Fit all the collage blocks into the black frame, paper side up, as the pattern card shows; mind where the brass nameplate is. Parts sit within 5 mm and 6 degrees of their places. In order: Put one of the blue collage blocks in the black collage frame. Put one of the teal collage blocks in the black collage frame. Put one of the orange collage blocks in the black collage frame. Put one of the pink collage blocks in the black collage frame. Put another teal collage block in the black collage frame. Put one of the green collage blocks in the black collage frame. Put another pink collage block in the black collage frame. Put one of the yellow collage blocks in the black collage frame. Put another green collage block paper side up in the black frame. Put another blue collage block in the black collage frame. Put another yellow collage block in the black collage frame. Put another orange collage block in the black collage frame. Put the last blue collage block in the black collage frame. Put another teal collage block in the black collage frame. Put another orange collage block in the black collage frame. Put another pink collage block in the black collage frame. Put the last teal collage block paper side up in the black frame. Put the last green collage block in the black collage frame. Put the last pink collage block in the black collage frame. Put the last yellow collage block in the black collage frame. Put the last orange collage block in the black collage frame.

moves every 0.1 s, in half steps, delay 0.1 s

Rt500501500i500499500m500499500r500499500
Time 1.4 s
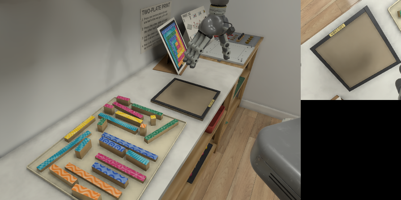C535 R562585456500600500406500467152t500408676i530590678m500590678r470590678e588465376

R500502497500508500500t500509500i500491500m500491500r500491500
R500504494500520500500t500512500i500488500m500488500r500488500
R500506492500532500500t500511499i500489499m500489499r500489499
R499508490500544500500t500508499i500490499m500490499r500490499
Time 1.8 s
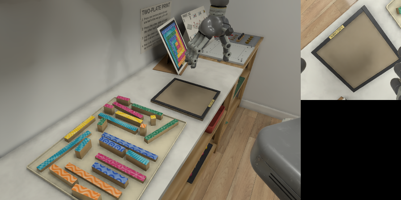C535 R562586455500600500403500477138t500418677i530579679m500579679r470579679e588465376

R500510489500552500500t500507500i500489500m500489500r500489500
R502512487500554500500t500506500i500488500m500488500r500488500
R500510486500554500500t500507500i500488500m500488500r500488500
R500510486500552500500t500507499i500488500m500488500r500488500
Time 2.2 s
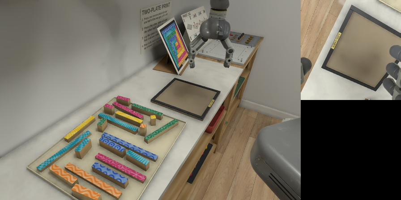C535 R562588453500600500402500518116t500426676i530566678m500566678r470566678e585464374

R500512486500552500500t500508499i500488500m500488500r500488500
R499512487500552500500t500509500i500488500m500488500r500488500
R500510489500554500500t500510500i500488500m500488500r500488500
R502510487500554500500t500511500i500488500m500488500r500488500
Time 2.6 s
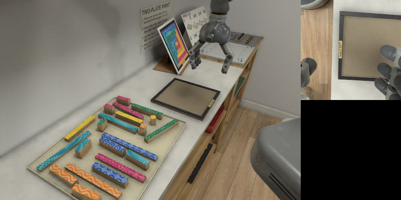C535 R562591450500600500417500556093t500435676i530551678m500551678r470551678e582464373

R500510486500552500500t500511500i500488500m500488500r500488500
R500512486500552500500t500511500i500488500m500488500r500488500
R499512487500552500500t500510500i500488500m500488500r500488500
R500510489500552500500t500512500i500488500m500488500r500488500
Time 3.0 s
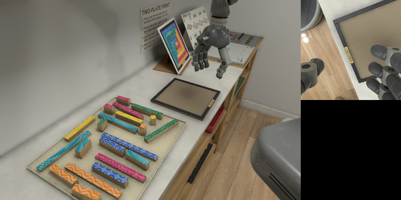C535 R562593447500600500447500585066t500447676i530537678m500537678r470537678e579464371

R502510487500554500500t500512500i500489500m500489500r500489500
R500512486500554500500t500512500i500495500m500495500r500495500
R499512487500552500500t500512500i500496500m500496500r500496500
R499510487500552500500t500512500
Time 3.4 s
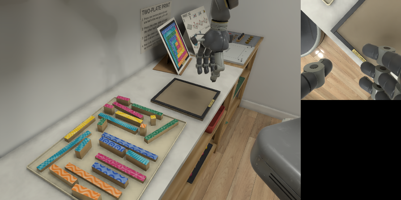C535 R562596444500600500487500599042t500460676i530526678m500526678r470526678e576464369

R500510486500552500500t500512500
R502510487500554500500t500504498i500497499m500497499r500497499
R502512487500554500500t500511496i500493498m500493498r500493498
R499512487500552500500t500503500i500499500m500499500r500499500e476504490
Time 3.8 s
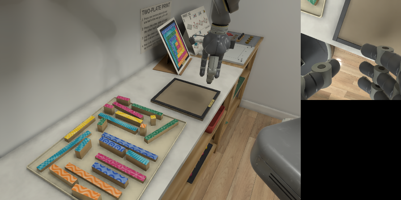C535 R562598441500600500528500596028t500471675i530523678m500523678r470523678e573464368

R499510487500552500500t500509498i500497499m500497499r500497499
R499510487500552500500t500499502i500504501m500504501r500504501
R502510487500554500500i500503501m500503501r500503501
R502512487500554500500
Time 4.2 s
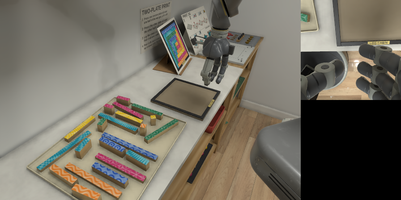C535 R562601438500600500565500576021t500476675i530521677m500521677r470521677e568465366

R500512486500552500500
R499510487500552500500
R500508489500546500500
R500508492500536500500
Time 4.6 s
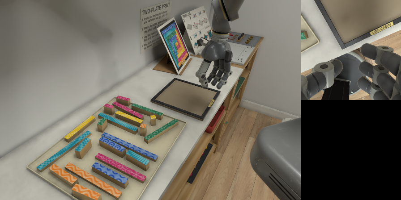C535 R562603436500600500590500544025t500475676i530523678m500523678r470523678e564466364

R500504494500522500500
hold
R500500500
hold
hold
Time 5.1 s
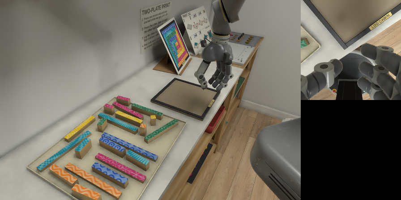C535 R562604435500600500595500531025t500474676i530523678m500523678r470523678e562466363

B505500505
B518500518
B532501532
B539501538
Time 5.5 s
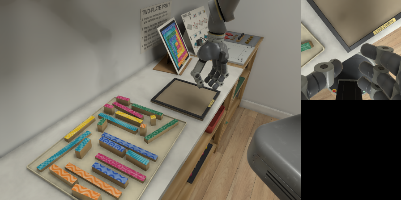C535 R556604437499600500594501535025t500474676i530523678m500523678r470523678e560466366

B535501533
B521500521
hold
hold
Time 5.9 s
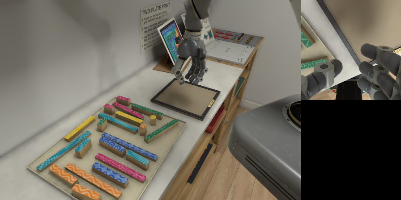C535 R540604445500600500591500542025t500474676i530523678m500523678r470523678e549466374

hold
hold
hold
hold
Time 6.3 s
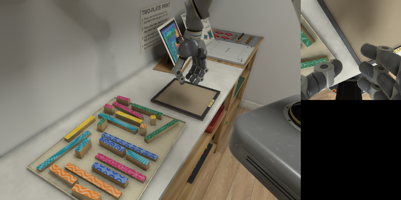C535 R540604445500600500591500542025t500474676i530523678m500523678r470523678e549466374

R500490500
R500480500
R500468497
R494462491
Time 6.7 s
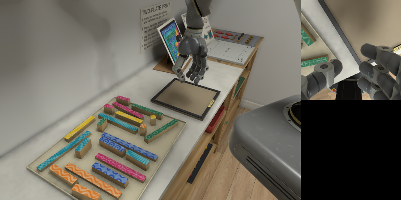C535 R541601444500600500591500542025t500474676i530523678m500523678r470523678e550465373

R483472474500496500500
R470488454500494500500
R459504437499490499500
R450516423499486499500
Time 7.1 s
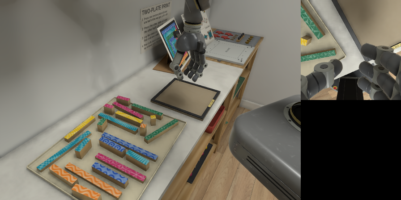C535 R536596437499600500589500545025t500474676i530523678m500523678r470523678e553461366

R448524417501484499500
R446528416501482499500
R446532416500480500500
R446534419500480500500
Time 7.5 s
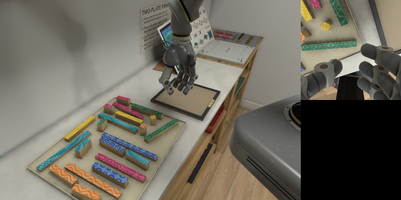C535 R524602418501600501582499557025t500474676i530523678m500523678r470523678e551460358

R446532419500480500500
R446528416500478500500
R445518414500480500500
R446512413500480500500
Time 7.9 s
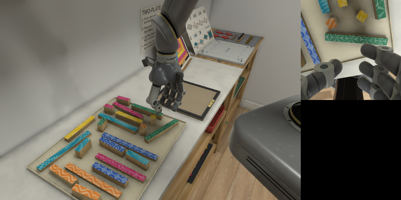C535 R512609400501600501572498569025t500474676i530523678m500523678r470523678e546461351

R446510413500480500500
R445514414500482500500
R445520417500484500500
R449526421500486500500
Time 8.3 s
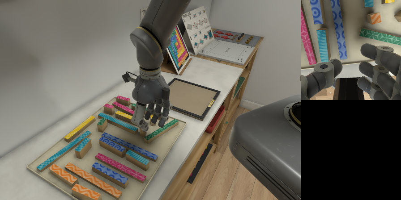C535 R499612380501600502561497579025t500474676i530523678m500523678r470523678e543462342

R459530437499490501500
R471534456
R485530476499498501500
R494520491
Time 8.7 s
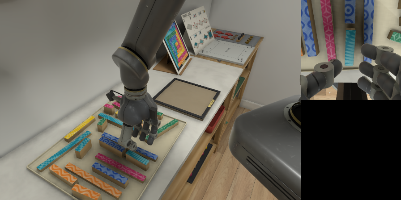C535 R491619367502600502556497583025t500474676i530523678m500523678r470523678e536466336

R500510497
hold
hold
hold
R500504503
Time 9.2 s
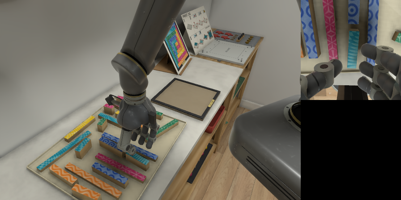C535 R491621367501600502556498583025t500474676i530523678m500523678r470523678e534468336

R500512503
R501524504
R503532506500502500500
R501538507
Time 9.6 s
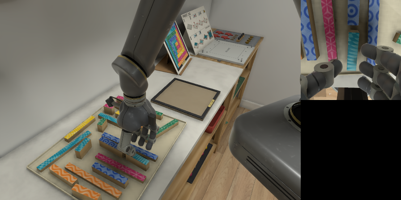C535 R491624367501600502556498583025t500474676i530523678m500523678r470523678e532470338

R500540506
R501538504
R501534501
R500526500
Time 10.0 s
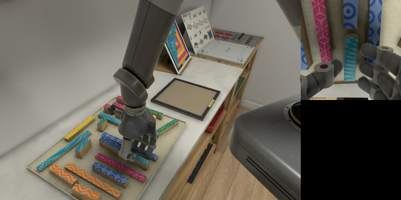C535 R491633369501600502557498582025t500474676i530523678m500523678r470523678e526475341

R500516500
hold
hold
hold
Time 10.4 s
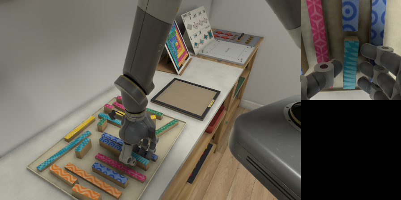C535 R491637369501600502557498582025t500474676i530523678m500523678r470523678e523478342

Rt500505500i500495500m500495500r500495500
hold
R500500500t500505500i500495500m500495500r500495500
Rt500501500i500495500m500495500r500495500
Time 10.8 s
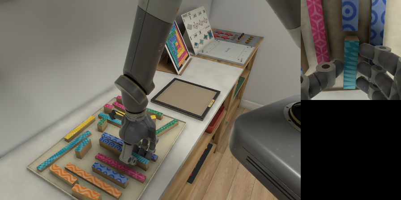C535 R491637369501600502557498582019t500477676i530520678m500520678r470520678e523478342

Rt500503499i500499499m500499499r500499499
Rt500507498i500498499m500498499r500498499
Rt500510496i500497498m500497498r500497498
hold
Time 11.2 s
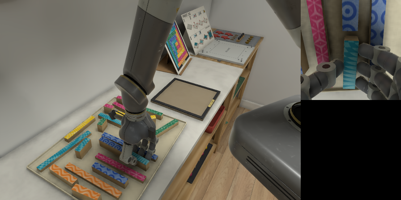C535 R491637369501600502557498582017t500478676i530519678m500519678r470519678e523478342

Rt500509497i500495499m500495499r500495499
hold
hold
R500492500
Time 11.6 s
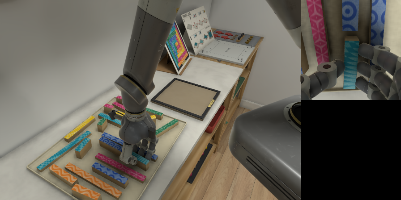C535 R491637369501600502557498582017t500479676i530519678m500519678r470519678e523478342

R500482500
R501466499
R501456499
R503460497
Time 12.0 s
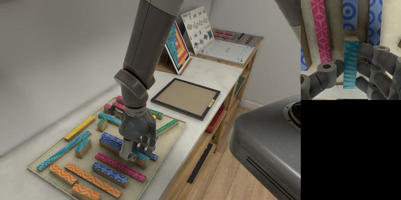C535 R491631369501600502557498582017t500479676i530519678m500519678r470519678e526475341

R509470497
R510480493
R509488494
R506498497
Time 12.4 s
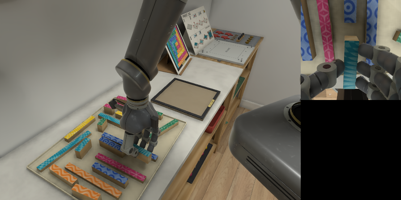C535 R492625367501600502557498582017t500479676i530519678m500519678r470519678e531470338

R504506499
R503516500
R501524499
R501530499
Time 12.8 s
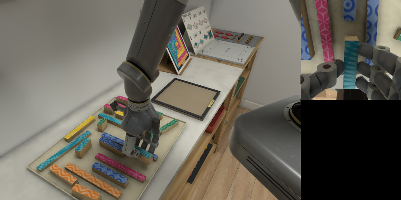C535 R493627367501600502557498582017t500479676i530519678m500519678r470519678e531470338

R503532500
R504530499
R503526497
R501518499
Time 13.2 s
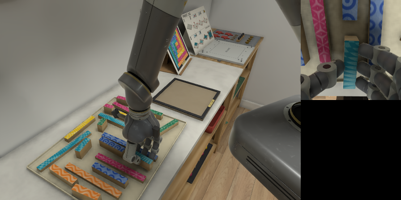C535 R494634367501600502557498582017t500479676i530519678m500519678r470519678e526475341

R500510500t500506498i500496499m500496499r500496499
R500504500t500502499i500499499m500499499r500499499
Rt500499500i500501500m500501500r500501500
Rt500498500i500502500m500502500r500502500
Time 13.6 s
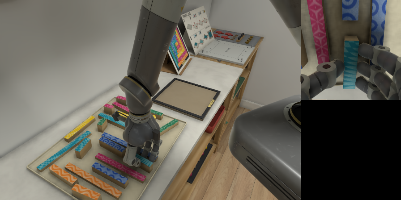C535 R494637367501600502557498582018t500478676i530519678m500519678r470519678e524477342

Rt500497500i500503500m500503500r500503500
Rt500497500i500504500m500504500r500504500
Ri500503500m500503500r500503500
Ri500502500m500502500r500502500
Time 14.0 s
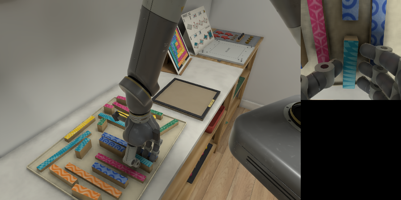C535 R494636367501600502557498582024t500475676i530523678m500523678r470523678e524476342

hold
hold
R500490500
R500478500
R500464503
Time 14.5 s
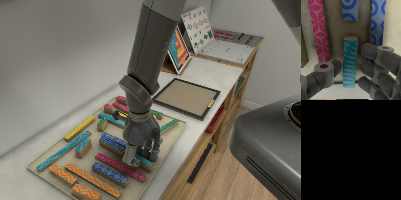C535 R494635367501600502557498582026t500474676i530524678m500524678r470524678e525476342

R500456508500498500500
R493464524500496500500
R487480538500494500500
R485496537
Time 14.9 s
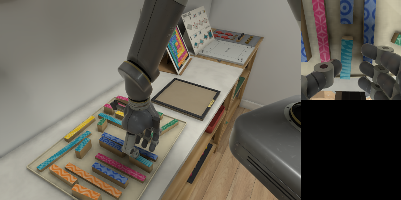C535 R493627371500600502555498584026t500474676i530524678m500524678r470524678e530471340

R488504528500496500500
R491500525501494499500
R490496530500496500500
R488504534500496500500
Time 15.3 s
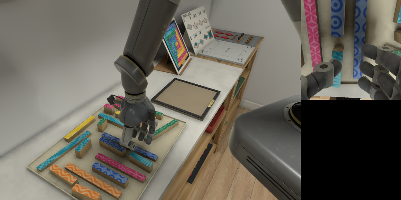C535 R490627377501600502552498586026t500474676i530524678m500524678r470524678e529472344

R487516538500494500500
R493522524
R496520510
hold
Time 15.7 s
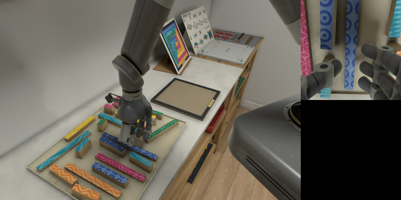C535 R488630383501600501549498587026t500474676i530524678m500524678r470524678e526476349

R500502500
hold
hold
R501504501
R501512501
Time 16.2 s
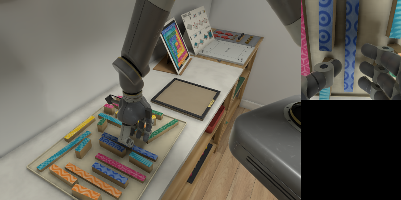C535 R488631384501600502549498587026t500474676i530524678m500524678r470524678e525477349

R501522501
R500530500
R500534500
R501532501
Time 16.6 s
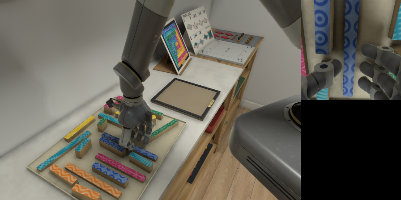C535 R488636384501600502549498587026t500474676i530524678m500524678r470524678e522480351

R501524501
R500514500
R500506500
hold
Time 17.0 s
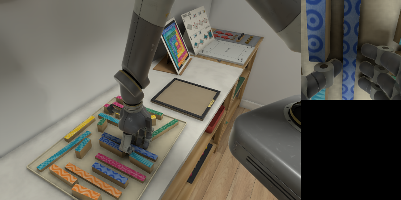C535 R488641384501600502549498587026t500474676i530524678m500524678r470524678e520483353

hold
Rt500504500i500495499m500495499r500495499
Rt500505500i500494499m500494499r500494499
Ri500494500m500494500r500494500
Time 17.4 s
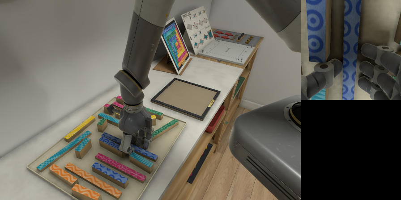C535 R488641384501600501549498587025t500475676i530523678m500523678r470523678e520483354

Rt500505500i500495500m500495500r500495500
Rt500501500i500495500m500495500r500495500
Rt500504498i500500499m500499499r500499499
Rt500507497i500499499m500499499r500499499
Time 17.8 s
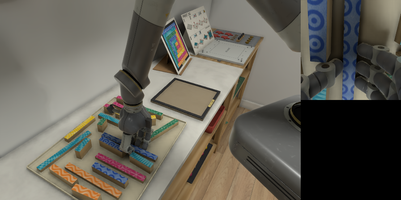C535 R488641384501600501549499587018t500476677i530517678m500517678r470517678e520483354

Rt500511496i500498498m500498498r500498498
Ri500497499m500497499r500497499
hold
Ri500496499m500496499r500496499
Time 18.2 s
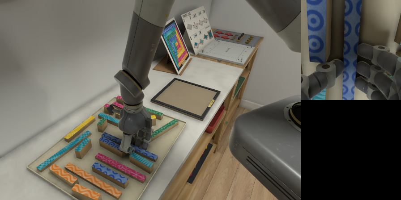C535 R488641384501600501549498587017t500477675i530518678m500518678r470518678e520483354

hold
hold
R500492500
R500480500
R500462500500498500500
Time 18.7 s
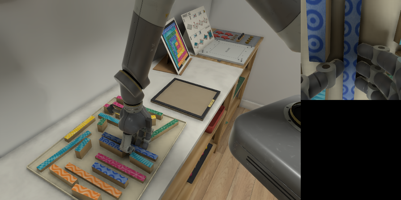C535 R488641384501600502549498587017t500478675i530518678m500518678r470518678e520483353

R503448500
R503446506500502500500
R505452514500506500500
R515464536500512500500
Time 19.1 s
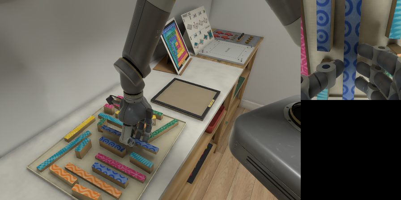C535 R488631385500600502549498587017t500478675i530518678m500518678r470518678e526476350

R527472560501522499500
R534480578500534500500
R538486588500540500500
R541492594500544500500
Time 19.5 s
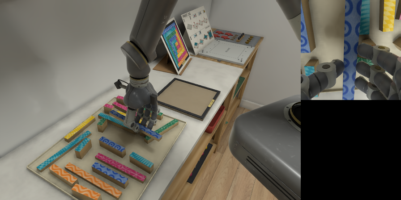C535 R493624397501600502563498577017t500478675i530518678m500518678r470518678e530473353

R540498593500548500500
R540502590501550501500
R538504585503550500500
R538508583503550500500
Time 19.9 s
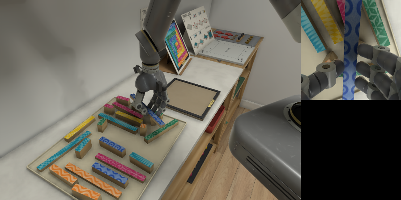C535 R502623417501600502587498549017t500478675i530518678m500518678r470518678e530476362

R535512583503550500500
R537512584501550501500
R535510585501548501500
R537506587503548500500
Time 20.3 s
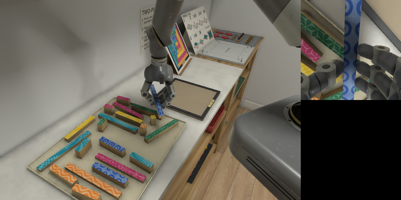C535 R511625436502600502599498512017t500478675i530518678m500518678r470518678e527482371

R537504590503550500500
R537506593503548500500t500507498
R535508594501546499500
R535512591501540501500
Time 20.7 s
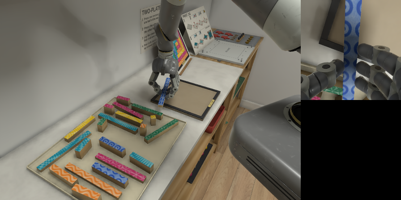C535 R519627456503600502596498474017t500478675i530518678m500518678r470518678e525492382

R533516585501534501500
R529522570503524500500
R520528550503512500500
R509526527
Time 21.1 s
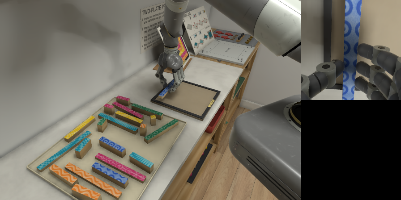C535 R526631475504600501586498449017t500478676i530518678m500518678r470518678e526504394

R505520511
R501510501
R500502500
hold
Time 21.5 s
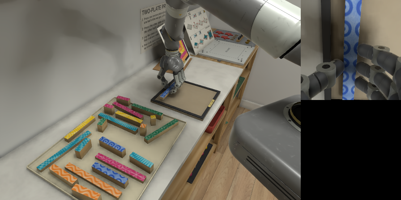C535 R527635479504600502585498448017t500478676i530518678m500518678r470518678e526508397

R500498500500502500500
hold
hold
R499504499
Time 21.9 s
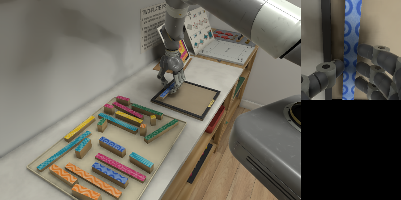C535 R527635479503600502585498447017t500478676i530518678m500518678r470518678e526508397

R499506499
R499510499
R499514499
R500512497
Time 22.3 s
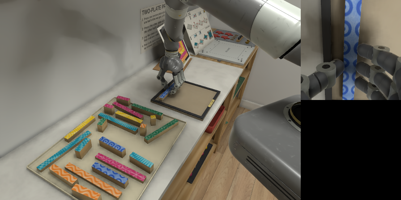C535 R527636479503600502585498447017t500478676i530518678m500518678r470518678e526509397

R501508499
R499504499
R497502497499500501500
hold
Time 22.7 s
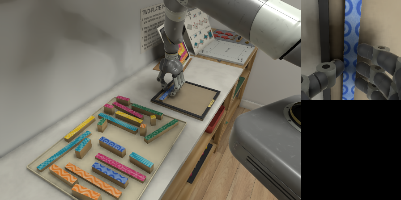C535 R527639478504600502585498447017t500478676i530518678m500518678r470518678e526510398

R500502500499500501500
R500504500497500503500
R501504501496500501500t500506498i500497499m500497499r500497499
Rt500502500i500499500m500499500r500499500
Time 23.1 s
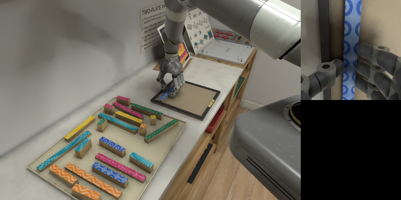C535 R527639478502600500585498447017t500478676i530518678m500518678r470518678e526510399

Rt500499500i500501500m500501500r500501500
Rt500498500i500502500m500502500r500502500
Rt500497500i500503500m500503500r500503500
hold
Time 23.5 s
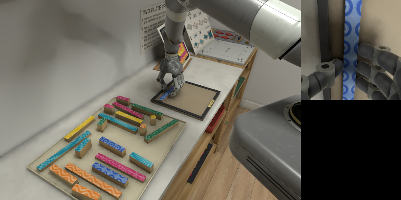C535 R527639478502600499585498447020t500476676i530520678m500520678r470520678e527511400

Rt500497500
hold
R500500500500500503500
R500498500507500513500
R499496501512500519500
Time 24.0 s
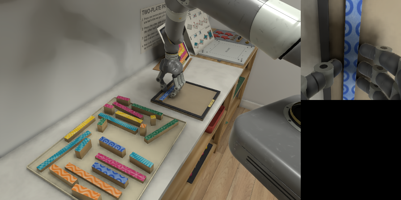C535 R527639478501600499585499447024t500474676i530521678m500521678r470521678e527510400

R497496503508500514500t500501500i500502500m500502500r500502500
R493498504
R487500507503500503500
R486498508
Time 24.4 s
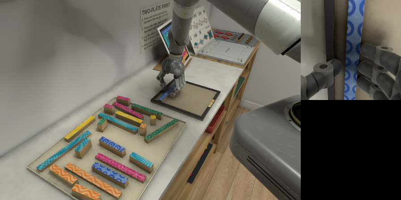C535 R525639479492600505585510447025t500474676i530523678m500523678r470523678e531505401

R487498510501500501500
R486500511501500501500
R486500508501500504500
R490500504
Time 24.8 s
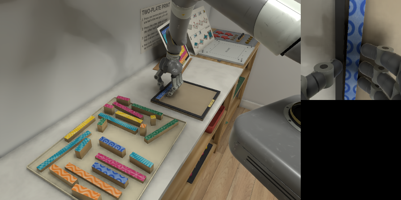C535 R522639481490599506584512448025t500474676i530524678m500523678r470523678e531506401

hold
hold
R501496499
R504494499
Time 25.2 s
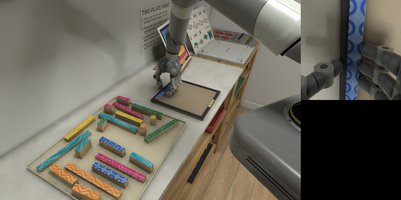C535 R521639481489599507584513448026t500474676i530524678m500524678r470524678e531506401

hold
hold
hold
R501488499
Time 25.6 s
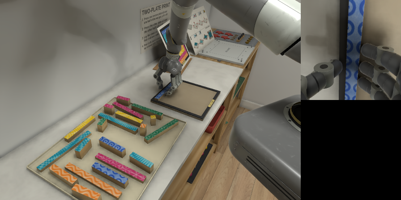C535 R521638481489599507584513448026t500474676i530524678m500524678r470524678e531505401

R500478497
R496466496
R490460490500498500500
R475462474499486499500
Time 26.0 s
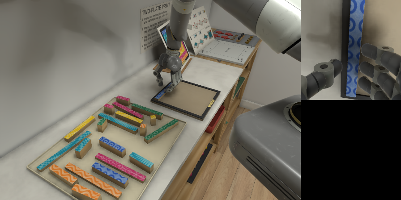C535 R521632480488599507584513448026t500474676i530524678m500524678r470524678e531502399

R458474454500472497500
R442484440500460497500
R436492431497450497500
R437496433497448497500
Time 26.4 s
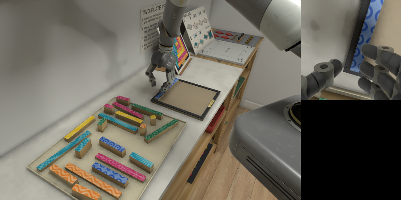C535 R510627469489599504595512470026t500474676i530524678m500524678r470524678e530496392

R442500437500448497500
R442502440500446497500
R444502443500446497500
R447502445500446497500
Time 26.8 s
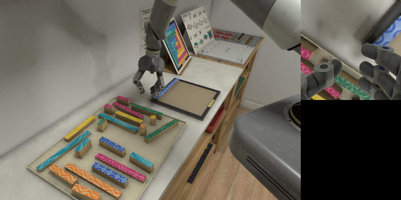C535 R497627455490600500599510512026t500474676i530524678m500524678r470524678e528492386

R448502447500448497500
R448502447499448499500
R450502448500448497500
R453500451500448497500
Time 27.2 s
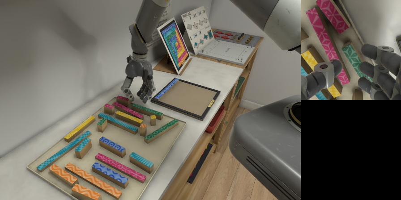C535 R486627443493600496586508551026t500474676i530524678m500524678r470524678e525492382

R451498450501446499500
R453498451501446499500
R451498450501448499500
R451498450501448499500
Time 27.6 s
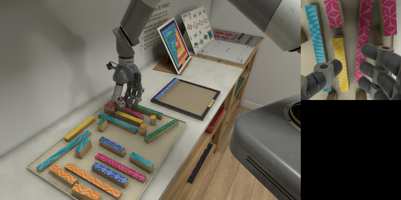C535 R475627432497600496557506582026t500474676i530524678m500524678r470524678e523492378

R453496451501446499500
R451496450503446500500
R450496451503448500500
R448496450503448500500
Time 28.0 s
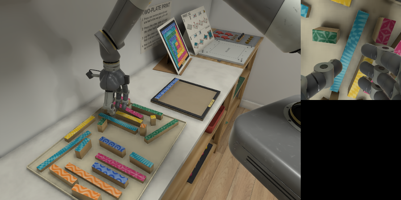C535 R464626421499600497519503598026t500474676i530524678m500524678r470524678e520492374

R450496448503448500500
R447496448503448500500
R447496445503448500500
R446498444501446501500
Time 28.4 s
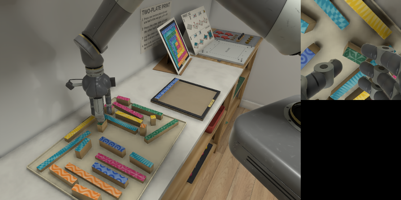C535 R452626409500600499478501598026t500474676i530524678m500524678r470524678e517494369

R443498441501446501500
R440500441501448501500
R436502437501448501500
R433508431501450501500
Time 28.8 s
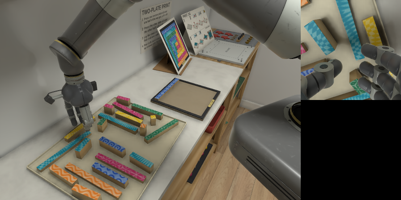C535 R439625396500600500440500580026t500474676i530524678m500524678r470524678e513497365

R432512432503454503500
R442520440501468501500
R455524454500484503500
R474526473500494503500
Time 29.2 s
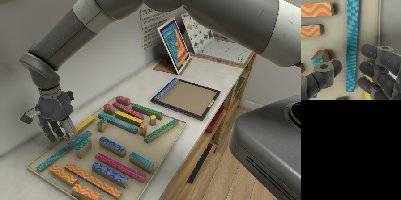C535 R425629382499600501419499559026t500474676i530524678m500524678r470524678e507506360

R490520490
R497512497
hold
hold
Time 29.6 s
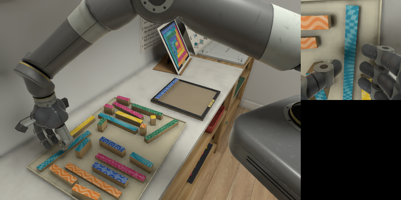C535 R422633379498600501418498557026t500474676i530524678m500524678r470524678e505511358

hold
R504506501
R506516503
R506530503
R503538500
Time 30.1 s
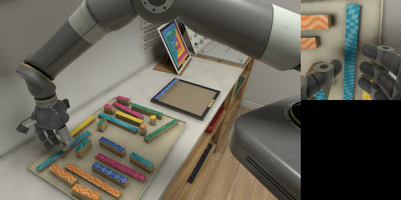C535 R423634379498600501418498558026t500474676i530524678m500524678r470524678e505511359

R500532500
R500520500
R501510501
hold
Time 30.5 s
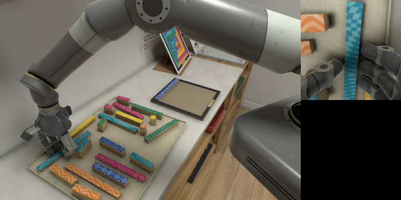C535 R423641379498600501418498558026t500474676i530524678m500524678r470524678e503516359

R500502500
Rt500504500i500495500m500495500r500495500
hold
Rt500504500i500495500m500495500r500495500
Rt500505500i500495500m500494500r500494500
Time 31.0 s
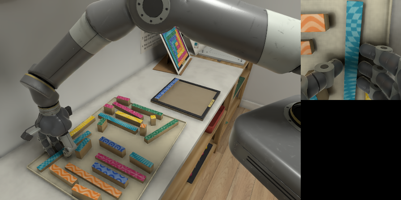C535 R423641379498600501418498558022t500475676i530521678m500521678r470521678e503516359

Rt500505500i500495500m500494500r500494500
Rt500501500i500494500m500499500r500499500
Rt500504498i500499499m500499499r500498499
Rt500508497i500498498m500497498r500497498
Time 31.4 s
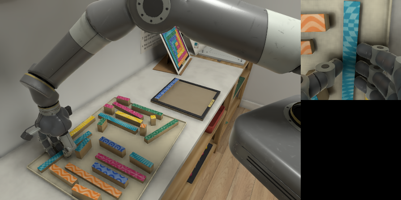C535 R423641379498600501418498558018t500475677i530517679m500517679r470517679e503516359

Rt500511496i500497498m500495498r500495498
hold
hold
Ri500496499
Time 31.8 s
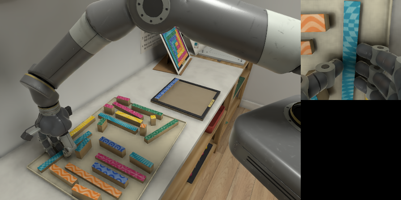C535 R423641379498600501418498558017t500476676i530517678m500517678r470517678e503516359

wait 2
R499492501
R499480501
R501458501
R503442500
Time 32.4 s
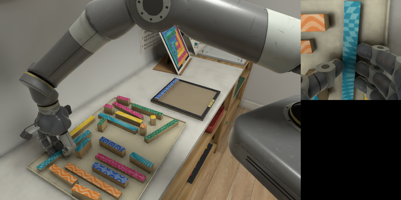C535 R423639379498600501418498558016t500477676i530517678m500517678r470517678e504514359

R510442504500498500500
R521450513499494499500
R543462528499488499500
R567472541500480500500
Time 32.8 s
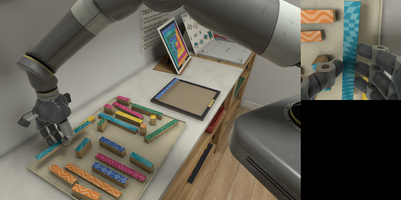C535 R425627381498600501417498556016t500477676i530517678m500517678r470517678e508505359

R583484548500474500500
R590490552499470499500
R592496555499466499500
R592498555499462499500
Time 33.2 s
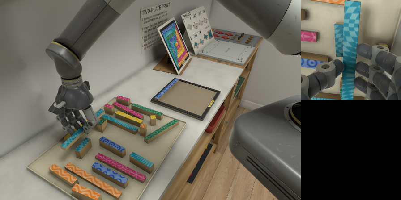C535 R443623391497600501408497539016t500477676i530517678m500517678r470517678e518492367

R592500555499460499500
R592500555499460499500
R592500555499460499500
R592500555499458499500
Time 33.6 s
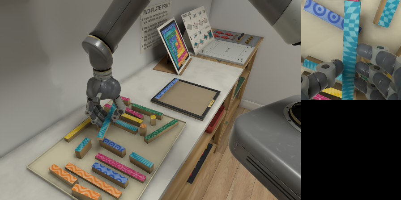C535 R463623403497600499400498509016t500477676i530517678m500517678r470517678e530484378

R592500555499456499500
R592500555499456499500
R592500555499458499500
R591500554499458499500
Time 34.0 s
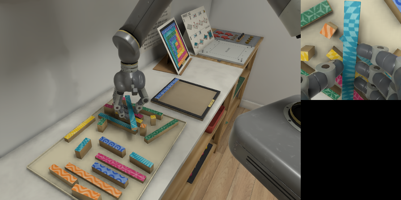C535 R484623416498600498403498475016t500477676i530517678m500517678r470517678e543479389

R591500554499458499500e555490531
R592500555499458499500e556492529
R592502555499460499500
R592502555500462500500
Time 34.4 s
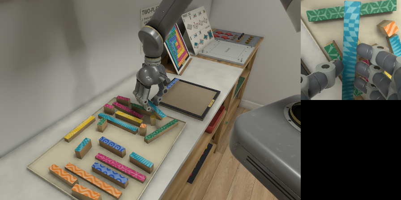C535 R505623428499600497417498445016t500477676i530517678m500517678r470517678e557477396

R592502555501464499500
R590504552500468497500
R590510552500470497500
R585518551500474500500
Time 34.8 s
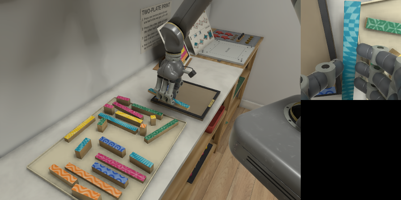C535 R526624440501600496435498424016t500477676i530517678m500517678r470517678e570477403

R570526541500484500500
R548534529501492499500
R525530517
R510522507
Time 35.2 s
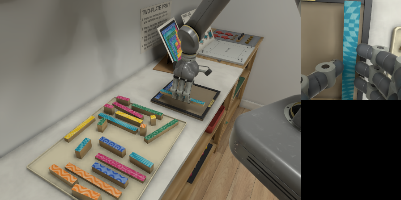C535 R541630449502600496447498415016t500477676i530517678m500517678r470517678e579481409

R503512500
R500504497500500500500
hold
hold
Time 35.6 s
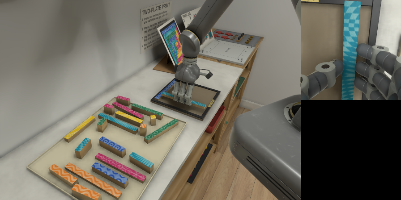C535 R542633450502600497447498415016t500477676i530517678m500517678r470517678e579483411

R501502501
R501506501
R500510500
R500512500
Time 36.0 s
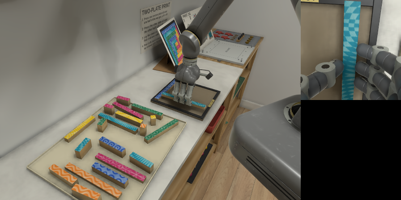C535 R543634450502600497447498415016t500477676i530517678m500517678r470517678e579483411

R500510500
R500508500
R496504501
R494502503
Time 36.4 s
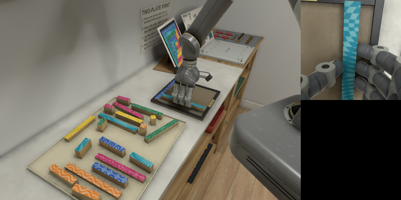C535 R543636450502600497447498415016t500477676i530517678m500517678r470517678e578484412

R497502503
R500506500501500501500
R501510499
R501510499501500504500
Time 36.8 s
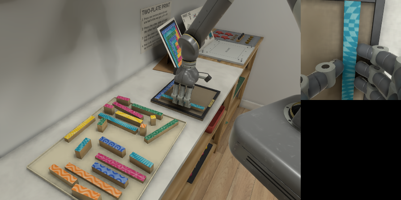C535 R542637451501600497447498415016t500477676i530517678m500517678r470517678e578485413

R500510500
R503508500501500501500t500507498m500497499r500497499
Rt500502500i500499500m500499500r500499500
Rt500499500i500501500m500501500r500501500
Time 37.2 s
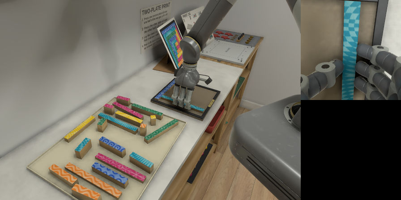C535 R542639451500600498447498415017t500476676i530517678m500517678r470517678e579486414

Rt500498500i500502500m500502500r500502500
Rt500497500i500504500m500503500r500503500
Rm500503500r500503500
Ri500505500m500505500r500505500
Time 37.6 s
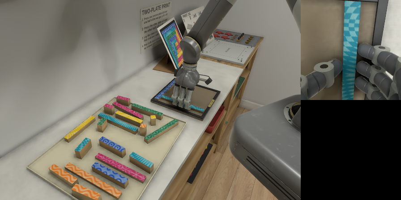C535 R542639451500600498447498415022t500474676i530520678m500519678r470519678e579486414

hold
R500500500497500503500t500501500
R500496500484500510500e542516518
R501492499474500517500
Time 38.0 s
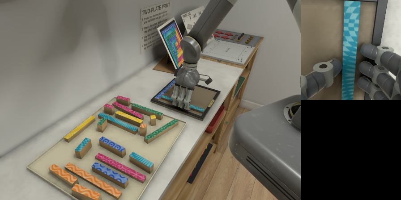C535 R542639450498600496447495415027t500473676i530524678m500523678r470523678e580486414

R500494500480500514500
R496498496
R489498489497500503500
R490498487497500503500
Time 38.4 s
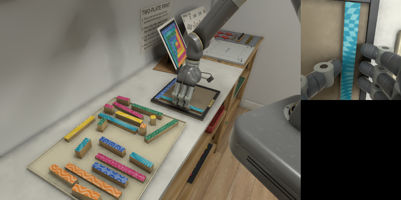C535 R541638449491598484448482416026t500474676i530524678m500524678r470524678e589491418

R496500487497500503500
R493500487
R492500489499500501500
R494500491
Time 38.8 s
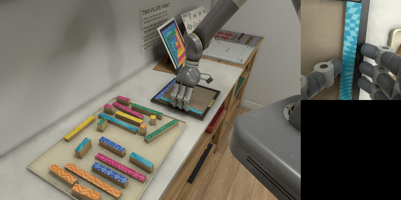C535 R539638446489598483449479417026t500474676i530524678m500524678r470524678e590491418

R499500496499500501500
hold
R501496501
R503494503t500501499
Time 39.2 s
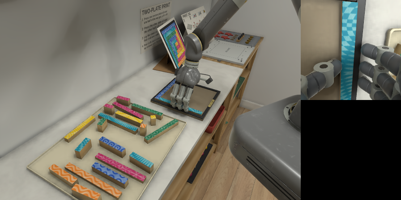C535 R539638446488598482449478417027t500473676i530524678m500524678r470524678e590491418

hold
hold
hold
R500490500
R500478500
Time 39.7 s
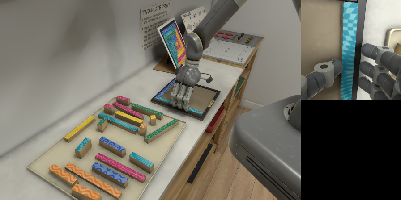C535 R539637446488598482449478417025t500475676i530524678m500524678r470524678e591490418

R497464497
R492458489
R475462468
R458472446500500497500
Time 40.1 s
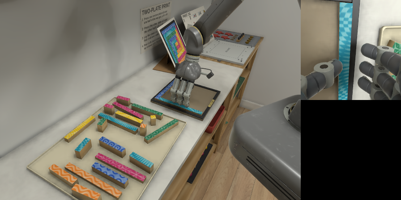C535 R538630445488598482449479417025t500475675i530524678m500524678r470524678e591485414

R445480428503498497500
R436486417506498497500
R435492413504498496500
R433496414503498497500
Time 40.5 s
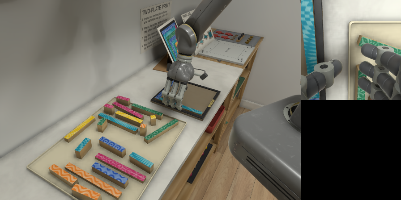C535 R527625430490598484449482416025t500475675i530524678m500524678r470524678e583478407

R433498414504498499500
R435500413506498497500
R433502411504498496500
R432504413504498496500
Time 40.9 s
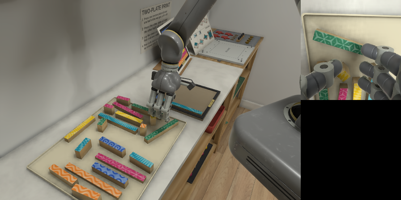C535 R512625410493599488450486415025t500475675i530524678m500524678r470524678e568474398

R433500414506498497500
R435496413506498497500
R435494413506498497500e436494437
R433492414506498497500e440496435
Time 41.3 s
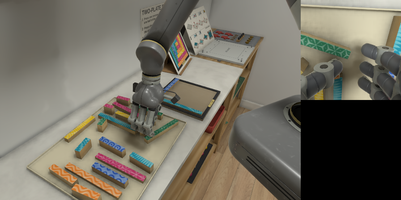C535 R497625391496600492450491414025t500475675i530524678m500524678r470524678e552472387

R432490413504498499500e446500438
R433494414504500499500e447504443
R435500416504500499500
R436506417503498497500
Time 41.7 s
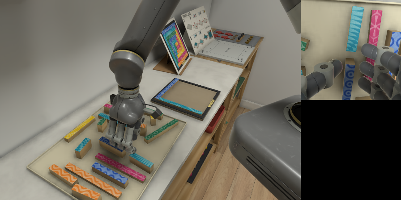C535 R482623372498600496451496413025t500475675i530524678m500524678r470524678e539472373

R446514430501498499500
R460520447
R478522471501500501500
R492520489
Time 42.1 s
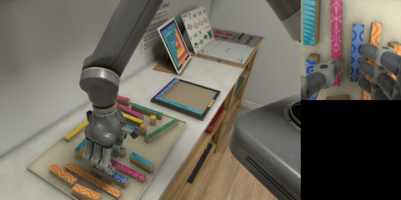C535 R470626356500600498452498413025t500475675i530524678m500524678r470524678e529477364

R499512496
hold
hold
R500508503
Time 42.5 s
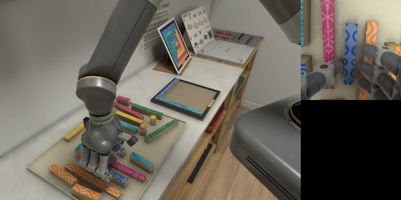C535 R469629354499600498452498413026t500475675i530524678m500524678r470524678e526479363

R499518504
R500530503
R500536503
R500532500
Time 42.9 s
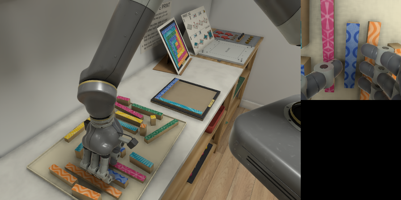C535 R469633355499600498452498412026t500475675i530524678m500524678r470524678e524482363

R500522500
hold
hold
R500500500
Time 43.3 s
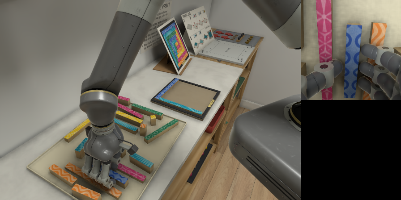C535 R469638355499600498452498412026t500475675i530524678m500524678r470524678e521485364

Rt500503501i500495500m500495500r500495500
Rt500504501i500494500m500494500r500494500
Rt500504501i500494500m500494500r500494500
Rt500506500i500494500m500494500r500494500
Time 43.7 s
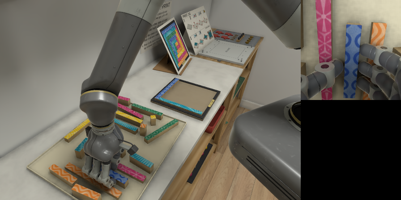C535 R469638355499600498452498412020t500476676i530521679m500520678r470520679e521485364

Rt500503499i500498499m500498499r500498499
Rt500506497i500497498m500497498r500497498
Rt500509496i500496498m500496498r500496498
Rt500510496i500495498m500495498r500495498
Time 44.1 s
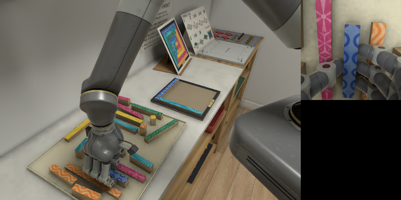C535 R469638355499600498452498412018t500477677i530519678m500519678r470518678e521485364

hold
hold
R500490500
R500478500
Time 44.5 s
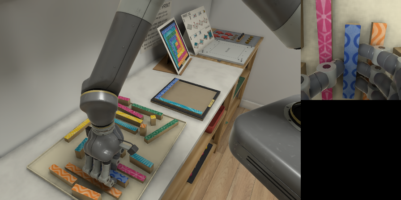C535 R469638355499600498452498412017t500478676i530519678m500518678r470518678e521485364

R503460500
R501446501
R501446516
R505456534
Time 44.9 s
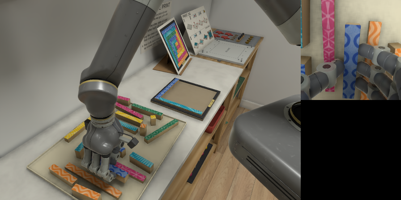C535 R469630355499600498452498412017t500478676i530519678m500518678r470518678e526480363

R508472557
R510486571
R509496567
R506502552
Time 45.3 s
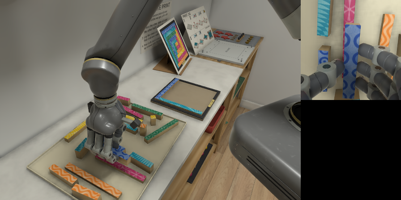C535 R471623367499600498452498412017t500478676i530519678m500518678r470518678e532476369

R505502534
R504498524
R505492534
R508488551
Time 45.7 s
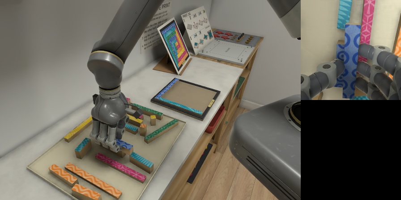C535 R472623375499600498452498412017t500478676i530519678m500518678r470518678e534477374

R509490569
R511496581
R510510571
R508524554
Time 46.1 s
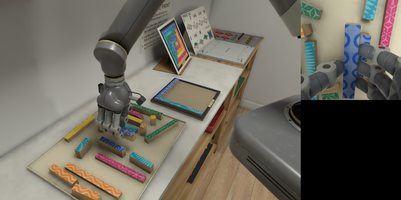C535 R474621390499600498452498412017t500478676i530519678m500518678r470518678e538477381

R504522530
R503516509
R500518500
R500526500
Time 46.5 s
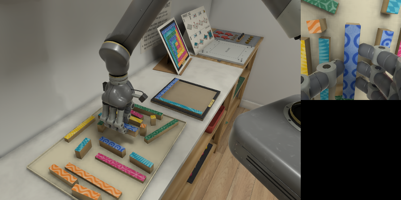C535 R475626398499600498452498412017t500478676i530519678m500518678r470518678e538481386

R500532503
R500534503
R501534499
R501530499
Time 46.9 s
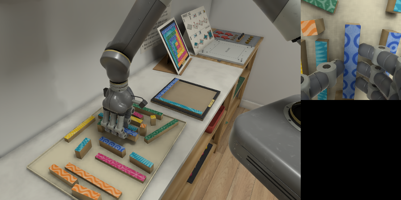C535 R475633398499600498452498413017t500478676i530519678m500518678r470518678e534485387

R500522500
R501512501t500507498i500496499m500496499r500496499
R501504501t500502500i500499500m500499500r500499500
Rt500499500i500501500m500501500r500501500
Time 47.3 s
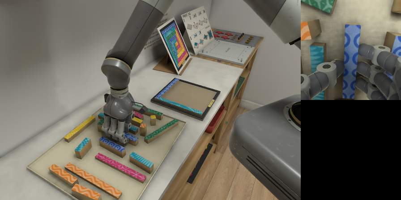C535 R475638398499600498452498412017t500478676i530519678m500518678r470518678e532489388

R500500500t500498500i500502500m500502500r500502500
Rt500497500i500503500m500503500r500503500
Ri500503500m500503500r500503500
hold
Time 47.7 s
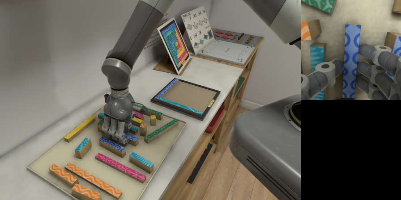C535 R475638398499600498452498412021t500476676i530521678m500521678r470520678e532489388

Ri500502500m500502500r500502500
hold
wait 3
R500490500
R500478500
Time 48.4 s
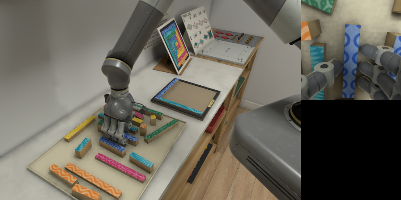C535 R475638398499600498452498412025t500474676i530524679m500523679r470523679e532489388

R500466497500504500500
R499460493500512500500
R493464484500528500500
R488472476499544499500
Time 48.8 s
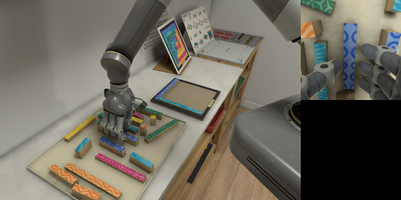C535 R475631397499600499448498415026t500474676i530524679m500523679r470523679e535484386

R486484472499552499500
R483490471500552500500e482490456
R486494472500552500500
R486496472500552500500
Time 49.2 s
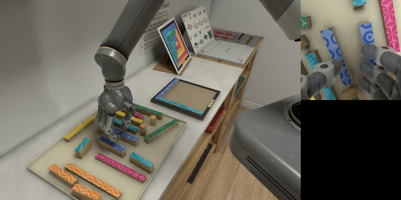C535 R471627391498600499420498440026t500474676i530524679m500523679r470523679e533481378

R486498474500552500500
R488500476500552500500
R489500474500552500500
R489500474500550500500
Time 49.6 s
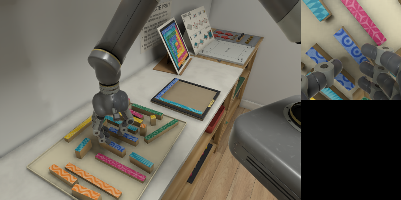C535 R468627385498600499403498477026t500474676i530524679m500523679r470523679e529480370

R489500477500550500500
R489502477500552500500
R489502477500552500500
R489502477500550500500
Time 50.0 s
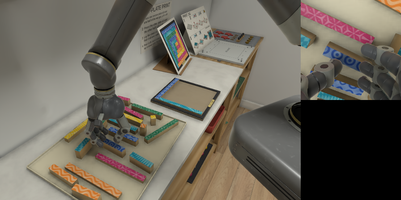C535 R466627380498600500402498518026t500474676i530524679m500523679r470523679e525480362

R490504481500542500500
R492504486500534500500
R493500484500534500500
R493496484500538500500
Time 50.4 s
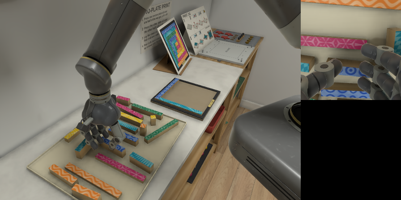C535 R464628376499600501413498550026t500474676i530524679m500523679r470523679e523481356

R492494480501544501500
R489494477500550500500
R489496477500552500500
R489496477500552500500
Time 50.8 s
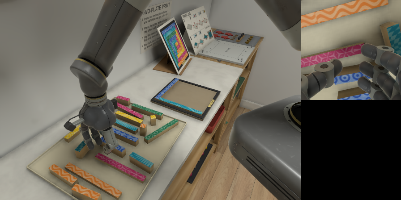C535 R462627371499600501435498576026t500474676i530524679m500523679r470523679e521481349

R488496476500552500500
R488498476500552500500
R489500474500550500500
R488500473500550500500
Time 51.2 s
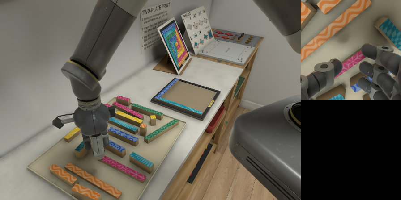C535 R459626366499600502471498596026t500474676i530524679m500523679r470523679e519482340

R488500473500552500500
R485502473500552500500
R485506473500552500500
R486510472500550500500
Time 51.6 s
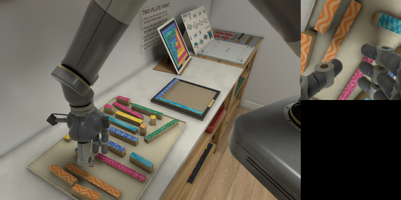C535 R456626360500600502512498599026t500474676i530524679m500524679r470523679e517485332

R486514472501546501500
R489522474500538500500
R493524484500522500500
R497520494
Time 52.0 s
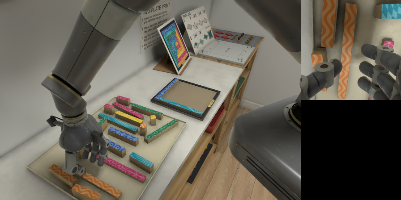C535 R453630354501600501546498589026t500474676i530524679m500523679r470523679e515489324

R499510499
hold
R501500499500500500500
hold
R501500501
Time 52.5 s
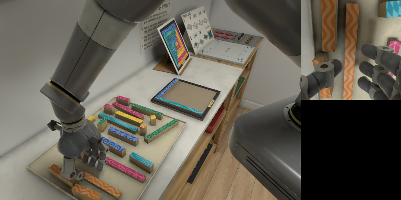C535 R452633353501600502549498587026t500474676i530524679m500523679r470523679e513491323

R500504503
R500510506
R500518506
R500524506
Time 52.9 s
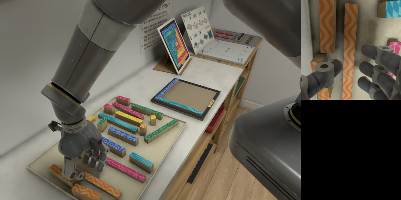C535 R452634354501600502549498587026t500474676i530524679m500524679r470523679e513492323

R500528503
R500528500
R500522500
R500512500
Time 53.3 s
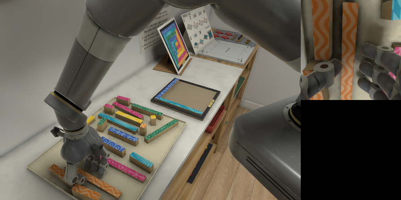C535 R452640354501600502549498587026t500474676i530524679m500523679r470523679e510496324

R500506500t500500499
hold
hold
Rt500504500i500495499m500495499r500495499
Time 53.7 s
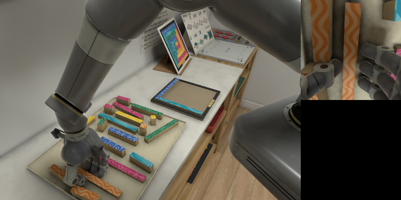C535 R452641354501600502549498587025t500475675i530524679m500524679r470523679e510497325

Ri500494499m500494499r500494499
Ri500494500m500494500r500494500
Rt500505500i500495500m500495500r500495500
Rt500501500i500499500m500501500r500499500
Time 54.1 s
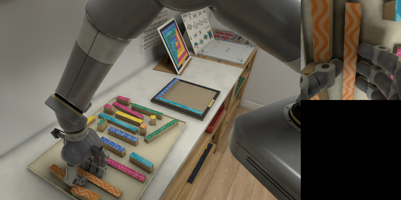C535 R452641354501600501549498587019t500476676i530519678m500519678r470518678e510497325

Rt500504498i500499499m500499499r500499499
Rt500507497i500498498m500497498r500498498
Rt500510496i500496498m500496498r500496498
Rt500509497m500496499
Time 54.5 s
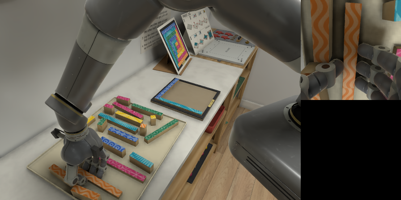C535 R452641354501600501549498587017t500477676i530518678m500518678r470518678e510497325

hold
hold
R501492501
R501480501
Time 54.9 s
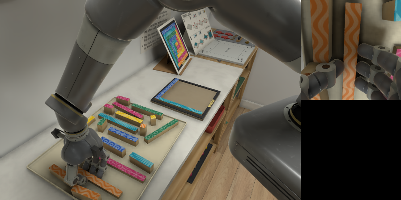C535 R452641354501600502549498587017t500478675i530518678m500518678r470518678e510497325

R500460500
R500446500
R506448503e521468488
R514456512
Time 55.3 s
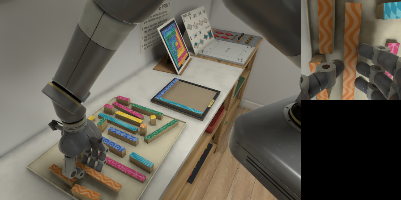C535 R452632354500600502549498587017t500478675i530518678m500518678r470518678e513492324

R529466527501494499500
R546474545500486500500
R563480559499480499500
R574486568499476499500
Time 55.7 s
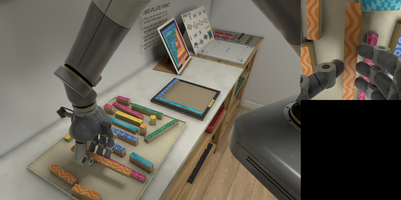C535 R461625362500600502542498591017t500478675i530518678m500518678r470518678e518484326

R578490569499474499500
R577492570500472497500
R577494570500470497500
R577498570501470499500
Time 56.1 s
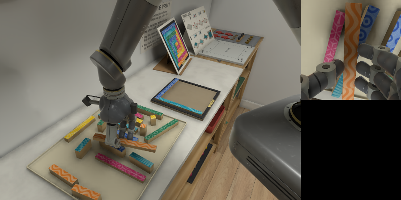C535 R478623377501600502522498598017t500478675i530518678m500518678r470518678e525476339

R577498570500468500500
R577498570499466499500
R575498572500466497500
R575500569500466497500
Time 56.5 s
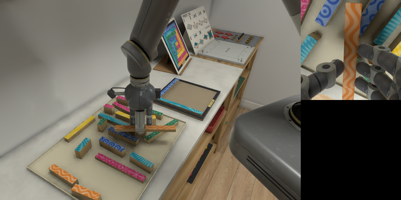C535 R495623393501600502496498600017t500478675i530518678m500518678r470518678e532471353

R575498569501466499500
R577498570501464499500
R577500570499464499500
R575500572499466499500
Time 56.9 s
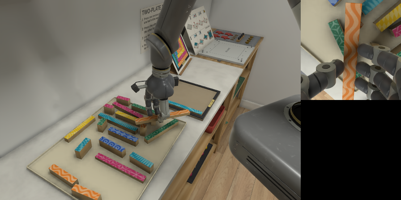C535 R512622409501600503468498595017t500478675i530518678m500518678r470518678e541468366

R575500572501466499500
R575500572501464499500
R577502570500466500500
R577504570500468500500
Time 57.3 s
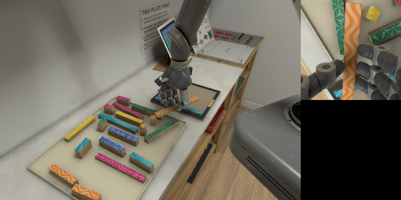C535 R529623425501600503444498583017t500478675i530518678m500518678r470518678e551468379

R575504572501470499500
R575504572501470499500
R574508570501472499500
R574512570500474500500
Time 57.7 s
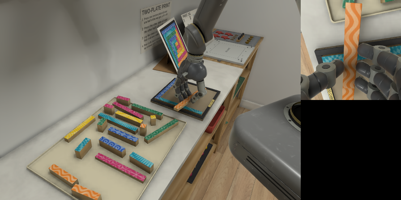C535 R546624441501600503426498567017t500478675i530518678m500518678r470518678e563469391

R572514569500478500500
R571518565503480500500
R556524552503488500500
R543528539
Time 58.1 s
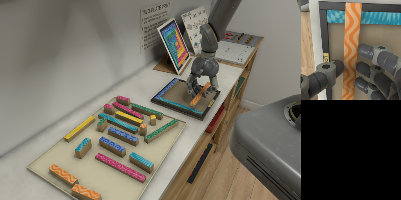C535 R562628456500600504415498553017t500478675i530518678m500518678r470518678e575474402

R522526523500498500500
R510520510
hold
R500502500
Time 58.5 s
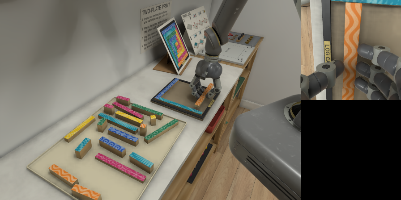C535 R566633461500600503415498552017t500478675i530518678m500518678r470518678e578479408

hold
hold
R500502500
R501506499
R501510499
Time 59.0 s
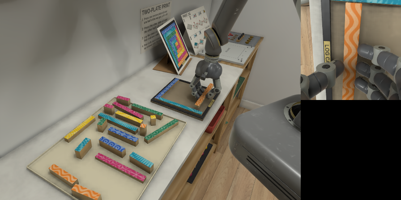C535 R566633461500600504415498552017t500478675i530518678m500518678r470518678e578480408

R500514500
R500512500
R499508499
R497502497
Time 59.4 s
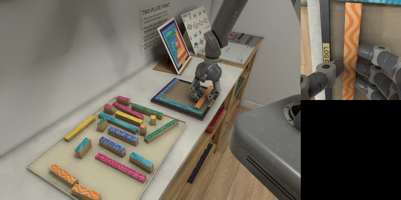C535 R566636461500600504415498552017t500478675i530518678m500518678r470518678e578481410

R497500494
R500502497
R500506500499500501500
R500510500
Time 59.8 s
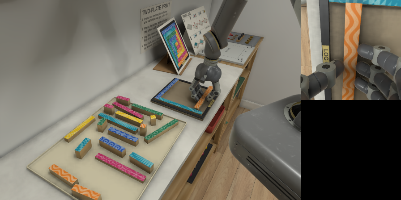C535 R566636460500600504415498552017t500478675i530518678m500518678r470518678e577482410

R500512500496500501500
R500510500
R501506501499500501500t500505498i500497499m500497499r500497499
R500502500t500502500i500499500m500499500r500499500
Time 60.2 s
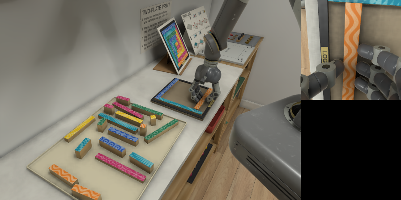C535 R566639460499600501415498552017t500478675i530518678m500518678r470518678e579484412

Rt500499500i500501500m500501500r500501500
Rt500498500i500502500m500502500r500502500
Rt500498500i500503500m500503500r500503500
hold
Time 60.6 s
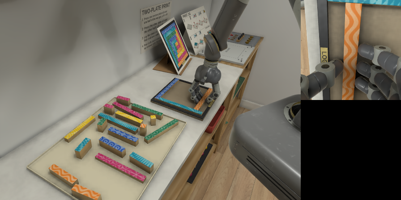C535 R566639460498600501415498552020t500476676i530519678m500519678r470519678e579484412

Ri500502500m500502500r500502500
Ri500502500m500502500r500502500
R500500500499500499500m500502500r500502500
R500498500493500490500r500502500
R501498499488500481500i500501500
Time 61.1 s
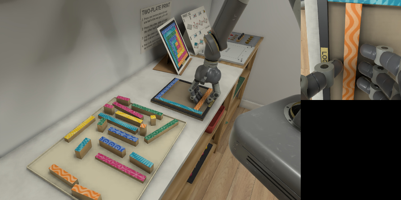C535 R566639460499600501415499552024t500475676i530523678m500522678r470522678e579484412

R503498497490500484500
R507498496e476504495
R514498495500500497500t500499500e490498496
R514498492500500497500
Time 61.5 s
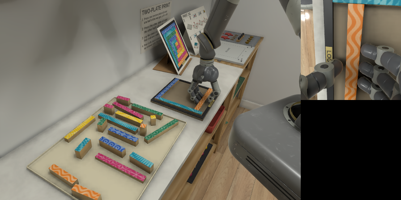C535 R567639459508600494415510552025t500475676i530523678m500523678r470523678e571486412

R516500490497500497500
R516500490497500497500
R513500493
R509498494
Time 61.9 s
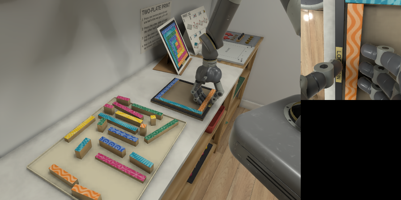C535 R571639457510599493415512552025t500474676i530524678m500523678r470523678e571485411

hold
hold
R497498500
R496496501
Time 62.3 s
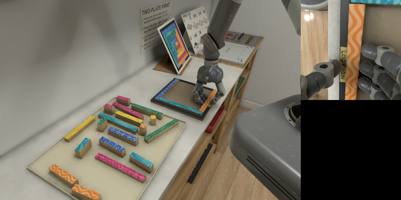C535 R572638457510599493416512552026t500474676i530524678m500524678r470524678e572485411

R496496501
hold
R500500500
hold
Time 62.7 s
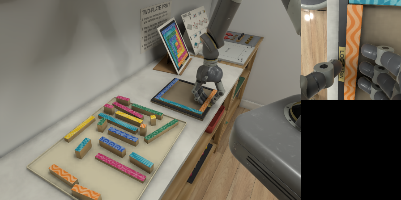C535 R571638457511599493416512552026t500474676i530524678m500524678r470524678e571485411

R500498500
R500490500
R500480500
R499468496
R492458491
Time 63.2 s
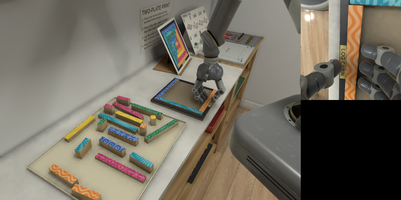C535 R571635457511599493416512552026t500474676i530524678m500524678r470524678e572483410

R476464476500494500500
R458478457500484500500
R443490441500476500500
R433498428501472501500
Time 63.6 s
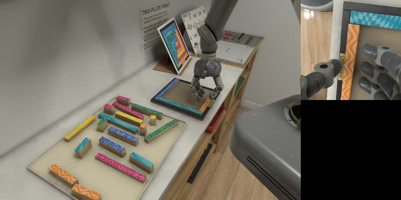C535 R564628450511599495411512545026t500474676i530524678m500524678r470524678e570477403

R429504424500468503500
R429508421500464503500
R429510421500462503500
R429510421501460504500
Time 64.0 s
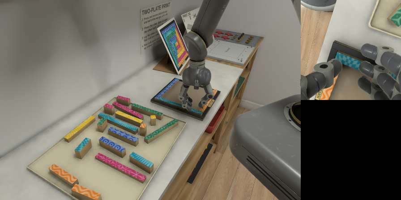C535 R548629432510599498403510520026t500474676i530524678m500524678r470524678e563472395

R430506423500456506500
R429504421499456504500
R429502421499456504500
R429500421499454504500
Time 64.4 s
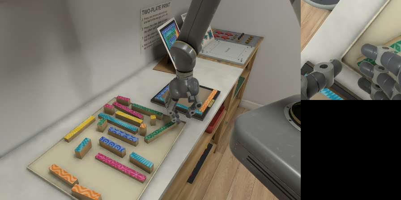C535 R532631415507600501401507487026t500474676i530524678m500524678r470524678e555471388

R429496424499454504500
R428494425497456506500
R426492427496456504500
R425490428497458503500
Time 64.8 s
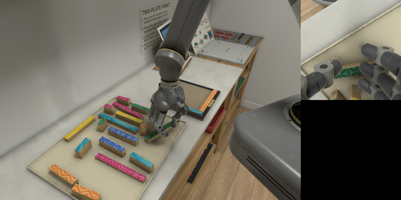C535 R516630398503600502412503453026t500474676i530524678m500524678r470524678e549469380

R423490430499460504500
R420490429496460504500
R420492432497462503500
R420494435497466503500e468514478
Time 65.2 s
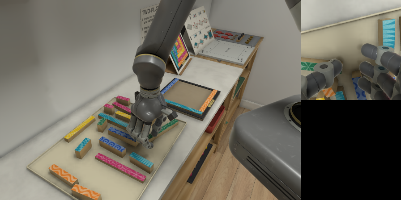C535 R498627382501600500431501428026t500474676i530524678m500524678r470524678e543470375

R419498434497468503500e465518481
R423504438497474503500e462524487
R436514451497484503500e461526488
R452522462499490501500
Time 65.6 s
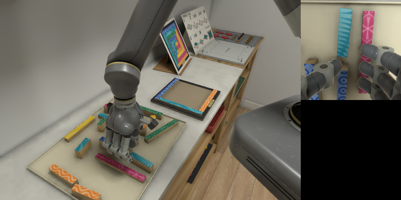C535 R481628368499600499449499414026t500474676i530524678m500524678r470524678e535474370

R473524478
R489520491
R497510500
hold
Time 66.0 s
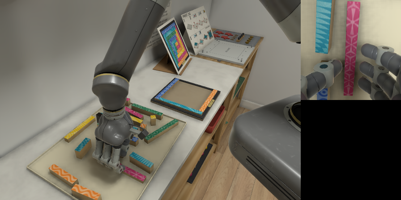C535 R476633363499600498452498413026t500474676i530524678m500524678r470524678e528479368

hold
hold
R501508499
R501518499
R500530500
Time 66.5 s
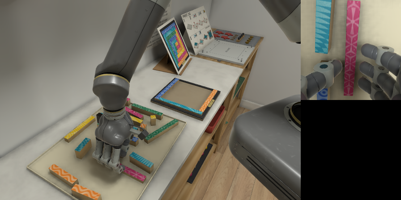C535 R476633363499600498451498413026t500474676i530524678m500524678r470524678e528480368

R500536503
R501532501
R500520500
R501508499
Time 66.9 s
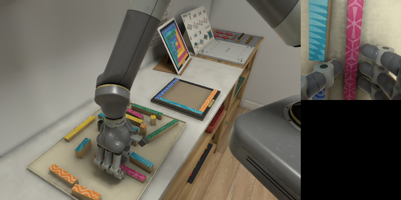C535 R476640364499600498451498413026t500474676i530524678m500524678r470524678e524484369

hold
Rt500505500i500495500m500495500r500496500
hold
Ri500495500m500495500r500496500
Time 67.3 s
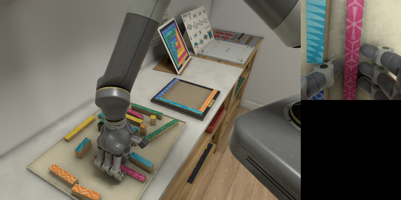C535 R476641364499600498451498413024t500475676i530523678m500523678r470523678e523485369

Rt500505500i500495500m500494500r500496500
R500502500t500500499i500495500m500499500r500495500
Rt500501500i500499500m500499500r500501500
Rt500505498i500499499m500497498r500499499
Rt500508498i500498499m500496499r500498499
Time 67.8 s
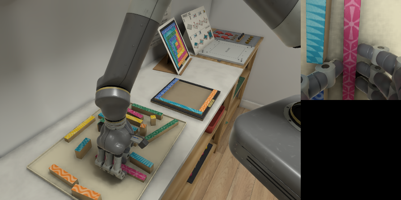C535 R476641363499600498451498413018t500476676i530518679m500519679r470519678e523485368

Rt500510497i500496498m500495498r500496499
hold
hold
hold
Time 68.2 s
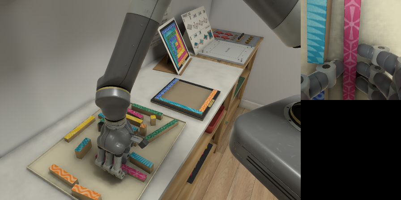C535 R476641364499600499451498413017t500478676i530518678m500518678r470518678e523485369

R499492499
R499478499
R500460500
R504446501
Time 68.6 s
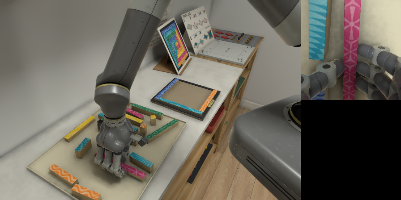C535 R476638363499600498451498413016t500478676i530518678m500518678r470519678e524484368

R506446509
R512454519
R529466541
R543474564
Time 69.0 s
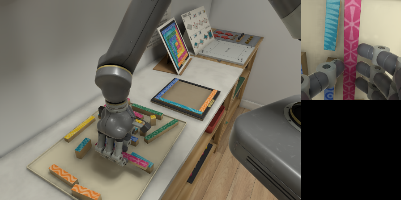C535 R478627367499600499451498413016t500478676i530518678m500518678r470519678e532476369

R553482580499502499500
R557488587
R561494589
R561496589
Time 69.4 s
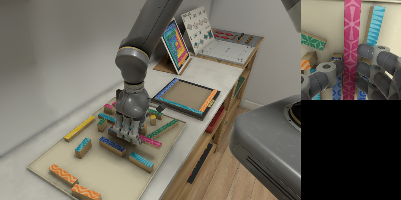C535 R490623385499600498451498413016t500478676i530518678m500518678r470519678e543472377

R559498590500502500500
R559500590
R562502590
R562506590501502499500
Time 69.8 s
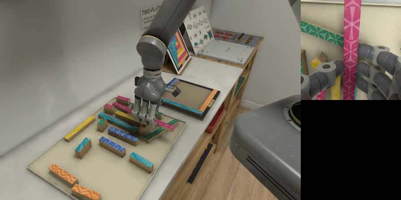C535 R503623405499600498450497413016t500478676i530518678m500518678r470519678e554471387

R559508590
R558508589
R559510590501502499500
R559512590
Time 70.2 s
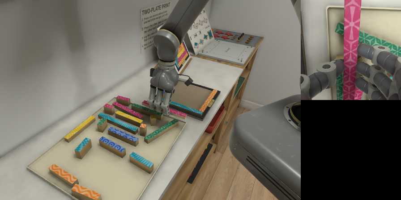C535 R517625425499600498449498414016t500478676i530518678m500518678r470519678e564473396

R559510590501502501500
R559508590501502501500
R559504590
R558502589501502499500
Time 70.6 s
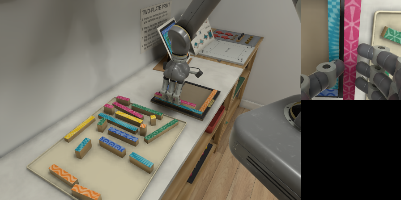C535 R530627445499600498448498415016t500478676i530518678m500518678r470519678e573478405

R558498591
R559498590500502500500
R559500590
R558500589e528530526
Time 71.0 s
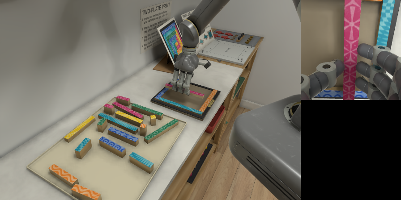C535 R543627466499600498447497415016t500478676i530518678m500518678r470519678e583484413

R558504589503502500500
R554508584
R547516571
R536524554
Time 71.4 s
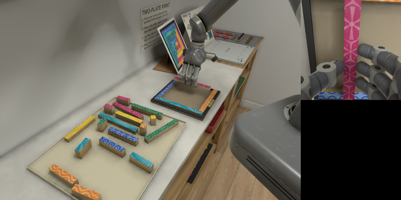C535 R556628485499600498446498416016t500478676i530518678m500518678r470519678e589492419

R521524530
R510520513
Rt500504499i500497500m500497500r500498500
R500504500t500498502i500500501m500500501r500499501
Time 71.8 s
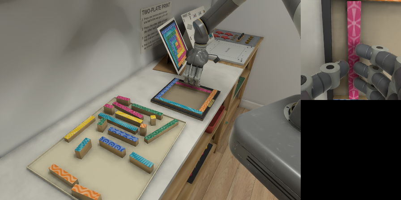C535 R560633491499600498446498416005t500486673i530515677m500514677r470516677e591499423

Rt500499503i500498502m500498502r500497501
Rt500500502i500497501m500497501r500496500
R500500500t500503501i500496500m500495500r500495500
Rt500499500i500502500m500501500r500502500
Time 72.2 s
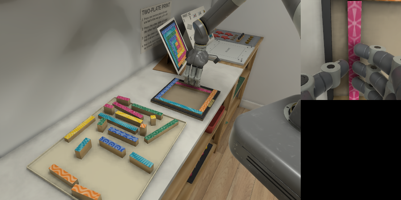C535 R560633491499600499446498416003t500485676i530512678m500511678r470512678e591500424

R500492500t500489500i500512500m500513500r500512500
R500484500t500488500
R499476499501500499500
R499472499503500497500
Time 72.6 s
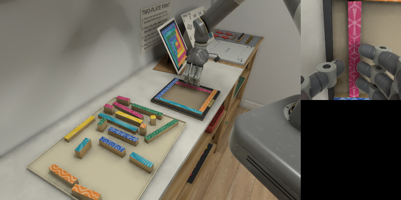C535 R560631491499600499446499416021t500477676i530521678m500521678r470522678e592499423

R496482496511500492500
R493502490524500485500
R490510487526498483500
R490508490521498485500
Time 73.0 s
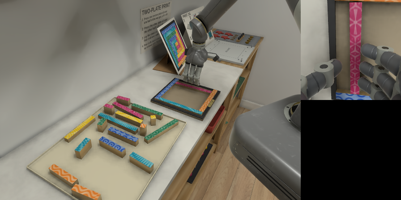C535 R559629490507599511447513416026t500474676i530523678m500523678r470524678e586492419

R496510493519500488500
R496512496517500489500
R497510497511500492500
hold
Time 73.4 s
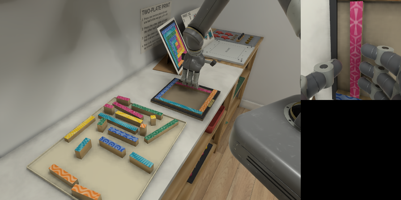C535 R558631489515596524449529419026t500474676i530523678m500524678r470524678e573489414

R501500499
hold
hold
R500504500
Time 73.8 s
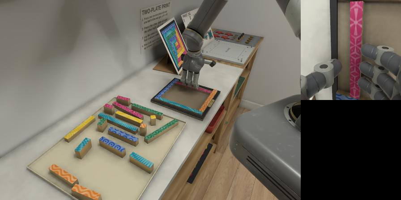C535 R558631489516595525449530419026t500474676i530523678m500524678r470524678e570489413

R500510500
R500518500
R500526500
R500524500
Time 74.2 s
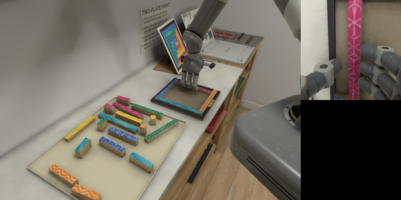C535 R558634489516595525449530419026t500474676i530523678m500524678r470524678e570490414

R500516500
R501508501
R501502504
R504500507
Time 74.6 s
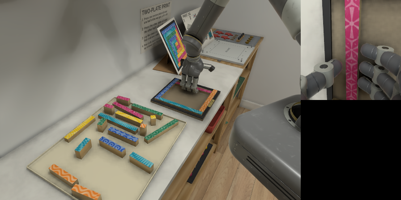C535 R558638489516595525449530419026t500474676i530523678m500524678r470524678e569493416

R507500510
R505500511
R507500510
R507500510
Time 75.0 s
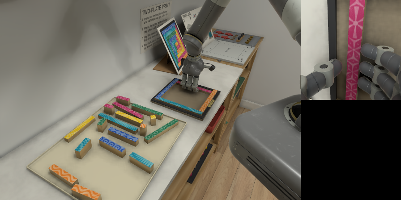C535 R559638491516595525449530419026t500474676i530523678m500524678r470524678e570494417

R508500511
R508500511
R507500510
R506500509
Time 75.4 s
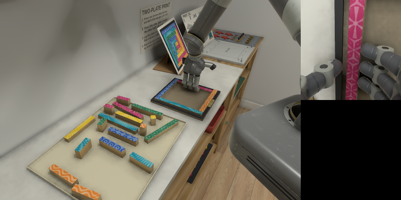C535 R561638494516595525449530419026t500474676i530523678m500524678r470524678e572495418

R507500510
R507498510
R504498507
R501500504
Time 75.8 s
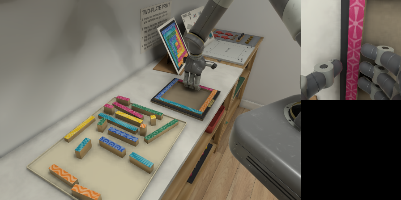C535 R563638496516595525449530419026t500474676i530523678m500524678r470524678e573496419

hold
R499498499
R497496497
R497496497
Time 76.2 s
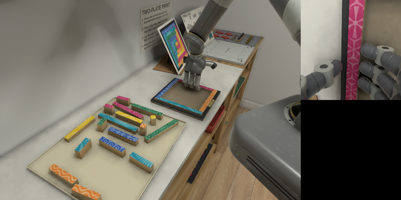C535 R563637496516595525449530419026t500474676i530523678m500524678r470524678e573496419

hold
hold
R501490499
R500478497
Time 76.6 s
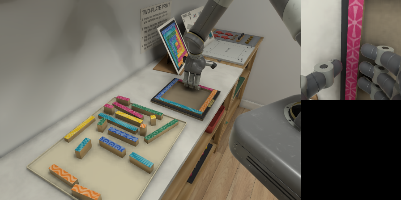C535 R562637496516595525449530419026t500474676i530524678m500524678r470524678e573495419

R496466496
R490460493500502500500
R473464478499516501500
R455476460497534503500
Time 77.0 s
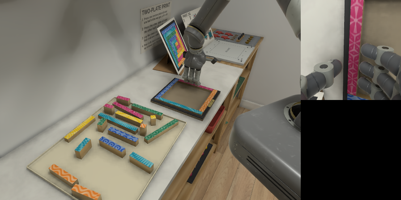C535 R561629494516595525447530420026t500474676i530523678m500524678r470524678e574490416

R444490451497544503500
R439496448496550504500
R441500451496554504500
R447504454496554504500
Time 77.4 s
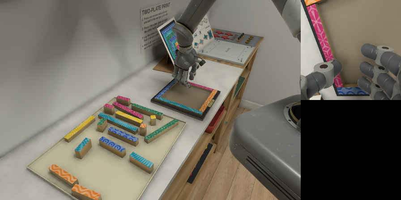C535 R548627483520597516422526443026t500474676i530523678m500524678r470524678e565488411

R448506455494552506500
R451506458497552506500
R455506460497552506500
R455506460497552506500
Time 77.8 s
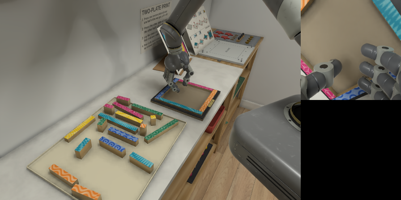C535 R537628473521598505405522479026t500474676i530524678m500524678r470524678e557490409

R457506461498552507500
R458506463500554506500
R458504463500552506500
R460504461501552507500
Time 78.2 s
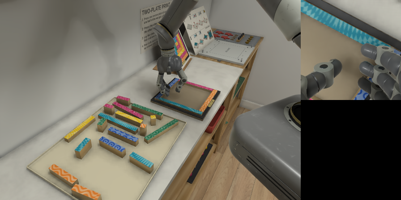C535 R527629464517598497404517520026t500474676i530523678m500524678r470524678e552491407

R460502461501552507500
R460500461503552506500
R458498463503552506500
R460496461503554506500
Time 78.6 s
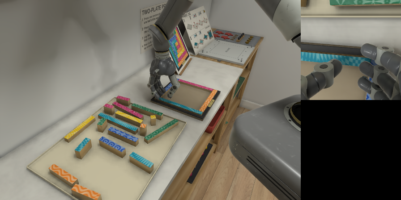C535 R517630455510599493419512557026t500474676i530523678m500524678r470524678e547490403

R460494461504554504500
R458492460504552504500
R457492461504552504500
R457492458506552503500
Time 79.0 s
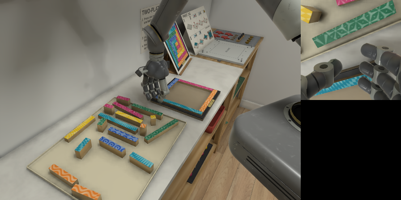C535 R508628446504600493450508586026t500474676i530523678m500524678r470524678e543487397

R455492460506552503500
R454492455506552503500
R454492455506552500500
R451492455506552500500
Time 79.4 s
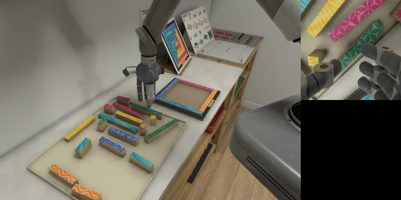C535 R498627437500600497488503599026t500474676i530523678m500524678r470524678e536484387

R447494451506552500500
R444496448506554500500
R441498445506552497500
R439502442506548497500
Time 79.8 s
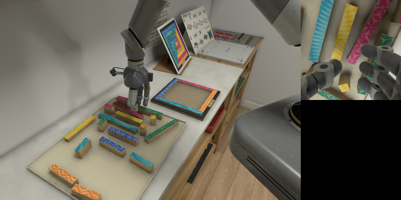C535 R486626426500600501530499596026t500474676i530524678m500524678r470524678e528483374

R443512447504536499500
R454520458503522500500
R474522476501510499500
R487520490
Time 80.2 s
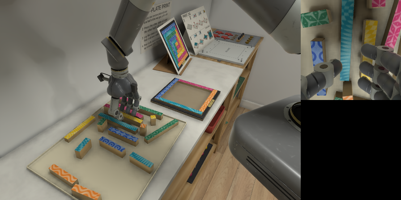C535 R474629415503600504552496586026t500474676i530523678m500524678r470524678e519488362

R497512497
hold
R500498500
hold
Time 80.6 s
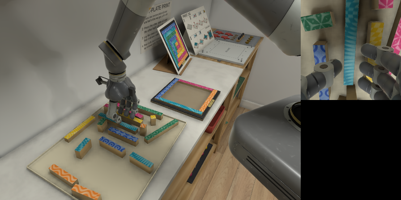C535 R474631415503600504552495585026t500474676i530523678m500524678r470524678e517490361

R500500500
R501504499
R503510500
R503520500
R501526501
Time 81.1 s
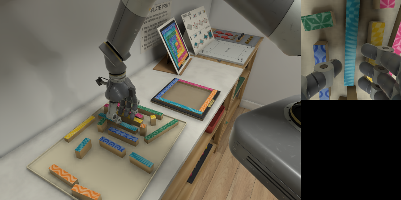C535 R474632414503600504552495586026t500474676i530523678m500524678r470524678e516490361

R501522501
R501512501
R503504506500500503500
R506502509
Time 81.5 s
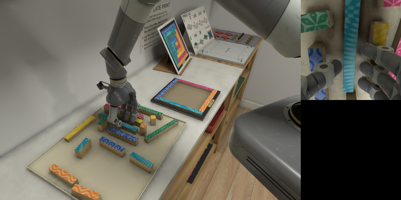C535 R474636415503600504552495586026t500474676i530523678m500524678r470524678e515493363

R508500511
R508500511
R503502503
R496504493m500501500
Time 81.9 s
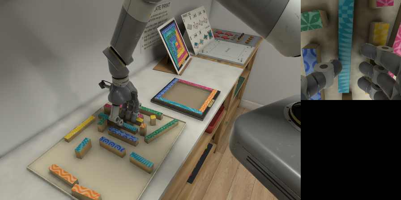C535 R475636417502600504552496586025t500474676i530523678m500523678r470523678e516493365

R492506486
R493504487
R496506493
R499508499
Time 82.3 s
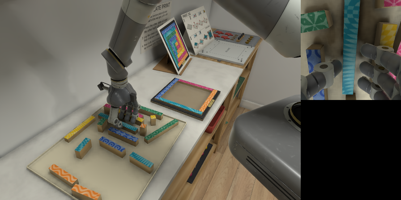C535 R474637415502600504552496586026t500474676i530523678m500524678r470523678e515493363

R500510500
R500510500
hold
hold
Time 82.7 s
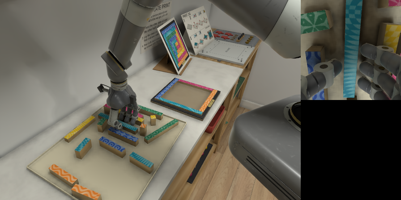C535 R474640414502600504552496586026t500474676i530523678m500524678r470523678e514495364

hold
Rt500505500i500495500m500495500r500496500
hold
Rt500505500i500495500r500496500
Rt500502500i500499500m500495500r500496500
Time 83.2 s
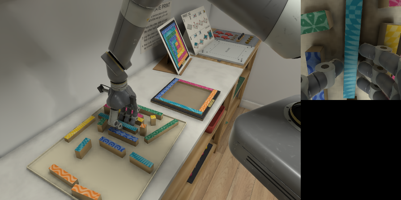C535 R474640414502600504552496586020t500477676i530520678m500520678r470521678e514495364

Rt500499500m500501500r500499500
Rt500504498i500498499m500499499
Rt500508498i500496499m500497499r500498499
Rt500510497i500495499m500495499r500497499
Rr500496499
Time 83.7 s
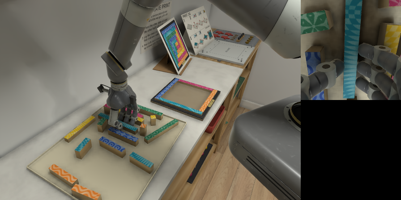C535 R474640414502600504552496586018t500478676i530519678m500519678r470520678e514495364

Ri500494498m500495498
Rr500495498
hold
hold
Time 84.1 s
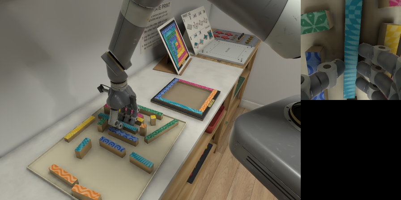C535 R474640414502600504552496586017t500479676i530519678m500519678r470519678e514495364

R501490501
R501476501
R500456500
R501442499
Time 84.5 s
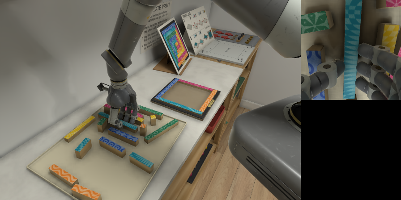C535 R474637415502600504552496585016t500479676i530519678m500519678r470519678e515493363

R506442503
R510450513499506499500e516476488
R525464532497518500500
R542478552496530501500
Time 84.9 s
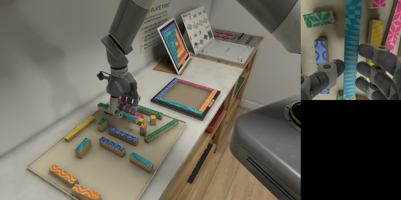C535 R475625416502600503553496585016t500479676i530519678m500519678r470519678e519486360

R556490566496540504500
R561500572494548506500
R561506569494552506500
R557508567496554507500
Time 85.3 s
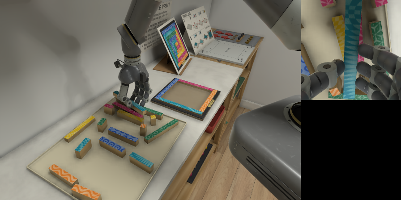C535 R486622429499600500576501565016t500479676i530519678m500519678r470519678e523485368

R554508562498552507500
R550510557498550507500
R544508552498546507500
R540504547500540506500
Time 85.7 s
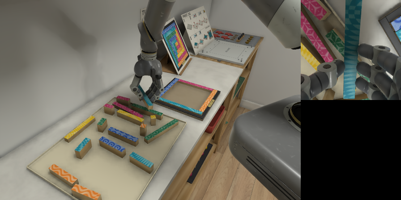C535 R498624443494600498595506529016t500479676i530519678m500519678r470519678e526487377

R545498549500542506500
R550494555501548507500
R556496560501552507500
R558498563501552507500
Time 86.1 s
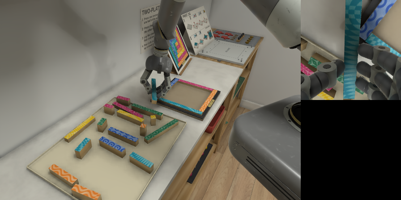C535 R508624455489599501599511495016t500479676i530519678m500519678r470519678e529488383

R561504569503550509500
R561510569504548507500
R556518560504536504500
R540526544503522503500
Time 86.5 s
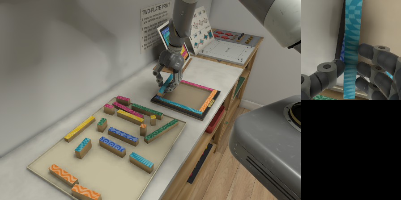C535 R521625470485599508589517457016t500479676i530519678m500519678r470519678e533491391

R524526527501512501500
R511522511
R501510501
hold
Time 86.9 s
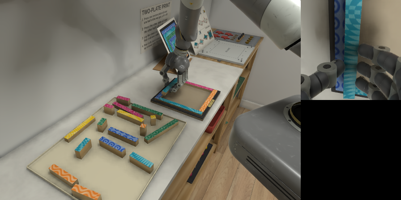C535 R528631477485598510583518448016t500479676i530519678m500519678r470519678e534496397

hold
hold
R500504500
R500508500
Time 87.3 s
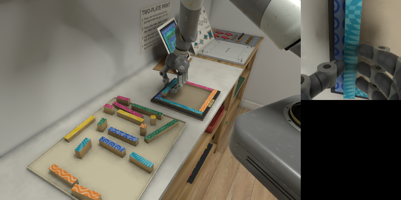C535 R528631477485598510583519448016t500479676i530519678m500519678r470519678e534496397

R501512501
R500518503
R499520501
R499518499
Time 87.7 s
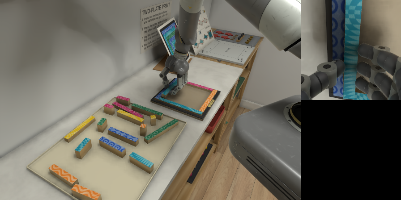C535 R527635477485598510583518448016t500479676i530519678m500519678r470519678e534498398

R499512499
R497506503t500506498i500496499m500497499r500497499
R497502503t500502500i500499500m500499500r500499500
Rt500499500i500501500m500501500r500501500
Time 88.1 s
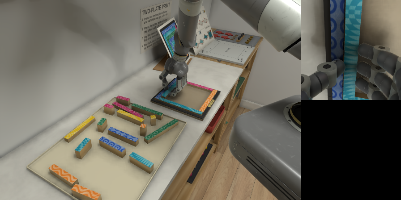C535 R527637477485598510583518448017t500479676i530519678m500519678r470519678e534500400

Rt500498500i500502500m500502500r500502500
Rt500497500i500503500m500503500r500503500
Rm500503500r500503500
Rm500502500r500501500
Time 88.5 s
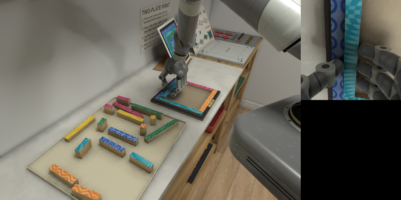C535 R527637477485598510583518448022t500476676i530521678m500522678r470522678e534500400

Ri500502500r500501500
hold
R499500501
R494498503
R494498503m500501500
R494500503
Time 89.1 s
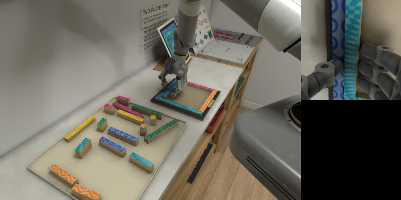C535 R526637478485598510583519448024t500475676i530524679m500523678r470523678e533500400

hold
R499500501
hold
R503498497
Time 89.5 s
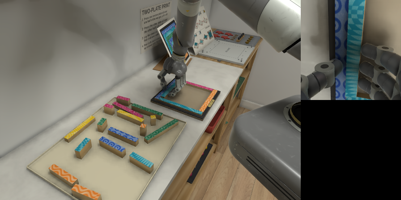C535 R526637478485598510583518448025t500475676i530524679m500524678r470523678e533501400

hold
hold
hold
R501490501
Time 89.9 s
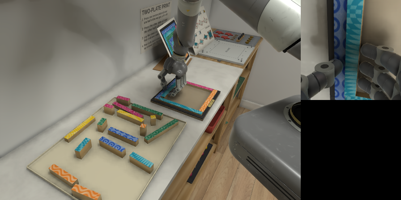C535 R526637478485598510583519448025t500475676i530524679m500524678r470523678e533500399

R500478500
R499464496500498500500
R499458490499490499500
R498464475500474497500
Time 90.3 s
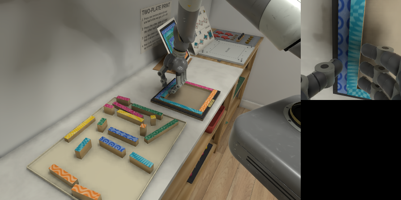C535 R526631477484598510584519449025t500475676i530524679m500524678r470523678e534497398

R494476456499458496500
R491486450499450496500
R489492452497448497500
R491498453497448494500
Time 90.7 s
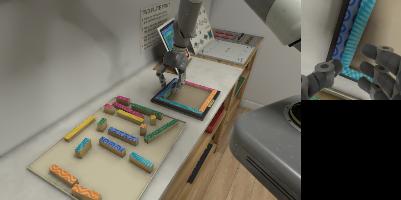C535 R524626468485599505597516479025t500475676i530524679m500524678r470523678e537490394

R492500455499446496500
R492502457499446496500
R494502462500448494500
R492504460500448494500
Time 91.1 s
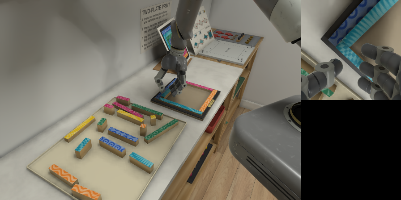C535 R522626458488599499597512521025t500475676i530524679m500524678r470523678e539486392

R492504460500448497500
R494504462500448497500
R495506463501448496500
R492504463501448496500
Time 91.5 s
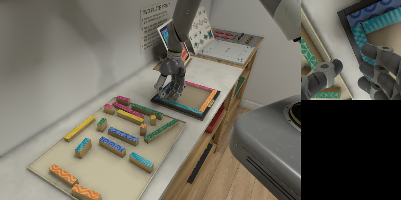C535 R521627449492600495581509558025t500475676i530524679m500524678r470523678e540483390

R492500463501448496500
R493496465503448497500
R493492465503448497500
R494492462503448497500
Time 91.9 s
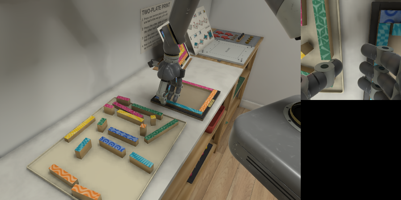C535 R519627441496600495551506586025t500475676i530524679m500524678r470523678e541480388

R492494460504448499500
R492494460504448499500
R494494459504448499500
R494496459504448499500
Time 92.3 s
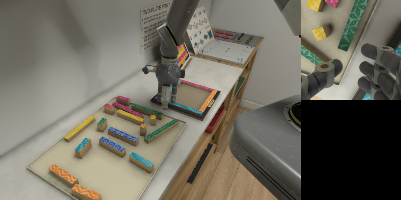C535 R518625432499600498512502599025t500475676i530524679m500524678r470523678e543476383

R492498457503448500500
R494498456503448500500
R494498453503448500500
R491500450504448501500
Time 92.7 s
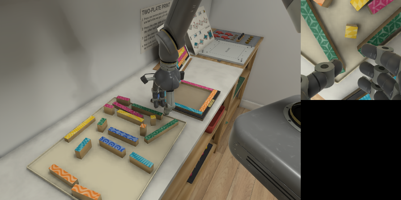C535 R516625422499600501471499596025t500475676i530524679m500524678r470523678e545472380

R491506448504448501500
R492514449503456500500
R494520453501466501500
R495524469501480501500
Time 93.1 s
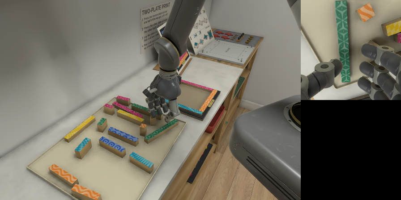C535 R514627411498600503438496579025t500475676i530524679m500524678r470523678e546469376

R499522487500494500500
hold
R500502500
hold
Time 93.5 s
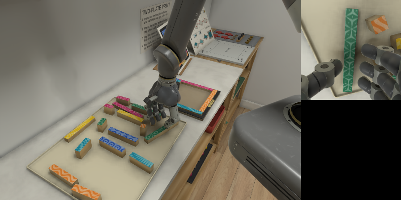C535 R514631408497600503434496575025t500475676i530524679m500524678r470523678e544471377

hold
R501508499
R503518497
R501530499
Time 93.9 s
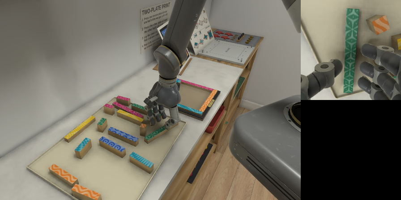C535 R514632408497600503434496575025t500475676i530524679m500524678r470523678e544472378

R500536500
R500532500
R500522500
R503510500
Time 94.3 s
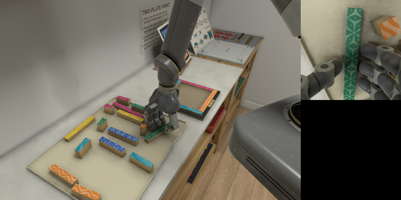C535 R514639407497600503434496575025t500475676i530524679m500524678r470523678e540476381

hold
hold
Rt500506500i500495500m500496500r500496500
Ri500494500m500495500r500495500
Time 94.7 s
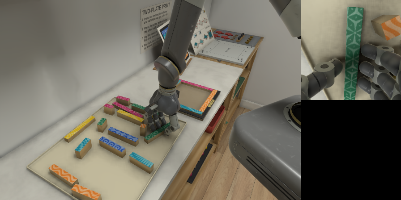C535 R514640407497600503434496575025t500475676i530524679m500524678r470523678e540477382

Rt500506499i500494499m500495500r500495500
Rt500501499i500498499m500495500r500499500
Rt500504498i500498499m500499499r500499499
Rt500508497i500497499m500498499r500497499
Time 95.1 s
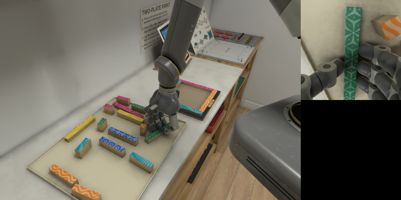C535 R514640408497600503434496575018t500478676i530520678m500519679r470520678e540477382

Rt500511496i500495498m500497498r500496498
Rr500495499
Rm500496499
hold
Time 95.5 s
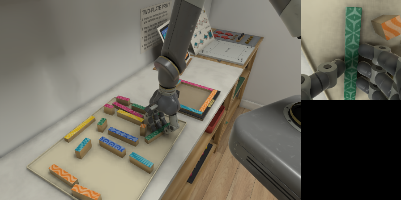C535 R514640407497600503434496575017t500480676i530519678m500520678r470520678e540477382

Ri500495499r500495498
hold
hold
R500490500
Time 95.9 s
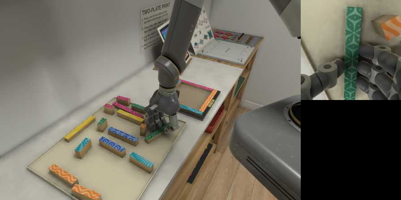C535 R514640407497600503434496575017t500480676i530520678m500520678r470520678e540477382

R500476500
R500458500
R500442500500502500500
R501440504500504500500
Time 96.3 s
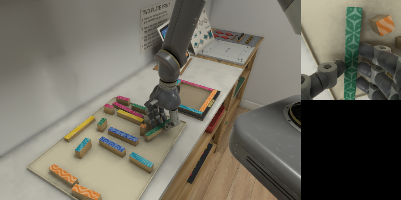C535 R514633408497600503434495575017t500480676i530519678m500520678r470520678e542474379

R505446511499508499500
R518462533494522497500
R530476554493536496500
R533490566493546496500
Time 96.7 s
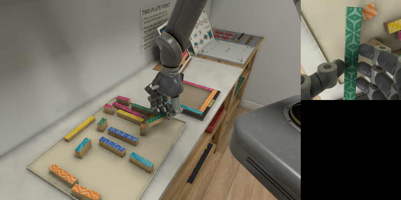C535 R517622413499600502445498583017t500480676i530519678m500520678r470520678e549467375

R534502564493550496500e494518528
R532508558492548497500e492522532
R527508551492544497500
R522508540494536497500
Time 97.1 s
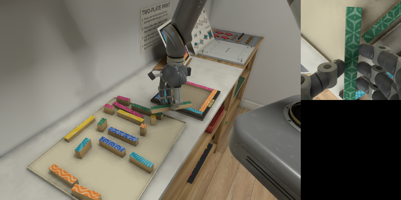C535 R524623426501600495479505598017t500480676i530519678m500520678r470520678e549470381

R515504527497526500500
R514500526497524500500
R518496533496528501500
R525494546493538501500
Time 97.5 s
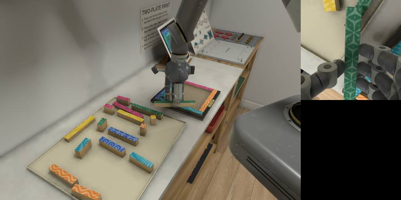C535 R528623433500600492501508600017t500480676i530519678m500520678r470520678e549473386

R532496556493548501500t500509497m500495498
R536500563491550503500
R539506566491548503500
R534518559494542503500
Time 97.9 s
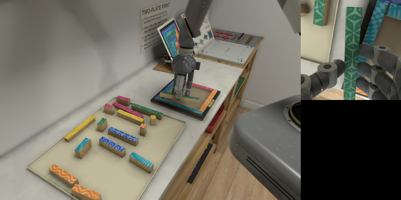C535 R535623446495599486537515592016t500480676i530519678m500520678r470520678e552477393

R528528546496532504500
R515528527499516501500
R505522511500504500500
R501512501
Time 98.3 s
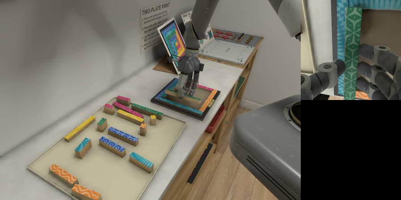C535 R540629454491598484553518583016t500480676i530519678m500520678r470520678e554484402

hold
hold
R500498500
hold
R500504500
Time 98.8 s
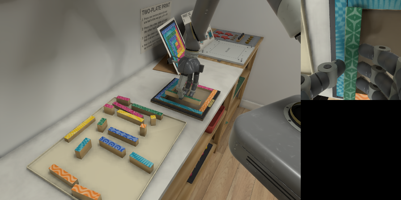C535 R540629454490598485553518583016t500480676i530519678m500520678r470520678e554485403

R500508500501500501500
R501516501
R501524501
R500526500
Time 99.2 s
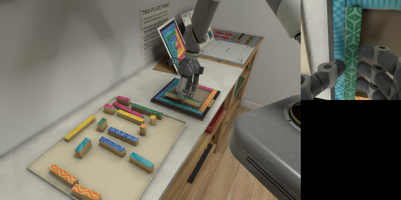C535 R540632455490598485553518583016t500480676i530519678m500520678r470520678e554486404

R499524499
R497516497
R497508497t500506498i500496499m500496499r500496499
Rt500502500i500499500m500499500r500499500
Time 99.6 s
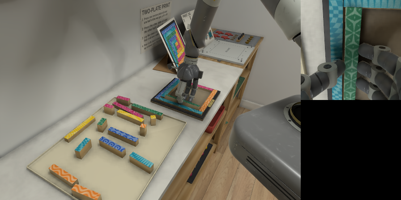C535 R540637454490598485553518583016t500480676i530519678m500520678r470520678e554489406

R499500499t500499500i500501500m500501500r500501500
R499500499500498500500t500498500i500502500m500502500r500502500
Rt500497500i500503500m500503500r500503500
Ri500503500m500503500r500503500
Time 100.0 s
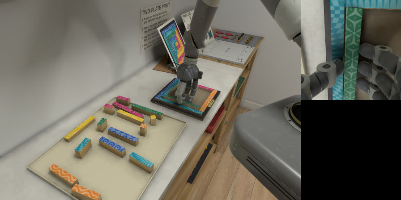C535 R540637454490598485552518583020t500477676i530521679m500521678r470522678e553489406

Rt500497500m500501500r500501500
Rm500501500
hold
R499500499
R499500496
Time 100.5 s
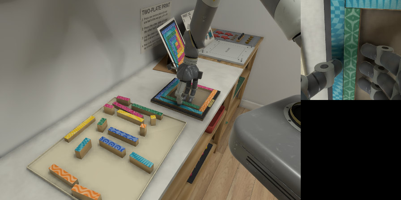C535 R540637454490598485552518583026t500474676i530524679m500524678r470523678e553489406

R497498494
R497498494
hold
hold
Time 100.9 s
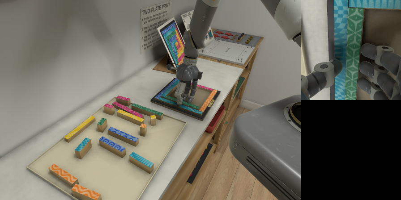C535 R539637453490598485552518583026t500474676i530524679m500524678r470523678e553489406

hold
R501498504
hold
hold
hold
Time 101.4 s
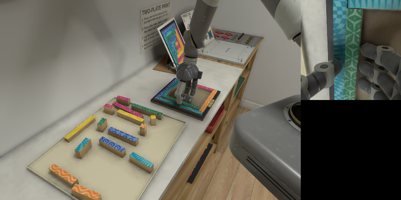C535 R539637453490598485552518583026t500474676i530524679m500524678r470523678e553489406

R501490499
R500476500
R496460499
R486452494501500499500
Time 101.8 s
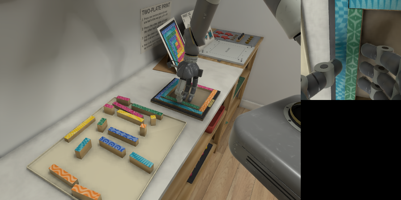C535 R539633453490598485552518583026t500474676i530524679m500524678r470523678e554487405

R461460485506498497500
R437474475507498496500
R430490473506496494500
R435500476506496494500
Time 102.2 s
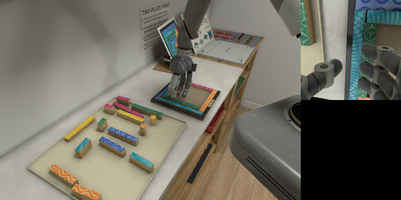C535 R529625449492599489552513585026t500474676i530524679m500524678r470523678e550481396

R452504482507498496500
R466502488506498497500
R466496488504498496500
R455488485506498497500
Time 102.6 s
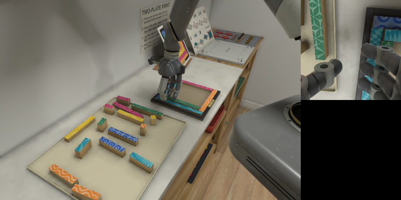C535 R519626446496600493550508586026t500474676i530524679m500524678r470523678e542481390

R434488475507496496500
R420492469510496493500
R424506471510496493500
R440520478507498496500
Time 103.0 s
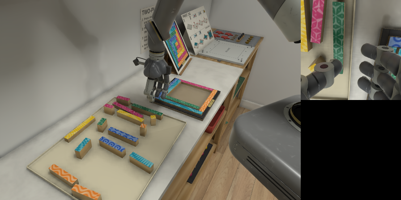C535 R504624440500600500548500588026t500474676i530524679m500524678r470523678e534482381

R469526488
R489522497
R499514499
R500504500
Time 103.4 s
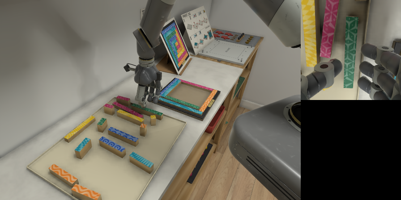C535 R498629438501600502548498588026t500474676i530524679m500524678r470523678e528486378

hold
hold
R501508499
R501518499
R500530500
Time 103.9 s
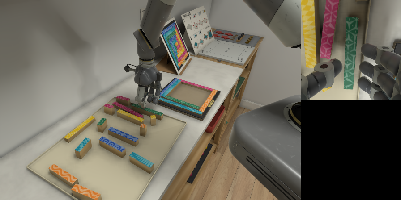C535 R498630438501600502548498588026t500474676i530524679m500524678r470523678e527487379

R500536500
R500532500
R500520500
R500508500
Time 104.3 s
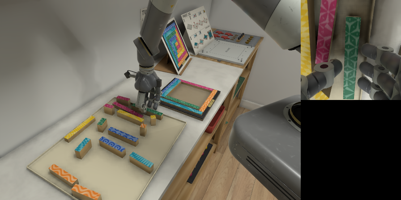C535 R498637438501600501548498588026t500474676i530524679m500524678r470523678e525491381

hold
hold
R501500501t500505500i500494500m500495500r500496500
Rt500506500r500495500
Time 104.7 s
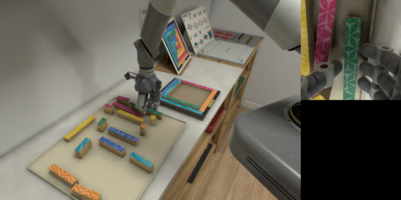C535 R498638438501600502548498588026t500474676i530524679m500524678r470523678e525492382

R500500500t500506500i500493499m500494500r500495500
Rt500501500i500497499m500494500r500495500
Rt500503499m500499500r500499500
Rt500507498i500496499m500498499r500498499
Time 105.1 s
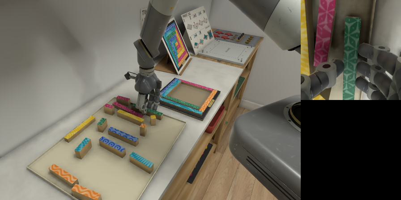C535 R498638438501600502548498588018t500477677i530519679m500518679r470519679e525492382

Rt500511496i500495498m500497498r500497498
Rt500511496m500496498r500496498
Ri500494498m500495498
hold
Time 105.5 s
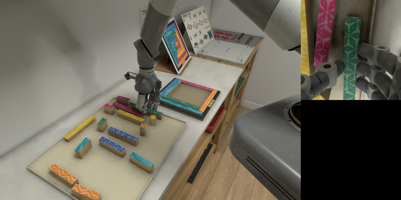C535 R498638438501600502548498588016t500479676i530519678m500519678r470519678e525492382

Rr500495498
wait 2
R500490500
R500478500
R500460500
R500446497
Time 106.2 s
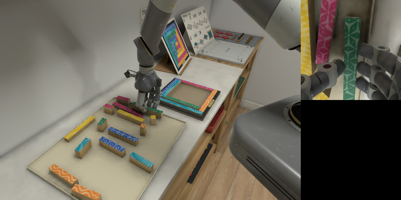C535 R498635438501600502548498588016t500479676i530519678m500519678r470519678e526490381

R495444483
R488450464
R478462440
R470474418
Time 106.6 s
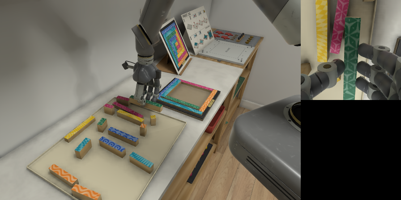C535 R496623433500600502548498588016t500479676i530519678m500519678r470519678e529482374

R465486406
R463492402
R463494402
R465496403
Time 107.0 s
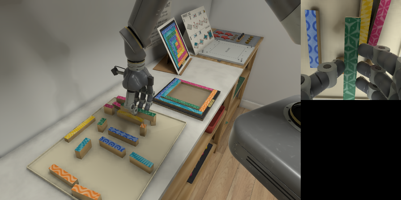C535 R488620411501600502548498588016t500479676i530519678m500519678r470519678e528477361

R463496402
R463498402
R463500402
R463504402
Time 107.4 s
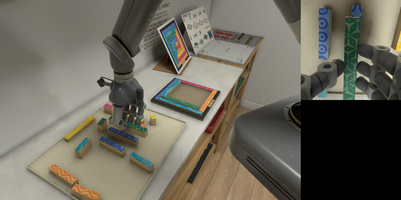C535 R480619389501600502548498588016t500479676i530519678m500519678r470519678e527475347

R465508403
R467512409
R473520426
R480524445
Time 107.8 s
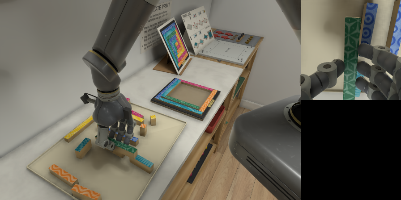C535 R472622368501600502548498588016t500479676i530519678m500519678r470519678e525476335

R489520469
R496514490
R500518500
R500526500
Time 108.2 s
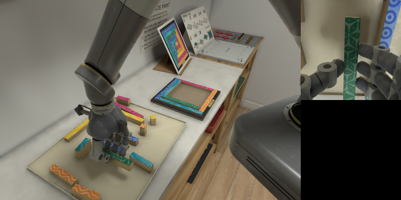C535 R470626363501600502548498588016t500479676i530519678m500519678r470519678e522479331

R500534497
R499534499
R500532500
R501528499
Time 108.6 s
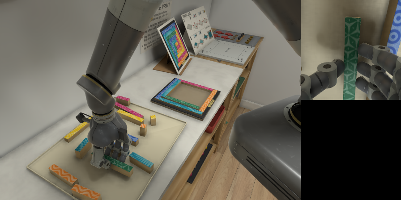C535 R470634362501600502548498588016t500479676i530519678m500519678r470519678e518483332

R501522499
R500512500t500507497i500496499m500496498r500497499
R500504500t500502500i500499500m500499500r500499500
Rt500499500i500501500m500501500r500501500
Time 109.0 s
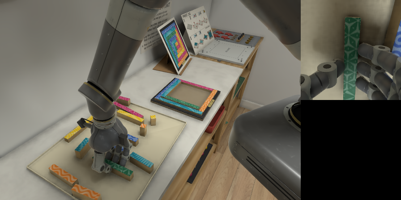C535 R470638362501600502548498588017t500479676i530519678m500519678r470519678e516486333

Rt500498500i500502500m500502500r500502500
R500500500t500497500i500503500m500503500r500503500
Rt500497500i500504500m500504500r500504500
Rm500503500r500502500
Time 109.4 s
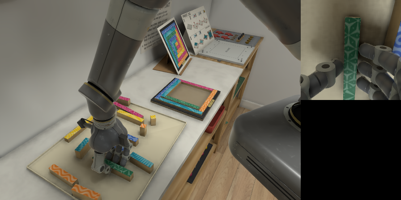C535 R470638362501600502548498588022t500476677i530521679m500522678r470522678e516486333

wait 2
Rt500500499
hold
Ri500500499
hold
R500498500
R500490500
R501478501
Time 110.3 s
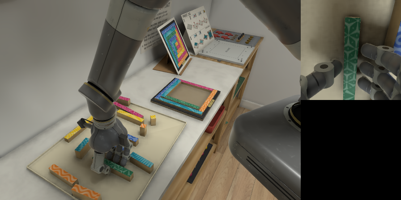C535 R470638362501600502548498588026t500474676i530524678m500524678r470523678e516486333

R501464504
R501456513
R506462538500502500500
R509472567500504500500
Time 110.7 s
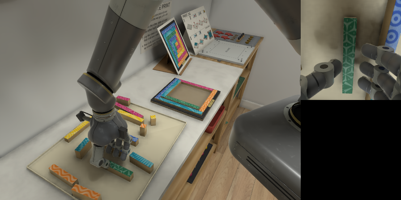C535 R470631363501600502548498588026t500474676i530524678m500524678r470523678e520482333

R510486591501506499500
R510494602501506499500
R511502598500506500500e491514548
R510504588500506500500e489516544
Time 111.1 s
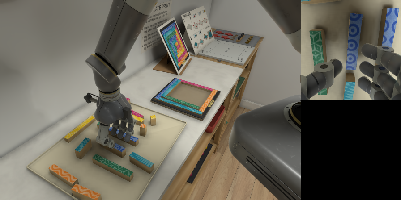C535 R472627382501600503551497586026t500474676i530524678m500524678r470523678e520481342

R509504569501504499500
R506502555501504499500
R506496555501504501500
R509492564501504501500
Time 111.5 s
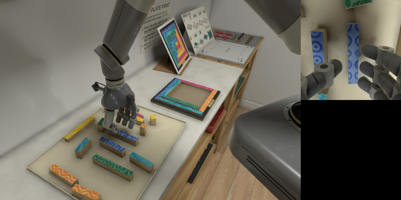C535 R474628398502600503555497584026t500474676i530524678m500524678r470523678e518484350

R510488582500506500500
R513488596501508499500
R513494605501508499500
R514502601500506500500
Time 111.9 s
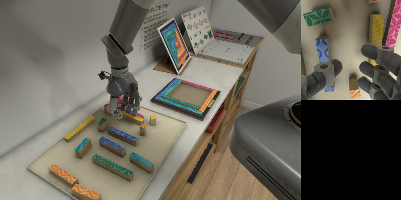C535 R476625416502600503558496581026t500474676i530524678m500524678r470523678e519487359

R511512586501504501500
R507522565
R504524535
R503520514
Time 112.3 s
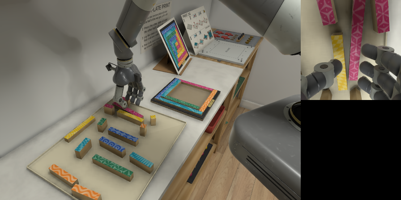C535 R478628435503600503561496579026t500474676i530524678m500524678r470523678e518494371

R501510504
hold
hold
hold
R504504504
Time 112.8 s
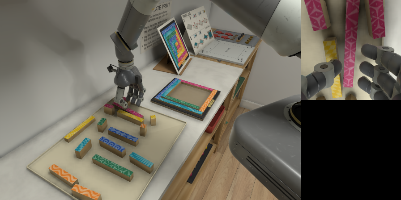C535 R479631437502600504561496579026t500474676i530524678m500524678r470523678e517496373

R507510510
R510518513
R510524510
R506522506
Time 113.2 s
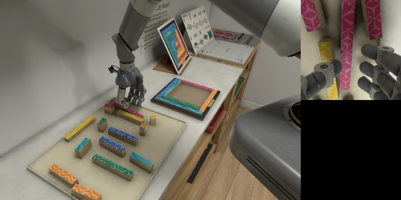C535 R480633439502600504561496579026t500474676i530524678m500524678r470523678e517497375

R501516501
R497510494
R493504490
R490500487
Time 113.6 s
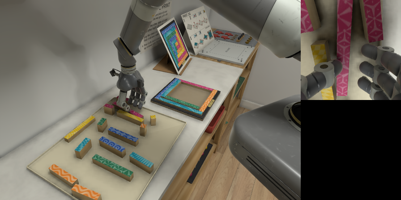C535 R480637440502600504561496579026t500475676i530524678m500524678r470523678e517499376

R490500487
R490500487
R492500489
R499502496
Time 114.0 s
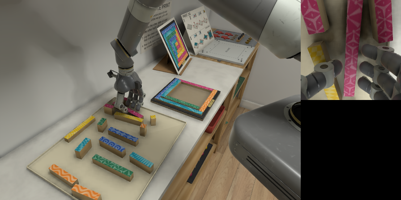C535 R478637437502600504561496579026t500475676i530524678m500524678r470523678e516499374

R504504504t500499501
R507504507
R504504507
R503506503
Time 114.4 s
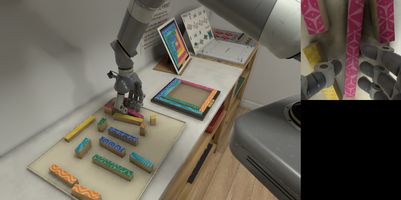C535 R478638437502600504561496579026t500474676i530524678m500524678r470523678e516500375

R501508501t500501499
R501508501
R500506500
R500504500
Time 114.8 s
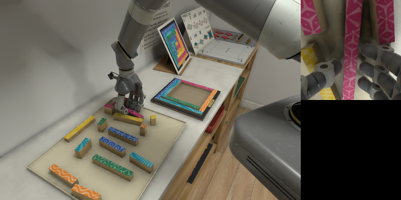C535 R479639437502600504561496579026t500474676i530524678m500524678r470523678e515501375

hold
hold
Rt500504500i500496500m500494500r500495500
hold
Rt500504500i500496500m500494500r500495500
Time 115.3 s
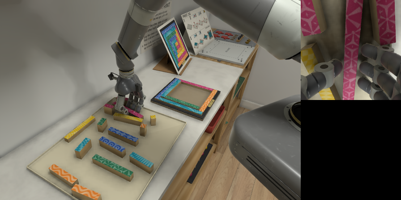C535 R479640437502600504561496579024t500475675i530523678m500523678r470522678e515501376

Rt500499500i500496500m500494499r500495500
Ri500496500m500499499r500499500
Ri500495500r500501500
Rt500502500i500501500m500498500r500499500
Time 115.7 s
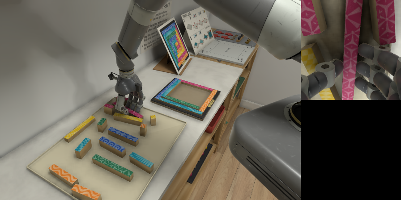C535 R479640437502600504561496579019t500476676i530519678m500518678r470518678e515501376

Rt500506498i500500499m500496499r500496499
Rt500509497i500498499m500495499r500494498
Rt500509497i500496499m500495498
hold
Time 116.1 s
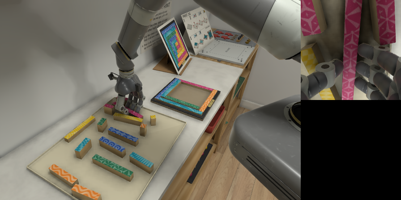C535 R479640437502600504561496579017t500477675i530519678m500518678r470517678e515501376

hold
R500490500
R500478500
R500462500
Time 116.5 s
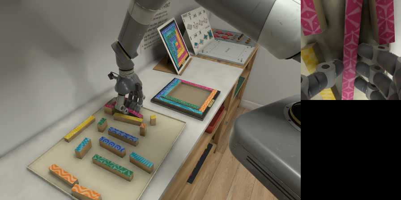C535 R479638437502600504561496579017t500477675i530518678m500517678r470517678e515501375

R503448500
R507448502499502499500
R514454503499506499500
R537466509501514499500
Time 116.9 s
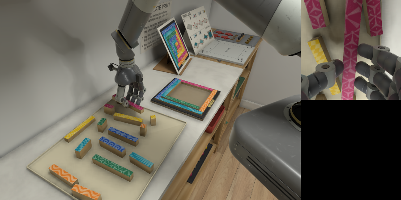C535 R480628438502600503562496578017t500477675i530518678m500517678r470517678e518495373

R563478517503524497500
R582490524504534496500
R593500527506542494500
R593506524506546494500
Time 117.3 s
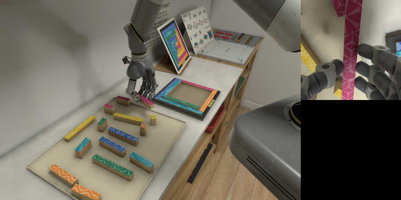C535 R495624442505600506577492563017t500477675i530518678m500517678r470517678e522489372

R590508524506550494500
R589512525504550493500
R587512524503548492500
R583504523503548492500
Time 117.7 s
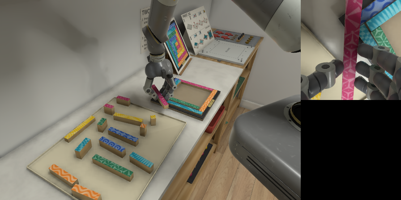C535 R515626447512599506595487529017t500477675i530518678m500517678r470517678e522489373

R583494523503550492500
R583490523502550490500
R584488527502548490500
R589490528500548492500
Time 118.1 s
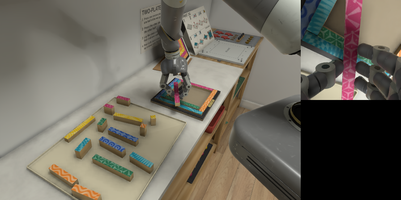C535 R534625453520598501598480491017t500477675i530518678m500517678r470517678e521492376

R594494528499548493500
R596500527499544493500
R590506524499536493500
R573514521500526494500
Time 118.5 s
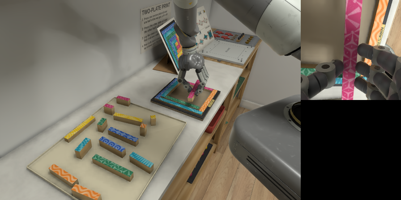C535 R555624458524597493587475458017t500477675i530518678m500517678r470517678e523497385

R555520516500516497500
R532522508
R514518503
R503510500
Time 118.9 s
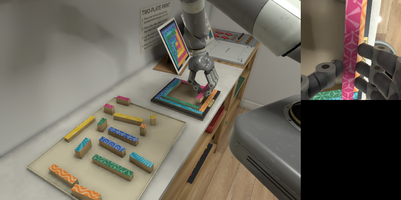C535 R566628461525596490582473449017t500477675i530518678m500517678r470517678e526502393

hold
R500500500
hold
R500500500
R500504500497500500500
R500510500496500501500
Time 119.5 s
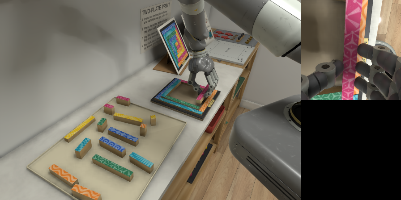C535 R566629461525596490582473449017t500477675i530518678m500517678r470517678e526503393

R500518503
R499524501499500501500i500496498m500495498r500497499
R499526499499500501500
R501524499
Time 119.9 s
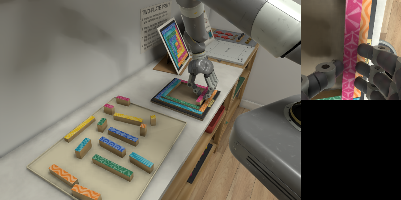C535 R566633462524596488582473450017t500477675i530518678m500517678r470517678e526505396

R504516499
R504510499t500506498i500497499m500496499r500497499
Rt500502500i500499500m500499500r500499500
Rt500499500i500501500m500501500r500501500
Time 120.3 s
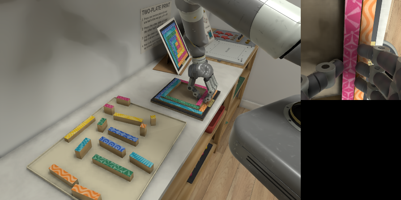C535 R566637461524596487582473450017t500477675i530518677m500517678r470517678e526508397

Rt500498500i500502500m500502500r500502500
Rt500497500i500503500m500503500r500503500
hold
Rt500499500
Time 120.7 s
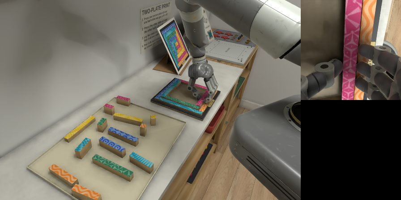C535 R566637461524596487582473450021t500475676i530520678m500519678r470519678e526508397

Rt500501500i500502500m500503500r500504500
Ri500502500
R501500499t500501500
R503500497
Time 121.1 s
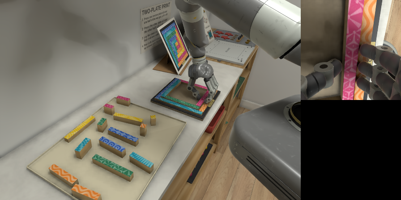C535 R566637461524596488582473450024t500474676i530522678m500522678r470522678e526508397

R504498496i500501500
R506498497
hold
R503500500
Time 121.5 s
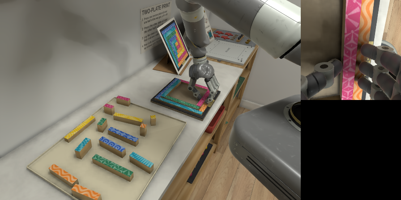C535 R567637461524596488582473450025t500474676i530523678m500523678r470524678e527507397

R500500500
R497498500
hold
R499500501
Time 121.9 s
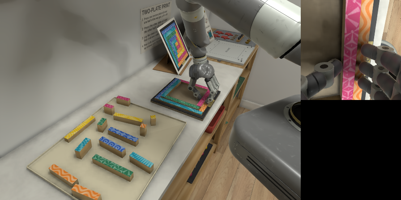C535 R567637461524596488582473450025t500474676i530523678m500523678r470524678e527507397

hold
hold
R500490500
R500478500
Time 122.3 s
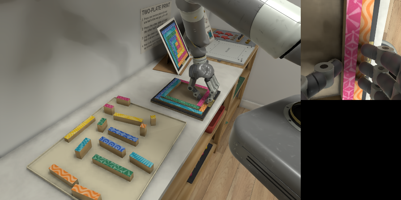C535 R567637461524596487582473450025t500474676i530523678m500523678r470524678e527507397

R496466499
R489460494500498500500
R468466487500488500500
R445476478499476501500
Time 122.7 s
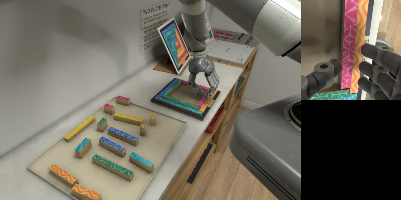C535 R565629460524596488583473452025t500474676i530523678m500523678r470524678e527502394

R425488472500462503500
R416496468500452503500
R414500466500450503500
R418502468501450504500
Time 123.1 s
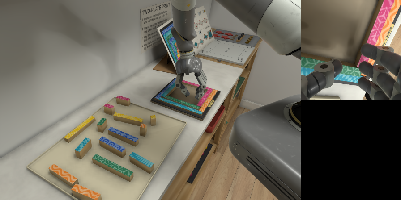C535 R548627454524597496595475480025t500474676i530523678m500523678r470524678e523496383

R423504469501448504500
R428506472500448503500
R431506472499448504500
R433506473499448504500
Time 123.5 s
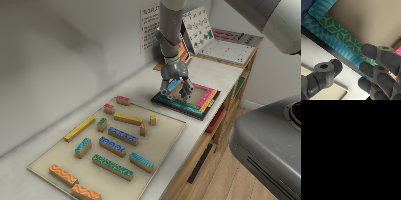C535 R531628447522597506596478519025t500474676i530523678m500523678r470524678e521491374

R435504476499450504500
R435504474499448504500
R437502475497448503500
R438500476497450503500
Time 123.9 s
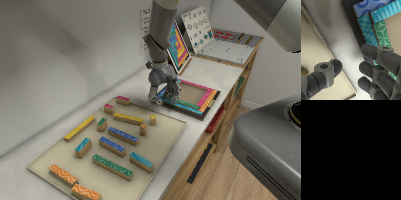C535 R516629441515598512580481556025t500474676i530523678m500523678r470524678e521488370

R437500478496448504500
R440498478496448504500
R441498479497450503500
R440496478497450503500
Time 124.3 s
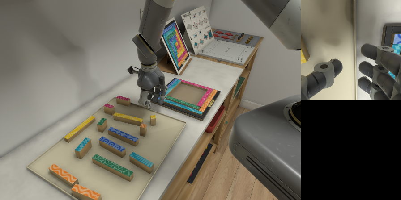C535 R502629436508599514552484584025t500474676i530523678m500523678r470524678e523485369

R438494476497448503500
R440494478496448501500
R440494478496448501500
R437494478496448501500
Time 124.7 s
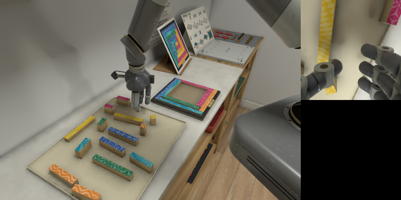C535 R488628431502599513514487598025t500474676i530523678m500523678r470524678e524484370

R435494476496450501500
R435494476494450500500
R434492475496448499500
R431492475497448500500
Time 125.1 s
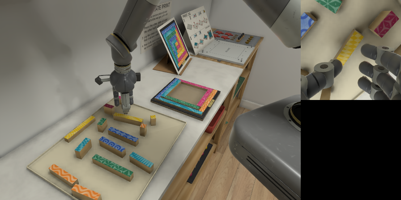C535 R473627426497600510474490596025t500474676i530523678m500523678r470524678e525486372

R430494473497448500500
R427494473496448499500
R420494472496450499500
R417498469497450497500
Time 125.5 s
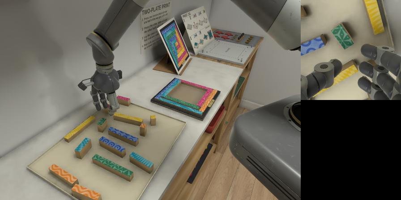C535 R456625420496600505438493578025t500474676i530523678m500523678r470524678e522490375

R413502468497450497500
R410506467499456499500
R423516472500470500500
R441522476499486501500
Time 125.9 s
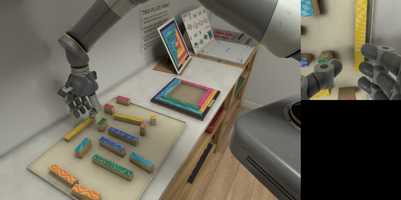C535 R437626412497600502414496551025t500474676i530523678m500523678r470524678e515501375

R468522487499496501500
R487518496
R496510499
hold
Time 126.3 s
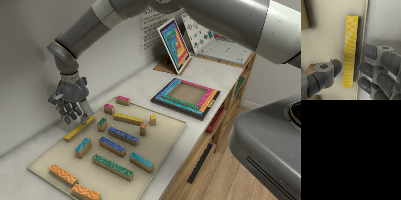C535 R431631410497600502412496548025t500474676i530523678m500523678r470524678e511510375

hold
hold
R500508500
R501518499
R501530499500502500500
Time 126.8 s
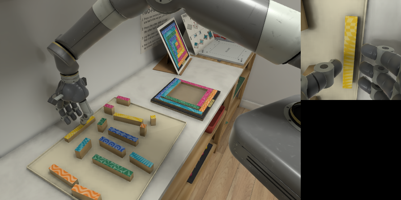C535 R430631410496600502412496548025t500474676i530523678m500523678r470524678e510511375

R501538499
R500532500
R500520500
R500508500
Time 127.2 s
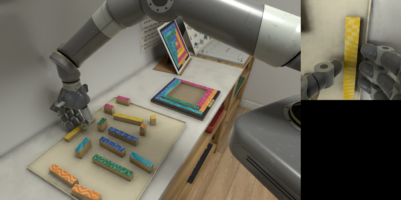C535 R431639410497600502413496549025t500474676i530523678m500523678r470524678e509515375

R500502500
hold
Rt500504500i500496500m500496500r500496500
Rt500505500m500495500r500495500
Rt500505500i500496500m500495500r500495500
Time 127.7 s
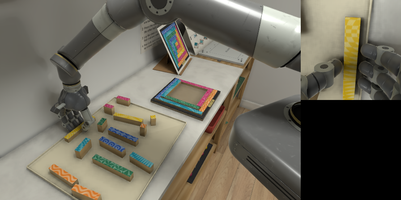C535 R431640410496600502413496549024t500475676i530523678m500522678r470523678e509516375

Rt500502500i500496500m500495500r500495500
Rt500500499i500496500m500500499r500499500
Rt500503499i500500499m500499499
Rt500507498i500500499m500497499r500498499
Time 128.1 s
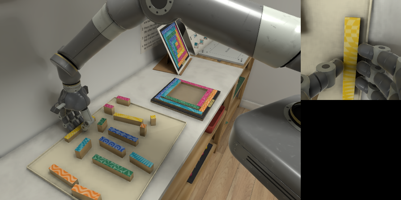C535 R430640410496600502413496549019t500476676i530519678m500519678r470519678e509516375

Rt500510497i500498499m500495499r500496498
Rt500510497i500496499r500495498
Rm500494498
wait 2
R500490500
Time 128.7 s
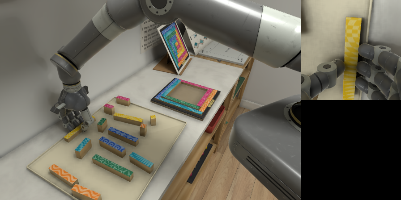C535 R431640410496600502413496549016t500479676i530519678m500519678r470519678e509516376

R501478501
R508462506500498500500
R521450513500496500500
R545448526499488499500
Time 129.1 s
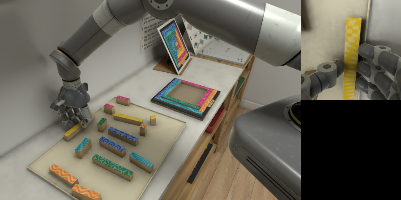C535 R431635410496600502413496548016t500479676i530519678m500519678r470519678e510512375

R567454541499482496500
R581462549499476496500
R587472552499472496500
R591480557497470494500
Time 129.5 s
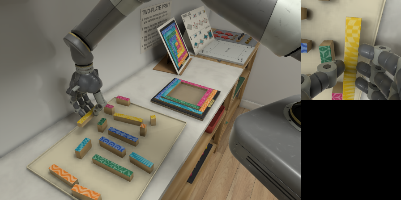C535 R444625418497600501407497536016t500479676i530519678m500519678r470519678e519499380

R591486557497470494500
R591492557499468493500
R591496557499466493500
R591502557499464493500
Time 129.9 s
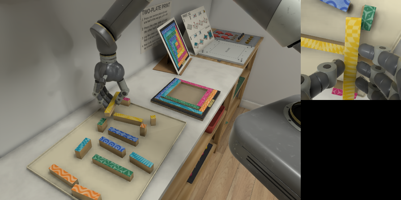C535 R465622431501600500401501513016t500479676i530519678m500519678r470519678e530492389

R590506558500464494500
R591508557500464494500
R591510557502462493500
R590512558502462493500
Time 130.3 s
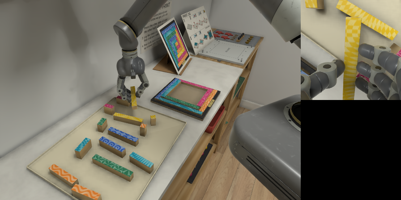C535 R485623443505600500401505484016t500479676i530519678m500519678r470519678e541489397

R590512555502464493500
R590510555503464494500
R591506557503462494500
R591504557503464494500
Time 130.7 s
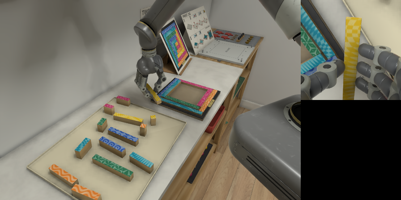C535 R506625456508600504411509456016t500479676i530519678m500519678r470519678e550488403

R590504555503466494500e539494518
R590500555504468496500
R590496555504468496500
R591494557504470496500
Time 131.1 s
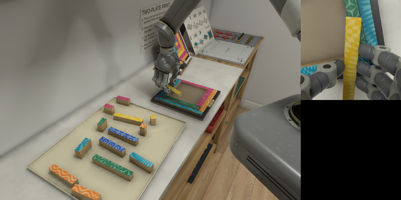C535 R526626469510599509426513434016t500479676i530519678m500519678r470519678e561486408

R591494557504474496500
R590494555503476497500
R587498552503478497500
R574510545503486497500
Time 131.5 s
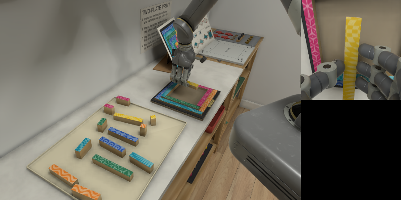C535 R546625482510599513443517420016t500479676i530519678m500519678r470519678e573486412

R555518533503494500500
R529522519
R513518507500500500500
R503510500
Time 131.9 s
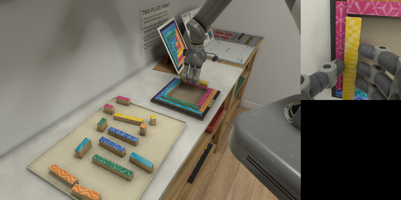C535 R559628490510598515449518416016t500479676i530519678m500519678r470519678e581489416

R500502500
R500500500
hold
hold
R500502500
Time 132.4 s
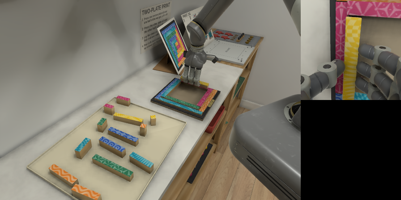C535 R559630490510598515449518416016t500479676i530519678m500519678r470519678e581490417

R500508500
R500518500
R500524500
R500526500
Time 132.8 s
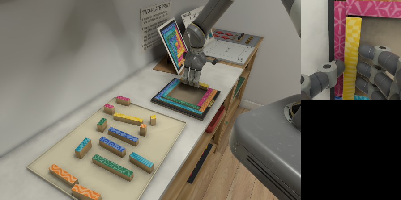C535 R559633490510598515449518416016t500479676i530519678m500519678r470519678e580491418

R501524501
R503516503
R503508503t500506498m500496499r500496499
R503502503t500502500i500499500m500499500r500499500
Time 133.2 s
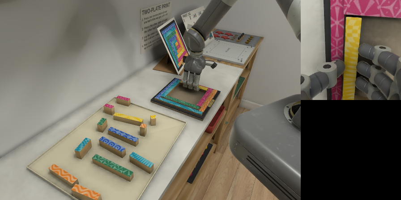C535 R560637490510598515449518416016t500479676i530519678m500519678r470519678e579495420

Rt500499500i500501500m500501500r500501500
Rt500498500i500502500m500502500r500502500
Rt500497500i500504500m500503500r500503500
Rm500503500r500503500
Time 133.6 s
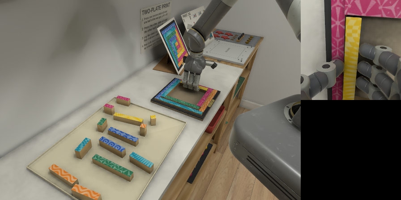C535 R560637491510598515449518416020t500477676i530521678m500521678r470521678e580495420

Ri500501500
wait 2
R501500501i500501500
R503500503
R503500506
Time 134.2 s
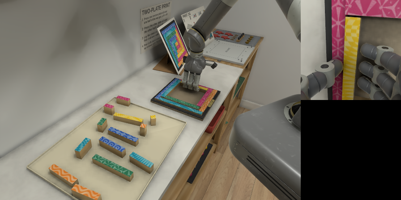C535 R560637491510598515449518416025t500475676i530523678m500523678r470523678e580495420

R503498506
R504498504
hold
R499500499
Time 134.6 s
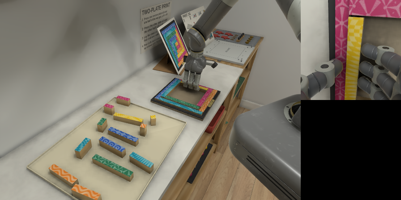C535 R561637492510598515449518416025t500475676i530524678m500523679r470523678e580496420

R497500497t500499499i500499500
hold
hold
hold
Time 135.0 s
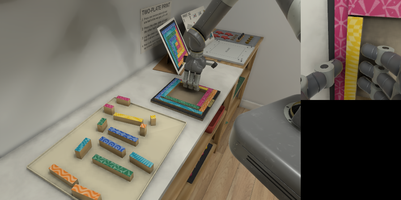C535 R560637492510598515449518416026t500474676i530523678m500524679r470523678e580496420

hold
R501490499
R501478499
R497466497
R493462490
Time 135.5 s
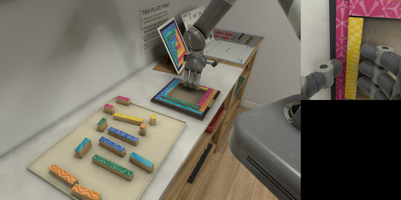C535 R561635491510598515449518416026t500474675i530523678m500524679r470523678e581494419

R481464471
R464474449499500501500
R450482431497498500500
R445490420496498501500
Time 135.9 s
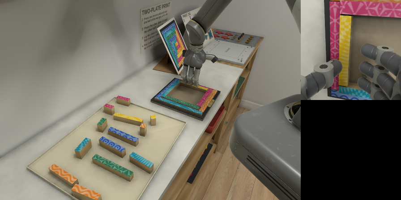C535 R556627485509598515449518416026t500474675i530523678m500524679r470523678e579487414

R440496416
R441500413496500501500
R441502413494500503500
R439502414494498503500
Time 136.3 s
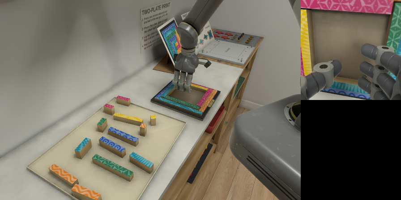C535 R543626466508599513449515415026t500474675i530523678m500524679r470523678e572480407

R440502416494498503500
R441502413494500503500
R441502413494498503500
R439498414494498503500
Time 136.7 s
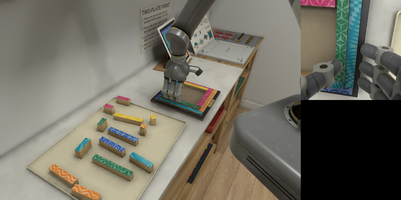C535 R530626447506599510449511414026t500474675i530523678m500524679r470523678e565476400

R439496414494498503500
R442496414494498503500
R439494414494500503500
R439492414494500503500
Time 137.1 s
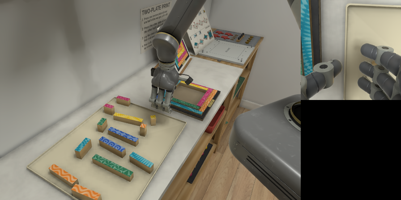C535 R516626427504600506451507413026t500474675i530523678m500524679r470523678e558473394

R439492414494498503500
R442492414494498503500
R440492416494498503500e471496467
R439492414494498503500
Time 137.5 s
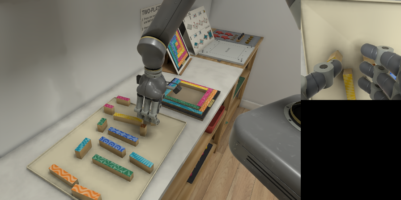C535 R502624408502600503451503413026t500474675i530523678m500524679r470523678e551472387

R439494414496498504500
R439496414496498504500
R439498414494500503500
R440500416494500503500
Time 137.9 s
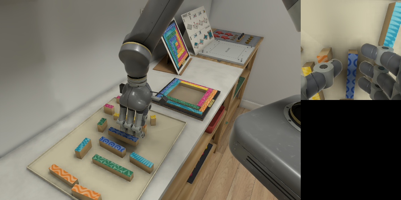C535 R489623388500600500452499412026t500474675i530523678m500524679r470523678e544472379

R440504416
R443510419497498503500
R452518433
R465524450
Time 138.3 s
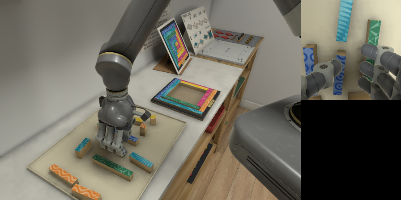C535 R475624369498600497453496412026t500474675i530523678m500524679r470523678e535475373

R481522471
R490518487
hold
hold
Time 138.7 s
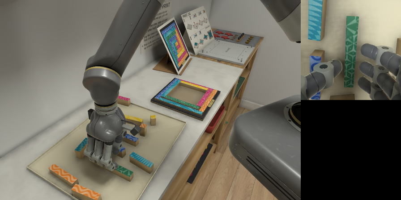C535 R470629362498600497453496412026t500474675i530523678m500524679r470523678e529479369

R503500500
hold
R500500500
hold
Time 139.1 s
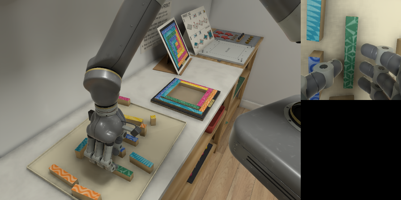C535 R470629362498600496453496412026t500474675i530523678m500524679r470523678e529479370

R500504500
R500512500
R499524501
R499536501
R501536501
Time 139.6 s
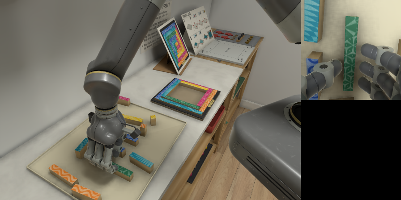C535 R470632362498600496453496412026t500474675i530523678m500524679r470523678e527481370

R501526501
R500514500
hold
hold
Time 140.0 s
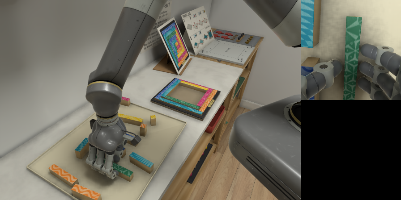C535 R470638362498600496453496412026t500474675i530523678m500524679r470523678e524485370

Rt500503500i500496500m500495499r500495499
Rt500504500i500495500m500494499r500494499
R500500500i500495500m500494500r500495500
Rt500504500i500495500m500495500r500496500
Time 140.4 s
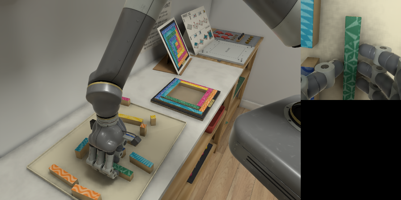C535 R470638362498600496453496412019t500476676i530520678m500519678r470519678e524485370

Rt500499500i500499500m500501500r500501500
Rt500503499i500499499m500499499r500499499
Rt500506498i500497499m500497499r500497499
Rt500509497i500496498m500495498r500496499
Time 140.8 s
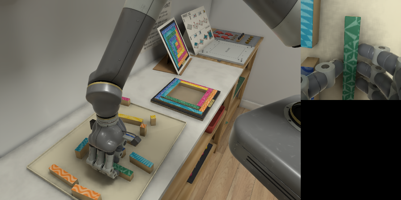C535 R470638362498600496453496412019t500477676i530519678m500519678r470519678e524485370

hold
Ri500495499r500496499
Ri500496499
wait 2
R500490500
R501478501
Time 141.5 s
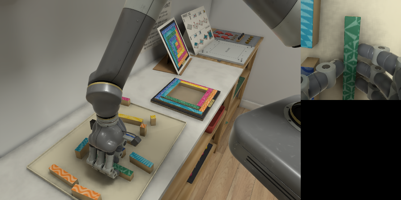C535 R470638362498600496453496412017t500478675i530518678m500518678r470518678e524485370

R504466507499502499500
R511458517499506499500
R523456541499512501500
R537460564497520503500
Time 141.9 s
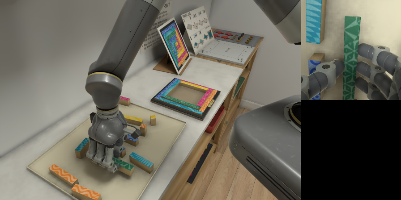C535 R471631364498600496451496413017t500478675i530518678m500518678r470518678e528481371

R545466581496526501500
R550474588496532501500
R550478591497536503500
R551482590496536504500
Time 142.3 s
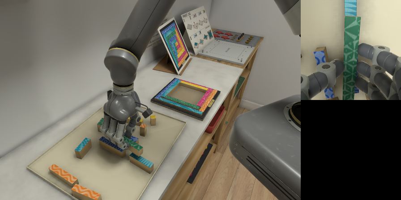C535 R480623381495600494435493424017t500478675i530518678m500518678r470518678e541474379

R552486591496538504500
R554490593497542503500
R554494593497542503500
R554500590497542506500
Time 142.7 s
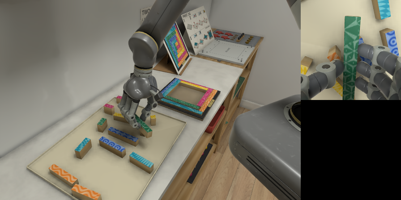C535 R492620401490599494416488448017t500478675i530518678m500518678r470518678e553471386

R554504590497544506500
R554506590500544506500
R554508590500544506500e531506526
R554510590500544506500e529510527
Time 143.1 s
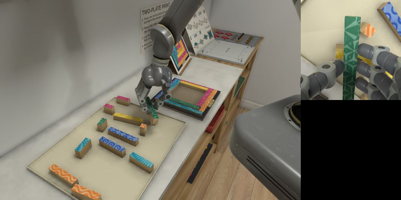C535 R504621422484599496404484479017t500478675i530518678m500518678r470518678e563472394

R554508590500544506500e532512527
R552504591501542507500e534512526
R552500591503540506500
R554498590503538506500
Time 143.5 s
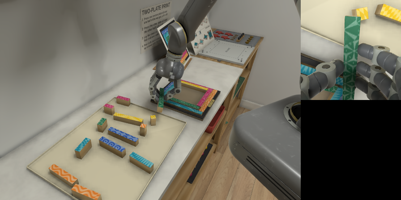C535 R515622442479598502403479512017t500478675i530518678m500518678r470518678e570474400

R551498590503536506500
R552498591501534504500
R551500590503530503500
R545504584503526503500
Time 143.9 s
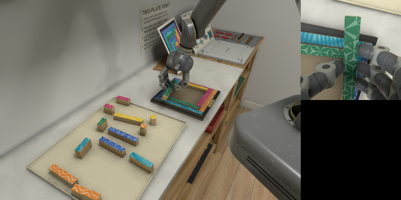C535 R527622463477597509411475539017t500478675i530518678m500518678r470518678e576477405

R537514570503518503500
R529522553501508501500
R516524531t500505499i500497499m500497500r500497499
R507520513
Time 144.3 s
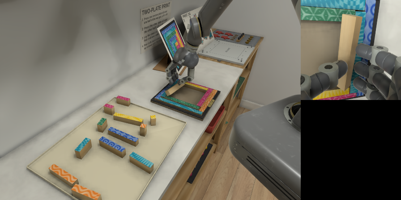C535 R536625479477596513418474551008t500484673i530515677m500515676r470515677e580484412

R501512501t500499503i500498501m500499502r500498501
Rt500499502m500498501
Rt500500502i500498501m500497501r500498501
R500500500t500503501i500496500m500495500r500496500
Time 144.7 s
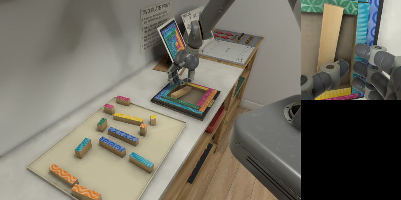C535 R537628481477596514418473551005t500484675i530513678m500513678r470513678e580486414

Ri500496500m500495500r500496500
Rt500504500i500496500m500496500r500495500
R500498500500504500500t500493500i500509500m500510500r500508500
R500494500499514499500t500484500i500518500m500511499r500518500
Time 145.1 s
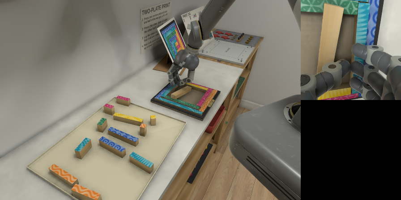C535 R537628481477596514418473551000t500487676i530509678m500508678r470509678e580486414

R499492499500526497500t500484500m500518500
R499492499500540497500
R500492497499548496500
R501494496497550494500m500503500r500502500
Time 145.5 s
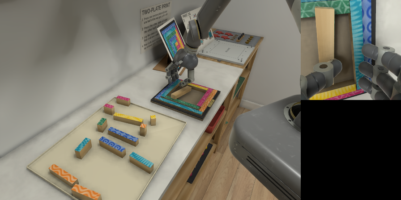C535 R537627481481597517429475566029t500472676i530526678m500525678r470526678e574484410

R500494497497550494500
R499494496497550494500
R501496496497550494500
R501498496497550494500
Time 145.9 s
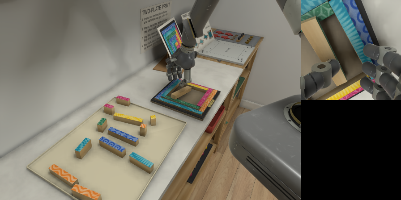C535 R537625480492598520459478589034t500470676i530527678m500528678r470527678e559483404

R501498496496550496500
R501498496496550496500
R501500496496550496500
R501500496496552499500
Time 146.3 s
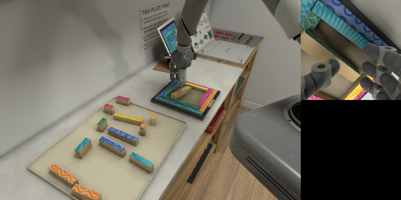C535 R538625479503598518496482598034t500470676i530527678m500528678r470528678e547485399

R503502497496550499500
R504502496494550497500
R501502496496548499500
R500500497497544500500
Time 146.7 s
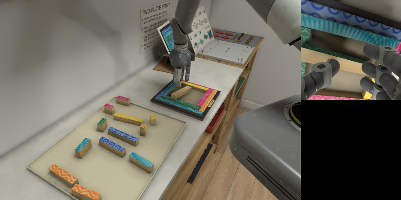C535 R539625478510599512535485592034t500470676i530527678m500528678r470528678e538491396

R503500497494544500500
R503498500494546500500
R504498499496548501500
R503496497496550501500
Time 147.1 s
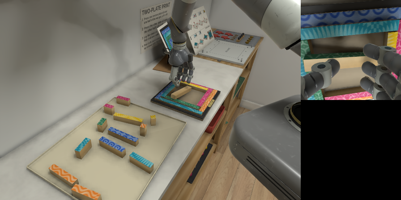C535 R539625477513599504566488574034t500470676i530527678m500528678r470528678e534496396

R503498497494550503500
R503498497496550504500
R506498497497550503500
R506498497497550503500
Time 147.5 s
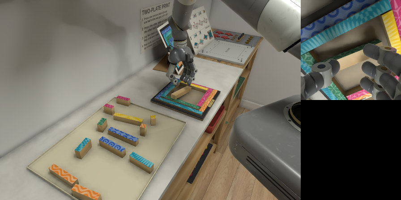C535 R540624476511599496590492543034t500470676i530527678m500528678r470528678e532499398

R503498497496550504500
R506498497496550504500
R507498496497550506500e497510503
R504500496499550504500e496508501
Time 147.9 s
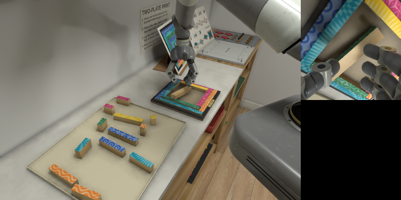C535 R540624476506599490600495505034t500470676i530527678m500528678r470528678e532502400

R504500496499548504500
R507502496499548504500
R507504493500550506500
R504506496500550506500
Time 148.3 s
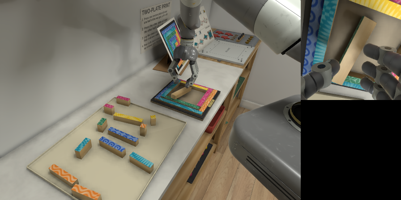C535 R541624475498599488594498467034t500470676i530527678m500528678r470528678e532503400

R504506496500546506500
R503508497500532503500
R501508499501518501500
hold
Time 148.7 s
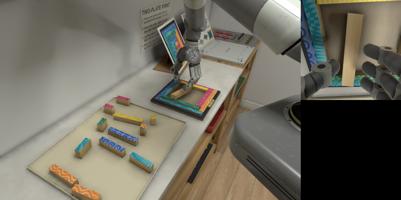C535 R542625474491599490578501438034t500470676i530527678m500528678r470528678e531503400

hold
R500500500500500500500
hold
hold
R501506499
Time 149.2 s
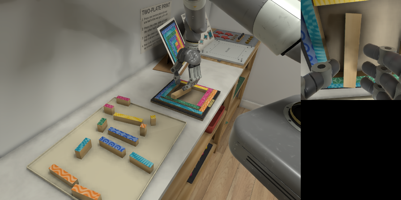C535 R542626474490599491576502435034t500470676i530527678m500528678r470528678e531503399

R501514499
R500524500
R499530501
R500532500
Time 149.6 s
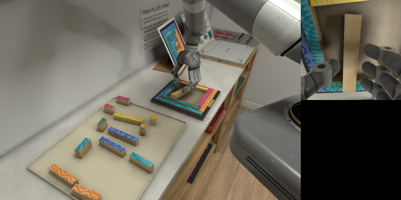C535 R542630474490599491576502435034t500470676i530527678m500528678r470528678e531505400

R500528500
R500520500
R501512499
hold
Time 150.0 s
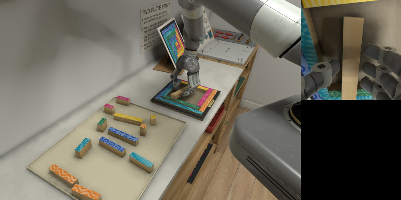C535 R542636474490599491576502435034t500470676i530527678m500528678r470528678e530509402

R500500500
Rt500503500i500498500m500497500r500498500
Rt500505500i500495500m500495500r500495500
Rt500505500m500495500
Rt500505500i500495500m500495500r500495500
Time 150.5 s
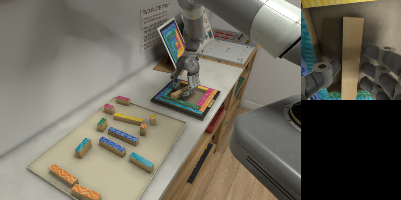C535 R542636474490599491576502435029t500472676i530525678m500525678r470526678e530509402

Rt500505500i500495500m500495500r500495500
Rt500500499i500501500m500499500r500499500
Rt500504498i500499499m500498499r500499499
Rt500507498i500497499m500497499r500498499
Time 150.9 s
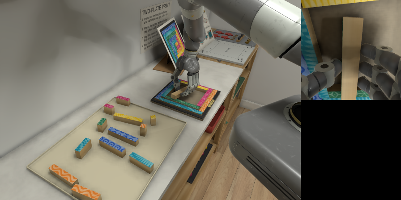C535 R542636474490599491576502435024t500474676i530523678m500522679r470522678e530509402

Rt500510497i500495499m500495498r500496499
Rr500496499
hold
hold
R500490500
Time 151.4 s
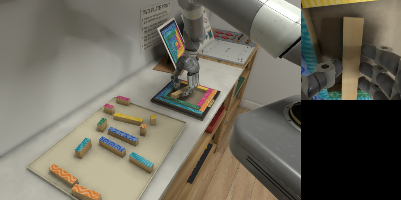C535 R542636474490599491576502435022t500476676i530522678m500522678r470522678e530509402

R500478500
R500460500
R501444499
R499442496e499470479
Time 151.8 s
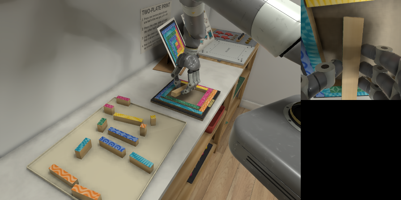C535 R542631474490599491576502435022t500476676i530522678m500522678r470522678e531506401

R495450486
R485466464
R474478442500500497500
R464492420501500496500
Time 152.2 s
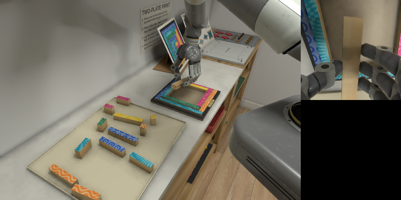C535 R540620470490599491576502435022t500476676i530522678m500522678r470522678e530498394

R459500409503500494500
R460508407503500494500
R463512413503500494500
R470512429
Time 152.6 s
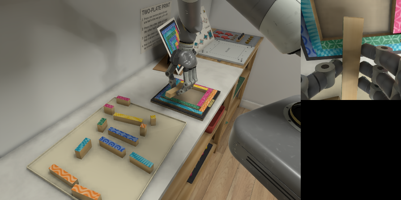C535 R532620451493600494576501435022t500476676i530522678m500522678r470522678e523491378

R475508443500500497500
R478500443500500494500
R473494435500500494500
R463492419501500496500
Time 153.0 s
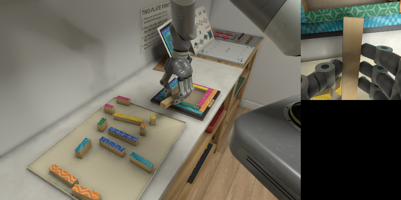C535 R526622436496600495576500435022t500476676i530522678m500522678r470522678e519488365

R459494409503500494500
R462500406503500494500
R462506409501500496500
R467516426501500496500
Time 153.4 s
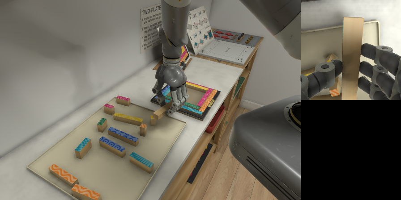C535 R518621416500600498576498435022t500476676i530522678m500522678r470522678e518484345

R477524444
R488522470
R496516493
R500518500e489514503
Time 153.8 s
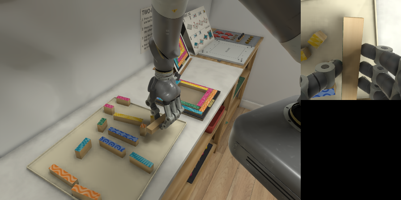C535 R513625404502600499576498435022t500476676i530522678m500522678r470522678e516486335

R500524500
R499530499
R500532500
R501530499
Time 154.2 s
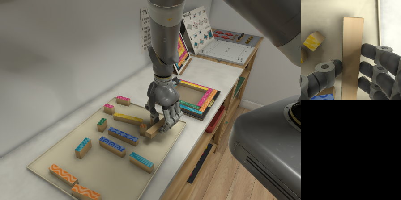C535 R512630404502600498576497435022t500476676i530522678m500522678r470522678e513490336

R500530497
R501530499
R500526500
R500518500
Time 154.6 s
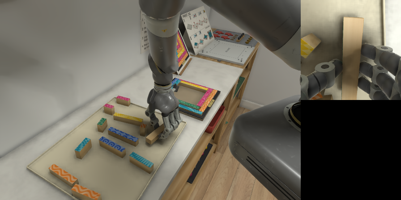C535 R512637403502600498576497435022t500476676i530522678m500522678r470522678e510494339

R500512500t500506499m500496499
R499506499t500502500i500499500m500499500r500499500
Rt500499500i500501500m500501500r500501500
Rt500498500i500502500m500502500r500502500
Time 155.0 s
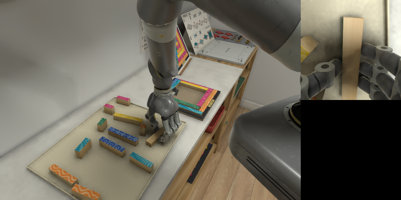C535 R512640403502600498576497435023t500476676i530522678m500522678r470522678e509497340

Rt500497500i500504500m500503500r500504500
Rt500496500i500504500m500504500r500504500
hold
hold
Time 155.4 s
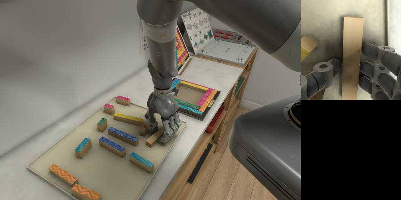C535 R512640403502600498576498435029t500473676i530526678m500525679r470526678e509497340

hold
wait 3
R501490501
R501480501t500505500i500495500m500495500r500495500
R500468500t500506500i500494500m500494500r500494500
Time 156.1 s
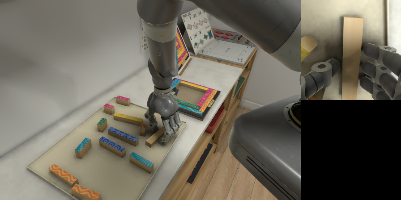C535 R512640403502600498576497435033t500470676i530527678m500527679r470527678e509496340

R499462499499500499500t500506500i500494500m500494500
R494472503487500487500t500506500i500494500m500494500r500494500
R490486507478500474500t500504499i500498499m500497499r500498499
R488498514472500466500t500503500i500498500m500498500r500497500
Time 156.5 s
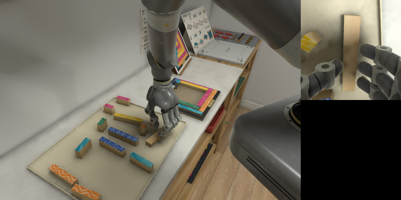C535 R512632403505600495576492435020t500477676i530521679m500521679r470521678e511493338

R487504513469500463500i500499500m500499500
R493504510472500468500t500501500
R497504508479500476500
R499504504
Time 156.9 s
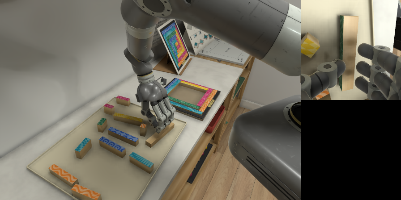C535 R510632405530592475570461440015t500479676i530519678m500519678r470519678e505506347

R499502501497500497500
hold
hold
R500504500
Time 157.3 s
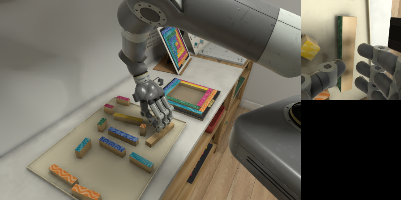C535 R510632405535589471567454442015t500480676i530519678m500518678r470518678e504509351

R500508500
R500514500
R500520500
R501524499
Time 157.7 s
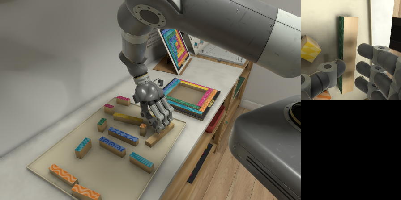C535 R510634406535589470567454442015t500480676i530519678m500518678r470518678e503511351

R501522499
R501516499
R501510499
hold
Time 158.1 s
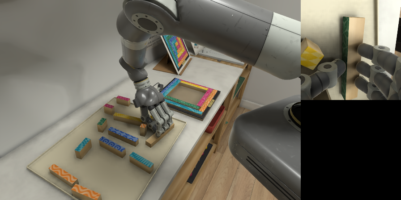C535 R510639405535589470567454442015t500480676i530519678m500519678r470519678e502514352

hold
R504502496507500507500
R509500494514500517500m500499499
R509498492517500520500i500499500m500498499r500498499
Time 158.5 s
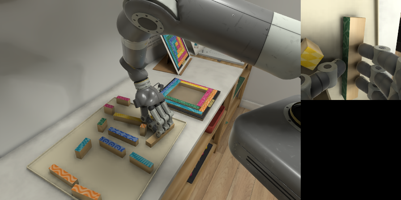C535 R510639405533590472568456441016t500480676i530519678m500519679r470519679e503512351

R507500493517500520500i500498500
R506500494517500520500
R506500494517500520500m500497499
R507500493517500520500r500497499
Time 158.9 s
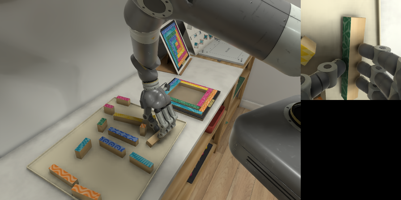C535 R511638404520597483573474437016t500480676i530519678m500519678r470520678e506504344

R509498492517500520500m500499500
R507500493517500520500m500499500
R507500493517500520500r500499500e520464489
R507500493517500520500
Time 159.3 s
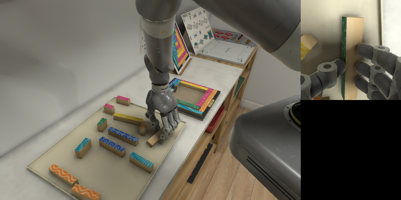C535 R513637403505600496576493435015t500479676i530518678m500518678r470518678e510495340

R507500493517500520500
R509502492515500519500
R509502492515500519500
R509502492517500520500
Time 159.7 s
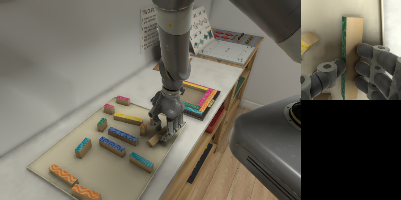C535 R514637401490599508575512435015t500479676i530518678m500518678r470518678e515487340

R509502492518500519500
R507502493517500517500
R509502494514500517500t500497499i500505500m500505500r500504500
R506500497t500495499i500506500m500506500r500506500
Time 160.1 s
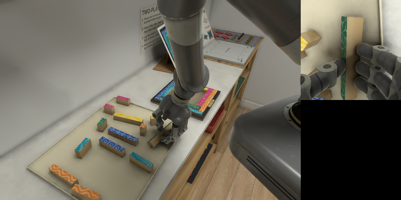C535 R516637400477595520572530438015t500479676i530518678m500518678r470518678e513490333

R504496499499500499500t500494499
R504490496490500487500t500497500
R507486493485500481500
R506480497485500484500t500500501e551436562
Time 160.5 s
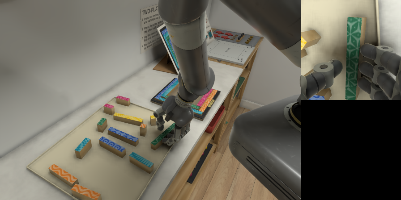C535 R517636399477595520572530438026t500474675i530523678m500523678r470524678e514489333

R500474503487500487500e549446550
R496474504489500486500e532466522
R494472503489500486500e513486496
R497472503488500484500e496504476
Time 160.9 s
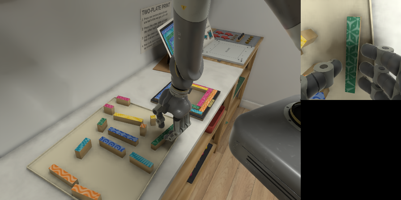C535 R517631398488599510575516436026t500474676i530523678m500524678r470524678e523477342

R499472501486500486500e488512470
R499474501486500486500e488512479
R500478503490500487500
R500484503494500491500
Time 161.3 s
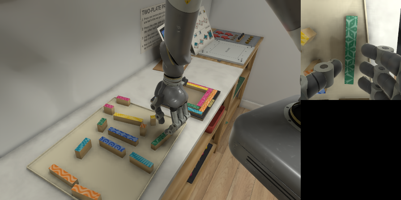C535 R517625399499600500576501435026t500474676i530524678m500524678r470524678e522478337

R500492500496500496500
R500498500497500497500
hold
hold
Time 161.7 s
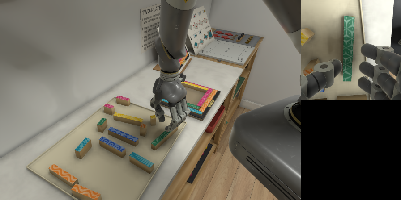C535 R517623399503600497576496435026t500474676i530524678m500524678r470524678e521479336

hold
R500506500
R499512501
R499522501500498500500
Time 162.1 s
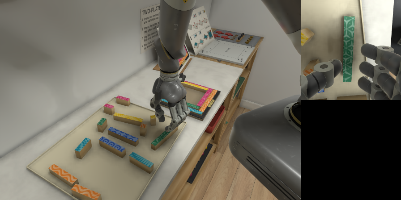C535 R517623399504600497576495435026t500474676i530524678m500524678r470524678e521480336

R499530501
R499536501
R499540501
R499538501
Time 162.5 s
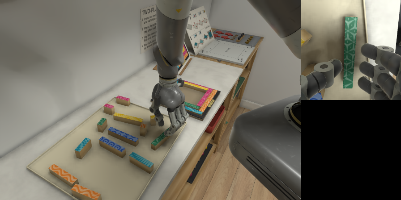C535 R517630399504600497576495435026t500474676i530524678m500524678r470524678e517484339

R500534500
R500524500
R500512500
R500506500
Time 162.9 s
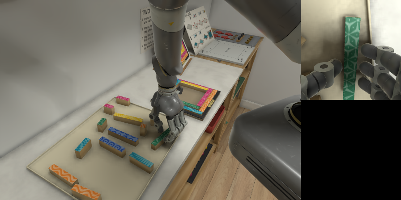C535 R517637399504600497576495435026t500474676i530524678m500524678r470524678e514489342

hold
hold
Rt500505500i500496500m500496500r500496500
Ri500495500r500495500
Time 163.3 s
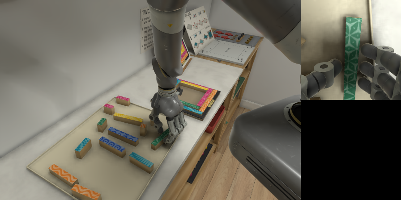C535 R516638399504600497576495435026t500474676i530523678m500524678r470524678e514490343

Rt500505500i500495500m500496500
Rt500505500i500495500m500495500r500495500
Rt500501500i500500499r500501500
Rt500504498i500498499m500499499r500499499
R500500500t500507497i500497499m500498499r500497499
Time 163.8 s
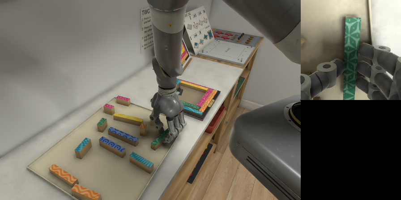C535 R517638399504600497576495435018t500478677i530519679m500519678r470520678e514489343

Rt500510496i500495498m500497498r500495498
hold
Rm500496499
Ri500495499m500496499
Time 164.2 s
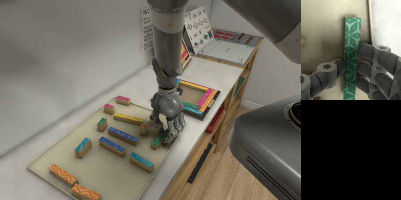C535 R517638399504600497576495435017t500479676i530519678m500520678r470520678e514489343

hold
hold
R500490500
R501478501
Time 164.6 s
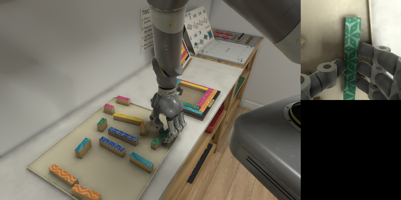C535 R517638399504600497576495435017t500479676i530519678m500520678r470520678e514489343

R503466509
R507460521501498501500
R513462548503498503500
R521468574503496503500
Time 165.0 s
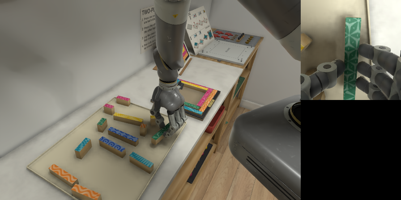C535 R517631402503600498577496436017t500479676i530519678m500520678r470520678e517485342

R527478591503496506500
R530484599504496507500
R530488602506494506500
R528492598507494507500
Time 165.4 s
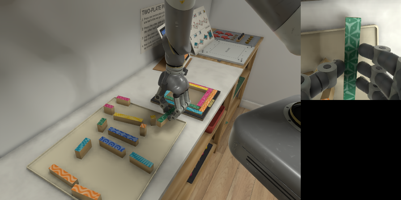C535 R523626421499600500579501438017t500479676i530519678m500520678r470520678e520483355

R526496587507496507500
R523498575506496506500
R517494572506496506500
R517490578506496506500
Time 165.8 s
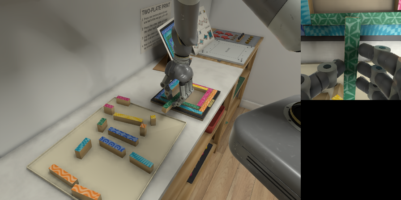C535 R528625441494600504581507442017t500479676i530519678m500520678r470520678e524485370

R520488589504494507500
R523490598506494509500
R525494601507496507500
R524500597506496506500
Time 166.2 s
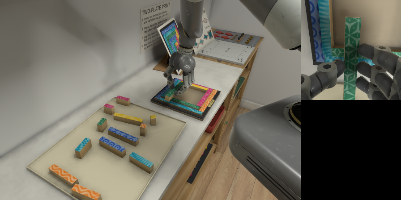C535 R532623461489599507583513445017t500479676i530519678m500520678r470520678e529488383

R520512581503498506500
R515522561504498504500
R507522535
R501518513501500501500
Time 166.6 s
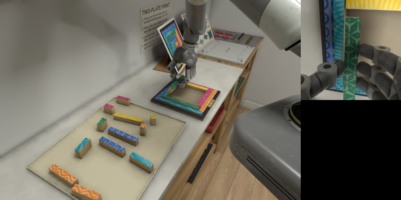C535 R537625479485599509584517448017t500479676i530519678m500520678r470520678e533496396

R500510503
hold
R501500499
hold
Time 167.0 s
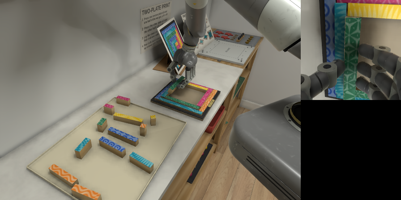C535 R537628481485598509583518448017t500479676i530519678m500520678r470520678e534498399

hold
R500504500
R500510500501502499500
R500518500
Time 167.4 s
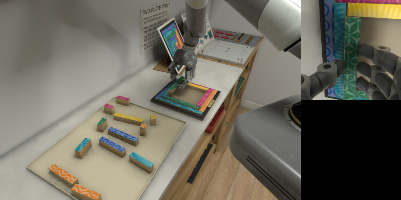C535 R537628481485598509583518448017t500479676i530519678m500520678r470520678e534498399

R499522501
R499524501
R500522500
R499516501
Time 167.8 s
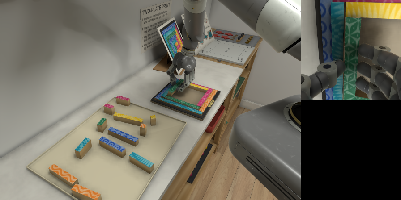C535 R537633481486598510583518447017t500479676i530519678m500520678r470520678e533501400

R494508503t500506498i500496499r500497499
R494502503t500502500i500499500m500499500r500499500
Rt500499500i500501500m500501500r500501500
Rt500498500i500502500m500502500r500502500
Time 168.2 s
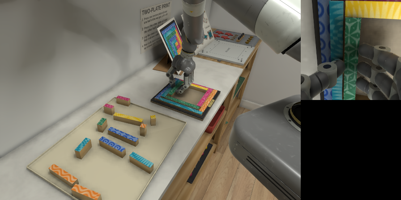C535 R536635482486598510583518447017t500479676i530519678m500520678r470520678e533503401

Rt500497500i500503500m500503500r500503500
hold
Ri500502500r500501500
Rt500498500
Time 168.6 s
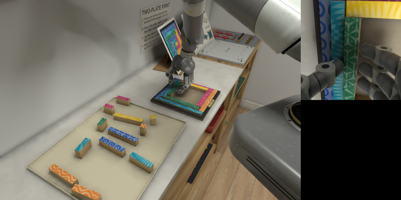C535 R536635482486598510583518447023t500476676i530522678m500523678r470523678e533503401

hold
R499500501r500501500
R497498503
R497498503
R496500501
R496500501
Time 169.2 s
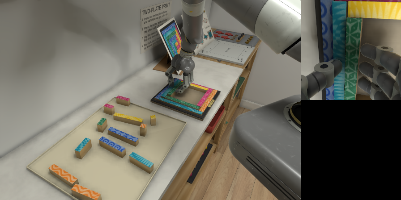C535 R535635482485598510583518447025t500474676i530523678m500523678r470524678e532503401

hold
R503500500
R504500499
hold
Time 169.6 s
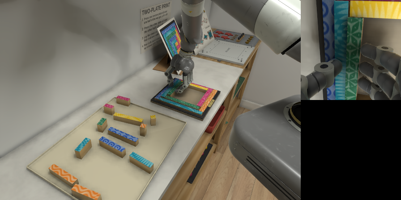C535 R535635482486598510583518447025t500474676i530523678m500523678r470524678e532503401

hold
R501490499
R501478499
R497466497
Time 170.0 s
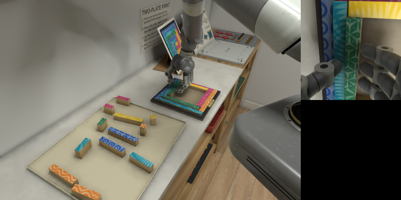C535 R535634482486598510583518447025t500474676i530523678m500523678r470524678e532503400

R493460493500498500500
R481464474500490500500
R467474454499480499500
R453486434499470496500
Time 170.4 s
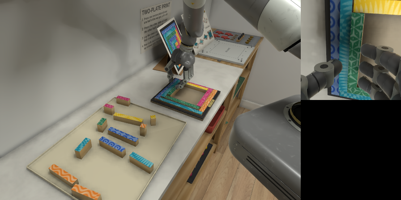C535 R533626479485598510585518450025t500474676i530523678m500523678r470524678e533496396

R445496423499462496500e481476454
R440502418497454494500
R439506417497450494500
R442508420499450496500
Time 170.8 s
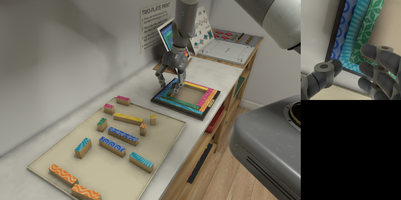C535 R522625463486599505596515476025t500474676i530523678m500523678r470524678e529490386

R445510423499450496500
R445508426497450494500
R446504427499450496500
R445496426500450494500
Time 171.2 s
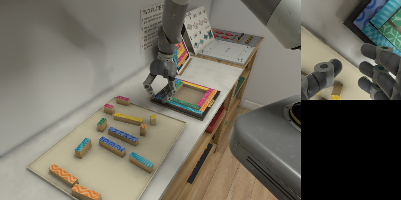C535 R509627445489599499598511515025t500474676i530523678m500523678r470524678e527487378

R446490424500450494500
R445488423501448496500
R443488424501450496500
R440492418501452496500
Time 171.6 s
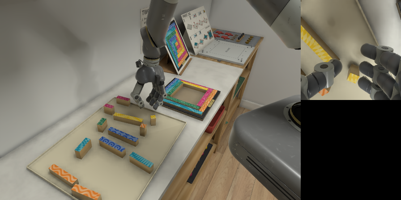C535 R497625428493600497585507553025t500474676i530523678m500523678r470524678e525483368

R439494417503452497500
R440498416503456497500
R445504423503464497500
R454514436501476499500
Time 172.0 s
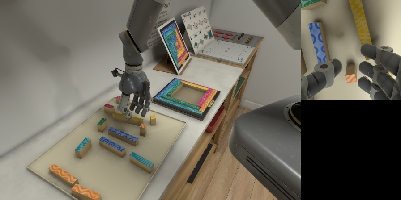C535 R483624410497600498560503580025t500474676i530523678m500523678r470524678e523481357

R465522453499486499500
R479522473
R492518489
R499512496
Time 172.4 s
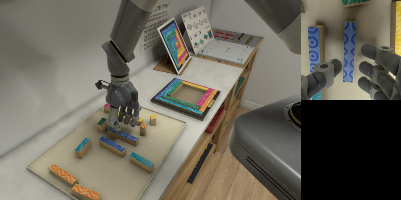C535 R475628399499600498549502587025t500474676i530523678m500523678r470524678e519484351

hold
hold
R501498501
hold
hold
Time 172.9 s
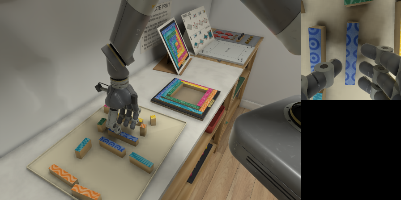C535 R475629398499600497550503587025t500474676i530523678m500523678r470524678e518485352

R500508500
R499516501501498501500
R500528503
R501538499500500500500
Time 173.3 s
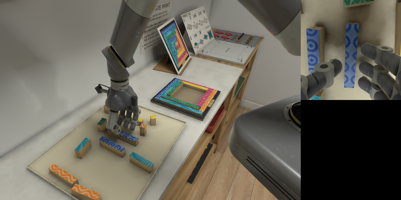C535 R475632398498600498549503587025t500474676i530523678m500523678r470524678e518486352

R501534499
R500520500
R501508501
hold
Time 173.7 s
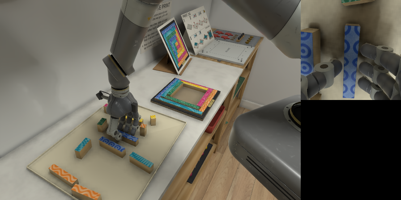C535 R475638398499600498549503587025t500474676i530523678m500523678r470524678e515490354

hold
Rt500505500i500495500m500496500r500496500
Rt500506500i500494500m500495500r500495500
Rt500506500i500494500m500495500r500495500
Rt500501500i500499500m500495500r500495500
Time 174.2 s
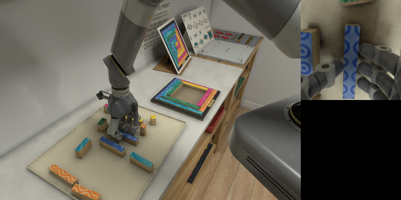C535 R475638398498600498549503587020t500477676i530520679m500520678r470521678e515490354

Rt500503499i500498499m500499500r500499500
Rt500507497i500496498m500498499r500499499
Rt500510496i500495498m500497498r500498498
Rt500511496i500495498m500496498r500496498
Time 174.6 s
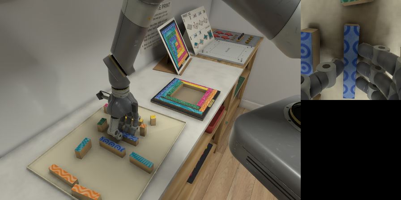C535 R475638398498600498549503587018t500478677i530518678m500519679r470520678e515490354

R500500500
Rt500509497m500495499
Rr500495499
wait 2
R500490500
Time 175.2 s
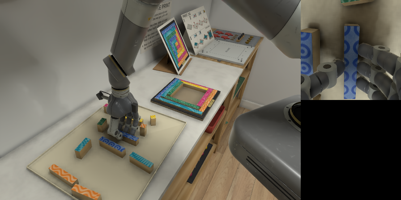C535 R475638398498600498549503587017t500479676i530518678m500519678r470520678e515490354

R500476500
R500458500
R503446500
R508444506
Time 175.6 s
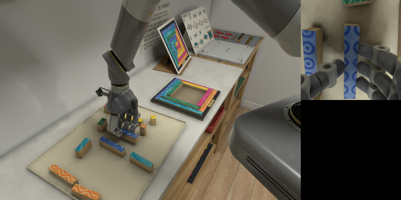C535 R475633398498600498549503587016t500479676i530518678m500519678r470520678e517487353

R518452516
R538464536497500500500e525476515
R557474553494502503500e529478536
R570482566494502503500e533480554
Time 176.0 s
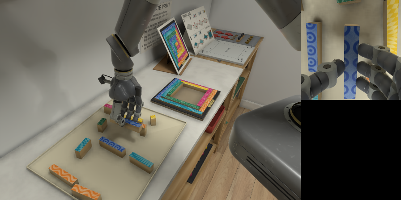C535 R480622402498600498549503587016t500479676i530518678m500519678r470520678e523480353

R578490572493502501500e534486564
R579496573491502503500e534492567
R581502572491502506500e534498567
R581508572493504504500e534504570
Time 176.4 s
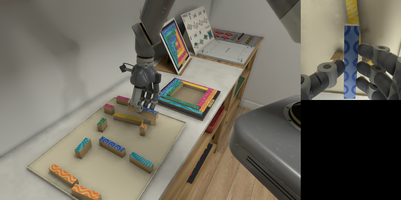C535 R496620418496600492550509586016t500479676i530518678m500519678r470520678e531476366

R582510573493504504500e534508570
R581504572493502504500
R582498571493502504500
R581494572493504504500
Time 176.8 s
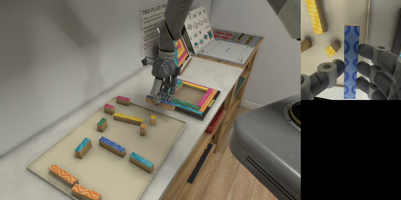C535 R514621434492599486552516584016t500479676i530518678m500519678r470520678e538478382

R581494572493504504500
R581500572493502504500
R577508568496502504500
R563516556497502503500
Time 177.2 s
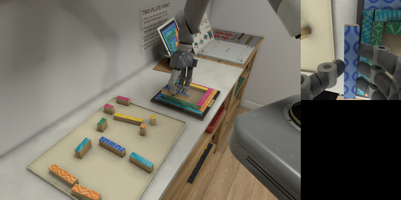C535 R532620450488597481553523582016t500479676i530518678m500519678r470520678e548481395

R546522542
R526524524
R511520509
R503512503
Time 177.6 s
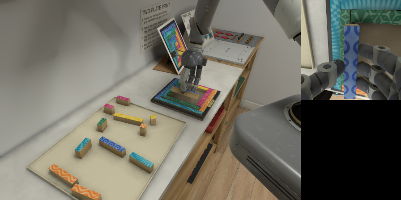C535 R543625460486597479553525581016t500479676i530518678m500519678r470520678e553487405

hold
hold
Ri500495499m500494498r500495498
hold
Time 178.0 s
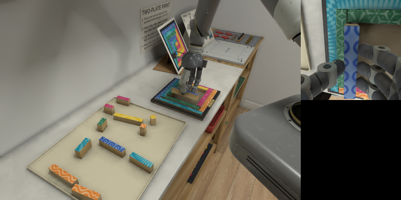C535 R544627460486597480553524581016t500479676i530518678m500519678r470520678e553488405

R501502499
R500508497
R499516499
R499522499
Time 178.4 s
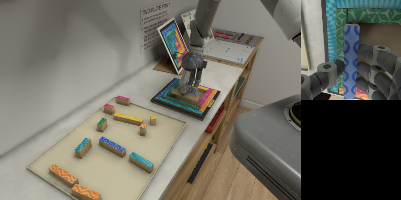C535 R544628460486597480553524581016t500479676i530519679m500519678r470519678e553489406

R500524500
R500524500500500500500
R500522500
R499520499
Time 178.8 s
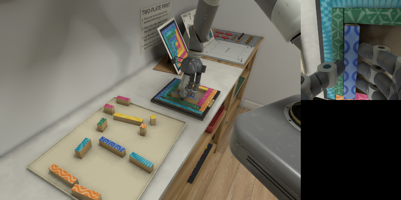C535 R543633459487597479553525581016t500479676i530519679m500519678r470519678e552492408

R497510497
R497504494t500506498i500496499m500496498r500497499
R497502494t500502500i500499500m500499500r500499500
Rt500499500i500501500m500501500r500501500
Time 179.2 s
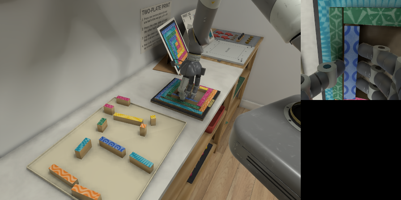C535 R543636459487597480553524581017t500479676i530519679m500519678r470520678e552493409

Rt500498500i500502500m500502500r500502500
Rt500497500i500503500m500503500r500503500
Rt500497500i500503500m500503500r500503500
Rr500501500
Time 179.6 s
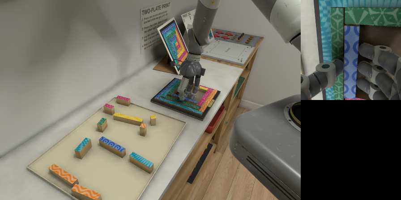C535 R543636459487597480553524581022t500476676i530521679m500522678r470522678e551493409

hold
Ri500502500m500501500
R499500499
R497500497i500501499
R497498494
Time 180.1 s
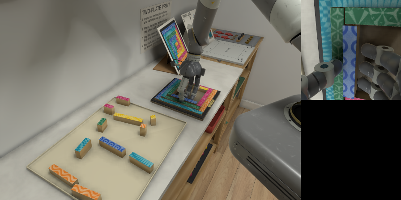C535 R543636458487597480553524581026t500474676i530524679m500524679r470523678e551493409

R497498494
hold
hold
R501498501
R503498503
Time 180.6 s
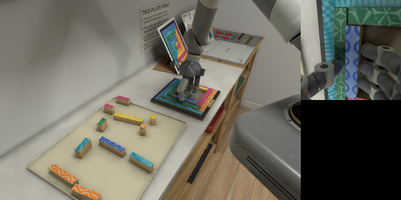C535 R542636458487597480553524581026t500474676i530524678m500524679r470523678e551493408

hold
hold
hold
R500490500
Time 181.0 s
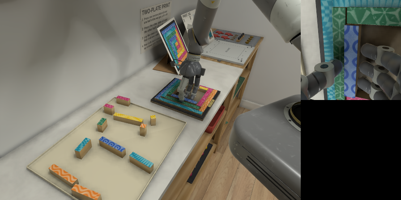C535 R542635458487597480553524581026t500474676i530524678m500524679r470523678e551493408

R500478500
R496466499
R489458494499498499500
R471462484501496499500
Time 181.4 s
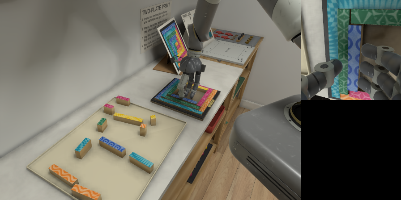C535 R542630458487597480553524581026t500474676i530524678m500524679r470523678e552490406

R447474471503494497500
R424486459504492496500e454486453
R412496455507490496500
R413504453509490494500
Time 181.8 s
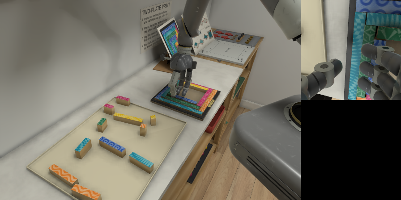C535 R528625451490598482549521585026t500474676i530524678m500524679r470523678e546485398

R424508459507490496500
R440508467506492497500
R451504475506494497500
R452496474506494497500
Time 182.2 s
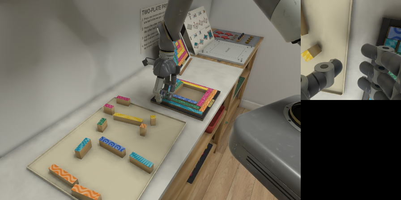C535 R513626442494599487544514589026t500474676i530524678m500524679r470523678e537485388

R442490469507492499500
R427488462507490499500
R416488453509490497500
R412494452510490496500
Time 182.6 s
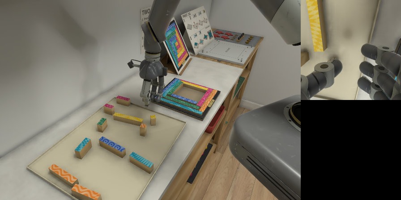C535 R498624435496600492538509592026t500474676i530524678m500524679r470523678e531484380

R413502453509490497500
R427514462504494499500
R445522472503496500500
R469524483
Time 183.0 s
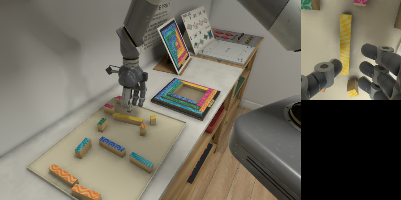C535 R481626426499600497533503594026t500474676i530524678m500524679r470523678e522487369

R487520493
R499512499500500500500
hold
hold
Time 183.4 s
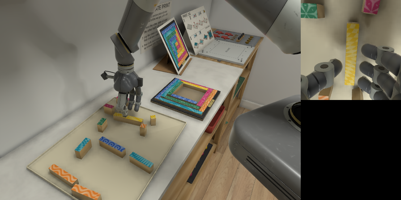C535 R478629424499600497532503595026t500474676i530524678m500524679r470523678e519490368

hold
hold
R500506500
R500516500
R501530501
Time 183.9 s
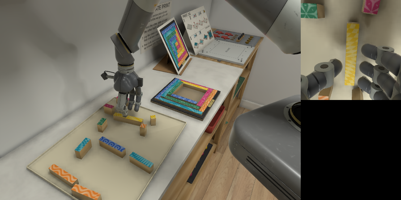C535 R478630424499600497532503595026t500474676i530524678m500524679r470523678e519491369

R501538501
R500532500
R499520499
R501508499
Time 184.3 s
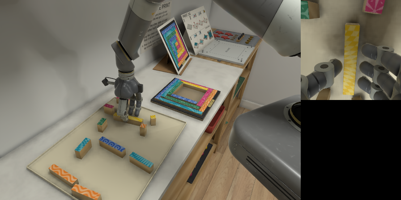C535 R478637424499600497532503595026t500474676i530524678m500524679r470523678e517495371

R501502499
R500500500
Rt500506499i500496500m500495499r500496500
Ri500495500m500494499r500495500
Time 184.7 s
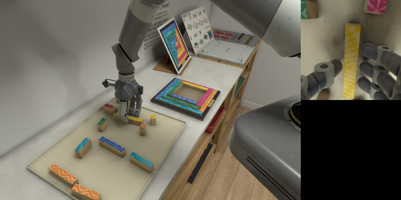C535 R478638424499600497532503595026t500474676i530524678m500524679r470523678e516496371

Rt500506500m500494500r500495500
Rt500501500i500495500m500495500r500495500
Rt500502500i500499500m500499500r500499500
Rt500506498i500499499m500499499r500498499
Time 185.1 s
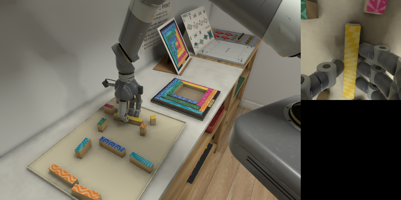C535 R478638424499600497532503595018t500477677i530519678m500519679r470519679e516496371

Rt500510496i500498498m500498498r500497498
Rt500510496i500497498m500496498r500496498
Ri500495499m500495499r500495499
Rm500494499
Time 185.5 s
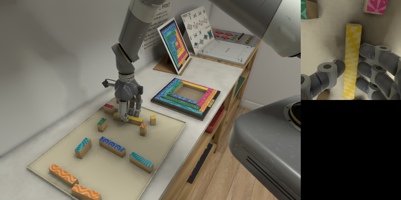C535 R478638424499600497532503595017t500479676i530520678m500520678r470519678e516496371

Rr500495498
hold
hold
R500490500
R500478500
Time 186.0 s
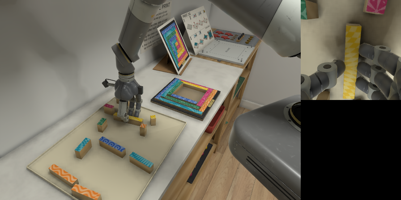C535 R478638424499600497532503595016t500479676i530520678m500519678r470519678e516496371

R500460500
R501446499
R504442501e514468478
R511448506
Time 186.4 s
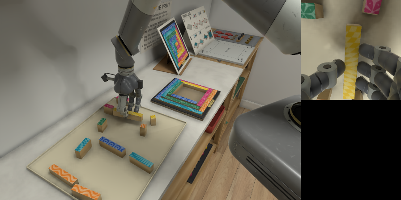C535 R478630424499600498532503595016t500479676i530520678m500519678r470519678e519490369

R528462515497492500500
R552476528497480500500
R573490538494472500500
R586498545493464501500
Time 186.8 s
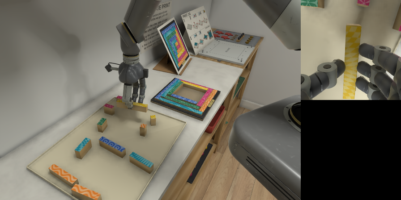C535 R485621427499600497525504597016t500479676i530520678m500519678r470519678e524484369

R591504548493458501500
R590508549492456500500
R591514548490452498500
R590514547492450497500
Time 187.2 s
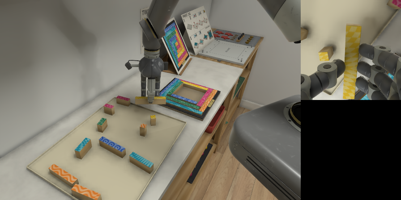C535 R504622438500600491494509599016t500479676i530520678m500519678r470519678e535482382

R590506547492450497500
R587496547492450497500
R588490548493452496500
R590488547493452496500
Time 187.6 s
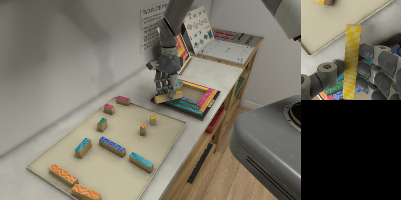C535 R524623448506599486456516589016t500479676i530520678m500519678r470519678e544483394

R590490547494452494500
R590492547494456494500
R587498547494460494500e526508524
R584504544497466494500e522510523
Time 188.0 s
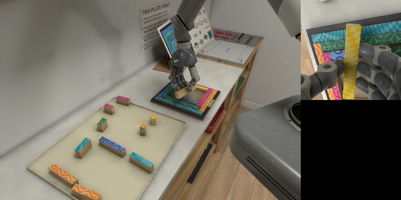C535 R545621459515598485428522566016t500479676i530520678m500519678r470519678e553484401

R570514535499476496500e519514523
R551520526500486497500
R529522516
R511520506
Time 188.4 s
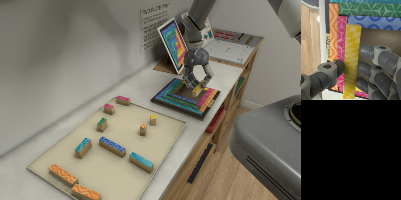C535 R561624467521597486417525551016t500479676i530520678m500519678r470519678e558487407

R503510500500500500500
R500502500
hold
hold
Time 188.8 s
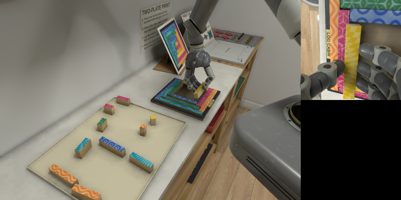C535 R562626468521597486417525550016t500479676i530520678m500519678r470519678e558489409

R500502500
R500508500
R500516500
R500522500
R500524500
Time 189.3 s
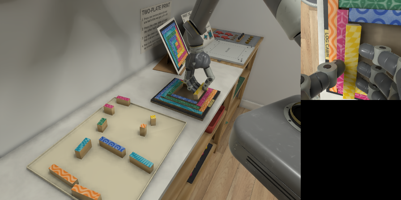C535 R562628468521597486417525550016t500479676i530520678m500519678r470519678e558490409

R500524500
R501522499i500494498m500494497r500496499
R501520499
R501512499
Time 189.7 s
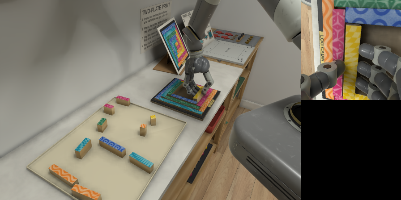C535 R562634467521597486417525550016t500479676i530520678m500519678r470519678e557493412

R504506499t500506498i500496498m500495498r500497499
R506502497t500502500i500499500m500498500r500499500
Rt500499500i500501500m500501500r500501500
Rt500498500i500502500m500502500r500502500
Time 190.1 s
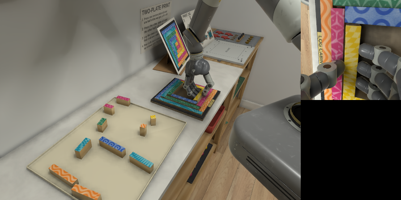C535 R563636467521597486417525550017t500479676i530520678m500519678r470519678e557494412

Rt500497500i500503500m500503500r500503500
Ri500503500m500503500r500503500
Rm500502500
hold
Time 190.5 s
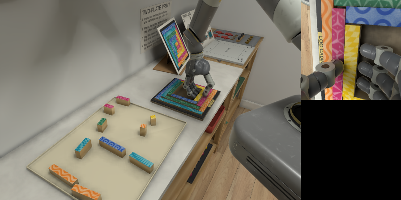C535 R563636467521597486417525550023t500476676i530523678m500522678r470522678e557494412

hold
R501500499t500499500
R503500497
R504498496
R506498497
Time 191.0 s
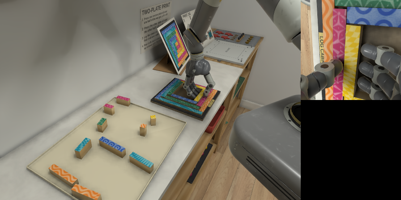C535 R564636467521597486417525550025t500475676i530524678m500523678r470523678e557494412

hold
R501500499
R500498500
R497498503
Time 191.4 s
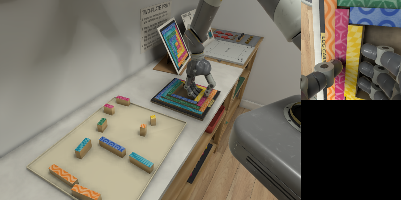C535 R564636466521597486417525550025t500475676i530524678m500523678r470523678e558493412

hold
hold
hold
R500490500
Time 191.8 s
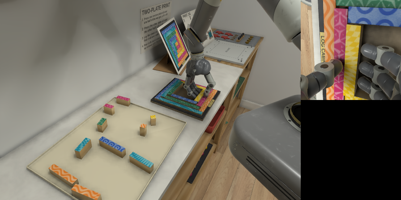C535 R564635467521597486417525550025t500475676i530524678m500523678r470523678e558494412

R499478499
R496466496
R492460491
R472464477500494500500
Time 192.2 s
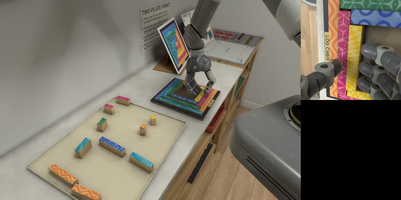C535 R563630466521597487417525550025t500474676i530524678m500523678r470523678e558491410

R451472458500488503500
R433478442500484503500
R425486434501480501500
R419492431503476503500
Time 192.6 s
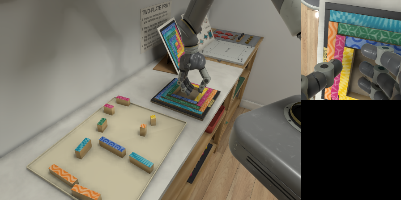C535 R551624456520597489412523542025t500474676i530524678m500523678r470523678e556483402

R418494429501474504500
R419496428500472506500
R419498431500470506500
R419500431500468506500e471488459
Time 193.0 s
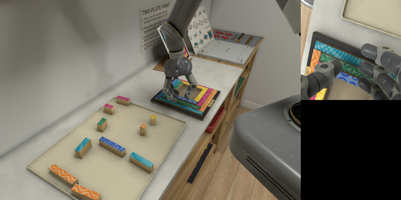C535 R533623440518598495404519523025t500474676i530524678m500523678r470523678e550477392

R419502431500468506500
R419502428500468506500
R419500431501466507500
R420502429500466508500
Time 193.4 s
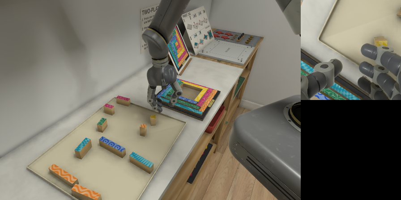C535 R515623425515599500401515498025t500474676i530524678m500523678r470523678e544475383

R420502429498466507500
R419500431498464507500
R418500429498464507500
R420500429497466506500
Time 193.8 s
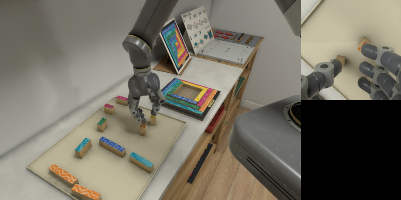C535 R496623409509600503405510471025t500474676i530524678m500523678r470523678e539474376

R420498429496466507500
R419498431496466507500
R420498432496468507500
R419496431496468507500
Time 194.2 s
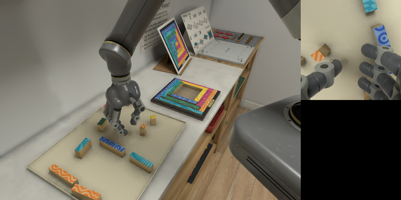C535 R478623393505600502416505446025t500474676i530524678m500523678r470523678e534476371

R420494429497468506500
R422496431497470506500
R418498429497472506500e468524478
R419500431496474504500e464528477
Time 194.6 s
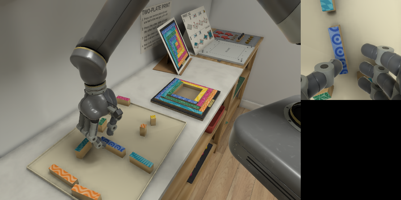C535 R460622377500600500431500428025t500474676i530524678m500523678r470523678e527480368

R420500429496476504500
R422506434496478504500
R426510435496480504500
R436518445497488503500
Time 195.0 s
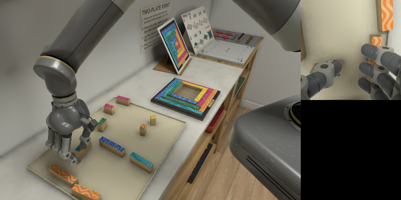C535 R442623361499600497446497416025t500474676i530524678m500523678r470523678e519488363

R451524458
R472524474
R487518490
R499510499
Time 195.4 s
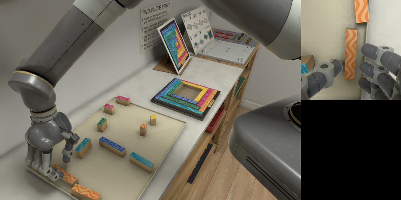C535 R432628353499600496448496414025t500474676i530524678m500523678r470523678e511497359

R500502500
hold
hold
R501508501500498500500
R500516500
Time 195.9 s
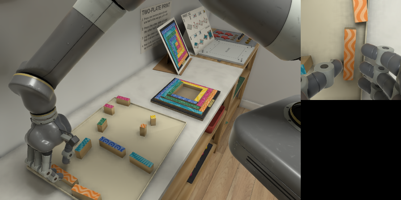C535 R432629353498600496448495414025t500474676i530524678m500523678r470523678e511498359

R499528501
R500538500
R500534500
R500520500
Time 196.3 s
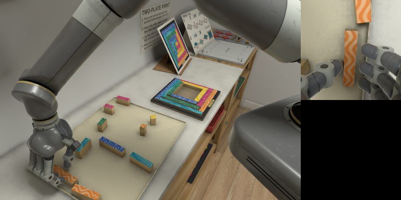C535 R432635353498600496449496414025t500474676i530524678m500523678r470523678e509502359

R503510500
hold
hold
Rt500505500i500496500m500496500r500495500
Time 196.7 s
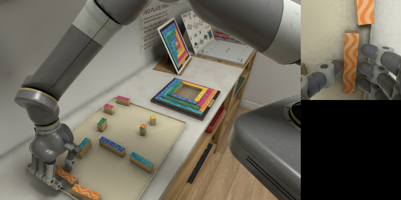C535 R432638353498600496449495414025t500474676i530524678m500523678r470523678e508504359

Rt500506500i500495500m500495500
Rt500506500i500495500m500495500r500494500
Rt500501500i500495500m500495500r500494500
Rt500503498i500499499m500499499r500498499
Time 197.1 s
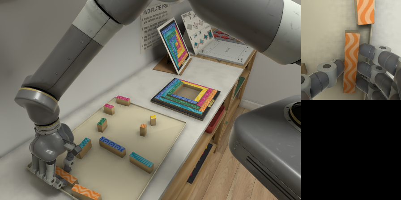C535 R432638353498600496449495414018t500478677i530520678m500520678r470519679e508504359

Rt500507497i500498499m500498499r500498499
Rt500511496i500497499m500497499r500497499
Rt500511496r500496498
Ri500495499m500496499r500495498
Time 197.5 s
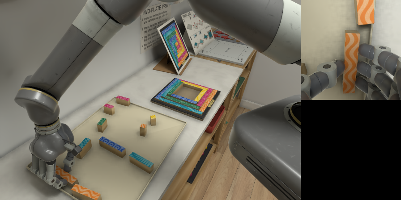C535 R432638353498600496449495414017t500479676i530520678m500520678r470519679e508504359

Rt500509497i500495498m500495498
hold
hold
R500488500
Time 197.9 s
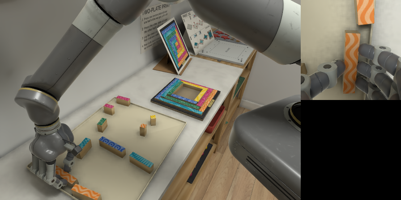C535 R432638353498600496449495414016t500479676i530520678m500519678r470519678e508504359

R500476500
R500460500
R503450503
R510448513500504500500
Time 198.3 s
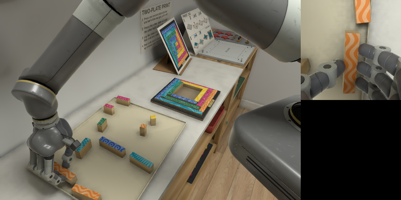C535 R432631353498600496449495414016t500479676i530520678m500519678r470519678e510500359

R524458524500508500500
R540468544500518500500
R556476563497530500500
R567484575496540501500
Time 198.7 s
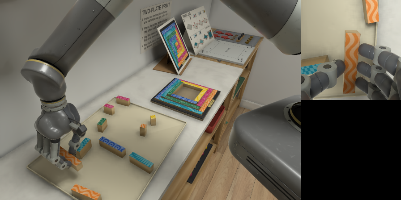C535 R439623361497600496440495420016t500479676i530520678m500519678r470519678e516491361

R571492579497546503500
R572496577499548501500
R571498576497550500500
R568500576499552501500
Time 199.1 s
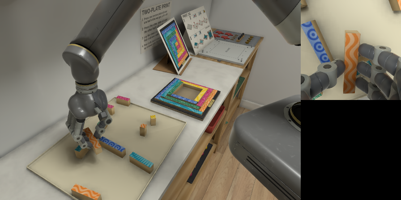C535 R454621378493600496416492446016t500479676i530520678m500519678r470519678e526482368

R567500572500552503500
R565502567499552504500e530478510
R561504566499552504500
R561504566500552503500
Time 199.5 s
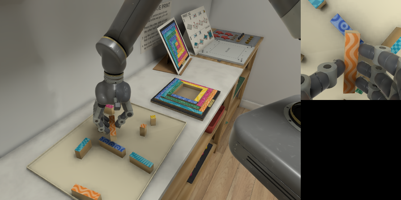C535 R469621394489599498402489485016t500479676i530520678m500519678r470519678e534476372

R561504563500552503500
R560504562500552503500
R557504562501552501500
R557504562503552503500
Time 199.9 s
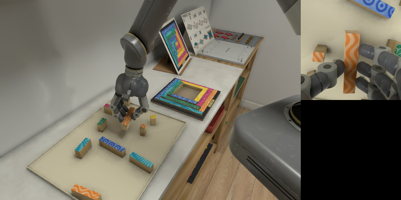C535 R483622409487599503404486525016t500479676i530520678m500519678r470519678e539473375

R557506559503552503500
R557504559503552503500
R557504559503552503500
R557502559503552503500
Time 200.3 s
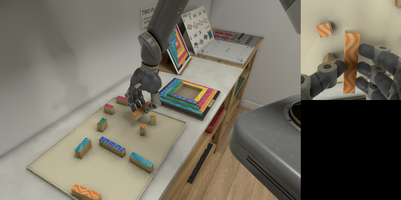C535 R495624422487599510423484561016t500479676i530520678m500519678r470519678e541472376

R558502560504552501500
R558502560504552501500
R558500560504552501500
R561498563504552501500
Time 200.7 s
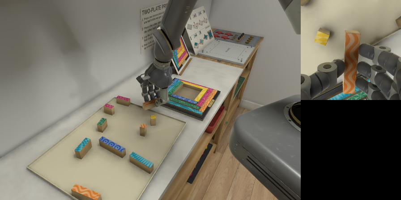C535 R509624436491598517454481587016t500479676i530520678m500519678r470519678e542473378

R563496565504552501500
R564496566506552500500
R565494567504550499500
R567492569504550499500
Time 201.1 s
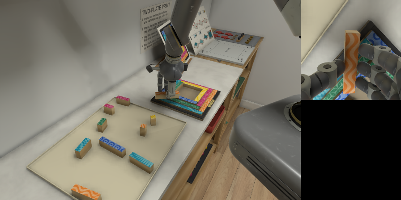C535 R523623451498597522492478597016t500479676i530520678m500519678r470519678e541475380

R571492573504552499500
R571492576504550499500
R571492576504546499500e481534524
R572496575504542499500
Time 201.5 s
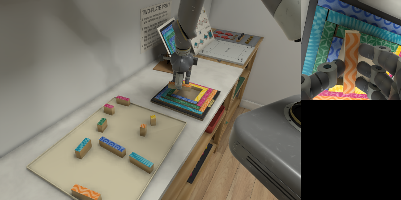C535 R539621468508597523530475592016t500479676i530520678m500519678r470519678e538480384

R570500572504536499500
R561510560503520497500
R547518546501508499500
R526520527
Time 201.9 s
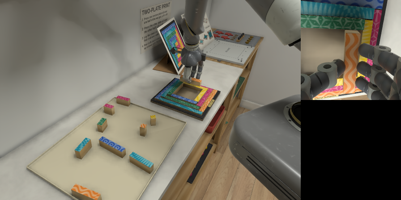C535 R554623482514596523549473583016t500479676i530520678m500519678r470519678e537489393

R510518510
R501510501
hold
hold
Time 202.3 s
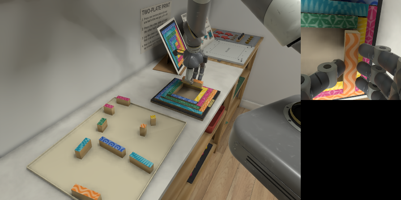C535 R556626485514596523550473582016t500479676i530520678m500519678r470519678e538492397

R501502501
R501508501
R501514501
R503520500
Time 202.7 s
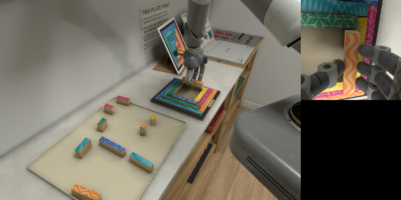C535 R556627485514596523550473582016t500479676i530520678m500519678r470519678e538492398

R503526500
R500528500
R500524500
R500520500
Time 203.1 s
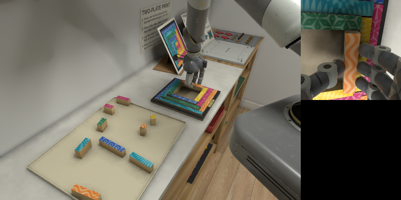C535 R556633485514596523550473582016t500479676i530520678m500519678r470519678e538495400

R501514501t500508498i500495498m500495498r500494498
R503506503t500506499i500496499m500496499r500496499
R503502503t500502500i500499500m500499500r500499500
Rt500500499i500501500m500501500r500501500
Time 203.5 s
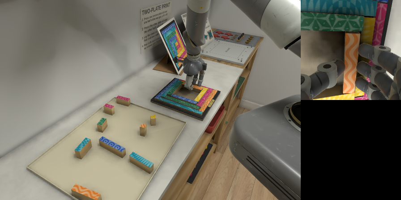C535 R557635486514596523550473582017t500479676i530520678m500519678r470519678e538497402

Rt500498499i500502500m500502500r500503500
Rt500497499i500504500m500504500r500504500
hold
Rt500498500i500502500m500502500r500503500
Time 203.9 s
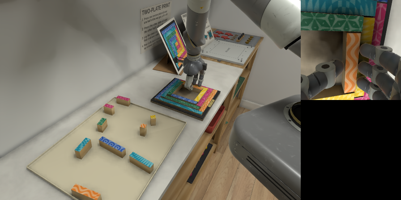C535 R557636486514596523550473582022t500476676i530523678m500522678r470522679e538498402

Rr500501500
Rt500499500
R500500503
R501498504
R504498504
R506500506
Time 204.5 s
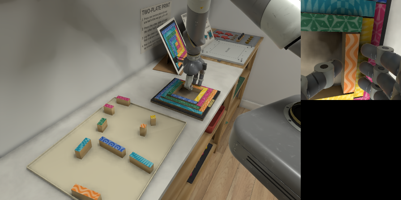C535 R557635486514596523550473582025t500475676i530524678m500523678r470524679e538498402

R503500506
hold
R500500497
R499498496
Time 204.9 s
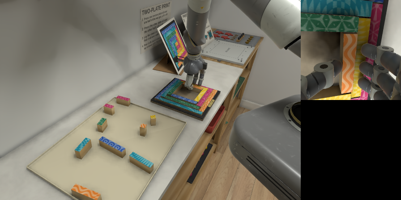C535 R557635487514596523550473583026t500474676i530524678m500523678r470524679e539498403

hold
hold
hold
R500490500
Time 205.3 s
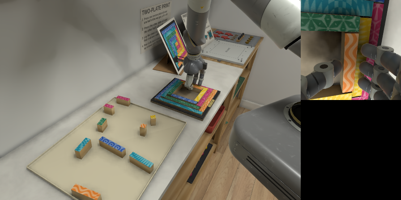C535 R557635487514596523550473582025t500474676i530524678m500523678r470524679e539498402

R500480500
R497466494
R492460489
R476464473
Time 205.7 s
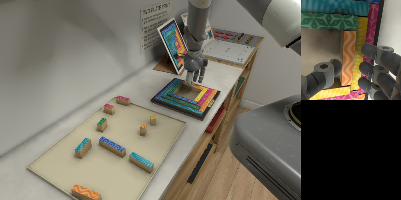C535 R557630486514596523550473583025t500474676i530524678m500523678r470524679e539495400

R458474454499502501500
R440484435
R435492424496500501500
R431496420493500501500
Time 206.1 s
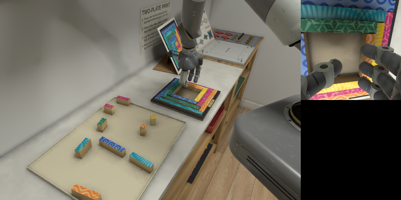C535 R546624474513597522551474582026t500474676i530524678m500523678r470524679e535488391

R429502421494500503500
R429504421494500503500
R431506420494500503500
R429504421494500503500e471498442
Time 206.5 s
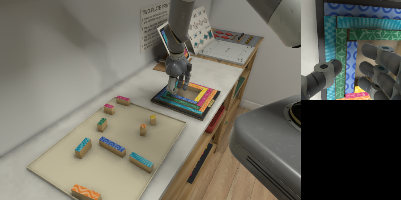C535 R531625456511598519551478583026t500474676i530524678m500523678r470524679e528485378

R429504421493502504500
R429502421493502504500
R431498420494500503500
R431494420494500503500
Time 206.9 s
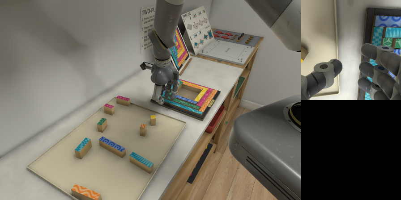C535 R515625438508599514552483584026t500474676i530524678m500523678r470524679e523484365

R431492420493500504500
R430492423493500504500
R430490423494500503500
R428490420494500503500
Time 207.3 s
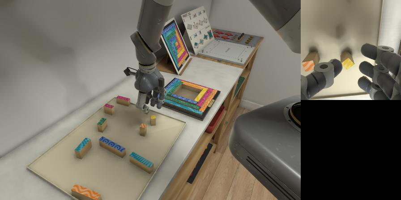C535 R499623420506599510553488584026t500474676i530524678m500523678r470524679e521482353

R429490418494500503500
R432492421494500503500
R432496421494500503500
R432502421494500503500
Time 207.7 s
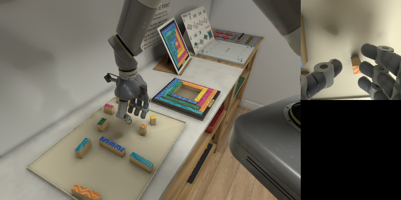C535 R483621402504600507553492584026t500474676i530524678m500523678r470524679e519482341

R432506424496500504500
R444514437497500503500
R458520451
R475522471
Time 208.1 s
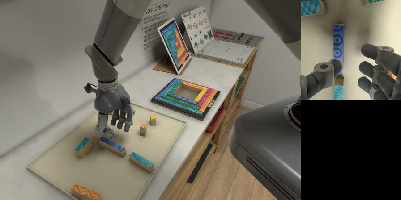C535 R469624386503600504553495584026t500474676i530524678m500523678r470524679e517485333

R490520487
R497510497
hold
hold
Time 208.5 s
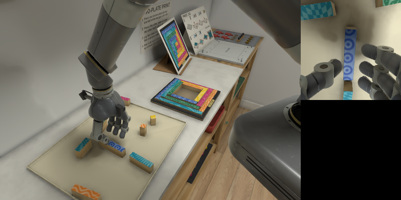C535 R467627384502600504553495585026t500474676i530524678m500523678r470524679e515488331

R501508501e494508497
R500518503
R499530501
R500538500
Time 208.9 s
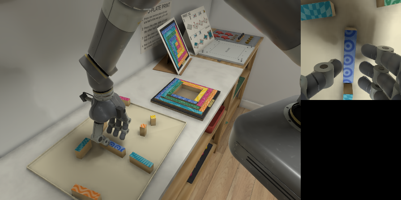C535 R467630384502600504553495585026t500474676i530524678m500523678r470524679e513490331

R503532500
R500520500
R500510500
hold
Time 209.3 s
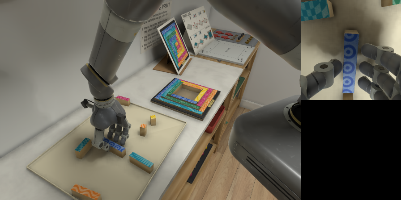C535 R467636384502600504553495585026t500474676i530524678m500523678r470524679e511494332

hold
Rt500504500i500495500m500496500r500495500
Rt500505500m500495500r500494500
Ri500495500m500495500r500494500
Rt500505500i500494500m500495500r500494500
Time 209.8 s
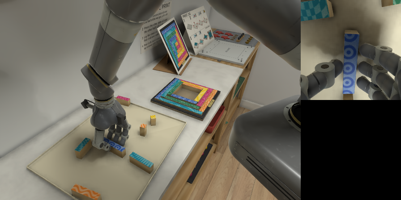C535 R467636384502600504553495585020t500477676i530521678m500521678r470520679e511494332

Rt500501500i500499500m500499500r500498500
Rt500504498i500498499m500498499r500497498
Rt500508497i500497499m500497499r500496498
Rt500510496i500496498m500496498r500495498
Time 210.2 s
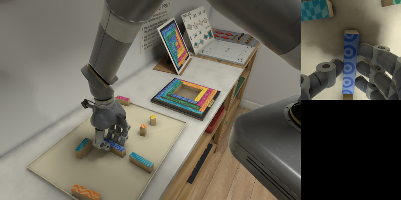C535 R467636384502600504553495585018t500477676i530519679m500519678r470518679e511494332

hold
Ri500495498m500496498
Rt500509497
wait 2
R500488500
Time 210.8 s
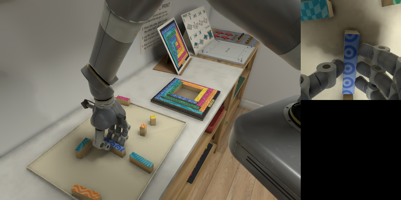C535 R467636384502600504553495585017t500478676i530519678m500518678r470518678e511494332

R500476500
R500458500
R503444503
R508444509500498500500
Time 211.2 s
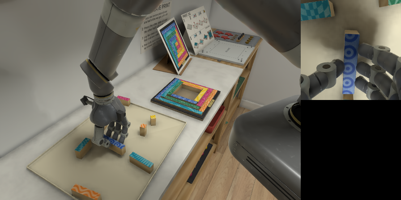C535 R467631384502600504553495585017t500478676i530519678m500518678r470518678e513491331

R517454520500494500500
R532466542500486497500
R550476563503476497500
R561484577506468497500
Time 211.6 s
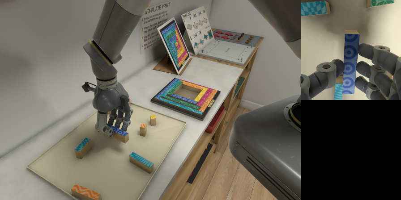C535 R471621389502600505548495587017t500478676i530519678m500518678r470518678e518483333

R567492583506462497500
R568498585506458497500
R568500585506454497500
R571502585507452499500
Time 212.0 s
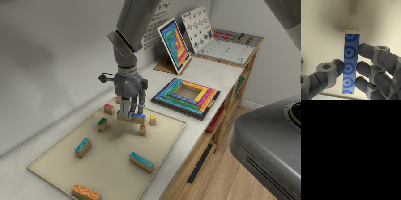C535 R485619407502600509521491597017t500478676i530519678m500518678r470518678e524478346

R571504585508452500500
R567506580507452502500e538484571
R565508579507452502500e541490571
R562504576507454502500e550490574
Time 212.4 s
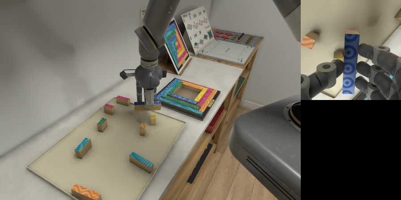C535 R500620426497599514484485598017t500478676i530519678m500518678r470518678e532474362

R561498574507456502500e553490569
R562496576506456503500e554494564
R562494576506456503500e560496565
R564492577507456504500e563498562
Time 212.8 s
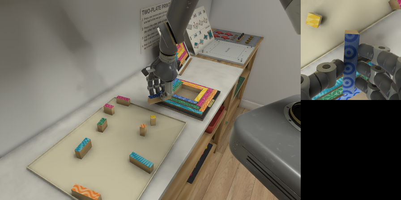C535 R514620443490598517451480585017t500478676i530519678m500518678r470518678e543472378

R565492579506460506500e558504560
R565496579503462506500e561512563
R565500582503464503500
R564506580503468503500
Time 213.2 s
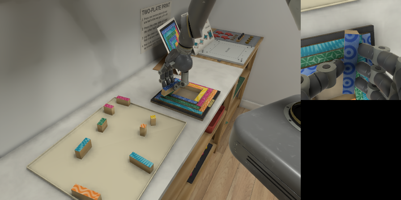C535 R528619461482597516428476565017t500478676i530519678m500518678r470518678e556473392

R554514567501478504500
R542522552501488504500
R522522529501494501500
R510518510
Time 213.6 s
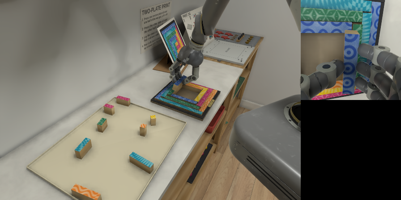C535 R540622476477596513418473550017t500478676i530519678m500518678r470518678e568479404

R501510501
hold
hold
hold
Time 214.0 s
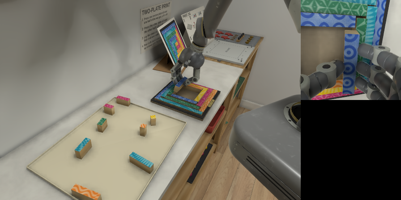C535 R541624477477596514417473550017t500478676i530519678m500518678r470518678e569481407

R500502500
R500508500501502501500
R501516499
R503520500
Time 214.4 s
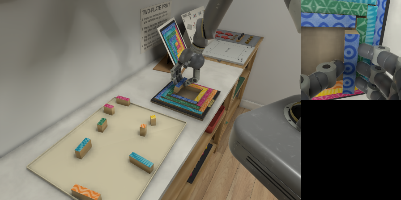C535 R541626477476596514418472550017t500478676i530519678m500518678r470518678e569481407

R500524500
R500526500
R500524500
R500520500501500501500
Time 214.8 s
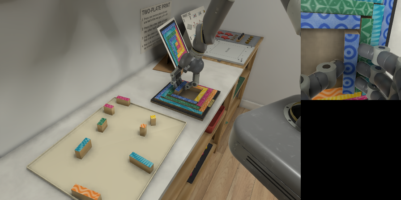C535 R541631477476596514418472550017t500478676i530519678m500518678r470518678e570484410

R496512501
R494504503500500500500t500507498i500496499m500497500r500496499
Rt500502500i500499500m500499500r500499500
Rt500499500i500501500m500501500r500501500
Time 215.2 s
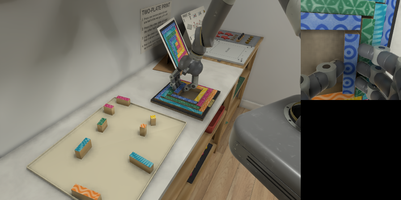C535 R541634478476596515418472550017t500478676i530519678m500519678r470518679e570487412

R500500500t500498500i500502500m500502500r500502500
Rt500497500i500503500m500503500r500503500
Ri500503500
Rt500499500
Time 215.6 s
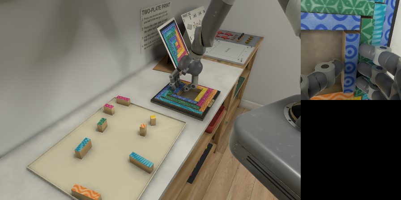C535 R540634478476596515418472550022t500475676i530521678m500521678r470521679e570487412

Ri500502500m500502500r500503500
hold
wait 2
R499500501
R496500501
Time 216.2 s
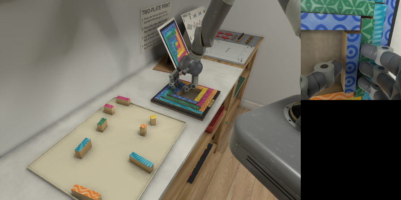C535 R540634478476596515418472550025t500475676i530524678m500523678r470524679e570487412

R494500503
R493500504
R496500504
R497498503
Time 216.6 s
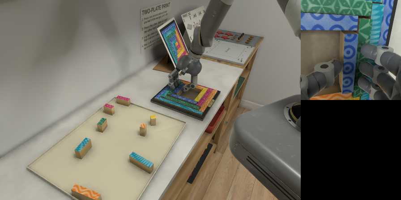C535 R539634478476596515418472550025t500475676i530524678m500523678r470524679e569487412

R500498500
R503498497
hold
hold
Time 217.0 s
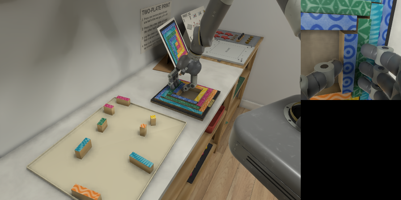C535 R539633478476596515418472550025t500475676i530524678m500523678r470524679e569487412

hold
R500492500
R500482500
R500468500
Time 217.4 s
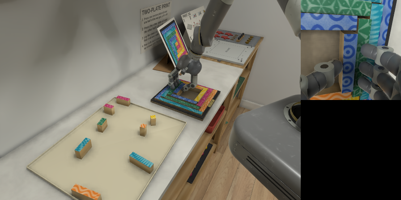C535 R539633478476596515418472550025t500475676i530524678m500523678r470524679e569486411

R500456500
R501450499
R500452500
R500466500e492482480
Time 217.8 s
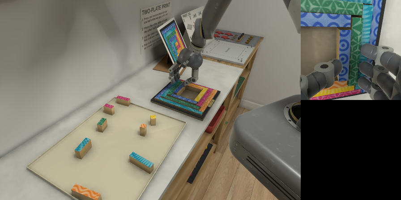C535 R540624478476596515418472550025t500475676i530524678m500523678r470524679e569481407

R500480500
hold
R501496501
hold
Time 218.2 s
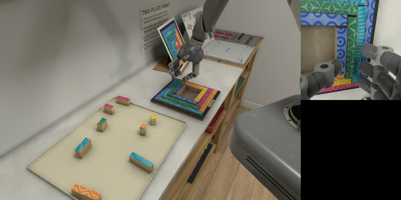C535 R539619478476596515418472550025t500475676i530524678m500523678r470524679e568478404

R500500500
Rt500499500i500501500m500501500
Rt500490504i500515503m500510503r500515503
Rt500468507i500542505m500531506r500542505
Rt500447504i500570495m500552503r500570495
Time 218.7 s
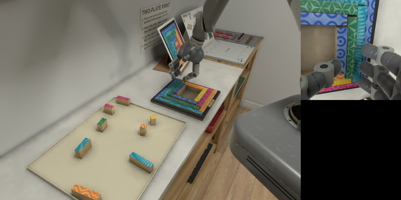C535 R539618478476596515418472550029t500473677i530527679m500526679r470527680e568478404

Rt500445497i500574483m500552497r500573482
Rt500460493i500551481m500537494r500550481
Rt500478493i500524487r500526486
Ri500514490m500507497r500514490
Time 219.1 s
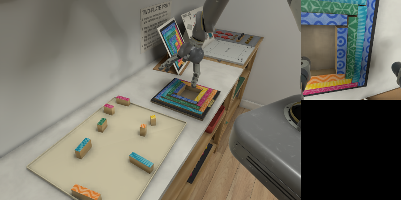C535 R539618478476596515418472550143t500417680i530608670m500583681r470607670e568478404

Ri500512491r500512491
R500498500t500502499m500497499
R499492496t500511499m500489500
R495484489m500488500
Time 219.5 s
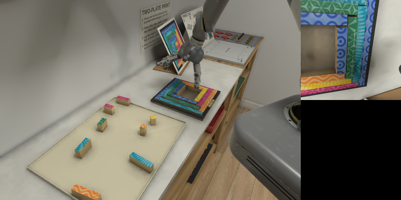C535 R539618478476596515418472550152t500409676i530623658m500589678r470624658e568478404

R488482470499508499500t500510499m500489500
R478486449499516499500t500508499m500489499
R467496426499524496500t500507500m500489500
R463504410497530494500t500506500m500489500
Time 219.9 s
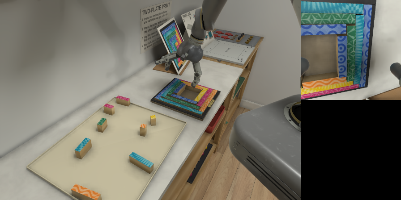C535 R537615472477596516421472555127t500422676i530624658m500573678r470625657e566474398

R460510405494536494500t500507500m500488500
R460516405494542494500t500508500m500488500e439488437
R459518406494542494500t500508500m500488500e446492441
R462520406492544494500t500509500m500488500e447498443
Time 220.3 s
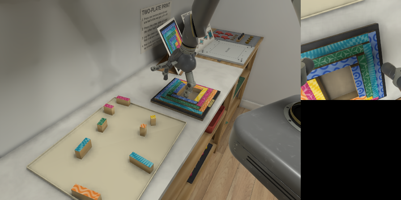C535 R528617451485597518439477576105t500430676i530624658m500558678r470625657e554469384

R462520406492546494500t500509500m500488495e446502441
R458518405490548496500t500509500m500488489e446504441
R458514405492550497500t500510500m500487483e453504440
R461512402492550497500t500510499m500489487e456506434
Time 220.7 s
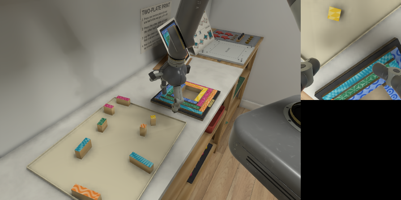C535 R520621430495599515469484594079t500440676i530624658m500542673r470625657e543469371

R462506403490550498500t500509499m500490493e457506427
R459502403490550498500t500511492m500490498
R459500403490548501500t500512487m500495499
R459498403491546503500t500513484m500495500
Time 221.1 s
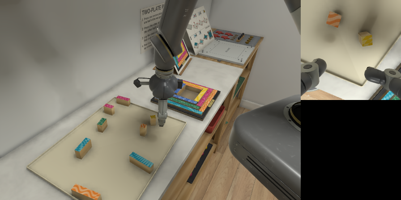C535 R511623408501600510508490599053t500451674i530624658m500528660r470625657e534470355

R462498403491542503500t500512488m500495500
R461502402493540501500t500509494
R460508405493536501500t500507498
R463512410494530503500t500505500
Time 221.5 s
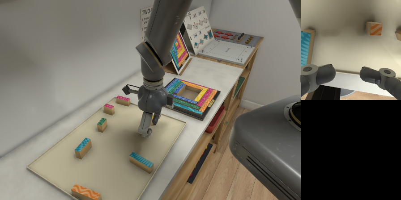C535 R502623386501600504541496591031t500467658i530624658m500522660r470625657e531470339

R470520426494520503500t500505501
R477526442497512503500t500503500i500501499m500499499
R486524466t500503499i500499501m500496498r500498502
R495520486t500501500i500501499m500500501r500499500
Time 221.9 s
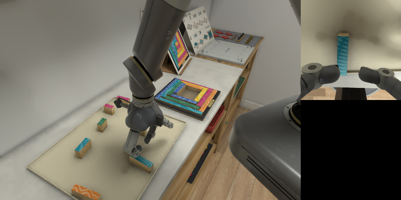C535 R495627369500600500557500582025t500473658i530624658m500521660r470625657e528473330

R499512496t500502500i500501499m500498500r500499501
Rt500502501i500502498m500502501r500501499
Rt500503500r500504496
Rt500502500i500503497r500503497
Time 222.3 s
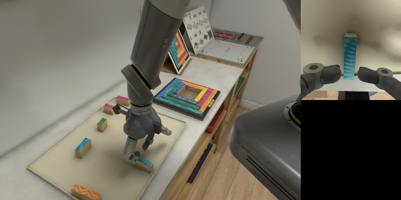C535 R494630367500600500557500582021t500475658i530622659m500520660r470622659e526475330

Rr500503497
R500506500
R500516500
R501528501
R501536501
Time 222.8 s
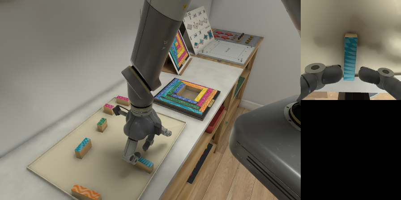C535 R494632367500600500557500582021t500476658i530622659m500521660r470622659e525476331

R500532500
R500522500
R501510501500500500500
hold
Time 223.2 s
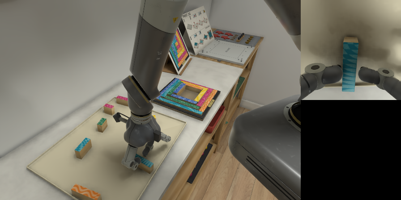C535 R494638367500600500557500582021t500476658i530622659m500521660r470622659e521480334

hold
Rt500505500i500502498m500495500r500503498
hold
Rm500495500
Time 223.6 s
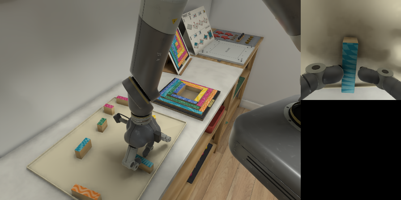C535 R494639367500600500557500582017t500478658i530622660m500519660r470623658e521480334

Rt500498500i500503497m500495500
Rt500500499m500498499
Rt500502498i500500499m500496497r500494505
Ri500496503m500497498r500493506
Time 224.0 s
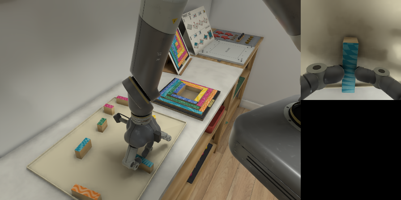C535 R494639367500600500557500582014t500478658i530621661m500516660r470624657e521480334

Rt500504498i500495504m500496498r500492506
R500500500i500496503r500492506
Ri500498501r500492506
Rr500492505
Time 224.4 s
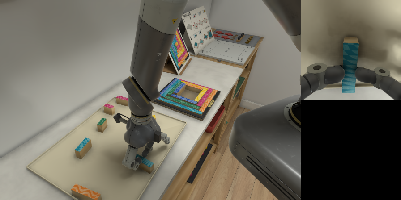C535 R494639367500600500557500582013t500479658i530611668m500516660r470614665e521480334

R500496500i500501499r500492505
R500486500r500492505
R503474503500498500500r500493504
R507464510500494500500
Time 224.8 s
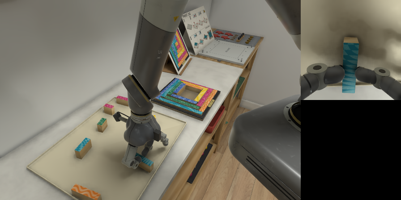C535 R494637367500600500557500582013t500479658i530606671m500516660r470605671e522479333

R514462526500484500500
R525466546499466499500
R532474558499454499500
R534482561500450500500
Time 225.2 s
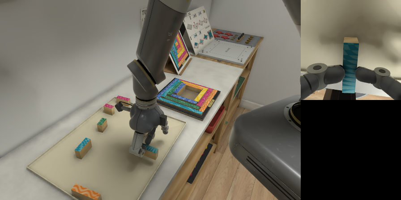C535 R498629374500600500540500592013t500479658i530606671m500516660r470601673e528473337

R533486557500448500500
R530488554500448500500
R529492553501450499500
R529494550501450499500
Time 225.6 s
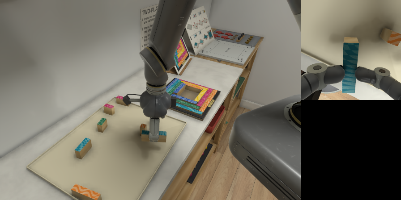C535 R505626387500600500500500600013t500479658i530606671m500516660r470601673e533469350

R528496549500450500500
R528496549500448500500
R526496547500448500500
R525496546500448500500
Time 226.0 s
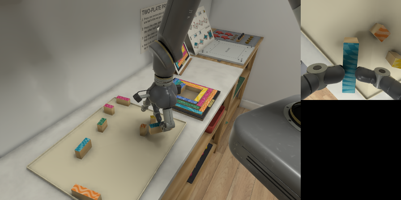C535 R512625398500600500460500592013t500479658i530606671m500516660r470601673e539468361

R525498546500448500500
R525500546500450500500
R525500543500450500500
R525500543500448500500e519504534
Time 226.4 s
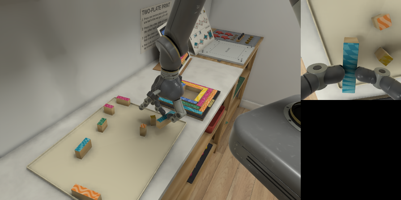C535 R517625408500600500427500568013t500479658i530606671m500516660r470601673e545468371

R523502544501448499500e519506534
R522500546501448499500e525506537
R523496547500448500500e529504536
R525494546500448500500e532502533
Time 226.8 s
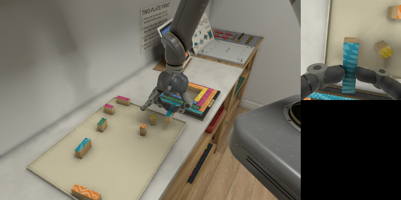C535 R522625418500600500406500533013t500479658i530606671m500516660r470601673e550469379

R523494544500448500500e532504533
R522492546500450500500e532504530
R525492546500450500500e533504529
R526492547500448500500e535504530
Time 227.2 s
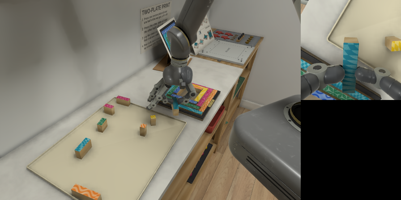C535 R528623428500600500400500493013t500479658i530606671m500516660r470601673e557469387

R528492549500448500500e535506530
R527492551500448500500
R529492553500448500500
R529494556501450501500
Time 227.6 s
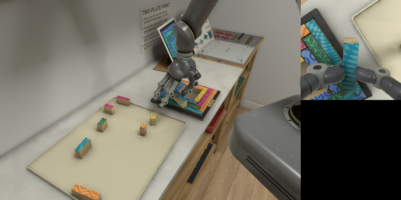C535 R534621440500600500412500453013t500479658i530606671m500516660r470601673e565471394

R530496560500450500500
R534498564500448500500
R534504564500454500500
R532514558500468500500
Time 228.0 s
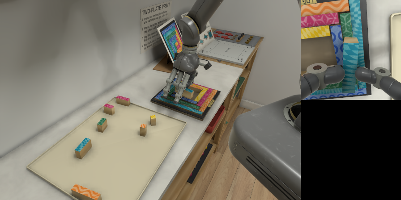C535 R541621453500600499437499422013t500479658i530606671m500516660r470601673e574474401

R523518544501482501500
R512520524
R506516509
R500508503501500499500
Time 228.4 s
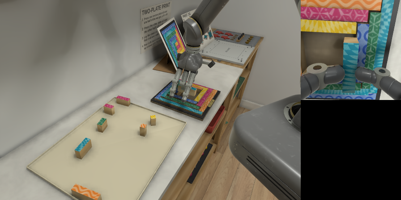C535 R545625461500600499447499415013t500479658i530606671m500516660r470601673e579479408

hold
hold
R501498499
hold
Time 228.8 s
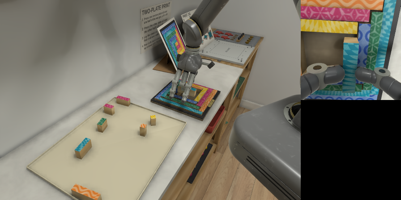C535 R545626462500600500447500415013t500479658i530606671m500516660r470601673e578480409

R500500500
R500504500499500501500
R500508500
R500516500497500500500
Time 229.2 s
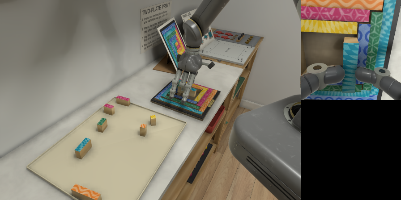C535 R545626462500600499447499415013t500479658i530606671m500516660r470601673e579480409

R500522500
R500528500
R500530500
R500528500
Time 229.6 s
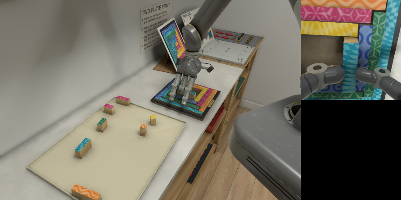C535 R545632462500600498447498415013t500479658i530606671m500516660r470601673e578484412

R500526500
R499516499
R499510496
hold
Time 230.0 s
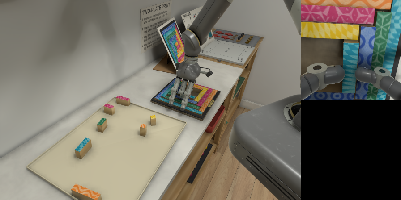C535 R545636461500600498447498415013t500479658i530606671m500516660r470601673e577487414

Rt500503499m500497499r500499501
Rt500501500i500502499m500499500
Rt500499500i500501500m500501500r500500499
Rt500498500m500502500r500500499
Rt500496500m500504500
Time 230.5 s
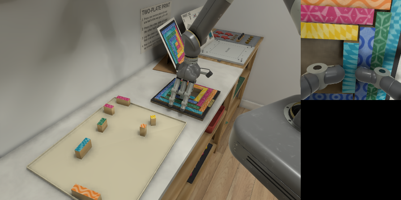C535 R545637461500600498447498415014t500479658i530606671m500516660r470600674e577487414

Rt500498500i500507495m500504500r500509495
Rr500512493
Ri500514490r500518489
Ri500511492r500514490
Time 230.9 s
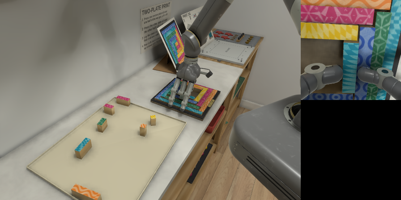C535 R545637461500600498447498415020t500476658i530608670m500520660r470607669e577487414

Rr500510493
Ri500505496r500506495
Ri500506495
Ri500506495
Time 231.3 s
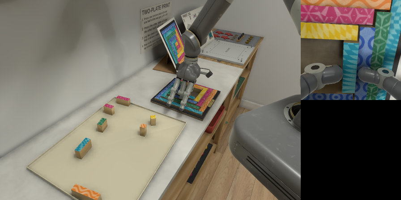C535 R545637461500600498447498415021t500476658i530619662m500521660r470624658e577487414

Rr500503497
R500492500
R499482499
R497470497
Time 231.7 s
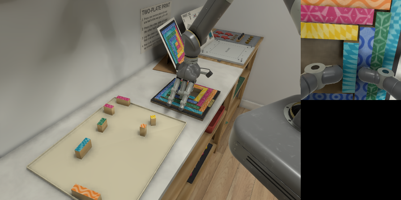C535 R545636461500600498447498415021t500476658i530624657m500521660r470622660e577487414

R496460493
R485464476
R470476454500498500500
R453486437
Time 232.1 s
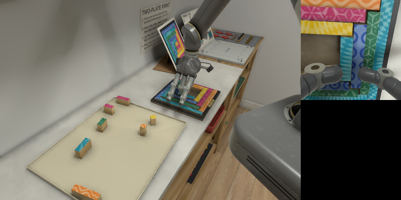C535 R543629459500600498447498415021t500476658i530625657m500521660r470622659e577481409

R443494424500498500500
R442500417500496500500e452480465
R440504416
R440506416500496500500
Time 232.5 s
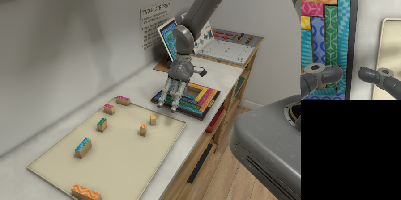C535 R532627442500600499449499414021t500476658i530625657m500521660r470622659e569476402

R440508416
R440508416500496500500
R440508416500496500500
R440508416500496500500
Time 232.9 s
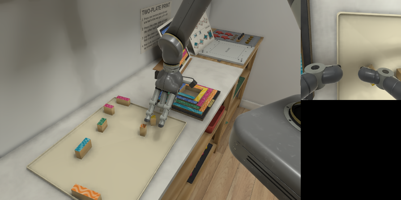C535 R518629423500600499451499413021t500476658i530625657m500521660r470622659e558474394

R439506417499494501500
R440504416
R440502416500496500500
R440498416500494500500
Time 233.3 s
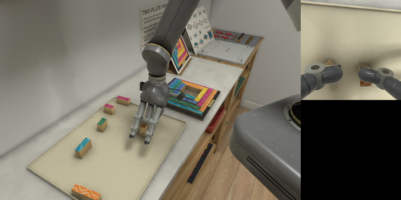C535 R505630404500600499454499411021t500476658i530625657m500521660r470622659e548474386

R439494417
R439492417500496500500
R440490416500494500500e464500446
R440490416
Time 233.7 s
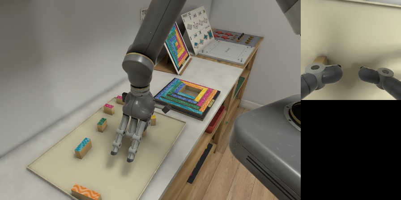C535 R491629386500600499457500410021t500476658i530625657m500521660r470622659e538474375

R440488418500496500500
R439488417500494500500
R439488417
R439490417500496500500
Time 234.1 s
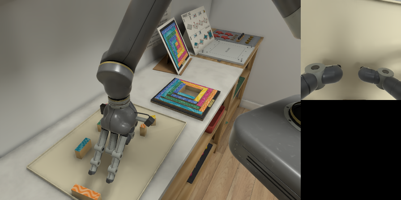C535 R477627367500600500460500408021t500476658i530625657m500521660r470622659e531475363

R439492417
R440496418499498501500
R443502421500496503500
R453510434
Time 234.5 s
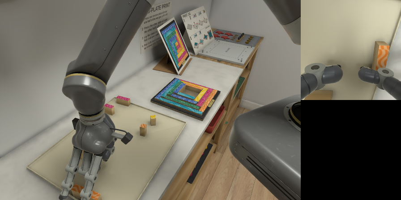C535 R464625348501600500462500407021t500476658i530625657m500521660r470622659e524478354

R464518449
R478520469
R490518487
R497510497
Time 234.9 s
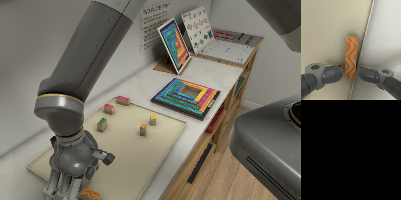C535 R455629336500600500463500407021t500476658i530625657m500521660r470622659e518484347

hold
hold
hold
R500508503
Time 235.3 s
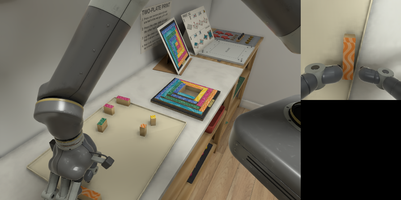C535 R455630336500600500464500407021t500476658i530625657m500521660r470622659e517485347

R500516506
R500530506
R500538503
R500534500
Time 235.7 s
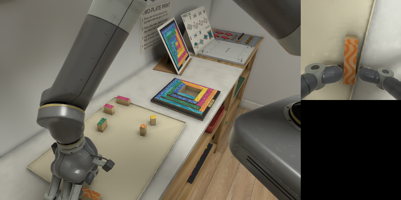C535 R455635337500600500464500407021t500476658i530625657m500521660r470622659e516487348

R499520501500500500500
R500508500
hold
Rt500504500m500496500r500503497
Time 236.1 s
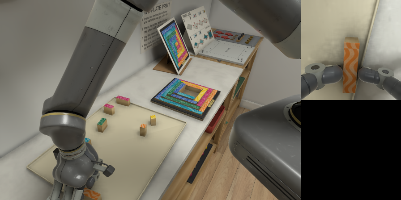C535 R455639337500600500463500407021t500476658i530625657m500521660r470622659e513491348

Rt500505500m500495500
R501500501t500505500m500495500
Rt500504500m500495500r500503497
Rt500500499m500498499
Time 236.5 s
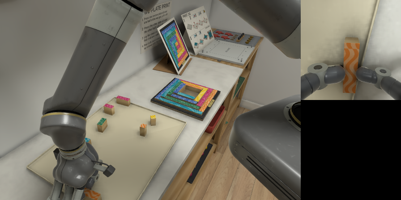C535 R455639337500600500464500407014t500480658i530625657m500517660r470621660e513491348

Rt500501498i500497503m500495497r500499500
Ri500492506r500496503
Rt500503498i500492506m500495498r500495504
R500500500i500492506r500497503
Ri500492506r500498501
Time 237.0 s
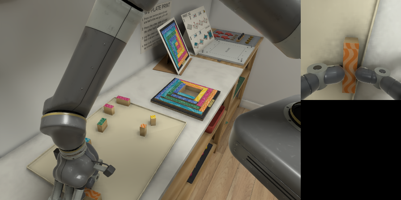C535 R455639337500600500464500407014t500479658i530618663m500516660r470614666e513491348

Ri500492505
Ri500492505r500497502
R500490500i500492505r500494504
R501480501i500493504
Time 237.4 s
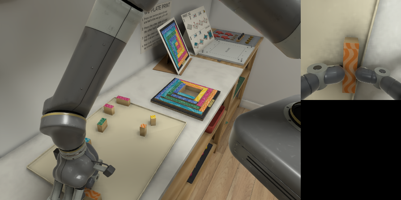C535 R455639337500600500464500407014t500479658i530608669m500516660r470611668e513491348

R507468507i500494503e517476497
R515462516500506500500
R531466532500522500500
R545474549499538499500
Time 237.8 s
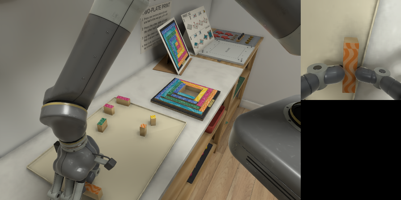C535 R456633338500600500462500408013t500479658i530601673m500516660r470606671e517485348

R550482555499546499500
R550488555500550500500
R549492553501552499500
R547494552500552497500
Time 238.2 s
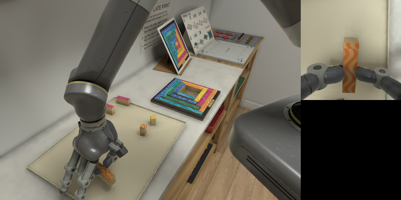C535 R467628350499600500433499426013t500479658i530600673m500516660r470606671e524478351

R545496549499552499500
R543496547500552500500
R542496546501550499500
R539496543501550499500
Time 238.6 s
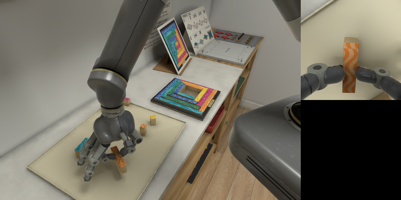C535 R477627361500600500409500459013t500479658i530600673m500516660r470606671e529474353

R539498543500550500500
R539498543500550500500
R538498542501552499500
R536498537501552499500
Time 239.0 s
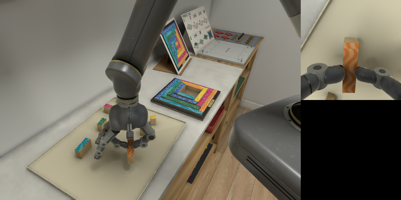C535 R486627371500600500400500498013t500479658i530600673m500516660r470606671e532471355

R535498539500550500500
R536498540500550500500
R536498540500550500500
R535498539500550500500
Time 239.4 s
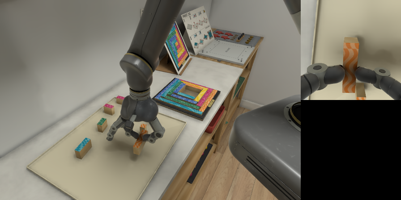C535 R494626380500600500407500538013t500479658i530600673m500516660r470606671e534470357

R535498539500552500500e504498501
R532498539500552500500
R533498537500550500500
R533498537501550499500
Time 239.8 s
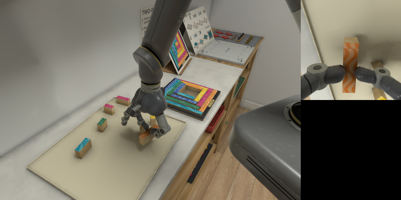C535 R501626388500600500430500572013t500479658i530600673m500516660r470606671e536469358

R532496539501552499500
R532496539500552500500
R532496539500552500500
R530496540500550500500
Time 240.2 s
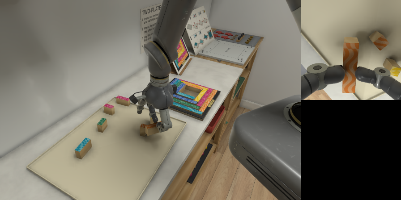C535 R509625397500600500464500593013t500479658i530600673m500516660r470606671e537469360

R530496540500550500500
R530496540500552500500
R530496540500552500500
R530496540500550500500
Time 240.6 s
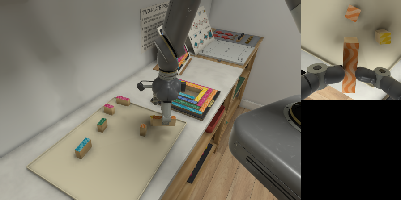C535 R516624406500600500505500600013t500479658i530600673m500516660r470606671e538469362

R530496540501550499500
R529494541501550499500
R529494541500552500500
R532496542500552500500
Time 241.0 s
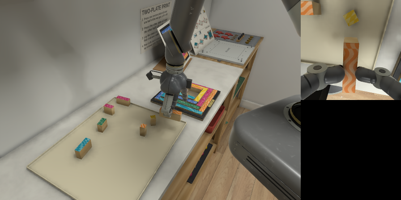C535 R522623415500600500543500590013t500479658i530600673m500516660r470606671e537470364

R532496544503550500500
R530494543503550500500
R532494544500552500500
R533496546500552500500
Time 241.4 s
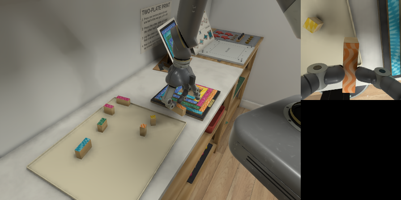C535 R529622425500600501576500566013t500479658i530600673m500516660r470606671e536473367

R532496547500550500500
R535494547500550500500e483522517
R535494550500552500500
R535496550501550499500
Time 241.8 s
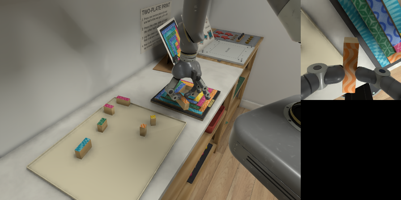C535 R537621435500600500595500530013t500479658i530600673m500516660r470606671e533477371

R537496553501550499500
R539496554501552501500
R540498559501552501500
R543500561500550500500
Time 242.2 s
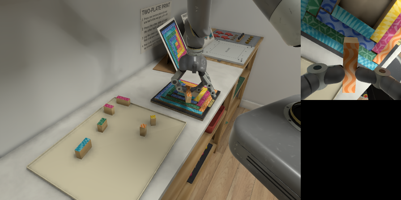C535 R545620447500600500599500490013t500479658i530600673m500516660r470606671e530483377

R546502564500550500500
R546506567501546499500
R543512561501530499500
R535520550501512501500
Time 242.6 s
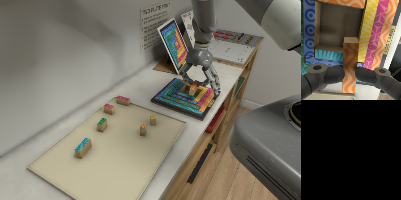C535 R555621462501600500588499453013t500479658i530600673m500516660r470606671e529492387

R521520530
R510518513
hold
R500502500
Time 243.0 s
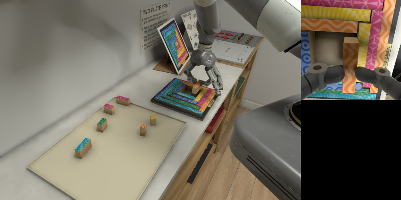C535 R560625469500600500585500448013t500479658i530600673m500516660r470606671e531497395

hold
hold
R500504500499502499500
R500510500499502496500
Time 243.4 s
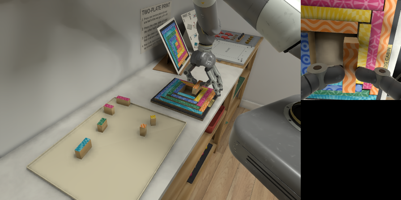C535 R560626469500600500585500448013t500479658i530600673m500516660r470606671e531497395

R500518500
R500524500499500499500
R501528501
R500530500
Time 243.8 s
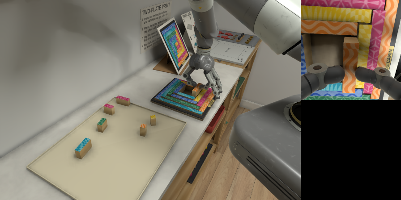C535 R560630469502600499585498447013t500479658i530600673m500516660r470606671e530501396

R499528499
R500524500
R503516500
R503508497
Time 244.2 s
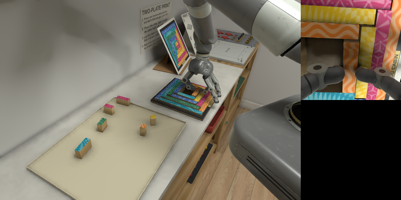C535 R560636469502600499585498447013t500479658i530600673m500516660r470606671e530504399

R503504497
Rt500503499m500496498r500499500
Rt500501500m500499500r500499500
Rt500499500m500501500r500501500
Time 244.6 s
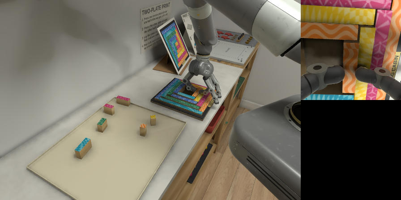C535 R560637469502600499585498447013t500479658i530600673m500516660r470605672e530505399

Rt500498500m500502500
Rt500496500m500504500
Rt500497500
Rt500499500i500507496m500503500r500505496
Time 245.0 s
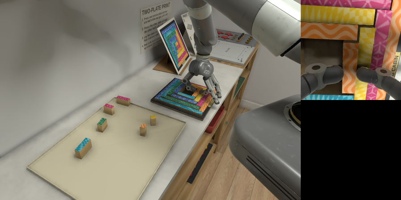C535 R561637469502600499585498447018t500477658i530600673m500519660r470606671e530505399

Ri500514492r500510493
Ri500515491
Ri500513491r500516488
Ri500511492r500510492
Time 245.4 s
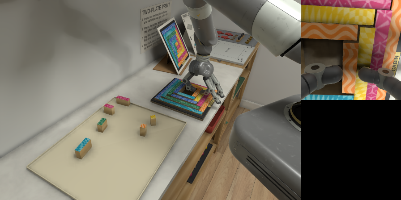C535 R561637469502600499585498447021t500476658i530614665m500521660r470614666e530505399

Ri500508493r500508493
Ri500505496
R500498500r500503497
R500490500i500501499r500503497
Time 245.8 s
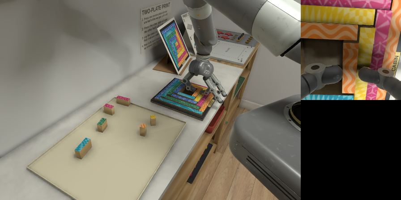C535 R561637469502600499585498447021t500476658i530624657m500521660r470622659e530505399

R500480500
R499468499i500501499r500504496
R490458498500498500500i500504496
R468462495500488500500i500504496
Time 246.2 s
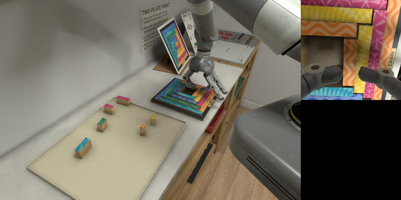C535 R560631469502600499585498447021t500476658i530622659m500521660r470622660e530502398

R445474492500476500500r500503497
R424486490499464499500i500504497
R410494490500456500500r500503497
R408500489500452500500i500502498
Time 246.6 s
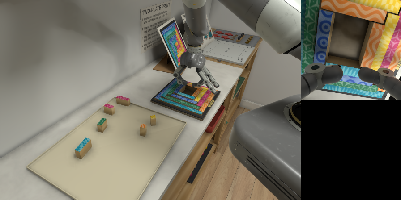C535 R546626467502600500594498467021t500476658i530624658m500521660r470621660e528498391

R413504487499450501500
R418508490499450501500r500503497e485506484
R420508492501450501500
R422506489501450501500
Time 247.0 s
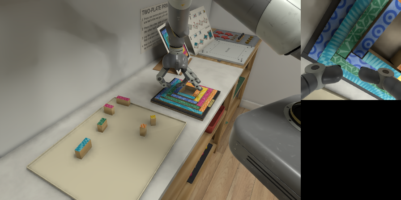C535 R527627465502600500600498506021t500476658i530625657m500521660r470620661e524498387

R422502489500450503500r500503497
R424496490499450501500
R424490490499450501500r500503497
R422488489499450501500r500503497
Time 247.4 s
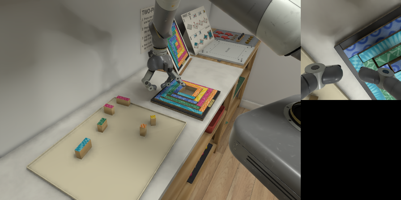C535 R510627462501600500590499544021t500476658i530625657m500521660r470619662e522498384

R421488490500450500500r500503497
R418490490501450501500r500503497
R412492490500450503500
R408496489499454501500
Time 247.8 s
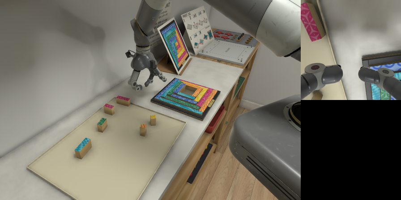C535 R491625460501600501565499576021t500476658i530625657m500521660r470616664e520500383

R408504489499458501500
R422514489499470501500r500506495
R444520493500482500500
R468522495
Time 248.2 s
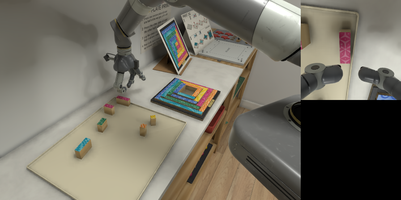C535 R473627458501600500542500591021t500476658i530625657m500521660r470617664e517507384

R486520497500498503500r500505496
R497510500r500505496
Rr500505496
Rr500504496
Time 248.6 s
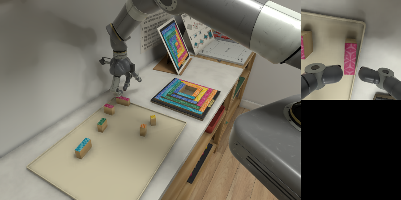C535 R469630457500600500540500592021t500476658i530625657m500521660r470622660e515512385

R500500500
R500502500r500503497
R500508500r500505496
R500516500r500503497
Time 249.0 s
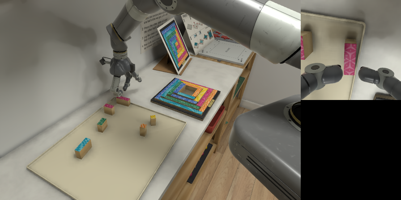C535 R469630457500600500540500592021t500476658i530625657m500521660r470622660e515511385

R501528499r500502498
R501538499
R500534500
R500520500
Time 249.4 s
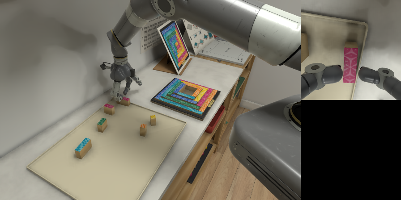C535 R469637457500600500540500592021t500476658i530625657m500521660r470625657e515515386

R500508500
R500502500
hold
Rt500504500m500496500
Rt500505500m500495500
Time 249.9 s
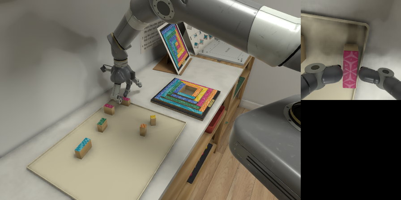C535 R469639457500600500540500592021t500476658i530625657m500521660r470625657e514517387

Rt500505500m500495500
Rt500504500m500495500
Rt500500499m500498499
Rt500501498i500495504m500495497r500495504
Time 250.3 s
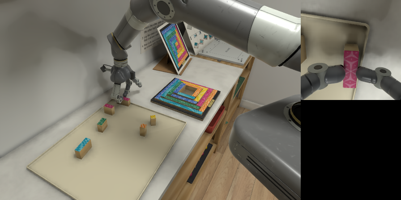C535 R469639457500600500540500592014t500480659i530625657m500517661r470625657e514517387

Ri500493506r500493506
Rt500503498i500493506m500495498r500493506
Ri500492506r500492506
Ri500492506r500492506
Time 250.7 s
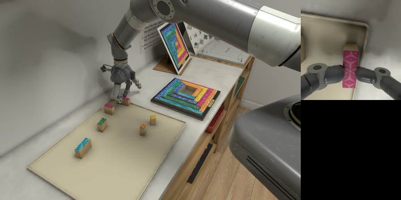C535 R469639457500600500540500592013t500479658i530618663m500516660r470618663e514517387

Ri500492506r500492506
R500498500i500492505r500492505
R500490500
R501480501i500495503r500495503
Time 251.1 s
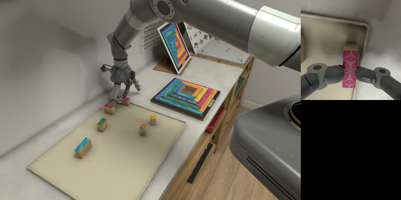C535 R469639457500600500540500592013t500479658i530608670m500516660r470608670e514517387

R508468503i500495503r500495503
R520460506
R544462513e513464493
R568470521500502500500e520460500
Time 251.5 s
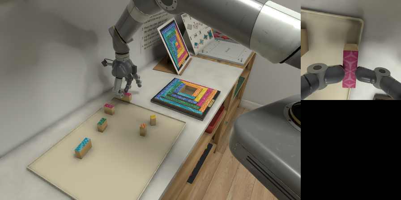C535 R472631458499600500540500592013t500479658i530602673m500516660r470602673e516512386

R584478527500504500500
R593484530499506499500
R593490527499506499500
R584494527500504500500
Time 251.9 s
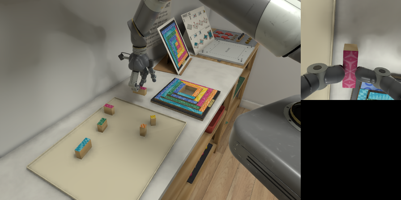C535 R492627464500600500543500590013t500479658i530602673m500516660r470602673e522503388

R570496521500504500500
R561494519500504497500
R565488518500504497500
R576484521500506500500
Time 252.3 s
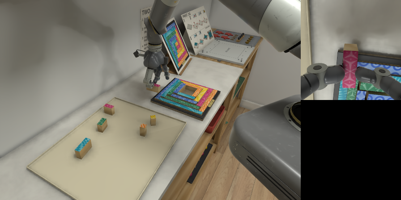C535 R507626469500600500546500589013t500479658i530602673m500516660r470602673e528498392

R589482525500506500500
R597484528499506499500
R597486528499506499500
R599490527500506500500
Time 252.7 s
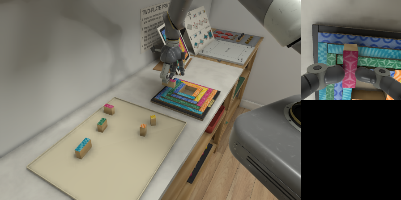C535 R528622475500600500550500587013t500479658i530602673m500516660r470602673e536493396

R597494528500504500500
R593502527500504500500
R575510522
R558516516501502499500
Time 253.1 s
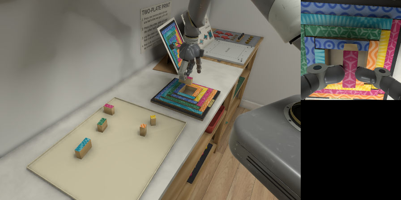C535 R548621481499600500553500585013t500479658i530602673m500516660r470602673e546491403

R534520509
R514518503
R504510501
hold
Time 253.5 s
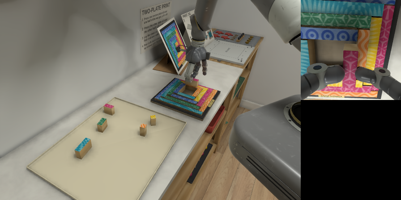C535 R555625483500600500553500585013t500479658i530602673m500516660r470602673e550493407

hold
R500504500
R500510500e494506500
R500518500501500501500e494510503
R500524500
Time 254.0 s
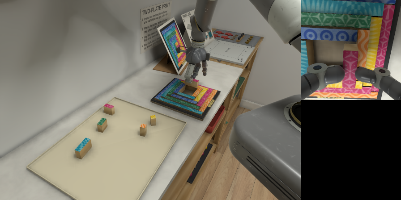C535 R555627483500600501553499585013t500479658i530602673m500516660r470602673e549493407

R501528499
R501528501
R500528500
R500526500
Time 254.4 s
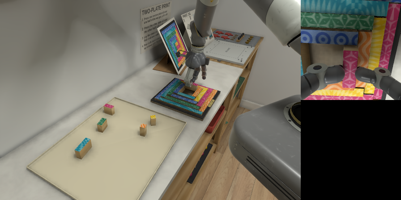C535 R555633483500600501553499585013t500479658i530602673m500516660r470602673e549497409

R501516501
R501510501
hold
Rt500503499i500499500m500497499r500499500
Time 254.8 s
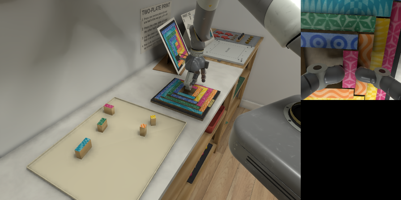C535 R555637483499600501553499585013t500479658i530602673m500516660r470602673e549500411

Rt500501500m500499500
Rt500499500i500501500m500501500r500501500
Rt500497500i500501500m500502500r500501500
Rt500496500m500504500
Rt500498500i500502498m500504500r500502498
Ri500512492r500512492
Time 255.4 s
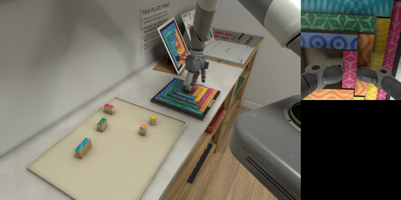C535 R555637483499600501553499585019t500476658i530602673m500519660r470602673e549500411

Ri500516490r500516490
Ri500515490r500515490
Ri500511492r500511492
hold
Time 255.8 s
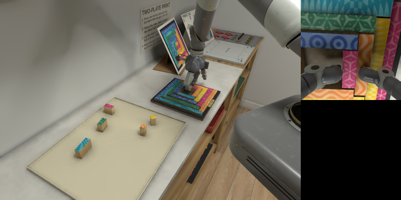C535 R555637483499600501553499585021t500476658i530619662m500521660r470619662e549500411

Ri500504496r500505496
Rt500501500i500503497
R500498500
R500490500r500501499
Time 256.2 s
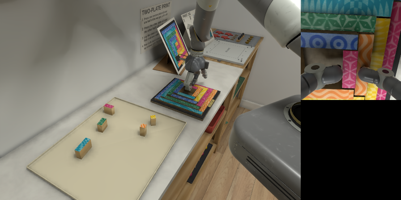C535 R555637483499600501553499585021t500476658i530624658m500521660r470623658e549500411

R500478500
R497466497
R490460490
R469464474501492499500
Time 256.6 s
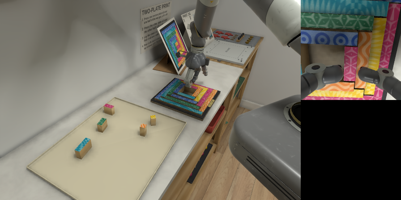C535 R555631483499600501553499585020t500477658i530624657m500521660r470623659e549497409

R450476457501484499500
R432488441501476499500
R422494431499472499500
R418500427499468499500
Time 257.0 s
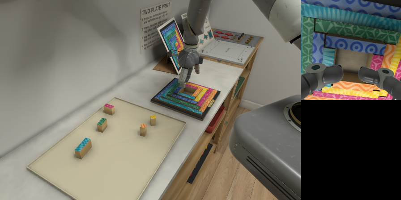C535 R542627472500600503540498591020t500477658i530624657m500521660r470623659e545489401

R418504427501464499500
R418506427501462499500
R421506427500460500500
R419508425500458500500
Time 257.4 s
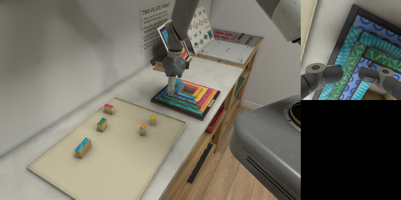C535 R524627455500600503513497599020t500477658i530624657m500521660r470623659e539484390

R419508428501458499500
R419504428503458500500
R418502427501456501500e477494459
R421498427500456500500
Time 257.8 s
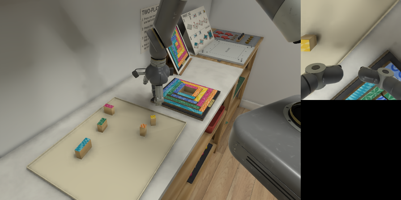C535 R506629439499600505480495598020t500477658i530624657m500521660r470623659e534482382

R418496427501456501500
R419494428501456501500
R422490428501456501500
R419488428501456501500
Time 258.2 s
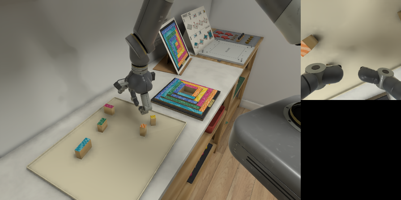C535 R487628422497600505447494585020t500477658i530624657m500521660r470623659e529481373

R418488427501458501500
R419486428501460501500
R420486429501462501500
R419488428500464500500
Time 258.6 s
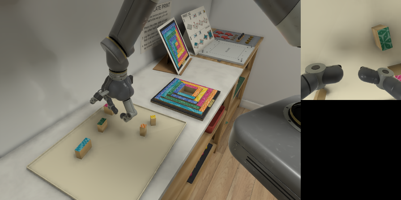C535 R469625406494600505423492563020t500477658i530624657m500521660r470623659e525481365

R419492428500468500500
R419496428500470503500
R425500431500474503500
R434508441500482503500e471526470
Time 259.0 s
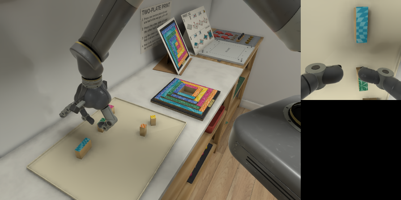C535 R451623390493600504410492542020t500477658i530624657m500521660r470623659e520484358

R450518454
R471520473500498500500
R487518490
R496510499
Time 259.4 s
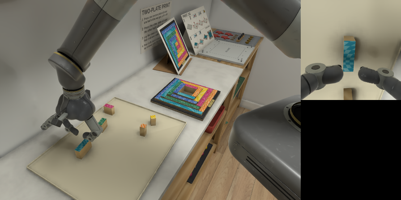C535 R441627381493600503407492536020t500477658i530624657m500521660r470623659e514490352

R500504500
hold
hold
R501506499
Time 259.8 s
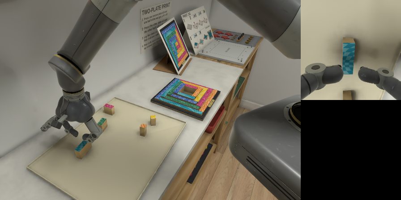C535 R441628381492600503407492536020t500477658i530624657m500521660r470623659e514491352

R501516499
R503530500
R503538500
R501532499
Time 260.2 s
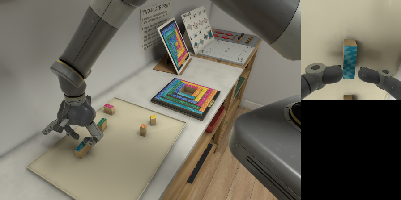C535 R442633381492600503407492536020t500477658i530624657m500521660r470623659e512493353

R500522500
R500510500
hold
hold
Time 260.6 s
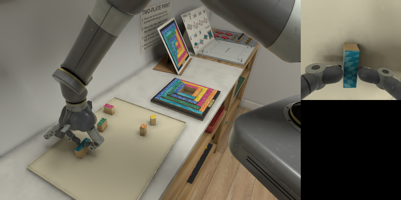C535 R442637381492600503407492536020t500477658i530624657m500521660r470623659e510497354

Rt500504500m500496500
Rt500505500m500495500
Rm500495500
Rt500504500m500495500
Rt500500499i500499501m500497498r500501499
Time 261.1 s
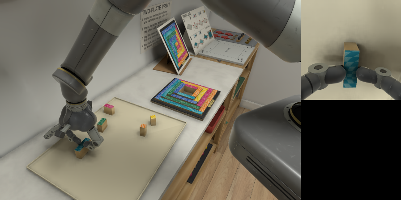C535 R442637381492600503407492536014t500480658i530624657m500518661r470623659e511497354

Rt500501498i500494505m500495497r500498502
Ri500493506r500494505
Rt500503498i500492506m500494497r500492506
Ri500492506m500495498r500493505
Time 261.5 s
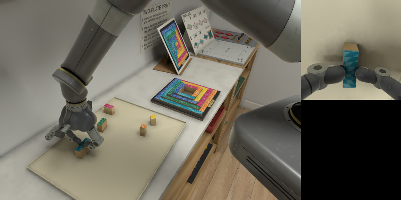C535 R441637381492600503407492536014t500479658i530619662m500517660r470618663e511497354

Ri500492506r500496503
Ri500492505
Ri500492505
R500490500i500492505r500502498
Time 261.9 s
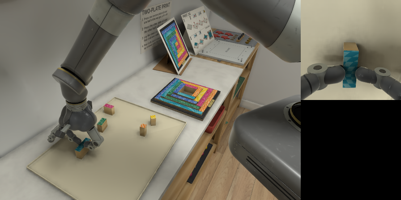C535 R441637381492600503407492536014t500480658i530609669m500517660r470609670e511497354

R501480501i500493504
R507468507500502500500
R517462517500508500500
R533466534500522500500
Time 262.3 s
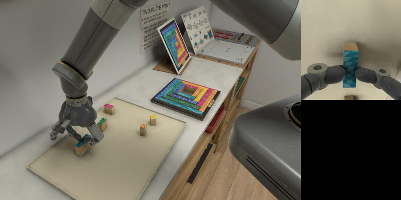C535 R443632382492600503408491538013t500480658i530601673m500517660r470605672e512494353

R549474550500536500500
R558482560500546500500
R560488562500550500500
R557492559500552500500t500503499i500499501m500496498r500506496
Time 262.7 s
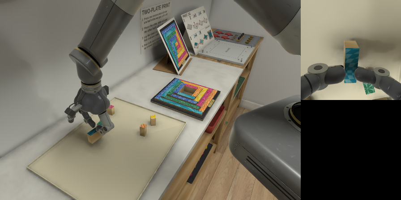C535 R454627394493600506423491563009t500481657i530601673m500514659r470605672e517487355

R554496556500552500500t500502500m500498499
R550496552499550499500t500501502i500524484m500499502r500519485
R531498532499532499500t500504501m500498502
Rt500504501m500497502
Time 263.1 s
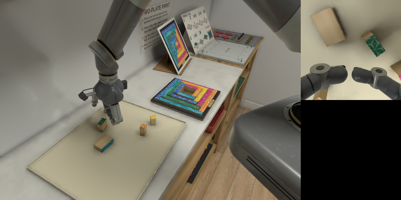C535 R465626405495600507452492587005t500483657i530613666m500511659r470613666e520484357

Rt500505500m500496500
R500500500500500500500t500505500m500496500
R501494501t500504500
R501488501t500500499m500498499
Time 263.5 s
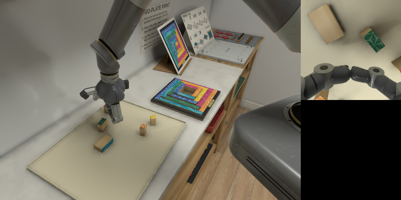C535 R466626406496600507454492589000t500488658i530624657m500508660r470619662e520484357

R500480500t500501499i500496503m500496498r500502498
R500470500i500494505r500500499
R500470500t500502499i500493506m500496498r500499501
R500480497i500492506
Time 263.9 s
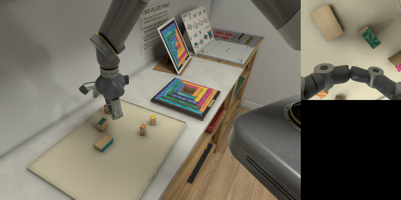C535 R466620406495600507454491588000t500488658i530620661m500507660r470616664e522482356

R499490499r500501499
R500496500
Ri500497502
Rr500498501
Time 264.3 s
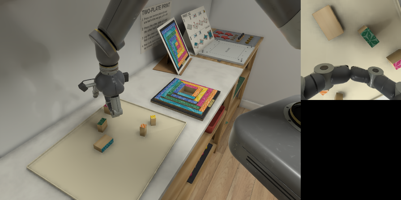C535 R466618406496600507454492588000t500488658i530613666m500507660r470616664e523480355

Rm500497498r500497502
Rt500496504i500501500m500503503r500498501
Rt500478517i500505497m500524517r500503498
Rt500451522i500509493m500554522r500508494
Rt500431514i500509492m500569514r500510492
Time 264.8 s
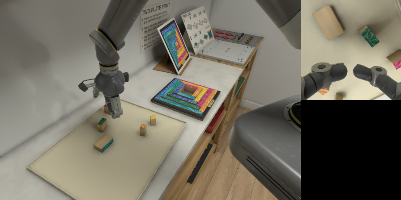C535 R466618406496600507454492588021t500477669i530615665m500521672r470616664e523480355

Rt500443503i500508493m500558500
Rt500466497m500533495
hold
Rt500494498
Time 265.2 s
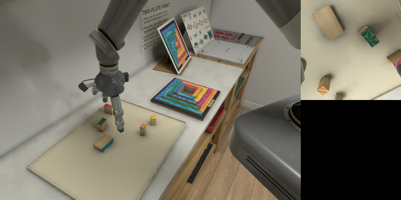C535 R466618406496600507454492588151t500414678i530624658m500588679r470624657e523480355

Rt500496498m500499499
R500496500501494499500t500505498m500490500
R499488499500486497500t500508499m500489500
R497484491503472494500t500510499m500489500
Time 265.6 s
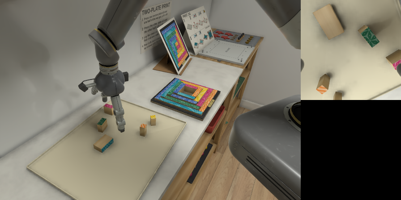C535 R466618406496600507451492587145t500415677i530624657m500583679r470624657e523480355

R496484487506458492500t500509499m500489499
R495490480504450490500t500507499m500489499
R495496480506448489500t500506500m500489500
R496502482507448490500t500506500m500488500
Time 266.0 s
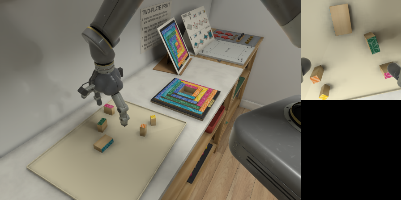C535 R465615402499599510425493565120t500425676i530624657m500568678r470624657e524479354

R496506479509448492500t500507500m500487500
R496508482510448493500t500508500m500488500
R496508482510450496500t500509499m500495500
R497508483510450496500t500509500m500495500
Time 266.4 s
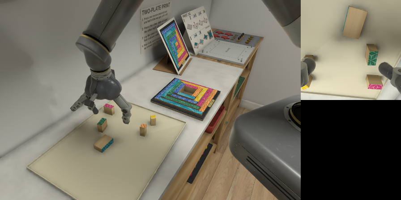C535 R463616398500599517404495529098t500432676i530624657m500554678r470624657e524478352

R499508484510450496500t500509500
R499508487511454497500t500510500
R497508489510460499500t500499500
R499504487508462500500t500501500i500497502m500493500r500497502
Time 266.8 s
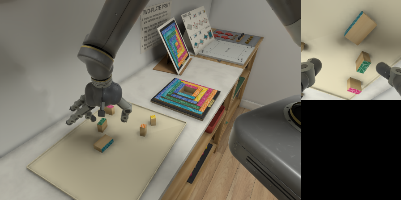C535 R463618395495597524400497492085t500443676i530624657m500551678r470624657e525477349

R499500484508458500500t500502500i500501499m500499500r500500499
R499500482510454502500t500504500r500501499
R499502482511450503500t500504500
R499506482511450503500t500505500
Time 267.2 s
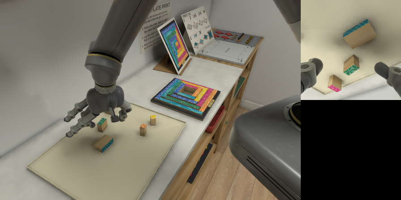C535 R462619392485595527409498458082t500444676i530624657m500549678r470624657e527475347

R497508483511450506500t500502500i500499501m500496500r500498502
R499514487510448507500i500500501m500501500r500500501
R500520489508450506500t500501500
R502522493506464506500
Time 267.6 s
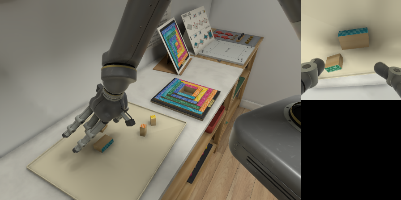C535 R461621388470592526433500425078t500446676i530625657m500548678r470625657e528473345

R501520496504480504500
R500512497501492501500t500501500i500501499r500501499
hold
hold
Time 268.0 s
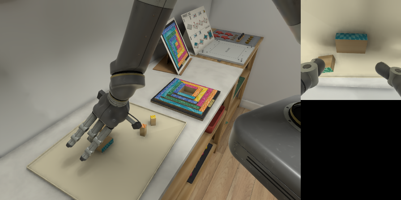C535 R461625387465591524444500417079t500447676i530623658m500550678r470623658e526475344

hold
R500504500
R500512500
R500520500
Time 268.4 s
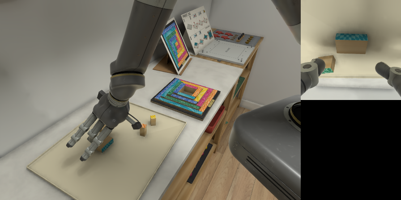C535 R461625387465591523444500417079t500447676i530623658m500550678r470623658e525476345

R500524500
R500528500
R500532500
R501532501
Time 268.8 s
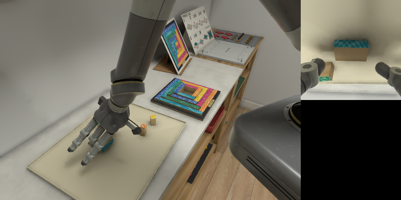C535 R461631387465591523444500417079t500447676i530623658m500550678r470623658e521480343

R500530500
R501530499
R500528500
R500520500
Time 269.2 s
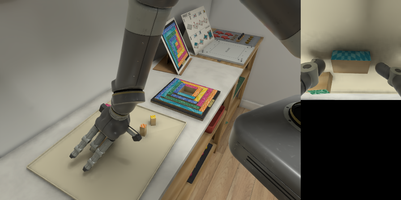C535 R461638387465591523444500417079t500447676i530623658m500550678r470623658e516486341

R501514501
hold
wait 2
R501500499t500505500m500495500
hold
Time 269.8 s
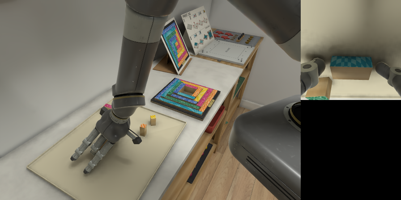C535 R461641387465591523444500417079t500447676i530623658m500550678r470623658e514489340

Rt500505500m500495500
Rt500505500m500495500
Rt500505500m500495500
Rt500505500m500495500
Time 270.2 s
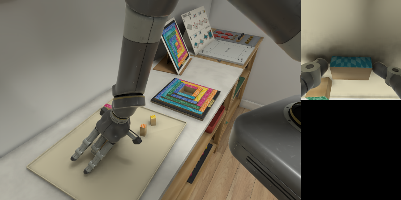C535 R461641387465591523444500417068t500452676i530623658m500544678r470623658e514489340

Rt500505500m500495500
Rt500501500m500499500
Rt500503499i500499500m500494499r500499500
Rt500504499i500496503r500496504
Ri500495504m500493499r500495505
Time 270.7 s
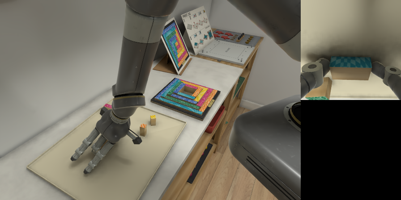C535 R461641387465591523444500417062t500456676i530622659m500541678r470622659e514489340

Rt500504499i500497502r500496503
Ri500499501r500496503
hold
hold
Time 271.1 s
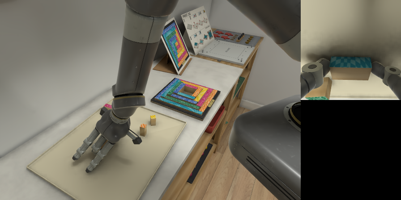C535 R461641387465591523444500417061t500456676i530612668m500541678r470614666e514489340

R500488500
R500476500r500502498
R500456500
R500442500
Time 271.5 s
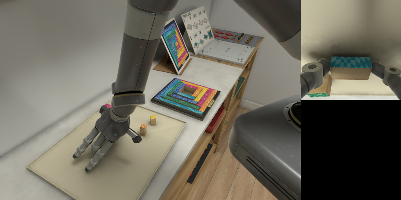C535 R461638387465591524444500417061t500456676i530614666m500541678r470611668e516486341

R499444501494506491500
R497454503488514484500
R493468510483520480500e535484588
R493484507479524476500
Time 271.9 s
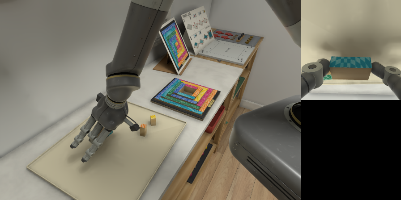C535 R461627387471593522440500420061t500456676i530614666m500541678r470608670e526476352

R492494500474528473500
R493494507469530471500
R494494508464532471500
R493494507462532473500
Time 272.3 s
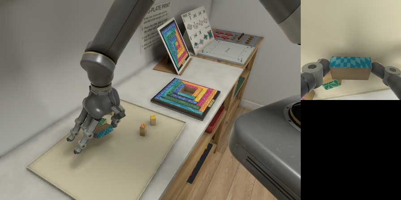C535 R460624388494600508425501434061t500456676i530614666m500541678r470608670e527480367

R493496507461532477500
R494498508461534480500
R496500510459534481500
R494502508458534482500
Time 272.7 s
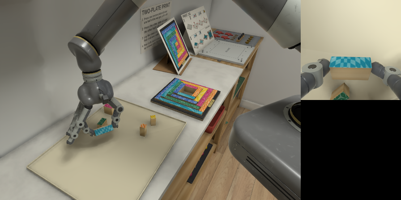C535 R459623389511597479411500455061t500456676i530614666m500541678r470608670e524492381

R496504510458536485500
R498504510458536491500
R500504508458534494500
R500504508456534495500
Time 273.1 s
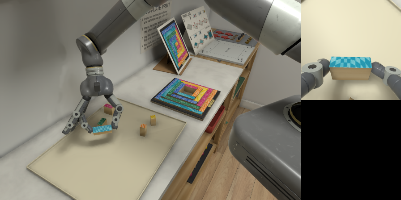C535 R458622390511584447402500480061t500456676i530614666m500541678r470608670e525507395

R498504507459532498500
R500504506466526499500
R500504503477518500500
R500506500490508501500
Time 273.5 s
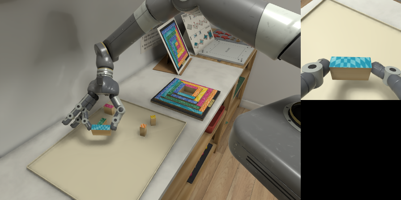C535 R458623392498565424400500503061t500456676i530614666m500541678r470608670e529519406

R500512500
R500520500
R500526500
R501526499
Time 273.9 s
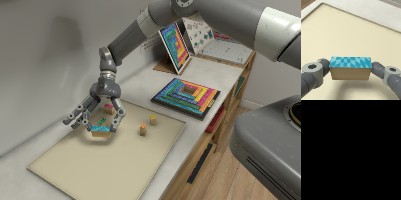C535 R457625392495562421400500506061t500456676i530614666m500541678r470608670e530523408

R500526500500502500500
R500528500
R500526500
R500524500
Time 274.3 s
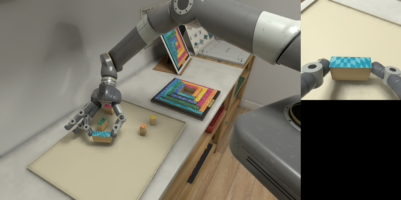C535 R458632391495561421400500507061t500456676i530614666m500541678r470608670e529528408

R503522500
R501514501
R500508500
hold
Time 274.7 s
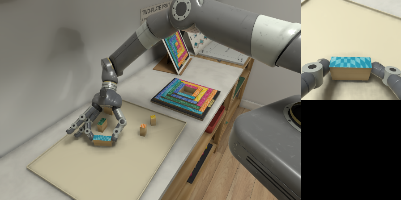C535 R458636392494561421400500507061t500456676i530614666m500541678r470608670e529531409

hold
hold
Rt500502500m500496500r500503498
Rt500501500m500499500r500501500
Rt500499500m500501500
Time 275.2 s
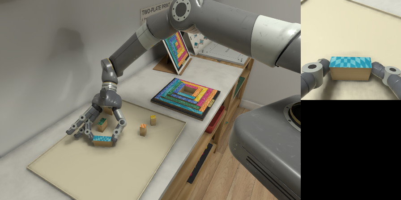C535 R458637391494562421400500507061t500456676i530614666m500541678r470608670e529532409

Rt500497500m500503500
Rt500496500m500504500r500499501
Rt500493500i500502498m500506500r500503498
Rt500495500i500506495r500510493
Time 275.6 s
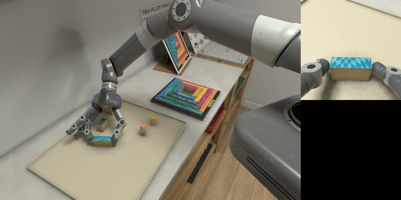C535 R458637391494562421400500507066t500454676i530614666m500544678r470608670e529532409

Rr500510492
Ri500509492r500509493
Ri500509492r500508493
R500496500r500506494
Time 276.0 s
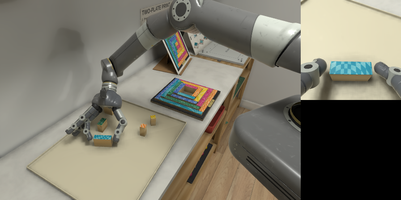C535 R458637391494562421400500507075t500449676i530617664m500548678r470618663e529532409

R500488503i500506494r500504496
R500476506i500503497
R503460509i500503497
R501448510506500500500i500503497
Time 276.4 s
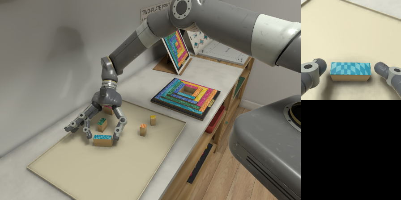C535 R458634392494562421400500507075t500449676i530620661m500548678r470624657e529530409

R500444508516500499500i500503497
R500450503528498498500i500503497
R500462497538498496500i500507494
R500472494545500495500
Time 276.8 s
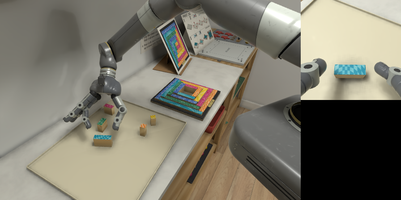C535 R458623394495571429400500507076t500449676i530617663m500548678r470624657e531514405

R501474496548500495500i500508493e490400418
R499476496544498496500i500503497
R499480496534498498500
R500490500521500499500
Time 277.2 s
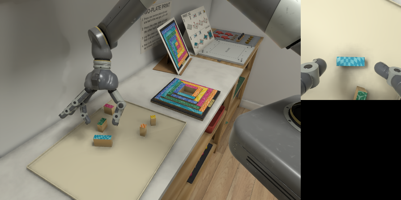C535 R458617393497590457400500507076t500449676i530625657m500548678r470624657e529493389

R500496500
hold
R500500500500498500500
hold
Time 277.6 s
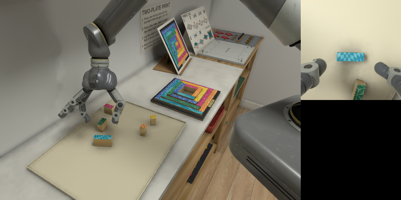C535 R458616393497594466400500507076t500449676i530625657m500548678r470624657e529489384

hold
Rt500498501m500502501
Rt500489503m500511502
Rt500474504m500526503
Rt500465501m500535500
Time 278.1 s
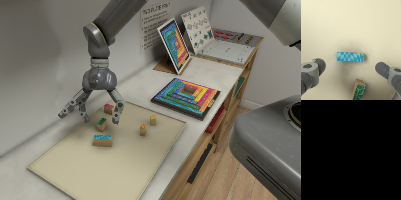C535 R458616393498594466400500507082t500446677i530625657m500552679r470624657e529489384

Rt500469497m500530497
Rt500480496
Rt500491497
hold
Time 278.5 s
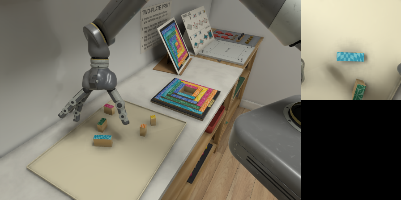C535 R458616393498594466400500507152t500410677i530625657m500589679r470624657e529489384

hold
R500502497503492500500t500507499m500492500
R499504496506480500500t500512500m500488500
R499508493508466500500m500489500
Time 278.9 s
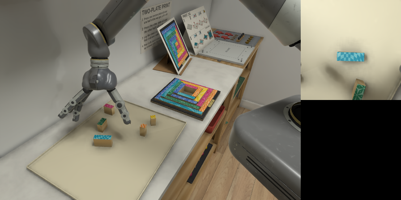C535 R458616393498594466400500504152t500409676i530625657m500588678r470624657e529489384

R499512493508454500500t500509499m500489499
R499512496510450502500t500508499m500489499
R499510496511450503500t500507500m500489500
R499510493513450504500t500506500m500488500
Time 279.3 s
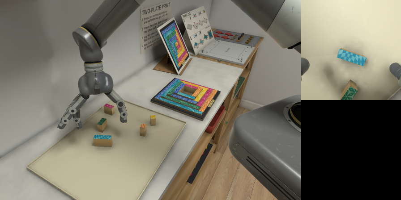C535 R457619392507596474404500472125t500423676i530625657m500571678r470624657e525492382

R500512494511450506500t500507500m500487501
R500510494508450506500t500508499m500488500
R500510497508450506500t500508500m500488500
R501510496510450507500t500509500m500488498
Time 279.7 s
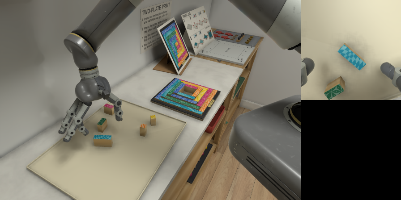C535 R457621391511598485423499437102t500431676i530625657m500557678r470624657e524492380

R500510494508452509500t500509500m500488492
R500510494507452510500t500510500m500488487
R501510499506454509500t500510500m500488485
R501508499504464507500t500510500m500489490
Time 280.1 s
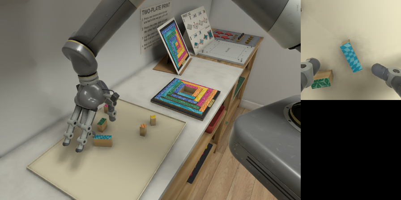C535 R457624390509599495453500412076t500440676i530625657m500540670r470624657e524490378

R500506497501472507500t500509498m500490495
R501508496501466507500t500511490m500491498
R501512496503460509500t500512486
R503514497501468507500t500512485m500495500
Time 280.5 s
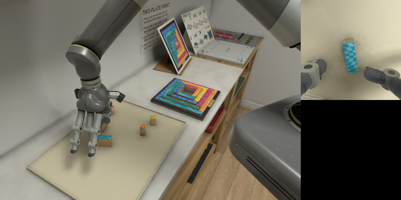C535 R457626390504600499479500402051t500453673i530625657m500527660r470624657e526489379

R501510499500480506500t500511490m500496500
R500506500500490503500t500508495
R500502500t500506498
Rt500505500
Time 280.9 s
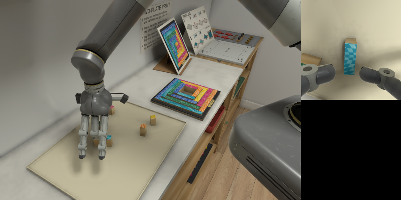C535 R457628390500600500497500400031t500467658i530625657m500522660r470624657e527489381

Rt500506501
Rt500503500i500499501m500498499r500500501
Rt500503500i500500501m500499500r500501500
Rt500501500m500498500
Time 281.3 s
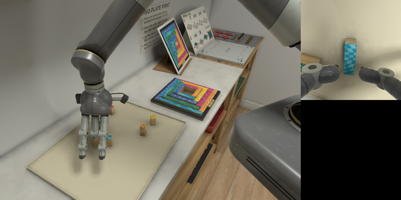C535 R458628390500600500497500400024t500473658i530625657m500521660r470624657e527489381

Rt500502499i500496504m500497499r500496504
Rt500501500i500499500m500499500r500499500
Rt500503500i500501499m500502500r500501499
hold
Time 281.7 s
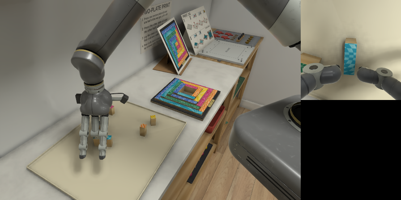C535 R458628390500600500497500400021t500474657i530622660m500519659r470622659e527489381

Rm500502501
hold
R499508501
R499518501
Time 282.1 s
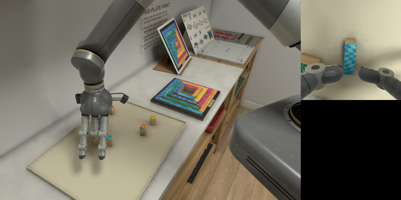C535 R457628390500600500497500400021t500477658i530625657m500521660r470625657e527489381

R500530503
R501536501
R500532500
R500522500
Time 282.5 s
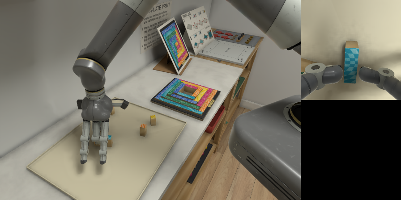C535 R458635390501600500497500400021t500477658i530625657m500521660r470625657e524493382

R500510500
R501502499
hold
Rt500504500m500495500
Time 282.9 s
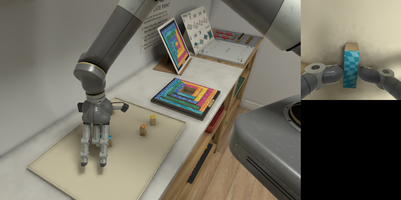C535 R457637390500600500497500400021t500477658i530625657m500521660r470625657e523495382

Rt500505500
Rm500495500
Rt500504500m500498500
Rt500500499i500499501m500497498r500499501
Rt500501498i500495505m500494497r500495504
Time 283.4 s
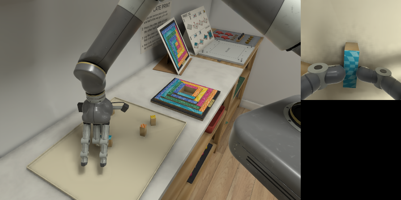C535 R457637390500600500497500400014t500480658i530625657m500518661r470625657e523495382

Ri500493506r500493506
Rt500503498i500491508r500493506
Ri500493505r500492506
Ri500495503r500492506
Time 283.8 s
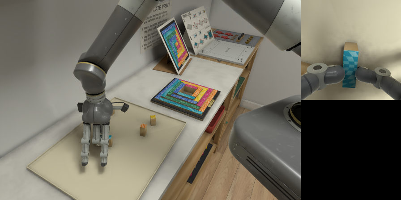C535 R457637390500600500497500400014t500479658i530617664m500516660r470619662e523495382

Ri500496503r500493505
Ri500493504r500493504
R500492500
R501480501500502500500i500497502r500496502
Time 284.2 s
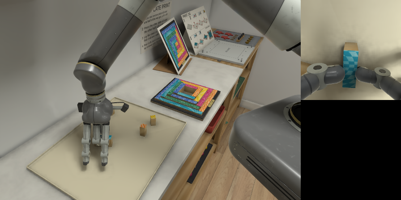C535 R457637390500600500497500400013t500479658i530610669m500516660r470609669e523495382

R506468506i500495502r500494503
R512462516500504500500
R526464536500516500500
R544470554500528500500i500498501r500498501
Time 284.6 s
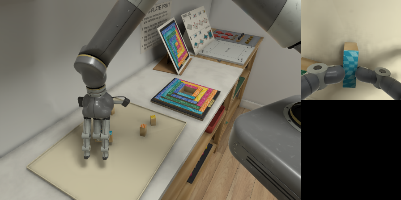C535 R459631391500600500495500400013t500479658i530602673m500516660r470602672e527490382

R557478570500536500500
R562484576500544500500e535476516
R564490577500548500500e532480516
R562492576499550499500e532486519
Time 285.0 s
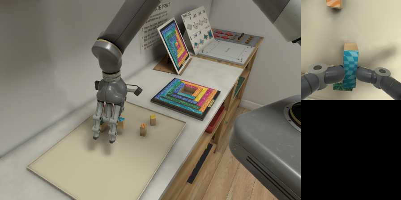C535 R470626406500600500468500405013t500479658i530600673m500516660r470601673e535484386

R560494573499550499500
R560496570500550500500
R558498566500550500500
R557500565501550499500
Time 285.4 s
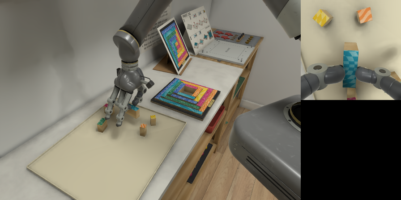C535 R484624422500600500434500425013t500479658i530600673m500516660r470601673e542481390

R558500563501550499500
R560498559500550500500
R563496556500550500500
R567494555500550500500
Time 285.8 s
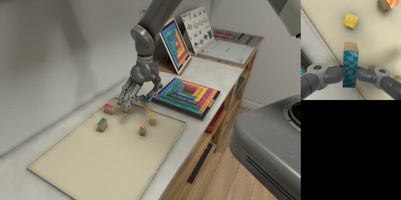C535 R497624436500600500410500457013t500479658i530600673m500516660r470601673e547481394

R566490553500550500500
R567488555500550500500
R570486558500552500500
R573486561500550500500
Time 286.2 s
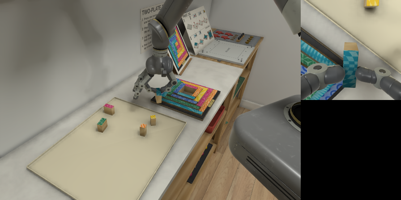C535 R512622449500600500400500495013t500479658i530600673m500516660r470601673e553479397

R575486563500548500500
R577488565500548500500
R577492565500544500500e517510520
R574498562499536499500
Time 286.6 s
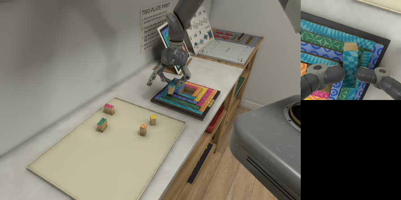C535 R529619463499600500406499534013t500479658i530600673m500516660r470601673e559479400

R560510553501524499500
R545518540501514499500
R527520522
R511518509
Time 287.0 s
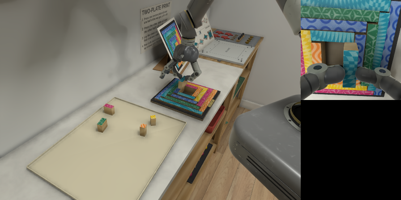C535 R543621475500600500415500553013t500479658i530600673m500516660r470601673e562484406

R504510501
hold
R500500500
hold
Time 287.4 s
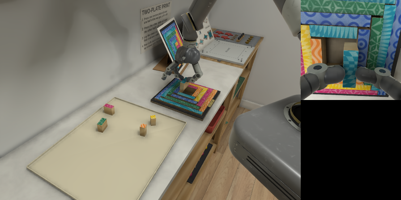C535 R544624476500600500415500553013t500479658i530600673m500516660r470601673e562485408

hold
R499504499501500501500
R499508499
R500516500
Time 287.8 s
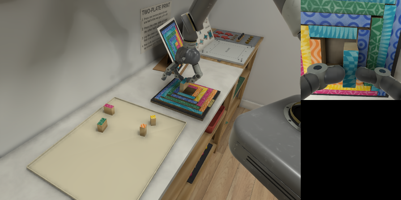C535 R544624476500600500415499553013t500479658i530600673m500516660r470601673e562485408

R500524500501500501500
R500530500
R500530500
R500528500
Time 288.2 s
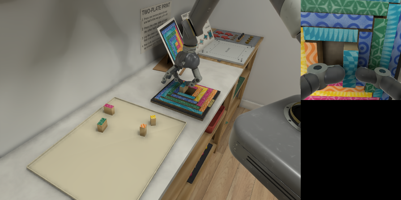C535 R544630476499600501415499553013t500479658i530600673m500516660r470601673e562488410

R500524500
R499516501
R497508503
hold
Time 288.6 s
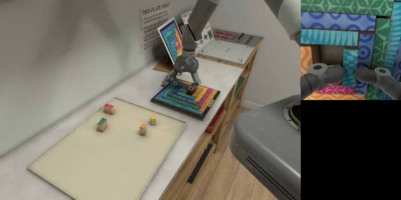C535 R544635476499600501415499553013t500479658i530600673m500517660r470601673e562491412

R497502500t500503499m500497499
Rt500501500m500499500
Rt500499500m500501500
Rt500497500m500502500
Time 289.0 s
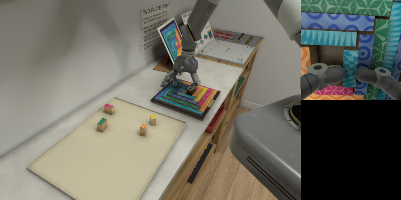C535 R543635476499600501415499553013t500480658i530600673m500517660r470601673e561492412

Rt500496500m500504500
Rt500498500i500506497r500506497
Ri500514492r500514492
Ri500518488r500516490
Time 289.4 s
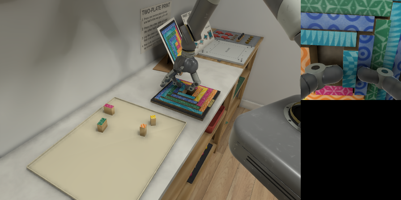C535 R543635476499600501415499553020t500477658i530604672m500520660r470604672e561492412

Ri500515489r500515489
Ri500511492r500511492
Ri500507495r500507494
hold
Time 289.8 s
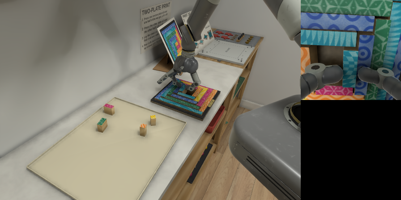C535 R543635476499600501415499553020t500477658i530622659m500521660r470623659e561492412

Ri500501499r500502498
R500498500i500501499r500503497
R500490500r500505496
R500480500
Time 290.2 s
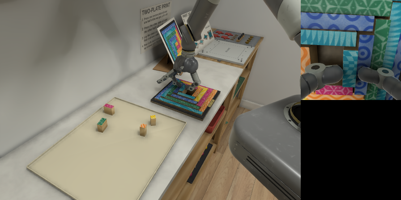C535 R543635476499600501415499553020t500477658i530623659m500521660r470621660e561492412

R497468497
R490458493r500501499
R472464480
R450474465500498500500
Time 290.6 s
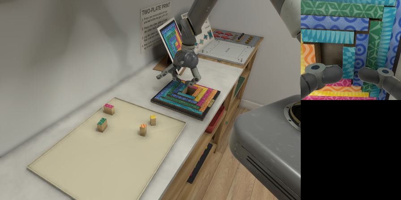C535 R542627475499600501415498553020t500477658i530623659m500521660r470625657e562487409

R430486451500496500500
R419496442500494500500
R413502439500494503500
R413506439500492503500
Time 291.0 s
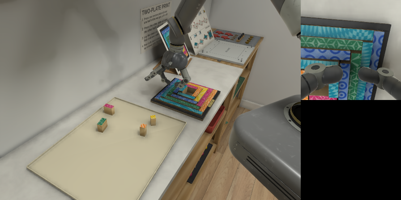C535 R525625464498600502413498550020t500477658i530623659m500521660r470625657e555483402

R413508439501492501500
R412510438501492501500
R413508439500492503500
R415504441500492503500
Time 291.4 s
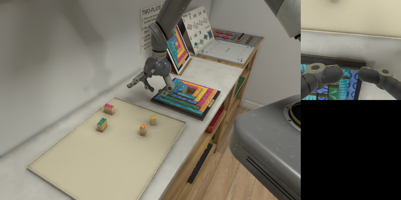C535 R506627450497600502410496544020t500477658i530623659m500521660r470625657e546483395

R415494441501492504500
R415488438501492504500e461498457
R415486438500492503500e461500457
R413486439501492501500
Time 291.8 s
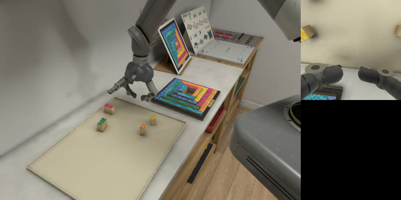C535 R486625436494600503408494539020t500477658i530623659m500521660r470625657e537483387

R415488441501492501500
R415490441500492503500
R415496441500494503500
R419502442500494503500
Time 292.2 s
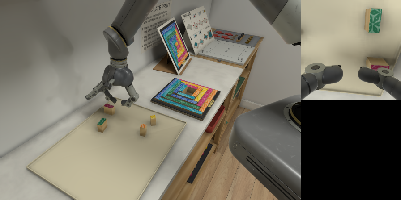C535 R467623423493600503406492533020t500477658i530623659m500521660r470625657e529484379

R431512452
R448520464
R471522478
R489518491
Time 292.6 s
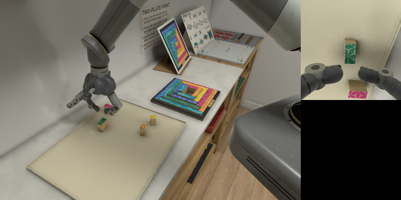C535 R453626413492600503405492531020t500477658i530623659m500521660r470625657e521490373

R497510500
hold
hold
hold
R503508500
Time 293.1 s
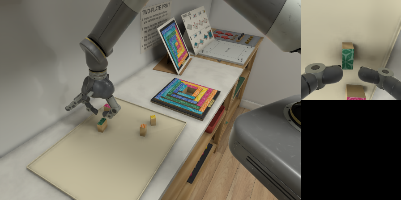C535 R452628412492600503405491531020t500477658i530623659m500521660r470625657e520492373

R503518500
R500530500
R500536500
R501532499
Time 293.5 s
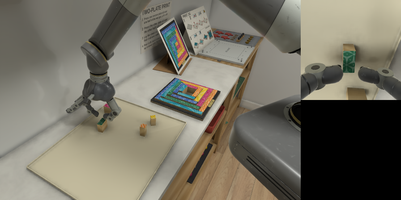C535 R452632412492600503405491531020t500477658i530623659m500521660r470625657e519494374

R500522500
R500510500
hold
hold
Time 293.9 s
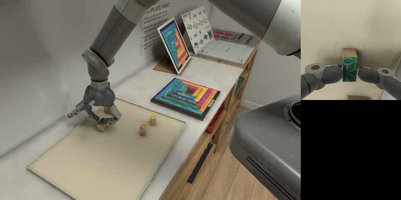C535 R452637412492600503405491531020t500477658i530623659m500521660r470625657e517497375

Rt500504500m500495500
Rt500505500
Rt500505500m500495500
Rt500499500m500499500
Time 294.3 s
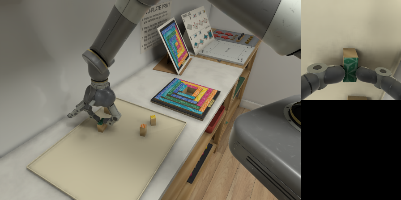C535 R452637412492600503405491531014t500480658i530623659m500517661r470625657e517497375

Rt500500499i500501499m500496498r500498502
Rt500501498i500496503m500495497r500493506
Ri500493506r500493506
Rt500503499i500493506m500495498r500492506
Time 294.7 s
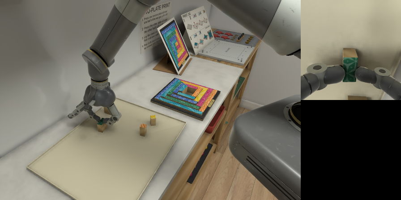C535 R452637412492600503405491531014t500479658i530619662m500516660r470621660e517497375

Ri500496503r500492506
Ri500497502r500492506
Ri500498502r500492505
R500498500i500497502r500493504
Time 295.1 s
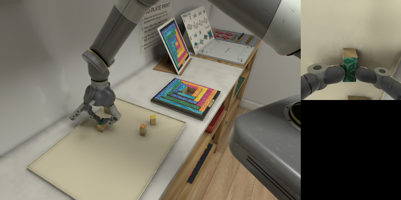C535 R452637412492600503405491531014t500479658i530612667m500516660r470612668e517497375

R500490500
R501480501i500499500r500494503
R510468504500502500500r500494503
R521460513500506500500
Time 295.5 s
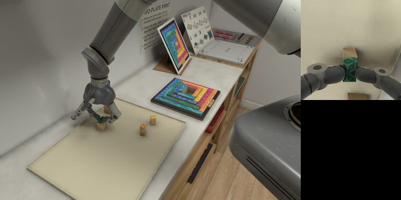C535 R453634412492600503405491532013t500479658i530606671m500516660r470604672e518496375

R543464528500518500500
R567474538500530500500
R584486547500540500500
R591494551500546500500
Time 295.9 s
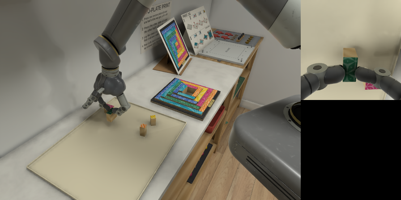C535 R464627419492600504412491547013t500479658i530605672m500516660r470600673e524488375

R593498552500550500500
R590500552499552499500
R586502548499552499500e513490504
R584500547500552500500
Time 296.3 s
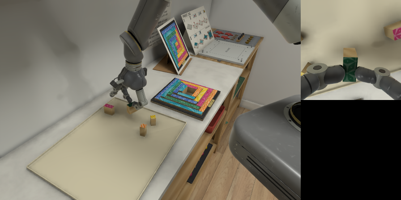C535 R485627431494600507438491578013t500479658i530605672m500516660r470600673e530483378

R581494544500554500500
R580490545501554499500
R578484546500552497500
R578480546499552499500
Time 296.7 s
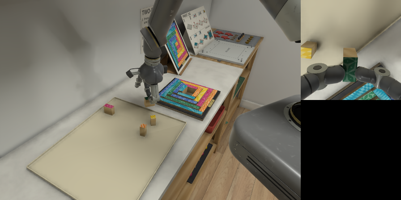C535 R503625441497600509475491596013t500479658i530605672m500516660r470600673e533480379

R581478547500552500500
R584480547500552500500
R588480548500552500500
R590480552501550499500
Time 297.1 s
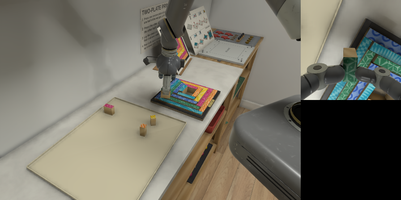C535 R522621452501600509516491598013t500479658i530605672m500516660r470600673e538478381

R591484554500546497500
R588492551499540499500
R574504542500528500500
R560512533501516499500
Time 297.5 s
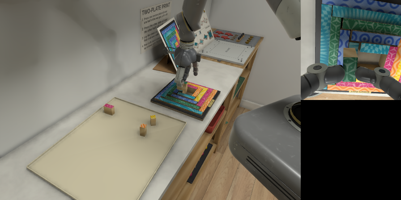C535 R542618463504600508548491587013t500479658i530605672m500516660r470600673e542479387

R535518519
R513518507
R504512501500500500500
hold
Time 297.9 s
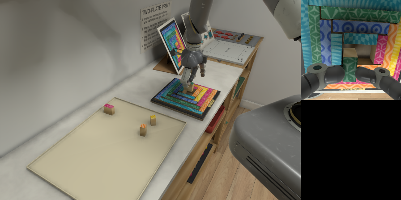C535 R548622467505600507552491585013t500479658i530605672m500516660r470600673e544482392

hold
hold
R499504501499502501500
R500510503
R501520501499502501500
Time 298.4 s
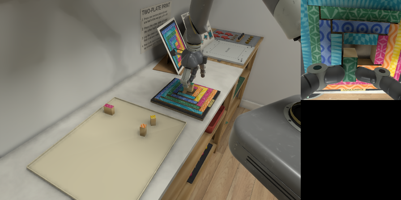C535 R548622467504600507552492585013t500479658i530605672m500516660r470600673e544482393

R500528500
R500532500
R500534500
R501532499
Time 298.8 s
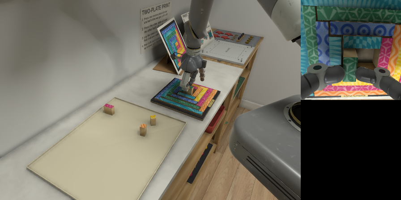C535 R548628467504600506553493584013t500479658i530605672m500516660r470600673e543486396

R500528500
R499520499
R499512496
R500504497501500501500
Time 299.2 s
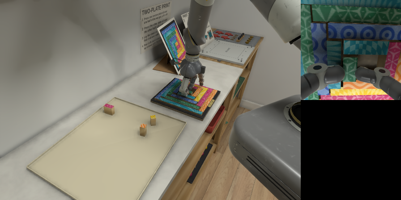C535 R548634467504600506553493584013t500479658i530605672m500516660r470600673e543490399

Ri500505497m500497499
R500500500t500501500i500502499m500499500
Rt500499500i500499500m500501500
Rt500497500i500498501m500502500
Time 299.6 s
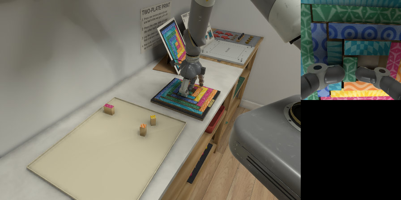C535 R548635467503600507553493584013t500479658i530607671m500516660r470600673e543489400

Rt500496500m500504500
Rt500498500i500506496m500504500r500507496
Ri500513491r500514492
Ri500514490r500518488
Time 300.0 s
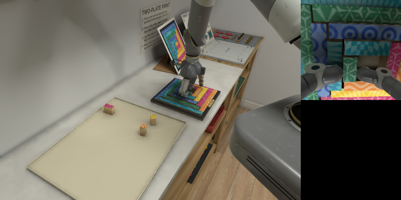C535 R548635467503600507553493584020t500476658i530606671m500520660r470602673e543489400

Ri500512491r500515489
Ri500508493r500510492
Rr500506495
Ri500504496r500504497
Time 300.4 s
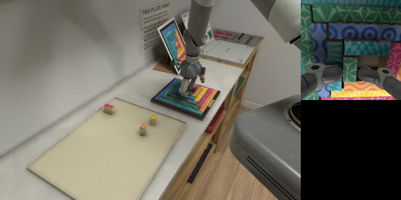C535 R548635467503600507553493584021t500476658i530620661m500521660r470621660e543489400

Ri500505496
R500498500
R500490500
R499480499i500501499
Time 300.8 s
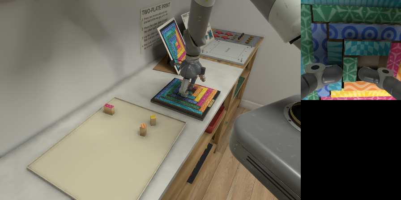C535 R548635467503600507553493584021t500476658i530624658m500521660r470625657e543489399

R497468497
R492460497e493482476
R469464491
R442474484499498499500
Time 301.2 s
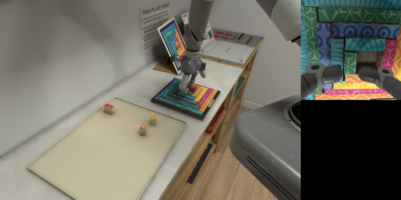C535 R547628466503600507553493584021t500476658i530625657m500521660r470625657e543485396

R420484478499496499500
R407494473500496500500
R401502470500496500500
R400506472500496500500
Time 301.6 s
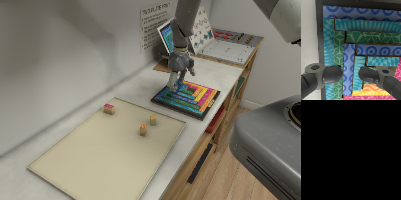C535 R531624461503600507552493585021t500476658i530625657m500521661r470625657e536485388

R401510470500496500500
R401510470501494499500
R401502470501494499500
R399494470500494500500
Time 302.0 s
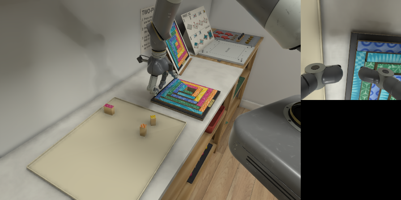C535 R508626455504600507548492587021t500476658i530625657m500521661r470625657e526490380

R401488470
R403486472501496501500
R401488470501494501500
R401490470500494500500
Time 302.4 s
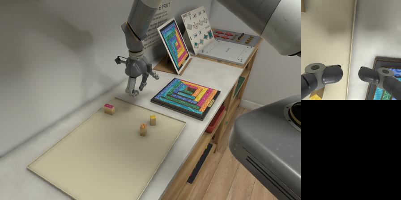C535 R486624448504600508545491589021t500476658i530625657m500521661r470625657e518494373

R403496472
R407502473500498500500e468544478
R423512478
R441522482501498501500
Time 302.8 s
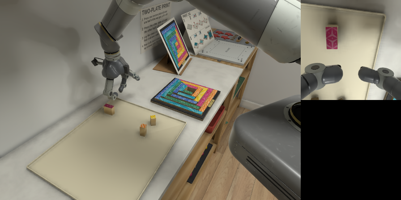C535 R464623442504600508543491590021t500476658i530625657m500521660r470625657e511503368

R469524491
R487520496
hold
hold
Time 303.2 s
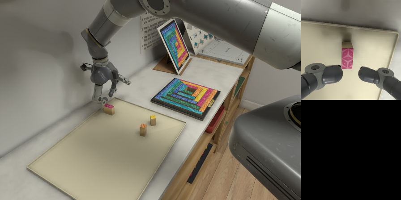C535 R455628439504600509542490590021t500476658i530625657m500521660r470625657e508510367

hold
hold
R500508500
R500518500499498501500
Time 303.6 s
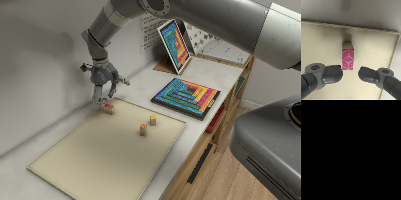C535 R455628439504600509542491590021t500476658i530625657m500521660r470625657e508510367

R500530500
R501536501500500500500
R501532499
R500522500
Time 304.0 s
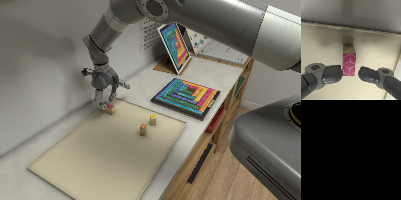C535 R455634439504600508541491591021t500476658i530625657m500521660r470625657e507513368

hold
R500502500
Rt500504500m500495500
R501500499t500505500
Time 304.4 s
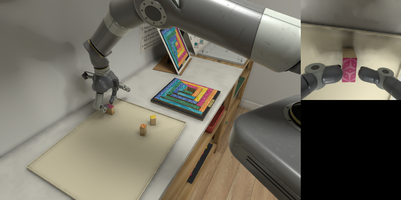C535 R455637439504600508541491591021t500476658i530625657m500521660r470625657e506515369

Rt500505500m500494500
Rt500504500m500494499
Rt500499499m500498498
Rt500501498i500496503m500495496r500496503
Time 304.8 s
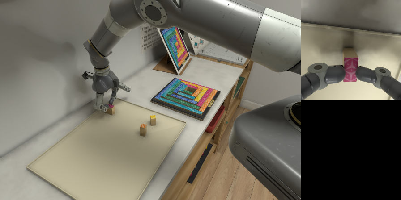C535 R456637439503600508541491591013t500480658i530625657m500517661r470625657e506515369

Rt500502498i500493506m500494497r500493506
Rt500503498i500493506r500493506
Ri500492506r500492506
Ri500492506r500492506
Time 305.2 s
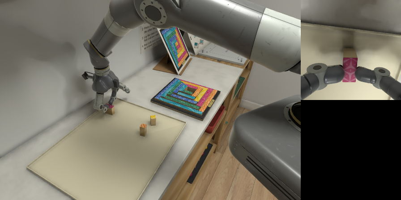C535 R456637439504600508541491591013t500479658i530619662m500516660r470619662e506515369

Ri500492506r500492506
R500498500i500492505r500492505
R500490500
R501478501
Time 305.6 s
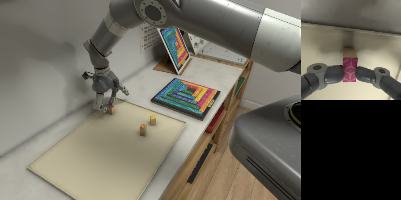C535 R456637439504600508541491591013t500479658i530609669m500516661r470609669e506515369

R510466504500498500500i500495503r500495503
R524460507500494500500i500494503r500494503
R549468516500484500500
R573476524500476500500
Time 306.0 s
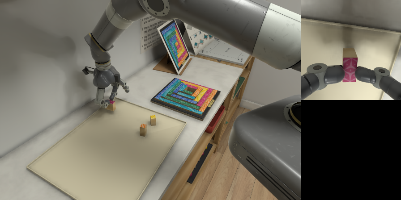C535 R458630440503600508539491591013t500479658i530603673m500516661r470603673e508509368

R591486531499468499500
R600494534499460499500
R604500536500456500500
R606502534500454500500
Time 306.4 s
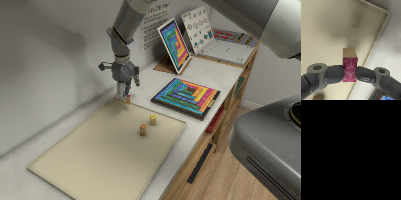C535 R477627446501600509515491598013t500479658i530600674m500516661r470600674e517497374

R606498534499450499500
R603494534499448499500
R603484534500448500500
R601476533500450500500
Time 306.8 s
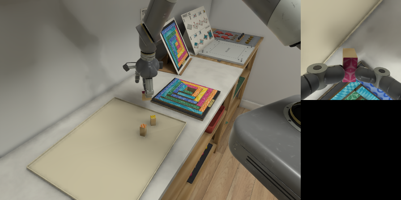C535 R500627454498600509477491597013t500479658i530600674m500516661r470600674e533487386

R600474534500450500500
R601476536500450500500e579472532
R601476536499454499500e576478529
R600478534499456499500e579482530
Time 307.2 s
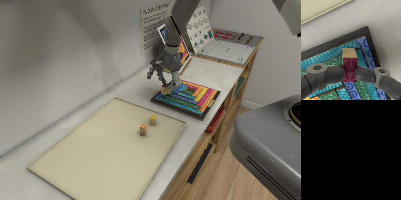C535 R523621462494600508441490580013t500479658i530600674m500516661r470600674e551479395

R601484536500460500500
R597492534500466500500
R583502528499476499500
R563514522499486499500
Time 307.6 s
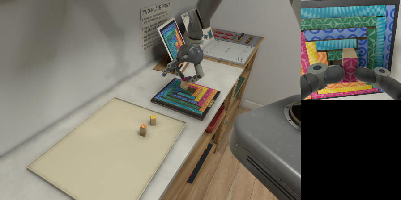C535 R545618469492600506419490558013t500479658i530600674m500516661r470600674e569476401

R535520513
R517518506
R506510500
hold
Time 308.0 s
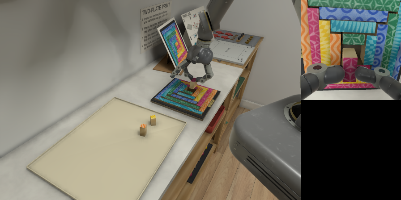C535 R555621473492600504415491552013t500479658i530600674m500516661r470600674e574478406

R500500500
hold
hold
R500504500
R500510500500500503500
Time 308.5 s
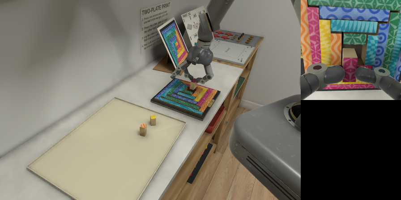C535 R555622473492600504415491552013t500479658i530600674m500516661r470600674e574478406

R500520500
R503530500
R500534500
R499532499
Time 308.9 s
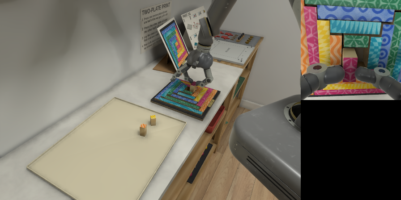C535 R555627473491600504415490553013t500479658i530600674m500516661r470600674e575481408

R499530499
R500528500
R503520500
R503512497
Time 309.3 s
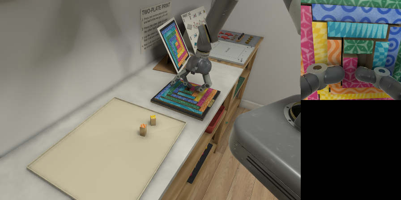C535 R555634473491600504415490552013t500479658i530600674m500516661r470600674e574485412

R503504497
Rt500503499m500496498
Rt500501500m500499500
Rt500499500m500501500
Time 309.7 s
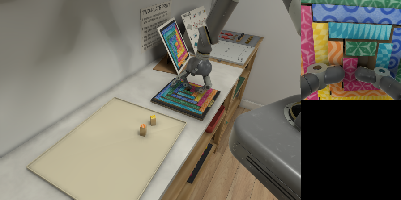C535 R555635472491600504415490552013t500479658i530600674m500516661r470600674e575486413

Rt500497500m500502500
Rt500496500m500504500
Rt500498500i500510494m500505500r500510494
Ri500517489r500517489
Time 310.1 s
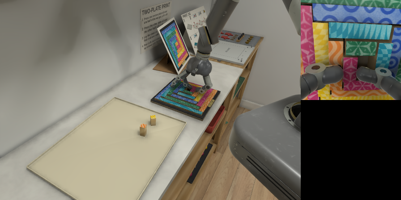C535 R555635472491600504415490552019t500476658i530600674m500519661r470600674e575486413

Ri500519488m500502499r500519488
Ri500514490r500514490
Ri500508494r500508494
Ri500503497r500503497
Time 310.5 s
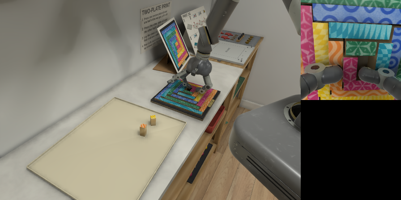C535 R555635472491600504415490552021t500476658i530621660m500521660r470621660e575486413

Ri500505496r500505496
hold
R500498500
R500490500i500501499r500501499
R500480500
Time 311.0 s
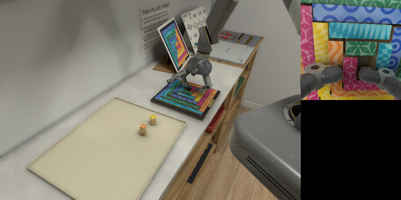C535 R555635472491600504415490552022t500476658i530624657m500521660r470624657e575486412

R497466497500502500500
R492458491500504500500
R475462474500510500500
R457472455499516499500
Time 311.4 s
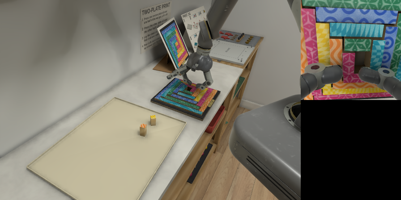C535 R555628471491599505416490554022t500476658i530625657m500521660r470625657e574481409

R440486441499526499500
R430496431500532500500
R433502431500534500500
R440506438499532499500
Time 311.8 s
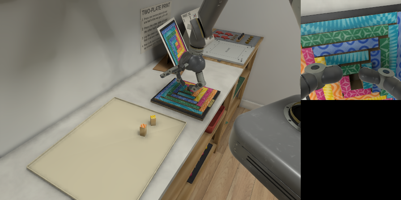C535 R542624459492600506428490569022t500476658i530625657m500521660r470625657e565475399

R453506451499526499500
R461504463500522500500
R461496463500522500500
R455490454499526499500e453492451
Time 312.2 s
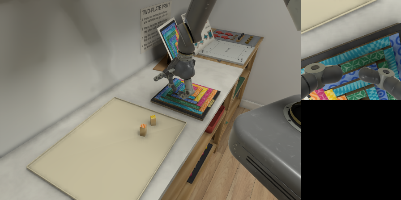C535 R531625448494600508445490583022t500476658i530625657m500521660r470625657e554474391

R442488440499532499500e444492437
R430488431500536500500e443494427
R430494428500534500500
R430500431500530500500
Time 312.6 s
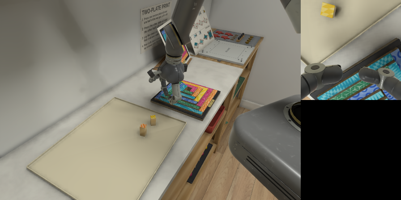C535 R519623435496600508467491594022t500476658i530625657m500521660r470625657e543472378

R443512444499522499500
R457522455499514499500
R476526476500508500500
R490520490
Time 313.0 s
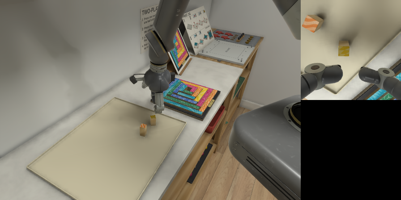C535 R506625422499600508484491598022t500476658i530625657m500521660r470625657e533475367

R497512497
hold
hold
hold
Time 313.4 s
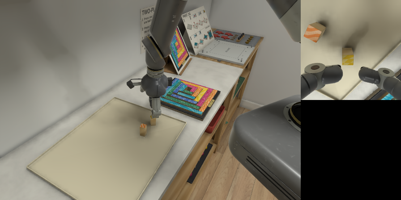C535 R504628421499600509486491599022t500476658i530625657m500521660r470625657e531476367

R501506499500498500500
R501516499
R500530500500498500500
R500540500
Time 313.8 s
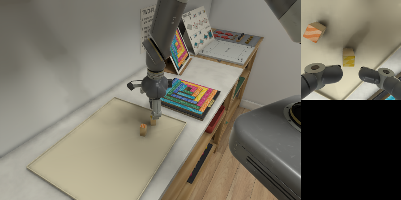C535 R505630421498600509485491598022t500476658i530625657m500521660r470625657e531477368

R500534500
R500520500
R500508500
hold
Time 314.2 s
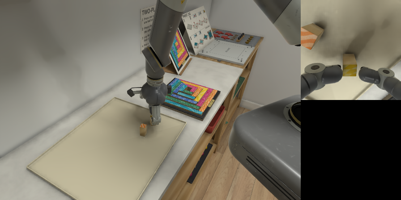C535 R504637420499600509484491598022t500476658i530625657m500521660r470625657e528482372

R500500500
Rt500504500m500496500
Rt500505500m500495500
hold
Rt500504500m500495500
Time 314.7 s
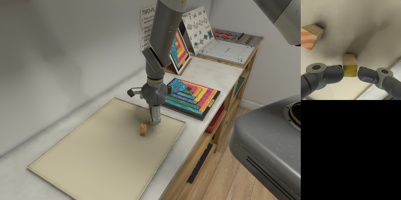C535 R504637420498600509484491598016t500479658i530625657m500519660r470625657e528482372

Rt500499500m500499500
Rt500500499i500497502m500496498r500497502
Rt500501498i500493506m500495497r500493506
Rt500503498i500493506m500495497r500493506
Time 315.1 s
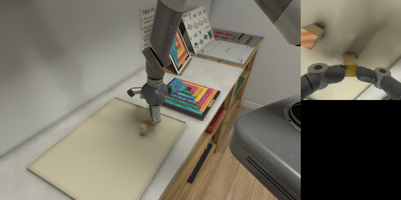C535 R504637420498600509484491598014t500480658i530624658m500517660r470624658e528482372

Ri500492506m500495498r500492506
Ri500492506r500492506
Ri500492506r500492506
R500498500i500492505r500492505
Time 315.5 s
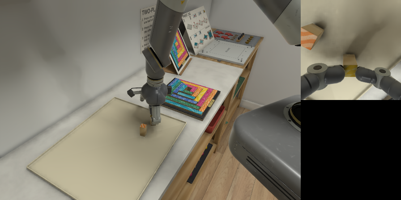C535 R504637420498600509484491598014t500479658i530614665m500517660r470614665e528482372

R500490500i500493504r500493504
R501480501
R506468506500494500500i500495503r500494503
R513460513500486500500i500495503
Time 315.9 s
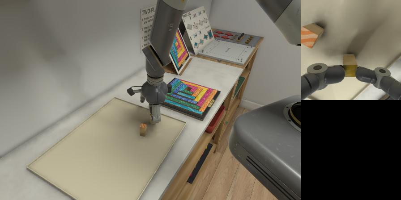C535 R504635421498600509484491598013t500479658i530605671m500516660r470605671e529480371

R525464529500470500500
R536472543500456500500
R540482547500452500500
R539488546499450499500
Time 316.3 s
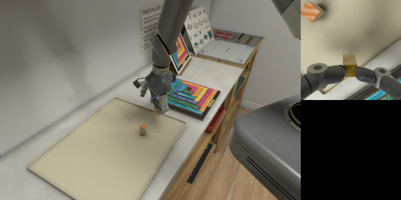C535 R510627427496600509463491592013t500479658i530601674m500516660r470601673e538474375

R536492543499448499500
R535496542500448500500
R533498540500450500500
R532498539500450500500
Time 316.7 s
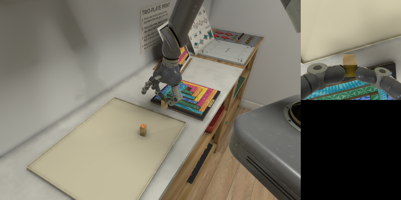C535 R518625436494600506429491570013t500479658i530601674m500516660r470601673e549473386

R532500539499448501500
R533502537499448501500
R531496537500450500500
R528490534500450500500
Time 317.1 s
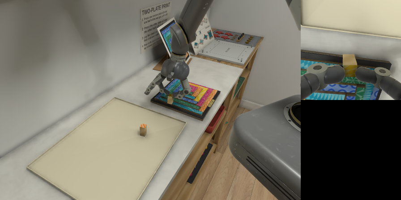C535 R525625445492600503407491536013t500479658i530601674m500516660r470601673e560475396

R528488534501450501500
R531488534500450500500
R529486536500448500500
R529486536500448500500e534508520
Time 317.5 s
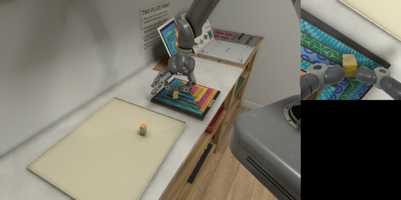C535 R531623453491600500400491497013t500479658i530601674m500516660r470601673e570476402

R531486537500450500500
R532488539500450500500
R533488540500448500500
R535490542500448500500
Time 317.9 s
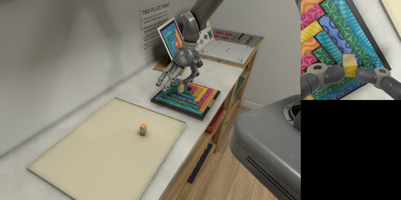C535 R538620461492600496410491458013t500479658i530601674m500516660r470601673e578478406

R537492547500450500500
R540496550500450500500
R539504549500458500500
R533514540500470500500
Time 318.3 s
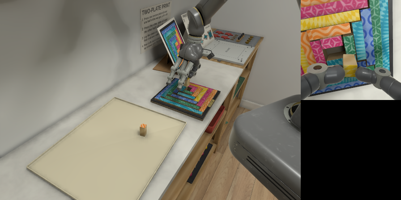C535 R547618471494600493434491426013t500479658i530601674m500516660r470601673e586483412

R521518524500484500500
R511518511
R503512503
hold
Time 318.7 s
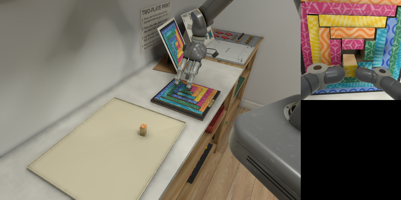C535 R552622477495600491445490417013t500479658i530601674m500516660r470601673e589488416

hold
hold
R500504500501500499500
R500510500
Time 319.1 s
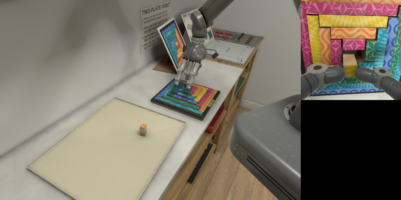C535 R552622477495600492445491417013t500479658i530601674m500516660r470601673e589488416

R499520499
R500528500503500500500
R500532500
R501532499
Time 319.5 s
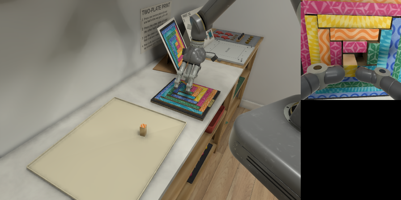C535 R552626478496600493445492417013t500479658i530601674m500516660r470601673e588490418

R500532500
R500530500
R501520501
R501512501
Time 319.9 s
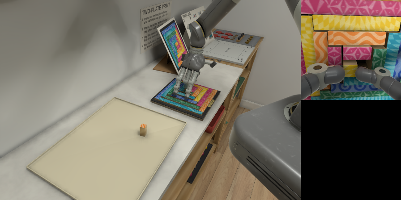C535 R552633478496600494445492417013t500479658i530601674m500516660r470601673e587494420

R501504501
Rt500502499m500496498
Rt500501500m500499500
Rt500499500m500501500
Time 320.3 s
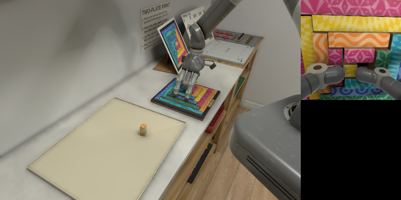C535 R552635478496600494445492417013t500479658i530601674m500516660r470601673e587495421

Rt500498500m500502500
Rt500496500m500504500
Rt500498500i500508495m500504500r500508496
Ri500516490r500514491
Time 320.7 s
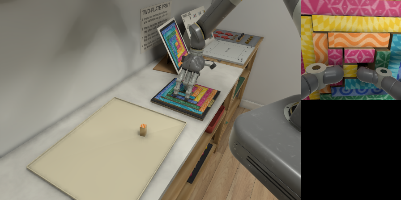C535 R552635478496600494445492417018t500477658i530601674m500519660r470601673e587495421

Ri500516489r500516489
Ri500514489r500515489
Ri500510492
Rr500506495
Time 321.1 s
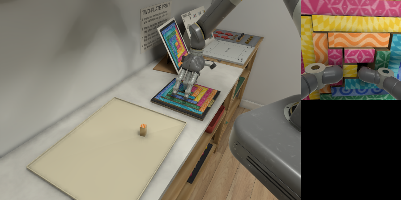C535 R552635478496600494445492417021t500477658i530619661m500521660r470620661e587495421

Rr500503497
Ri500501499
hold
R500492500
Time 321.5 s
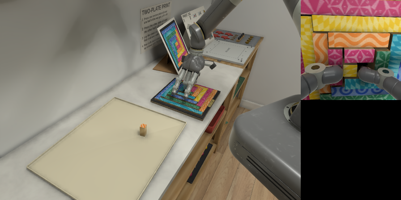C535 R552635478496600494445492417021t500477658i530624657m500521660r470624657e587495421

R500480500r500501500
R500468497
R494460491
R481462477500498500500
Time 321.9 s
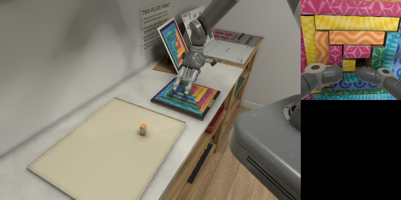C535 R552630477496600494445492417021t500477658i530624657m500521660r470625656e588493419

R465472456499496499500
R450482437500496500500
R440492427501494499500
R439500420501492499500
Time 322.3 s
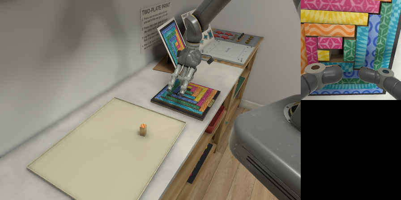C535 R543624466496600494447493415021t500477658i530624657m500521660r470625657e585485414

R436504420501492499500
R438506421501492499500
R439506420501492499500
R439500420501492499500e448480464
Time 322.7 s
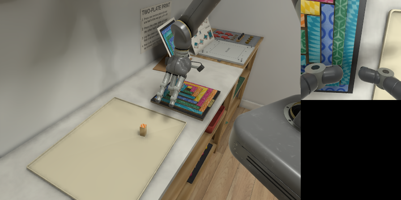C535 R529625448498600496453495412021t500477658i530624657m500521660r470625657e575480407

R438492421501492499500e450478460
R438486421501492499500
R440484421501492499500
R438486421503492500500
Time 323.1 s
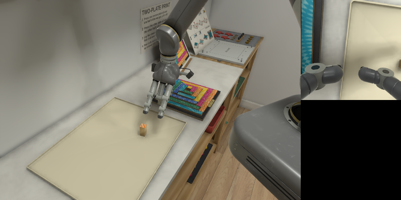C535 R515623431499600498458497409021t500477658i530624657m500521660r470625657e564475399

R436488420501492499500
R439494420501494499500
R442502426501494499500
R453512440
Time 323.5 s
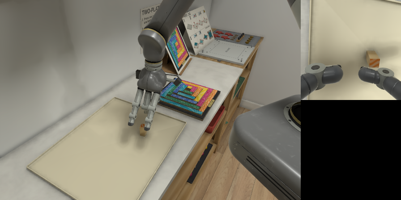C535 R501621413500600500463500407021t500477658i530624657m500521660r470625657e555472389

R465520456500498500500
R479520476
R492518489
R499510496
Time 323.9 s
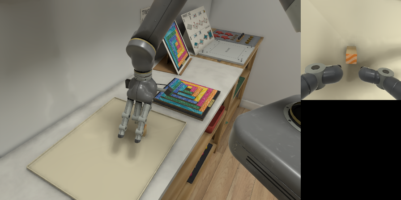C535 R495625404501600500464500407021t500477658i530624657m500521660r470625657e547474386

hold
hold
R500508500
R500518503500498500500
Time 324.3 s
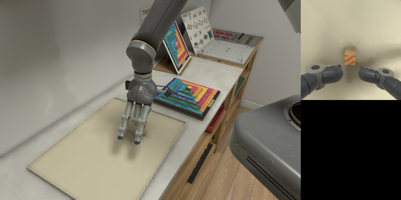C535 R495626404500600500465500407021t500477658i530624657m500521660r470625657e546475386

R500530503
R500538500
R501532499
R500520500
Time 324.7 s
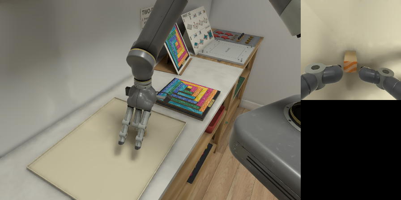C535 R495634404501600500465500406021t500477658i530624657m500521660r470625657e543479388

R500510500
hold
hold
Rt500504500m500496500
Rt500505500m500495500
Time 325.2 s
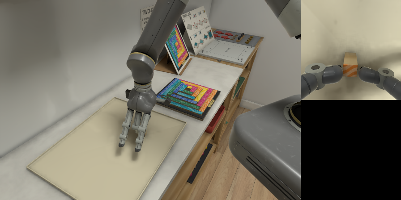C535 R494635404500600500465500406021t500477658i530624657m500521660r470625657e541481389

Rm500495500
Rt500504500m500495500
Rt500500499i500499501m500497498r500499501
Rt500501498i500493505m500495497r500495504
Ri500493506r500492507
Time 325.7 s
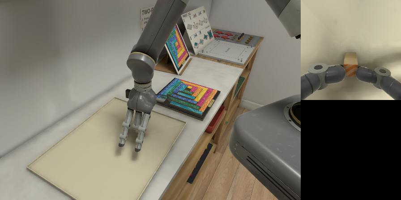C535 R494635404500600500465500406013t500480658i530624658m500517660r470624657e542481389

Rt500504498i500492506m500495498r500493506
Ri500492506r500492506
Ri500492506r500493505
Ri500492505
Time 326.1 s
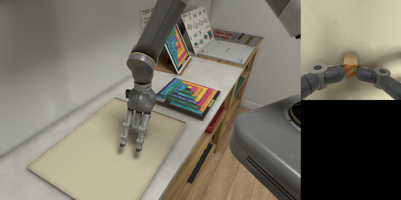C535 R494635404500600500465500406013t500480658i530614665m500516660r470614666e542481389

R500498500i500492505r500494504
R500490500i500492505r500494504
R501480501i500493504r500494503
R507468507
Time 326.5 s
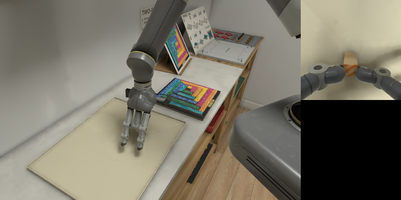C535 R494634404500600500465500406013t500480658i530604672m500517660r470608670e542480389

R515460516r500496502
R531462537500502500500r500495503
R547472560
R558482574500504500500
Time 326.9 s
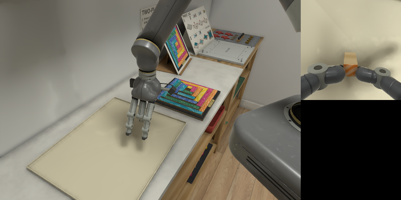C535 R500626410500600500465500406013t500480658i530601673m500517660r470602673e549475388

R564490580500506500500
R565496582500506500500
R564498580500504500500
R560494576499504499500
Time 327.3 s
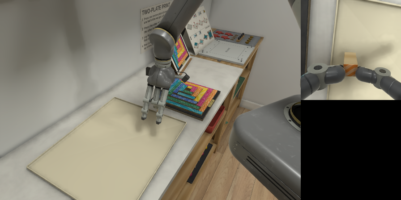C535 R514624428500600500461500408013t500480658i530601673m500517660r470600674e560474395

R557488570500506500500
R558482572501506499500e535500513
R561476577501506499500e537500512
R561476580500506500500e541502516
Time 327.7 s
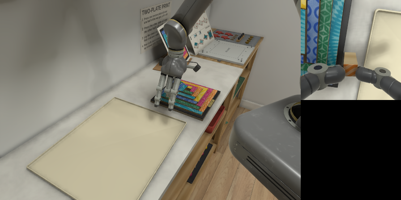C535 R527621445500600500458500409013t500480658i530601673m500517660r470600674e570475401

R565478582500506500500
R567484580500506500500
R561492577
R551504564501502499500
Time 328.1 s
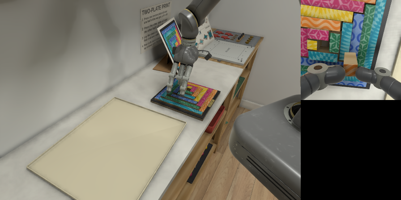C535 R541616463500600499454499411013t500480658i530601673m500517660r470600674e579476405

R540514550501502499500
R524518530
R510518513
R503510503
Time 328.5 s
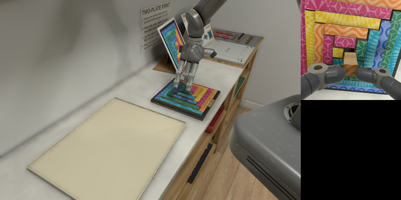C535 R549619472500600499453500412013t500480658i530601673m500517660r470600674e584481410

hold
hold
R500500500
R499502501500502500500
R499504501499504501500
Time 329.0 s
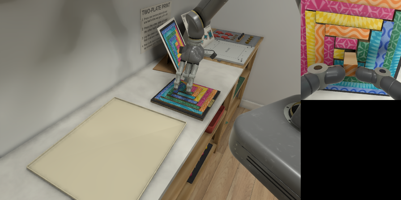C535 R549620473500600500453500412013t500480658i530601673m500517660r470600674e584482411

R500508500497506503500
R500518500497506503500
R500526500499504501500
R500530500500502500500
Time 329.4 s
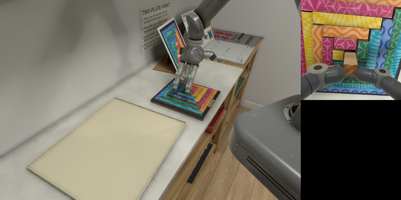C535 R549623473499600498449498414013t500480658i530601673m500517660r470600674e584484413

R500532500
R500532500
R500530500
R500520500
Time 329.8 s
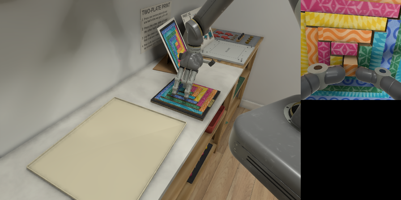C535 R549630473499600498449498414013t500480658i530601673m500517660r470600674e583488416

R500512500
R501506499
Rt500502499m500496498
Rt500501500m500499500
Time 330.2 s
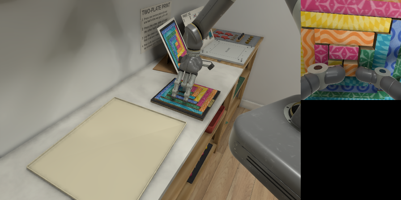C535 R549633473499600498449498414013t500480658i530601673m500517660r470600674e583490417

Rt500499500m500501500
Rt500498500m500502500
Rt500496500m500504500
Rt500497500i500510494m500504500r500510494
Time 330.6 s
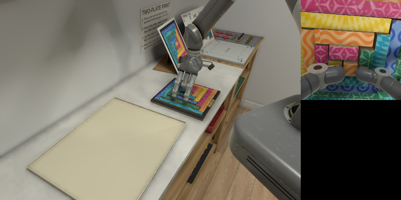C535 R549633473499600498449498414015t500479658i530601673m500517660r470600674e583490417

Ri500515491r500516490
Ri500516490r500516489
Ri500513491r500514489
Ri500509493r500510492
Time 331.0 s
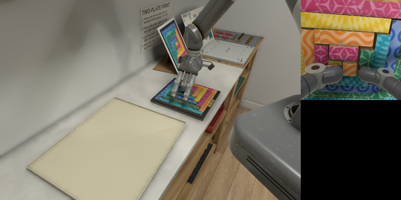C535 R549633473499600498449498414021t500477658i530614665m500521661r470614666e583490417

Ri500506495
Rr500504497
hold
R500498500t500496500i500501499m500504499
R500490500t500488501m500512499
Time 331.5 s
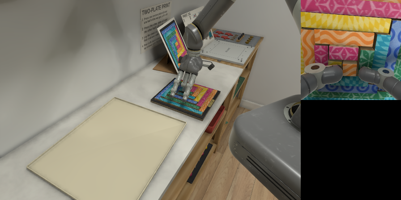C535 R549633473499600498449498414021t500476658i530624658m500521661r470625657e583490417

R500480500t500487501m500513501
R501466499i500502498m500510502
R504454496t500495501i500502498
R520446486
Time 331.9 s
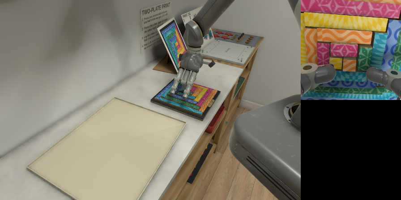C535 R549629473499600498449498414045t500465659i530623659m500534661r470625657e583487415

R537444475
R551436467
R560430461501500499500i500503497
R560428458
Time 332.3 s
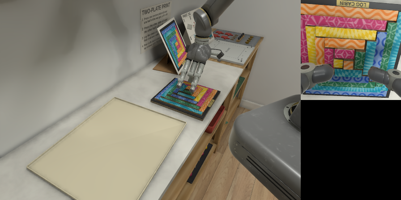C535 R556616468499600499449498414049t500463659i530623659m500535662r470625657e589476406

R559430460
R553440465499500499500
R540454472
R526468481
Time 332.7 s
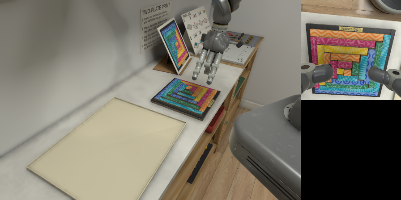C535 R569600459499600501449500414049t500463660i530622659m500535662r470625657e596464391

R517480489
R510492496
hold
R500500500
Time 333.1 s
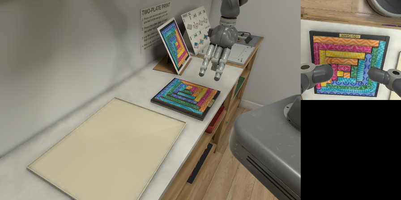C535 R574595456500600500449500414049t500463660i530622659m500535662r470625657e597461386

hold
hold
hold
hold
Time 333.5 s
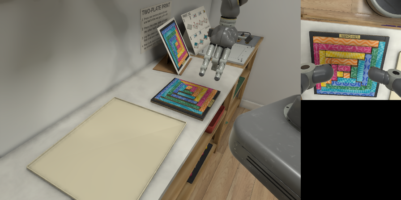C535 R574595456500600500449500414049t500463660i530622659m500535662r470625657e597461386

hold
hold
hold
hold
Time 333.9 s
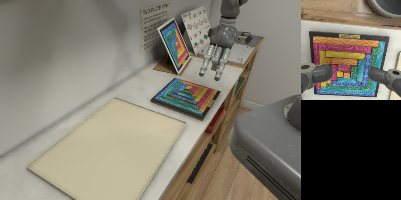C535 R574595456500600500449500414049t500463660i530622659m500535662r470625657e597461386

hold
hold
hold
hold
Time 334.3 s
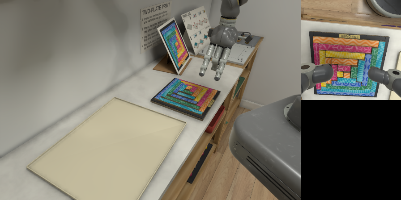C535 R574595456500600500449500414049t500463660i530622659m500535662r470625657e597461386

done
